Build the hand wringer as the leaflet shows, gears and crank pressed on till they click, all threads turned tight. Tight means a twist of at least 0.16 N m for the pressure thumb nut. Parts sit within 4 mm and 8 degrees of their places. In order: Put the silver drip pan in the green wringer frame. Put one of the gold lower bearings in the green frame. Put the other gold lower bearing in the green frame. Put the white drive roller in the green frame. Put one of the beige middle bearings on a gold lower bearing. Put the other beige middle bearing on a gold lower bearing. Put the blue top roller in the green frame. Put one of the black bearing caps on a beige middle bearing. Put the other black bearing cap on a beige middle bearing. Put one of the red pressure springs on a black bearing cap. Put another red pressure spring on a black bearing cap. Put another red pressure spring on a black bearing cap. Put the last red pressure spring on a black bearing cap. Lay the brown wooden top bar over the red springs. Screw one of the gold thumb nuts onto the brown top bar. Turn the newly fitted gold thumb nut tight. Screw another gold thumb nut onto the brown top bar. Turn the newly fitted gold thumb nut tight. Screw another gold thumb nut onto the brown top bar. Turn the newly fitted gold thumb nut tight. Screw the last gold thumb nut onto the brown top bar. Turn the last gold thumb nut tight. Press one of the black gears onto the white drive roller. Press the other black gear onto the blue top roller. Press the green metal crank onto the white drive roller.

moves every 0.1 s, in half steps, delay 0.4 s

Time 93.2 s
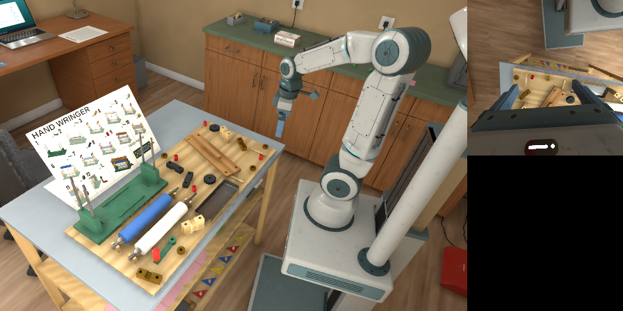C540 R558665487500600500471500404110e599563422

hold
R500494500
R500482500e500482500
R500468500e499464502
R500454500e500456500
R500446500e505458497
R500450500e504458498
R500458500e500458500
R500460500e499458502
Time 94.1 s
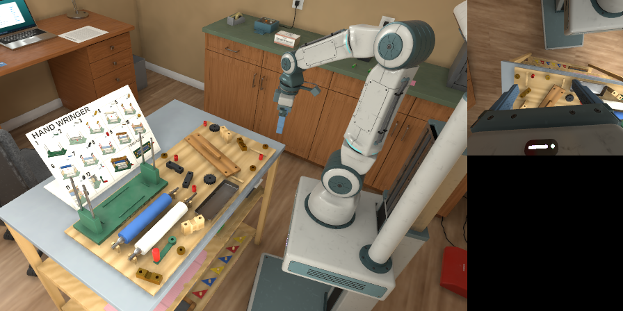C540 R558658487500600500471500404110e600557422

R500458500e500458500
R500462500e497458500
R500474500e492460504
Re493476505
hold
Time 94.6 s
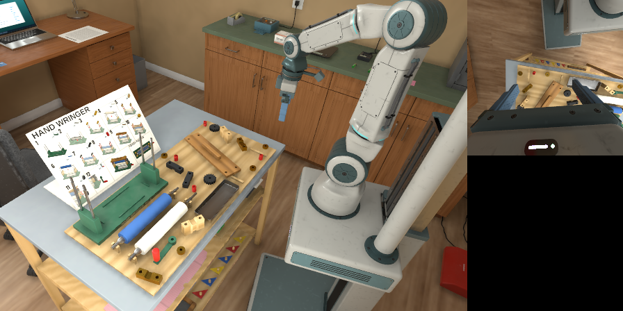C540 R558645487500600500471500404110e600546422

hold
hold
hold
B499500502
B493500511
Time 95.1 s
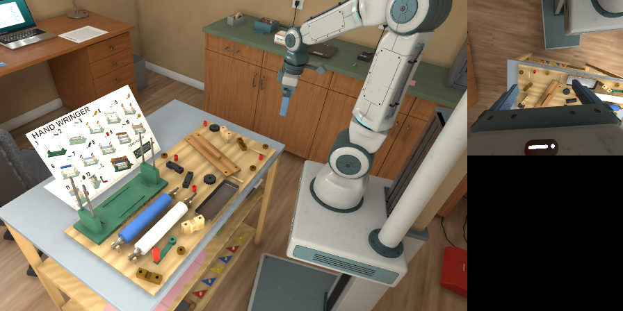C540 R558642487500600500471500404110e599540423

B483500527
B473499545
R503498497 B465498559
B460497566
B458497567
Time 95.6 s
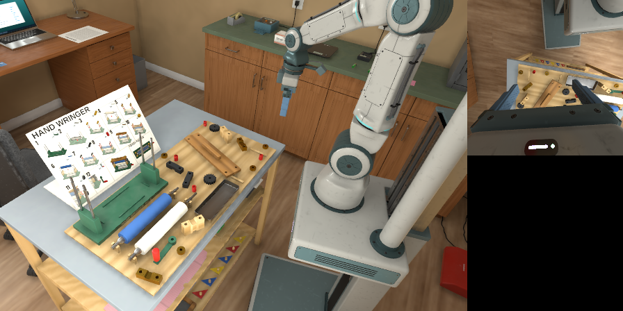C540 R558642484500600500476500403110e602540421

B460498562
B466498553
B474499541
B485499525
R499500502 B495500508
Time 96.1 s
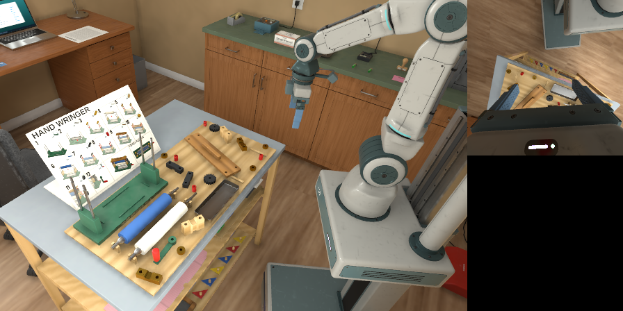C540 R565642466500600500500500400110e621540416

R497500503 B500500506
B501500514
B500500527
R501500498 B500500538
B500500546
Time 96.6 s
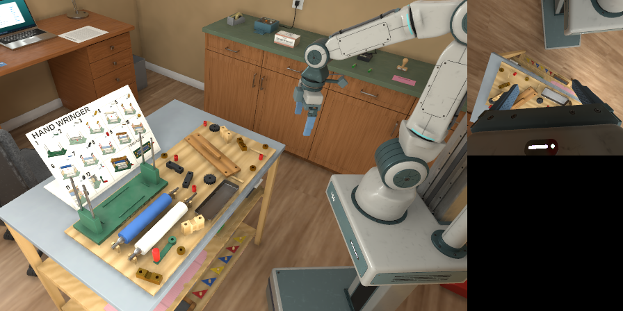C540 R567642462500600500506500400110e629540415

R498500499 B500500553
B500500559
B500500566
B500500571
B500500576
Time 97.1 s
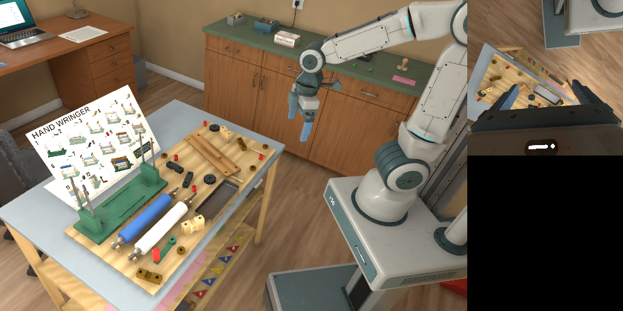C540 R560642451500600500520500402110e628540414

B500500579
B500500582
B500500584
R501500498 B500500584
B500500582
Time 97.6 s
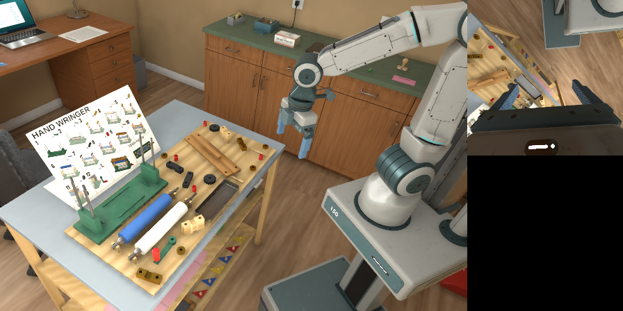C540 R553642426500600500548500412110e628540410

B500500580
B500500577
B500500572
B500500566
B500500560
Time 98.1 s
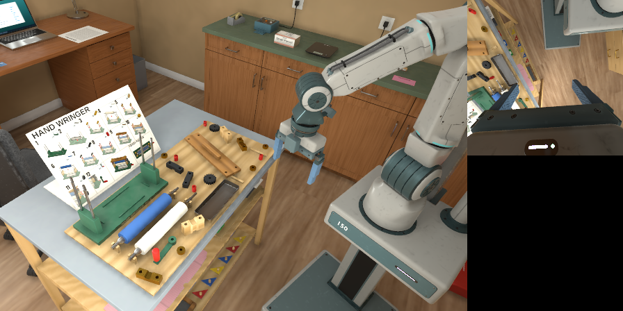C540 R553642399500600500572500431110e629540407

B500500553
R499500502 B500500544
B500500535
B500500527
B500500518
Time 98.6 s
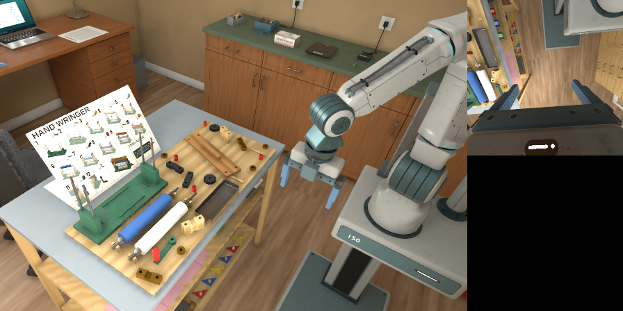C540 R557642381500600500585500448110e631540405

R499500502
B501500499
B502500492
B504500484
B506500477
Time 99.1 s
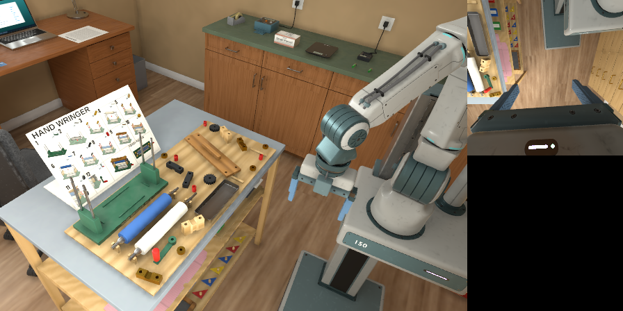C540 R560642374500600500590500456110e631540404

B508499471
B509499466
B510499460
B512499456
B514499450
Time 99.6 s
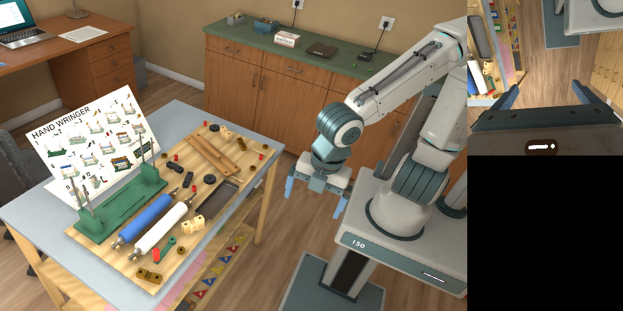C540 R557642376500600500587500450110e629540402

B516499445
R499500502 B517499440
B518499435
B518498431
B520498427
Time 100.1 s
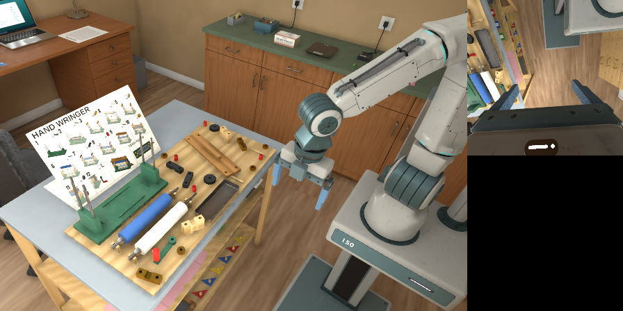C540 R547642387500600500575500434110e624540398

B521498425
B522498424
B522498421
B522498418
B523498416
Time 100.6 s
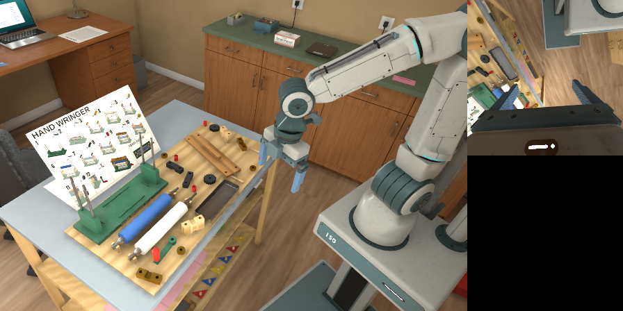C540 R538642404500600500554500416110e615540394

B523498415
B523497415
B523497415
B523497417
B523497419
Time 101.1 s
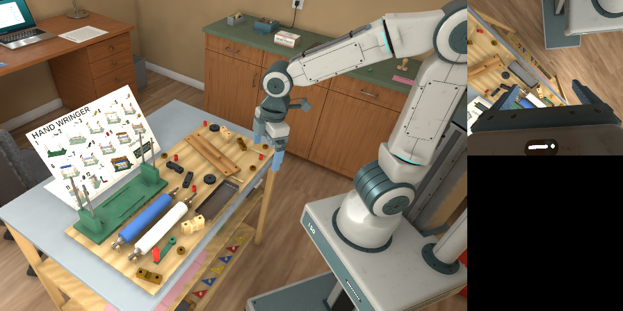C540 R534642426500600500526500403110e604540392

B522498420
B522498422
B521498424
B520498425
B519498429
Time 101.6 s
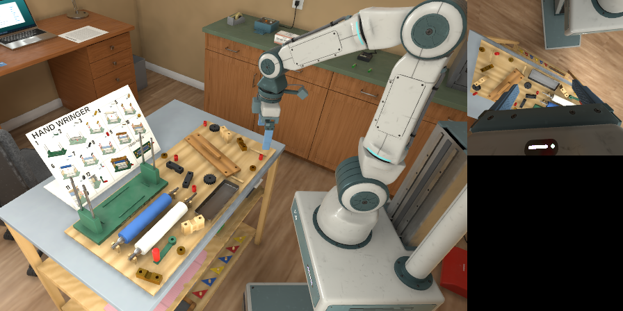C540 R536642446500600500497500400110e593540394

B518498433
B517498437
B515498442
B514498447
B513498452
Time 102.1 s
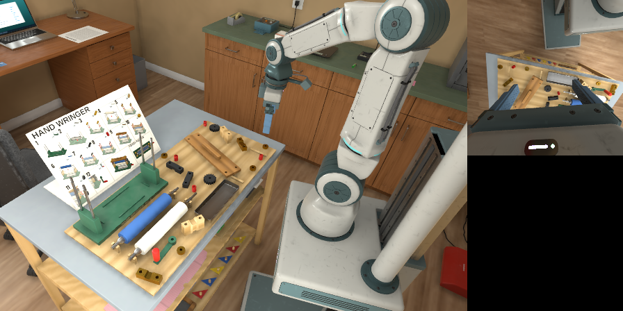C540 R544642466500600500468500405110e583540399

B511498457
B510498463
B508498469
R498500499 B506498475
B504498482
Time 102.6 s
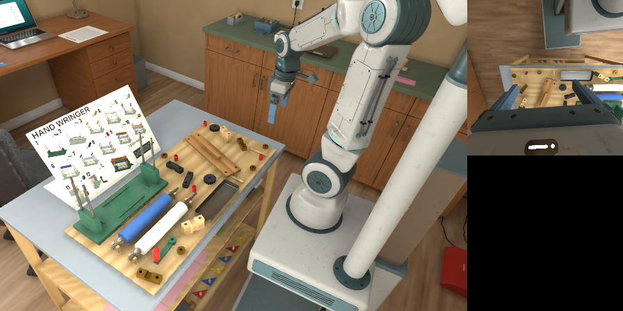C540 R551642476500600500451500413110e578540403

B503498487
B501498493
hold
hold
hold
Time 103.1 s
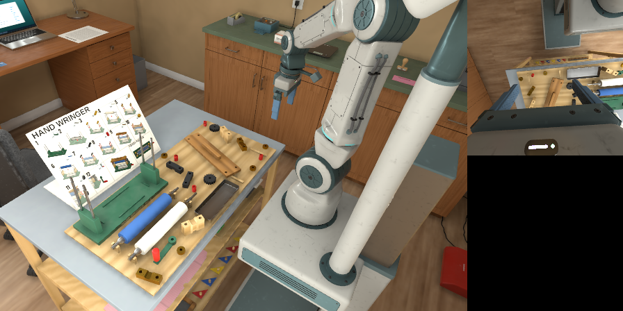C540 R554642480500600500445500416110e576540406

hold
hold
hold
hold
R482524488500516500477 B500500500
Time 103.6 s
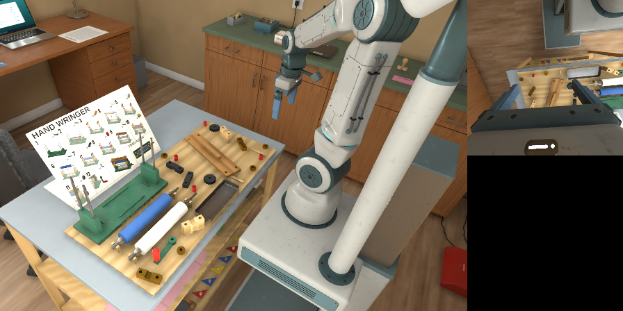C540 R555642480500600500445500417110e576540406

R460548472500534500500
R442570460500548500500
R435582454500558500500
R433590450500562500500
R428590449500564500500
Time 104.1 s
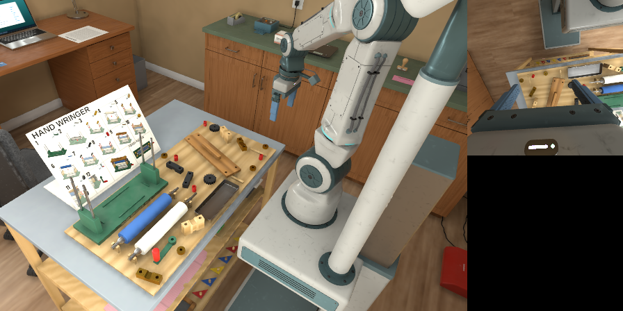C540 R549649476500600500432500427087e574540407

R428588449499564502500
R428588449499564502500
R427590450500564500500
R426590449500566500500
R427590447499566502500
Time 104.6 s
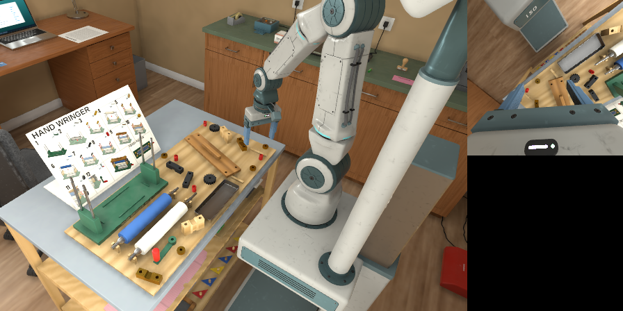C540 R532671464501600500404501471087e558542417

R430588450500564503500
R435586454500558503500
R442582460499550502500
R461570475499532502500
R482554490500514500500
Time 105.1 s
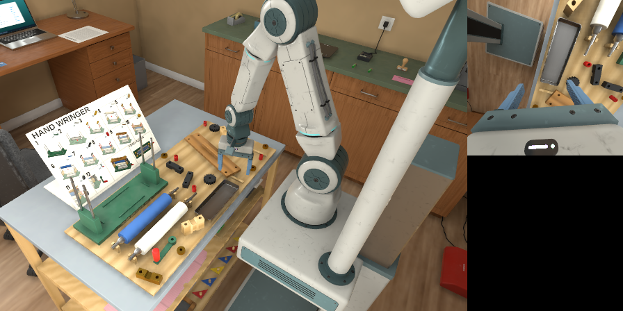C540 R513695451501600499405501530087e529553427

R494530498
R498510499499502502500
hold
hold
hold
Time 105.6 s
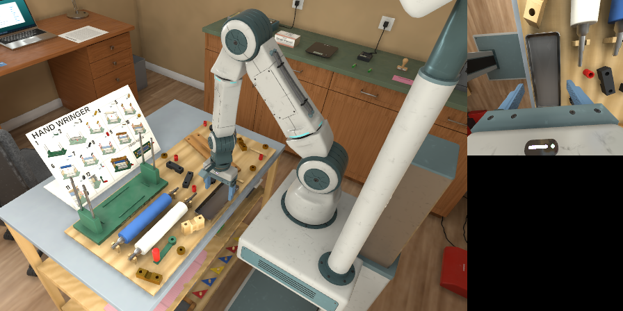C540 R504712445501600499415501553087e513566435

hold
R499520502502498501500
R497542503
R497542503
R497530500
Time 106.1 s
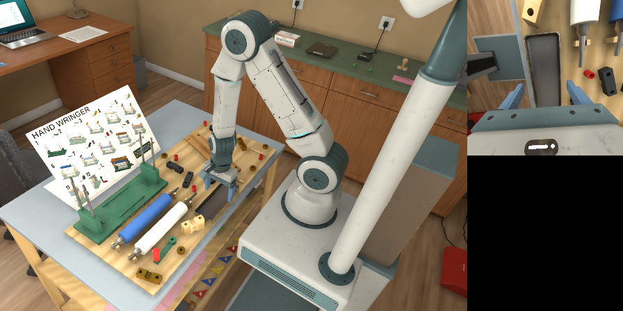C540 R504712445500600499416501554087e514566436

hold
R500504500502500501460
R502500501502500501460
R503500500500500500460
R500500500500500500490
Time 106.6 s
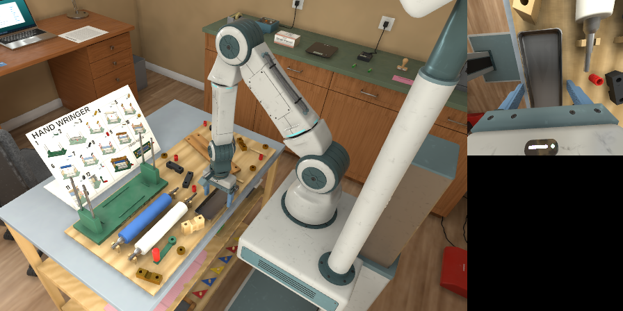C540 R504720445500600499415500553087e511573445

R498496499500500500490
R500470500500500500490
R498440499
R485424493
R467424486
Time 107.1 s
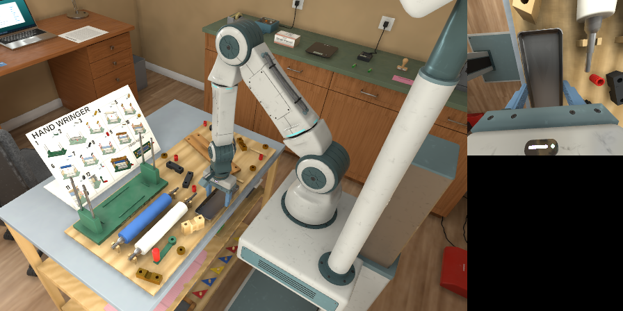C540 R504719445500600500415500553070e511573445

R434446474
R406472463
R389490458
R388494457
R388496457
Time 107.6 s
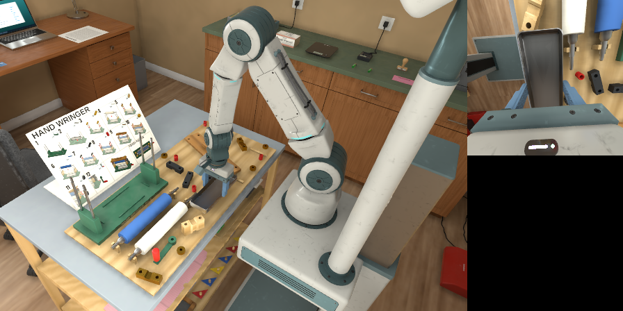C540 R494702441500600500415500553070e514560421

R388496457
R389496458
R391496459
R398502470
R408510486
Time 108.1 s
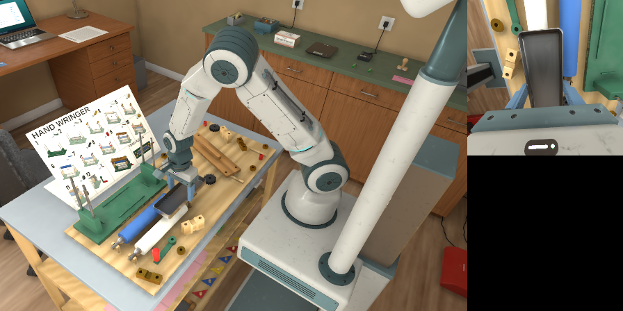C540 R463701430500600500415500553070e503568401

R431514502
R454516514
R480510512499500502500
hold
R502498501
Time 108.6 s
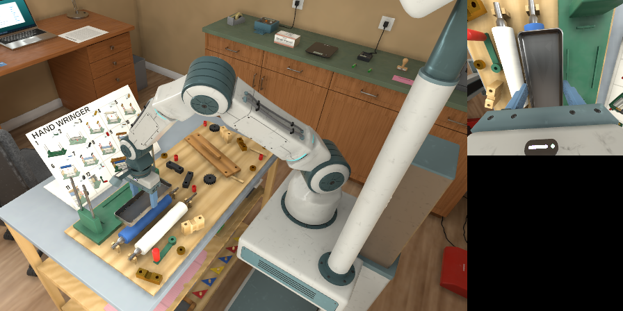C540 R441703426500600501415500553070e493580395

hold
hold
hold
R476506516
R450516532
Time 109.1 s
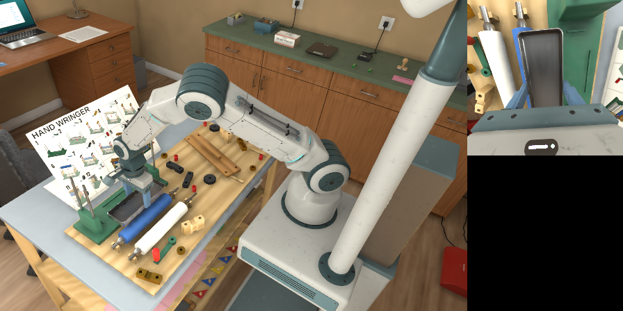C540 R438704427500600500415500553070e492582396

R436524540
R437522539501500498500
R453520529
R469522519
R485522509
R495522503
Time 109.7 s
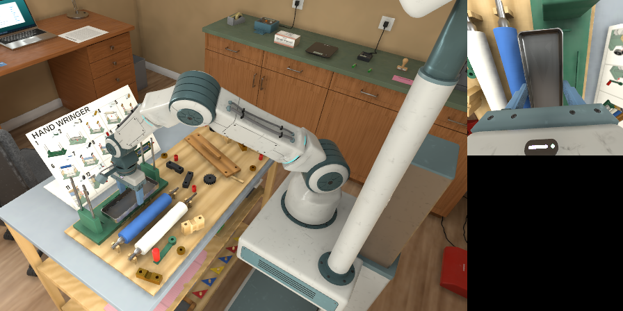C540 R426709435501600500415500553070e485593401

R500522500
R502520501
R502512501
hold
hold
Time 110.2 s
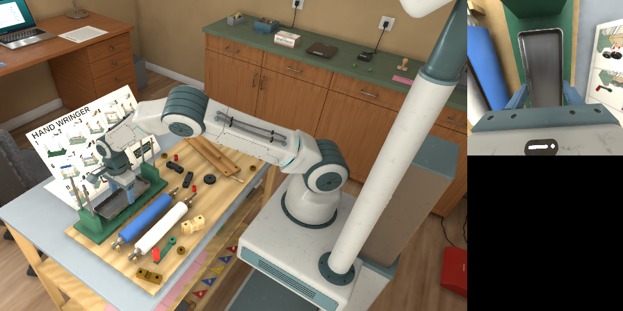C540 R422714438501600501415500553070e481601404

R501504498
hold
R500506497
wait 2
R501506498500500500513
hold
R500504500
hold
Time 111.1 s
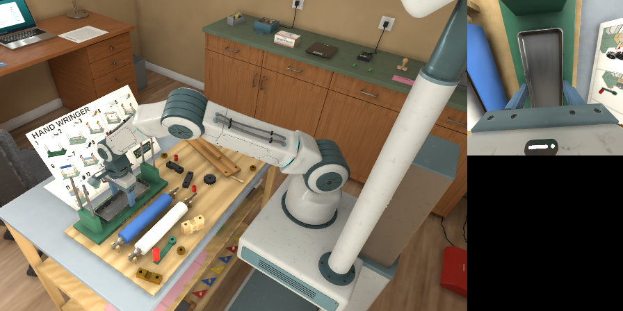C540 R422716438500600501415500553070e481601404

R500482500
R500454500
R505434488497492500500
R513432469494476501500
R525450438489454501500
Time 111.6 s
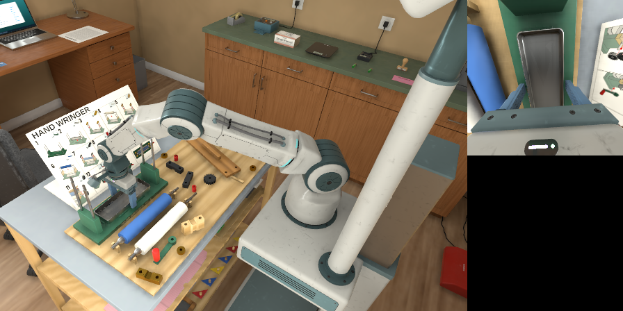C540 R422717437500600501415500553083e481601404

R538478407482430500500
R548500389477414499460
R550506383477408499460
R551504382477408496471
R553504383478410492500
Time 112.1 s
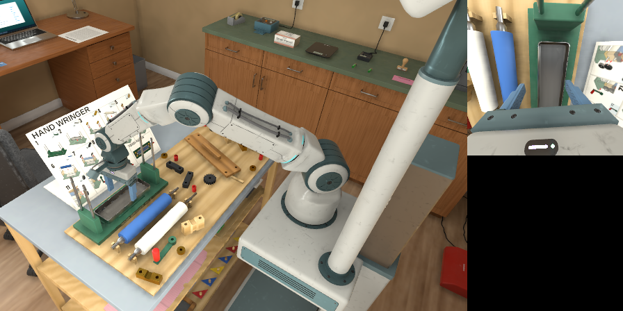C540 R427702425500600492403502522083e488587403

R555506387479410488500
R556504388482410485500
R554506394483412483500
R550510401486418483500
R539520428490440487500
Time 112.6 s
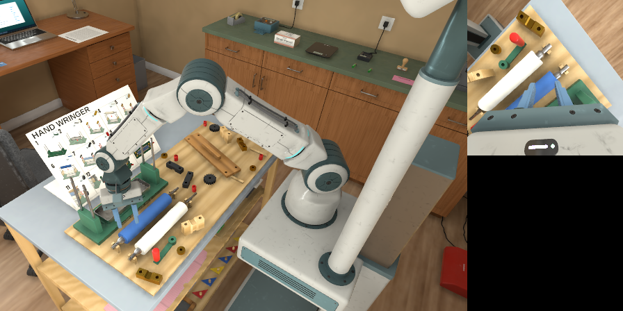C540 R439704396516597479415503448039e490584402

R521534463495468493500
R506534489497488497500
R501518498
R500504500
hold
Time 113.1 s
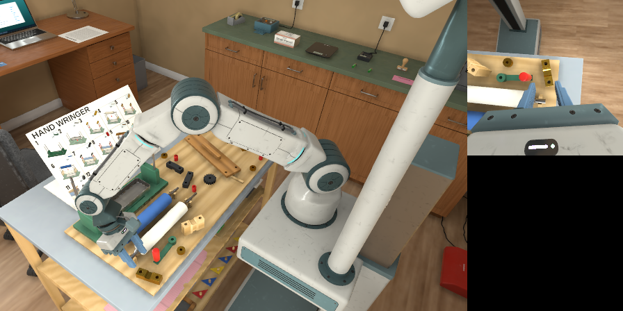C540 R451708372541590487468501405039e486592392

hold
hold
hold
R500524500
R499548502
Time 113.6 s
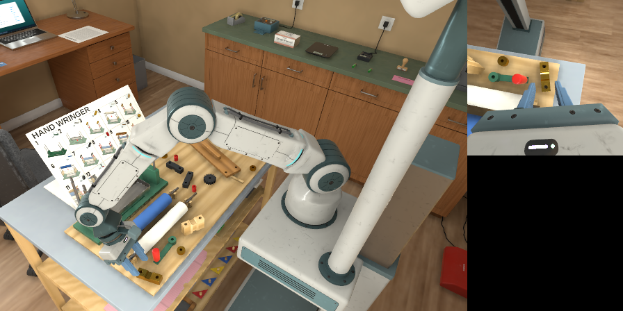C540 R451711371542590488471501404039e485594392

R499550502
R500536500
R500518500
R500506500500500500461
hold
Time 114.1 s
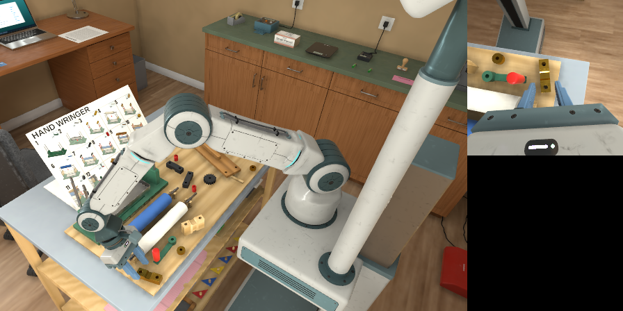C540 R451719371542590488470501404039e483599392

hold
hold
R500494500
R500468500
R496436502500494500500e519458493
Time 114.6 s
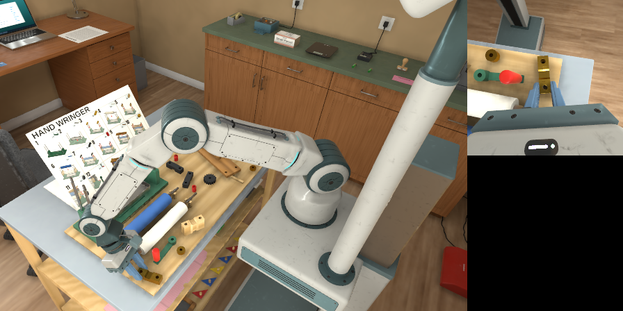C540 R451721371542590488470501404022e482601392

R487410510500472500500
R476394519500450500500
R466386526500432500500
R460384529501422498500
R457384530501418498500
R455384530501418498500
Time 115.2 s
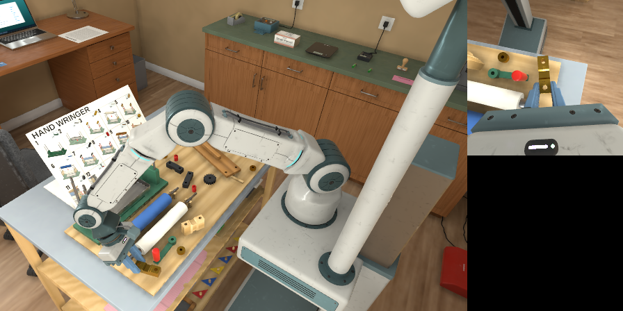C540 R449707373543590494484501401022e487592390

R455382530500418500500
R453386529500416500500
R447400529500412500500
R445418529501408498500
R445448529501408498500
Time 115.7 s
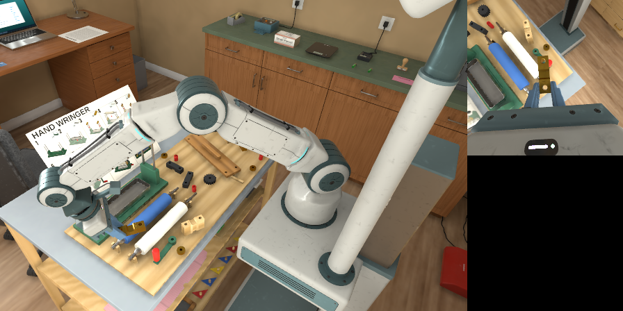C540 R436672381535590527560500420022e493582389

R444474527500408500500
R443498525500406500500
R441510524500406500500
R442514520500406500500
R443514518500406500500
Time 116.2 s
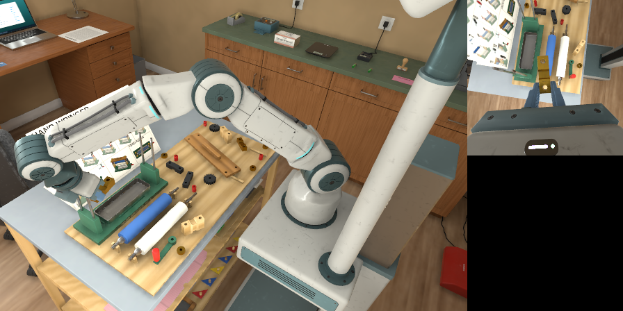C540 R422654389504590544600500492022e499574391

R448514516499410502500
R453512516499418502500
R471508510499448502500
hold
hold
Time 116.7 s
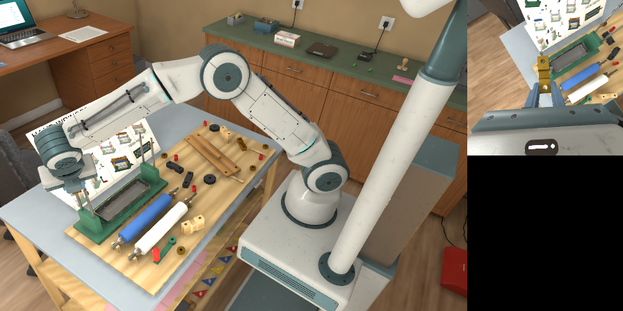C540 R408657394473590534576499565022e501570403

hold
hold
hold
R500498500502500501500
hold
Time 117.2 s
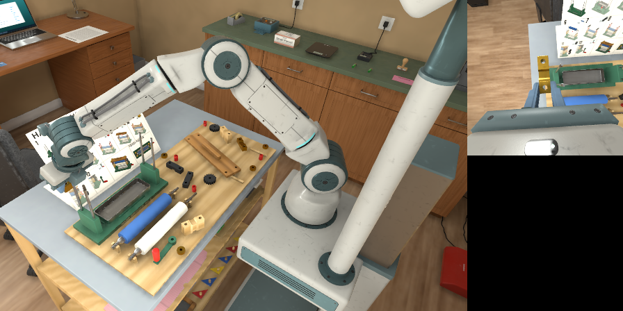C540 R403659396463590523553500585022e501570408

hold
R502498501
R505500504
R513506521500500503500
R522512539499500504500
R528514544498500506500
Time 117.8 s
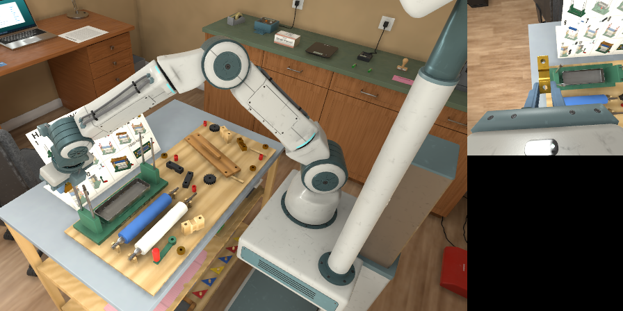C540 R403659396463590524553499585022e501570408

R523514538
R515516523500500503500
R507516511
R502516504
R502518501
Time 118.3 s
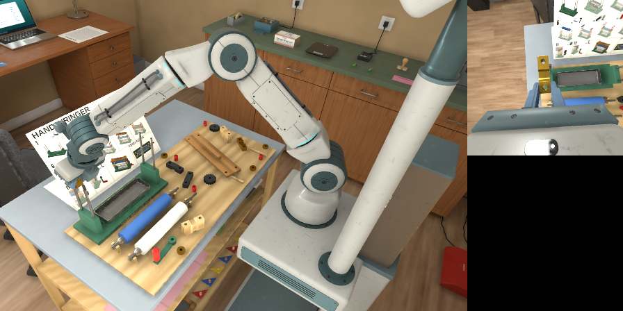C540 R408662404460589523553502585022e505566411

R503522500
R503522500
R503520500
R502516501
R503510500
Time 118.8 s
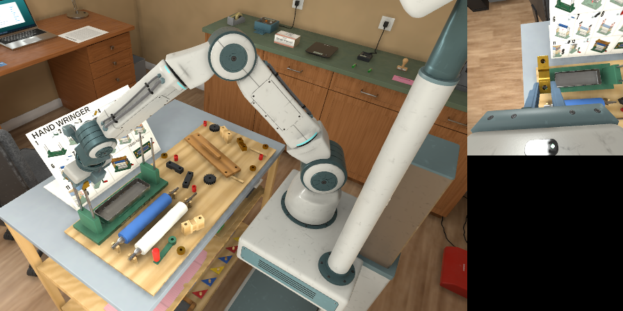C540 R409667406459588523553502585022e504567411

hold
hold
hold
R500514500501500496500
R500530500502500491500
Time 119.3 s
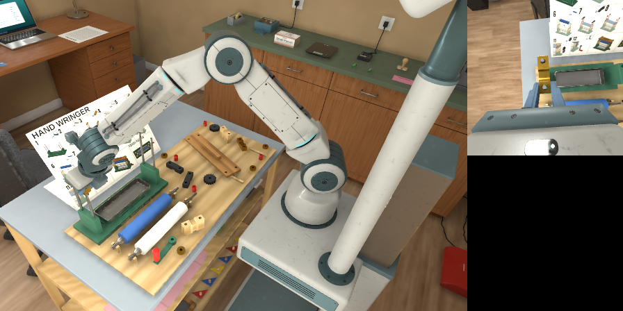C540 R409671406459588523553502585022e503568410

R497548500501500493500
R499556502
R502564501500500500500
R500566500
R500568500
R502564501
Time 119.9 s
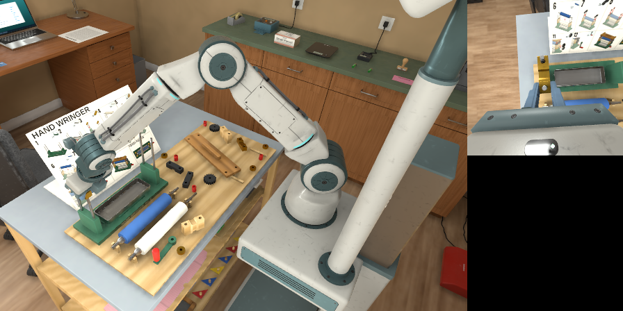C540 R409680406463590524553499585022e498574410

R502550501
R500534500
R500516500
hold
hold
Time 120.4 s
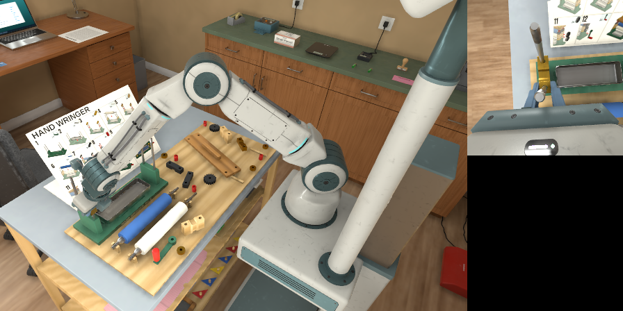C540 R409698406463590524553499585022e491582407

R500500500500500500512
hold
hold
hold
R504494498
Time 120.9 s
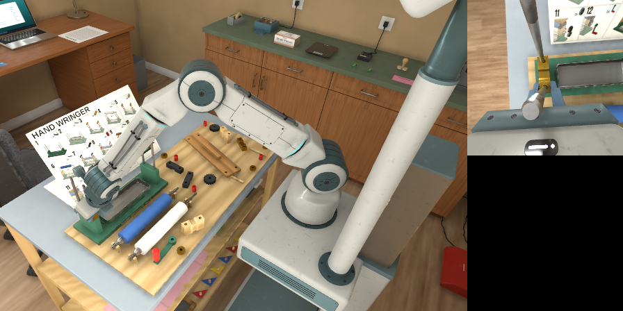C540 R409700406463590524553499585034e490584406

R514470493
R526444488500502500500
R542432493500508500500
R556438507500520500500
R579464537500542500500
R597492565501562498500
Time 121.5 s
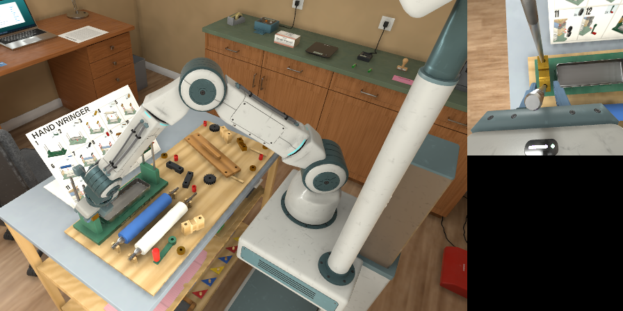C540 R411694405463590524553499585034e494579406

R606508580500572500500
R607514584500576500500
R609514585500576500500
R609514582501576498500
R608516579500576497500
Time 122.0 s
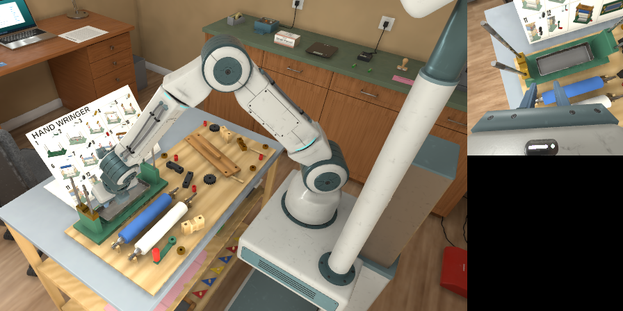C540 R430686413474590535579499561034e504567403

R608514579498576499500
R607514581500576500500
R604514581501576498500
R599516584500578497500e498506543
R594516588498578499500
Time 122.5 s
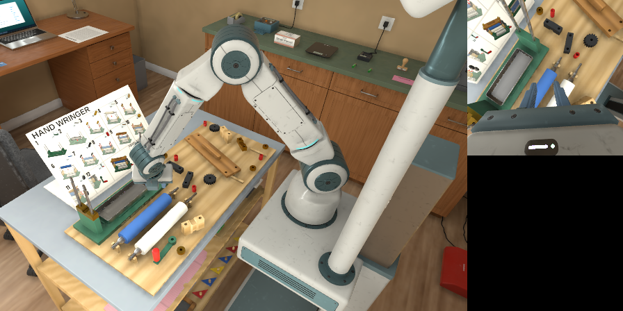C540 R463690437505590543599500488034e508563406

R588516591500578500500
R584514593500580500500
R576516597498580499500
R568516600498578499500
R560516604500578500500
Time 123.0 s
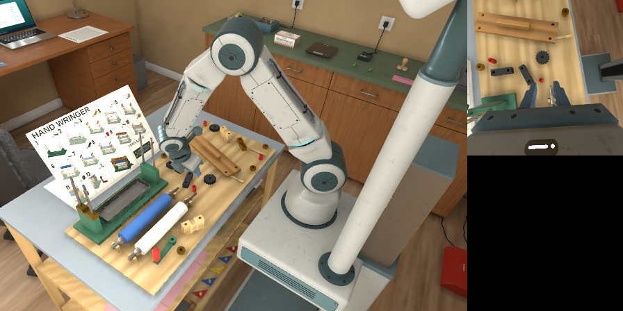C540 R487693457531590531571500430034e508565420

R555516606500580500500
R550516606500578500500
R544516609500578500500
R542516610500578500500
R542518610500578500500
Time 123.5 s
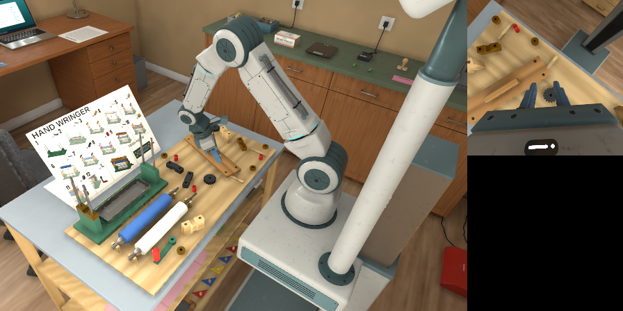C540 R508698486544590498497499400034e511573445

R540516611500578500500
R538516612501578498500
R536518607501574498500
R532524594500564500500
R520534561500542500500
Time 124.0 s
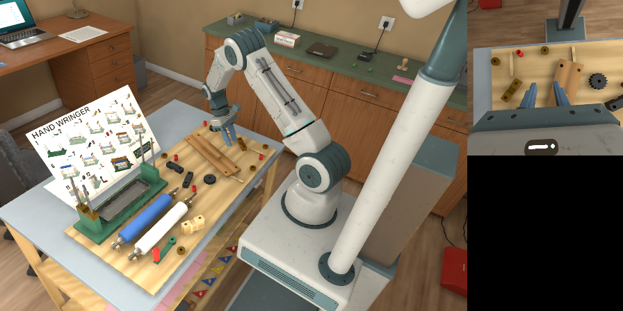C540 R518702512534590471436499423034e519591471

R508542528502520501500
R499528507
R499510502
hold
hold
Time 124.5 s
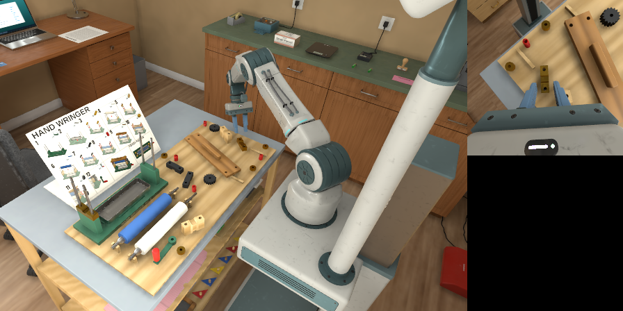C540 R527711535514589457405500469034e530610487

hold
hold
R500522497500498500500
R498544496500496500500
R498546499498496499500
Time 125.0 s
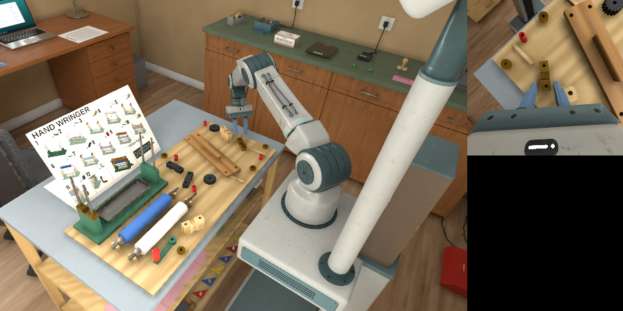C540 R526712535514590458405500469034e530611487

R500534500
R501518498
R498506499502500501466
hold
hold
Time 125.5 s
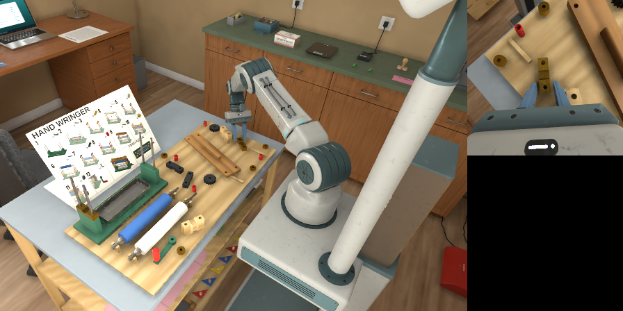C540 R526720535515589457406500466034e529617488

hold
R500494500
R498470499
R494442495500498500500
R471430479500492500500
R445430463498488499500
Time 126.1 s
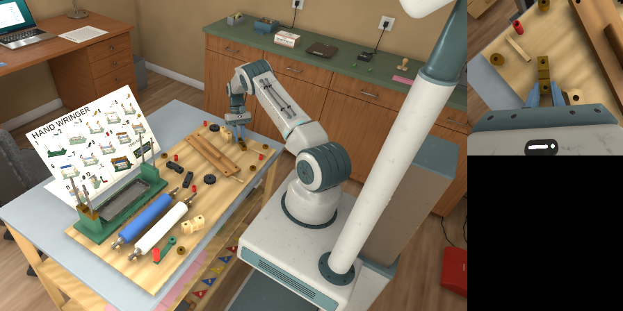C540 R526721535515589458406500466022e529617488

R426436449498484499500
R418442442498482499500
R415444440500480500500
R413444441500480500500e453460443
R415444443500480500500
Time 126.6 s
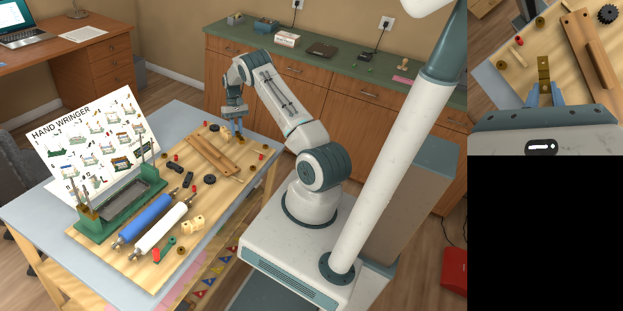C540 R516705528518590460409500459022e524603480

R415444443500480500500
R413444441500480500500
R415442440500482500500
R413444441500482500500
R415444443500480500500
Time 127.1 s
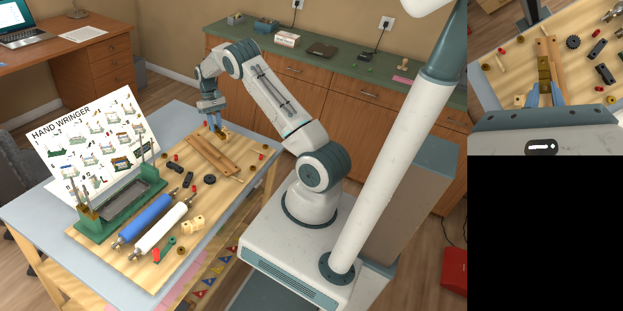C540 R495691514525590464417500444022e512592466

R415446443500480500500
R416446441500480500500
R416444441500482500500
R415446443500482500500
R418450445498482499500
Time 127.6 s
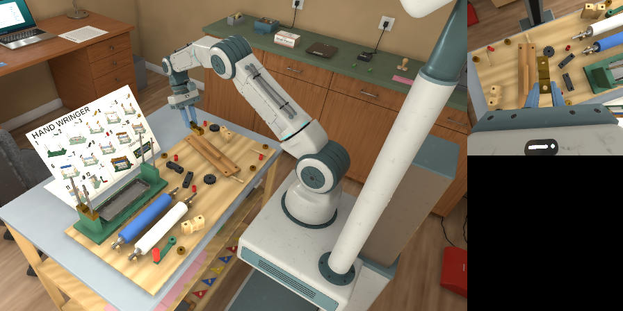C540 R469675497531590470430501429022e504588454

R426454449498482499500
R442464460500486500500
R462474471499492502500
R482486485499496502500
hold
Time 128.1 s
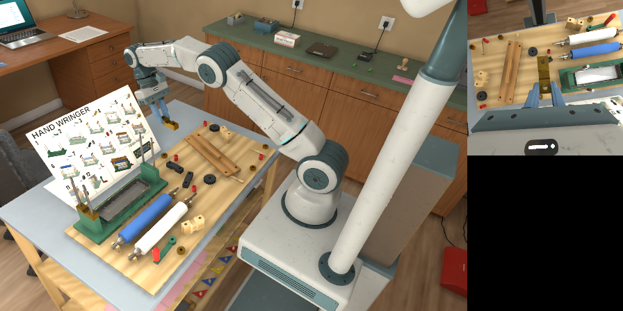C540 R446661482537590476443501418022e496593446

R500498500
R500498500498500499500
hold
hold
hold
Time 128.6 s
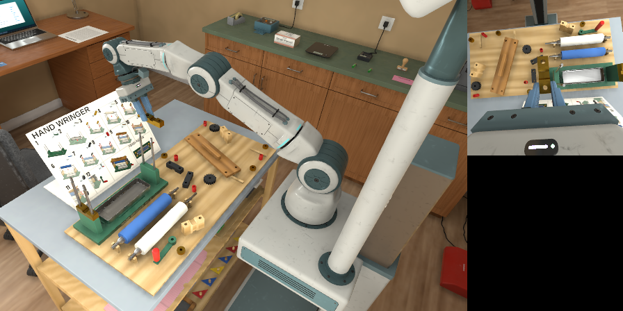C540 R441658478537590478447501415022e493596444

R488508480497500497500
R477516462495500496500
R473520454493500496500
R478518461494500498500
R488518477496500499500
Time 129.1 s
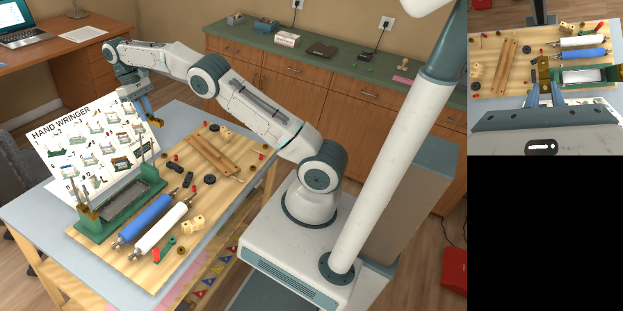C540 R441658478537590477447500415022e492598444

R495518491
R500516497
R500518500
R500520500
R500522503
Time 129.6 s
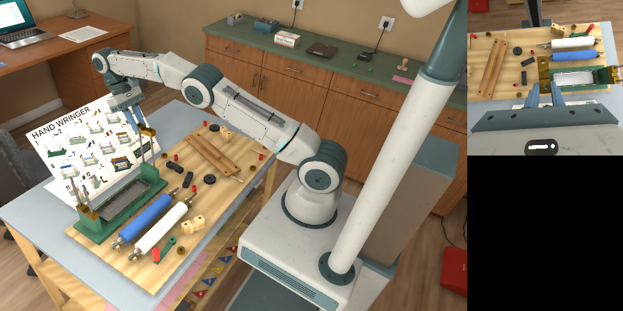C540 R435664469539588473447497415022e489604443

R500520503
R500516503
R500510503
hold
hold
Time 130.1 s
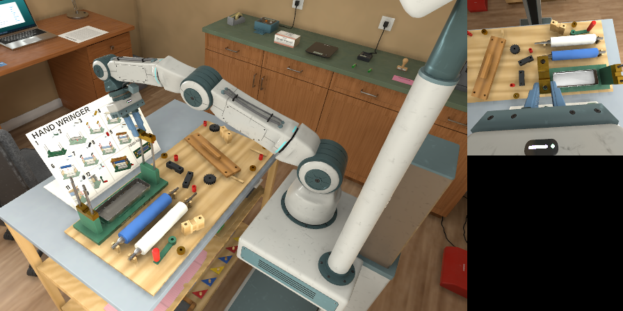C540 R435669469539588472447497415022e488606443

hold
R500512500506500502500
R501530498510500503500
R501546498507500501500
R501556498
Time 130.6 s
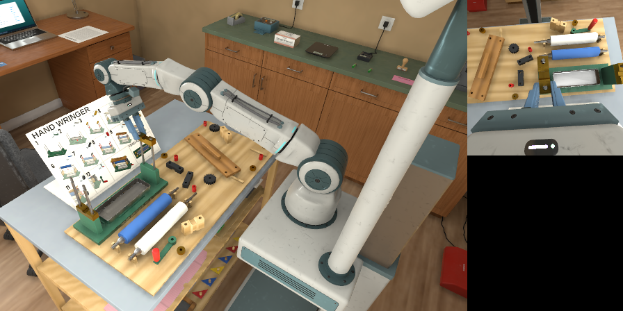C540 R435671469539588472447497415022e488607443

R502564501
R501566498
R501566498
R500564500
R502552501
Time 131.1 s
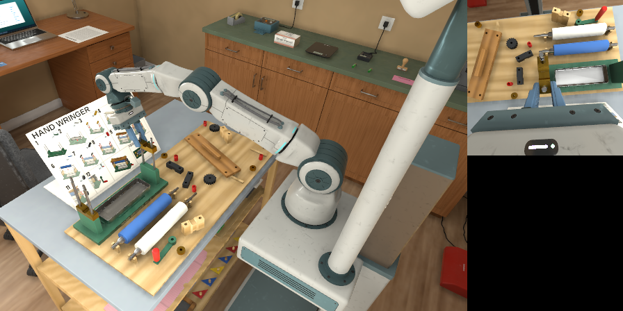C540 R435684469538589477447501415022e487608441

R502534501
R502516501
hold
hold
R500500500500500500512
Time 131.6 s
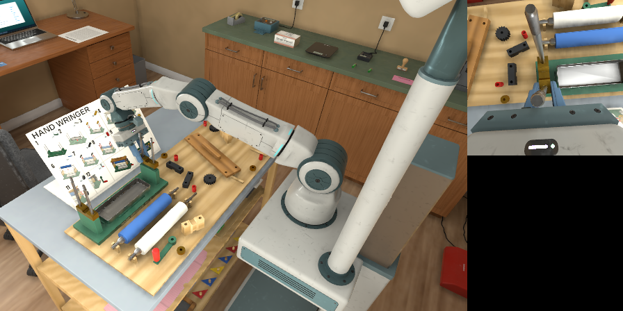C540 R435699469538589477447501415022e485616442

hold
hold
hold
R501494498
R501468498
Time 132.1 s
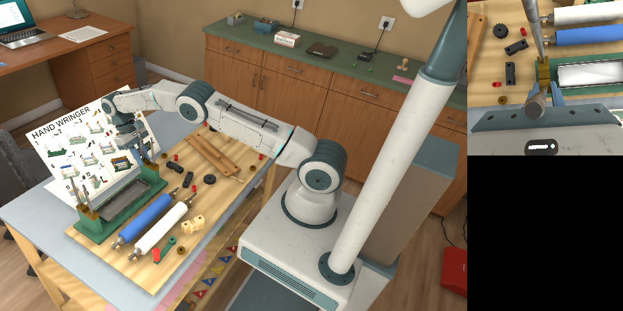C540 R435700469538590477447501415034e485617443

R500438500
R499418502
R500412500
R501410498
R501410496502504501500
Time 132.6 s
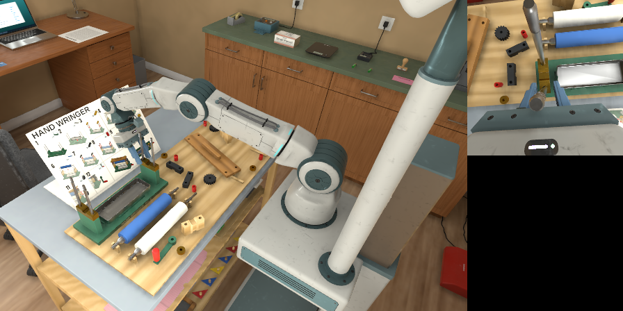C540 R435691469538589477447501415034e486612442

R504412485504510501500
R511418471506520502500e523424469
R520438444509540508500e539392449
R531460422512558510518e558374433
R539482405517570511500
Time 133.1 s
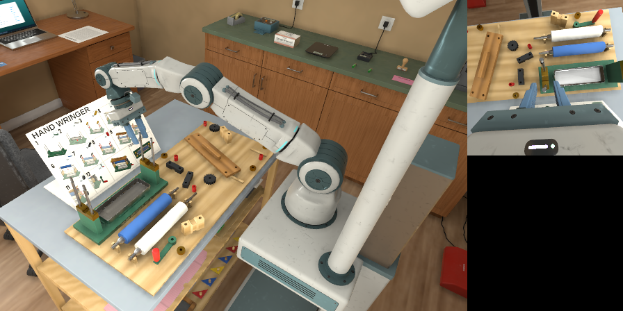C540 R436668467536590477442502418034e490599440

R543504398521578512500
R546530398521578509500
R546554403521574507500
R542576415519568502500
R538588423518562500500
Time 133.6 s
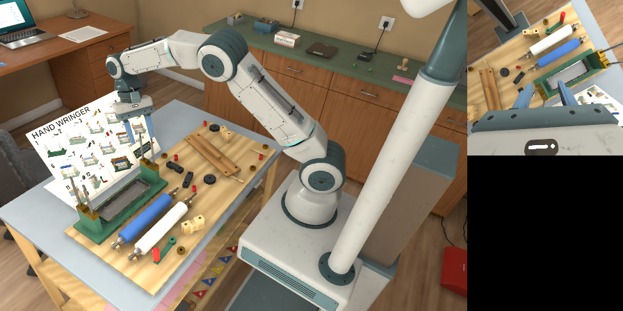C540 R444662444511597477406503466052e505568421

R536594428517558498500
R536596431517556498500
R534594437515552497500
R530590442514546499500
R520578460510532498500
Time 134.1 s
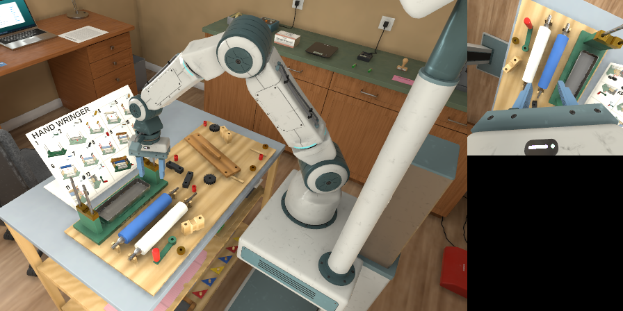C540 R455683422500600491403502525052e511561402

R511562481506516499500
R504538495502506501500
R503516500500502500500
hold
hold
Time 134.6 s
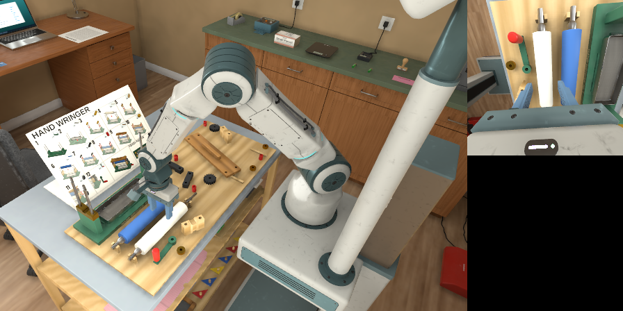C540 R460703411500600501415500552052e503570389

hold
R497520500
R497540500
R497552500
R500548500
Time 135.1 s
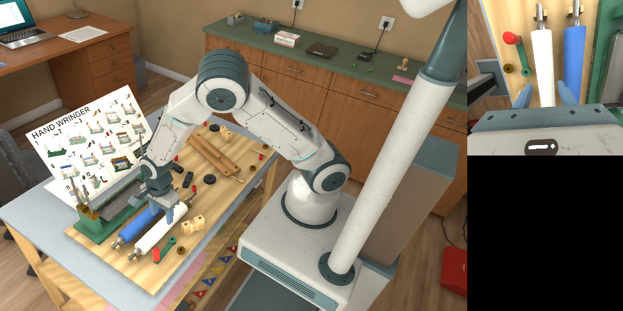C540 R460705411500600501415500553052e502571389

R500538500499500502500
R500526500
R500514500
R500504500500498500460
R500500500500498500460
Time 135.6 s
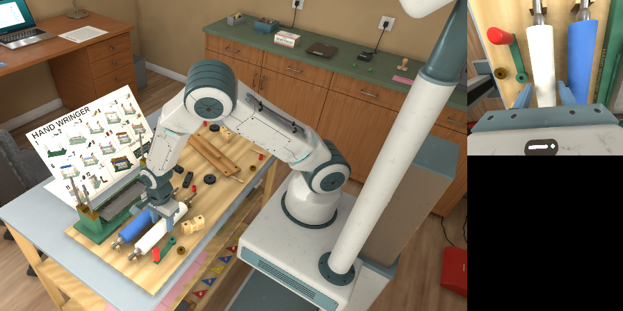C540 R460717411500600501415500553052e495579391

R502500501500500500460
R500500500500500500490
R500494500500500500490
R499468502500500500490
R493434505
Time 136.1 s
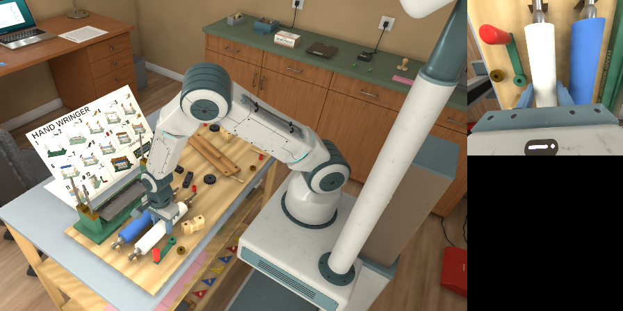C540 R460718411500600500415500552043e494580392

R477408515
R459396528
R444392537
R439394543
R437396544
R436396546
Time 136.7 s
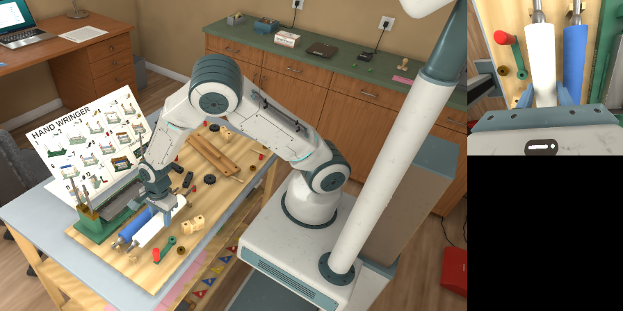C540 R456704413500600500415500552043e501571390

R435394545
R436396543
R435400545
R436412546
R444464539
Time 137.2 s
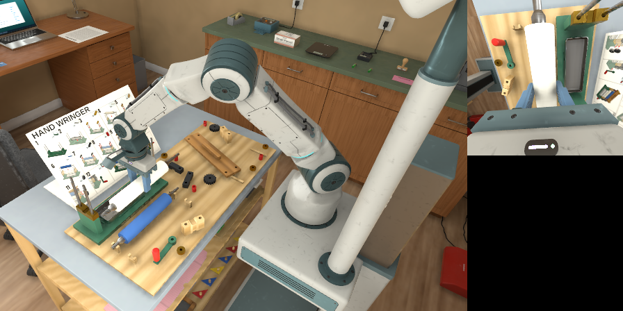C540 R438674426500600500415500552043e505567393

R456526531
R473572517
R491590505e466542498
R501596498
R503592500
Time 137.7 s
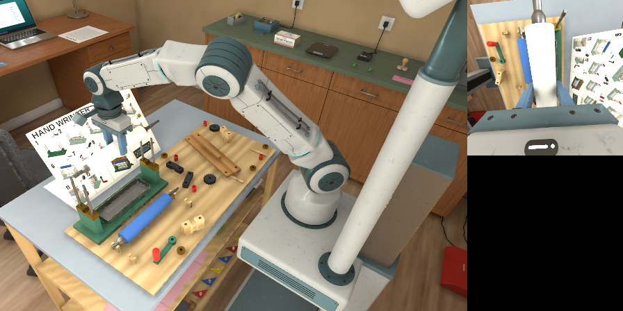C540 R424659436500600500415500553043e498573401

R502578501500502500500
R502558501
R501528498
R503506500
hold
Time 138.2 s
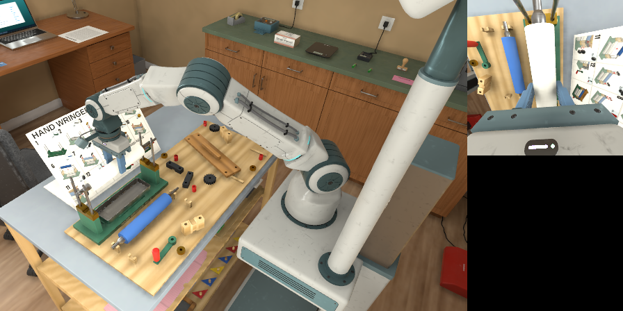C540 R422686438500600500415500553043e490584401

hold
hold
R501512498
R501526498502498501500
R502530501
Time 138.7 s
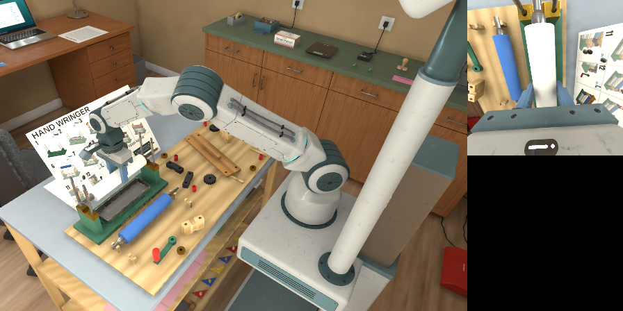C540 R422690438500600500415500553043e489586401

R502524501
R502518501
R500514500
hold
hold
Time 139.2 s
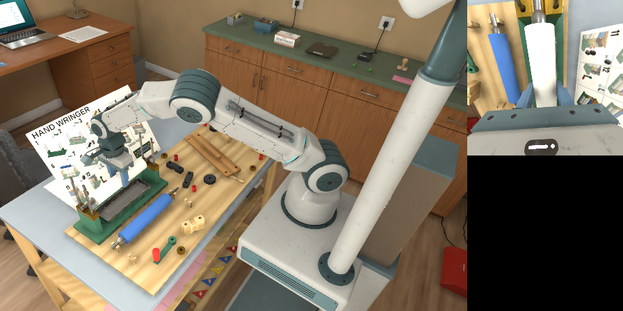C540 R422696438500600501415499552043e487589401

hold
R501500498500500500513
hold
hold
hold
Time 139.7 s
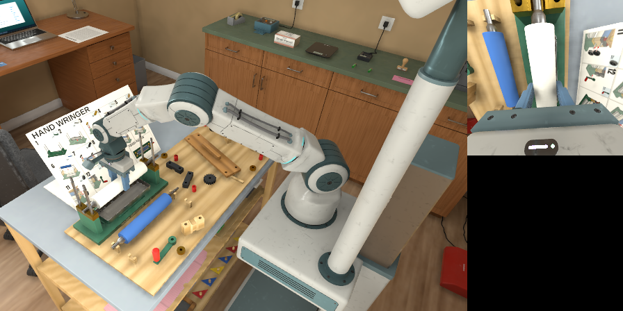C540 R422699438500600501415499552043e486591402

R502486501
R503458500498498499500
R514434493497482497500
R534424481493454499500
R553424471488430498500
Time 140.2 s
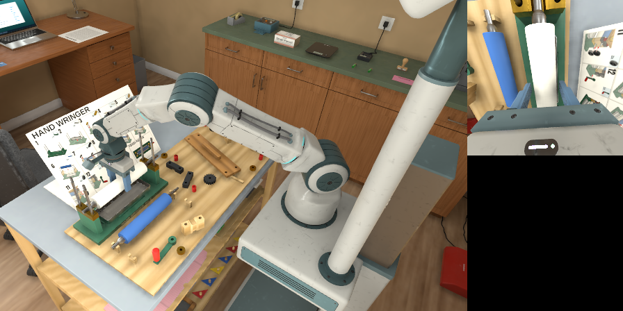C540 R422697438500600501415500552056e487590402

R565426465484414497500
R570430462483406496483
R573432462483404496500
R575442463484404494500
R576460464484404492500
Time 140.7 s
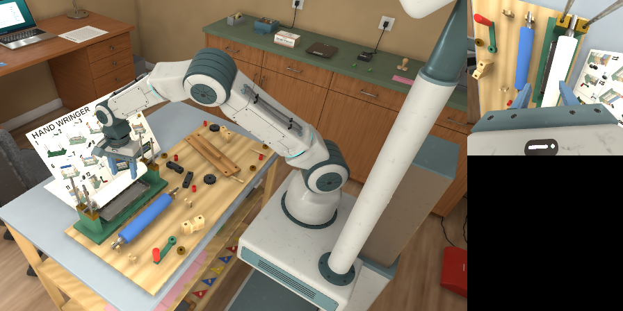C540 R434677431503600492400503499056e498573405

R575490466486404489500
R574524470490404487500
R574554470493406484500
R573574472497408482500e477516478
R569584474500410482500
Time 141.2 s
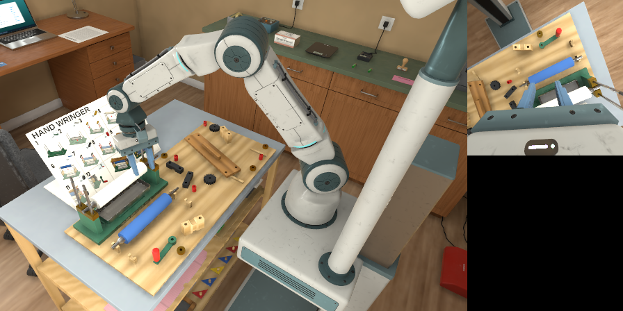C540 R451667422518598487432503427039e512561409

R569588474500410482500
R565586478498414483500
R558582480497422485500
R541574485499442489500
R520562491499470494500
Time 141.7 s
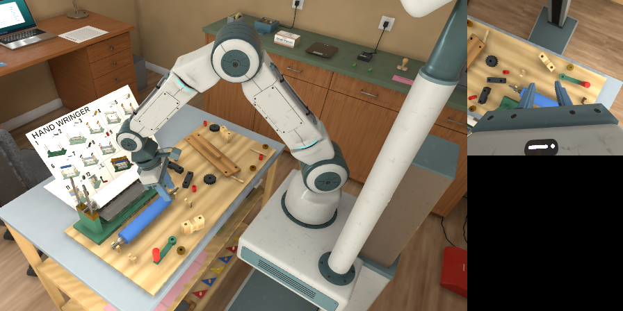C540 R471686414537593508512504401039e506565403

R507540498
R502518501
hold
hold
hold
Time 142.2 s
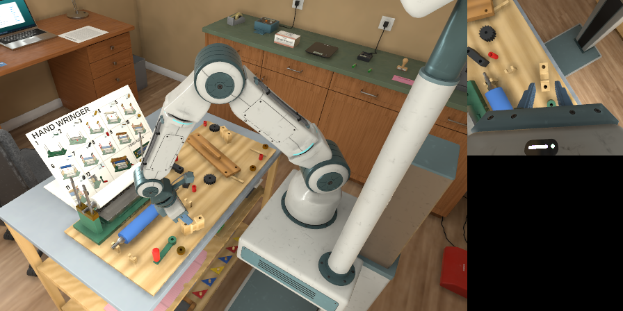C540 R480704411538589524553500415039e498573398

hold
R497516500499498502500
R497534500
R497544500
R497542500
R500532500
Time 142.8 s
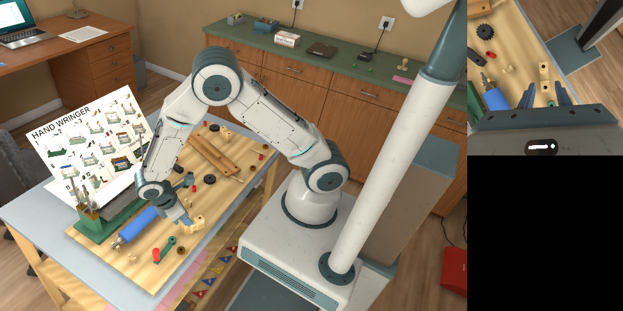C540 R479707411537590523553500415039e498574398

R502520501
R500510500
R500504500500500500461
R500500500
hold
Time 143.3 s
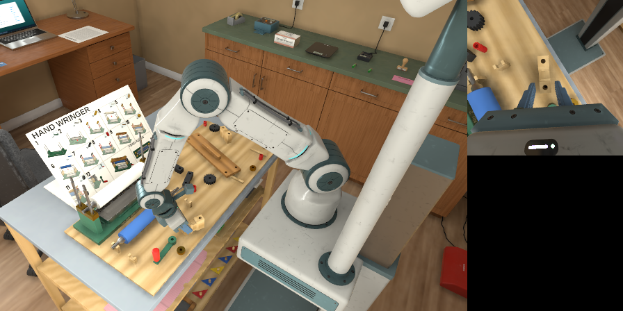C540 R479715411537590523553500415039e492581397

hold
R500494500
R500470500
R494442501500494500500
R469424506500470500500
R441418508500446500500
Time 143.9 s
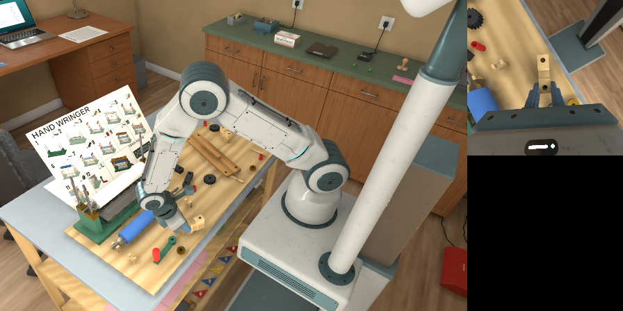C540 R479715411537590523553500415021e492581397

R420418509503428500500
R407420512503416500500
R403420511502412501500
R401420509500412500500
R401420506500412500500
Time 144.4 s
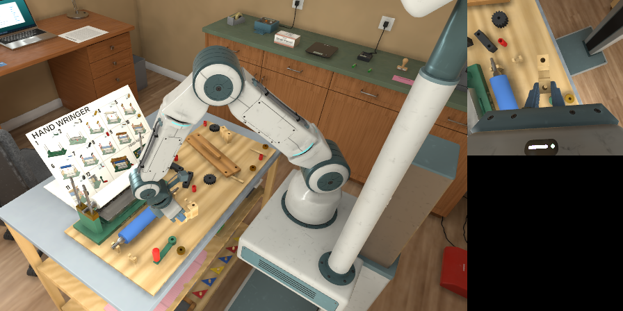C540 R468696412527590535579500439021e501570397

R401422506503412500500
R401422504502412501500
R402422502500412500500
R406424500500416500500
R415430500500422500500
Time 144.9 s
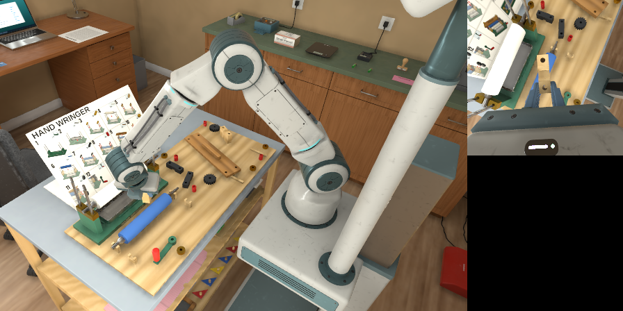C540 R441675415493590544599499517021e509562401

R432442498500436500500
R450458500500452500500
R474478500499474502500
R490494500
hold
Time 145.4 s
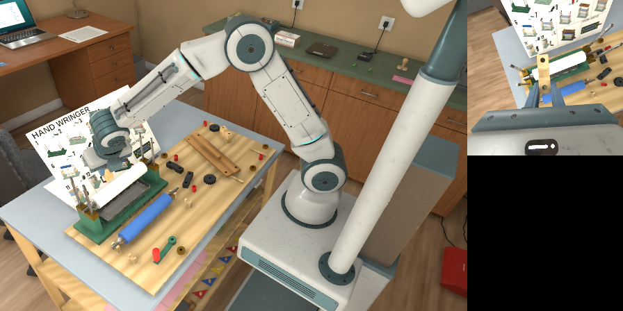C540 R418656415466590528562499578021e513559412

hold
hold
hold
hold
R491508480500500503500
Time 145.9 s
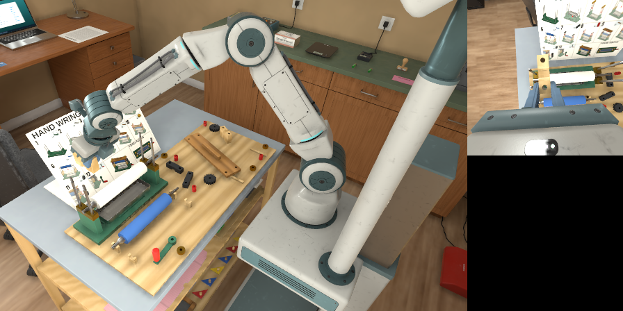C540 R414653415463590524553499585021e513560415

R479516459499498504500
R476520454499498504500
R481518463499500504500
R489516478
R495518491499500502500
R498520499
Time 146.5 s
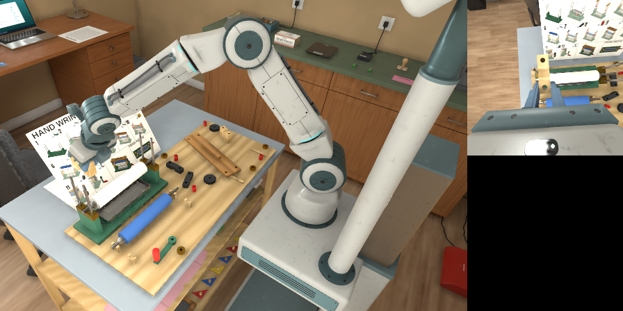C540 R411656409461589523552501585021e510562412

R502518501
R504520501
R504522501
R503522503
R504520501
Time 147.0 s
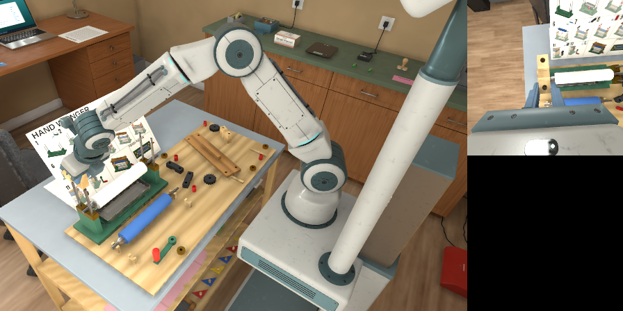C540 R409661406460589523553502585021e507564410

hold
R504506501
hold
hold
R502520501501500493500
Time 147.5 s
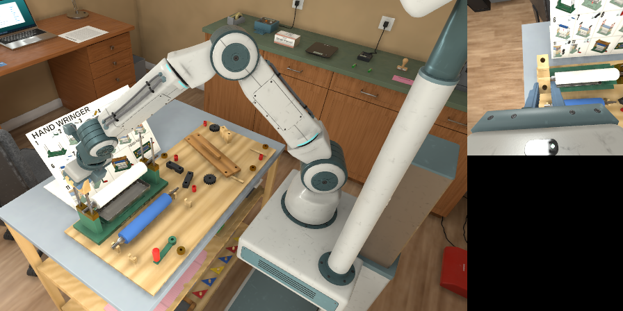C540 R409666406459588523552503585021e506566410

R500538500502500488500
R499556502e471530489
R499564502e473530483
R502572501e470532486
R502572501
R502560501501500498500
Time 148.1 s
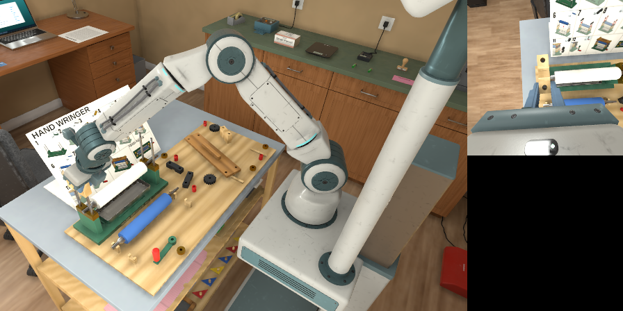C540 R409671406463590523552499585021e501570409

R503542500
R502520501
R502506501
hold
hold
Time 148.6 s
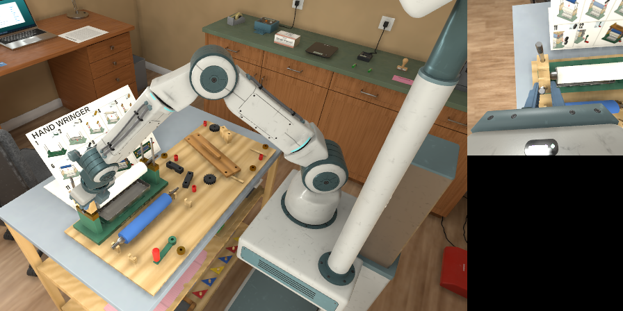C540 R409689406464590523552499585021e495577406

R502502501500500500513
hold
hold
hold
R507484495
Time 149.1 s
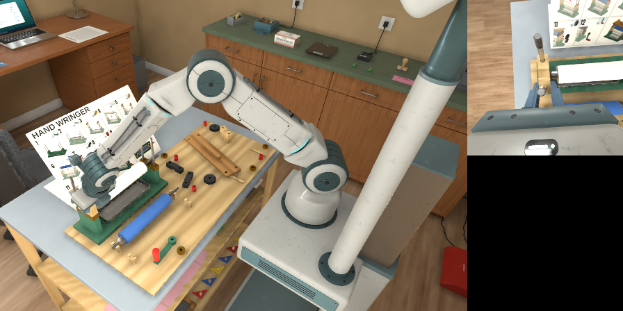C540 R409690406463590523552499585034e495578406

R517458488
R533436491500502500500
R547432503
R562452528501504498500
R577482561501508498500
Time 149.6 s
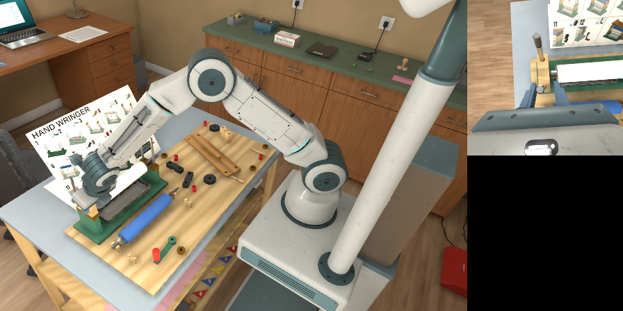C540 R412684404463590523552499585034e497575406

R583504584500512500505
R587514593500512500500
R587518593500510500500
R587518593500510500500
R587516593500512500500
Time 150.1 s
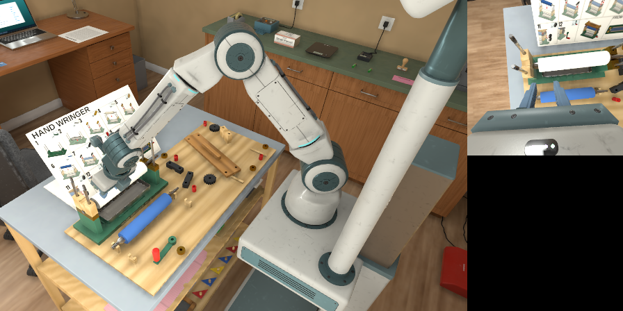C540 R428677415465590526557499582038e511561408

R586516594500512500500
R579516589500510497500
R569516580500508497500
R561516577500508500500e487506469
R563518578500508500500e470516449
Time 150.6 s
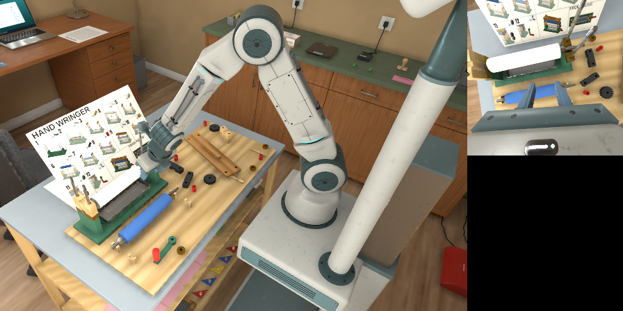C540 R455682442467590529566499575039e520555411

R566516586500510500500e463524467
R568516603500512500500e463526501
R568518609500512500500e466528529
R567518607500512500500e468528549
R566518609500512500500e470530561
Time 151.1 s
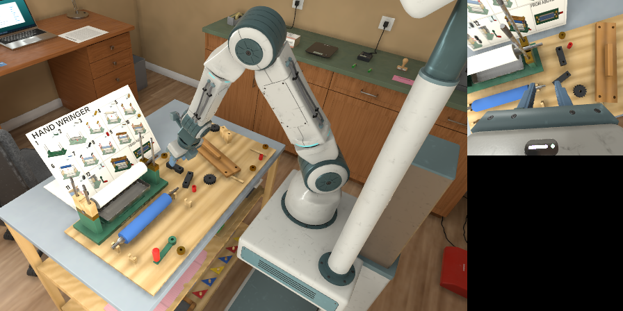C540 R472686464470590531572500570039e516557406

R563520612500510500500e474532572
R559520611500510500500
R556518611500512500500
R555518613500512500500
R556520614502510501500
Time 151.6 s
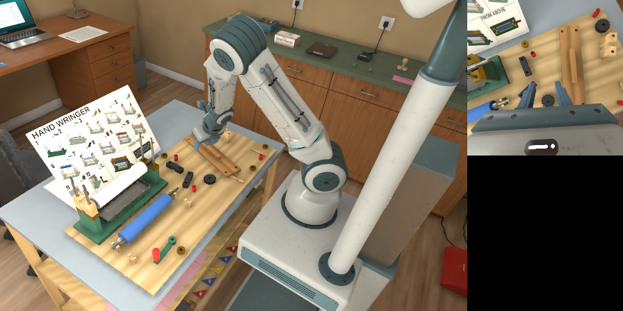C540 R489690490473590533578500563039e507566419

R556520614503510500500
R554520607501510498500e499550577
R549522600500510500500
R535532573500508500500
R519542537
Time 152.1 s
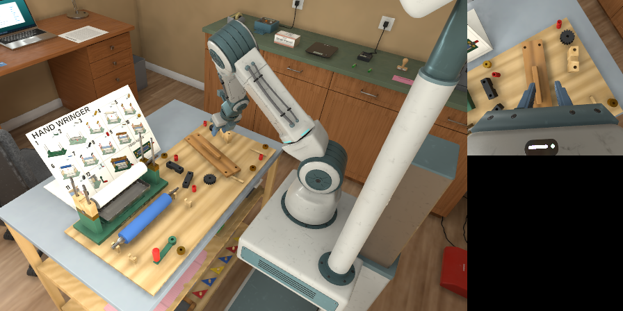C540 R506696523477590536584500554039e506576443

R505534509502502501500
hold
hold
hold
hold
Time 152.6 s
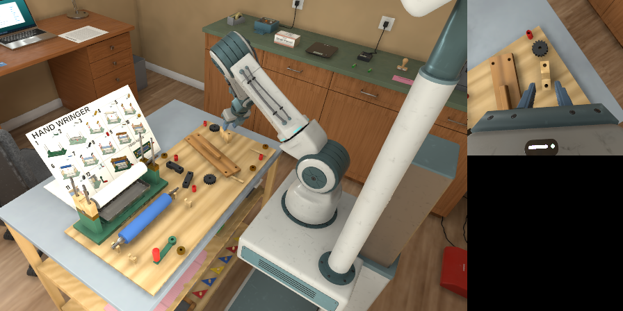C540 R513705536478590537587500550039e507587456

R500500500
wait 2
R500526503501500498500
R502550504
R500554503501500498500
R502538501
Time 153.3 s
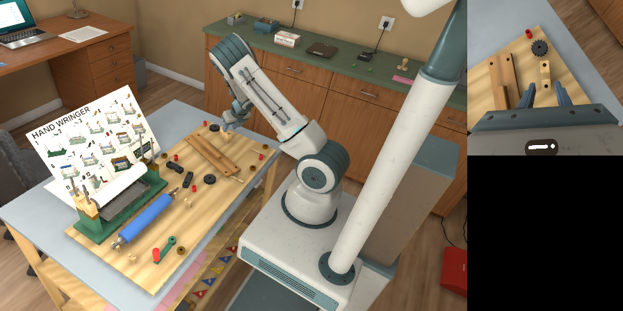C540 R513705536478590537587500550039e506588456

R500520500
R500508500502500501461
hold
hold
hold
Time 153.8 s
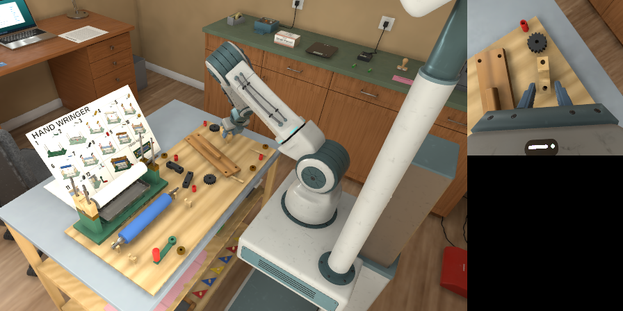C540 R513715537479590538587499550039e504596460

R500494500
R498470499
R494444495
R476430475500494500500
R457430451498490499500e501438439
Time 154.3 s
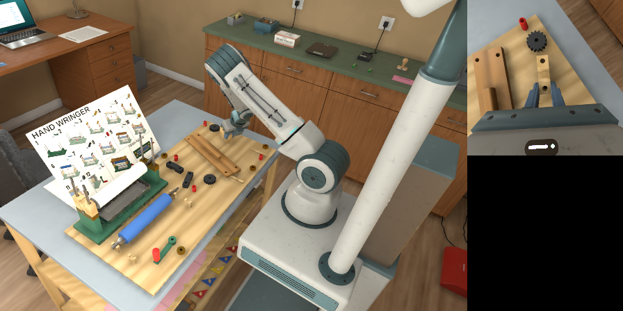C540 R513715537479590539587499550021e504596460

R440434435498486499500
R431438427500484500500
R431438427500484500500
R432440425500484500500
R429440426500484500500
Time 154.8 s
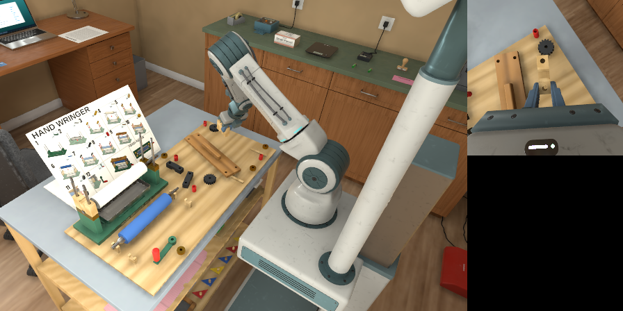C540 R504698528477590537583499555021e505581447

R429440426500484500500e514458423
R431438427500484500500e514464423
R430440424500484500500e516468425
R431440427500484500500e516474427
R429440426500484500500e515480429
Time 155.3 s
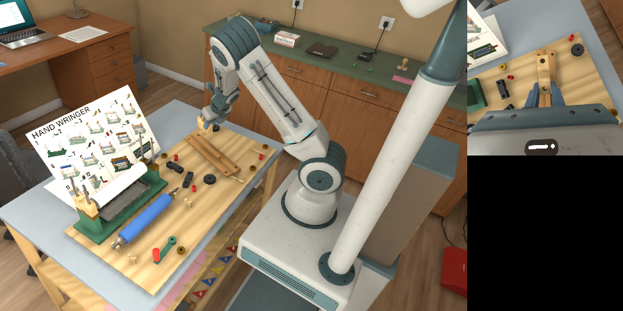C540 R487683510472590534575499566021e509566427

R429440426498484499500e513484431
R429440426500484500500e514488433
R434444430500484500500e513492441
R440450435499484502500e512496451
R454460449499488502500e509498464
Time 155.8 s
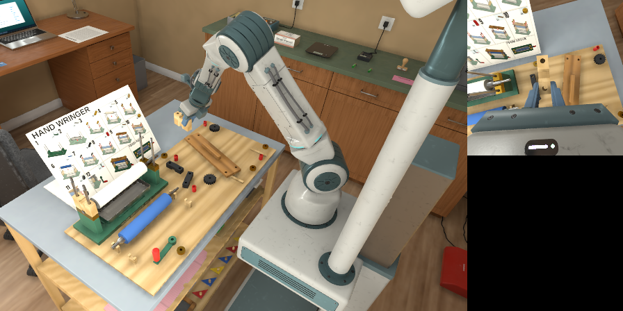C540 R468667490467590529564499576021e513559407

R467472465500492500500e506498477
R481486482
hold
R500500500
hold
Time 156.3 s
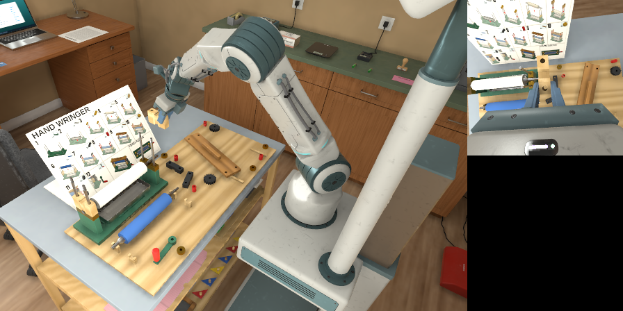C540 R452654474464590524554499584021e515558395

hold
hold
hold
R488506480497500503500
R476514460498500506500
R474516456498500506500
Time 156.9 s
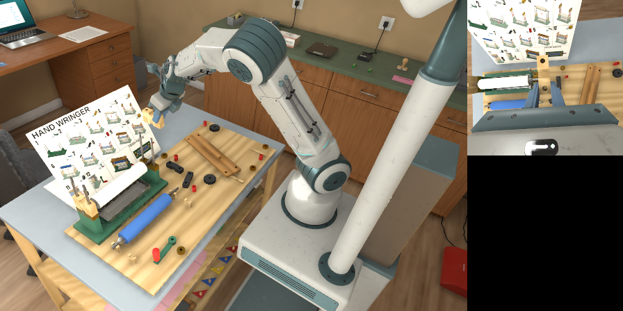C540 R450653472464590524553499585021e516558394

R479516462498500506500
R488516480
R495518491
R498518499499500502500
R502520501
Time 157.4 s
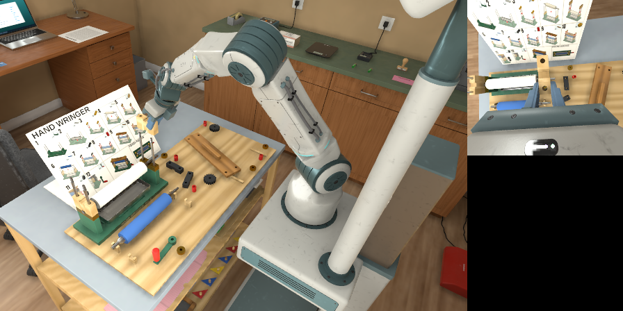C540 R445657464460589522553503585021e516558392

R503520503
R503522500
R503520500
R503518500
R503512500
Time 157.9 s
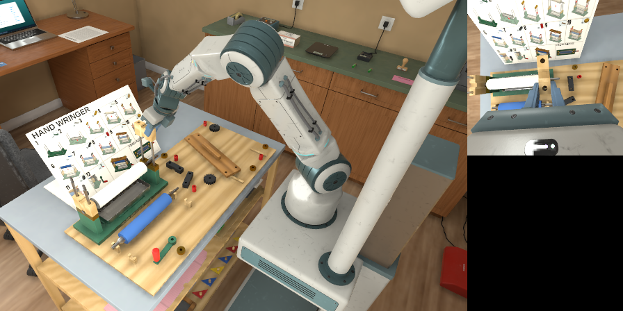C540 R445661463459589522553504585021e514559394

hold
hold
hold
R500516500502500494500
R498534499503500490500
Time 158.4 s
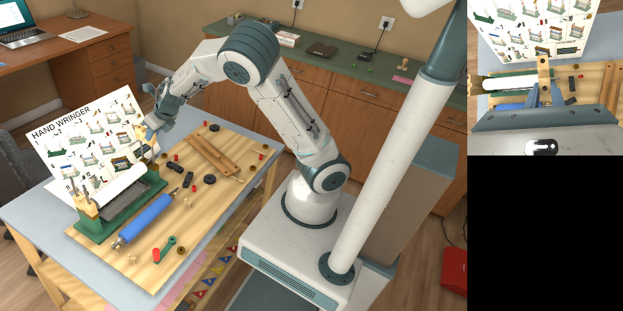C540 R445665463459588522553504585021e513560395

R498554499502500491500
R498566499
R502572501
R500570503
R500558500
R500542500
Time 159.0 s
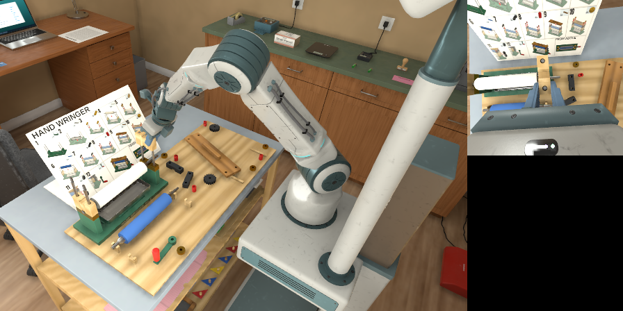C540 R444674463463590523553500585021e506565396

R501520498
hold
hold
R500500500
R500500500500500500513
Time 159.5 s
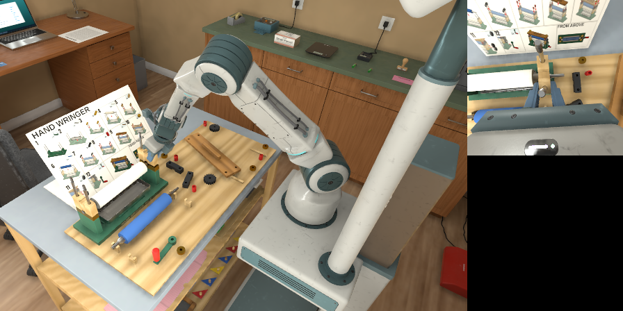C540 R444689463463590523553500585021e501570403

hold
hold
hold
R500496500
R500472500e509492479
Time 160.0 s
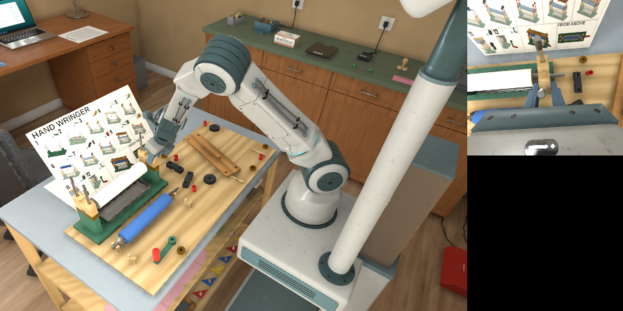C540 R444689463463590523553500585034e501570403

R501444498498502499500
R500426487497514497500
R502428476494528495500
R503448456488550490500e489546369
R506466440485568487527e475580355
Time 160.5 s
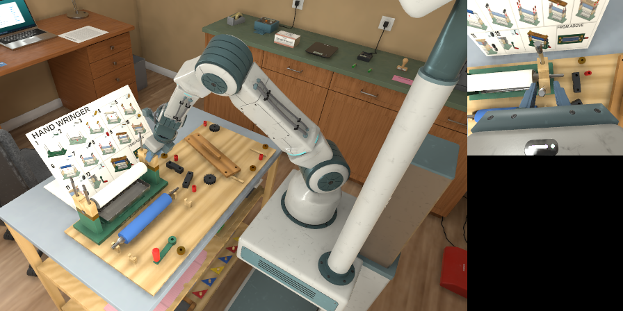C540 R444683463464590523554500584034e503568399

R503480424483578486500e479584378
R504492420479586488500e482576415
R504526420476588491500
R502564419475586495500
R500590422477580499500
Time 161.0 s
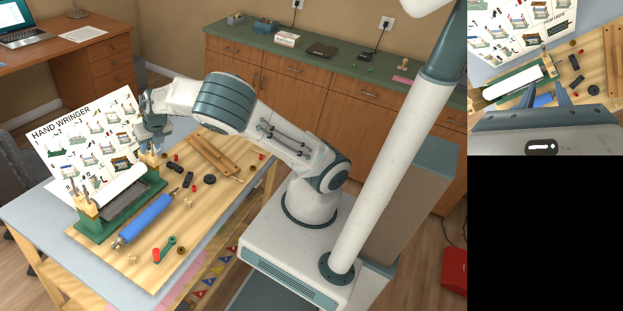C540 R445670450483595525587502549061e502579369

R499598429477574502500
R500596435479566503500
R499592442482558503500
R499578460487540503500
R500560482494520501500
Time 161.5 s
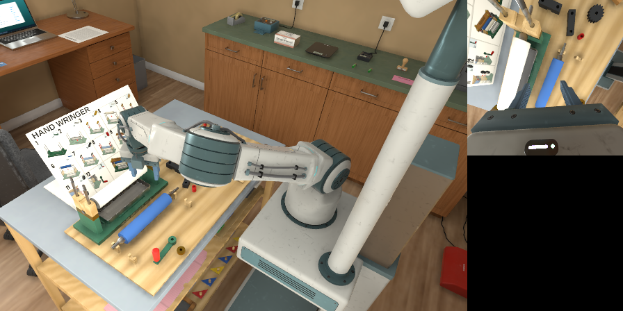C540 R445689427500600508595502469061e496597358

R500536497e490526500
hold
hold
hold
hold
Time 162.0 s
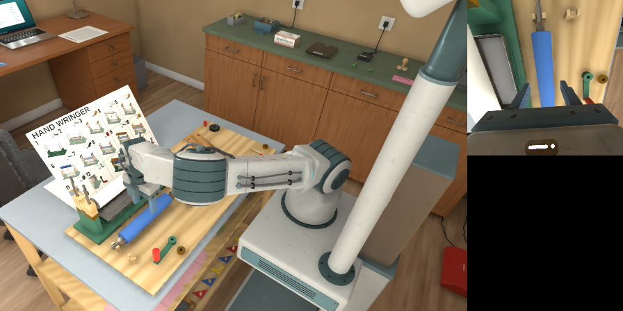C540 R445705420500600501585500447061e493606357

R501520498
R501540498499498502500
R500550500
R500546500
R500538500
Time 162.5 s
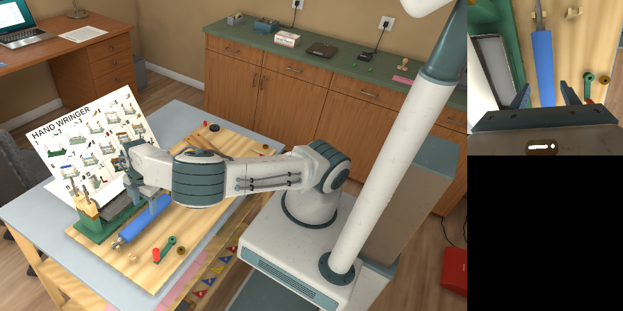C540 R445708420500600501585500447061e492607357

R500526500
R500514500
R500504500500500500460
R500500500500500500460
R500498500500500500460
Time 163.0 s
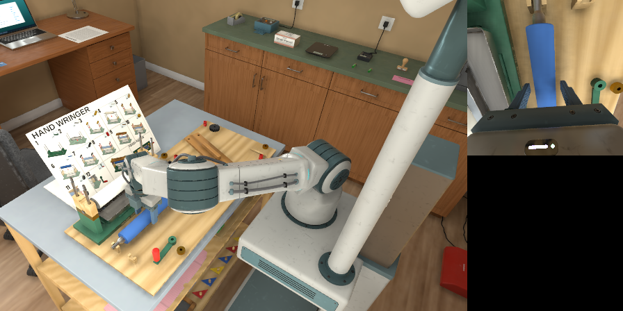C540 R445718420500600500585500448061e489613359

R500498500500500500490
R500494500500500500490
R502468501500500500490
R500436503e516466490
R497410503e520456491
R492398504
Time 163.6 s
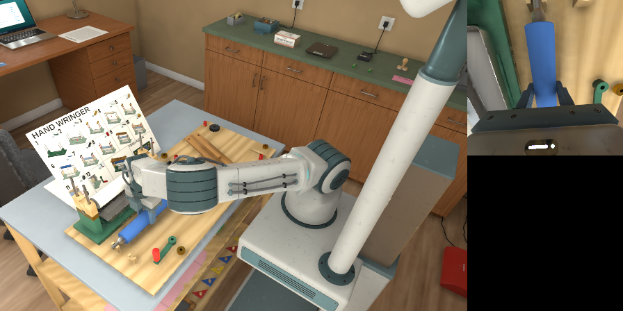C540 R445718420500600500585500448043e489614359

R483390514
R474384522
R467382524
R463384526e502466525
R460386529e496472533
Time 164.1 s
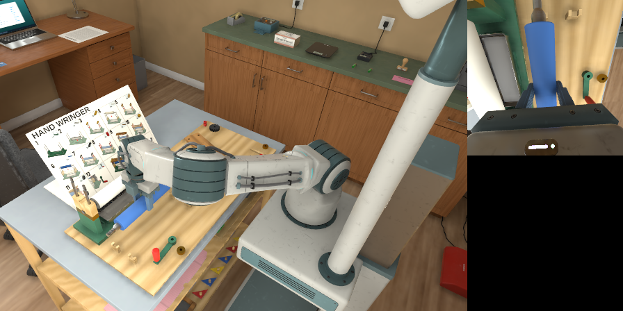C540 R442693422500600500585500448043e494602358

R456388534
R447394542
R443414544
R449476536
R464542525
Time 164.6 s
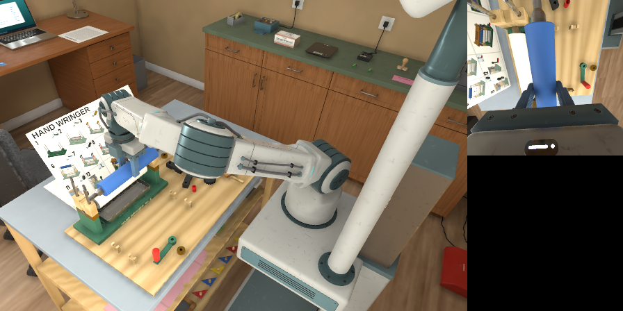C540 R433665429500600500585500448043e494592367

R480580512
R493586505
R502576501
R503556500
R503528500
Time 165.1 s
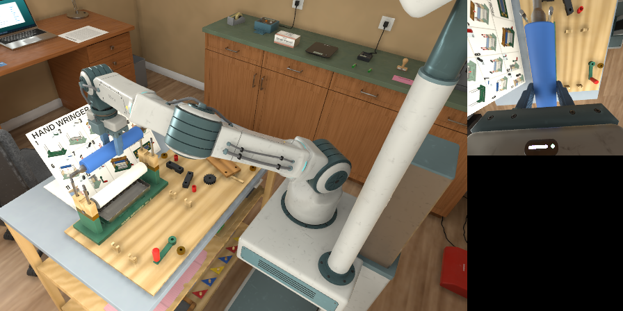C540 R421664437500600500585500448043e487597379

hold
R501496498
hold
hold
hold
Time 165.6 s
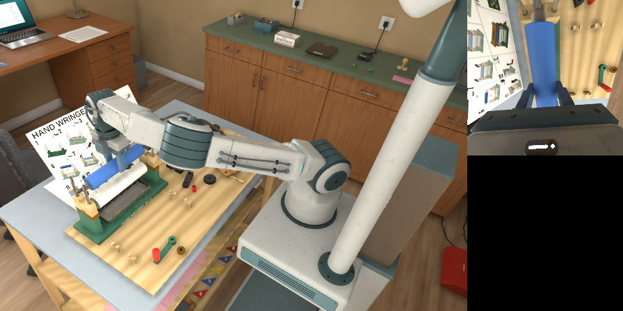C540 R421677437500600500585500448043e485602378

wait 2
R502512501
R503528503
R503532503
R503524500
R501518498
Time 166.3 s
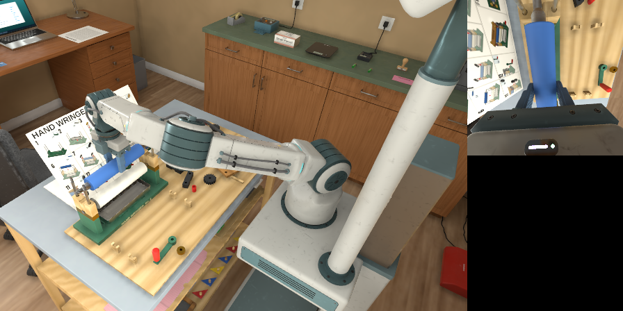C540 R421679437500600500585500448043e485603378

R500514500
R500506500
hold
hold
hold
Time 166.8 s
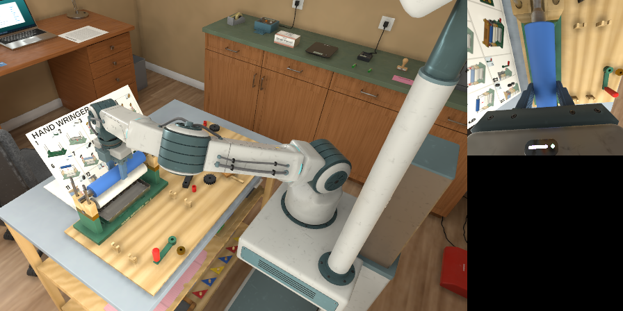C540 R422686437500600500585500448043e483606378

R502500501500500500513
hold
hold
hold
R501496498
R501476498
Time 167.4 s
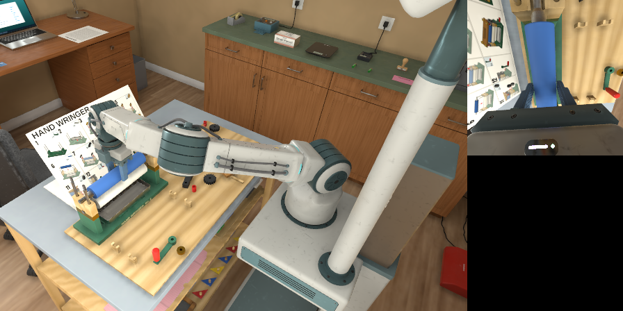C540 R422687437500600500585500448056e483606378

R500450500
R500428500
R502414501
R500410500e514466501
R500410500
R500414500
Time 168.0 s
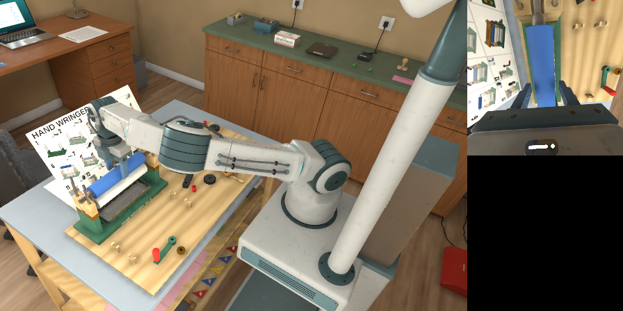C540 R422680437500600500585500448056e485602378

R502418501
R502434501
R500452500
R500476500500500500500
R500492500
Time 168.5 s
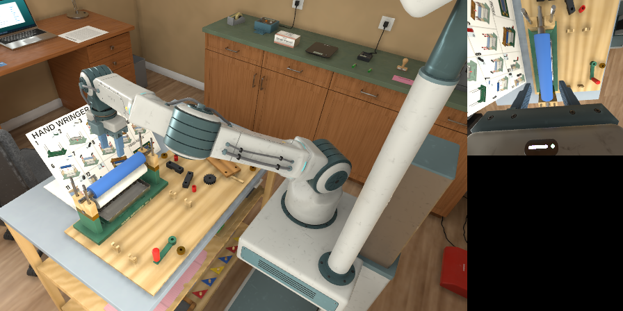C540 R422656437500600500585500448056e489592380

hold
R500500500
hold
R499500504499502502500
R495502512498506506500
R494504523497512510500
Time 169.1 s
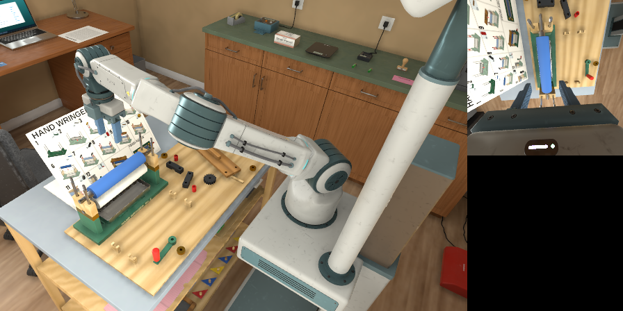C540 R422647437500600500585500448056e490590381

R492504538496518515500
R489502551495524522500e504482527
R488502565493530528500e509474533
R490502578492538532500e509472539
R495500594492546535500e510470545
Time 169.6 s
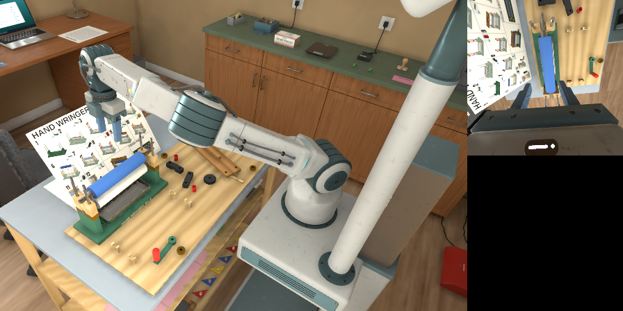C540 R420648443491600498579506439056e490589383

R500498609491554536500e513468550
R512496624491564539500e518464554
R528494635490572541500e523460553
R545490641491578542500e529458553
R555484634490582544500e535456545
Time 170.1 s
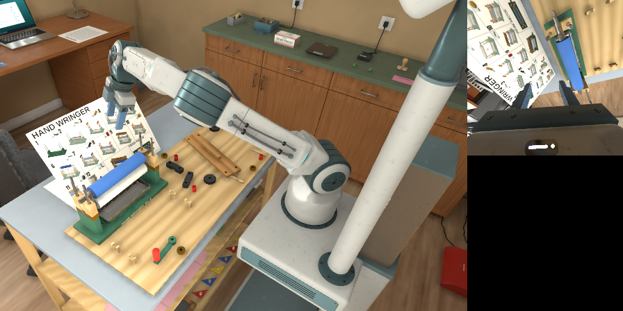C540 R419648464463593500548519415056e492581394

R557474612489584545500e541454529
R550462575489582548500e547450505
R537454533488576549500e552450484
R532456503486568543500e554452472
R534470497489562532500e549460478
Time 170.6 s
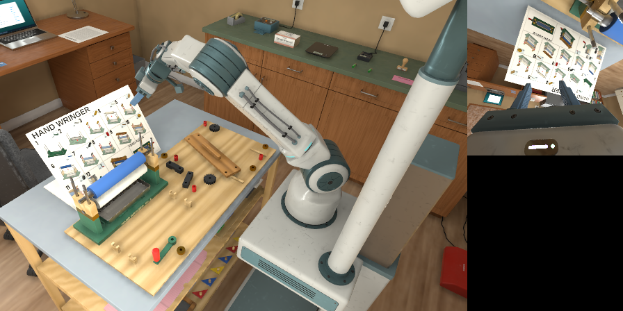C540 R432644502438571534463512408056e501570407

R537494512496554515500e535472498
R539518535505542488500e515488526
R534532549508528468500e500502547
R530540545505516460500e495508556
R533546530494510456500e494508557
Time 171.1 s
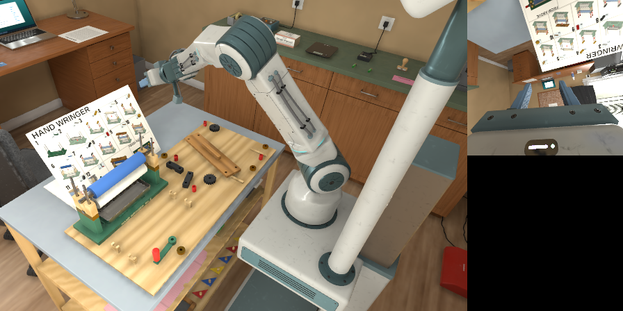C540 R441637504446557562421489440056e513559403

R533546514487506456500e497508557
R530548499480502458500e503508557
R528546485472496461500e507508555
R524540474466490466500e509506552
R518532463462486471500
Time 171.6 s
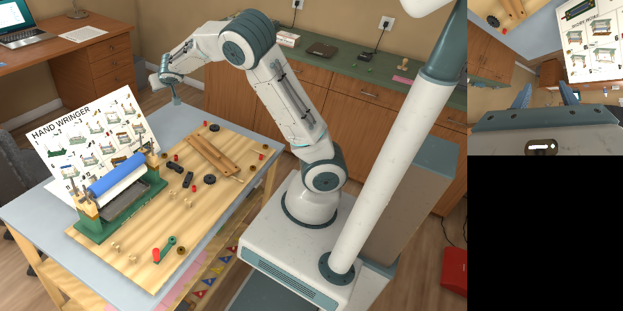C540 R451649513482573566414521453056e513560417

R510524456461484475500
R505516453461482481500
R504508451463480488500
R501500454465480492500
R498494459468480494500
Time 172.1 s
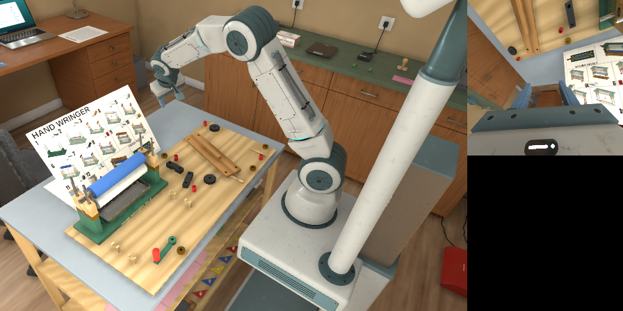C540 R456658504499593537427525436056e516562431

R497494463471482497500
R496492468477484499500
R496490476482488500500
R498492483487492500500
R499498492494496501500
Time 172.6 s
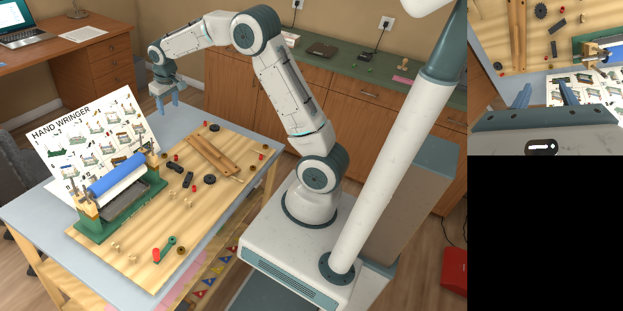C540 R455658493501599511440509420056e519563439

R500500497497498500500
hold
hold
R500500500
R500506500500500500483
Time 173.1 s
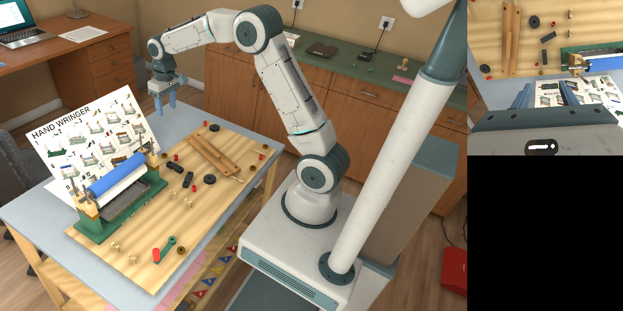C540 R455656489500600500446500416056e521563441

R500536500
R500572500
R499602502
R499620502
R500630500
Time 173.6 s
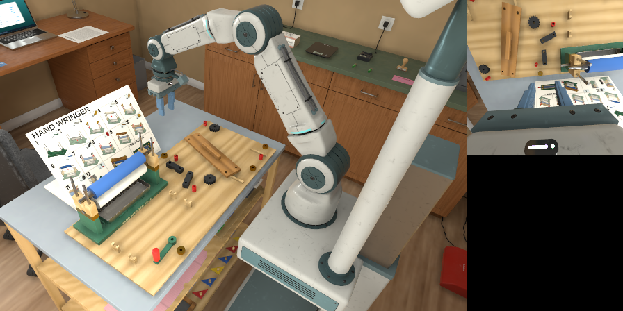C540 R455659489500600500446500416039e520564442

R503632500501500498500
R503626500
R501616498498500499500
R501590498
R503560500500500500500
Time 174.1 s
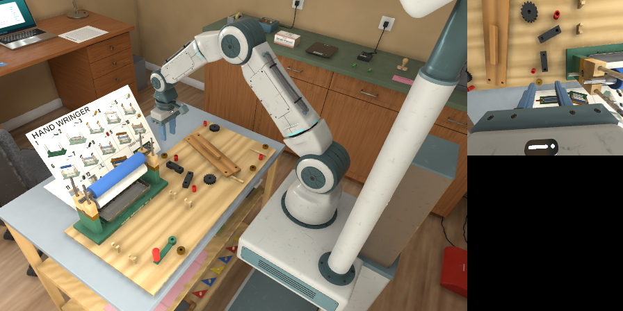C540 R455691490501600500446501416039e510577449

R500528500
hold
hold
hold
hold
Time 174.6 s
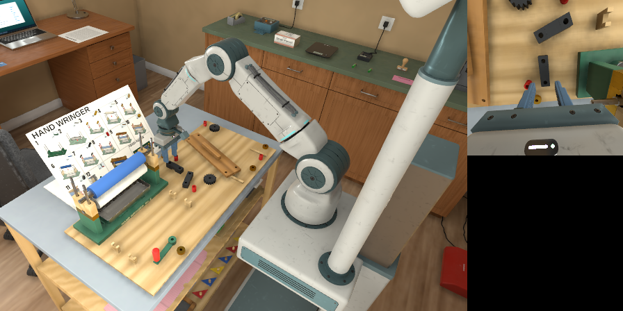C540 R455712489502600500446501416039e503589454

R500504500
R500524503
R499542504502500501500
R499544502
R500534500
R500518500
R500506500500500500461
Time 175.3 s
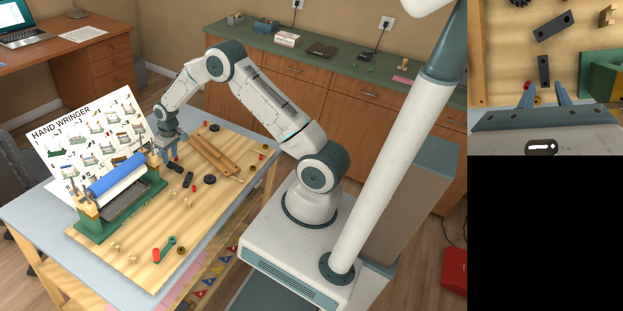C540 R455716490501600500446501416039e502593455

R500498500
R500498500
hold
R500494500
R500468500
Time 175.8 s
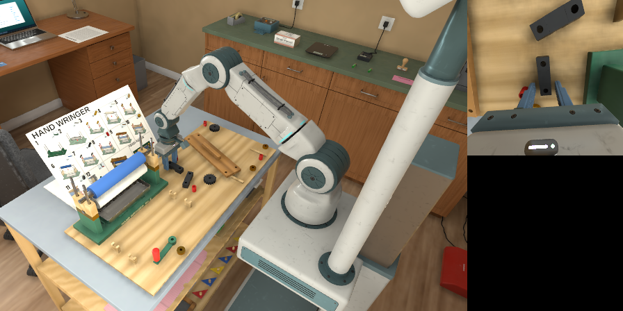C540 R455722490501600500446501416023e500596456

R497438497
R490410490
R481396482
R474388478
R471384476498498499500
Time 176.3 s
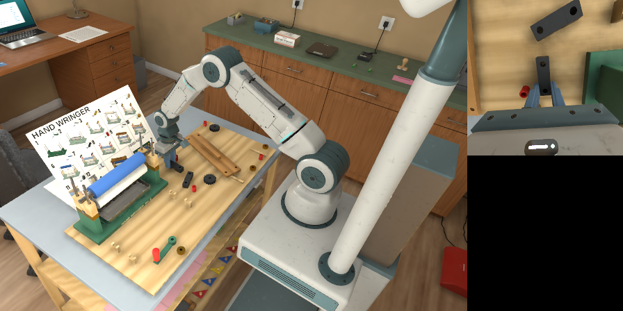C540 R455717490501600501446501416021e502591454

R470384473
R470386473
R469388474
R472396477
R477418481
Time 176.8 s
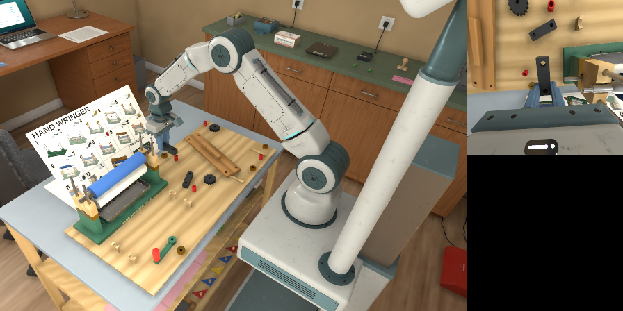C540 R448685484501600500447501415021e508576445

R485442487500498500500
R492472494
R496490499
hold
hold
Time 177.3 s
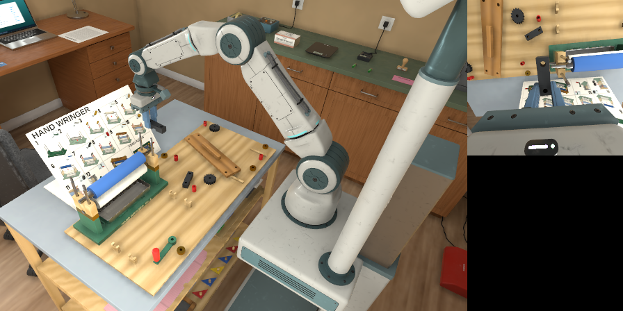C540 R441661478501600500447501415021e511569438

hold
hold
hold
R488508480496500499500
R478514461494500498500
R473518457494500498500
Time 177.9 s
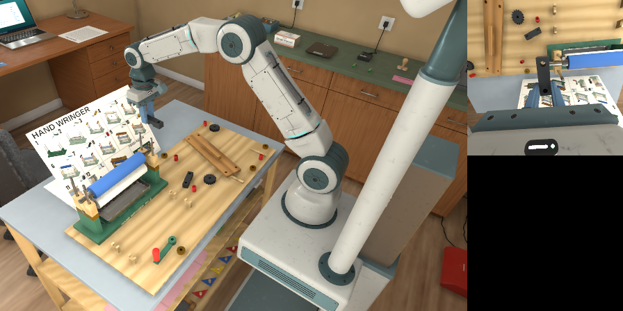C540 R440660478501600500447501415021e511569438

R478518464494500501500
R488516480
R495516491
R497518497
R500520500
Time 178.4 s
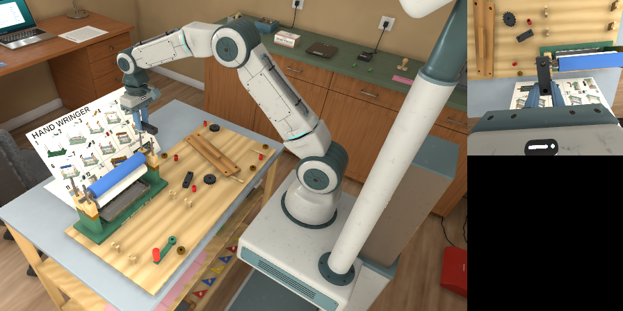C540 R435663470502600496447498415021e508571437

R500522503
R500522503
R500520503
R500518503
hold
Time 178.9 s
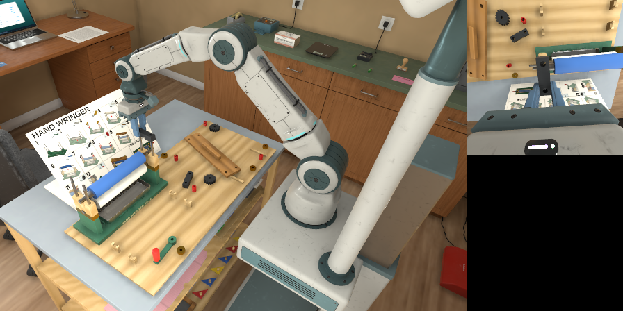C540 R435668469502600495447497415021e506573437

R500504503
hold
hold
R502514501504500501500
R501528498509500502500
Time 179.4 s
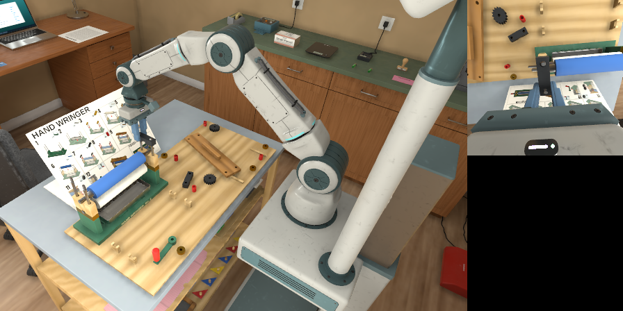C540 R435672469502600495448497415021e505575438

R501542498507500501500
R500546500
R502542501
R500532500
R502516501
hold
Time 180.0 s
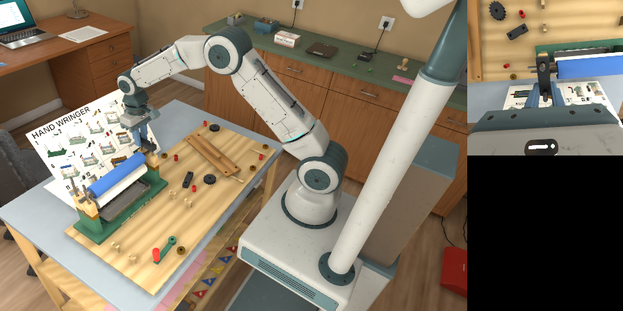C540 R435681469501600499448500415021e503577437

hold
R500504500500500500513
hold
hold
hold
R501482498
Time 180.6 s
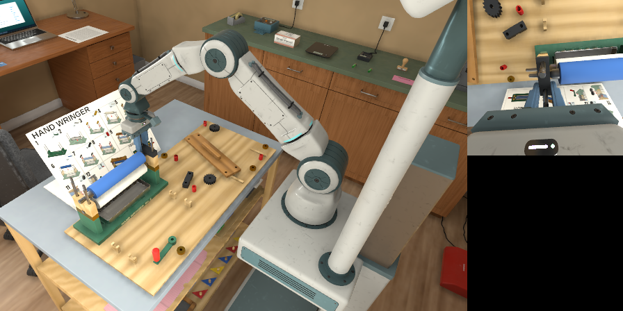C540 R435684469501600500448500415023e502578438

R500454500
R507428501500506500500
R516416503500514500500
R536416507500532500500
R564418511501556498500
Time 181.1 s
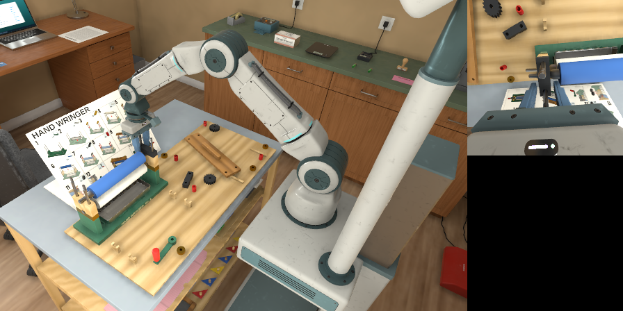C540 R435680469501600500448500415034e503576437

R588442516501574498505
R600482518500584500500
R594532518500580500500
R575574513500566500500
R559600510500552500500
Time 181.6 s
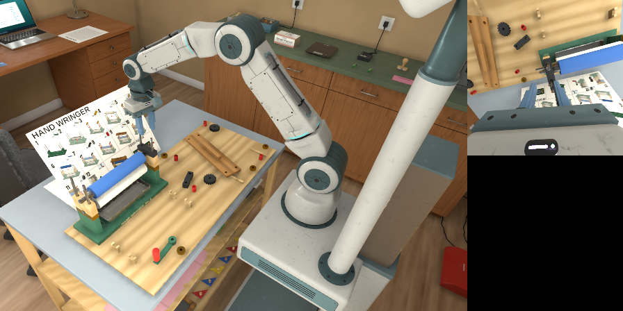C540 R448660471501600500419501442039e515562431

R551608511500544500500
R546610510500540500500
R542610509500536500500
R532606506500528500500
R522600502500518500500
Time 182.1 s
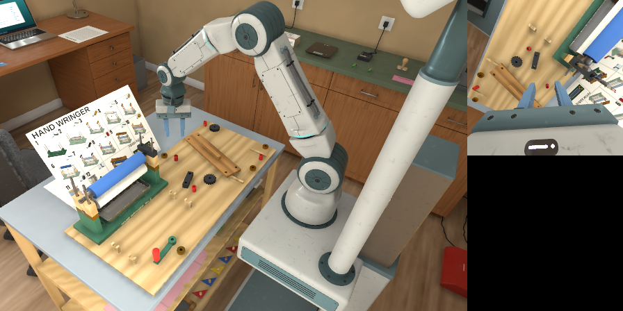C540 R468679474500600500400500497039e517561431

R513586500500510500500
R506566499
R500542500
R500518500
hold
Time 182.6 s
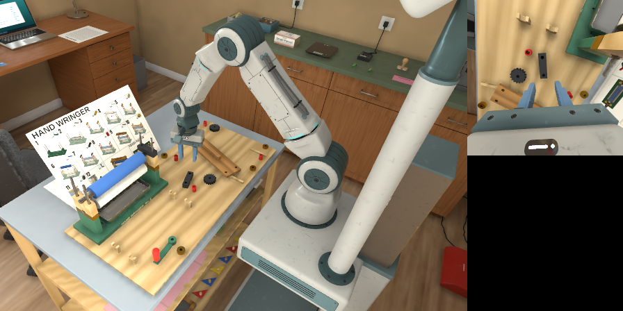C540 R475706476501600500402501520039e507573440

hold
hold
hold
R500524500
R500546500500502500500
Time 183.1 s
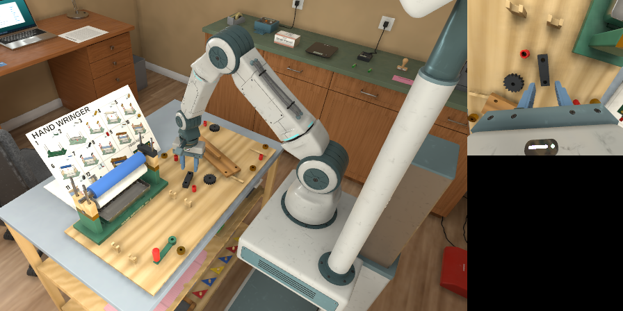C540 R476712476500600500402500520039e505577442

R500548500
R500534500
R500518500
R500506500500500500461
hold
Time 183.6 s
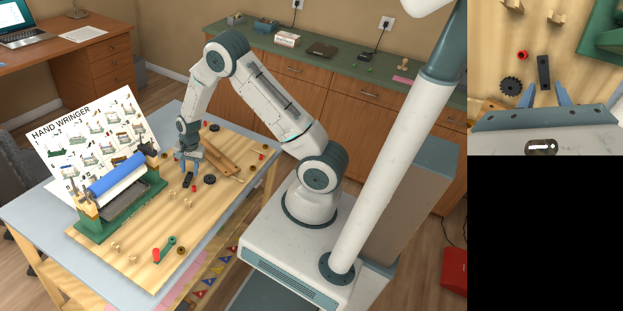C540 R476719476501600500402501520039e502582445

hold
R500500500
R500496500
R500468497500498500500
R498440490500496500500
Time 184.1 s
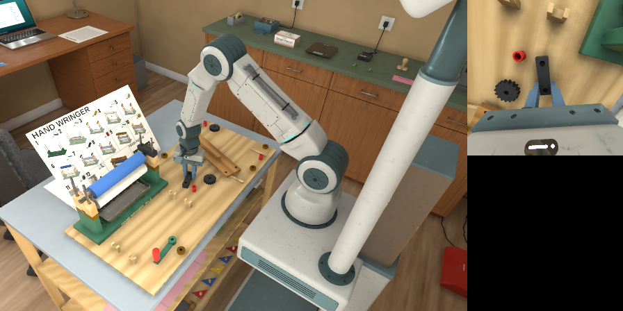C540 R476721476500600500402500521021e502584445

R487426463500484500500
R478426432500472500500
R469428412500462500500
R468432404500458500500
R461434403500456500500
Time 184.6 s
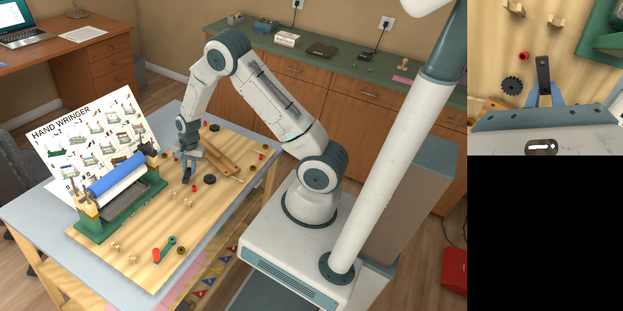C540 R474709470500600500401500512021e505576440

R453436406500456500500
R441436412498456499500
R430438421498456499500
R417440434500458500500
R407442443500460500500
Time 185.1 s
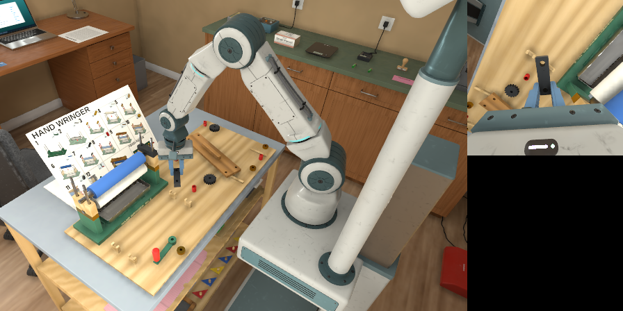C540 R462691445500600500404500473021e511563422

R400444454500462500500
R396448463500464500500
R392450470500466500500
R391452472499466502500
R395454473499468502500
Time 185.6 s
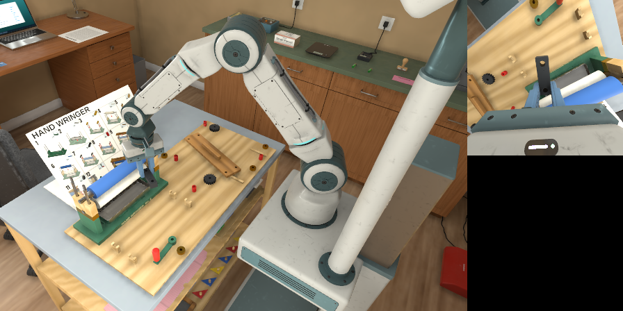C540 R438675430501600500421501439021e508564414

R401456475500470500500
R420464481500476500500
R443474487499484502500
R471484494499492502500
hold
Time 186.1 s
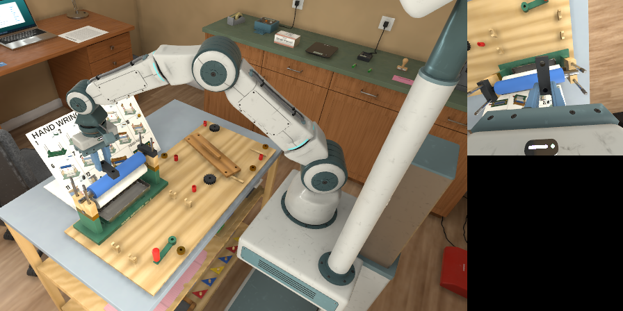C540 R413664423502600500440501420021e495578413

hold
hold
hold
hold
hold
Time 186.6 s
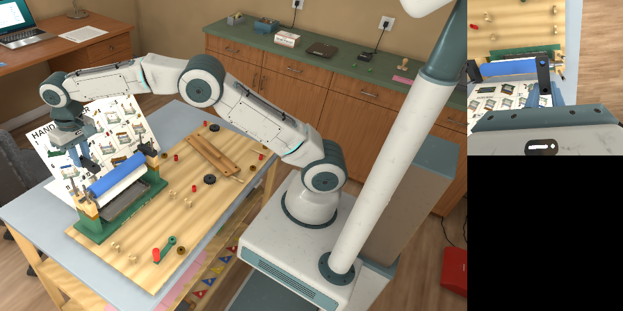C540 R405660422501600500447500415021e490584413

R488504480497500500500
R473510460
R470516455496500499500
R477516462494500501500
R487516479
R495516491
R498518496
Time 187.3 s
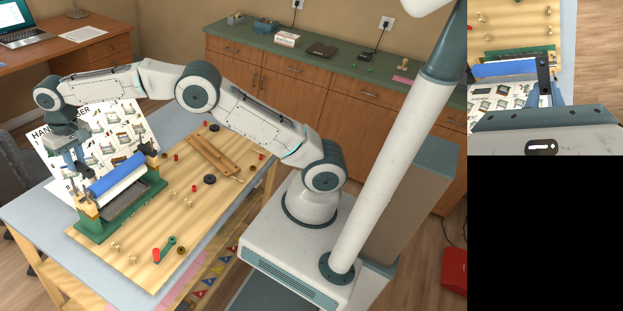C540 R400663414502600497447499415021e487590411

R499518502
R500520503
R499524504
R499524504
R499518504
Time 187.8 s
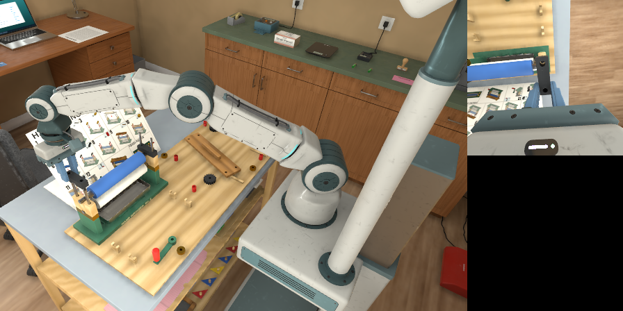C540 R398667412501600496447497415021e485594410

R499510504
hold
hold
R499514502506500502500
R500530500510500503500
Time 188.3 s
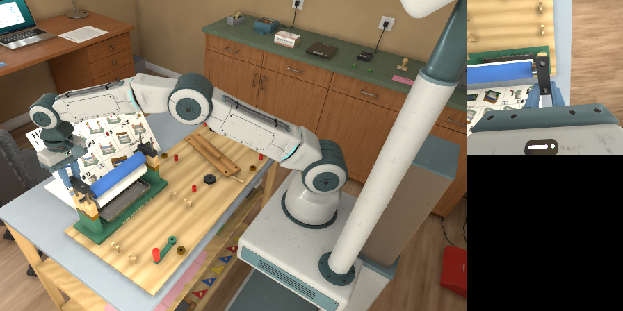C540 R399672412501600496447497415021e484595410

R500542500
R500546500503500500500
R499542502
R499532502
R499518502
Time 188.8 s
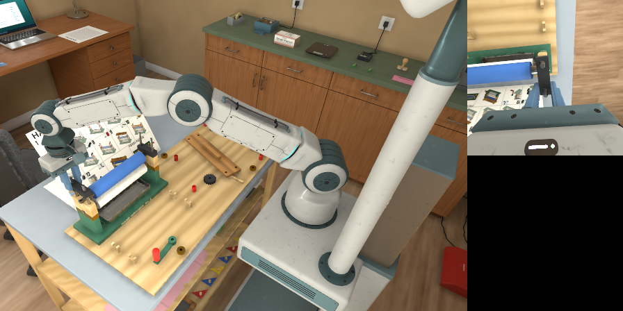C540 R399678412500600500447500415021e484595408

hold
hold
R499502502502500501513
hold
hold
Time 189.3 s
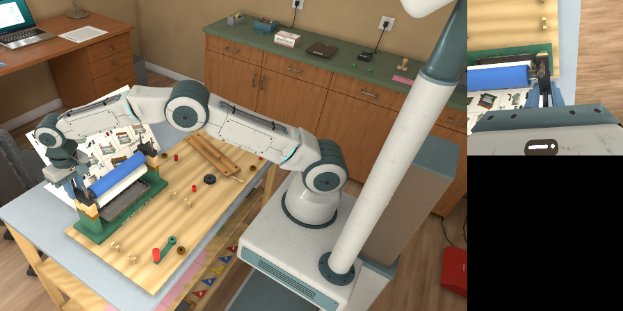C540 R399684412500600501447501415021e482599408

hold
R501484498
R501456498
R503430500
R503418500
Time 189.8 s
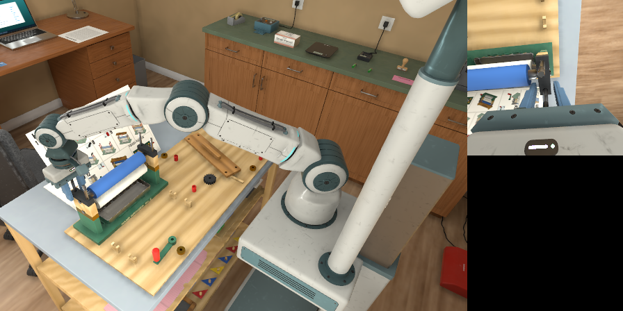C540 R398684412500600501447501415034e482598408

R509418505
R523426513
R547450528
R572490541
R589526553
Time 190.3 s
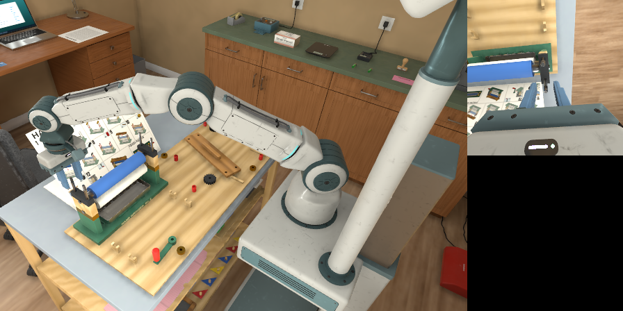C540 R399667412500600501447501415034e486591408

R593548554
R593556554
R593556551
R593556551
R592556552500498497500
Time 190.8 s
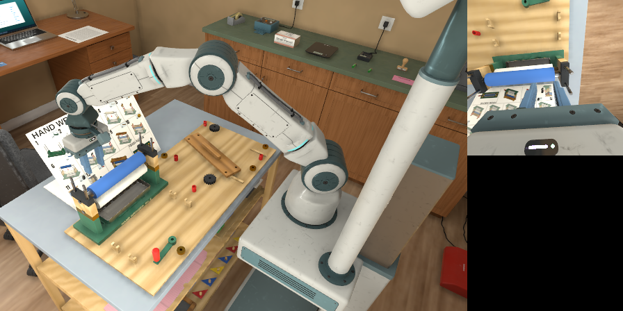C540 R421668424499600501447500415034e499573413

R593556554
R593556554
R592556552
R592554552
R592554552
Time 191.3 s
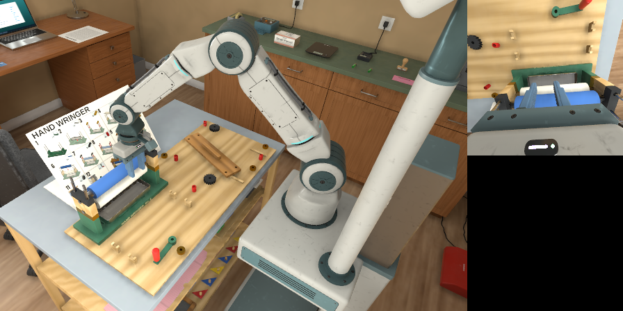C540 R446683438500600501447501415034e508565420

R592554552
R587556551
R578558547
R558556533
R532552518
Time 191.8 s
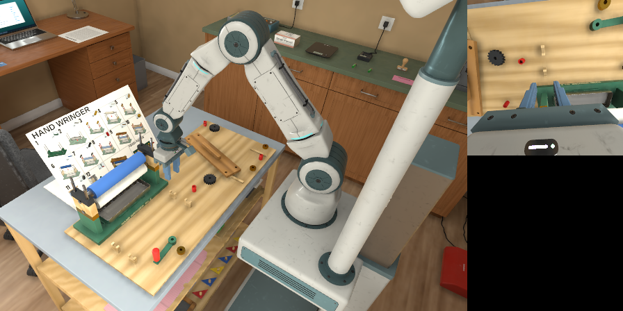C540 R469696451500600501447501415034e513564430

R511536506
R502516501
hold
hold
hold
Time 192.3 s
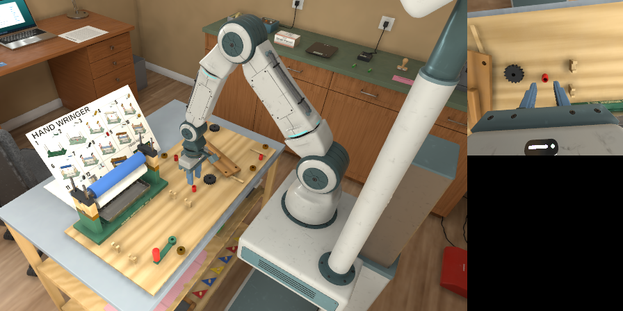C540 R482710458501600500447501415034e511570440

R500500500
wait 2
R500524500498500499500
R498548499
R497550500
R500534500
R503516500
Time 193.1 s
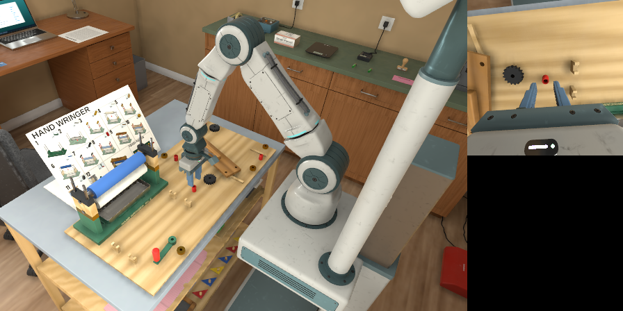C540 R482712458501600500447501415034e510572441

R500506500500500500466
hold
hold
hold
R500494500
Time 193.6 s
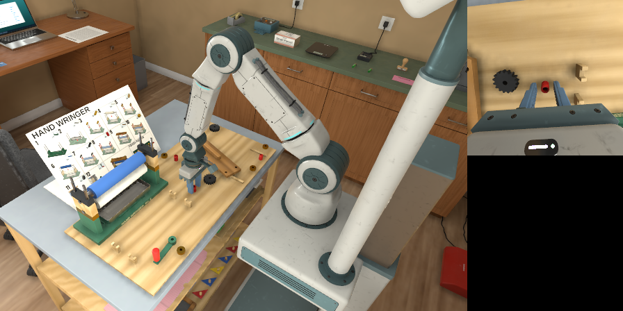C540 R482720458501600500447501415034e505578443

R500470500
R497440500
R485416503
R468402504
R455396504
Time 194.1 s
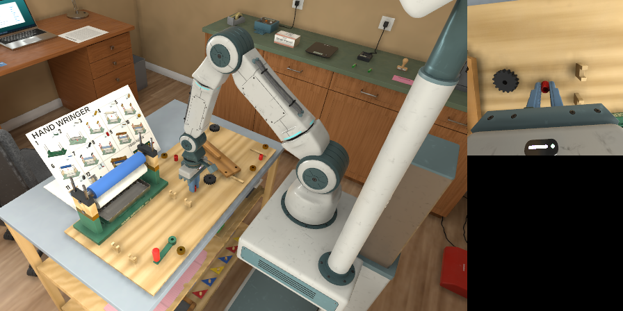C540 R481716458501600500447501415016e507576443

R449394505
R447394508
R442396507
R437400507
R431406508
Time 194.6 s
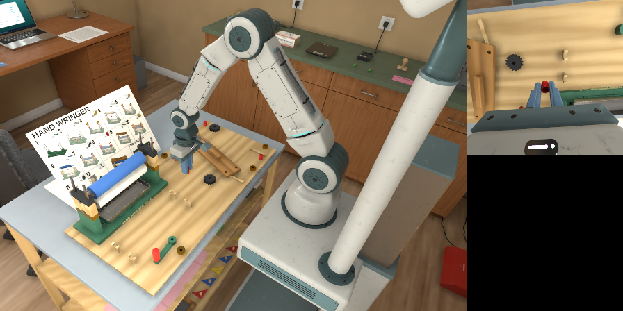C540 R471689459501600500447501415016e518562434

R428414508
R428424508
R440440507
R456458506
R477480502
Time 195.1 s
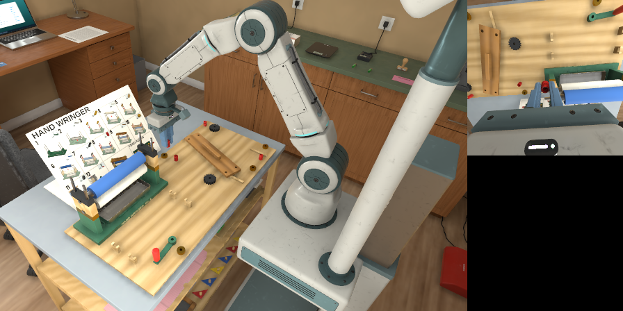C540 R455666461501600500447501415016e521558429

hold
R500500500
hold
hold
hold
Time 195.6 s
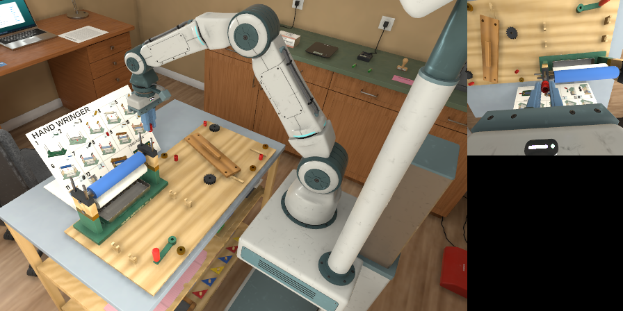C540 R445656462501600500447501415016e517560430

hold
R499520502496502502500
R499538502492502501500
R500538503493500499500
R499526502
R500518500
R500520500
R500524503
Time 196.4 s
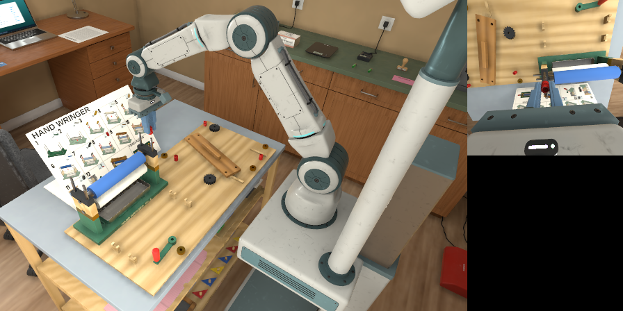C540 R445662463501600496447497415016e516563432

R500524503
R500522503
R500520503
R499512504
hold
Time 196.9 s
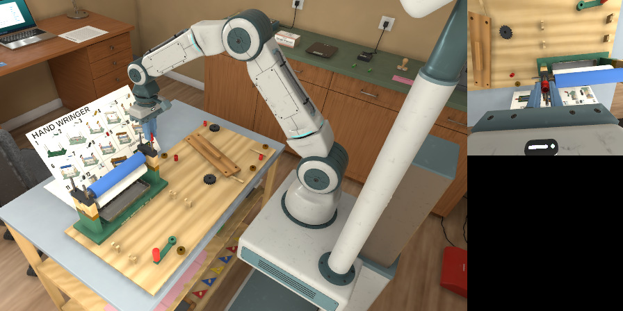C540 R445668463501600495447497415016e514565433

R499502504
hold
R499504504
R499516502504500501500
R500532500509500502500
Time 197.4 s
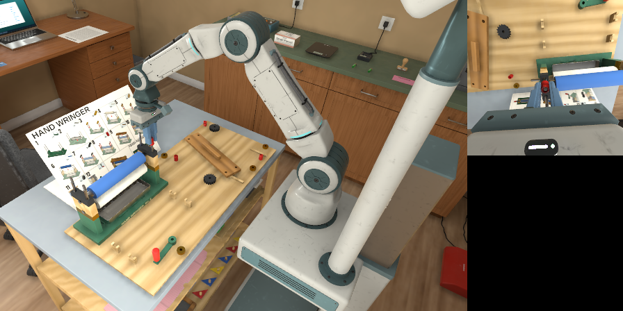C540 R445670463501600495447497415016e513566434

R500538500509500502500
R500532500
R500518500500500500500
hold
hold
R500502500500500500514
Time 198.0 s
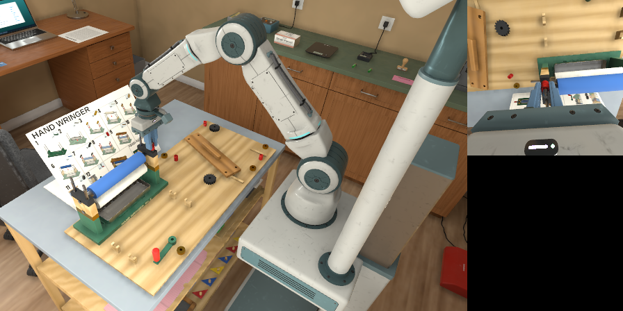C540 R445678463500600501447501415016e510567433

hold
hold
hold
R500482500
R500452500
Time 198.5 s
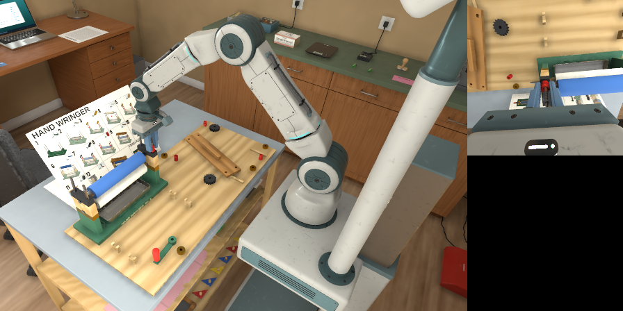C540 R445678463500600500447500415030e510567433

R502426504
R505412509
R512428533
R524460569
R533508592
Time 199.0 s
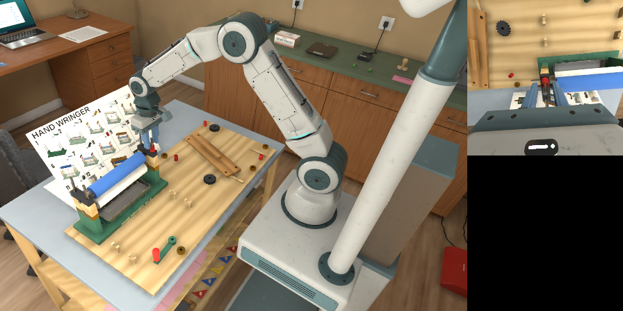C540 R445667463500600500447500415030e514564432

R534552593
R527586580500500500505
R522604565
R519614555501500498500
R520616551
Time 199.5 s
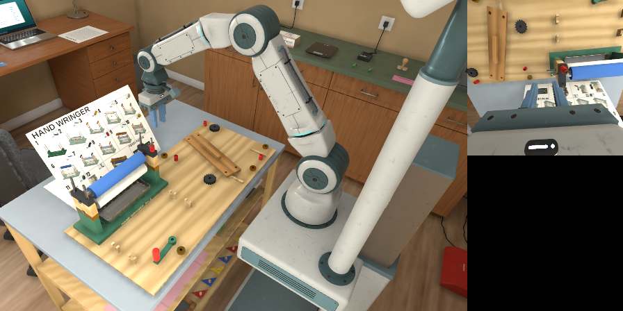C540 R452664480500600500447500415030e518564438

R517614548
R516608544
R512594533
R506574518
R501546506
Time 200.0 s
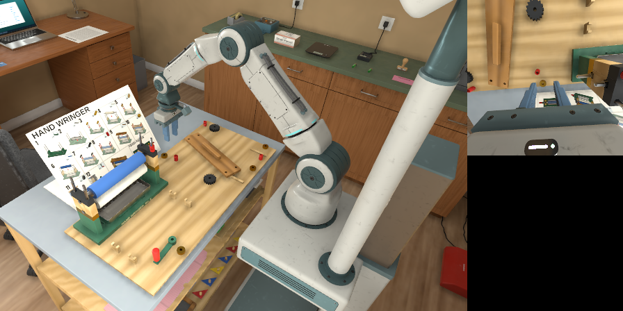C540 R458694495501600500447501415035e510579452

R500518500
R500502500
hold
hold
hold
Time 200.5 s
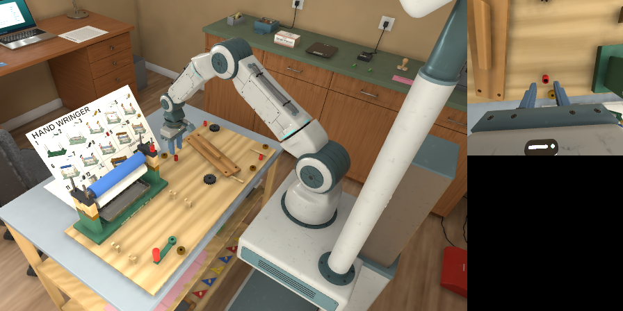C540 R459711500501600500447501415035e507590459

R501524498
R500548497
R498550499497500500500
R500534500
R503518500
R500506500502500501465
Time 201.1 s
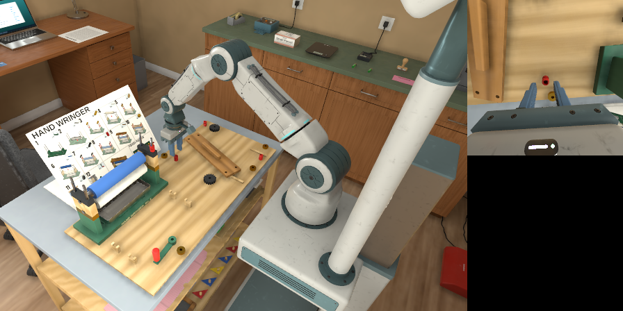C540 R459717500501600500447501415035e505593460

hold
hold
hold
R500496500
R501470498
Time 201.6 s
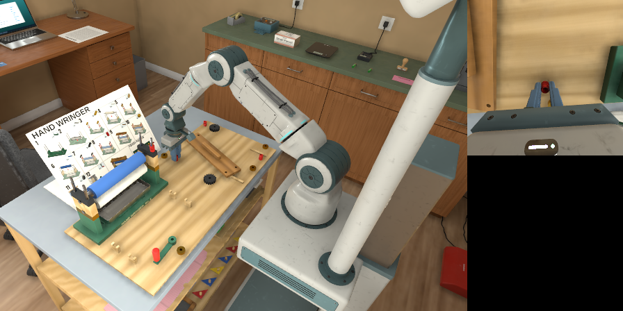C540 R459721500500600500447500415016e504597461

R498438496
R487412484
R477400471
R471394460
R468392458
R463394454498500499500
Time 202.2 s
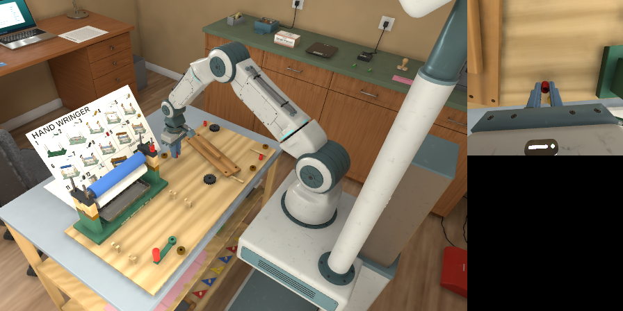C540 R458709499500600500447500415016e507589458

R460396451
R457400446
R453404440
R452414439
R452426439
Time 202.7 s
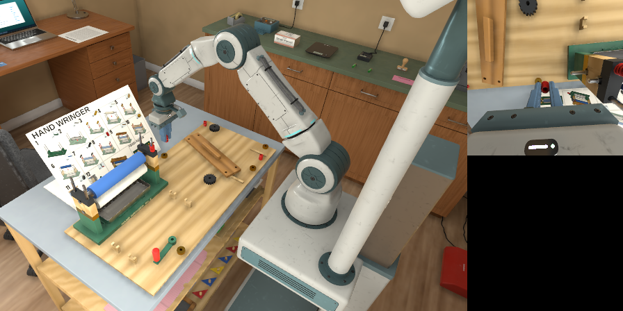C540 R449681487500600500447500415016e510574445

R461442450
R472460464
R486480483
hold
R500500500
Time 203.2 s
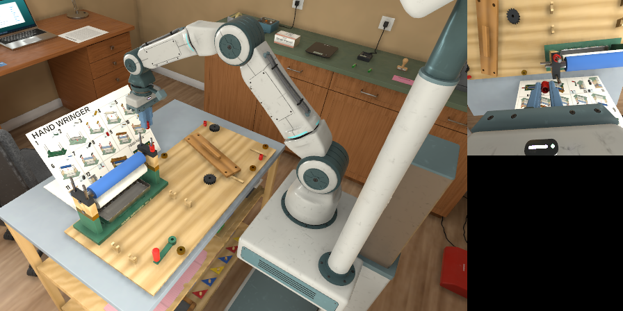C540 R436659472500600500447500415016e510569435

hold
hold
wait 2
R500520500497500497500
R499538502493500496500
R499538502
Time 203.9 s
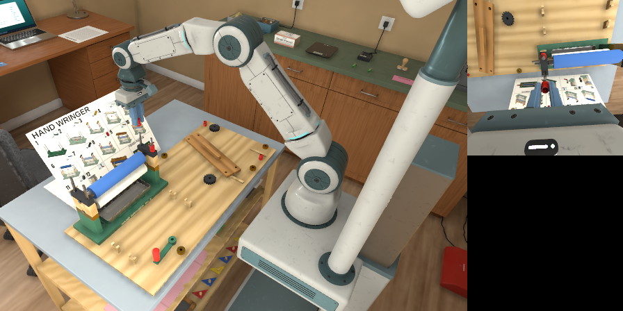C540 R434656469500600500447500415016e509568434

R499524502497500500500
R501518498
R502520501
R500524503
R500524503
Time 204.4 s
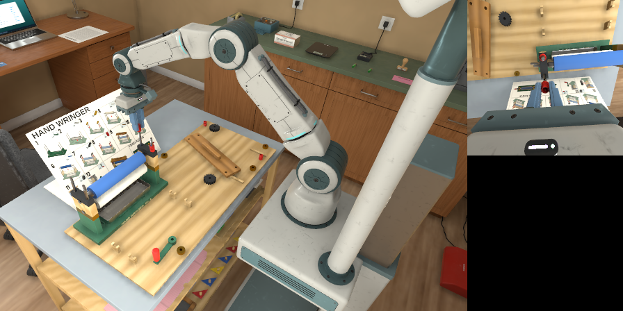C540 R434663470502600496447498415016e507572436

R500522503
R499520504
R499512504
hold
hold
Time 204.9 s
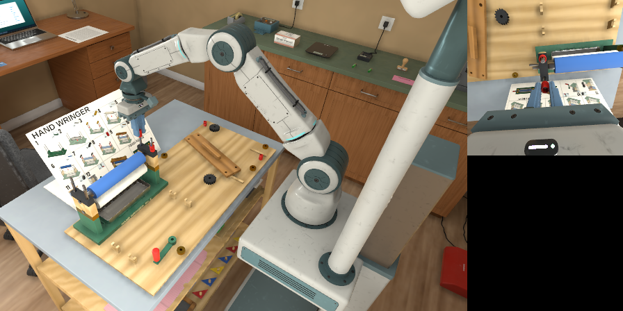C540 R434669469502600496447497415016e505574437

R500516503504500501500
R500532500509500502500
R500538500509500502500
R500532500
R500518500
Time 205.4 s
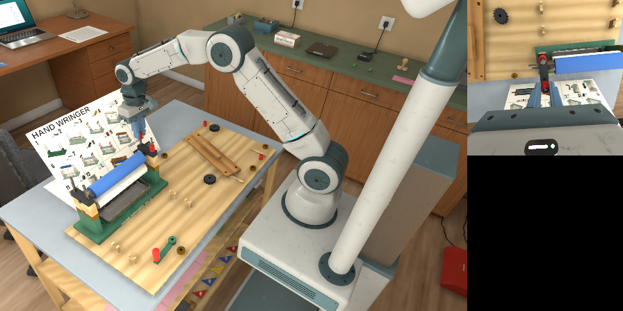C540 R434672470502600498447499415016e505574437

hold
R500502500
hold
R500502500500500500515
hold
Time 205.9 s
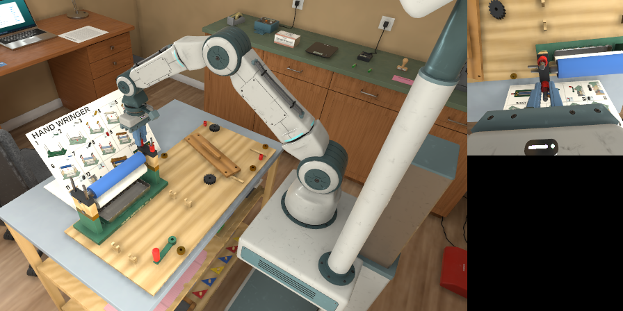C540 R434678470501600501447501415016e503576436

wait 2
R500494500
R500468500
R502440501
R507422501500502500500
R517424504500504500500
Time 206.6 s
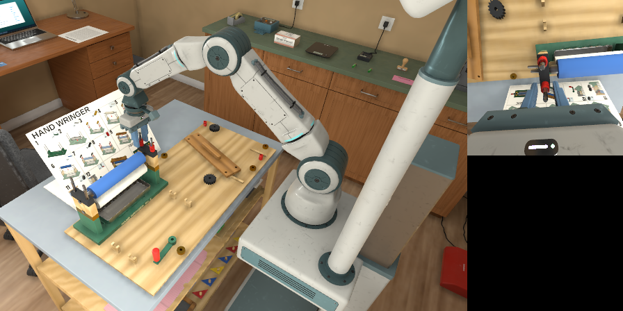C540 R434678470501600501447501415031e503576436

R546448517500512500500
R577480530500520500500
R597514536500526500500
R603536539498528499504
R606546538498528499500
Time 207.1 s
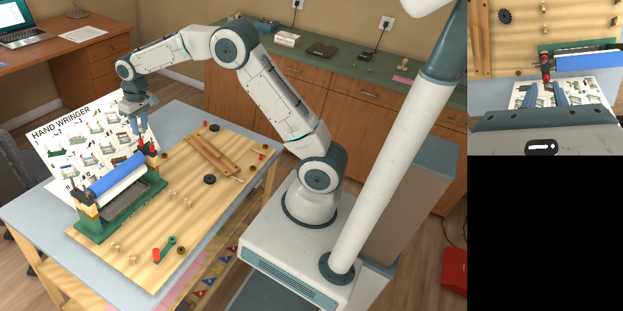C540 R439661471500600501443501418031e511567434

R607546540500528500500
R607544537500528500500
R606544538500528500500
R606546538500528500500
R606546538498528499500
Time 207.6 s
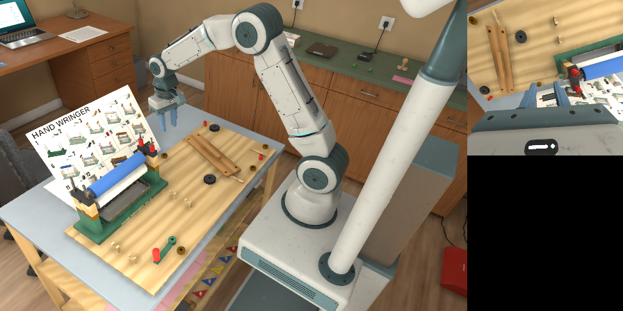C540 R466669481500600500424500434035e523559436

R606546538498528499500
R606546538500528500500
R606546538500528500500
R606546538500528500500
R606546538498528499500
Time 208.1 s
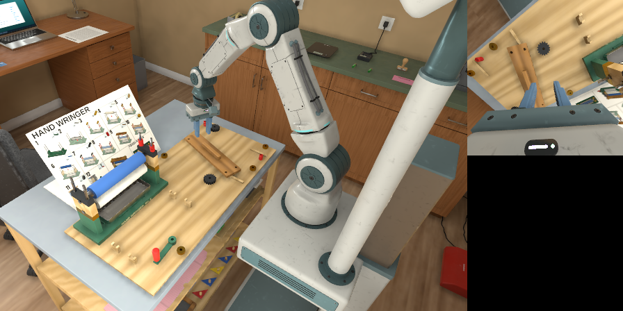C540 R495682490500600499410500456035e530558442

R606546538500528497500
R606546538501528498500
R604546537500526500500
R597546536500526500500
R584548530500522500500
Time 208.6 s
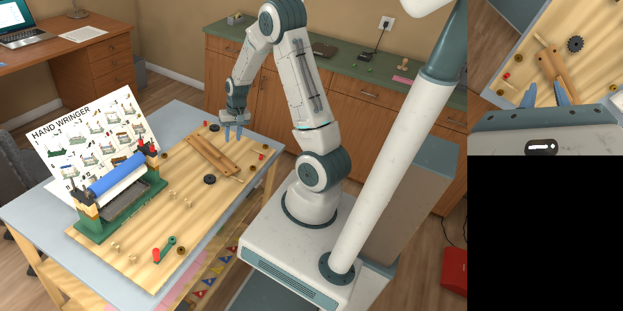C540 R521693499500600499402500479035e538561455

R553548518501514498500
R524546509501506498500
R505528504
hold
hold
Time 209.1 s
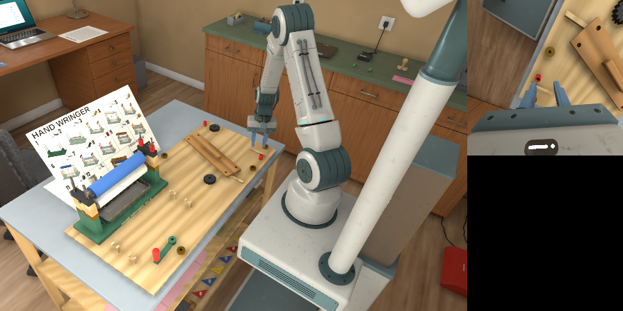C540 R547706508500600499400500502035e548569469

hold
hold
R500524497
R501546496500500503500
R501548498
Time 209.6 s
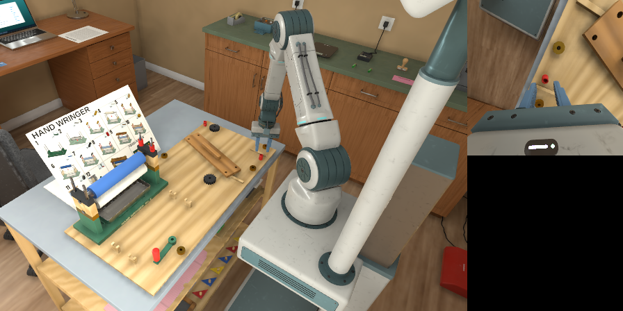C540 R548711508501600499400501503035e548572471

R501534498
R500518497
R500504500501500498465
hold
hold
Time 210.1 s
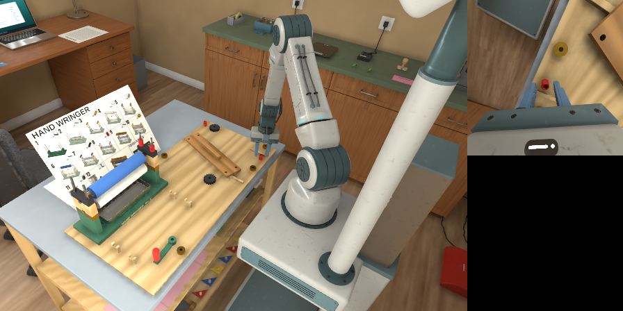C540 R548719508500600499400500503035e549578477

R500500500
R500496500
R497470497
R491442492
R463434472
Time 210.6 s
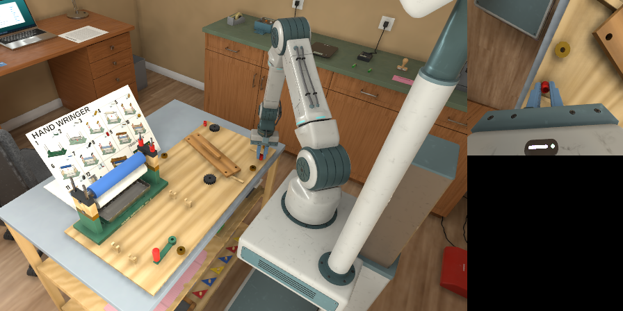C540 R548720508500600500400500503016e548578477

R431442448
R413452433
R408458426
R406462425
R403462425
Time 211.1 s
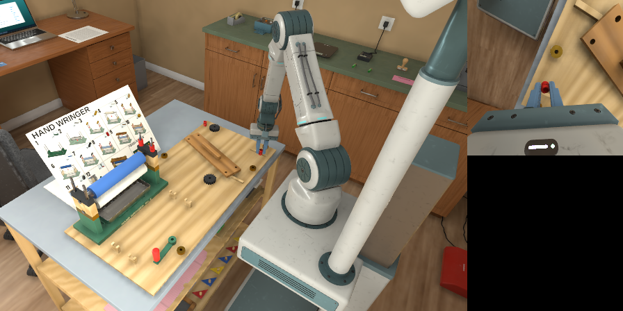C540 R541707502500600500400500503016e543568466

R403462425
R405462427
R405462427
R404462428
R404464428
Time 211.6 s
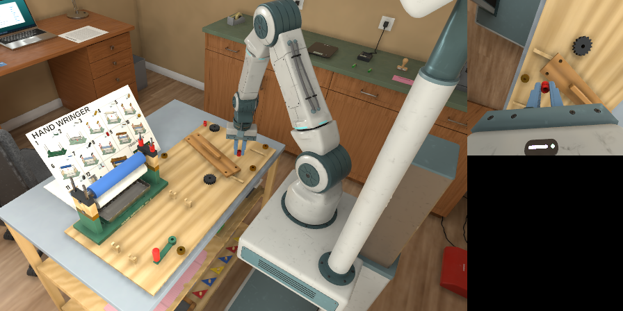C540 R517698485500600500400500503016e529560445

R404464428
R404462428
R404462428
R405464427
R405464427
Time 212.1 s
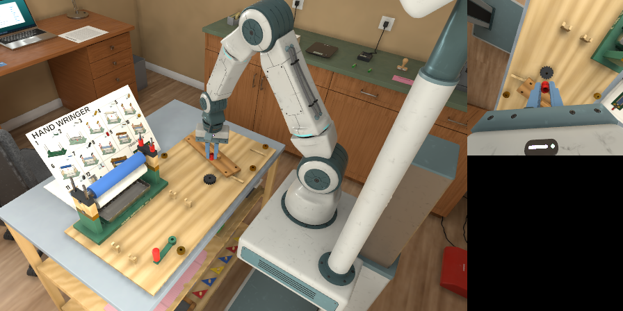C540 R488687464501600500400501503016e522556425

R404464428
R404464428
R404462428
R405462427
R405464427
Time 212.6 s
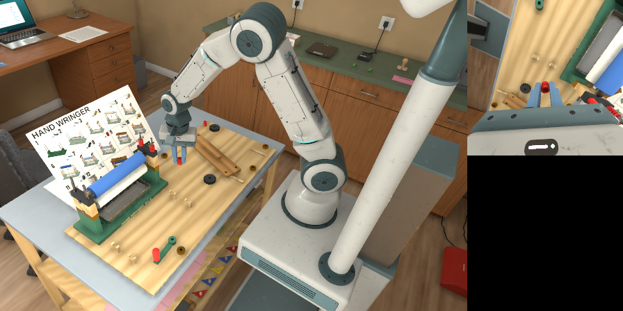C540 R465677446501600500400501503016e517557411

R405464427
R404464428
R407462428
R410464430
R416466436502502501500
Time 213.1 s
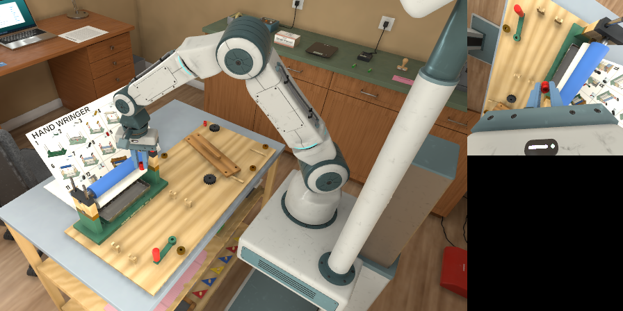C540 R438667427501600500400501503016e508563402

R431474448
R451480462499500502500
R476490482
R493496496
hold
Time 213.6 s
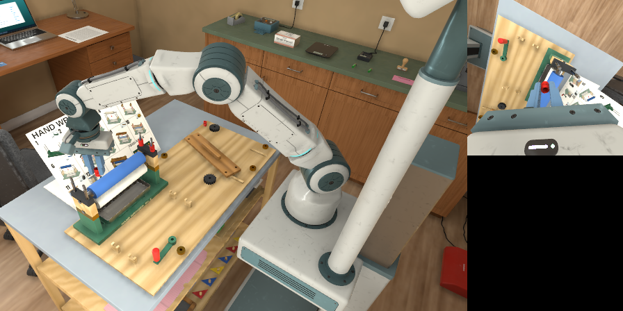C540 R413657408501600501400501504016e497576395

hold
hold
hold
hold
R500520500496500499500
R500538500491500498500
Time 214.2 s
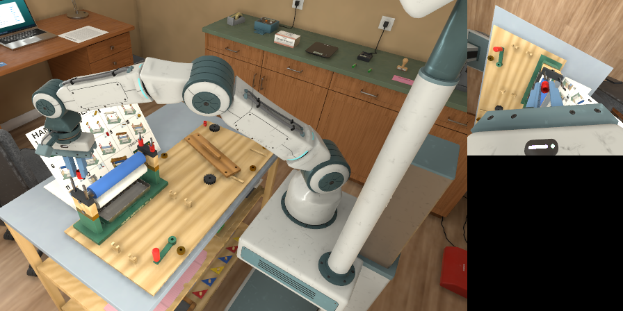C540 R409656405500600500400500504016e495578395

R500538503
R502526501
R501518498498500499500
R500520500
R499528502
R497538503
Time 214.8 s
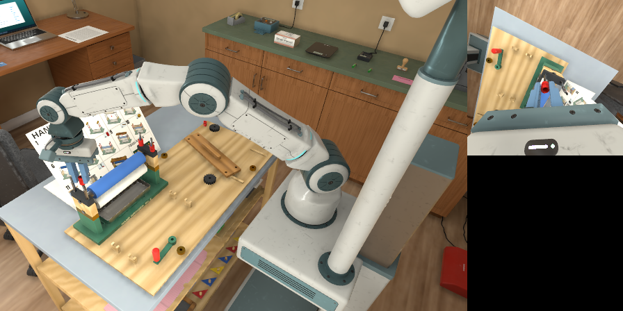C540 R409663406501600496400501504016e493580397

R499536502
R500528503
R500528503
hold
hold
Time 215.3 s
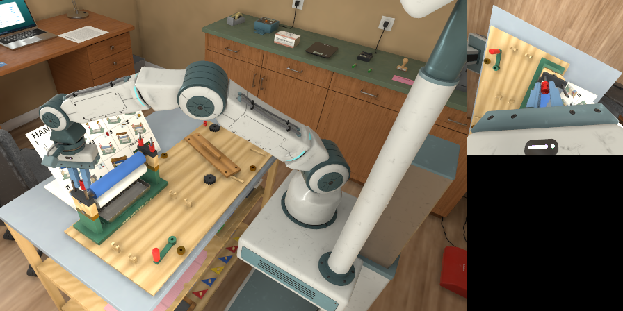C540 R409667405501600496400501503016e492582397

R502518501500500500500
R500510500
R500504500504500498500
R500500500508500499500
R500498500513500500500
R500498500517500501500
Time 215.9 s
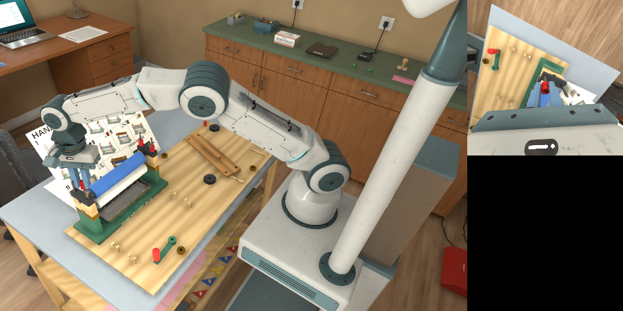C540 R409667405500600496400500503016e492581397

R500500500520500501500
R500500500520500498500
R500500500520500498500
R500500500518500500500
R501500498513500500500
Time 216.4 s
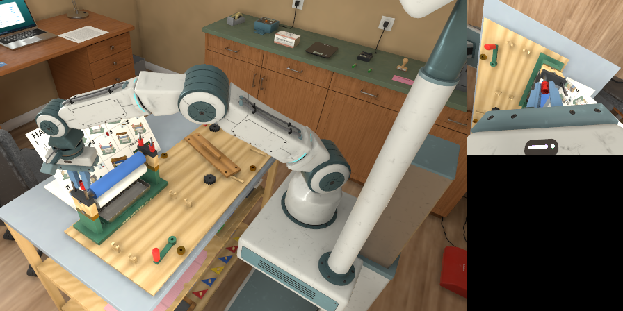C540 R409667405500600509400500503016e493582391

hold
hold
R500506503
R500512500501500498500
R500516500
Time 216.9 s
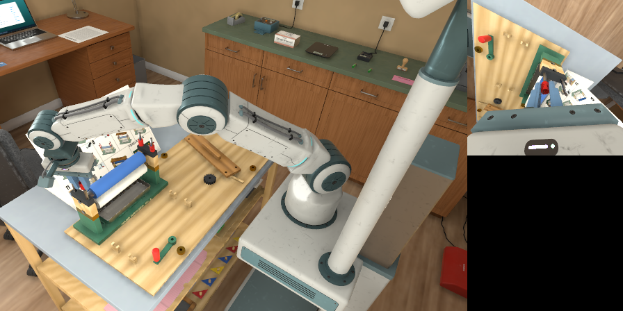C540 R409667405501598522400501504016e492584385

R499514502503500500500
hold
hold
R500518500506500499500
R501534498512500502500
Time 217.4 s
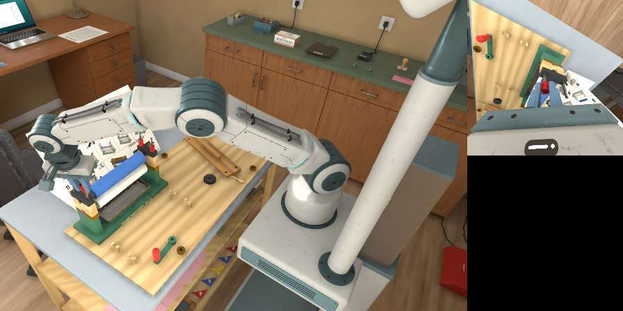C540 R409670405502597523400501503016e492585385

R501548498
R500542500
R500524500
hold
hold
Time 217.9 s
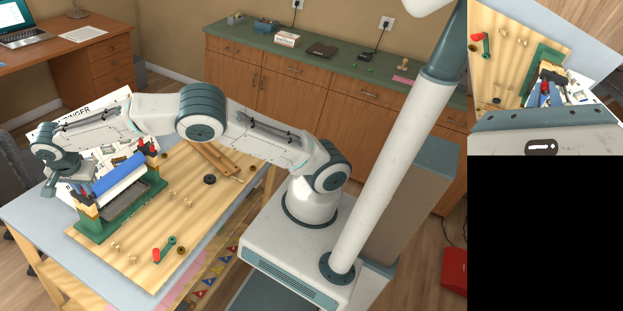C540 R409675405501596528400500504016e491587382

R500498500500500500515
hold
hold
hold
R502496501
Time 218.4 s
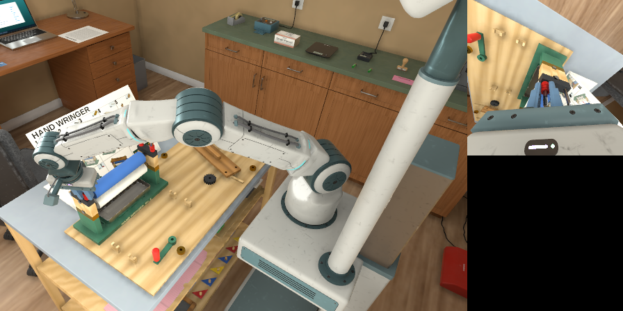C540 R409678405501596528400500504029e490589382

R502470501500502500500
R506442508499504502500
R521440541496514505500
R538454576493524505500
R548466599491532505500
R551472607488536505505
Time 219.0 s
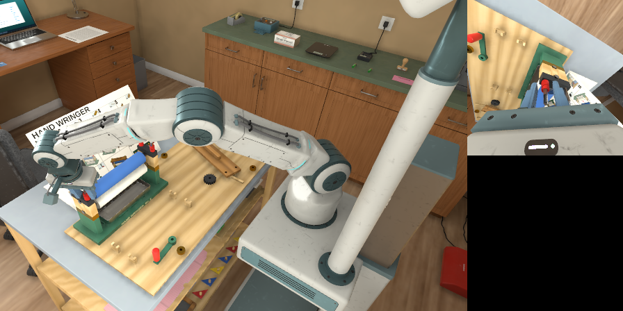C540 R409673405501596528400500504031e492586383

R554476610489536507500
R553476611489536507500
R553476611489536507500
R553480611489538507500
R553486611489538507500
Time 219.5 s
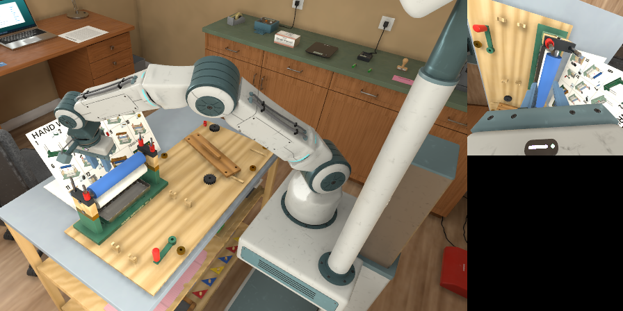C540 R422662431502598519406496533036e499572395

R553492611488536508500
R552500613490536510500
R552506613491536508500
R550512612491536508500
R549520613491536511500
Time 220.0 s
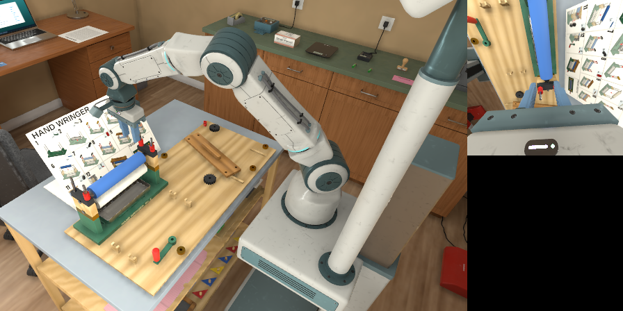C540 R437658461500600508423495564036e505566411

R549528613493536512500
R550536612494534511500
R547542609495534509500
R547548609495534509500
R546556608495534512500
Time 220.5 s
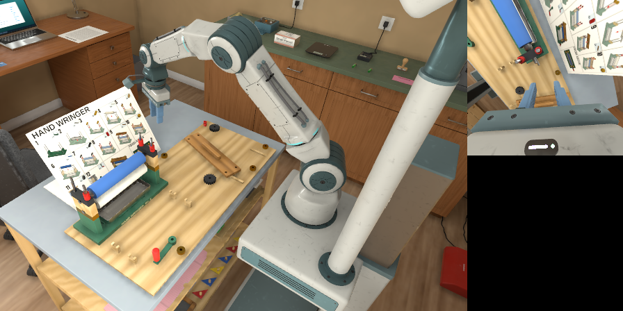C540 R451662491492600501449495586036e508568428

R545560605497532513500
R545564602498532512500e503552572
R544564601498532512500
R542564603498532512500
R544564604498532512500
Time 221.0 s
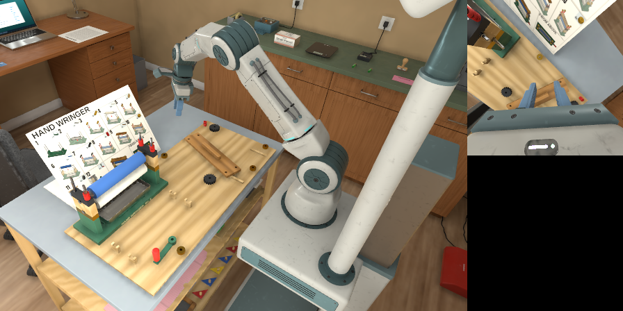C540 R463674517483599500476496597036e509578449

R547562604498532512500
R544560601500532510500
R540560596500530510500
R536560585500528510500
R525558554501518506500
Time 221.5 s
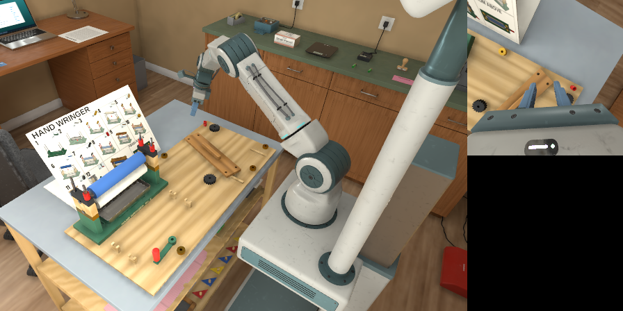C540 R476691544474596504506497600036e513595469

R511550525500508503500
R499528504
hold
R498500499
hold
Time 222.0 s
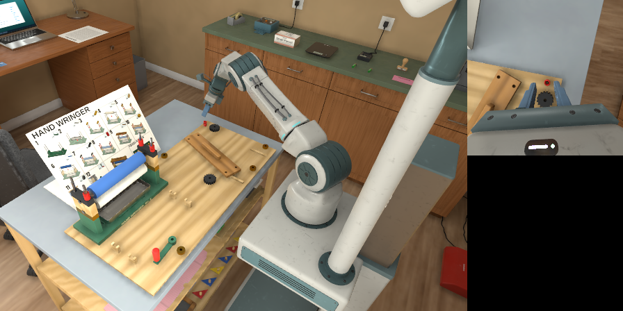C540 R485708565469594510529500596036e520613482

hold
hold
R500498500
hold
R500504500
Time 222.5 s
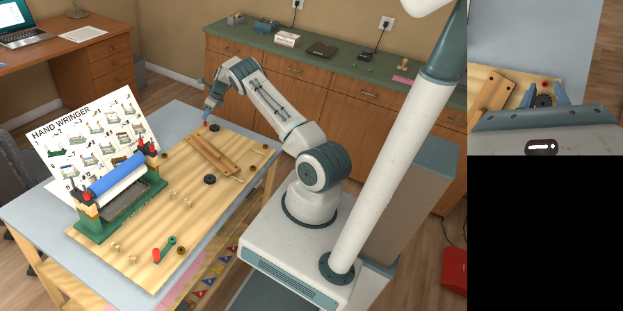C540 R485710565468594510529500596036e520614482

R500524500
R498546499503500500500
R500550500
R501538498500500500500
R501520498
R500508500500500500465
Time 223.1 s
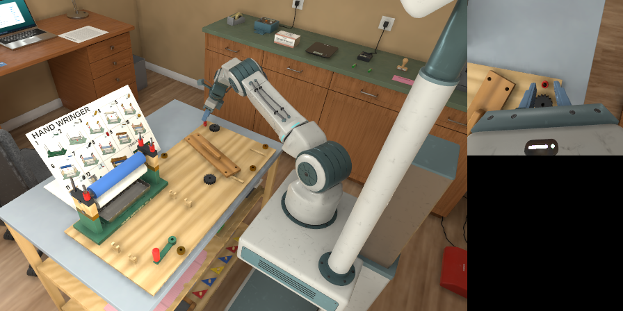C540 R485716565468594511529499596036e520617483

hold
hold
hold
R500494500
R498466499
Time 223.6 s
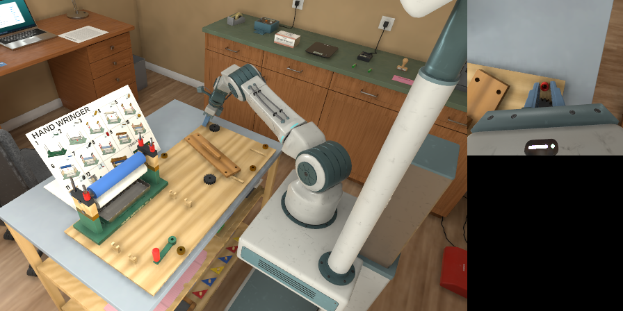C540 R485720565468594511529499596017e520621484

R497436497
R493416486500498500500
R484414469500496500500
R469422443500492500500
R454432418498488499500e469420438
R447440404498486499500
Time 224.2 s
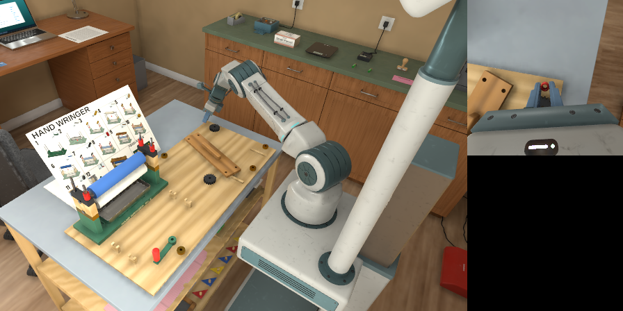C540 R485711564468594511529499596016e520612481

R445444400498484499500
R446446399498484499500
R446446399500486500500
R445446400500486500500
R445444400498486499500
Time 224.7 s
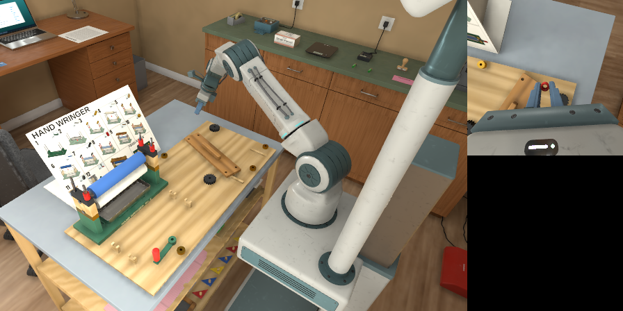C540 R474692546467594508520499598016e513590466

R445446400498484499500
R444450399499484502500
R445454397499484502500
R445458397500486500500
R443460396498486499500
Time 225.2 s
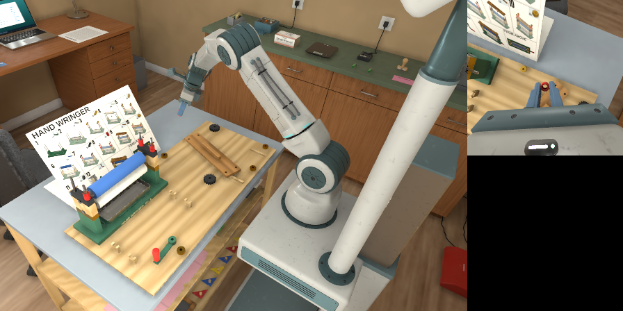C540 R459677519467594503506499600016e510575447

R442464395498484499500
R442468395500484500500
R443472393500484500500
R441476392499484502500
R441480392499484502500
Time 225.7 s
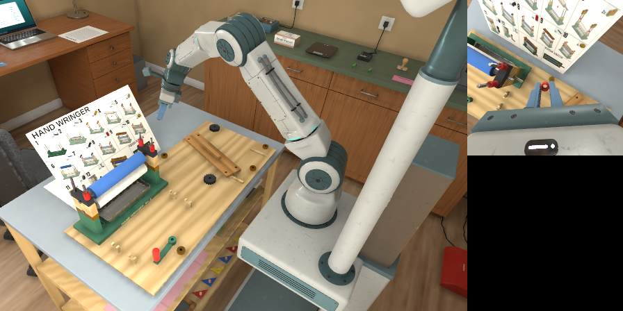C540 R441664489467594498491499600016e510566430

R441484392500484500500
R441486392500484500500e482508449
R440492391500484500500
R440496391500484500500
R440496391499484502500
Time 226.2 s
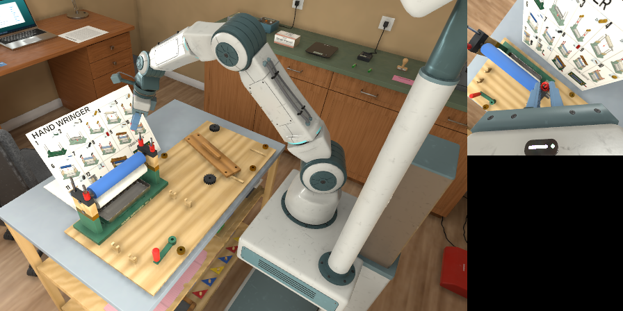C540 R427659463467594493477499597016e508564417

R441494392499484502500
R445494394500484500500
R448496403500486500500
R459498422500488500500
R471498445499492502500
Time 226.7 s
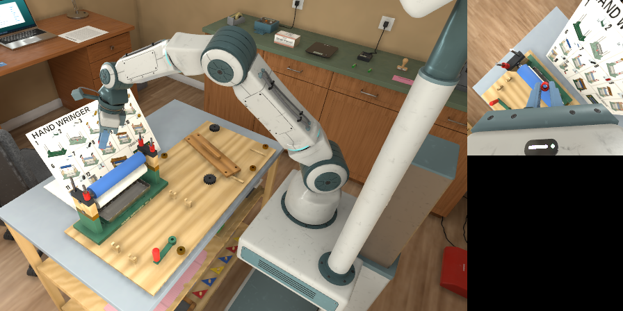C540 R410657433468594488463499593016e502569405

R485496472499496502500
hold
hold
R500500503
hold
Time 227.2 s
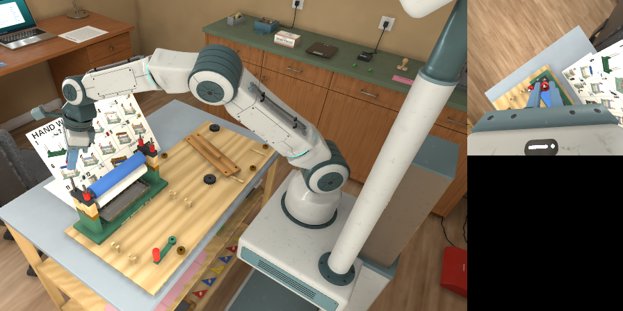C540 R398656412470594485453499588016e497574399

hold
hold
R502520501498500496500
R500540503496500492500
R497540503495500493500
R499526502
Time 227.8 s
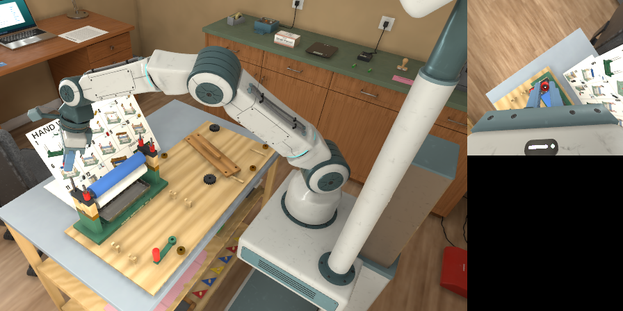C540 R398656412470594485453499588016e497574399

R502518501
R502520501
R499526502
R497524503
R500522503
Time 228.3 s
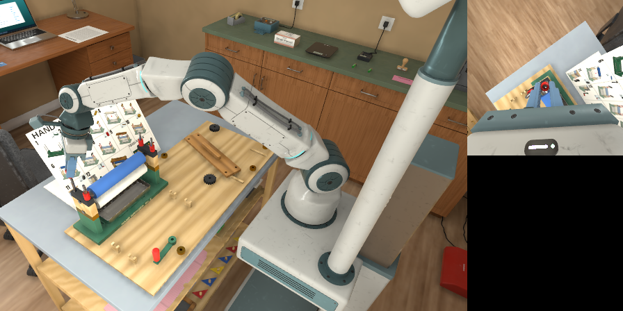C540 R398664413474595482453504588017e494579400

R500520503
R500514503
hold
hold
R500516503503500503500
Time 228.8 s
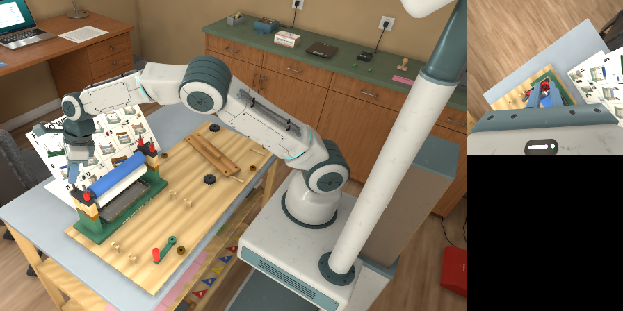C540 R398670412473595482453504588016e492581401

R502530501505500507500
R502538501505500507500
R502532501
R502518501
R502506501
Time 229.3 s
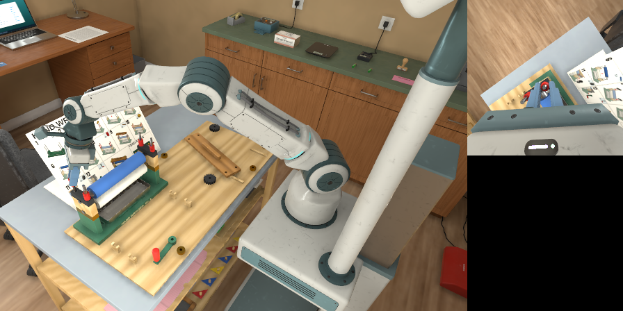C540 R398673412472595483453502588016e492581400

hold
hold
R502506501500500500514
hold
hold
hold
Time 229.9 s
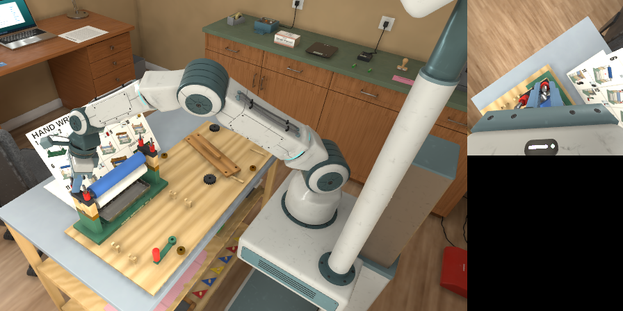C540 R398678412469594484453499588016e492582400

R515490507
R539480522
R564474535501494498500
R582476545503484497500
R594486552504472495500
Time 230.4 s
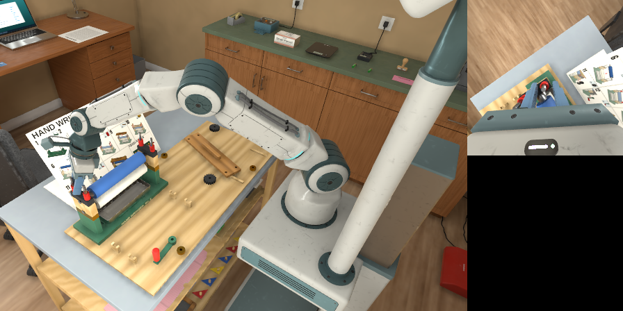C540 R399678413469594485453499588030e492581400

R605494561507460495500
R613498565508454494503
R614500566509452492500
R614502566509450492500
R614504569508450494500
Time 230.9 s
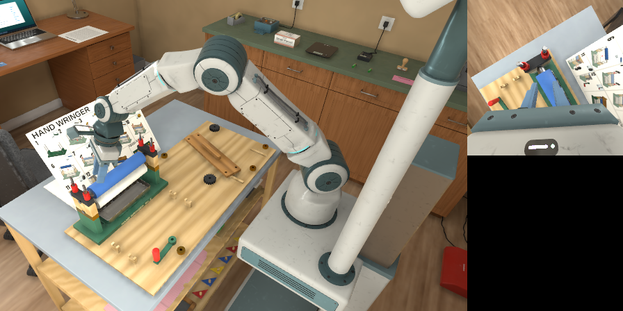C540 R419673424474595483440498580030e504567409

R612508575508450494500
R607514578509450495500
R600522583509448495500
R596528588509448495500
R590536592510448498500
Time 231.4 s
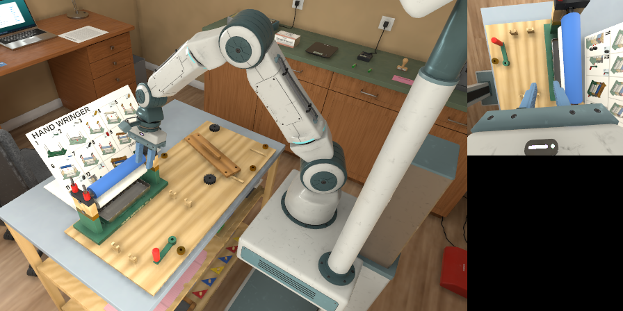C540 R453674443489598481409497541033e516559419

R583542594511450499500
R574546595510450500500
R569552599510450500500
R565556600512450502500
R563556599512450502500
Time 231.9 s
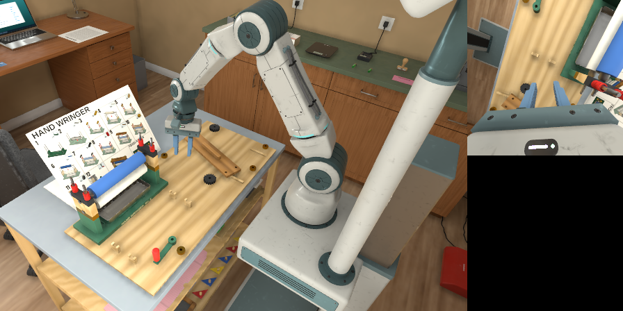C540 R476681464498599486400498499033e521559432

R560556597510452503500
R555558590509456502500
R542556568507466501500
R523554538504482501500
R507540514
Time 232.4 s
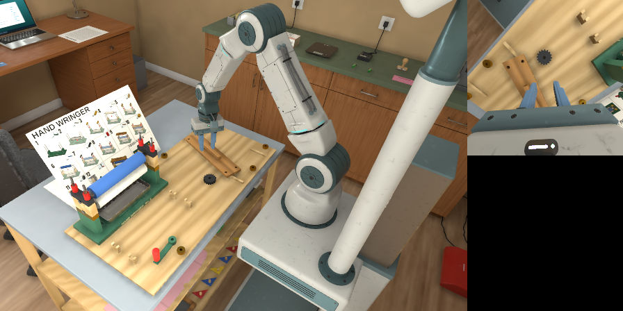C540 R496697492501600496413499450033e524567451

R503520503502498501500
hold
hold
hold
hold
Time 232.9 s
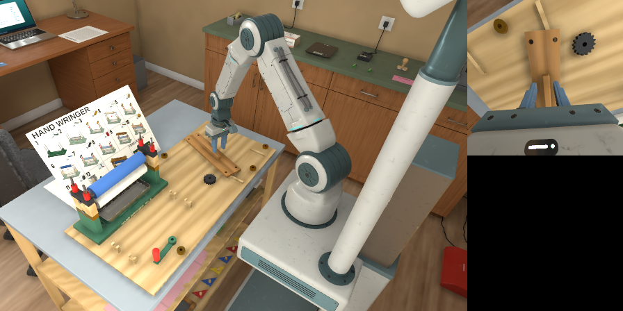C540 R503709502500600500423500437033e525575462

R497522497498502496500
R495542496497504495500
R495544496
R500530500
R501514498
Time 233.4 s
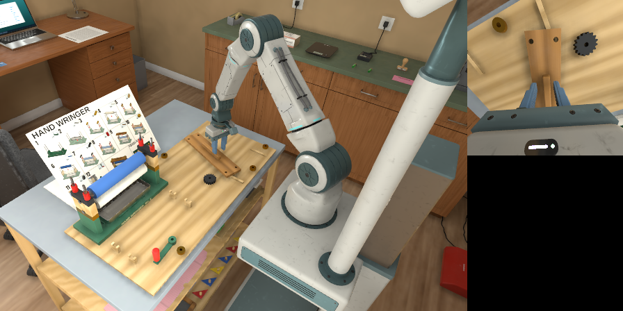C540 R503710502501600499422501437033e524576463

R500504500500500500467
hold
hold
hold
R501494498
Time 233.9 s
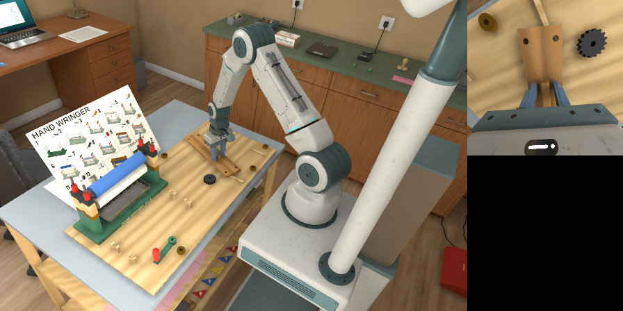C540 R502717501503600498422501438017e521581465

R500470500
R498440499
R494416495500496500500
R487406487500488500500
R472402474500476500500
R458402460502466501500
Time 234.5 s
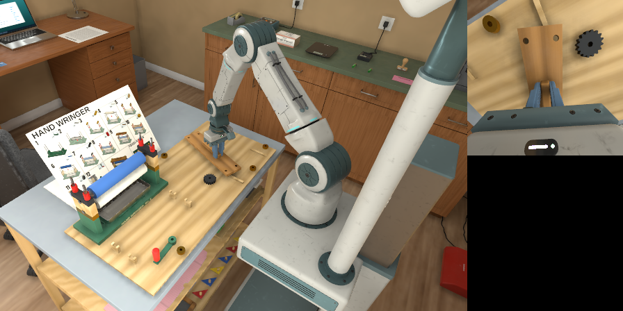C540 R502711501503600498422501438018e523577463

R450402451502458501500
R447404448500454500500
R447404448500452500500
R447406448500452503500
R445408444500452503500
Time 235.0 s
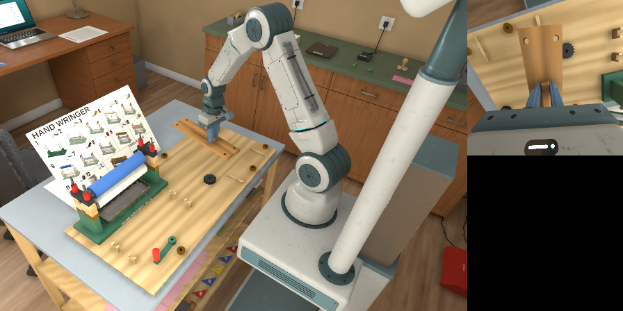C540 R494686493503600499439501421018e529561448

R442410442500450503500
R436420436500444503500
R430432431502438501500
R423452423500432500500
R419472420499428502500
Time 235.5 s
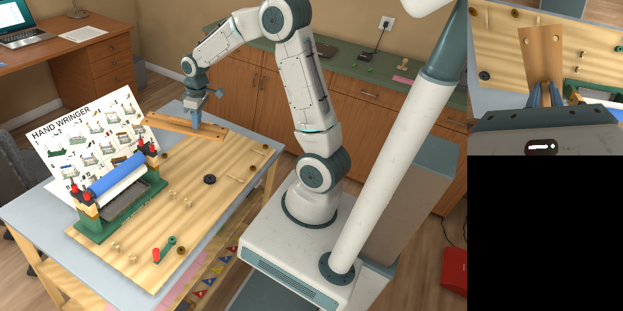C540 R477658477502600500486501401018e535552434

R417494416499428502500
R418510417500428503500
R419520420500430503500
R426522426499436502500
R440518440499450502500
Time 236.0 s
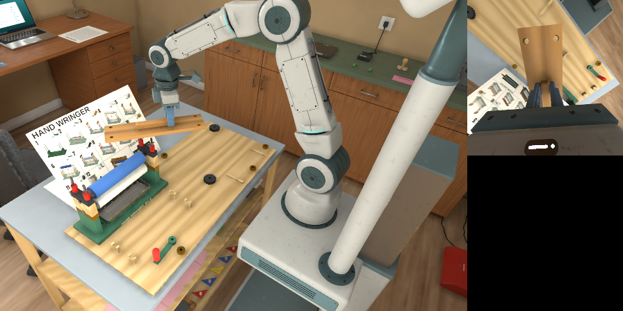C540 R455650456501600501550500413018e531553430

R458512457499464502500
R479506478499480502500
hold
hold
hold
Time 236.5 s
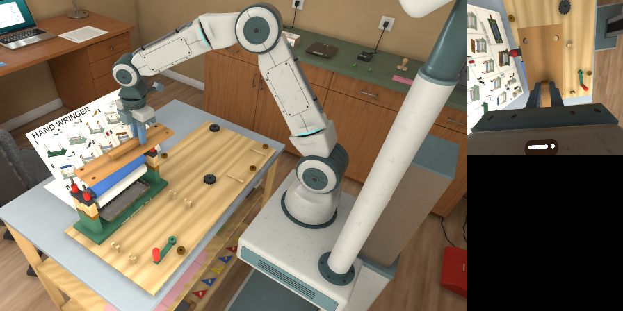C540 R440655441500600501583500445018e519559430

R500498500
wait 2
R479504513496500499500
R458512525494500498500
R449518533493500496500
R456516528494500498500
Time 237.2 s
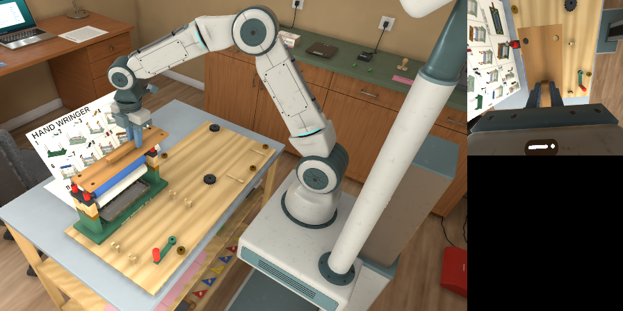C540 R439655440500600501585501447018e519560430

R472514518496500499500
R486514507497500500500
R496516502
R500516500
R500520503
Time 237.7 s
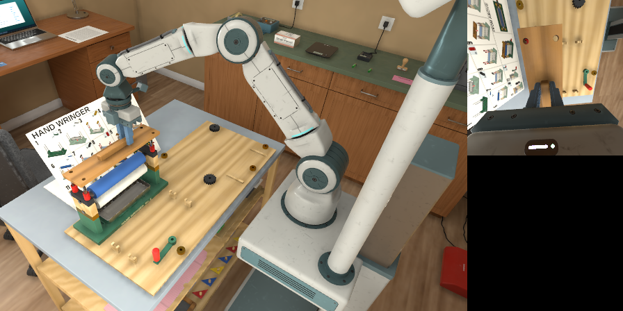C540 R428660447503600496585495447018e509570436

R500520503
R500518503
R500516500
R500518500
R500518500
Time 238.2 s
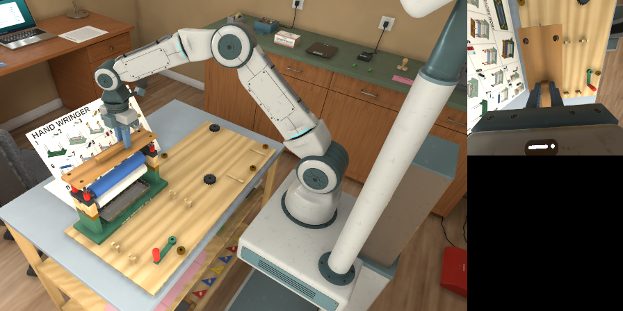C540 R428665448503600496585495447018e507573437

R500510500
hold
hold
R500500500500500503500
R500500497505500504500
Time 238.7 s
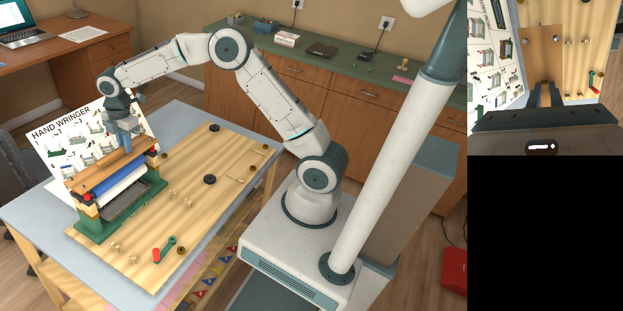C540 R428669448503600496585495447018e506574438

R500500497506500505500
R501500496505500504500
hold
hold
hold
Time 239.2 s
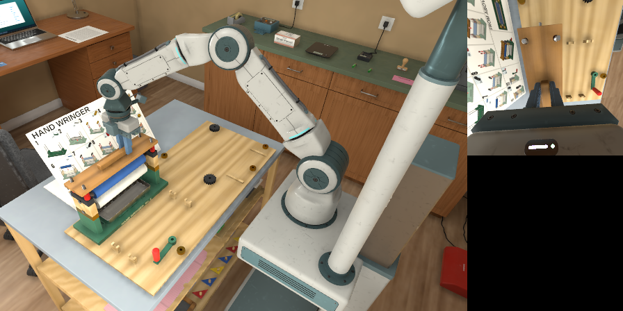C540 R428670447500600500585499447018e506573436

R500498500500500500511
hold
hold
hold
R502486501
R502458504
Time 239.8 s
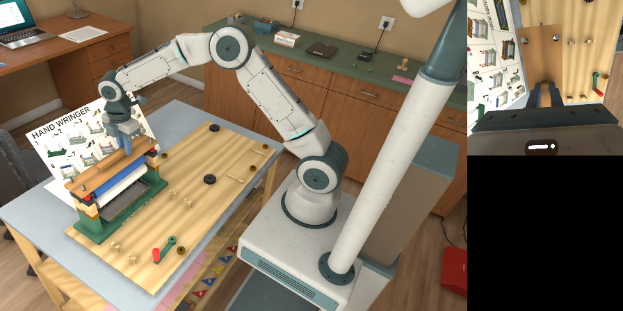C540 R428669447500600500585500447029e506572436

R508446525500488500500
R520458558500468500500
R527480590500452500500
R533502608500444500500
R533524608500444500514
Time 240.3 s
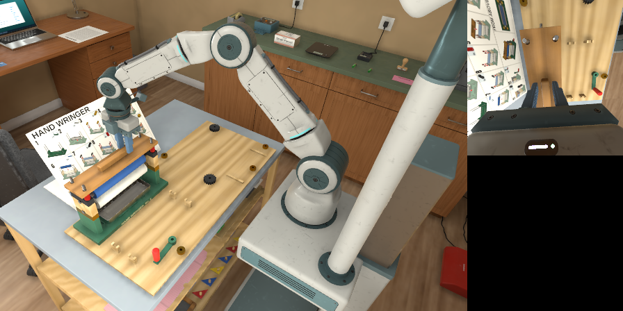C540 R429662449500600500587500450029e509570436

R531544604500444500500
R529564594501448498500
R526580584501454498500
R523590576500460500500
R521594572500462500500
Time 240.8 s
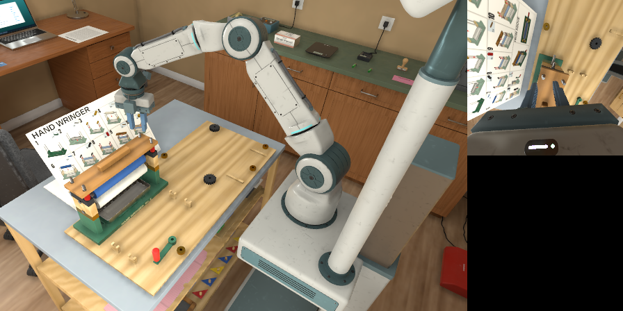C540 R437665475500600500600500496043e515573451

R520596566502464501500
R518600559502468501500
R516598547500476500500
R510594532500484500500
R506580518502490501500
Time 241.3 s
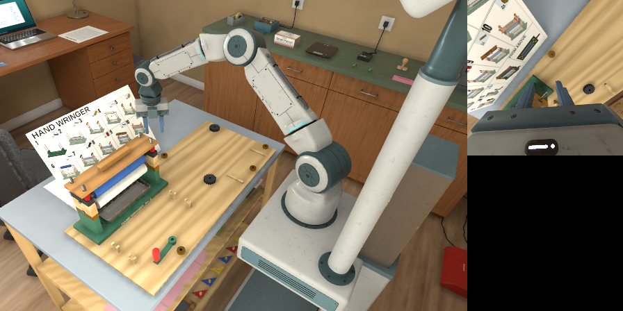C540 R443686494501600500595499531043e515588466

R503564505
R502542501
R500518500
hold
hold
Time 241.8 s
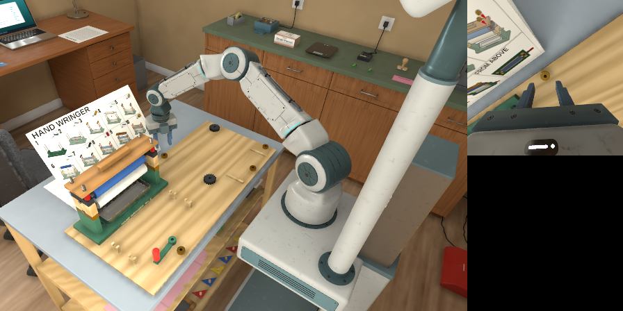C540 R447712503501600500588499548043e513604473

hold
hold
R500520500
R498538499
R498540499
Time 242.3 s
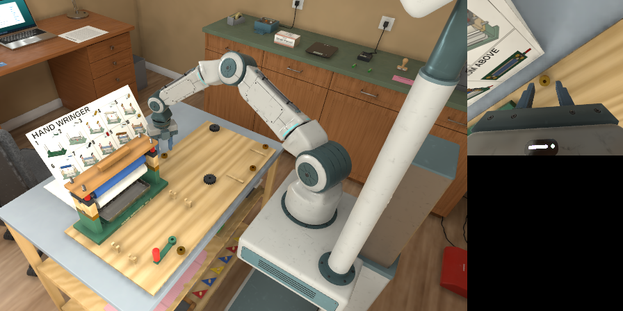C540 R447714503500600500588499547043e512605474

R499528502
R500512503500500500500
R500504500500500500460
R501500498500500500460
R501500498500500500465
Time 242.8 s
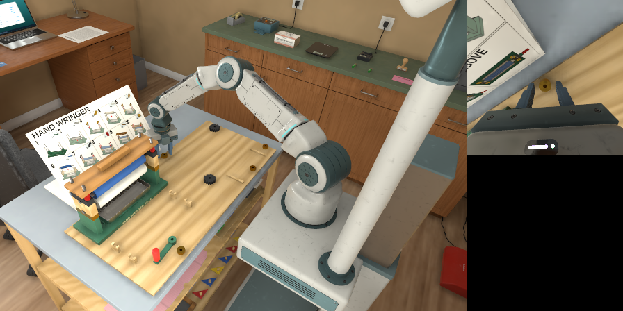C540 R446721503501600500588499547043e511610474

hold
R500494500
R498468499
R498436496
R494408485500498500500
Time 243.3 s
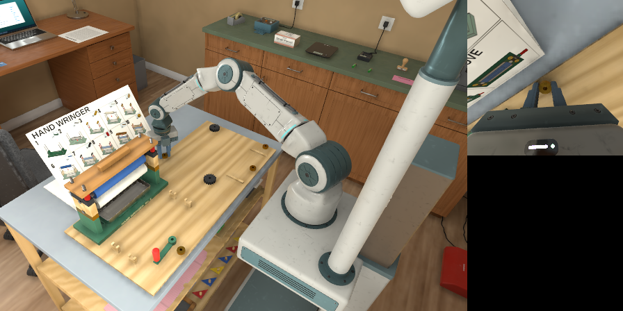C540 R447722503501600500588499547024e511610474

R492392472
R487384463500496500500
R485382459498494499500
R486382457498494499500
R484382453500494500500
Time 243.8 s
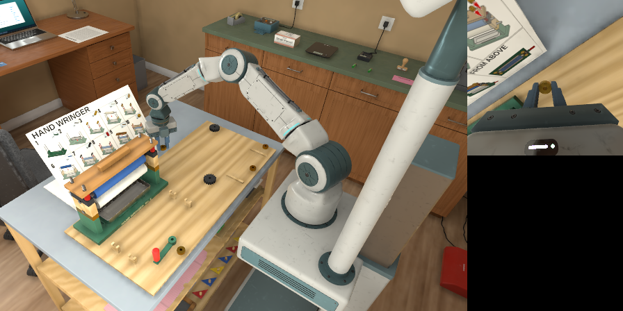C540 R445704500500600500588499548024e514598471

R482388443500492500500
R478398432500490500500
R474418424500490500500
R474436421500492500500
R480458434498492499500
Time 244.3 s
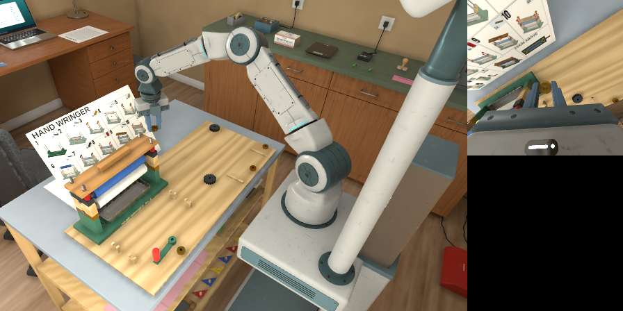C540 R441672488500600500585500553024e518580461

R484476453498494499500
R492490478
R498498493
hold
hold
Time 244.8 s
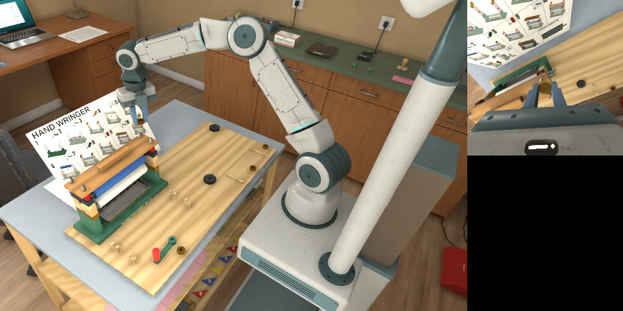C540 R434657470501600500580499560024e517573452

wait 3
R500522500
R500542500
R497542500
R497528500502500501500
R500522500
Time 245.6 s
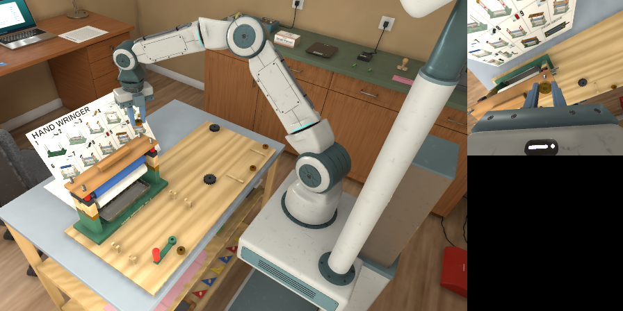C540 R434658469501600500580500560024e516573452

R503524500
R500524500
R499518502500508500500
R500508500500548500500
R500508500500592500500
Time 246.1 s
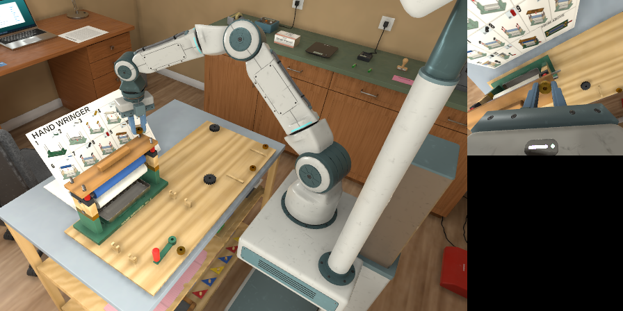C540 R434666469500600501580499560024e514576453

R500508500499616502500
R498508499499620502500
R498508499500620500500
R498508499500622500500
R498508499499622502500
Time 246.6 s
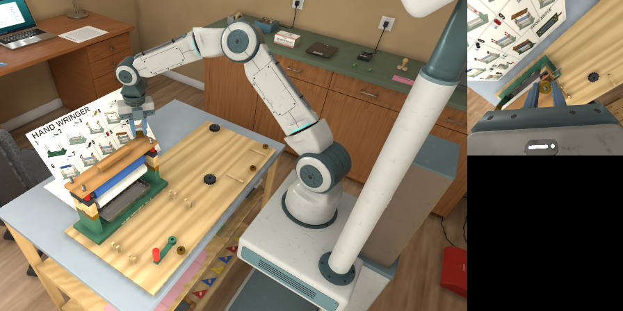C540 R434669470500600501598500519024e512575450

R498508499499620502500
R497508500500620500500
R497508500498622499500
R497508500499622502500
R497508500500620500500
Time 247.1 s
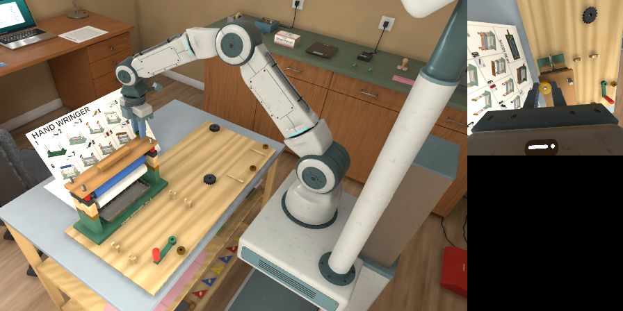C540 R434669470500600501560501420024e509573441

R497508500500620500500
R497508500500622500500
R499508502500622500500
R499508502500620500500
R499508502500620500500
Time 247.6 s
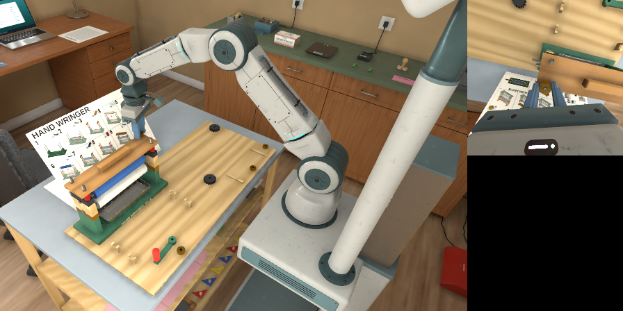C540 R434669469500600501456501410024e505572433

R500508500500622500500
R500508500500622500500e479510462
R500510500500620500500
R500510500500620500500
R500510500500622500500
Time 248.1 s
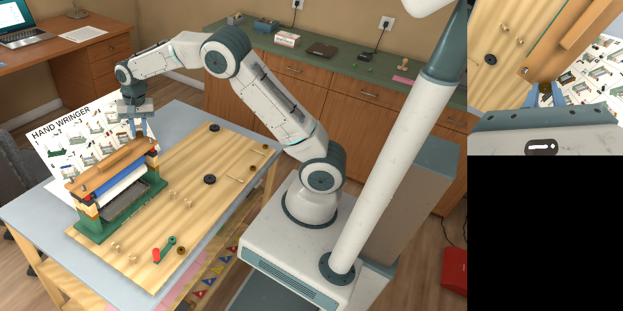C540 R434669469500600501400500500024e501573425

R500510500500622500500
R500510500500612500500
R500510500500572500500
hold
hold
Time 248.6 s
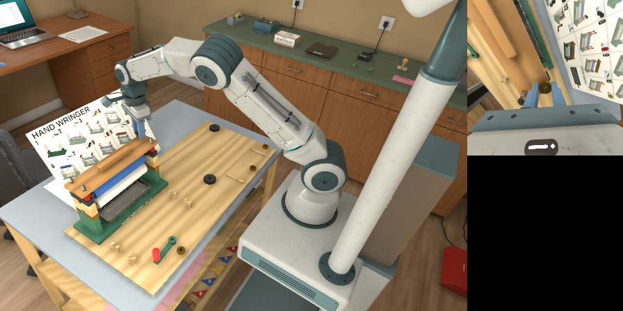C540 R434669469500600501466499594024e496576417

hold
R500508500500454500511
R500508500501406498500
R500508500501386498500
R500500500500384500500
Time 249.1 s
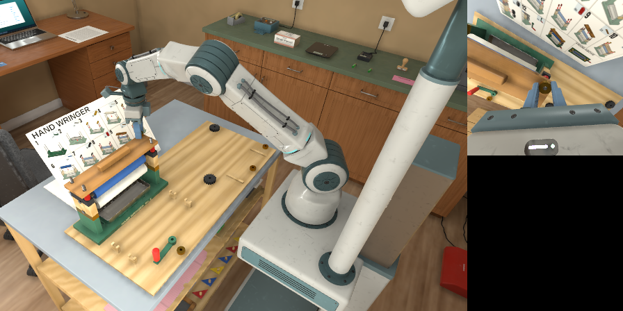C540 R434669469500600501496499600024e495577415

R500496500498384499500
R502498501500386500500
R500498500500386500500
R500498500500384500500
R500500500500384500500
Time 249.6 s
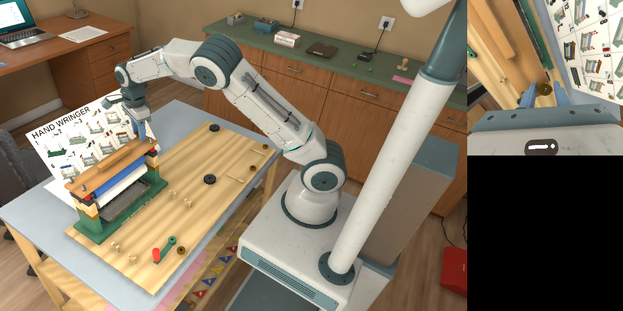C540 R434670469500600501415500553035e499575422

R500500500500386500500
R500498500500386500500
R500498500501384498500
R500500500501384498500
R500500500500386500500
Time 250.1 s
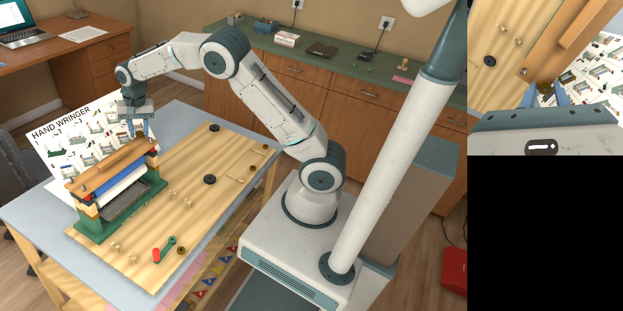C540 R434670469500600501408500460035e503573430

R500500500500386500500
R500498500500386500500
R500500500501384498500
R502500501501384498500
R500500500500386500500
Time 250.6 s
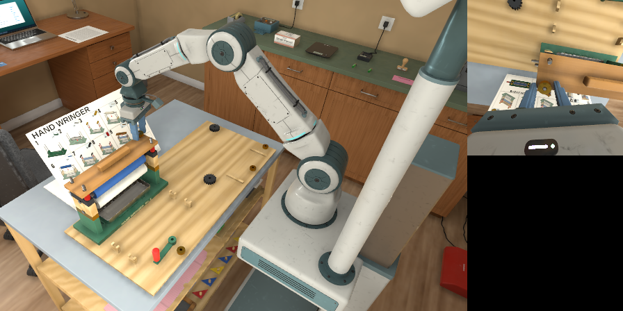C540 R434670469500600501491501400035e507572437

R500498500500386500500
R500500500501384498500
R500500500501392498500
R500500500500434500500
R500498500499484502465
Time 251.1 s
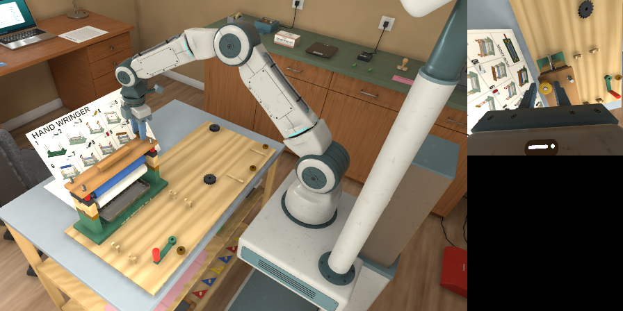C540 R434669469500600501583500444035e511574445

R500500500500546500500
R500502500500594500500
R500502500500616500500
R498502499499622502500
R498502499499622502500
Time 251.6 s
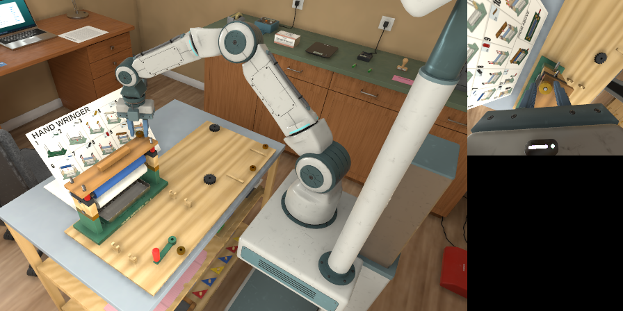C540 R434669469500600500600500497024e512574448

R499502502500620500500
R499502502500620500500
R499502502500622500500
R499502502500622500500
R499502502499620502500
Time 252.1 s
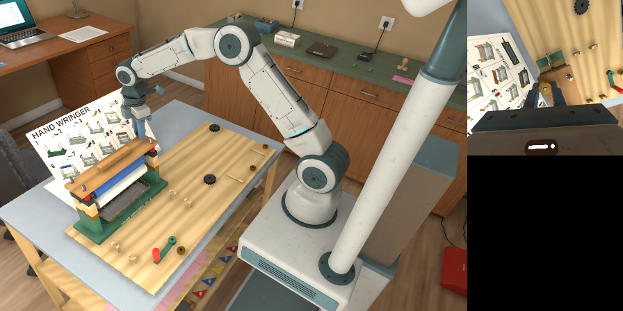C540 R434669469500600501545500411024e508573440

R500502500499620502500
R500502500500620500500
R500502500500620500500
R500502500500620500500
R500502500500620500500
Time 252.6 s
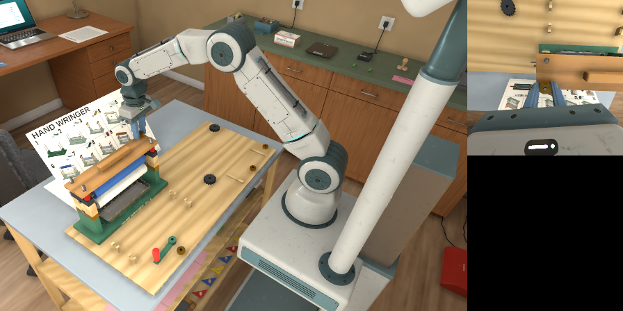C540 R434669469500600500439500421024e504572432

R500504500500620500500
R500504500500620500500
R500504500500622500500e481514463
R500504500500622500500
R500504500500620500500
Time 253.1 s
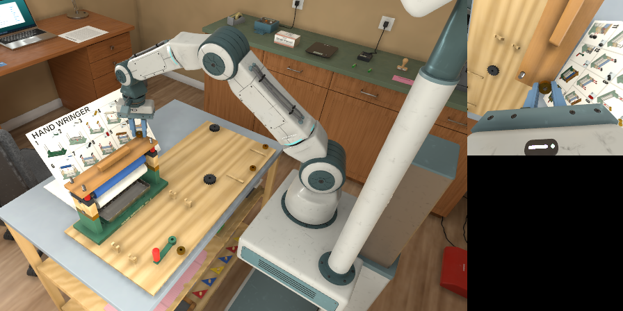C540 R434669469500600500405500531024e500574424

R500504500500620500500
R500504500500612500500
R500504500500570500500
R500504500500518500511
R500504500500456500500
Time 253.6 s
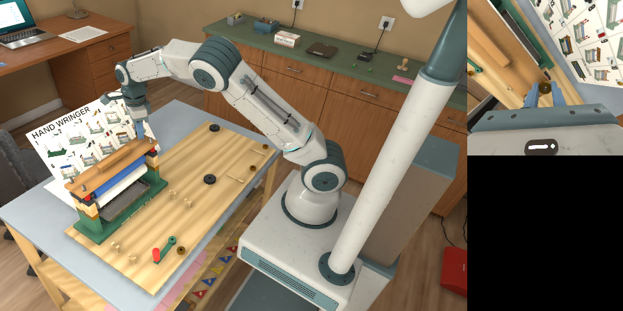C540 R434669469500600500475500597024e496577415

R500502500500410500500
R502498501500388500500
R502498501500384500500
R500500500500384500500
R500500500500384500500
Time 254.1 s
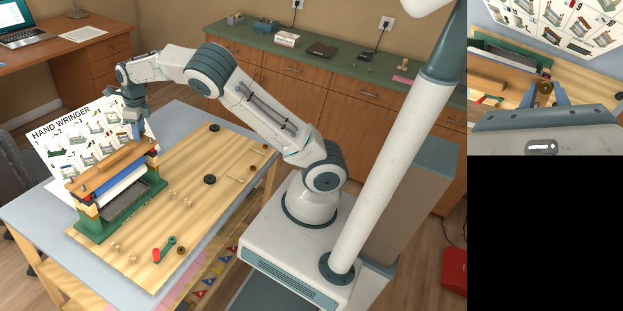C540 R434670469500600501484499599035e496577416

R500500500500386500500
R500498500500386500500
R500498500500384500500
R500500500500384500500
R500500500500386500500
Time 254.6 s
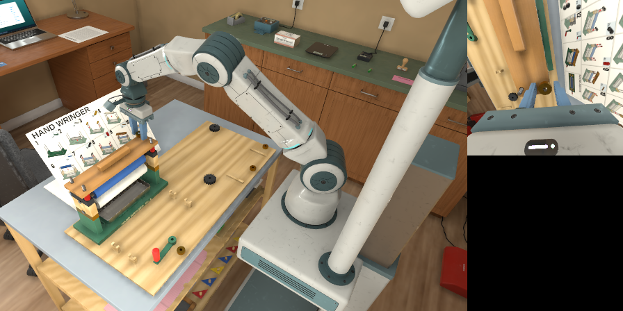C540 R434670469500600500410500543035e500574424

R500500500500386500500
R500498500500384500500
R500498500500384500500
R500500500501386498500
R500500500502386501500
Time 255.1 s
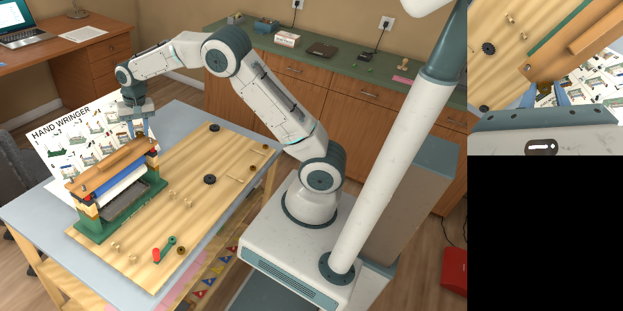C540 R434670469500600500419500442035e504573431

R500500500500386500500
R502498501500384500500
R500500500500384500500
R500500500501386498500
R500500500501386498500
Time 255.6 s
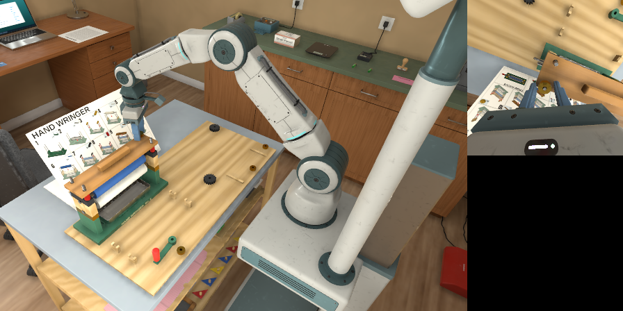C540 R434670469500600501523501403035e508573439

R500500500500392500500
R502500501500432500500
R502500501500476500500
hold
hold
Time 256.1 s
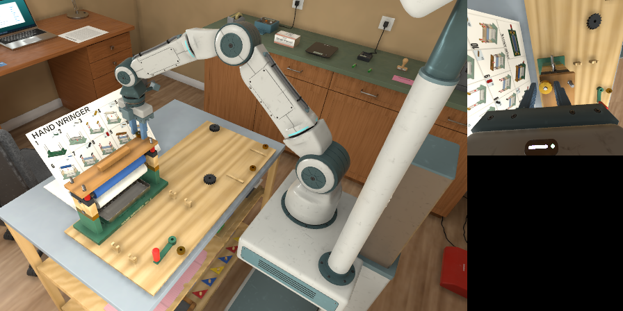C540 R434670469500600501596500472035e511574447

R500500500500550500465
R500500500500600500500
R498500499499620502500
R498500499499620502500
R498500499500620500500
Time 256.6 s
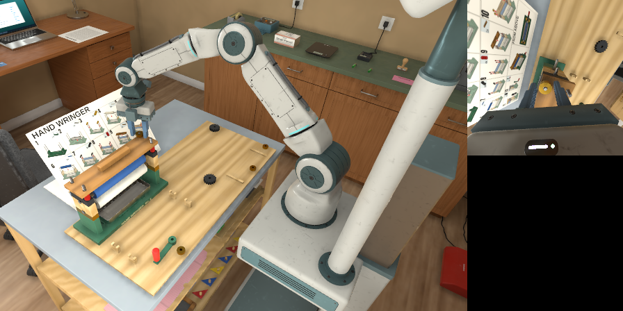C540 R434670470500600501595500469034e511574447

R497500500500622500500
R497500500500622500500
R497500500500622500500
R497500500502622501500
R497500500502620501500
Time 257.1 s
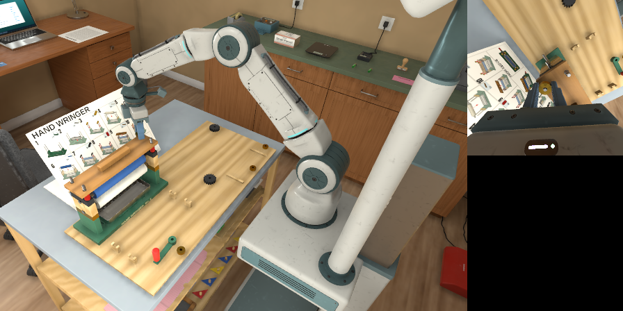C540 R434670469501600500525500403025e507573439

R497502500499620502500
R499502502500622500500
R499502502502622501500
R499502502502620501500
R499502502500620500500
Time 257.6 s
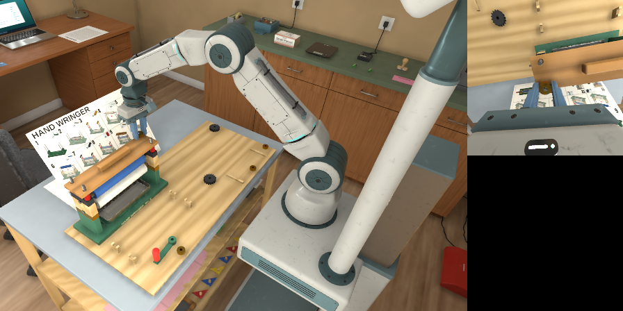C540 R434670469501600500424501435025e503573431

R499502502500622500500
R500502500500622500500e481512463
R500502500500620500500
R502502501500620500500
R502502501500612500500
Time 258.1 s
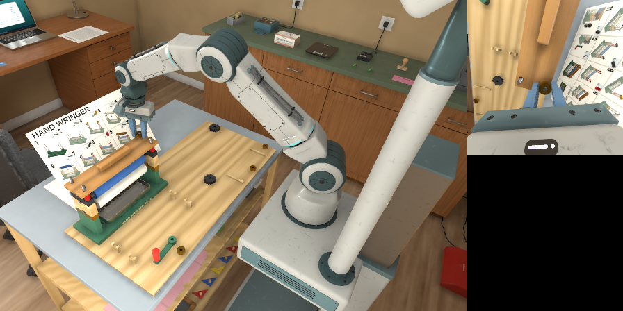C540 R434670469501600500409500541025e499575422

R502502501500572500500
R500502500500518500510
R501502498500458500500
R500502500500410500500
R502498501500390500500
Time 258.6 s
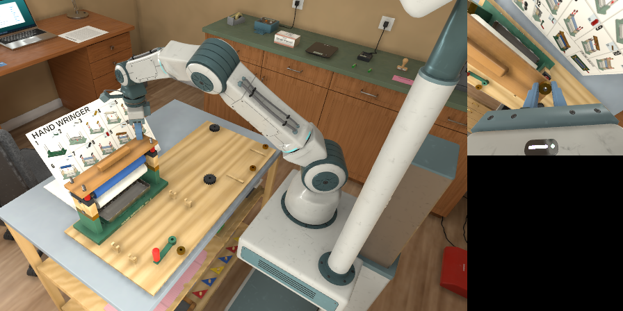C540 R434670469500600500493500600025e495578415

R502498501502386501500
R500498500500386500500
R500500500500386500500
R499500502500386500500
R500498500500386500500
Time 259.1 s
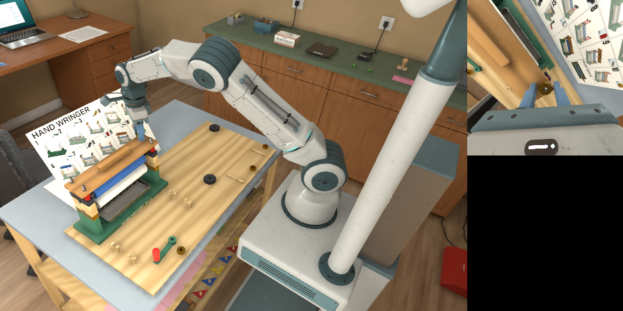C540 R434670470500600500436500577035e498575420

R500498500500386500500
R500500500500388500500
R500500500500388500500
R500500500500386500500
R500498500500386500500
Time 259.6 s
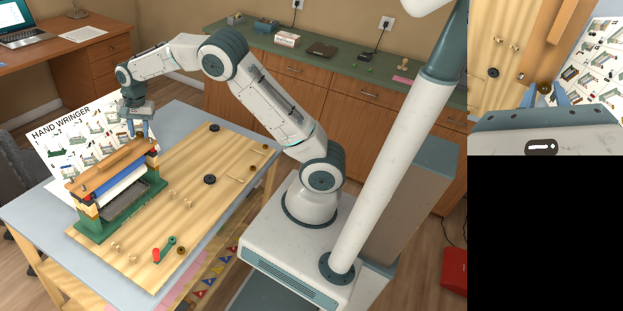C540 R434670469500600500402500481035e502573428

R500498500501386498500
R500500500501386498500
R500500500500386500500
R502500501500388500500
R502500501500388500500
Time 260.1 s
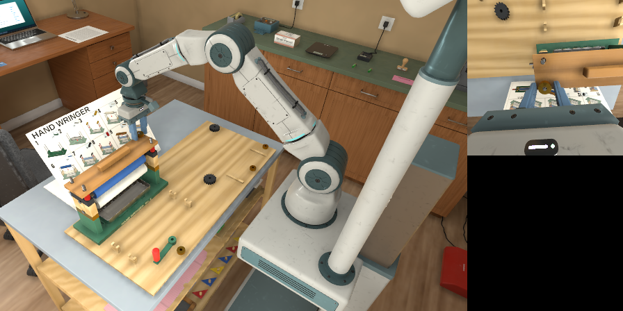C540 R434670469500600501478501402035e506573436

R500500500500386500500
R500500500500386500500
R500500500500386500500
R500500500500386500500
R500500500500388500500
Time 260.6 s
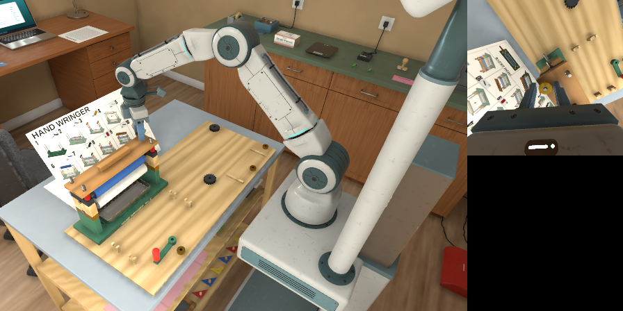C540 R434670469500600501574500433035e510574444

R500500500500388500500
R500500500501386498500
R500500500501394498500
R500498500500434500500
R502500501499484502465
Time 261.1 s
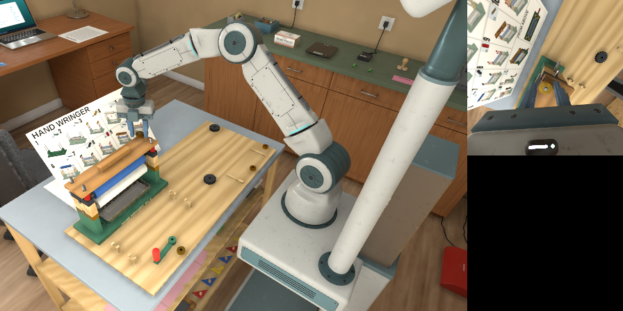C540 R434670469500600500595500532035e513576452

R500500500499546502500
R500500500500594500500
R500500500500616500500
R500500500500620500500
R498500499500622500500
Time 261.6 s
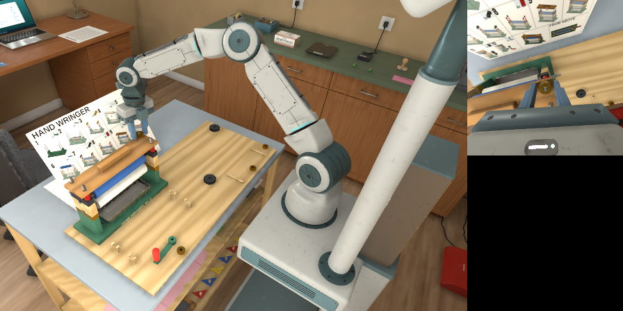C540 R434670470500600500577500563025e514577454

R498500499500622500500
R498500499500620500500
R498500499499620502500
R498502499499620502500
R497502500500620500500
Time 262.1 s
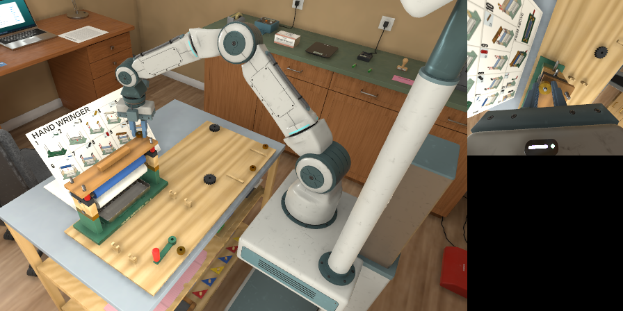C540 R434670470500600501595500470025e510574446

R497502500500620500500
R497502500502620501500
R497502500502620501500
R497502500499620502500
R497502500499622502500
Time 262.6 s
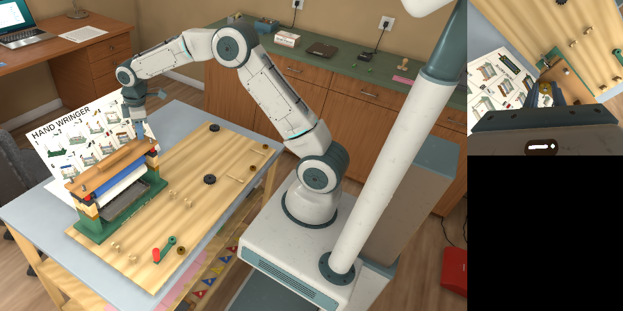C540 R434670469501600500515500401025e507573438

R497502500502622501500
R499502502500620500500
R499502502500620500500
R499502502500620500500
R499502502502620501500
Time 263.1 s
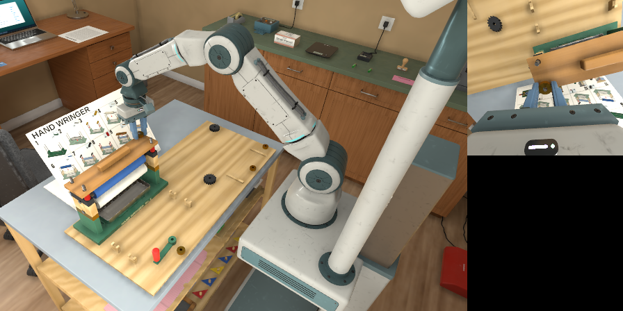C540 R434670469500600500417501444025e503573430

R500502500500622500500
R498502499500614500500e482512465
R500502500500572500500
hold
hold
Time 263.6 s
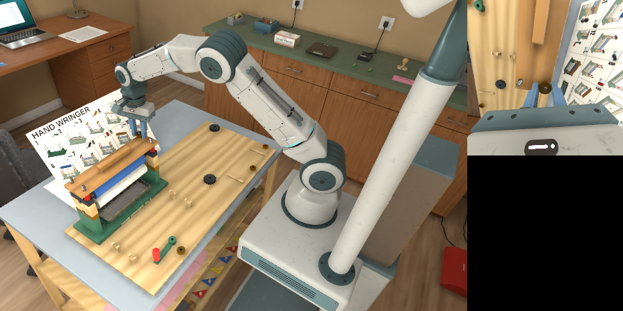C540 R434670469500600501419500559024e499575422

hold
R502502501500502500514
hold
hold
hold
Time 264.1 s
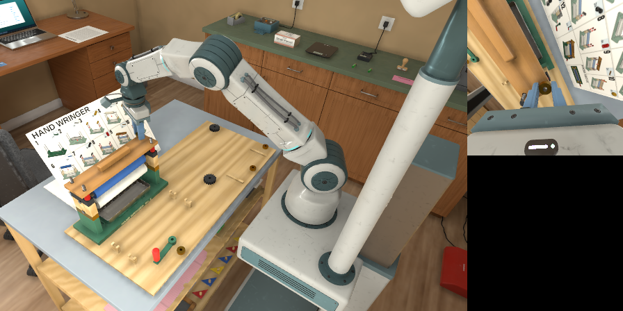C540 R434670469500600501441500581024e497576419

R500484497
R501454496500498500500
R515446476500478500500
R534464443500444500500
R550488411500418500500
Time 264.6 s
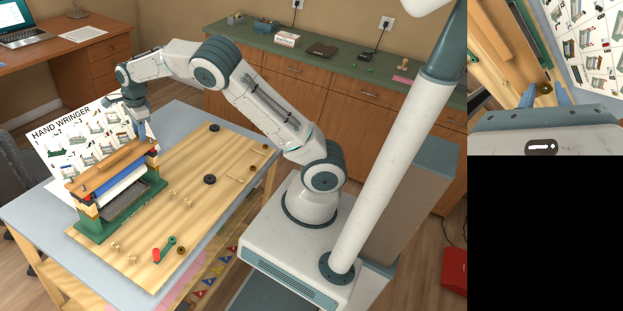C540 R434670469500600501442500581038e498575419

R558502395500406500500
R564512392500400500505
R562520393500400500500
R560532396501404498500
R557546399500408497500
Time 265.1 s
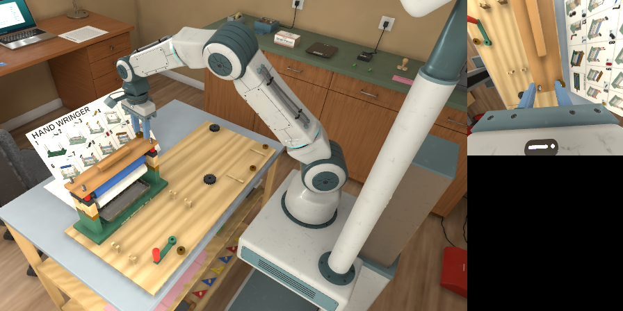C540 R442662455500600501412500548038e510562412

R554560407498412499500
R550572414498418499500
R548578417500424500500
R544584419500426500500
R544586422500428500500
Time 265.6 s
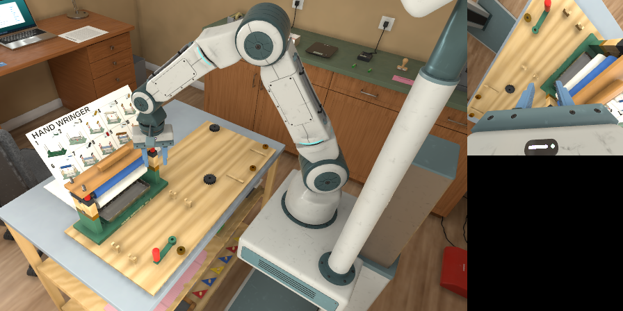C540 R459672425500600501411500454043e521554407

R542586424500430500500
R543584426500432500500
R539584431500438500500
R529576449498454499500
R516564474498476499500
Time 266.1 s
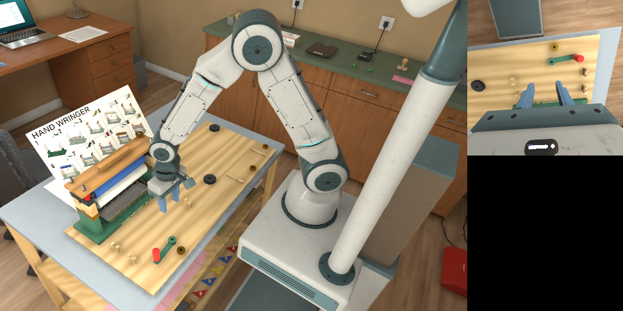C540 R470695403500600501462501408043e513559403

R505542491500490500500
R501518498
hold
hold
hold
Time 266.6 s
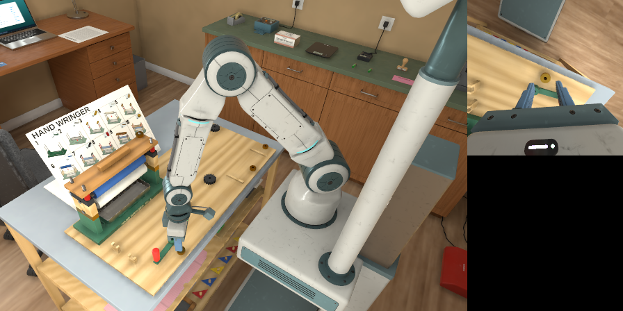C540 R477713392500600500497500400043e502570396

hold
R500520503
R499542504
R499542502
R500528500
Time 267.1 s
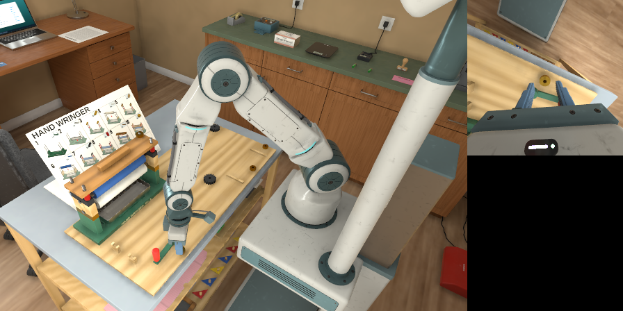C540 R477714392500600501497501400043e501570396

R502514501
R502506501500500500460
R500500500500500500460
R500498500499500502465
hold
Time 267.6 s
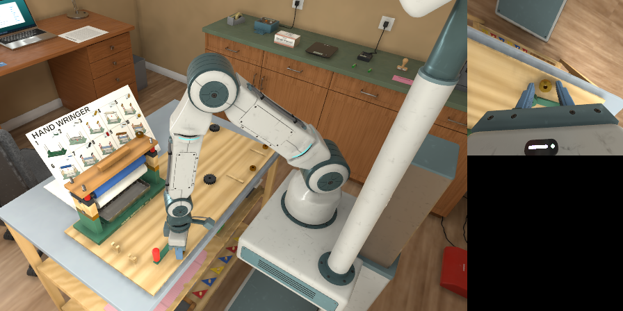C540 R477722392500600501497501400043e496577395

R499494502
R498470499
R494444501500494500500
R472426505501466498500
R447422511501436498500
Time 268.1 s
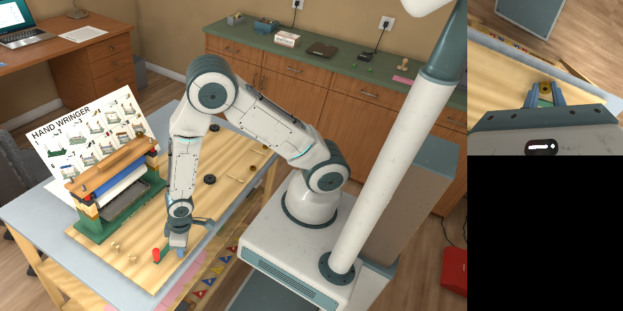C540 R477721392500600500497500400025e496576396

R425424516500416500500
R418428518500406500500
R414430517500402500500
R414430517500402500500
R414432517500402500500
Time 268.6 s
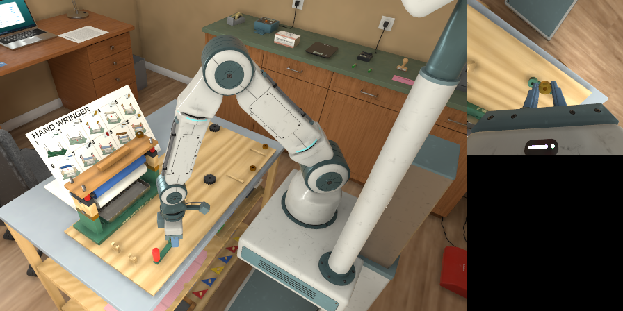C540 R469705394500600500529500404025e505566405

R414432517500402500500
R415432515500400500500
R413432514500400500500
R413432514500400500500
R415432515500402500500
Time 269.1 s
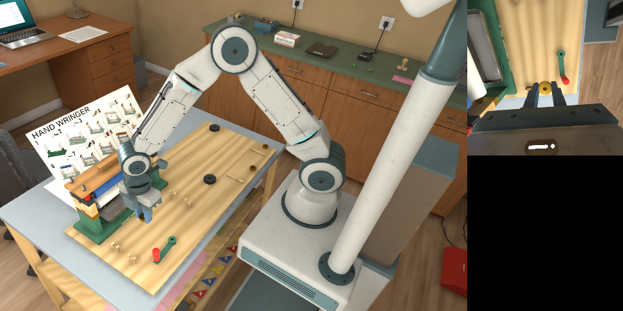C540 R443685399501600500596499473025e505568422

R416434516500404500500
R420436515500408500500
R434448510500424500500
R452462507499444502500
R475480505499470502500
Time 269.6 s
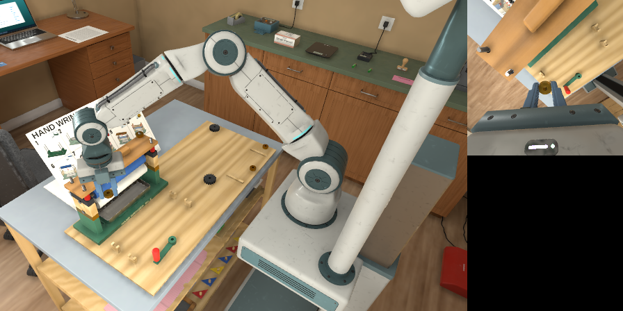C540 R422668403501600501585499552025e498578430

R493492502500490500500
R500500500
hold
hold
hold
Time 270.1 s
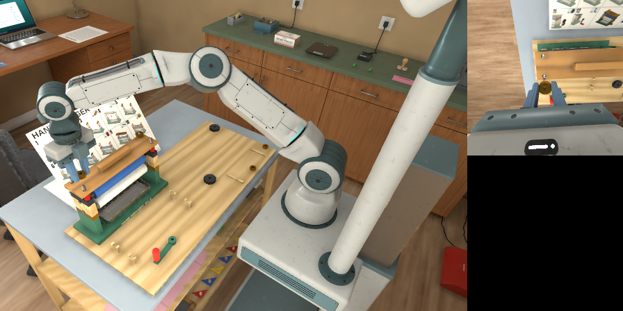C540 R410658405501600500548499588025e493586429

hold
R497520500499500502500
R496538499
R497538500
R498526499
R500522500500500503500
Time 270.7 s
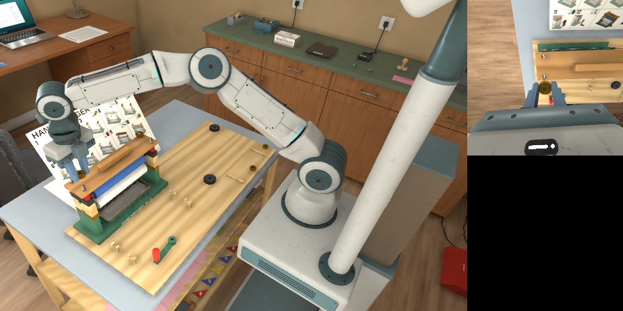C540 R409659405501600500548499588025e492586429

R500524500
R502524501
R500528500500508497500
R499512502500548500500
R500504500499590502500
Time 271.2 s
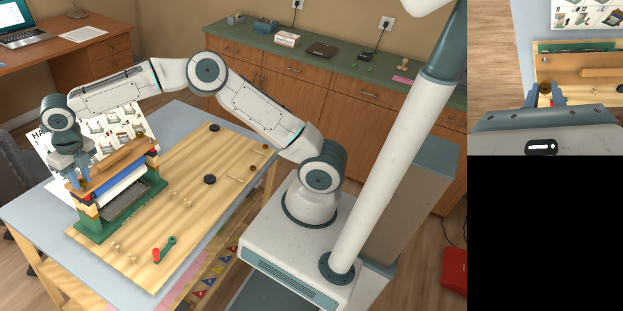C540 R409666405499600500548500588025e491588430

R500504500500610500500
R498504499500616500500
R498504499500616500500
R498504499500616500500
R498504499499616502500
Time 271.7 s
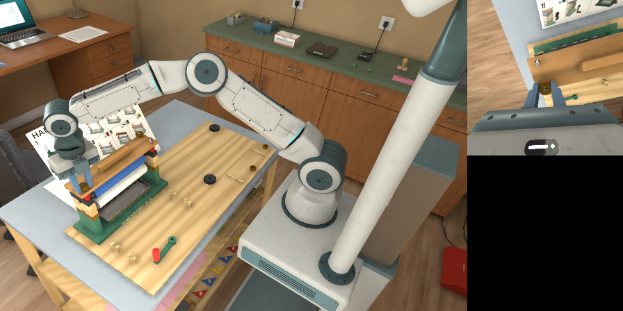C540 R409670406500600500581500559023e491587427

R498504499499616502500
R497504497500618500500
R497504497500618500500
R497504497499616502500
R497504497499616502500
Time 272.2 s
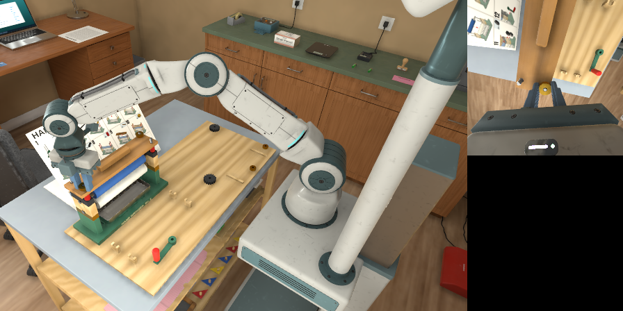C540 R409670406500600501585500448023e492584420

R497504497499616502500
R496504499499616502500
R496504499500616500500e499500479
R496504499500616500500
R496504499499616502500
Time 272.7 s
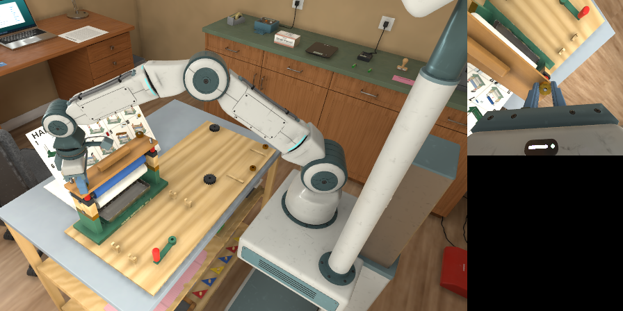C540 R410670405500600500505500400023e492581412

R496504499500618500500
R496504499500618500500
R497504500500616500500
R497504500500616500500
R497504500500616500500
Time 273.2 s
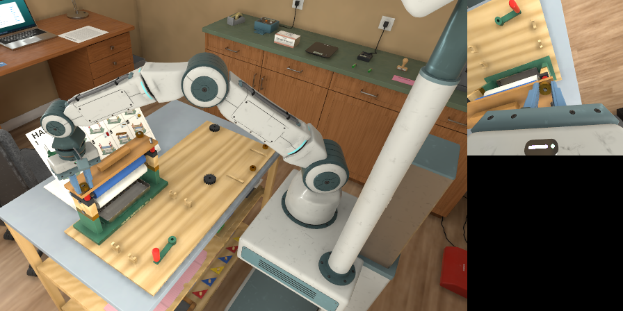C540 R409670405500600500415501447023e492581405

R497504500500616500500
R499504502500608500500
R500504500500570500500
R500504500
hold
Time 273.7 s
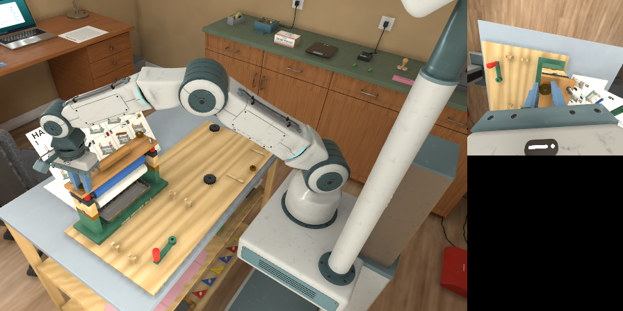C540 R409670405500600500413500549023e492582398

R500504500500500500500
R500504500500492500512
R500504500500452500500
R500502500500410500500
R502496501500390500500
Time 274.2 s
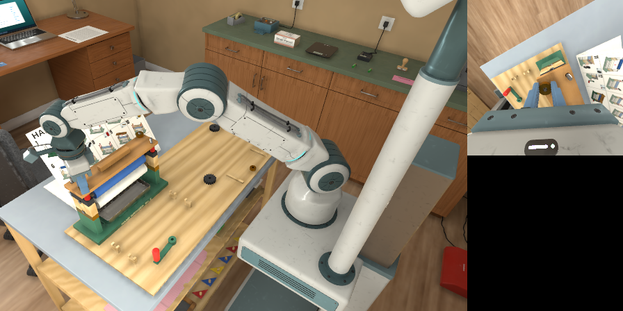C540 R409670405500600500441500580023e492582396

R500496500500384500500
R500498500500384500500
R500500500500386500500
R502500501500386500500
R502500501500384500500
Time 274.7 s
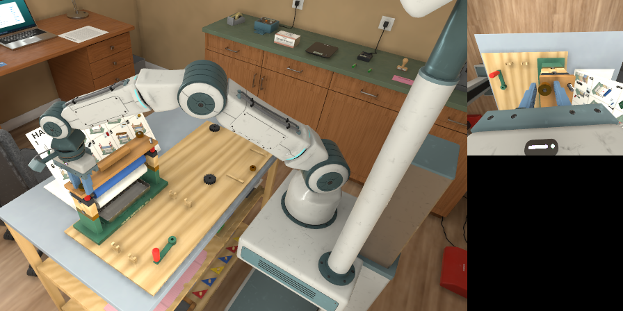C540 R409670405500600501401500516035e492582401

R502498501500384500500
R502498501500384500500
R500500500500386500500
R500502500500386500500
R500500500500384500500
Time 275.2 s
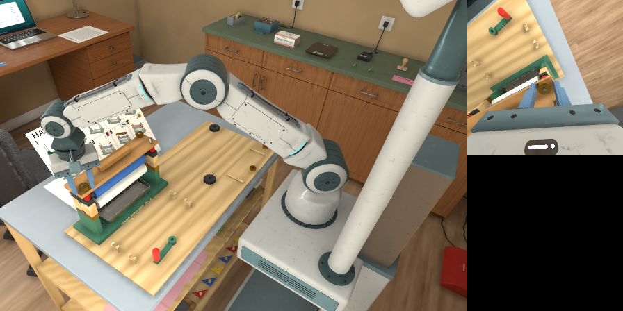C540 R409670405500600501438501421035e492581408

R502498501500384500500
R500498503500386500500
R499500502500386500500e497514532
R500500500500386500500
R500500500500384500500
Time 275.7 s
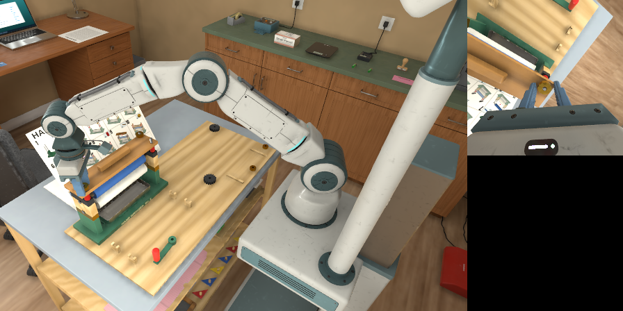C540 R409670405500600500530500405035e492582415

R500498500502384501500
R500498500502386501500
R500500500500386500500
R499500502500392500500
R499500502500432500500
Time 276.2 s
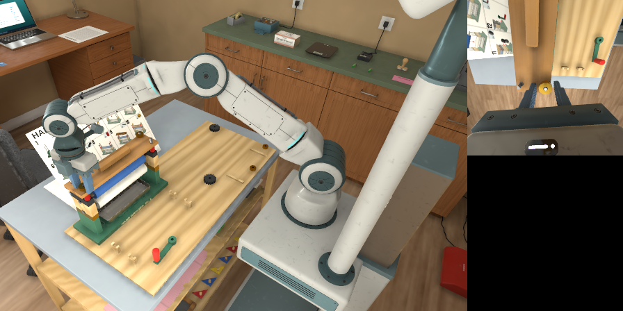C540 R409670405500600500598500480035e492585423

R500500500500484500465
R501500498500546500500
R498500499500594500500
R498500499500616500500
R498500499500622500500e502488478
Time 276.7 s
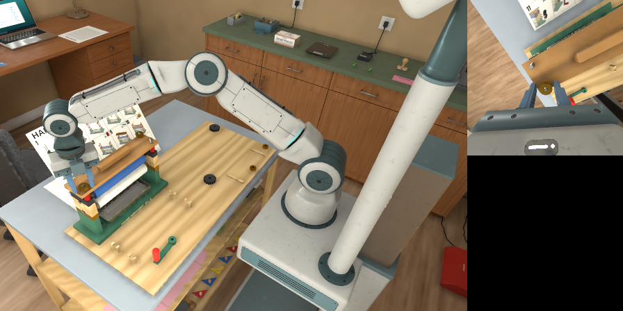C540 R409670406500600500582500558023e491588427

R498500499500622500500
R498500499500622500500
R497500497500622500500
R497500497500622500500
R497500497500622500500
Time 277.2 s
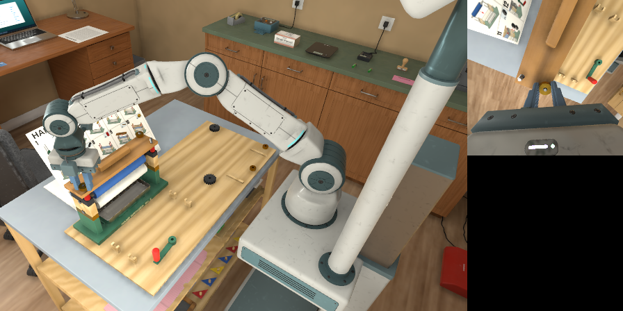C540 R409670406500600500593500463023e492585421

R497500497500622500500
R496500499500622500500
R496500499500622500500
R496500499500624500500
R496502499500624500500
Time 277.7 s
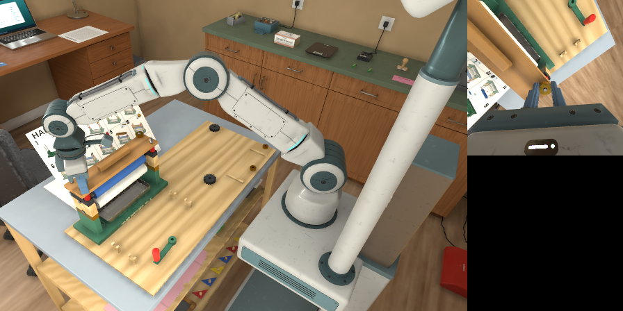C540 R410670405501600500519500402023e492582413

R496502499502622501500
R497502500502622501500
R497502500500622500500
R497502500500622500500
R497502500500620500500
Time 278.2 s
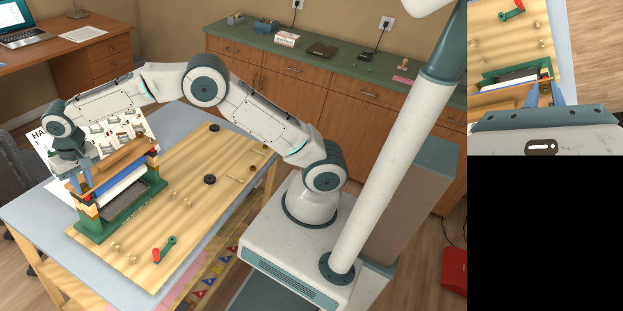C540 R409670405501600500413501450023e492581405

R497502500500620500500
R499502502500622500500
R499502502500614500500
R500502500500570500500
R500502500500518500512
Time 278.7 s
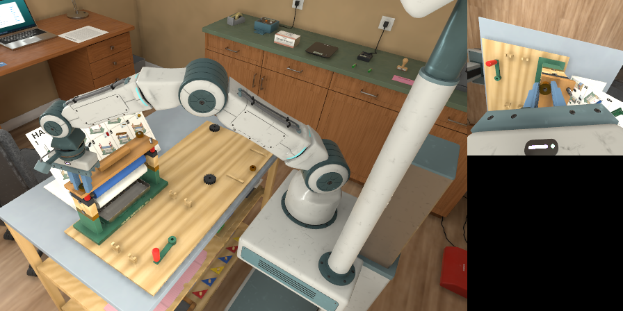C540 R409670405500600500412500547023e492582397

R500502500500456500500
R500502500500410500500
R502498501500388500500e500492534
R502498501500384500500
R500498500500384500500
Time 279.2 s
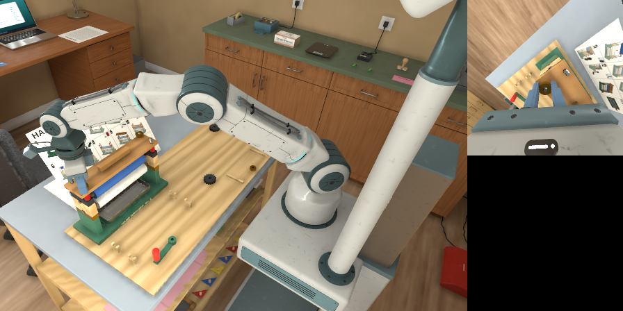C540 R409670405500600500446500584035e492583394

R501500498500386500500
R500498500500386500500
R502500501500384500500
R502500501500384500500
R502500501500386500500
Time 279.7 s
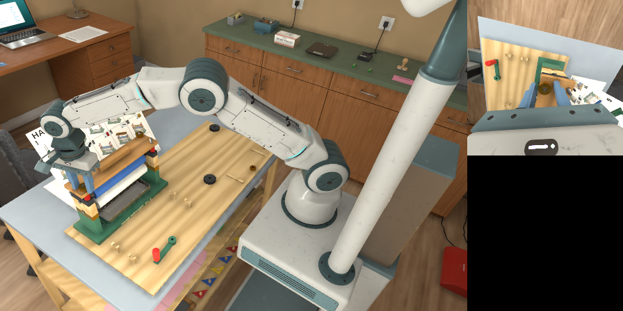C540 R409670405500600501400500505035e492581402

R502500501500386500500
R502500501500384500500
R500500500500384500500
R499500502500386500500
R499500502500386500500
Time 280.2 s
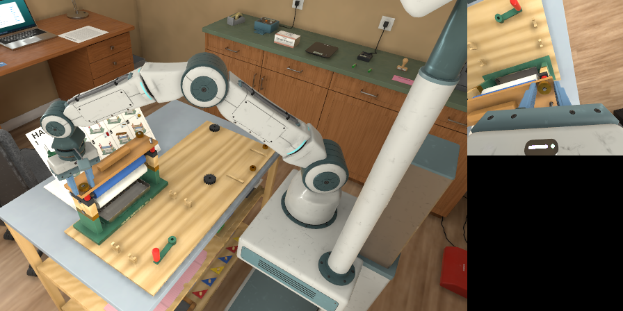C540 R409670405500600501447500415035e492581410

R500498500500386500500
R500498500500384500500
R500500500500384500500
R500500503502386501500
R499500502502386501500
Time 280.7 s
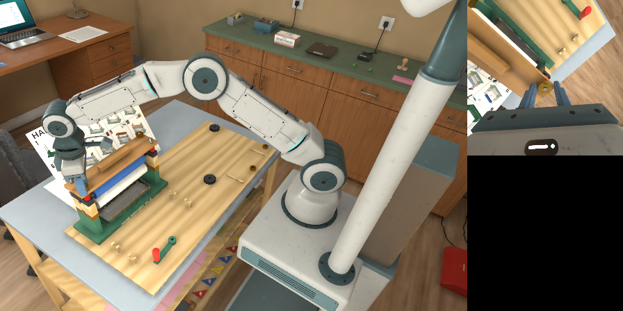C540 R409670405500600500558500419035e492583417

R500500500500384500500e496518530
R500500500500392500500
R499498502500432500500
hold
hold
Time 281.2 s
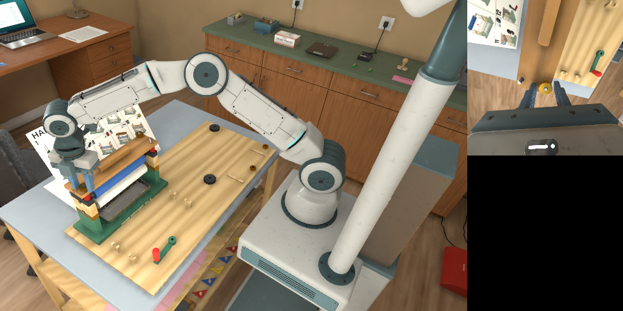C540 R409670405500600501600500502035e491586424

hold
R503500500500550500465
R503500500500600500500
R501500498500620500500
R500500500500620500500
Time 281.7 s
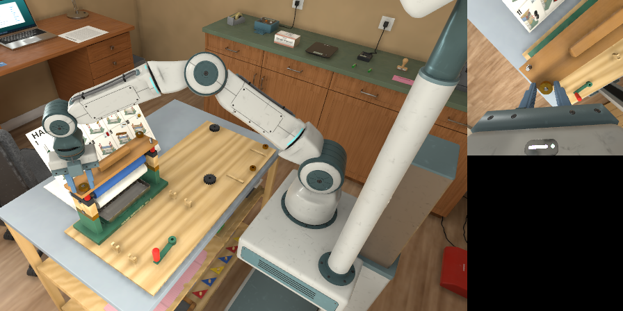C540 R409670405500600500591500541035e491587426

R498500499500620500500
R498500499500620500500
R498500499499620502500
R498500499500620500500
R500500500500622500500
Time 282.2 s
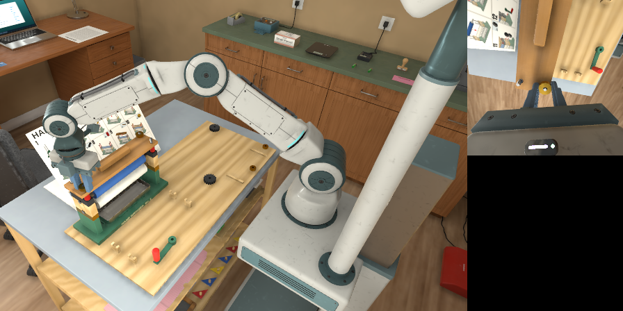C540 R409670405501600501582500443024e491584419

R500500500500622500500
R500500500500620500500
R501502498500620500500
R500502497500620500500
R500502497500620500500e499500479
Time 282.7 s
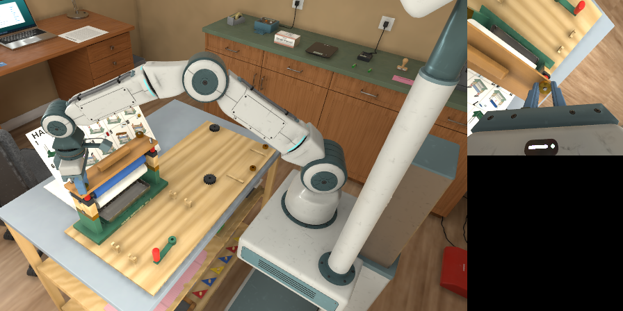C540 R409670405500600500496500400023e492582411

R500502497500620500500
R498502499500622500500
R498502499500622500500
R498502499500620500500
R497502497500620500500
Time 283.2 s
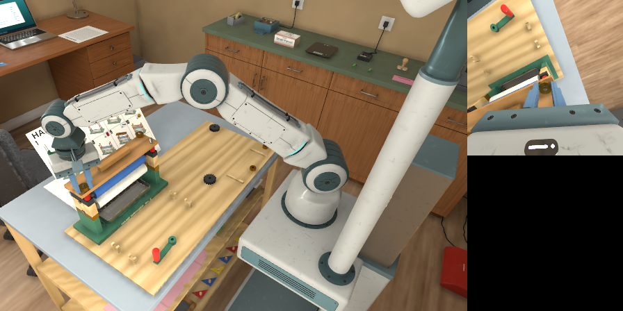C540 R409670405500600501404500470023e492581405

R497502497500612500500
R497502497500570500500
R497502497500518500512
R497502497499458502500
R497502497500410500500
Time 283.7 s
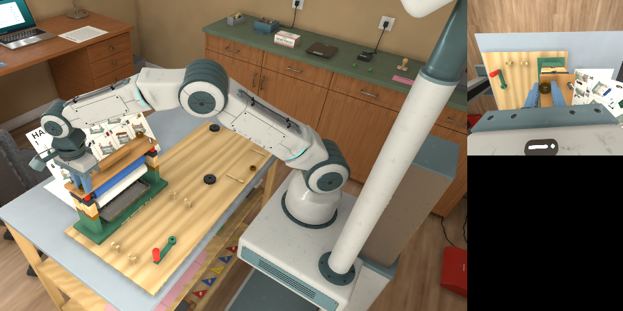C540 R409670405500600501424500565023e492582397

R502500501500390500500
R502498501500386500500
R502498501500386500500
R502500501500386500500
R502500501500386500500
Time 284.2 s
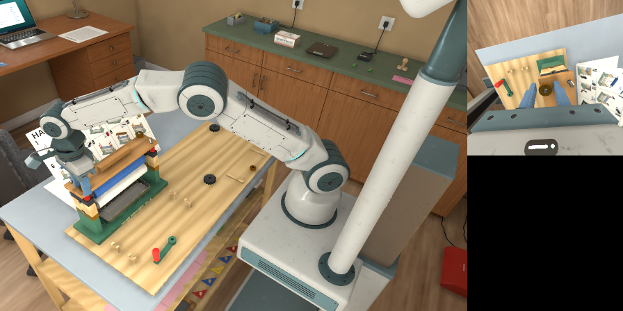C540 R409670405500600500407500536035e492582399

R502500501500386500500
R502500501500386500500
R500500500500386500500
R500500500500386500500
R500500500500386500500
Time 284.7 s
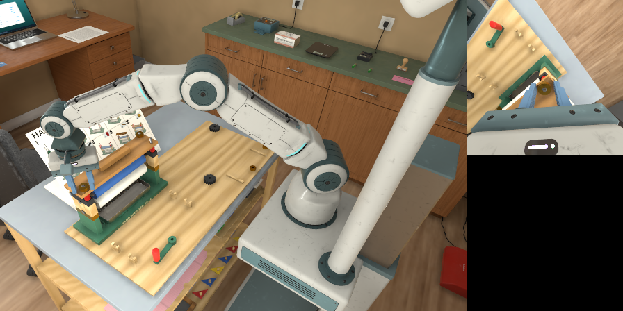C540 R409670405500600500417500445035e492581407

R500500503500388500500
R500498503500388500500
R500498500500386500500
R500500500502386501500
R499500502502386501500
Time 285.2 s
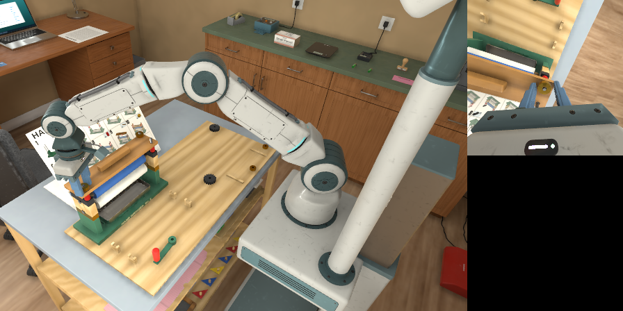C540 R409670405500600500507500400035e492582414

R499500502500386500500
R500500500500386500500e496516530
R500500500500388500500
R500500500500388500500
R500498500500386500500
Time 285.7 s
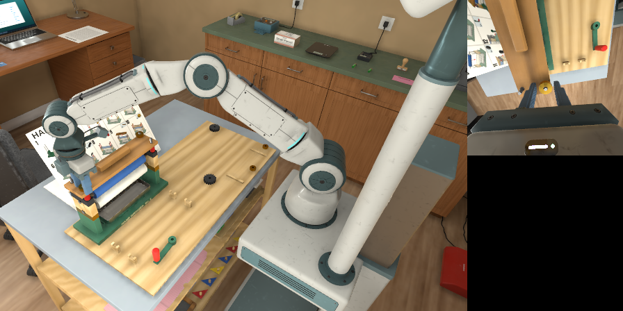C540 R409670405500600500590500457035e491585421

R500500500502386501500
R500500500502386501500
R500500500500386500500
R500500500500394500500
R500500500500434500500
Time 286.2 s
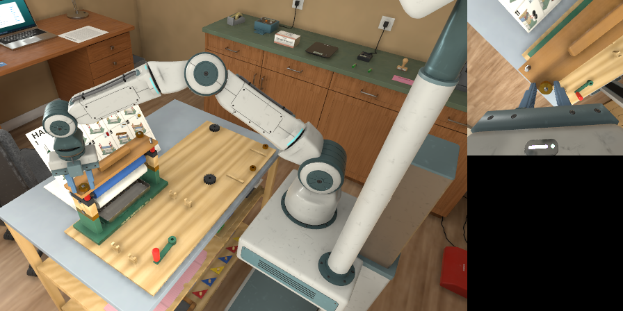C540 R409670405500600500582500558035e491588428

R500498500500484500465
R500500500500546500500
R500500500500594500500e500490487
R500500500500618500500
R501500498500622500500
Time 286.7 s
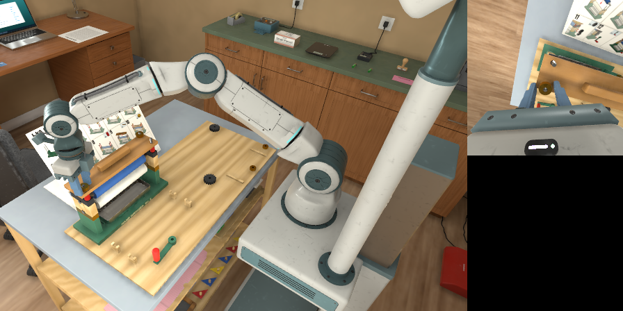C540 R409670405500600500515500599031e490591431

R501502498500620500500
R500502497500620500500
R500502497499620502500
R500502497499620502500
R498502499500620500500
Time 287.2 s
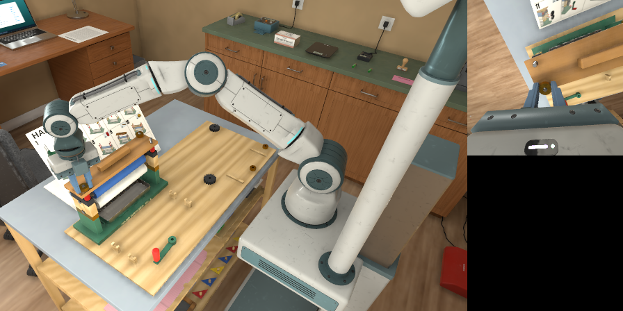C540 R409670406500600501592499540023e491587426

R497502497500620500500
R497502497499620502500
R497502497499622502500
R497502497499622502500
R497502497499620502500
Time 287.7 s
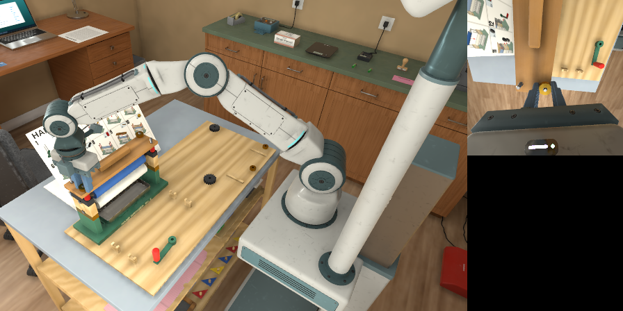C540 R410670406501600501576500435023e492584419

R496502499500620500500
R496502499500620500500
R496502499499620502500
R496502499502620501500e501498477
R496502499502622501500
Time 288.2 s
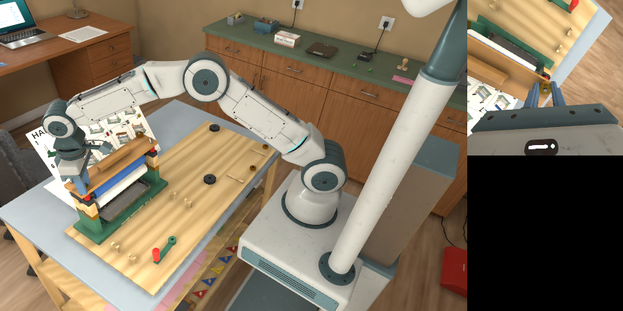C540 R410670405501600500475501403023e492582411

R497502500499622502500
R497502500500620500500
R497502500500612500500
R499502502500570500500
R499502502500526500500
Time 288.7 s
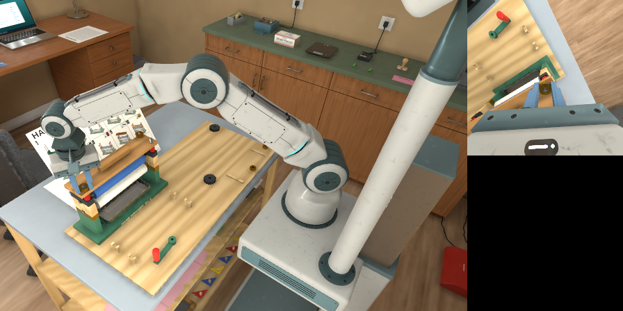C540 R409670405500600500402501480023e492581404

hold
hold
R499502502500538500500
R499502502500568500500
R499502502500552500500
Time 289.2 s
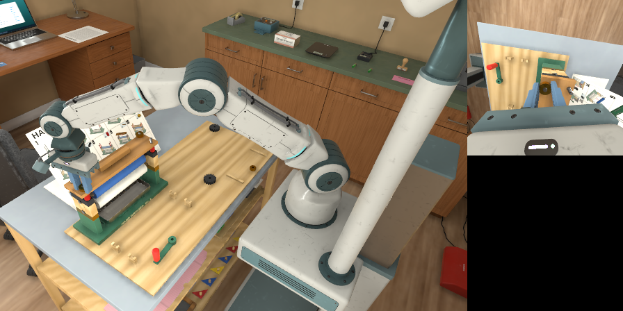C540 R409670405500600500406500533023e492581400

R500502500500522500500
hold
hold
R502502501500502500514
hold
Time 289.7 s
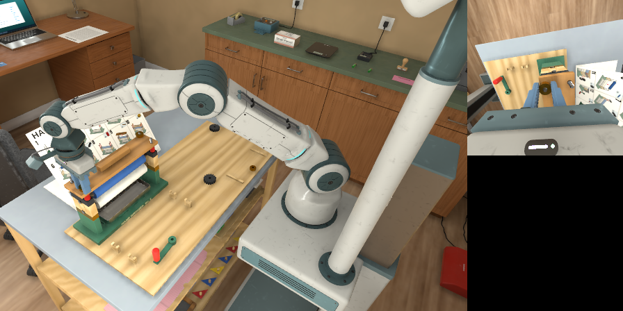C540 R409670405500600500420500561024e492582398

hold
R500500500
R500494500
R502468501
R512446507500492500500
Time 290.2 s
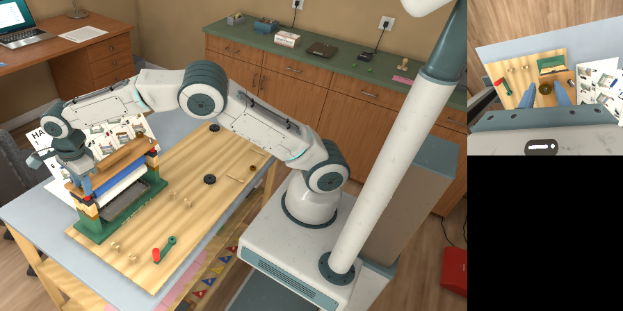C540 R409670405500600500421500562038e492582398

R543458530500472500500
R576486552500450500500
R594508568500436500500
R602518569500432500505
R603522570500430500500
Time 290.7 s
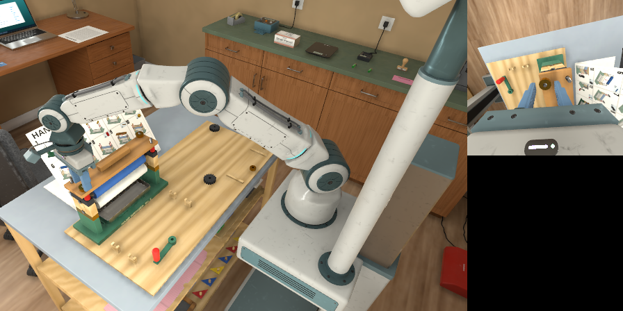C540 R413663408500600500416500555038e496576399

R602522571501430498500
R603522573501430498500
R602524571501430498500
R603526570500430500500
R603528570498432499500
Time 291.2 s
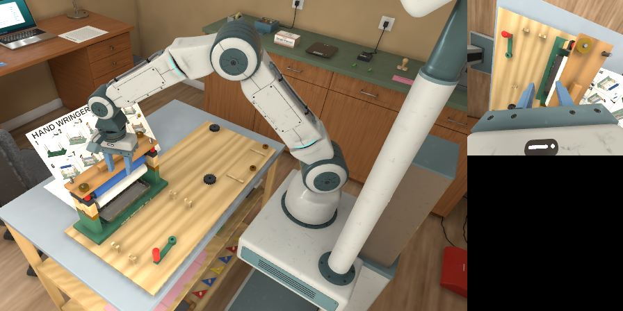C540 R437666424500600500400500502043e512560411

R602530571500432497500
R600534570501432498500
R599536569501432498500
R599538569501432498500
R599540569500434500500
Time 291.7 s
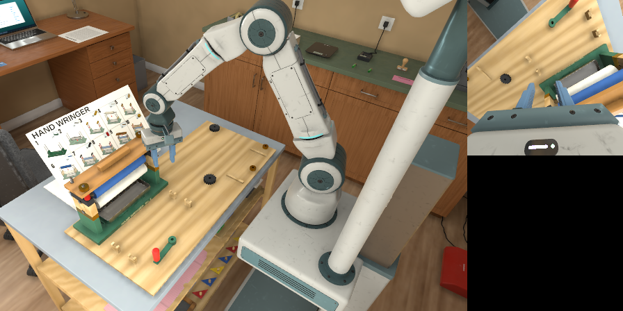C540 R468674444500600500423500437043e526553423

R600544567498434499500
R599546566500434497500
R596548566501434498500
R596548566500434500500
R599548566500434500500
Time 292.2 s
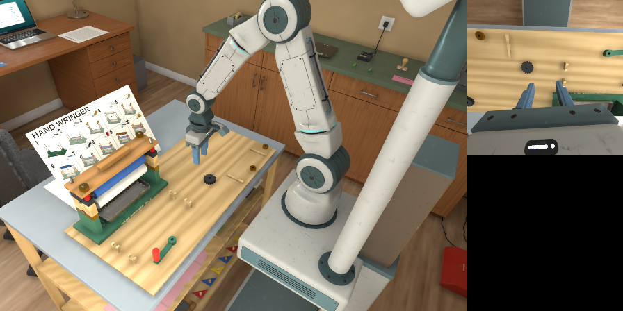C540 R492684460500600500468500405043e536553437

R597548568500436500500
R596548566501436498500
R591550562501440498500
R579552555500446500500
R550552536500466500500
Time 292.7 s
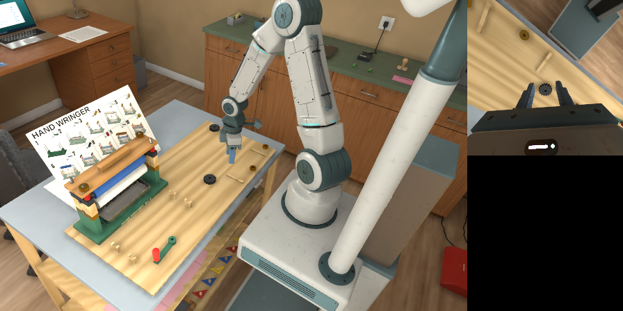C540 R521698479501600499534499406043e548559456

R523548516501484498500
R505528504
hold
hold
R500500500
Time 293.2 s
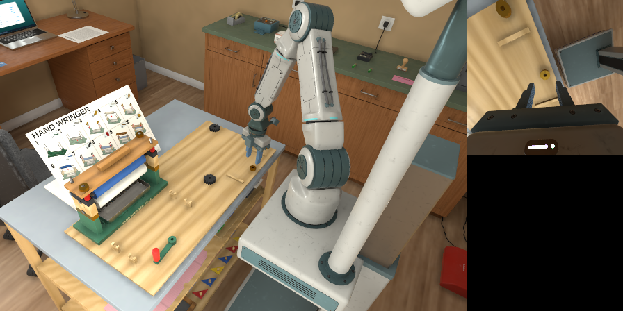C540 R539711491501600499567499426043e557569471

hold
hold
hold
R500522500
R500544500
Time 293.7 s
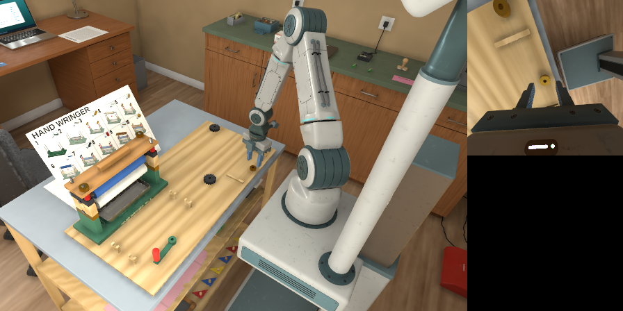C540 R539713491501600500568499427043e555570472

R497544500499500502500
R499530502
R503516500502500501500
R500506500502500501460
R498500499500500500460
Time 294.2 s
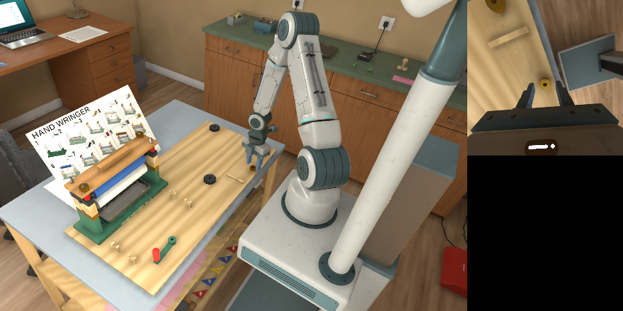C540 R538721491501600499568499427043e551575476

R500498500500500500460
R500498500500500500490
R500494500500500500490
R498468499500500500490
R490440497500496500500
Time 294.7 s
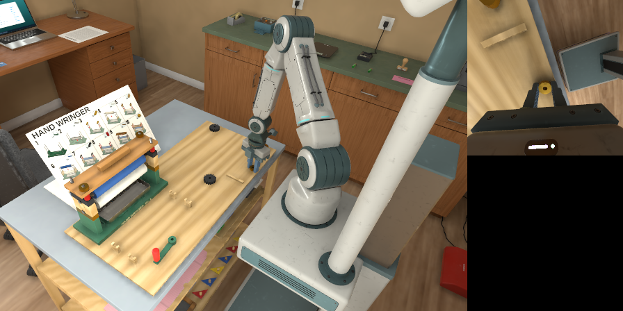C540 R539722491500600500568500427025e550577477

R461426488500482500500
R429428475500468500500
R406434469498458499500
R397438467498454499500
R395438467500452500500
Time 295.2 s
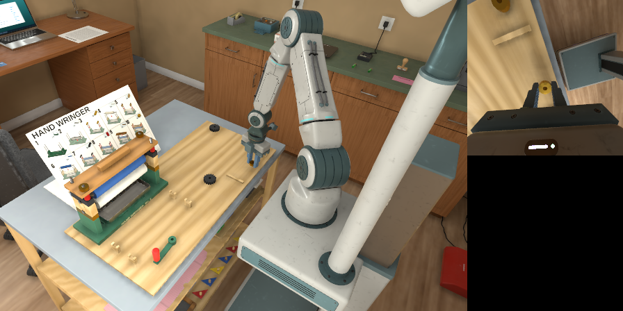C540 R535711490500600500572500431025e555569471

R395438467502452501500
R396440466499452502500
R395440467499452502500
R395440467500452500500
R394440465500452500500
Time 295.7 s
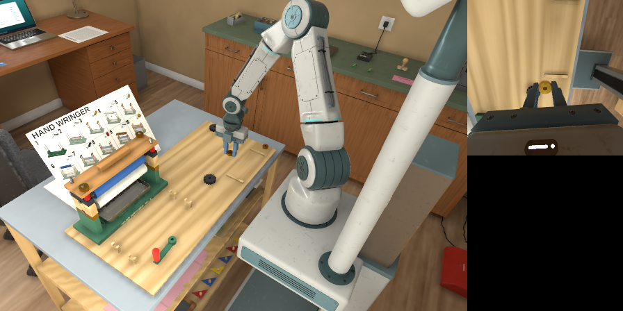C540 R508694482501600501594499466025e551561461

R396438466500454500500
R396438469500454500500
R396440466499452502500
R396440466499452502500
R400440467502454501500
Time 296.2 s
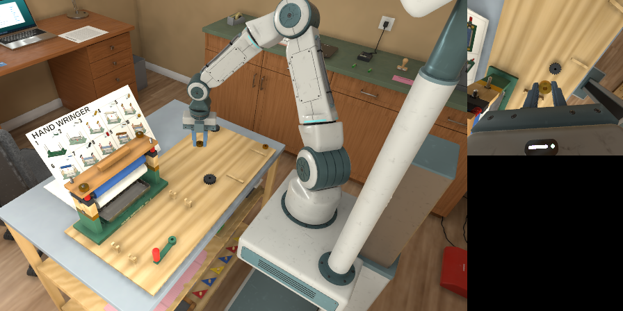C540 R477676472501600501599499515025e545562459

R408446470502458501500
R427458476500468500500
R447470482500478500500
R474484491500488500500
R491494498
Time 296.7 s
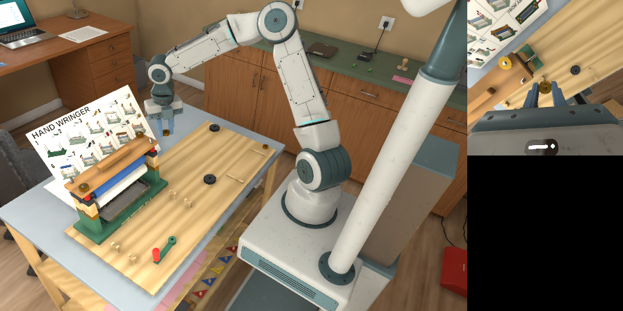C540 R452662465500600501586499551025e532567459

hold
hold
hold
hold
hold
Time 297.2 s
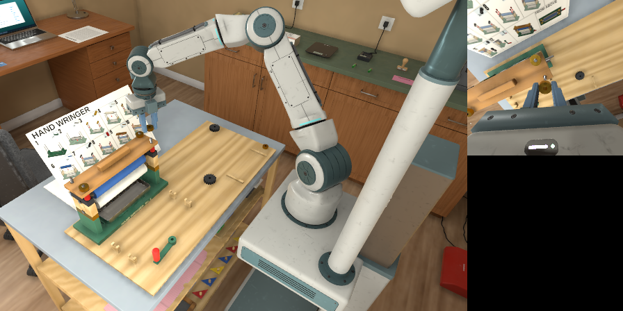C540 R445658463501600501580499560025e528570459

R501520498e500512510
R501538498499500502500e494518516
R500538500
R500528500
R501524498
R500522500
R500522500
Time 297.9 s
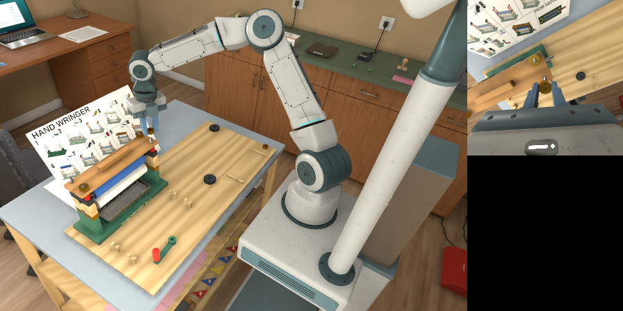C540 R445663463500600500580500560025e527572461

R500518500500508500500
R500510500500548500500
R500504500500594500500
R500504500500616500500
R500504500500622500500
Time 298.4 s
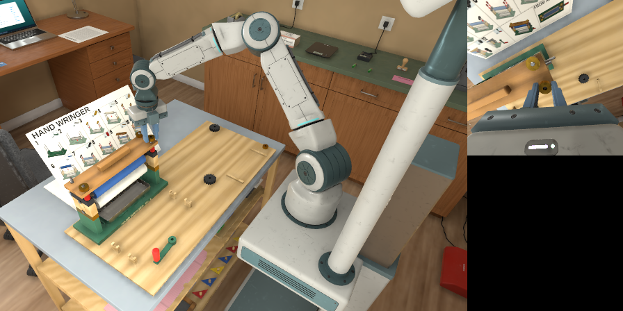C540 R445669462500600500581500558025e525574462

R500504500500622500500
R500504500500622500500
R500504500499622502500
R500504500499622502500
R500504500500622500500
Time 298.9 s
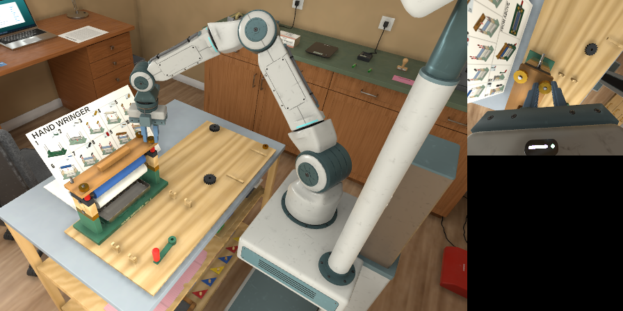C540 R445669462500600500593500464025e522569453

R500504500498622499500
R500504500498622499500e488496474
R500504500500622500500
R500504500500622500500
R500504500500622500500
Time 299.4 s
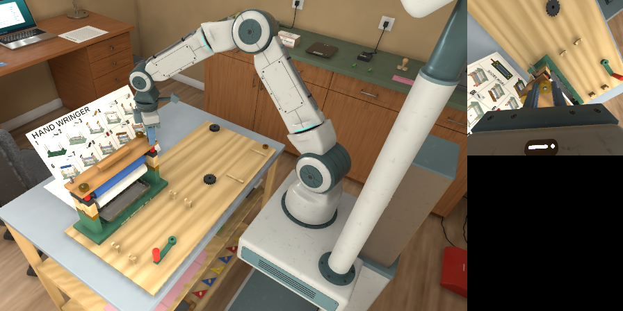C540 R445669463500600500519500402025e518566443

R500506500499622502500
R500506500499622502500
R500506500498622499500
R500506500498622499500
R501506498500622500500
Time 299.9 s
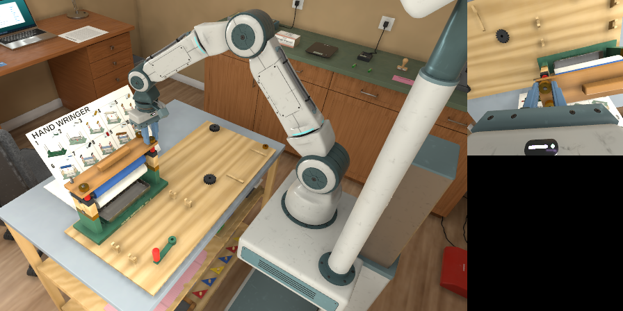C540 R445669463500600501420501440025e515564435

R501506498500622500500
R501506498500624500500
R501506498500624500500
R501506498500622500500
R501506498500612500500
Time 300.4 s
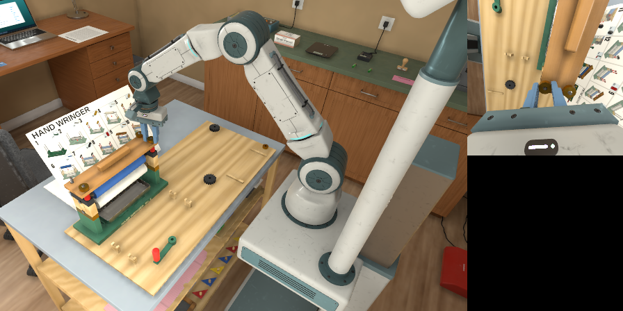C540 R445669463500600500411500546025e511564426

R500506500500572500500
R500506500500528500500
Re501500506
hold
hold
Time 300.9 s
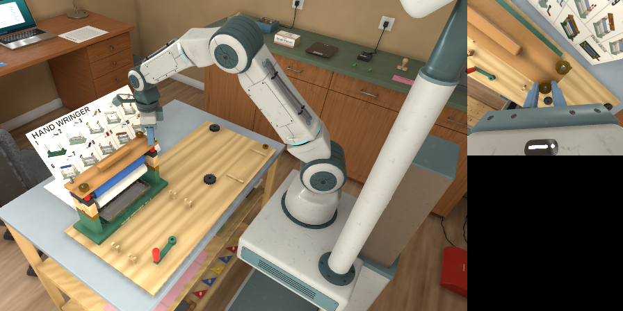C540 R445669463500600501499499600025e507566418

R500506500500452500510
R500504500500406500500
R500504500500386500500
R500500500500384500500
R501498498500384500500
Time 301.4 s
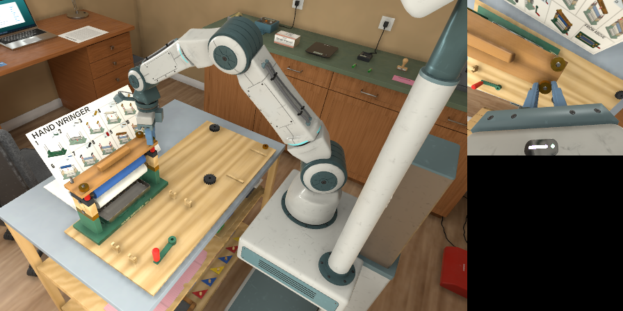C540 R445669463500600501488499599025e508565420

R500498500500386500500
R500498500500386500500
R500498500500384500500
R500500500500384500500
R500500500500386500500
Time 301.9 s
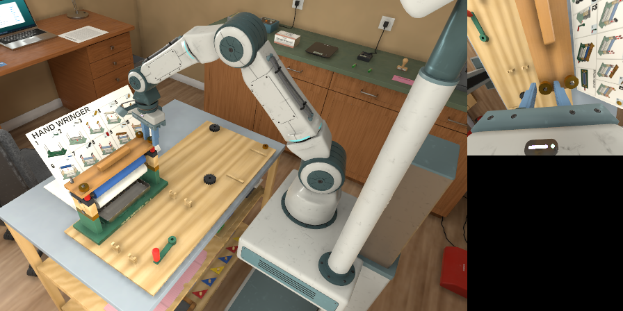C540 R445670462500600500407500538035e511564428

R500500500500386500500
R500500500500384500500e515506538
R500500500500384500500
R499498502500386500500
R500498500500386500500
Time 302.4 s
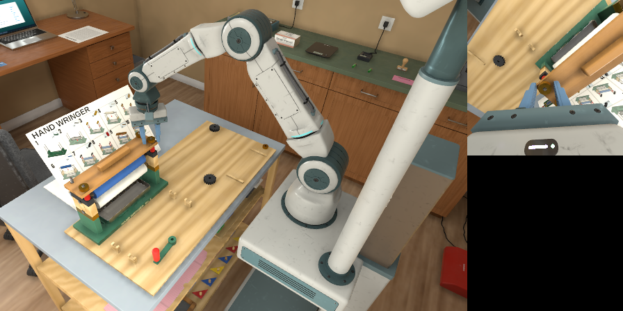C540 R445670462500600500422500437035e515564435

R500500500500386500500
R502500501500386500500
R500500500500384500500
R500500500500384500500
R500500500500386500500
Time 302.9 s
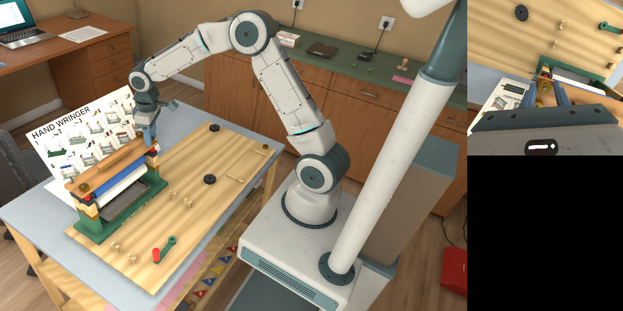C540 R445669462500600500508500400035e519566445

R500500500502386501500
R500500500502392501500e512516536
R500500500500432500500
R502500501500484500465
R501500498500546500500
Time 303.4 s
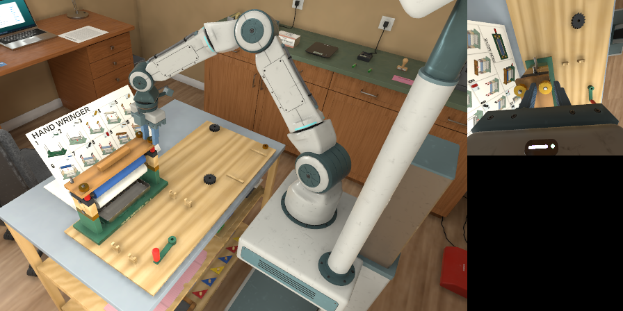C540 R445669462500600500595500469035e522569453

R500500497500594500500
R500500497500616500500
R498500499500622500500
R498500499500622500500
R498500499499622502500
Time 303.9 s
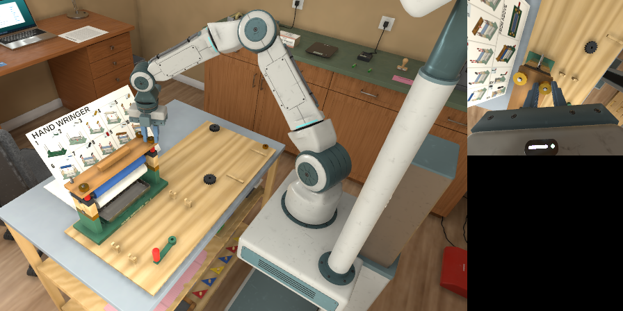C540 R445670463500600500597500475025e522569453

R498500499499620502500
R497500500500620500500
R497500500500620500500
R497500500499622502500
R497500500499622502500e489496475
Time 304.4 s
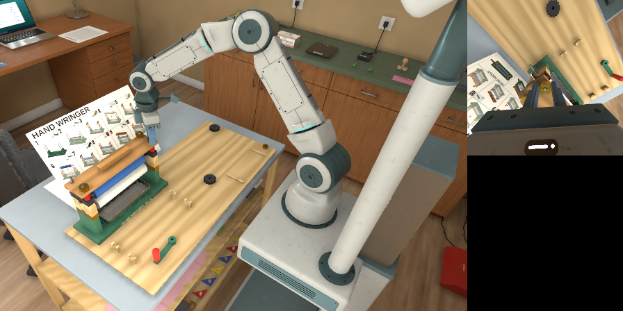C540 R445670463500600500508500400025e519566443

R497500500500620500500
R499500502500620500500
R499500502499620502500
R499500502500620500500
R500502500500620500500
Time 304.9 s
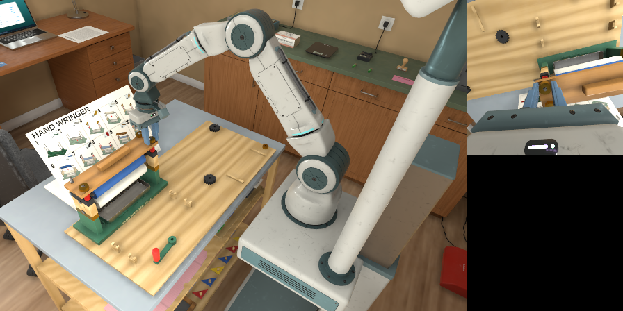C540 R445670462501600500420501440025e515564435

R500502500500620500500
R500502500500620500500
R502502501500622500500
R502502501500622500500
R503502500500620500500
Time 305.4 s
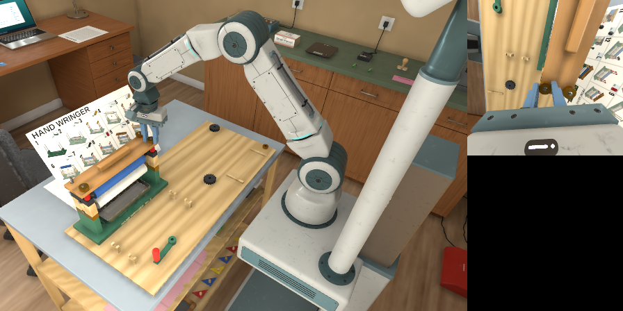C540 R445669462500600500411500545025e511564426

R503502500500612500500
R503502500498570499500
R501502498498518499510
R501502498501456498500
R503502500500408500500
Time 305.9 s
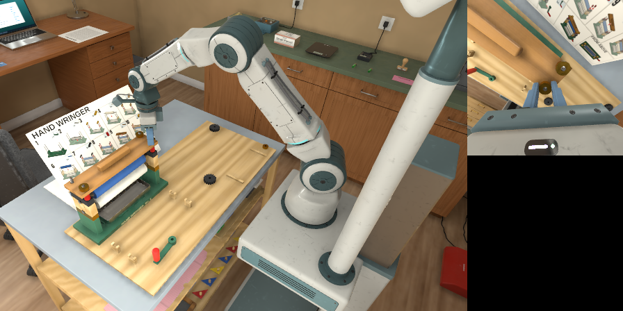C540 R445669463499600500501500600025e507566418

R502498501500388500500e521492538
R500498503500386500500
R500498500500384500500
R498500499500384500500
R500500500500386500500
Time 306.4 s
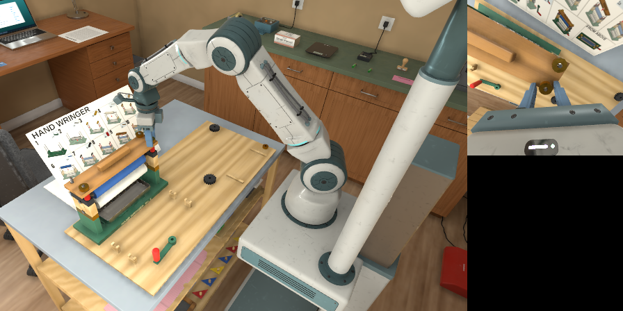C540 R445670462500600500478500597035e508565421

R500498500500386500500
R500498500500384500500
R500500500500384500500
R500500500500386500500
R500500500500386500500
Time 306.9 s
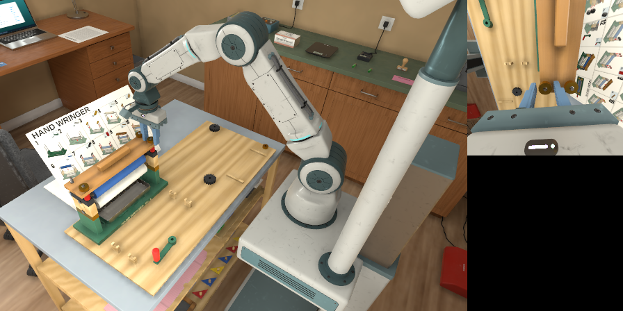C540 R445670463500600500401500517035e512564429

R500500500500384500500
R500500500500384500500
R500500500500386500500
R500500500500386500500e515508538
R500500500500386500500
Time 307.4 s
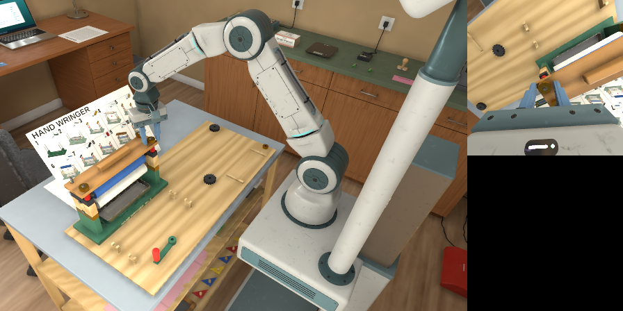C540 R445670462500600500438500421035e516565437

R502500501500386500500
R500500500500384500500
R500500500500384500500
R500500500500386500500
R502500501502394501500
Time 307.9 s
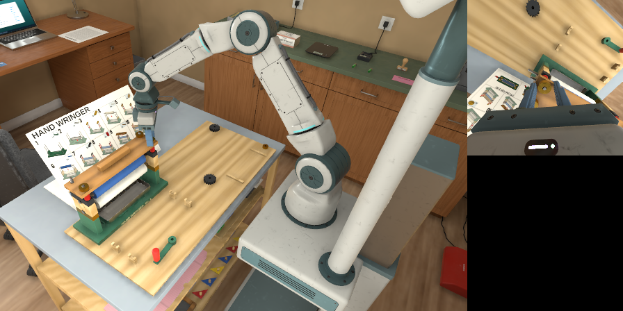C540 R445670462500600500529500404035e520567447

R500500500502432501500
hold
hold
hold
R500500500500550500465
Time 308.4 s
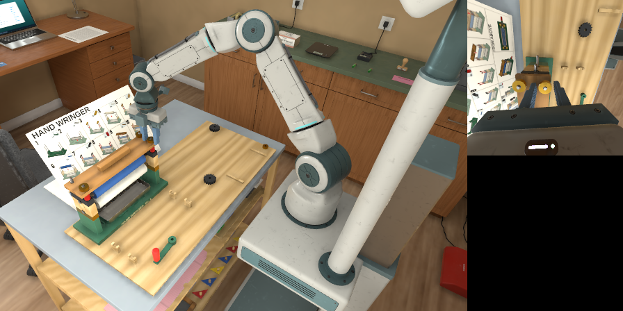C540 R445670463500600500596500473035e523570454

R500500500498600499500
R498500499500618500500
R498500499500620500500e490488471
R498500499500622500500
R498500499500622500500
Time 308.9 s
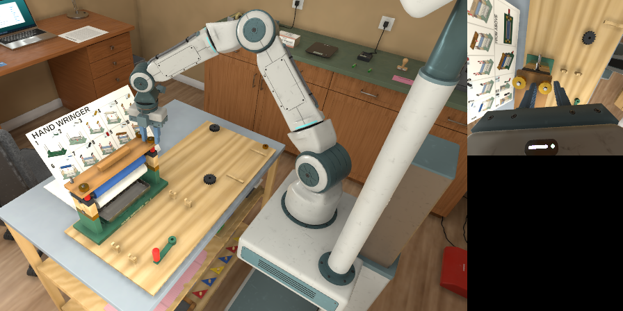C540 R445670463500600500589500455024e521568451

R498500499499620502500
R498500499499620502500
R500500500500620500500
R500500500500620500500
R500500500499620502500
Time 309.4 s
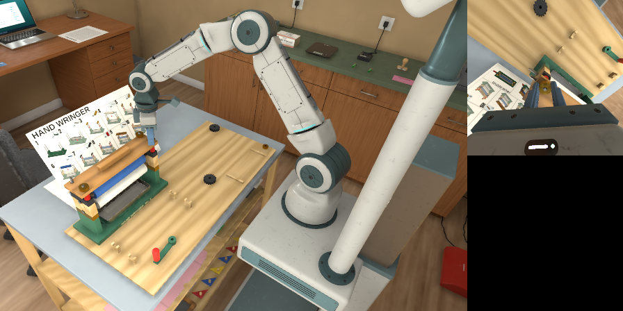C540 R445670463500600500487500401023e518566442

R500500500499622502500
R500500500500622500500
R500500500500620500500
R500500500499620502500
R500500500499620502500
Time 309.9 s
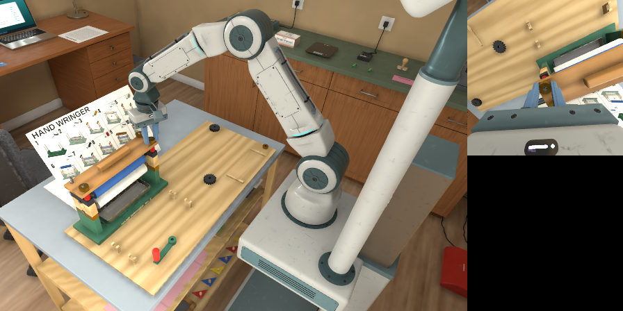C540 R445670462500600500405500469023e514564433

R500500500500620500500
R501502498500620500500e488504474
R501502498500620500500
R501502498500612500500
R501502498500572500500
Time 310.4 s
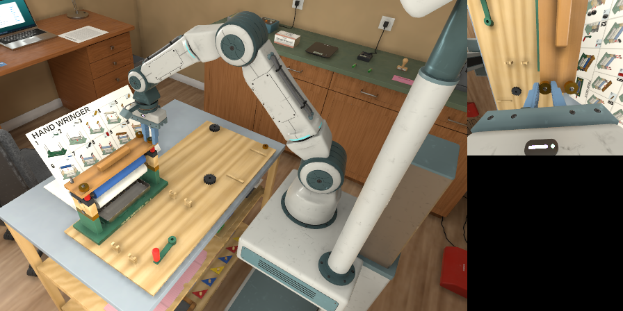C540 R445670463500600500430500572023e510565424

R501502498500520500512
R501502498500456500500
R501500498500408500500
R500498503500390500500
R500500503500386500500
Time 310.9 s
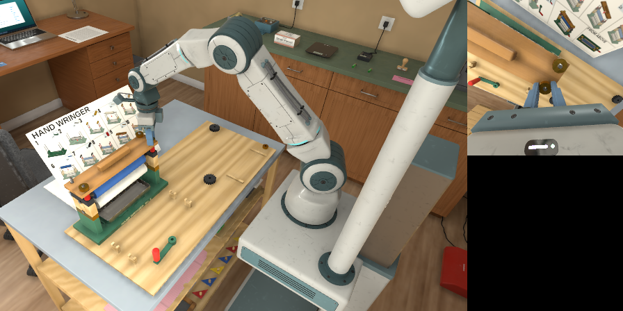C540 R445670463500600500499500600023e507566419

R500500500500386500500
R500498500500386500500
R500498500500386500500
R499500502500386500500
R500500500500388500500
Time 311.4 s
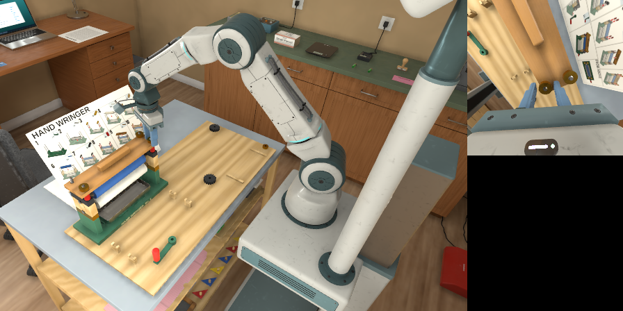C540 R445670462500600500417500556035e511564426

R500500500500388500500
R500498500500386500500
R500500500500386500500e516504537
R500500500500386500500
R502500501500386500500
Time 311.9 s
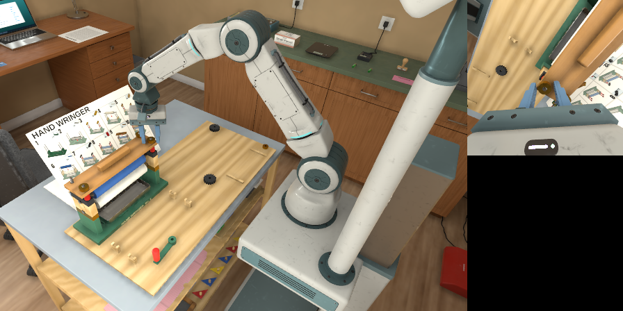C540 R445670462500600500410500456035e514564434

R500500500500386500500
R500500500500388500500
R500500500500388500500
R500500500500386500500
R501500498500386500500
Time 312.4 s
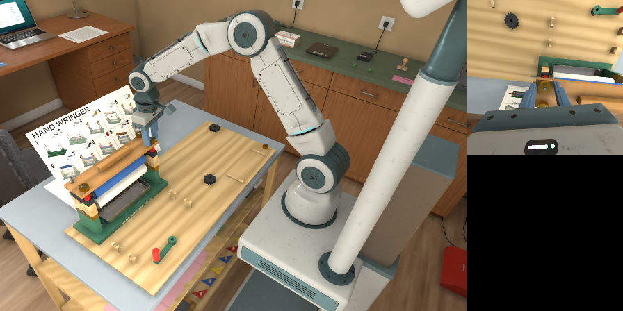C540 R445670462500600500495500400035e518566443

R500500500500386500500
R500500500500386500500
R500500500502388501500e515518538
R500500500502388501500
R502500501500386500500
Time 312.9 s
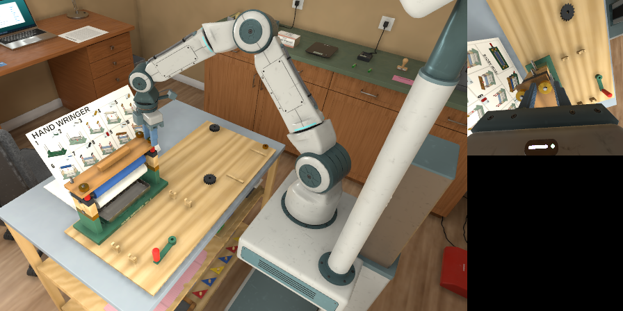C540 R445670462500600500585500447035e521569451

R500500500500386500500
R500500500500394500500
R500500500500434500500
R500500500500484500465
R501500498500546500500
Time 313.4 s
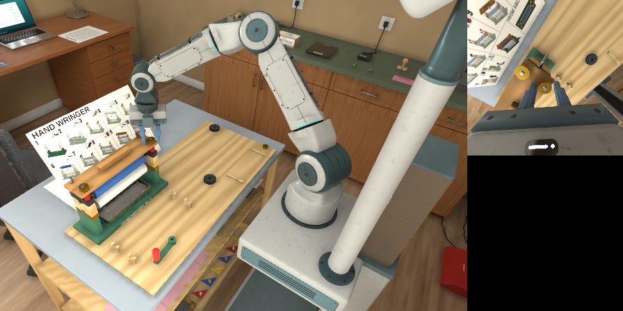C540 R445670462500600500593500538035e525574461

R501500498500594500500
R501500498500616500500
R501500498500622500500
R500500497500622500500
R498500499500620500500e489484470
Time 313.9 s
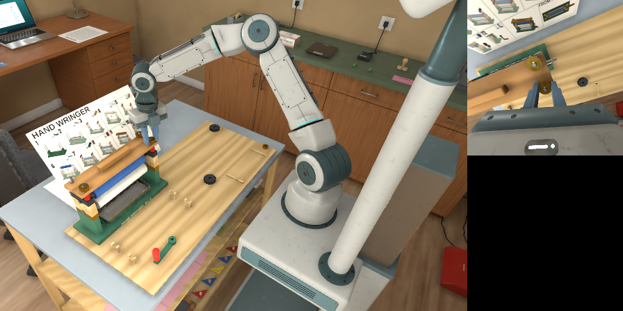C540 R445670463500600500590500543023e525573460

R498500499500620500500
R498500499499620502500
R498500499499620502500
R498500499500620500500
R498500499500622500500
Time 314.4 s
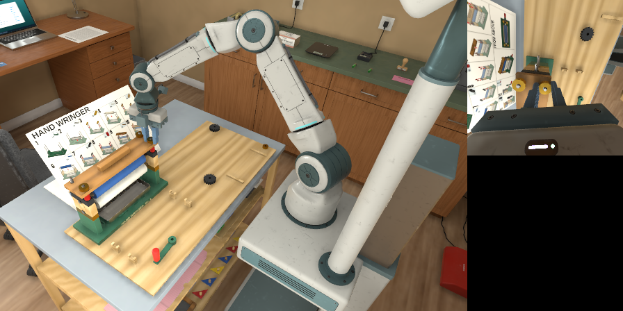C540 R445670463500600500584500446023e521568451

R498500499499622502500
R498500499499620502500
R498500499499620502500
R500500500499620502500
R500502500499620502500
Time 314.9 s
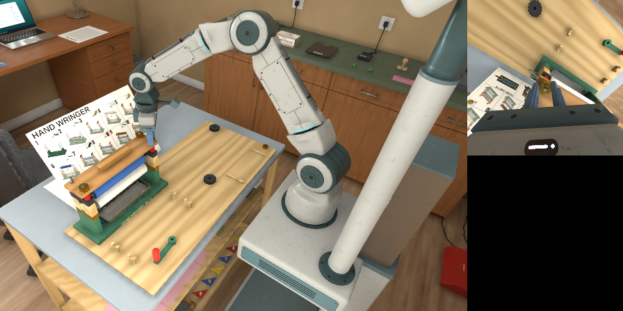C540 R445670462500600500477501403023e517565441

R500502500499620502500
R500502500500620500500
R500502500500620500500e489502475
R500502500499620502500
R500502500499620502500
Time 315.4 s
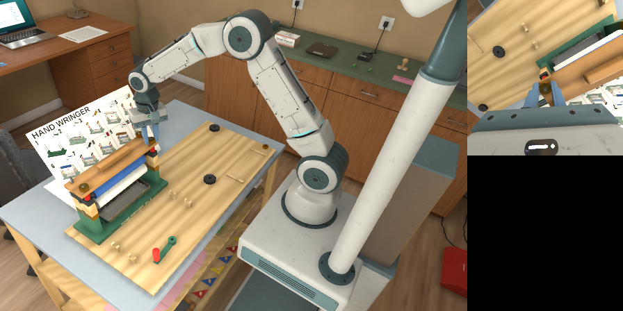C540 R445670462500600500402500478023e513564432

R500502500500614500500
R500502500500574500500
hold
R503500500500506500500
hold
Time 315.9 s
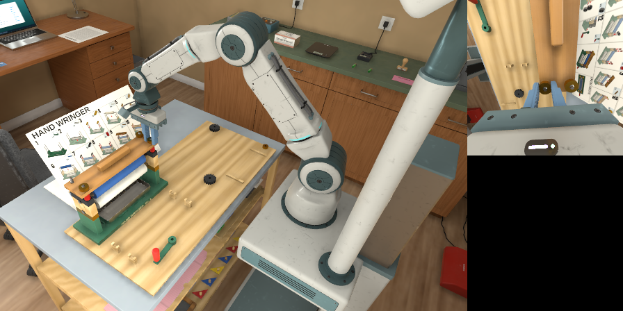C540 R445670462500600500435500576026e510565424

R503500500500502500513
hold
hold
hold
R502496501500498500500
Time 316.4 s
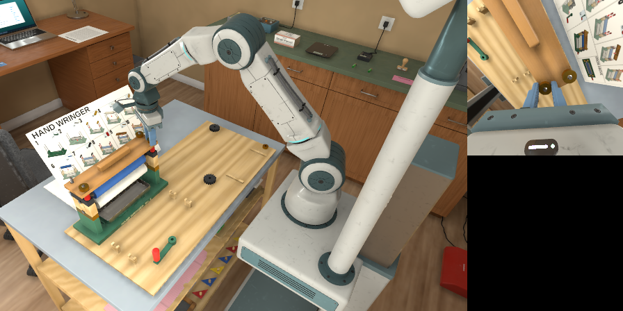C540 R445670462500600500445500584038e510565423

R509480508500490500500
R524468515500478500500
R553488533500450500500
R582520552500422500505
R595538563500408500500
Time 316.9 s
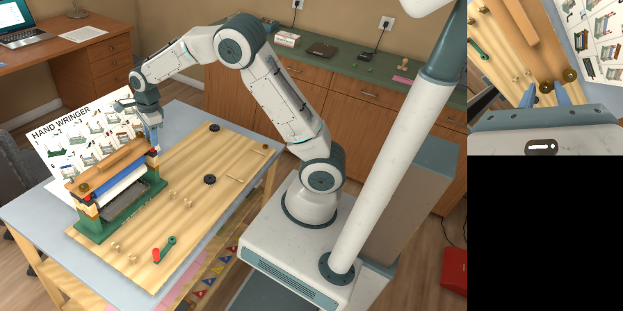C540 R446668463500600500443500582038e511564424

R598540563500406500500
R600540562501406498500
R600540562501404498500
R600538562500404500500
R600538562500404500500
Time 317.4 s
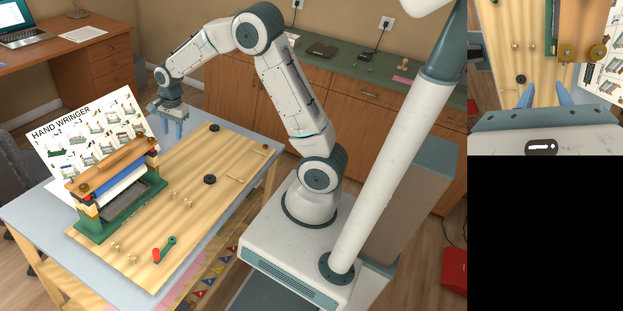C540 R469674477500600500402500520043e522559434

R600538562500404500500
R600540562501404498500
R600540562501406498500e565516566
R598540560500406500500
R598538563500406500500
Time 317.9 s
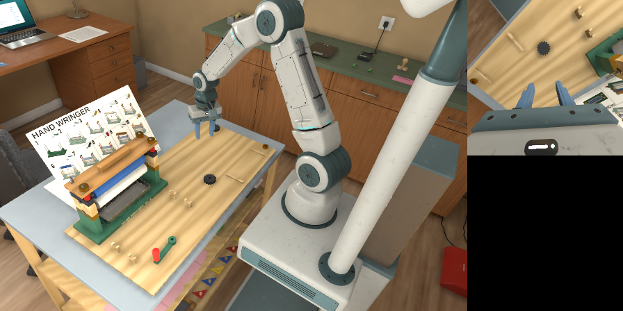C540 R497684493500600500423500436043e536559450

R600538562501404498500
R600538562501404498500
R600538562500406500500
R601540563500406500500
R600540562501406498500
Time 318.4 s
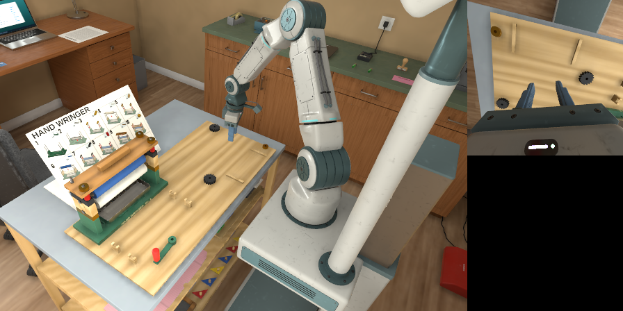C540 R521694508500600500492500400043e555565467

R593540557501412498500
R580540551500422500500
R551544532500450500500
R521546512500478500500
R502530501
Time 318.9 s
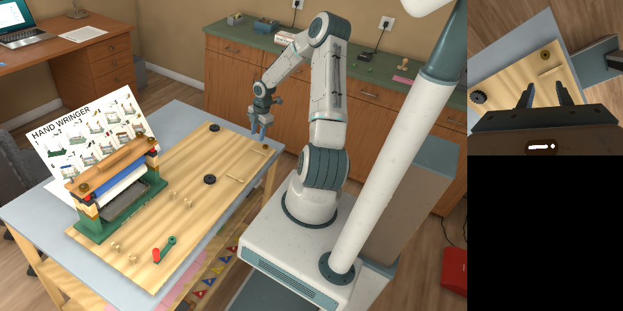C540 R548705523501600500570499429043e579577479

hold
hold
hold
hold
R500500500
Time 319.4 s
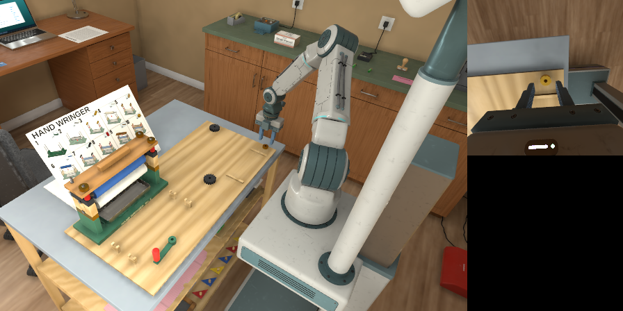C540 R555713528500600500585499447043e585585484

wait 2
R500522500
R503544500
R502546501
R500530500
R500514500
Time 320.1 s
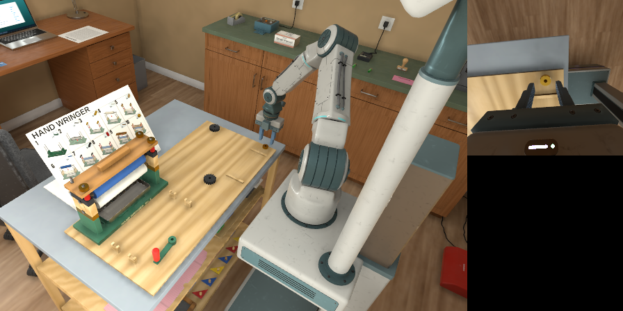C540 R555717527501600499585499447043e585586484

R500504500502500501460
R500500500502500501460
R500500500500500500468
hold
R498494499
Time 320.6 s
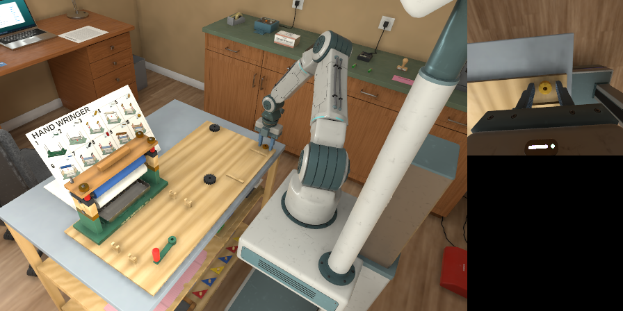C540 R555722528500600500585500447024e584591487

R498468499
R492442494500498500500
R468430473500490500500
R440432453500482500500
R420438439500476500500e466448466
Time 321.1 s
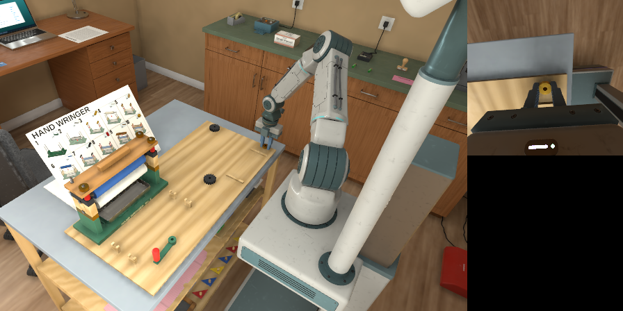C540 R554718528500600500585500447023e584589486

R413444433498474499500e463454467
R411446432498474499500e460458467
R410446430500474500500e460460467
R410446430500474500500
R411446432500474500500
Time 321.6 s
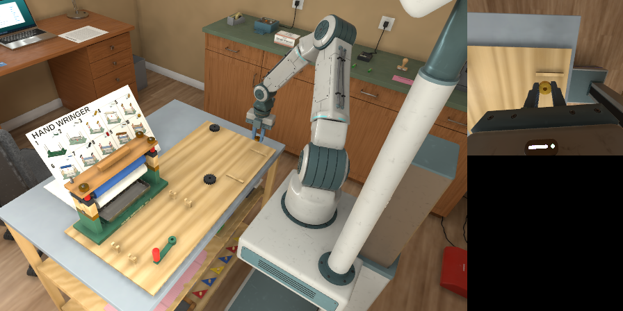C540 R539702516500600500592500462023e578575477

R411446432499474502500
R411446432499474502500
R410450430498472499500
R408452429498472499500
R407454431499472502500
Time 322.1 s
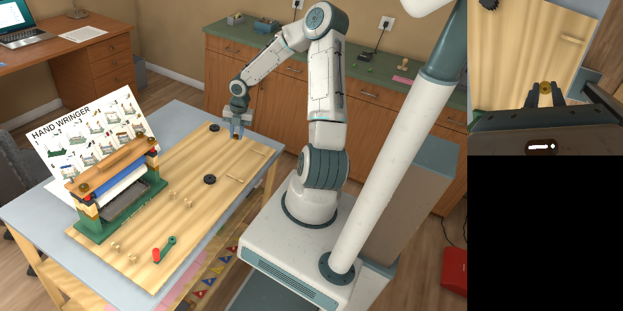C540 R512686496500600501599500488023e567565468

R407456431499474502500
R407460428500472500500
R404462428500472500500
R405466427500472500500e446512497
R405470427499472502500
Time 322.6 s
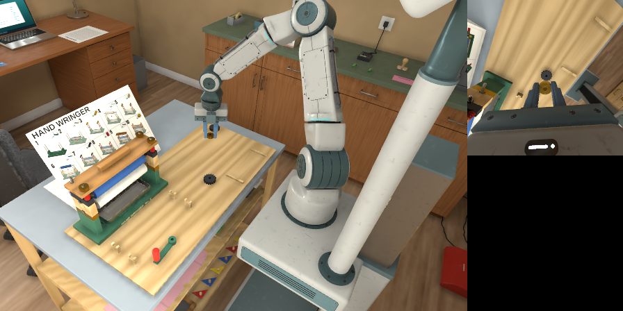C540 R486674477501600500599499513023e555561462

R404472428499472502500
R402474427500472500500
R403478425502472501500
R403482425502470501500
R402484427499470502500
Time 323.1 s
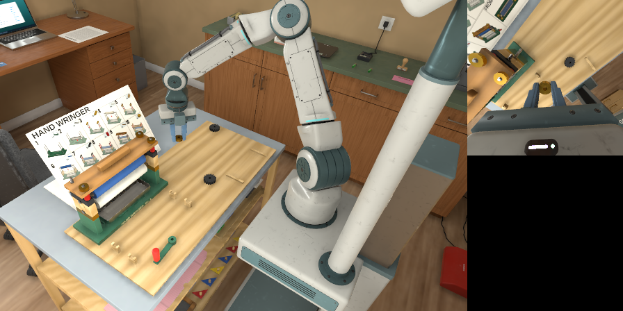C540 R460665458500600500592500539023e540564460

R401486426499472502500
R401490426500472500500
R402490424500470500500
R402490424499470502500e415560453
R403490425500472503500e415564443
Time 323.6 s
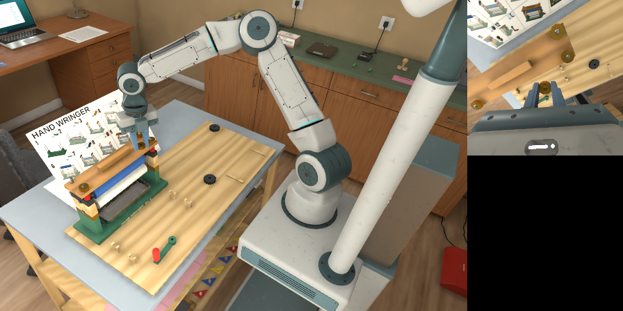C540 R436661440500600500580500560023e518574455

R407492428502474501500
R413492433502474501500
R430494447499478502500
R451494465499486502500
R474496484
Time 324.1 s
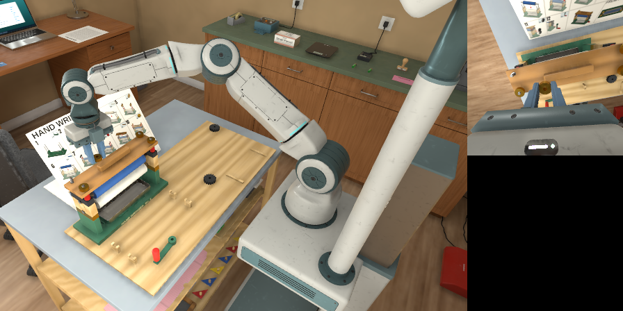C540 R407658419501600501559499581023e494590440

R491498495502498501500
hold
hold
hold
hold
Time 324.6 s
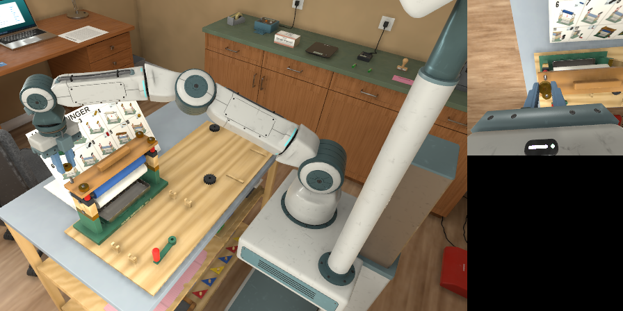C540 R398658412500600501551499586023e484600426

hold
R502520501
R502538501
R500538503
R500526500
R500524500
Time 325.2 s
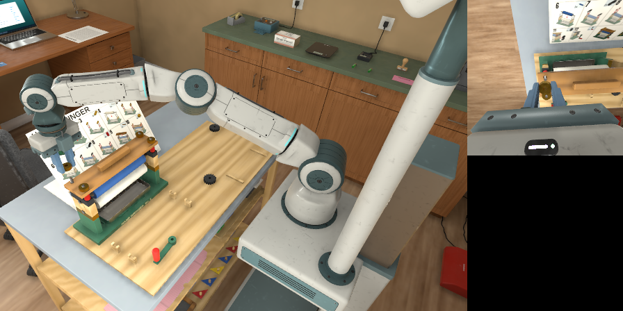C540 R398659412500600501551499586023e485600427

R500524500
R500522500
R502516501500508500500
R502510501500548500500
R499504502500592500500
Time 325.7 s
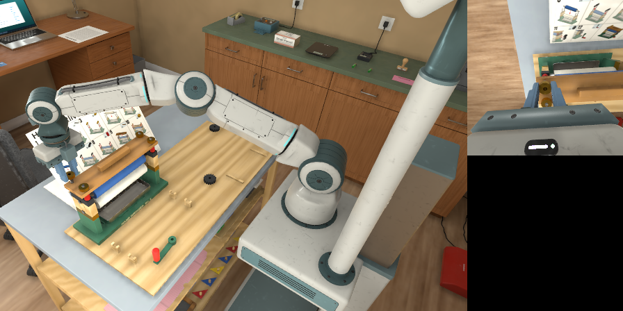C540 R398668412500600501551499586023e484603429

R500504500500614500500e499496494
R500504500500618500500
R500504500500618500500
R500504500500618500500
R500504500500620500500
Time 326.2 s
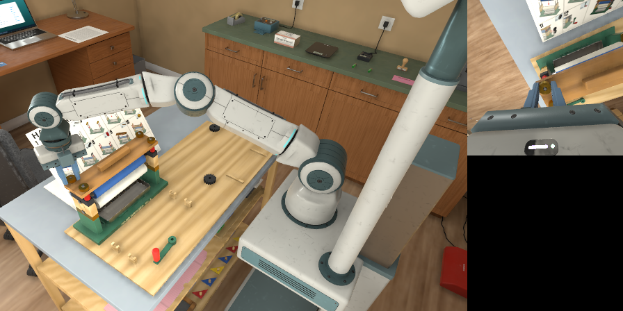C540 R398669412500600501593499536023e484602428

R500504500500620500500
R500504500499618502500
R500504500500618500500
R500504500500620500500e500496490
R500504500500620500500
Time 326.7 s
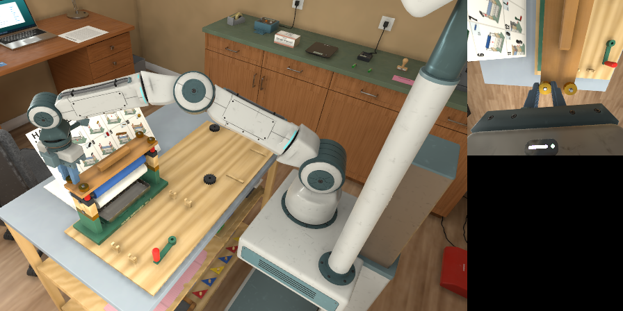C540 R398669412501600501582500442023e484599424

R500504500500618500500
R500504500500618500500
R498504499500618500500
R498504499500620500500
R498504499500620500500
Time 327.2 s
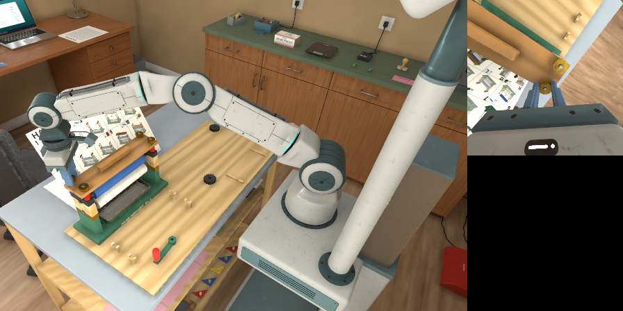C540 R398669412500600500487501401023e485597421

R500504500500618500500
R500504500500618500500e499496489
R499504502500618500500
R499504502500620500500
R499504502500612500500
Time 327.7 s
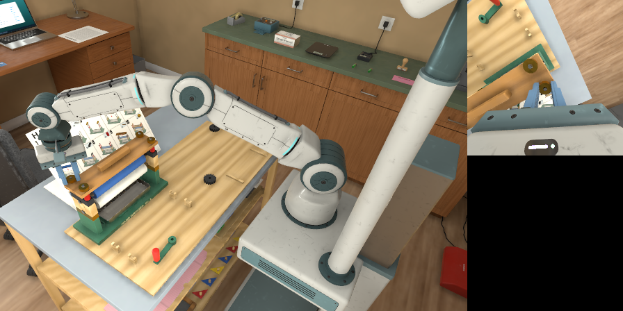C540 R398669412500600500406500466023e485595416

R500504500500570500500
R500504500500526500500
hold
hold
R500504500500454500512
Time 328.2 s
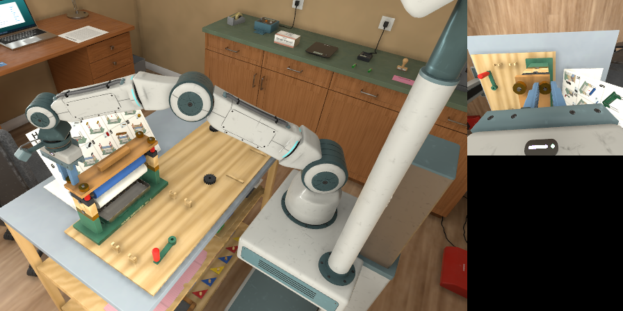C540 R398669412500600500417500556023e485594412

R500504500500406500500
R500502500500386500500
R502498501500384500500
R503498500500384500500e501504521
R502500501500384500500
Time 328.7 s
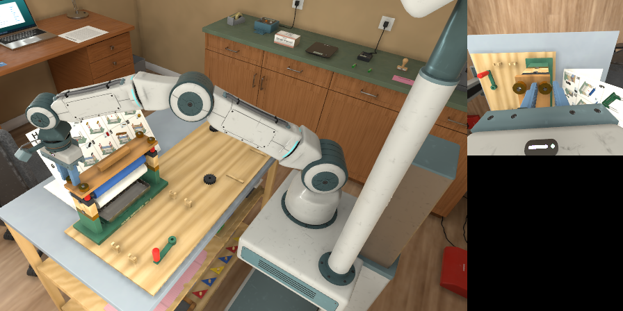C540 R398670412500600500404500528035e484595413

R499500502500384500500
R500498500500386500500
R501498498500386500500
R502500501500384500500
R500500503500384500500
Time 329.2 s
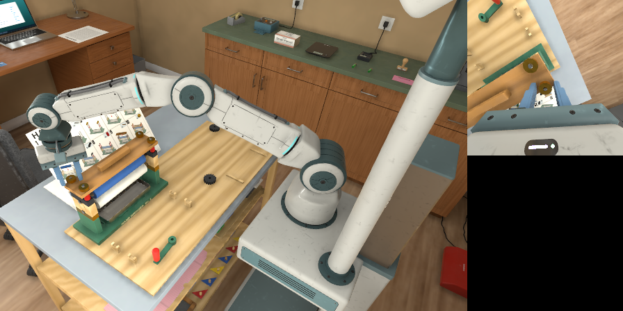C540 R398670412500600501430501429035e485596418

R500500500500384500500e499512520
R500498500500386500500
R500500500500386500500
R499500502500384500500
R499498502500384500500
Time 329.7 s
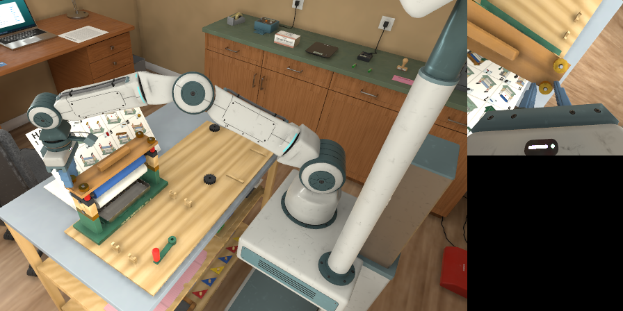C540 R398670412500600500539500408035e485598423

R500498500500386500500
R500500500500386500500
R500500500502384501500e499512517
R499500502502384501500
R500500500500384500500
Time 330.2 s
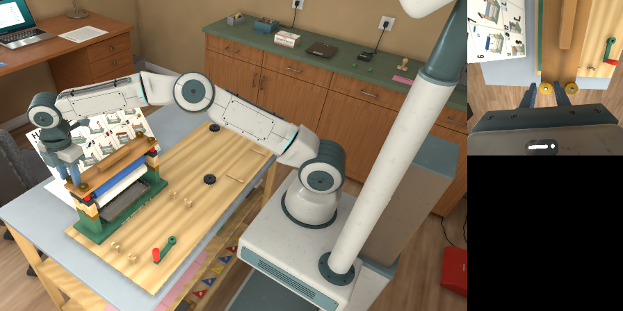C540 R398669412501600500599499489035e484601426

R500500500500394500500
R500498500500432500500
R502498501500482500465
R501500498500546500500
R500500500500596500500
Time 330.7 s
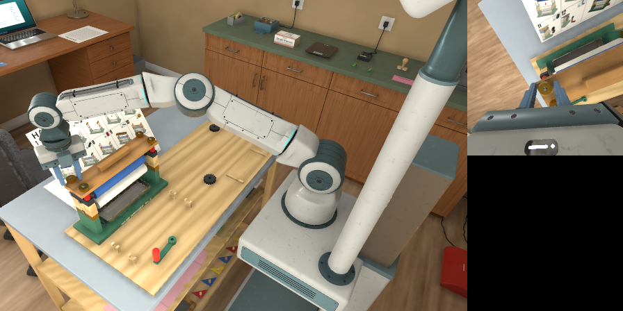C540 R398670412500600501562499578035e484603429

R500500500500618500500
R500500500500620500500e501492493
R500500500500620500500
R500500500500620500500
R500500500500622500500
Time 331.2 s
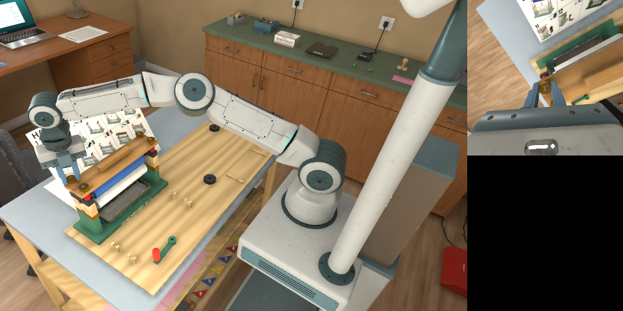C540 R398669412501600501597499526024e484602427

R500500500500622500500
R498500499500620500500
R498500499500620500500
R498500499500620500500e502494488
R498500499500620500500
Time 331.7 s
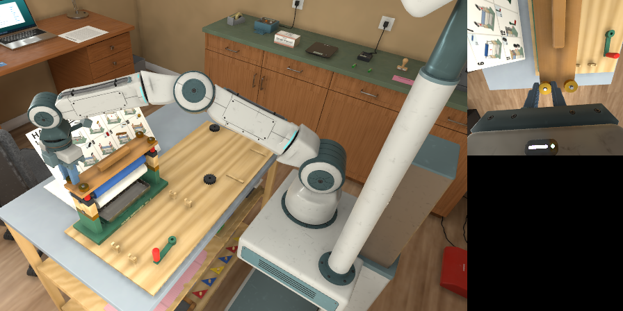C540 R398669412501600500565500424023e484599424

R497502500500620500500
R497502500500622500500
R497502500500622500500
R497502500500620500500
R499502502500620500500
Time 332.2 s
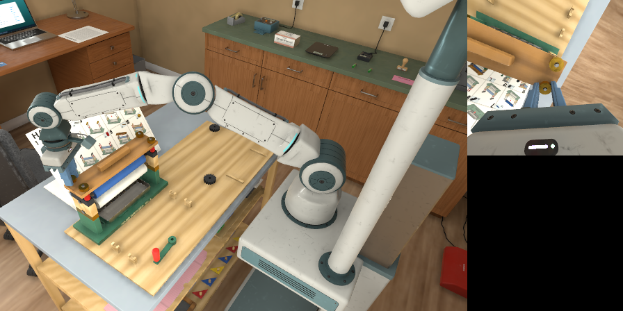C540 R399669412501600500471500404023e485597420

R499502502500620500500e500496487
R499502502501620498500
R499502502500622500500
R499502502500622500500
R499502502500612500500
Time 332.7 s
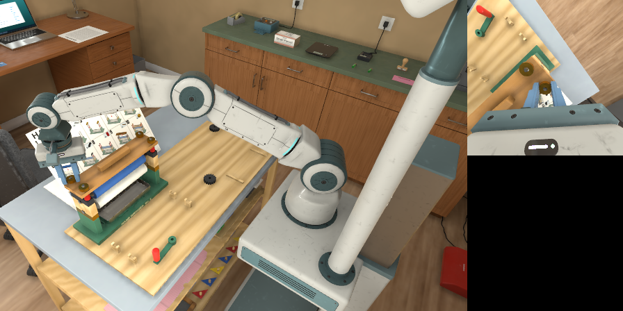C540 R398669412500600500400500495023e485595416

R500502500500570500500
R502502501501518498512
R502502501500458500500
R502502501500410500500
R502498501500388500500e501504524
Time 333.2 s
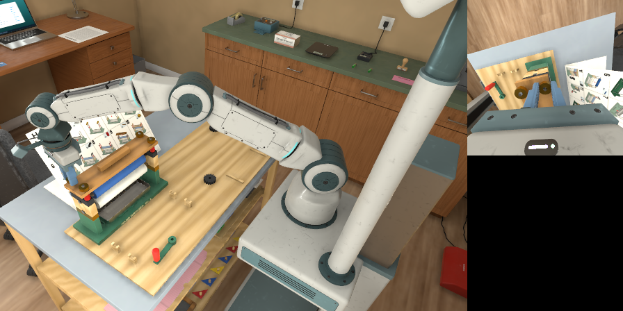C540 R398669412500600500431500572023e485594411

R501498498500384500500
R500498500500384500500
R500498500500384500500
R500500500500386500500
R500500500500386500500
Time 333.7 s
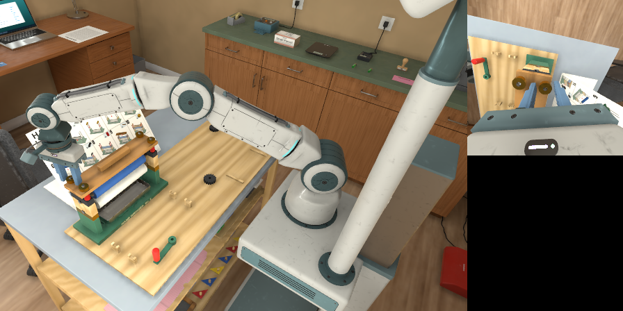C540 R398670412500600500400500506035e485595415

R502500501500384500500
R502500501500384500500
R502500501500386500500
R500500500500386500500e498512522
R500500500500384500500
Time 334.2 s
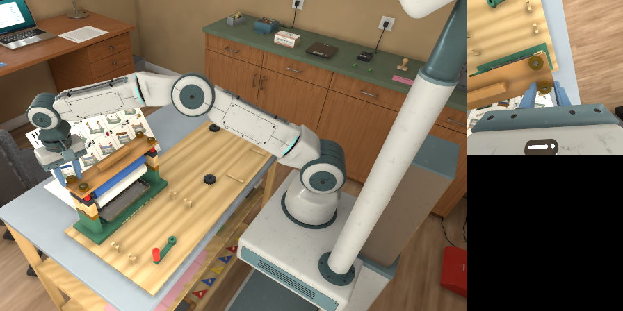C540 R398670412500600500456500410035e485596419

R500500503500384500500
R500500500501384498500
R500500500500386500500
R499500502500386500500
R500498503500384500500
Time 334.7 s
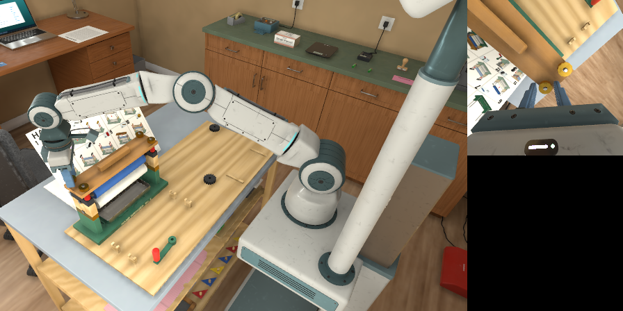C540 R398670412500600500558500418035e485598424

R500500500500384500500
R500500500500384500500e500512516
R500500500500386500500
R500500500500394500500
R500500500500432500500
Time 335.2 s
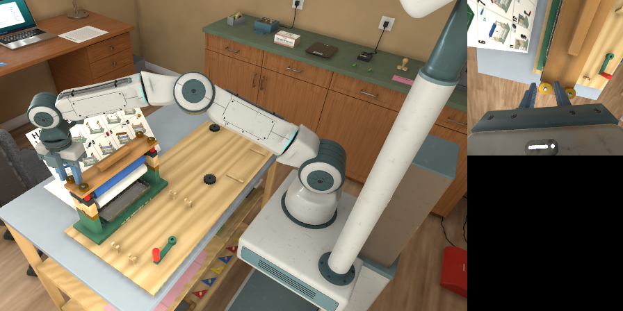C540 R398670412501600500600499501035e484601426

hold
R500498500499496502500
hold
hold
R500500500500550500465
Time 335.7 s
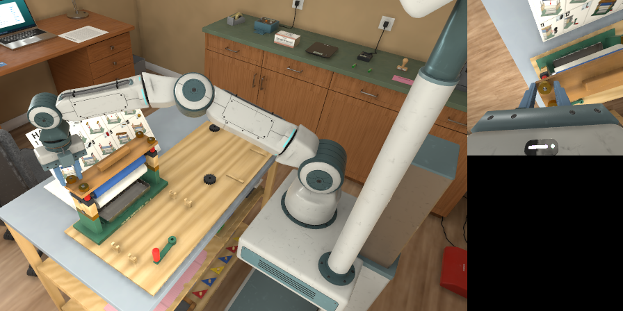C540 R398670412501600501574499567035e484603428

R500500500500600500500
R500500500500620500500e499494492
R500500500500620500500
R500500500500620500500
R500500500500622500500
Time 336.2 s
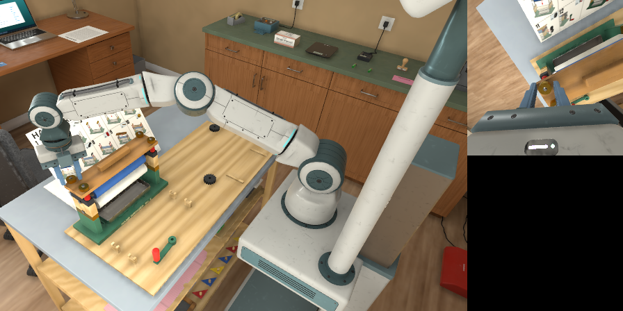C540 R398670412500600500596500527025e484602428

R498500499500622500500
R498500499500620500500
R498500499500620500500
R498500499500622500500e499494489
R498500499500622500500
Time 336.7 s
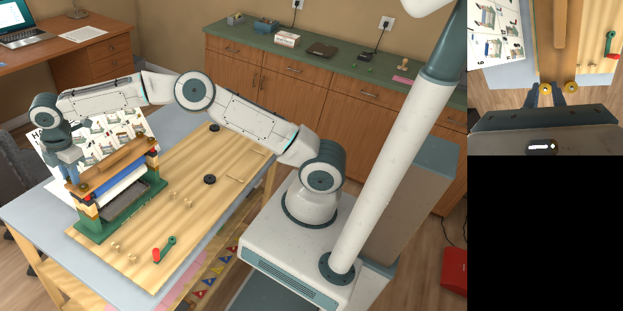C540 R398670412500600501574500433025e485599424

R497500500500620500500
R497500500500620500500
R497500500500622500500
R497500500502622501500
R497502500502620501500
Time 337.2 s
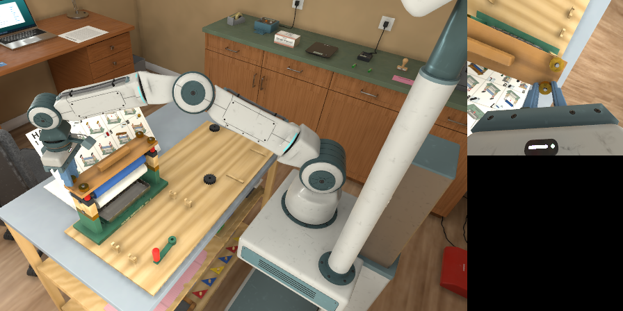C540 R399670412501600500461501408025e484597420

R499502502502620501500
R499502502500622500500e500498487
R499502502500622500500
R499502502500612500500
R499502502500570500500
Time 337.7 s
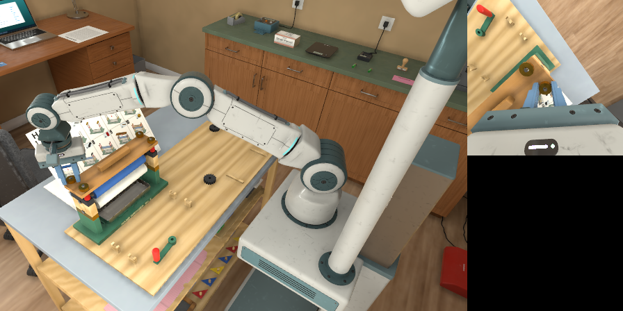C540 R398670412501600501401501484025e485595415

R502502501502518501510
R502502501502458501500
R500500500500412500500
R500500500498390499500
R502500501500386500500
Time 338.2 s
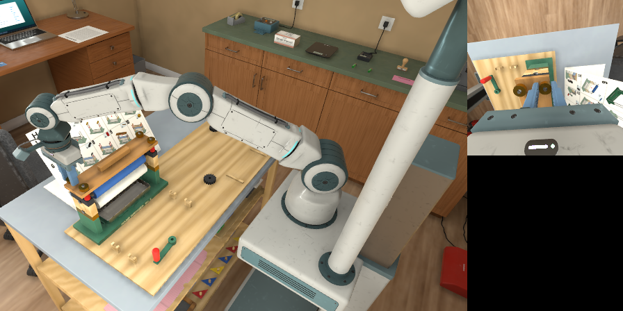C540 R398670412500600501416500555035e484594412

R502498501500386500500
R502498501500386500500e499508523
R500500500500386500500
R499500502500386500500
R502500501500386500500
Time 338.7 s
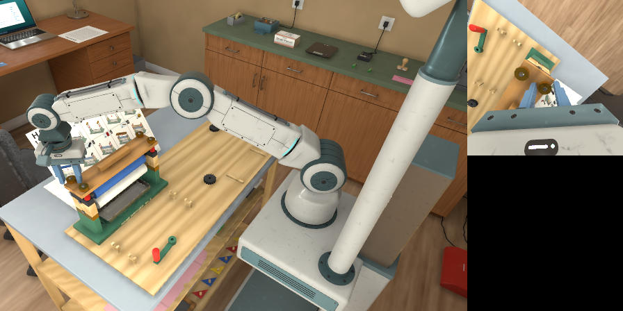C540 R398670412500600501411501455035e485595416

R502500501500386500500
R502498501500386500500
R500498500500386500500
R500500500500386500500
R500502500500386500500e499514517
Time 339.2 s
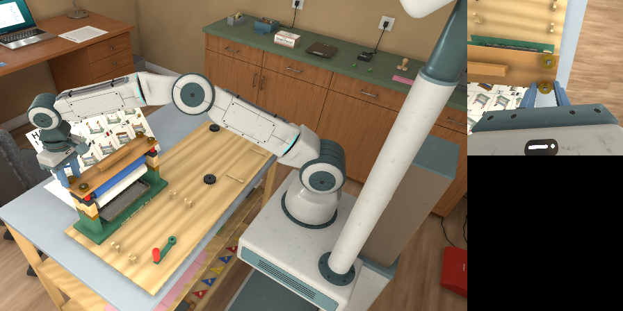C540 R398670412500600500496500400035e485597421

R499500502500388500500
R499500502500388500500
R500500500502386501500
R500500500502386501500
R500498500500386500500
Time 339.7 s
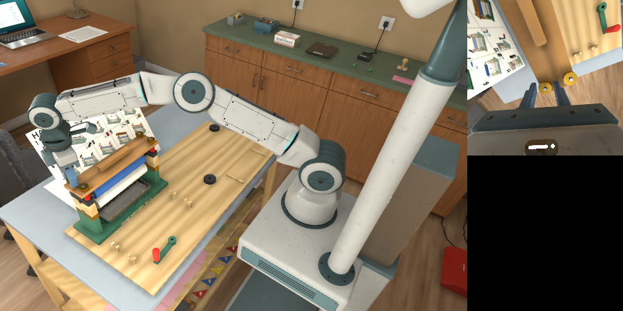C540 R398670412501600500585500447035e484600425

R500500500500386500500
R500500500500386500500e499514514
R500500500500386500500
R499500502500386500500
R500498500500386500500
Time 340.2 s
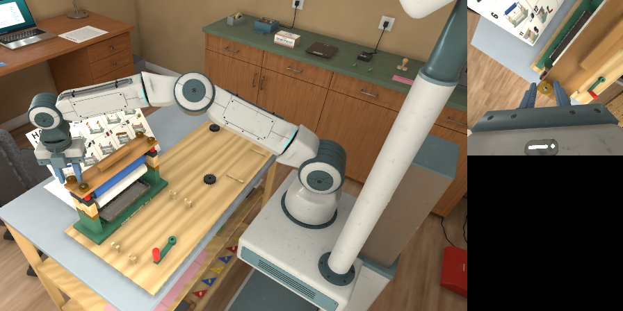C540 R398670412500600501592500539035e484602427

R501500498500386500500
R500500500500394500500e498514512
R500500500500434500500
R499500502500484500465
R500500500500546500500
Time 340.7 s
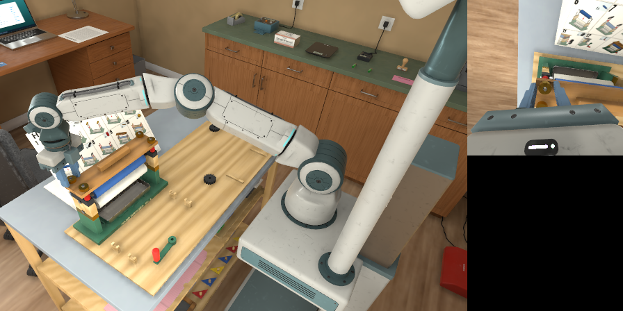C540 R398670412500600500501500600035e484605430

R500500503500596500500
R502500501500616500500
R502500501500620500500
R502500501500622500500e501492496
R500500500500622500500
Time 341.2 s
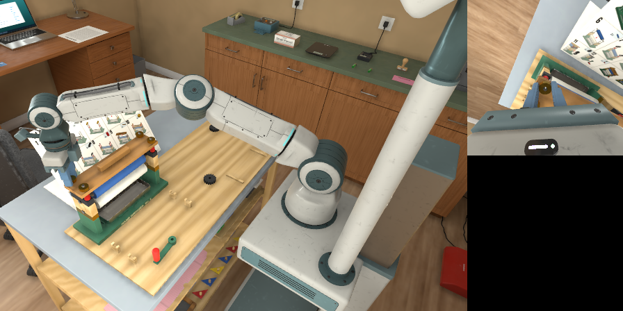C540 R398670412500600500528500596025e484605430

R500500500500620500500
R500500500500620500500
R500500500500620500500
R500500500500620500500
R500500500500620500500e500492490
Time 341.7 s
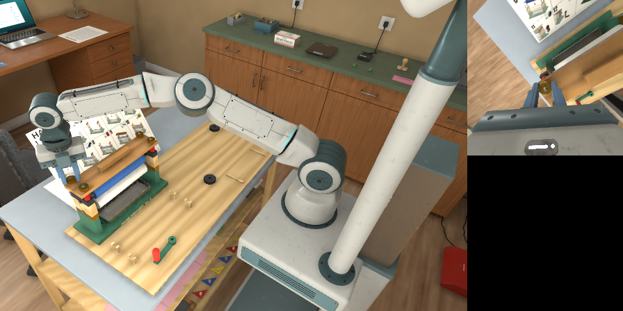C540 R398670412500600500599500517025e484602428

R500500500500620500500
R500500500500622500500
R500500500500622500500
R498500499500620500500
R498500499500620500500
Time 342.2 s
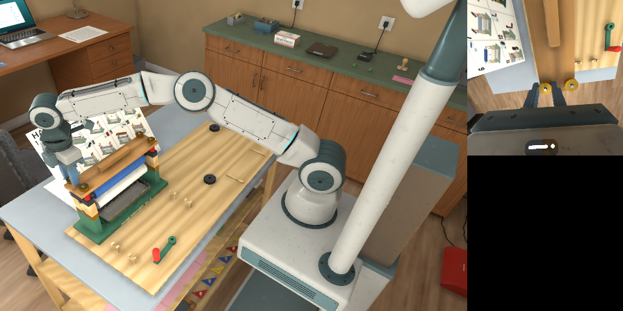C540 R398670412500600500558500419025e485599425

R498500499500620500500e499496489
R497500500500620500500
R497502500500620500500
R499502502500622500500
R499502502500622500500
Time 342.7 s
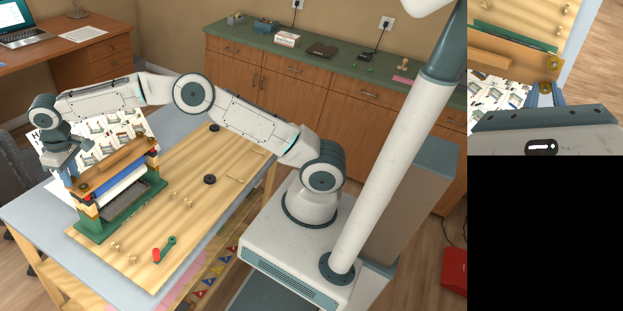C540 R398670412501600501452501412025e485597420

R499502502500612500500
R499502502500570500500
R499500502502528501500
hold
R500500500500502500500
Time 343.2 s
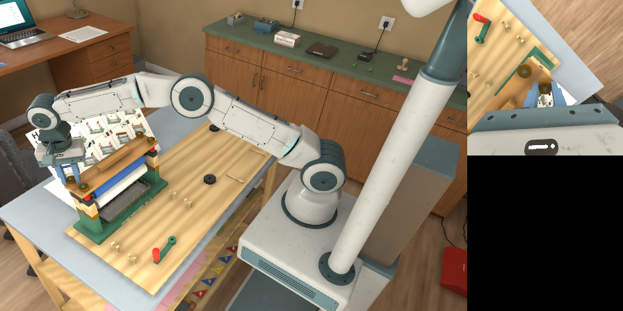C540 R398670412501600500400501497025e484595416

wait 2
R499502502500538500500
R499502502500568500500
R500500500500552500500
R498500499500520500500
hold
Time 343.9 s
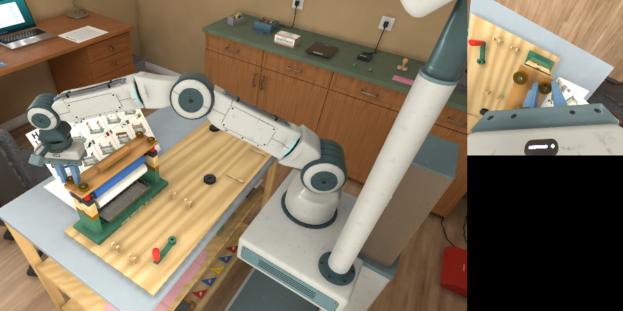C540 R398670412500600500401500512025e484595415

R500500500
hold
hold
R500500500500538500500
R500500500500568500500e501500496
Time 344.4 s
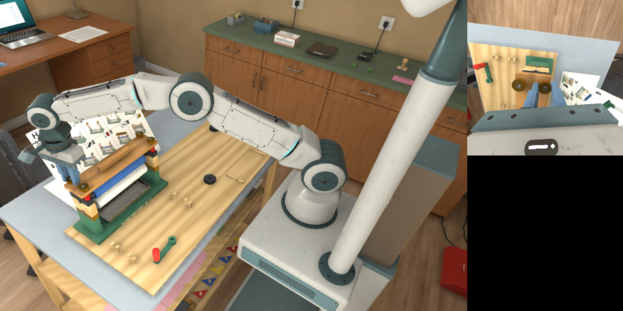C540 R398670412501600500406500535024e484595414

R498500499500550500500
R500500500500520500500
hold
hold
R502500501500502500514
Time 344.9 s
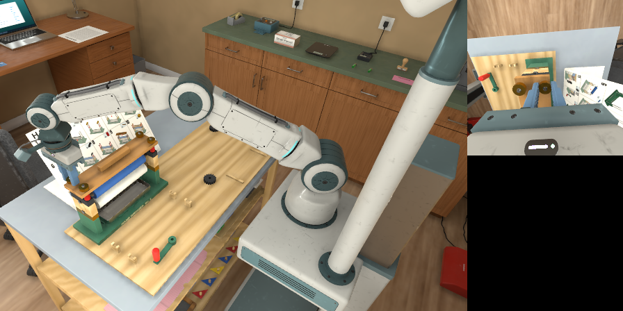C540 R398670412501600500421500562024e484595413

hold
hold
R500500500
R502496501
R509474505
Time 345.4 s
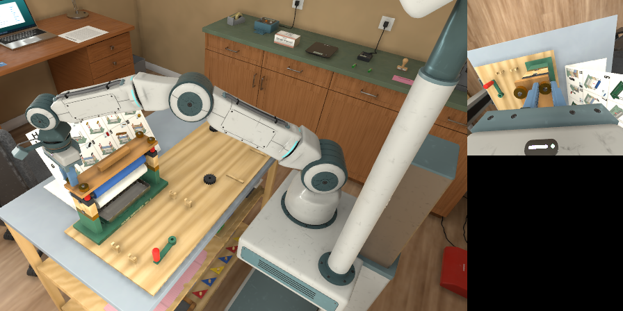C540 R398670412501600500422500563038e484595413

R520452514
R553454533
R583468553500502500528
R600476564
R601478566
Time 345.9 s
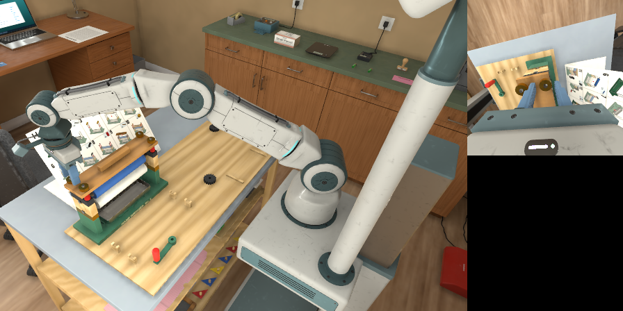C540 R401664414500600500423500563038e487591414

R603486564
R603492564e577438530
R603504567e572448529
R601516566e565458522
R598530563e556468520
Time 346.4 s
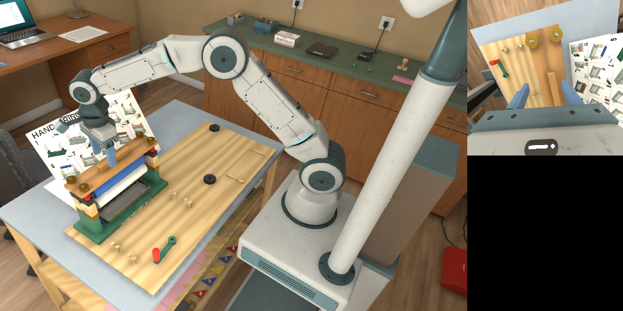C540 R428658431500600500423500564066e507567421

R597540562
R592554561
R586564556
R580574553500502500500
R577580551
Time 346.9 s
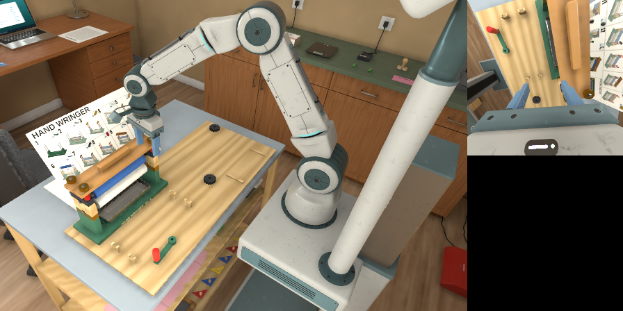C540 R453664446500600500423500564066e524556428

R576582550
R574582548
R573582547
R573584547
R568582543e493540565
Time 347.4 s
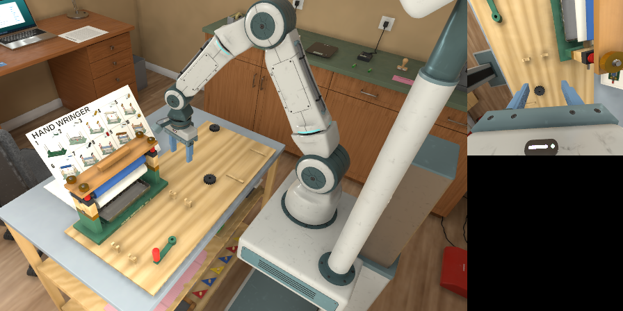C540 R477686461500600500424500565066e526557436

R557578537e492542560
R535566524
R515552510
R503528503
hold
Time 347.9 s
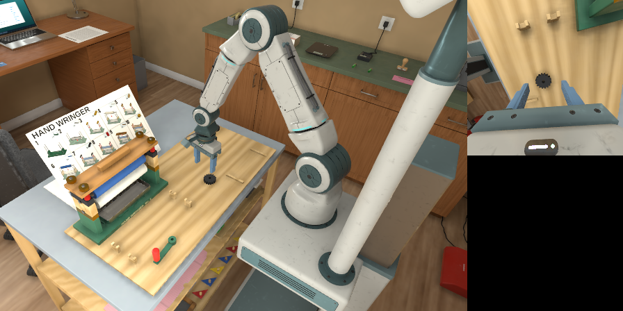C540 R493706471500600500424500565066e524567452

R500500500
hold
hold
R500522500
R498542499
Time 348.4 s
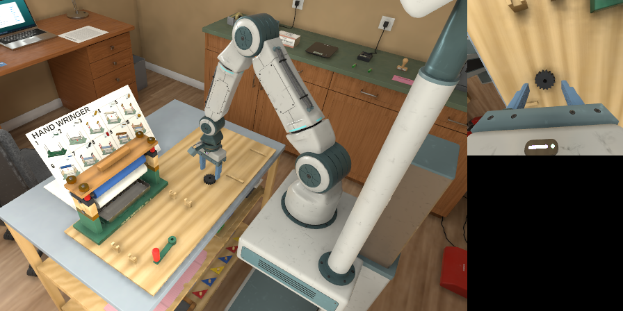C540 R495713473500600500424500565066e521572455

R498542499
R498528499
R501514498
R500504500500500500460
R500500500500500500460
R500500500500500500460
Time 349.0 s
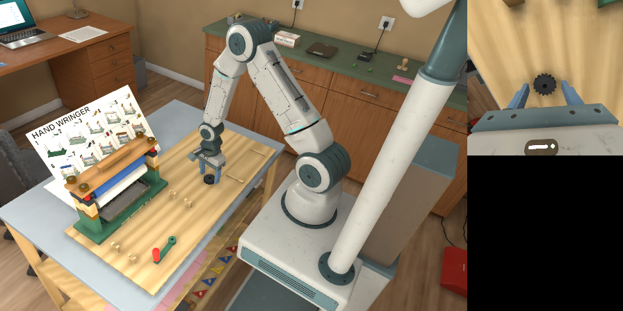C540 R495721472500600500424500565066e516578457

R502500501500500500490
R500494500499500502490
R499468502499500502490
R494444501495500503500
R476450501481498513500
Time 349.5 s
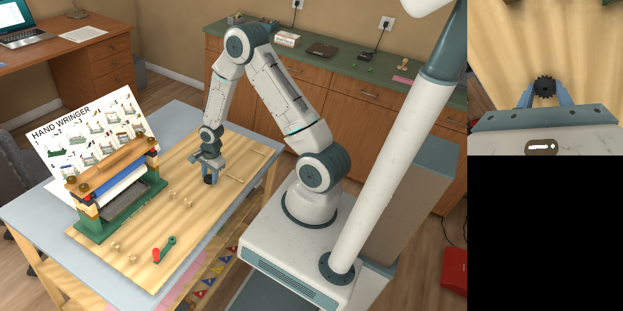C540 R495722472500600500424500565042e516578458

R458470507467496524500e593512585
R444480514458496532500e604544607
R433484512450494539500e612580622
R427484513443494544500e612614622
R425482518440494547500
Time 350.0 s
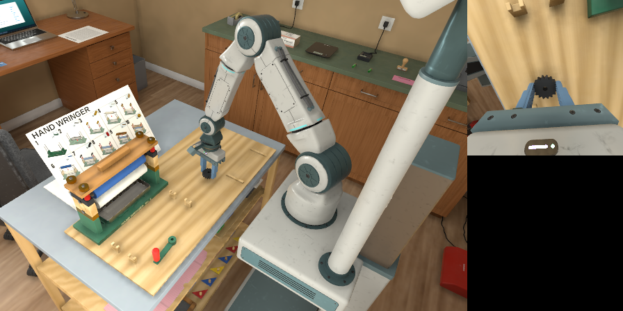C540 R492713472494599491423501564042e530574465

R425480518440494547500
R426478517440496544500
R428478518437496541500
R429478519437494541500
R432478519440494541500
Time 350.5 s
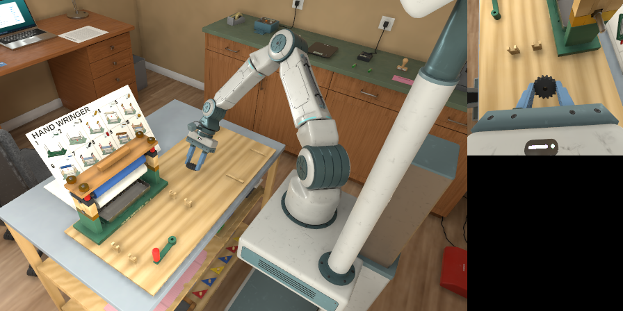C540 R472707477460571442419501558042e555603493

R441480518444496537500e449654486
R453486516456496528500e451626475
R476496506474498515500e468572482
R493500499
hold
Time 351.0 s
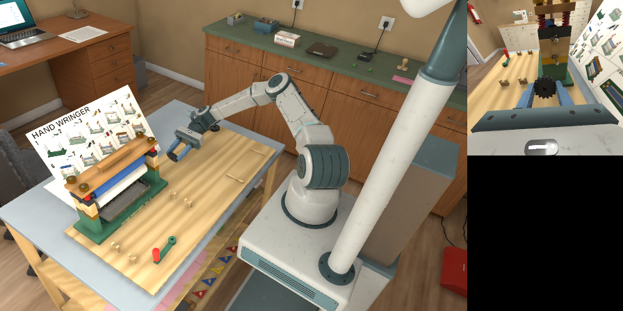C540 R454701482447513416415501553042e550645497

hold
hold
hold
R500500500
hold
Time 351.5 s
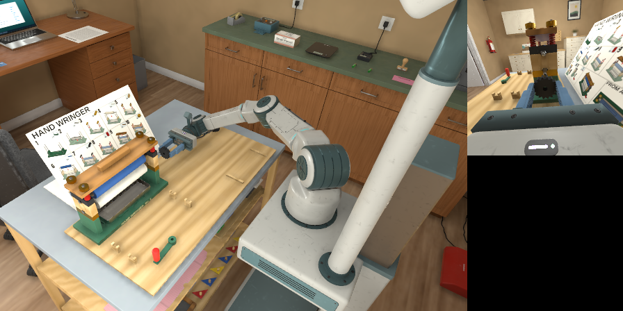C540 R451700483447500415415501553042e546654495

hold
R490490484498500496500
R481482469495500493500
R481482469495500493500
R485490477
R488496483
R491498485498500499500
R493498486
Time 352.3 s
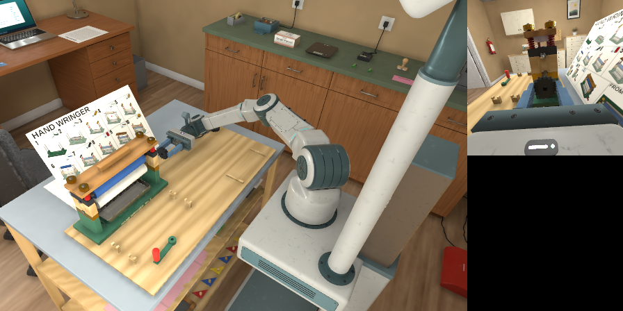C540 R448698478447500415415505553042e545651495

R491500485
hold
hold
hold
R492500488
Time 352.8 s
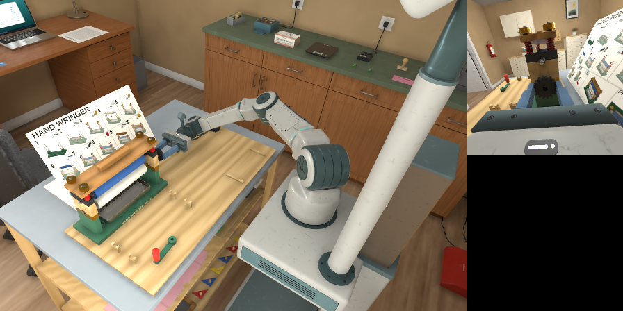C540 R445697475447500415415507553042e545650495

R485500477
R485502474
R488500480
R490500484
R493500486
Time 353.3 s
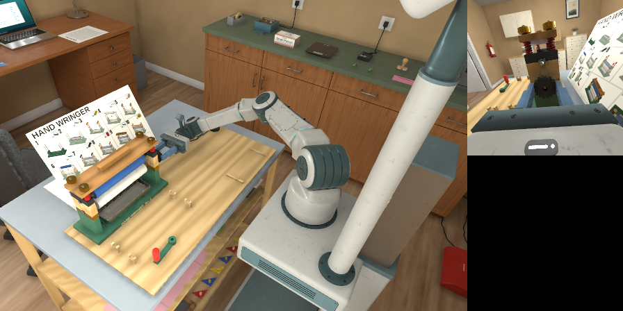C540 R443697472447500415415507553042e544650495

hold
R495500491
hold
hold
R500500500
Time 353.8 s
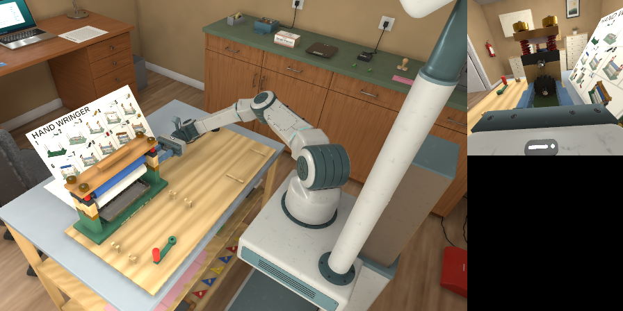C540 R442697469447501415415507553042e543649495

R503500505
R505500507
R505500507
hold
R502500504
R502500504500500500514
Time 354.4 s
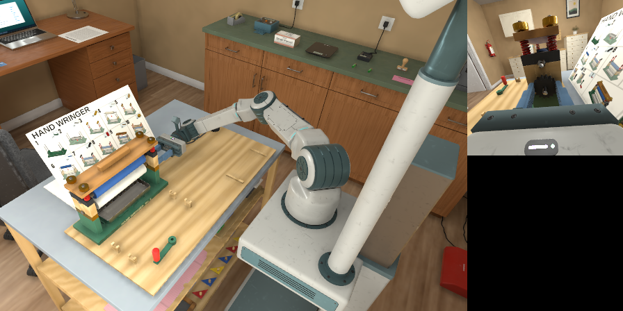C540 R442697469447500415415507552042e543649495

hold
hold
hold
R502500501
R513500521503500500500
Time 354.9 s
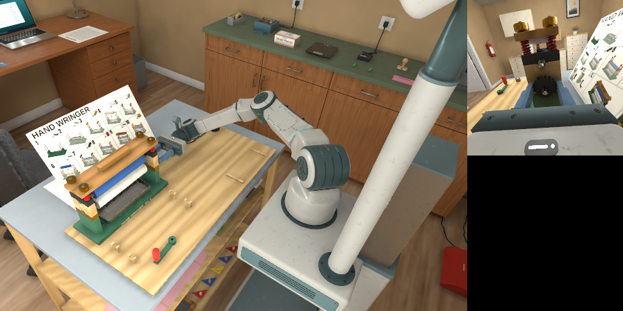C540 R442697470447501415415507553056e543649495

R529502547507500498500
R543506574520500488500e521468509
R551512589536500478500
R559516601547500474500
R562518603551498470510
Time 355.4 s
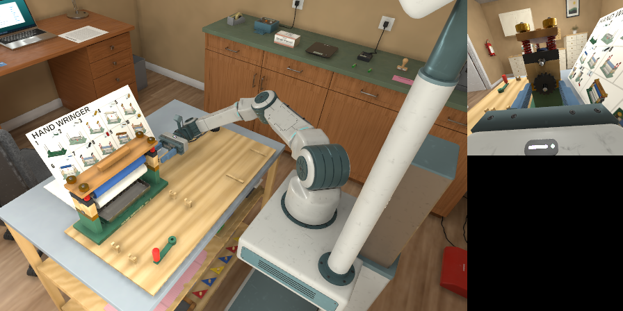C540 R446697475447503415415506553056e544648495

R563520609554498469500
R564518610555500468500e501430496
R566516612555500468500
R567514613555500468500
R566514614554500467500
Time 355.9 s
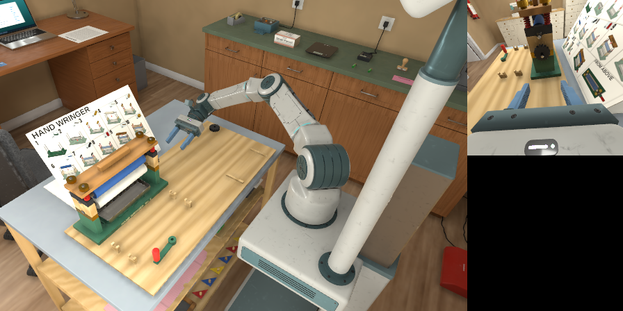C540 R462702502454549426416505555066e547629497

R568512616554498467500
R568510616552498468500
R566510614554500469500
R561512608551500470500e479484488
R554516594544498472500e481500492
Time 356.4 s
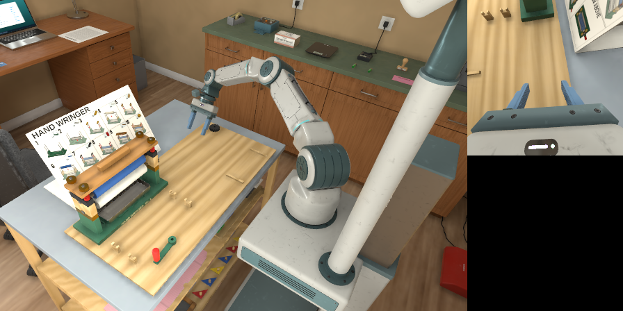C540 R480705532476589460417503556066e544615494

R536530561530498483500
R517540527514500493500
R503532505
R499512502501500498500
hold
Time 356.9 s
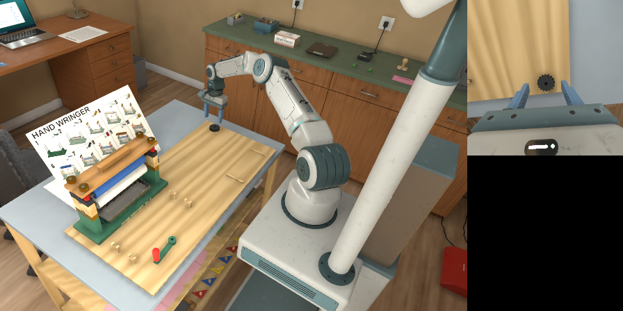C540 R496709558500600499417500556066e540613492

R501500498
hold
hold
hold
R500524497
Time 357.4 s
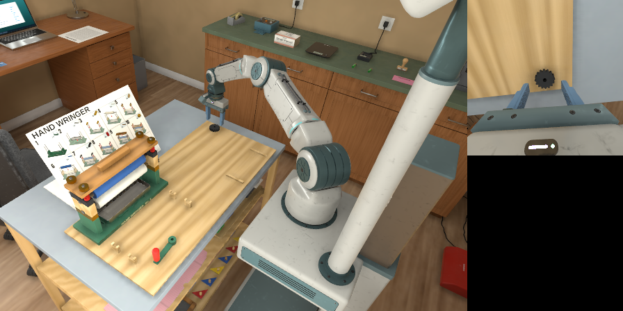C540 R497713559501600501417501556066e539615492

R498546496
R500548497
R500532500
R500516500
R498506499500500500460
R498500499500500500460
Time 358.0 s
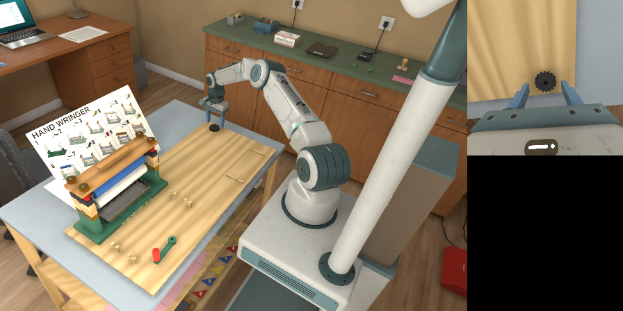C540 R497720558501600501417501556066e538620492

R500500500500500500460
R500500500500500500460
R500494500499500502490
R498468496499500502490
R493442486495500503490
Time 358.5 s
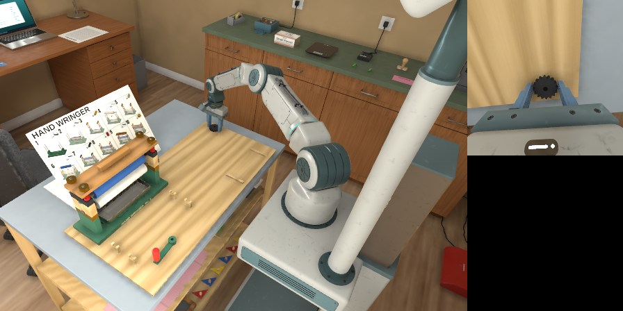C540 R497722558501600501417501556043e537621493

R470438449477500515500
R447452410460500527500
R434464388449498533500
R429468379442498535500e536522517
R426470376441498537500
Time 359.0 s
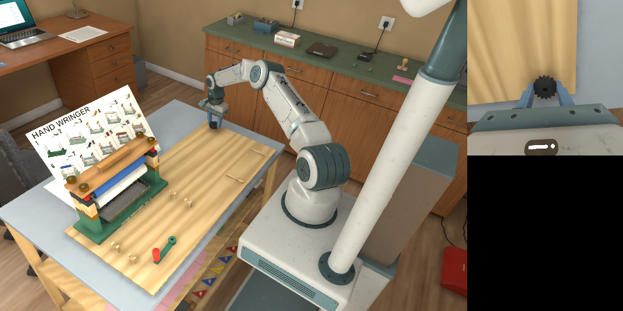C540 R495714556498600497417500556043e540615492

R426468379441498537500
R427466378440498538500
R429464379440498538500
R432462381441498537500
R431460383441498537500e508570506
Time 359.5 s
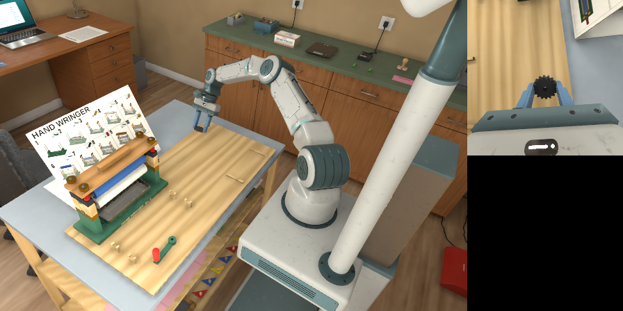C540 R476705526470583453416501555043e547618495

R434462388444500537500e505578507
R442464400448500532500e499582502
R455470419457498527500e493572496
R468480442469500519500
R481490469484500510500
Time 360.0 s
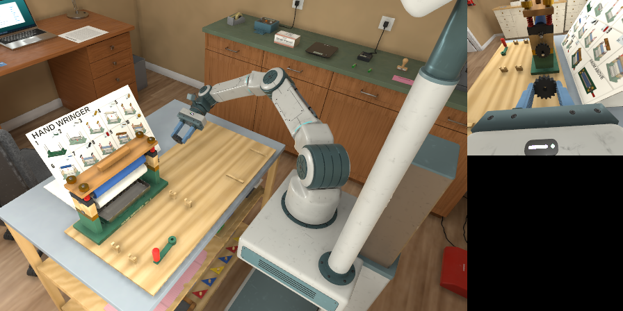C540 R457695494450533420415500553043e549634497

R495496491495500503500
hold
hold
hold
hold
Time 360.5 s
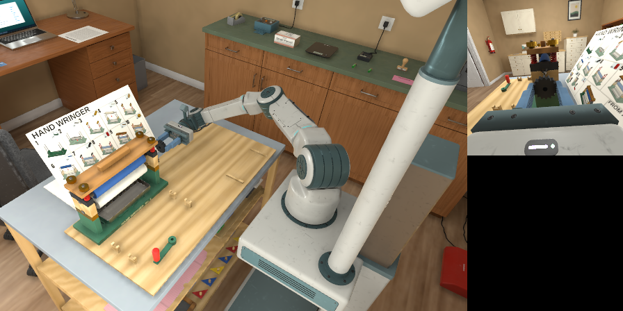C540 R448689478448500415415500552043e548645496

hold
R492488488503500505500
R485478474507500514500
R483480473507500511500
R488488480505500507500
R490494484
R491496485
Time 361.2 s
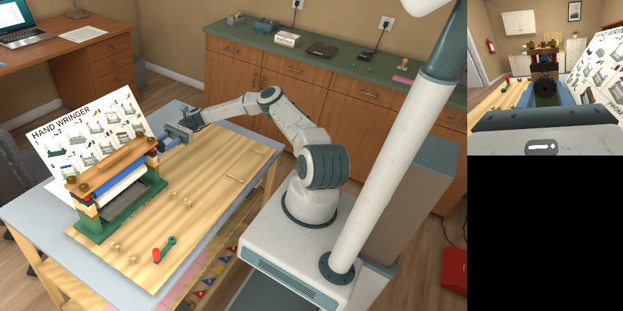C540 R447688477447500415415497553043e548644497

R493498486
R492500488
hold
R498500496
hold
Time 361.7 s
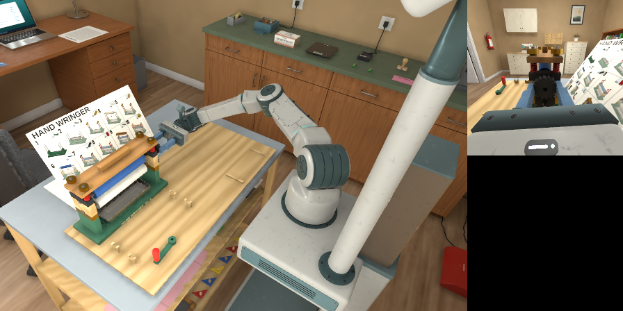C540 R443685472447501415415491552043e547643496

R500500500
R500500500
R497500495
R493500489
R492500488
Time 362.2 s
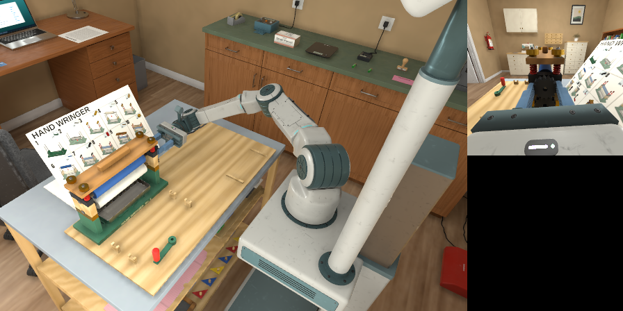C540 R443685470447500415415491552043e547643496

R493500489
R496500492
hold
hold
R502500501
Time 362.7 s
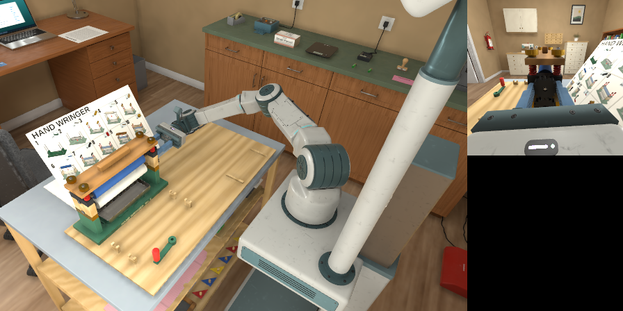C540 R441685469447501415415491552043e546642496

R505500507
R505500507
hold
hold
R502500504
hold
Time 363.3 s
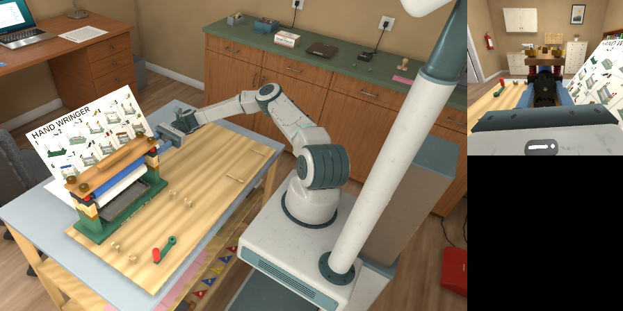C540 R442685469447501415415491552043e546642496

hold
R502500504499500502513
hold
hold
R500500500
R503500503
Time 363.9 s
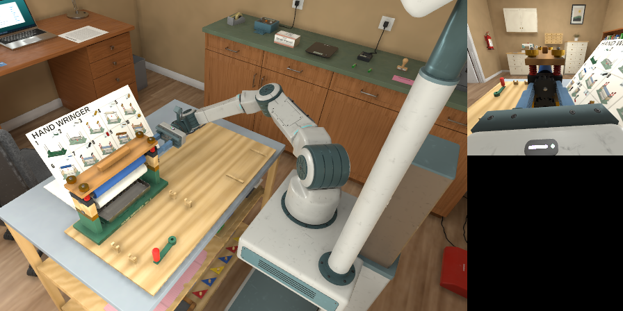C540 R442685470447500415415491552056e546643496

R516500524
R532500550
R548498561504494501500
R560496550510484500500
R565494497520466504500e499474502
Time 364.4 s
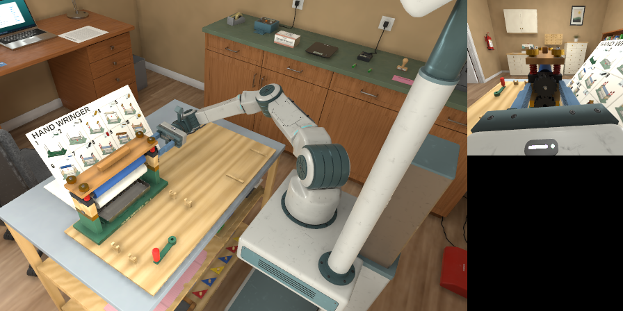C540 R444685472447500415415491552056e547643496

R568492442530446507487e487452497
R568488411535436508500
R565488406538434508500
R564490407538434508500
R562488409538434508500e467416478
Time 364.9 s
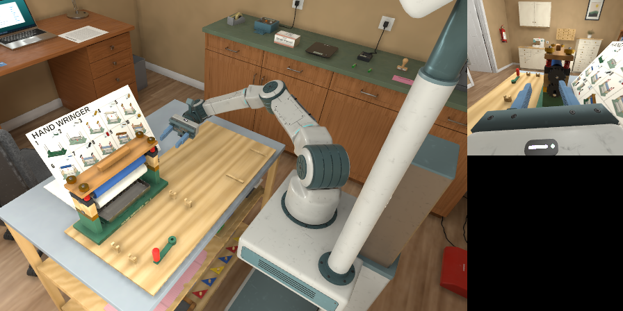C540 R459684476468511406406483530045e548637497

R564488410538434508500
R563488415536434509500
R559490416535434511500
R552492418534432512500e457422451
R542498424532432518500e454436449
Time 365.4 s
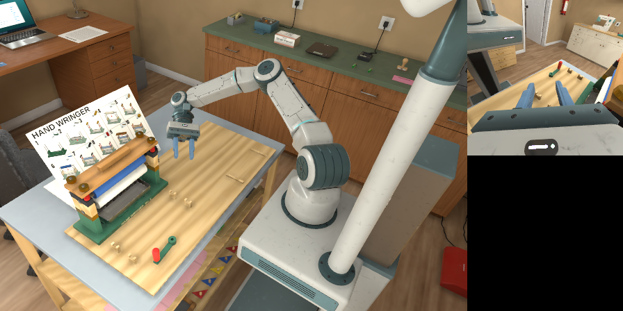C540 R478681450527546416411478459043e540614492

R529508428525430523500e450448448
R514520433517426530500e446466450
R496530439510426535500e446482455
R478540445501424540500e451498465
R467546449493424543500e456508471
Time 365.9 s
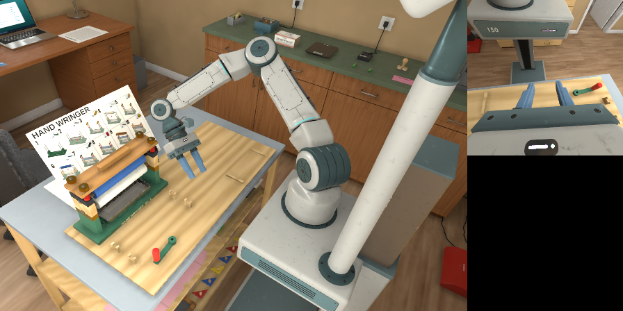C540 R488680431556570456451485414043e528595479

R460552451490424544500e461516478
R456552450489422545500e464514478
R454552446489422545500e467516480
R454550446489424545500e470522486
R455552447490426544500e472526487
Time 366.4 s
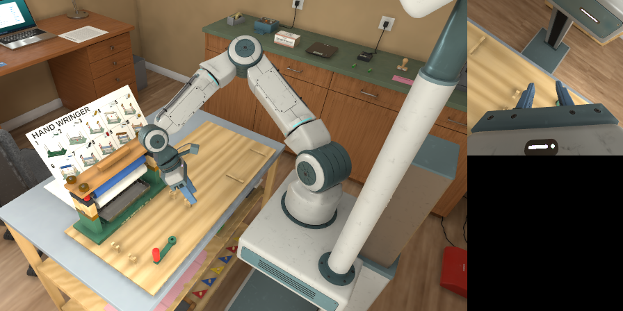C540 R481693415539592496533482408043e515595470

R460554451491434539500e472528487
R474554466492458525500e475532492
R489548485495482512500e483532499
R496530499499496504500
hold
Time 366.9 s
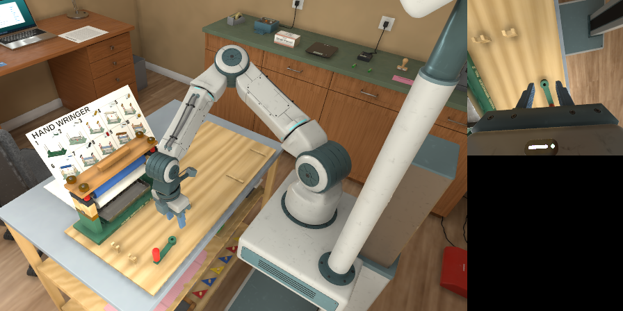C540 R470707401502600501587498451043e506601466

hold
R502500501
hold
hold
hold
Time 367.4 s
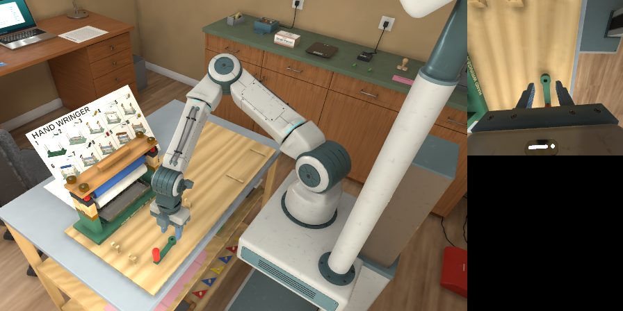C540 R469712400499600500589501454043e504605465

R500524500
R500548500498498499500
R498552499
R500540500
R501520498
R500506500500500500460
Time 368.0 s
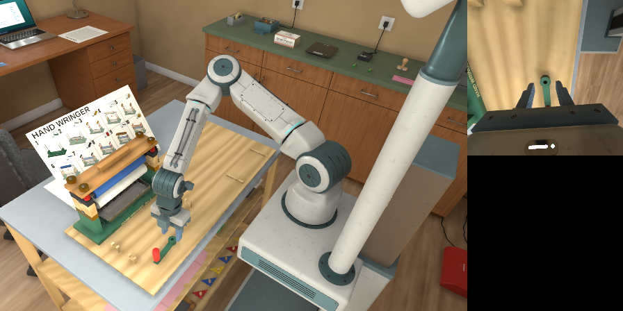C540 R469719400500600500589500455043e502609465

R499500502500500500460
R502500501500500500471
hold
R500494500e503502505
R500468500e511482506
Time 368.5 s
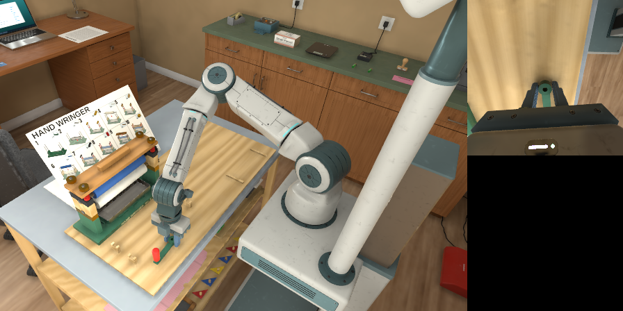C540 R469723400500600499589500455025e500612464

R502436501500502500500e522456505
R508412509502512494500e530438504
R518408522504526485500e536438507
R531424538507550472500e534452510
R542444553512570461500e529468511
R548452558514580455500e528480516
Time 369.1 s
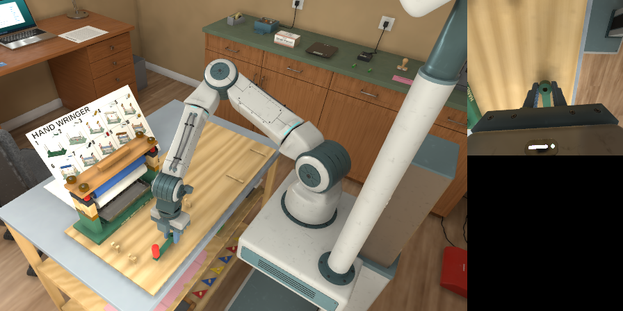C540 R469714401501600500589499453025e504605465

R549454556513582453500e530482517
R548452555513582453500e533484520
R545452555514582455500e536486522
R541456554511582455500e541488526
R532460555507580457500e546496533
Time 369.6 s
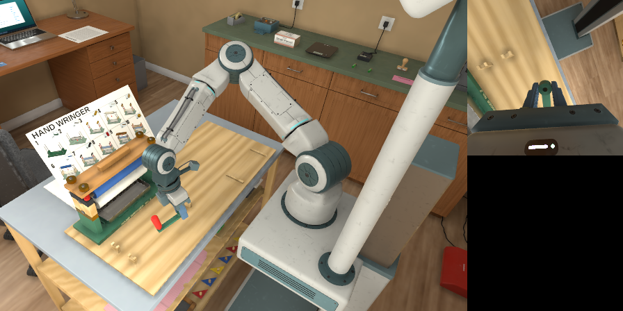C540 R479696412532595500547484413025e513595469

R516468560499578460500e548514542
R498480566490576465500
R480492572479572472500
R466500576472570477500
R453508578467568483500e545580553
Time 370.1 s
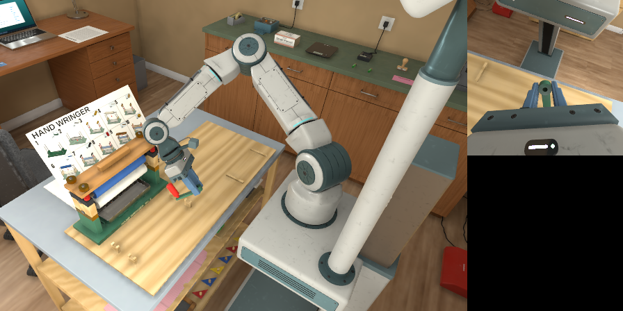C540 R490684427558576472468489406025e524594477

R445514582466566488500e540592549
R441516584465566489500e537594541
R438516584464566491500e534590531
R437516585464566491500e532590524
R436516590464566491500e534590518
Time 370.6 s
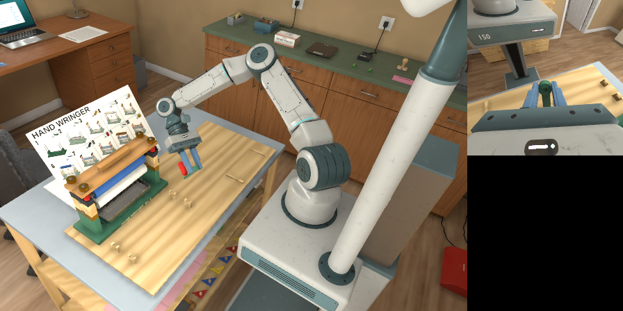C540 R480684449533548419412485455025e536612490

R435516591465566492500e530590514
R435518591465564492500
R436528571468558492500
R439538546475548492500
R453542510485528496500
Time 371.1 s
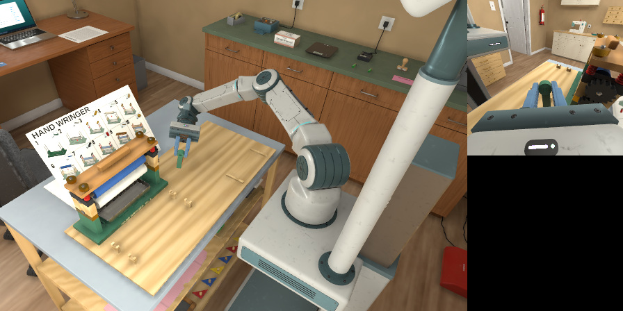C540 R464689474479516404403488519025e545636496

R469534484494512498500
R485520480
hold
hold
hold
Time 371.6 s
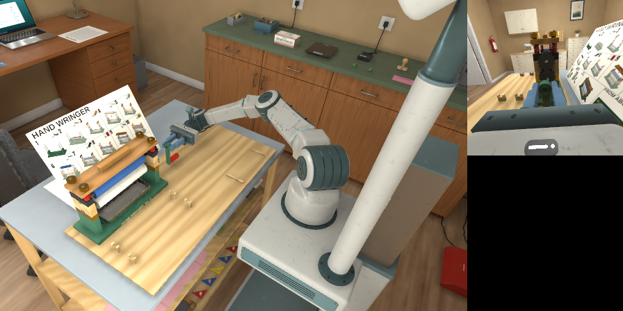C540 R451697484448500415415500552025e546651495

hold
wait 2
R490494481
R480488465502498501500
R478490467
R485494477
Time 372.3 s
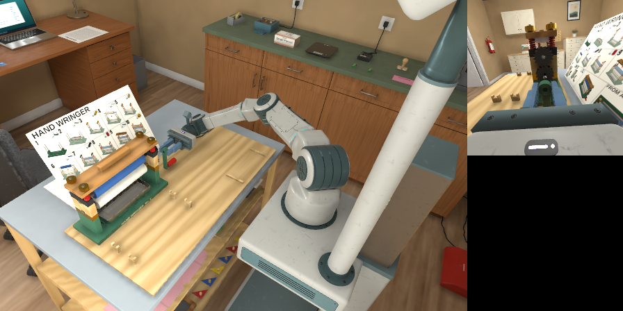C540 R450699482447500415415500553025e546651495

R491498482
R491500482
R493500489
hold
hold
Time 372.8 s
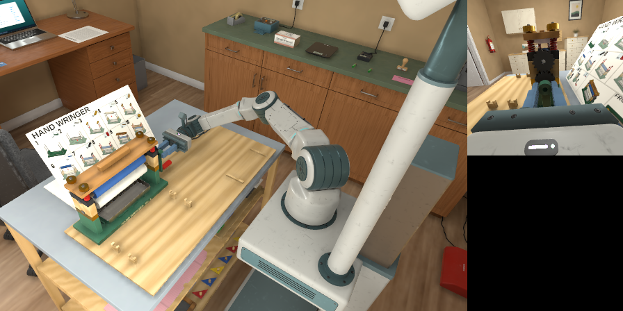C540 R446697475448501415415500552025e544649495

hold
R496498492
R491498485
R491498482
R491498485
hold
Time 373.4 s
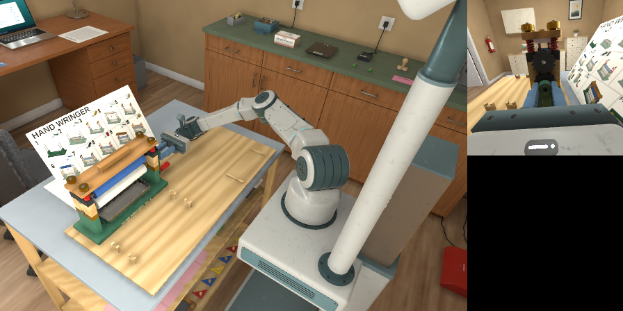C540 R445697474448501415415500552025e544649495

hold
hold
hold
R497498495
R496498492e501508498
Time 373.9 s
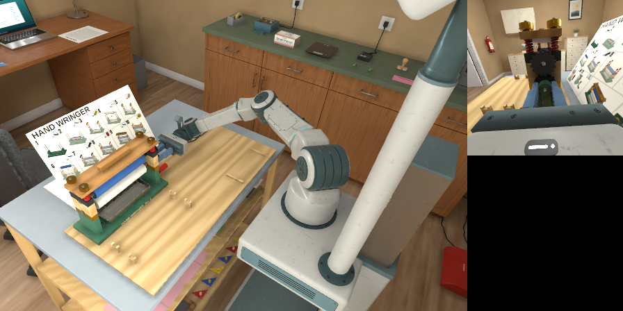C540 R443697471448501415415500552025e543649495

hold
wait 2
R496498492
hold
R500496500
R503496505
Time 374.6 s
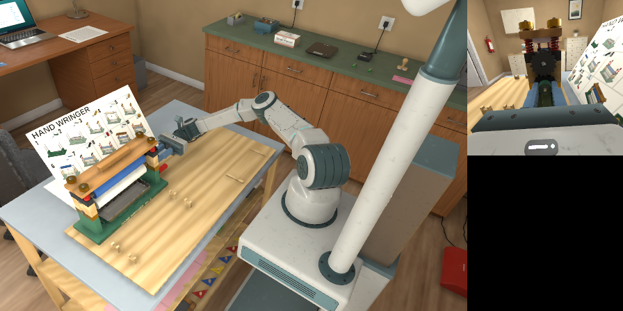C540 R443697471448501415415500552025e544650495

R503498505
R505498504
hold
R503496503
hold
R500498503499500502513
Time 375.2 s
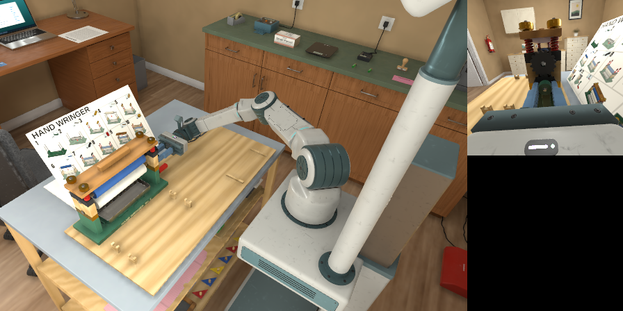C540 R443697471448501415415500552025e544650495

hold
hold
hold
hold
R512500517
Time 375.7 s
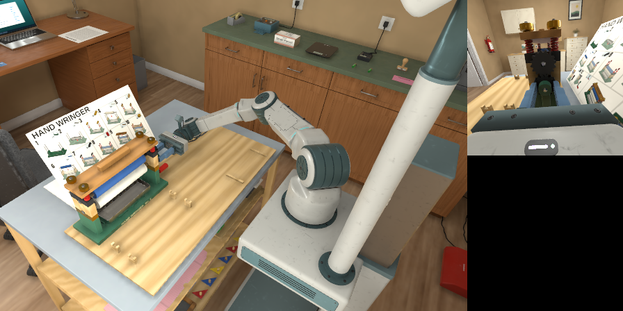C540 R444697472447500415415499553038e544650495

R528500544
R542494566
R548484574
R549464569
R548442561500498500500
R542438550
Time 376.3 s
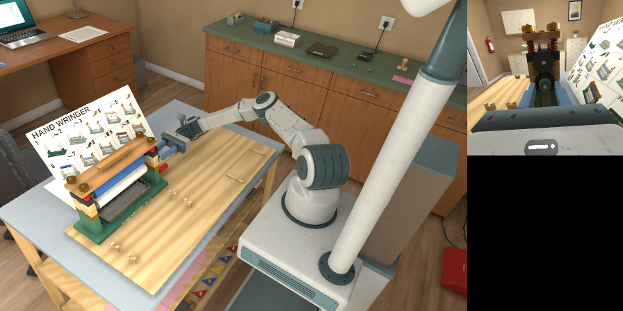C540 R449696480447500415415499553038e546650495

R530446535e528474507
R517466520e520484504
hold
hold
R500502500
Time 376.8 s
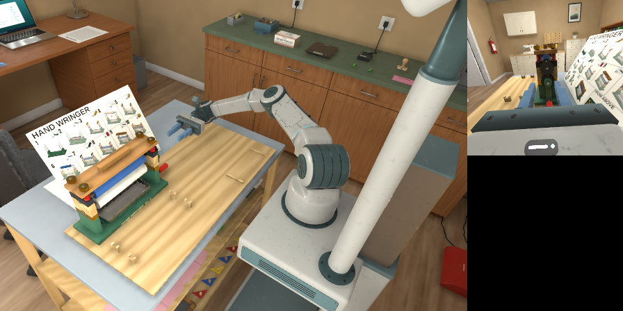C540 R460684495448500415415499552038e553642498

hold
R500500500
hold
hold
hold
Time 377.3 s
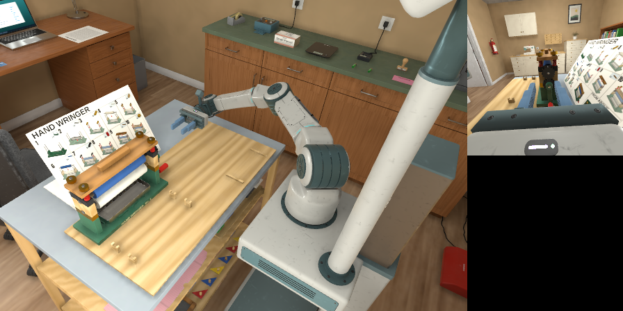C540 R461682496448500415415499552038e554642498

hold
hold
hold
hold
hold
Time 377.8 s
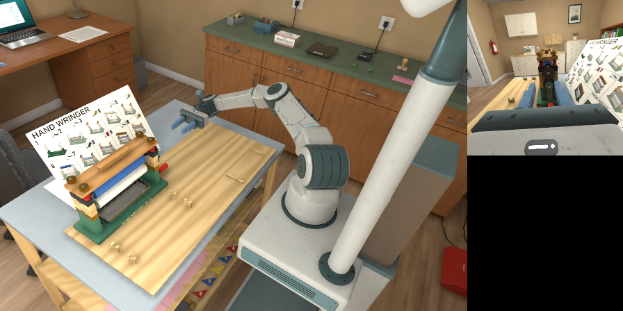C540 R461682496448500415415499552038e554642498

hold
hold
hold
hold
hold
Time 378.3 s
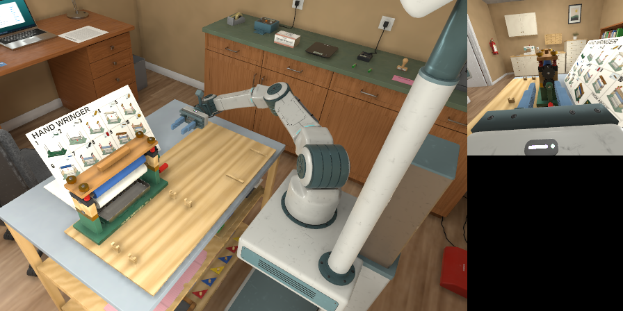C540 R461682496448500415415499552038e554642498

done
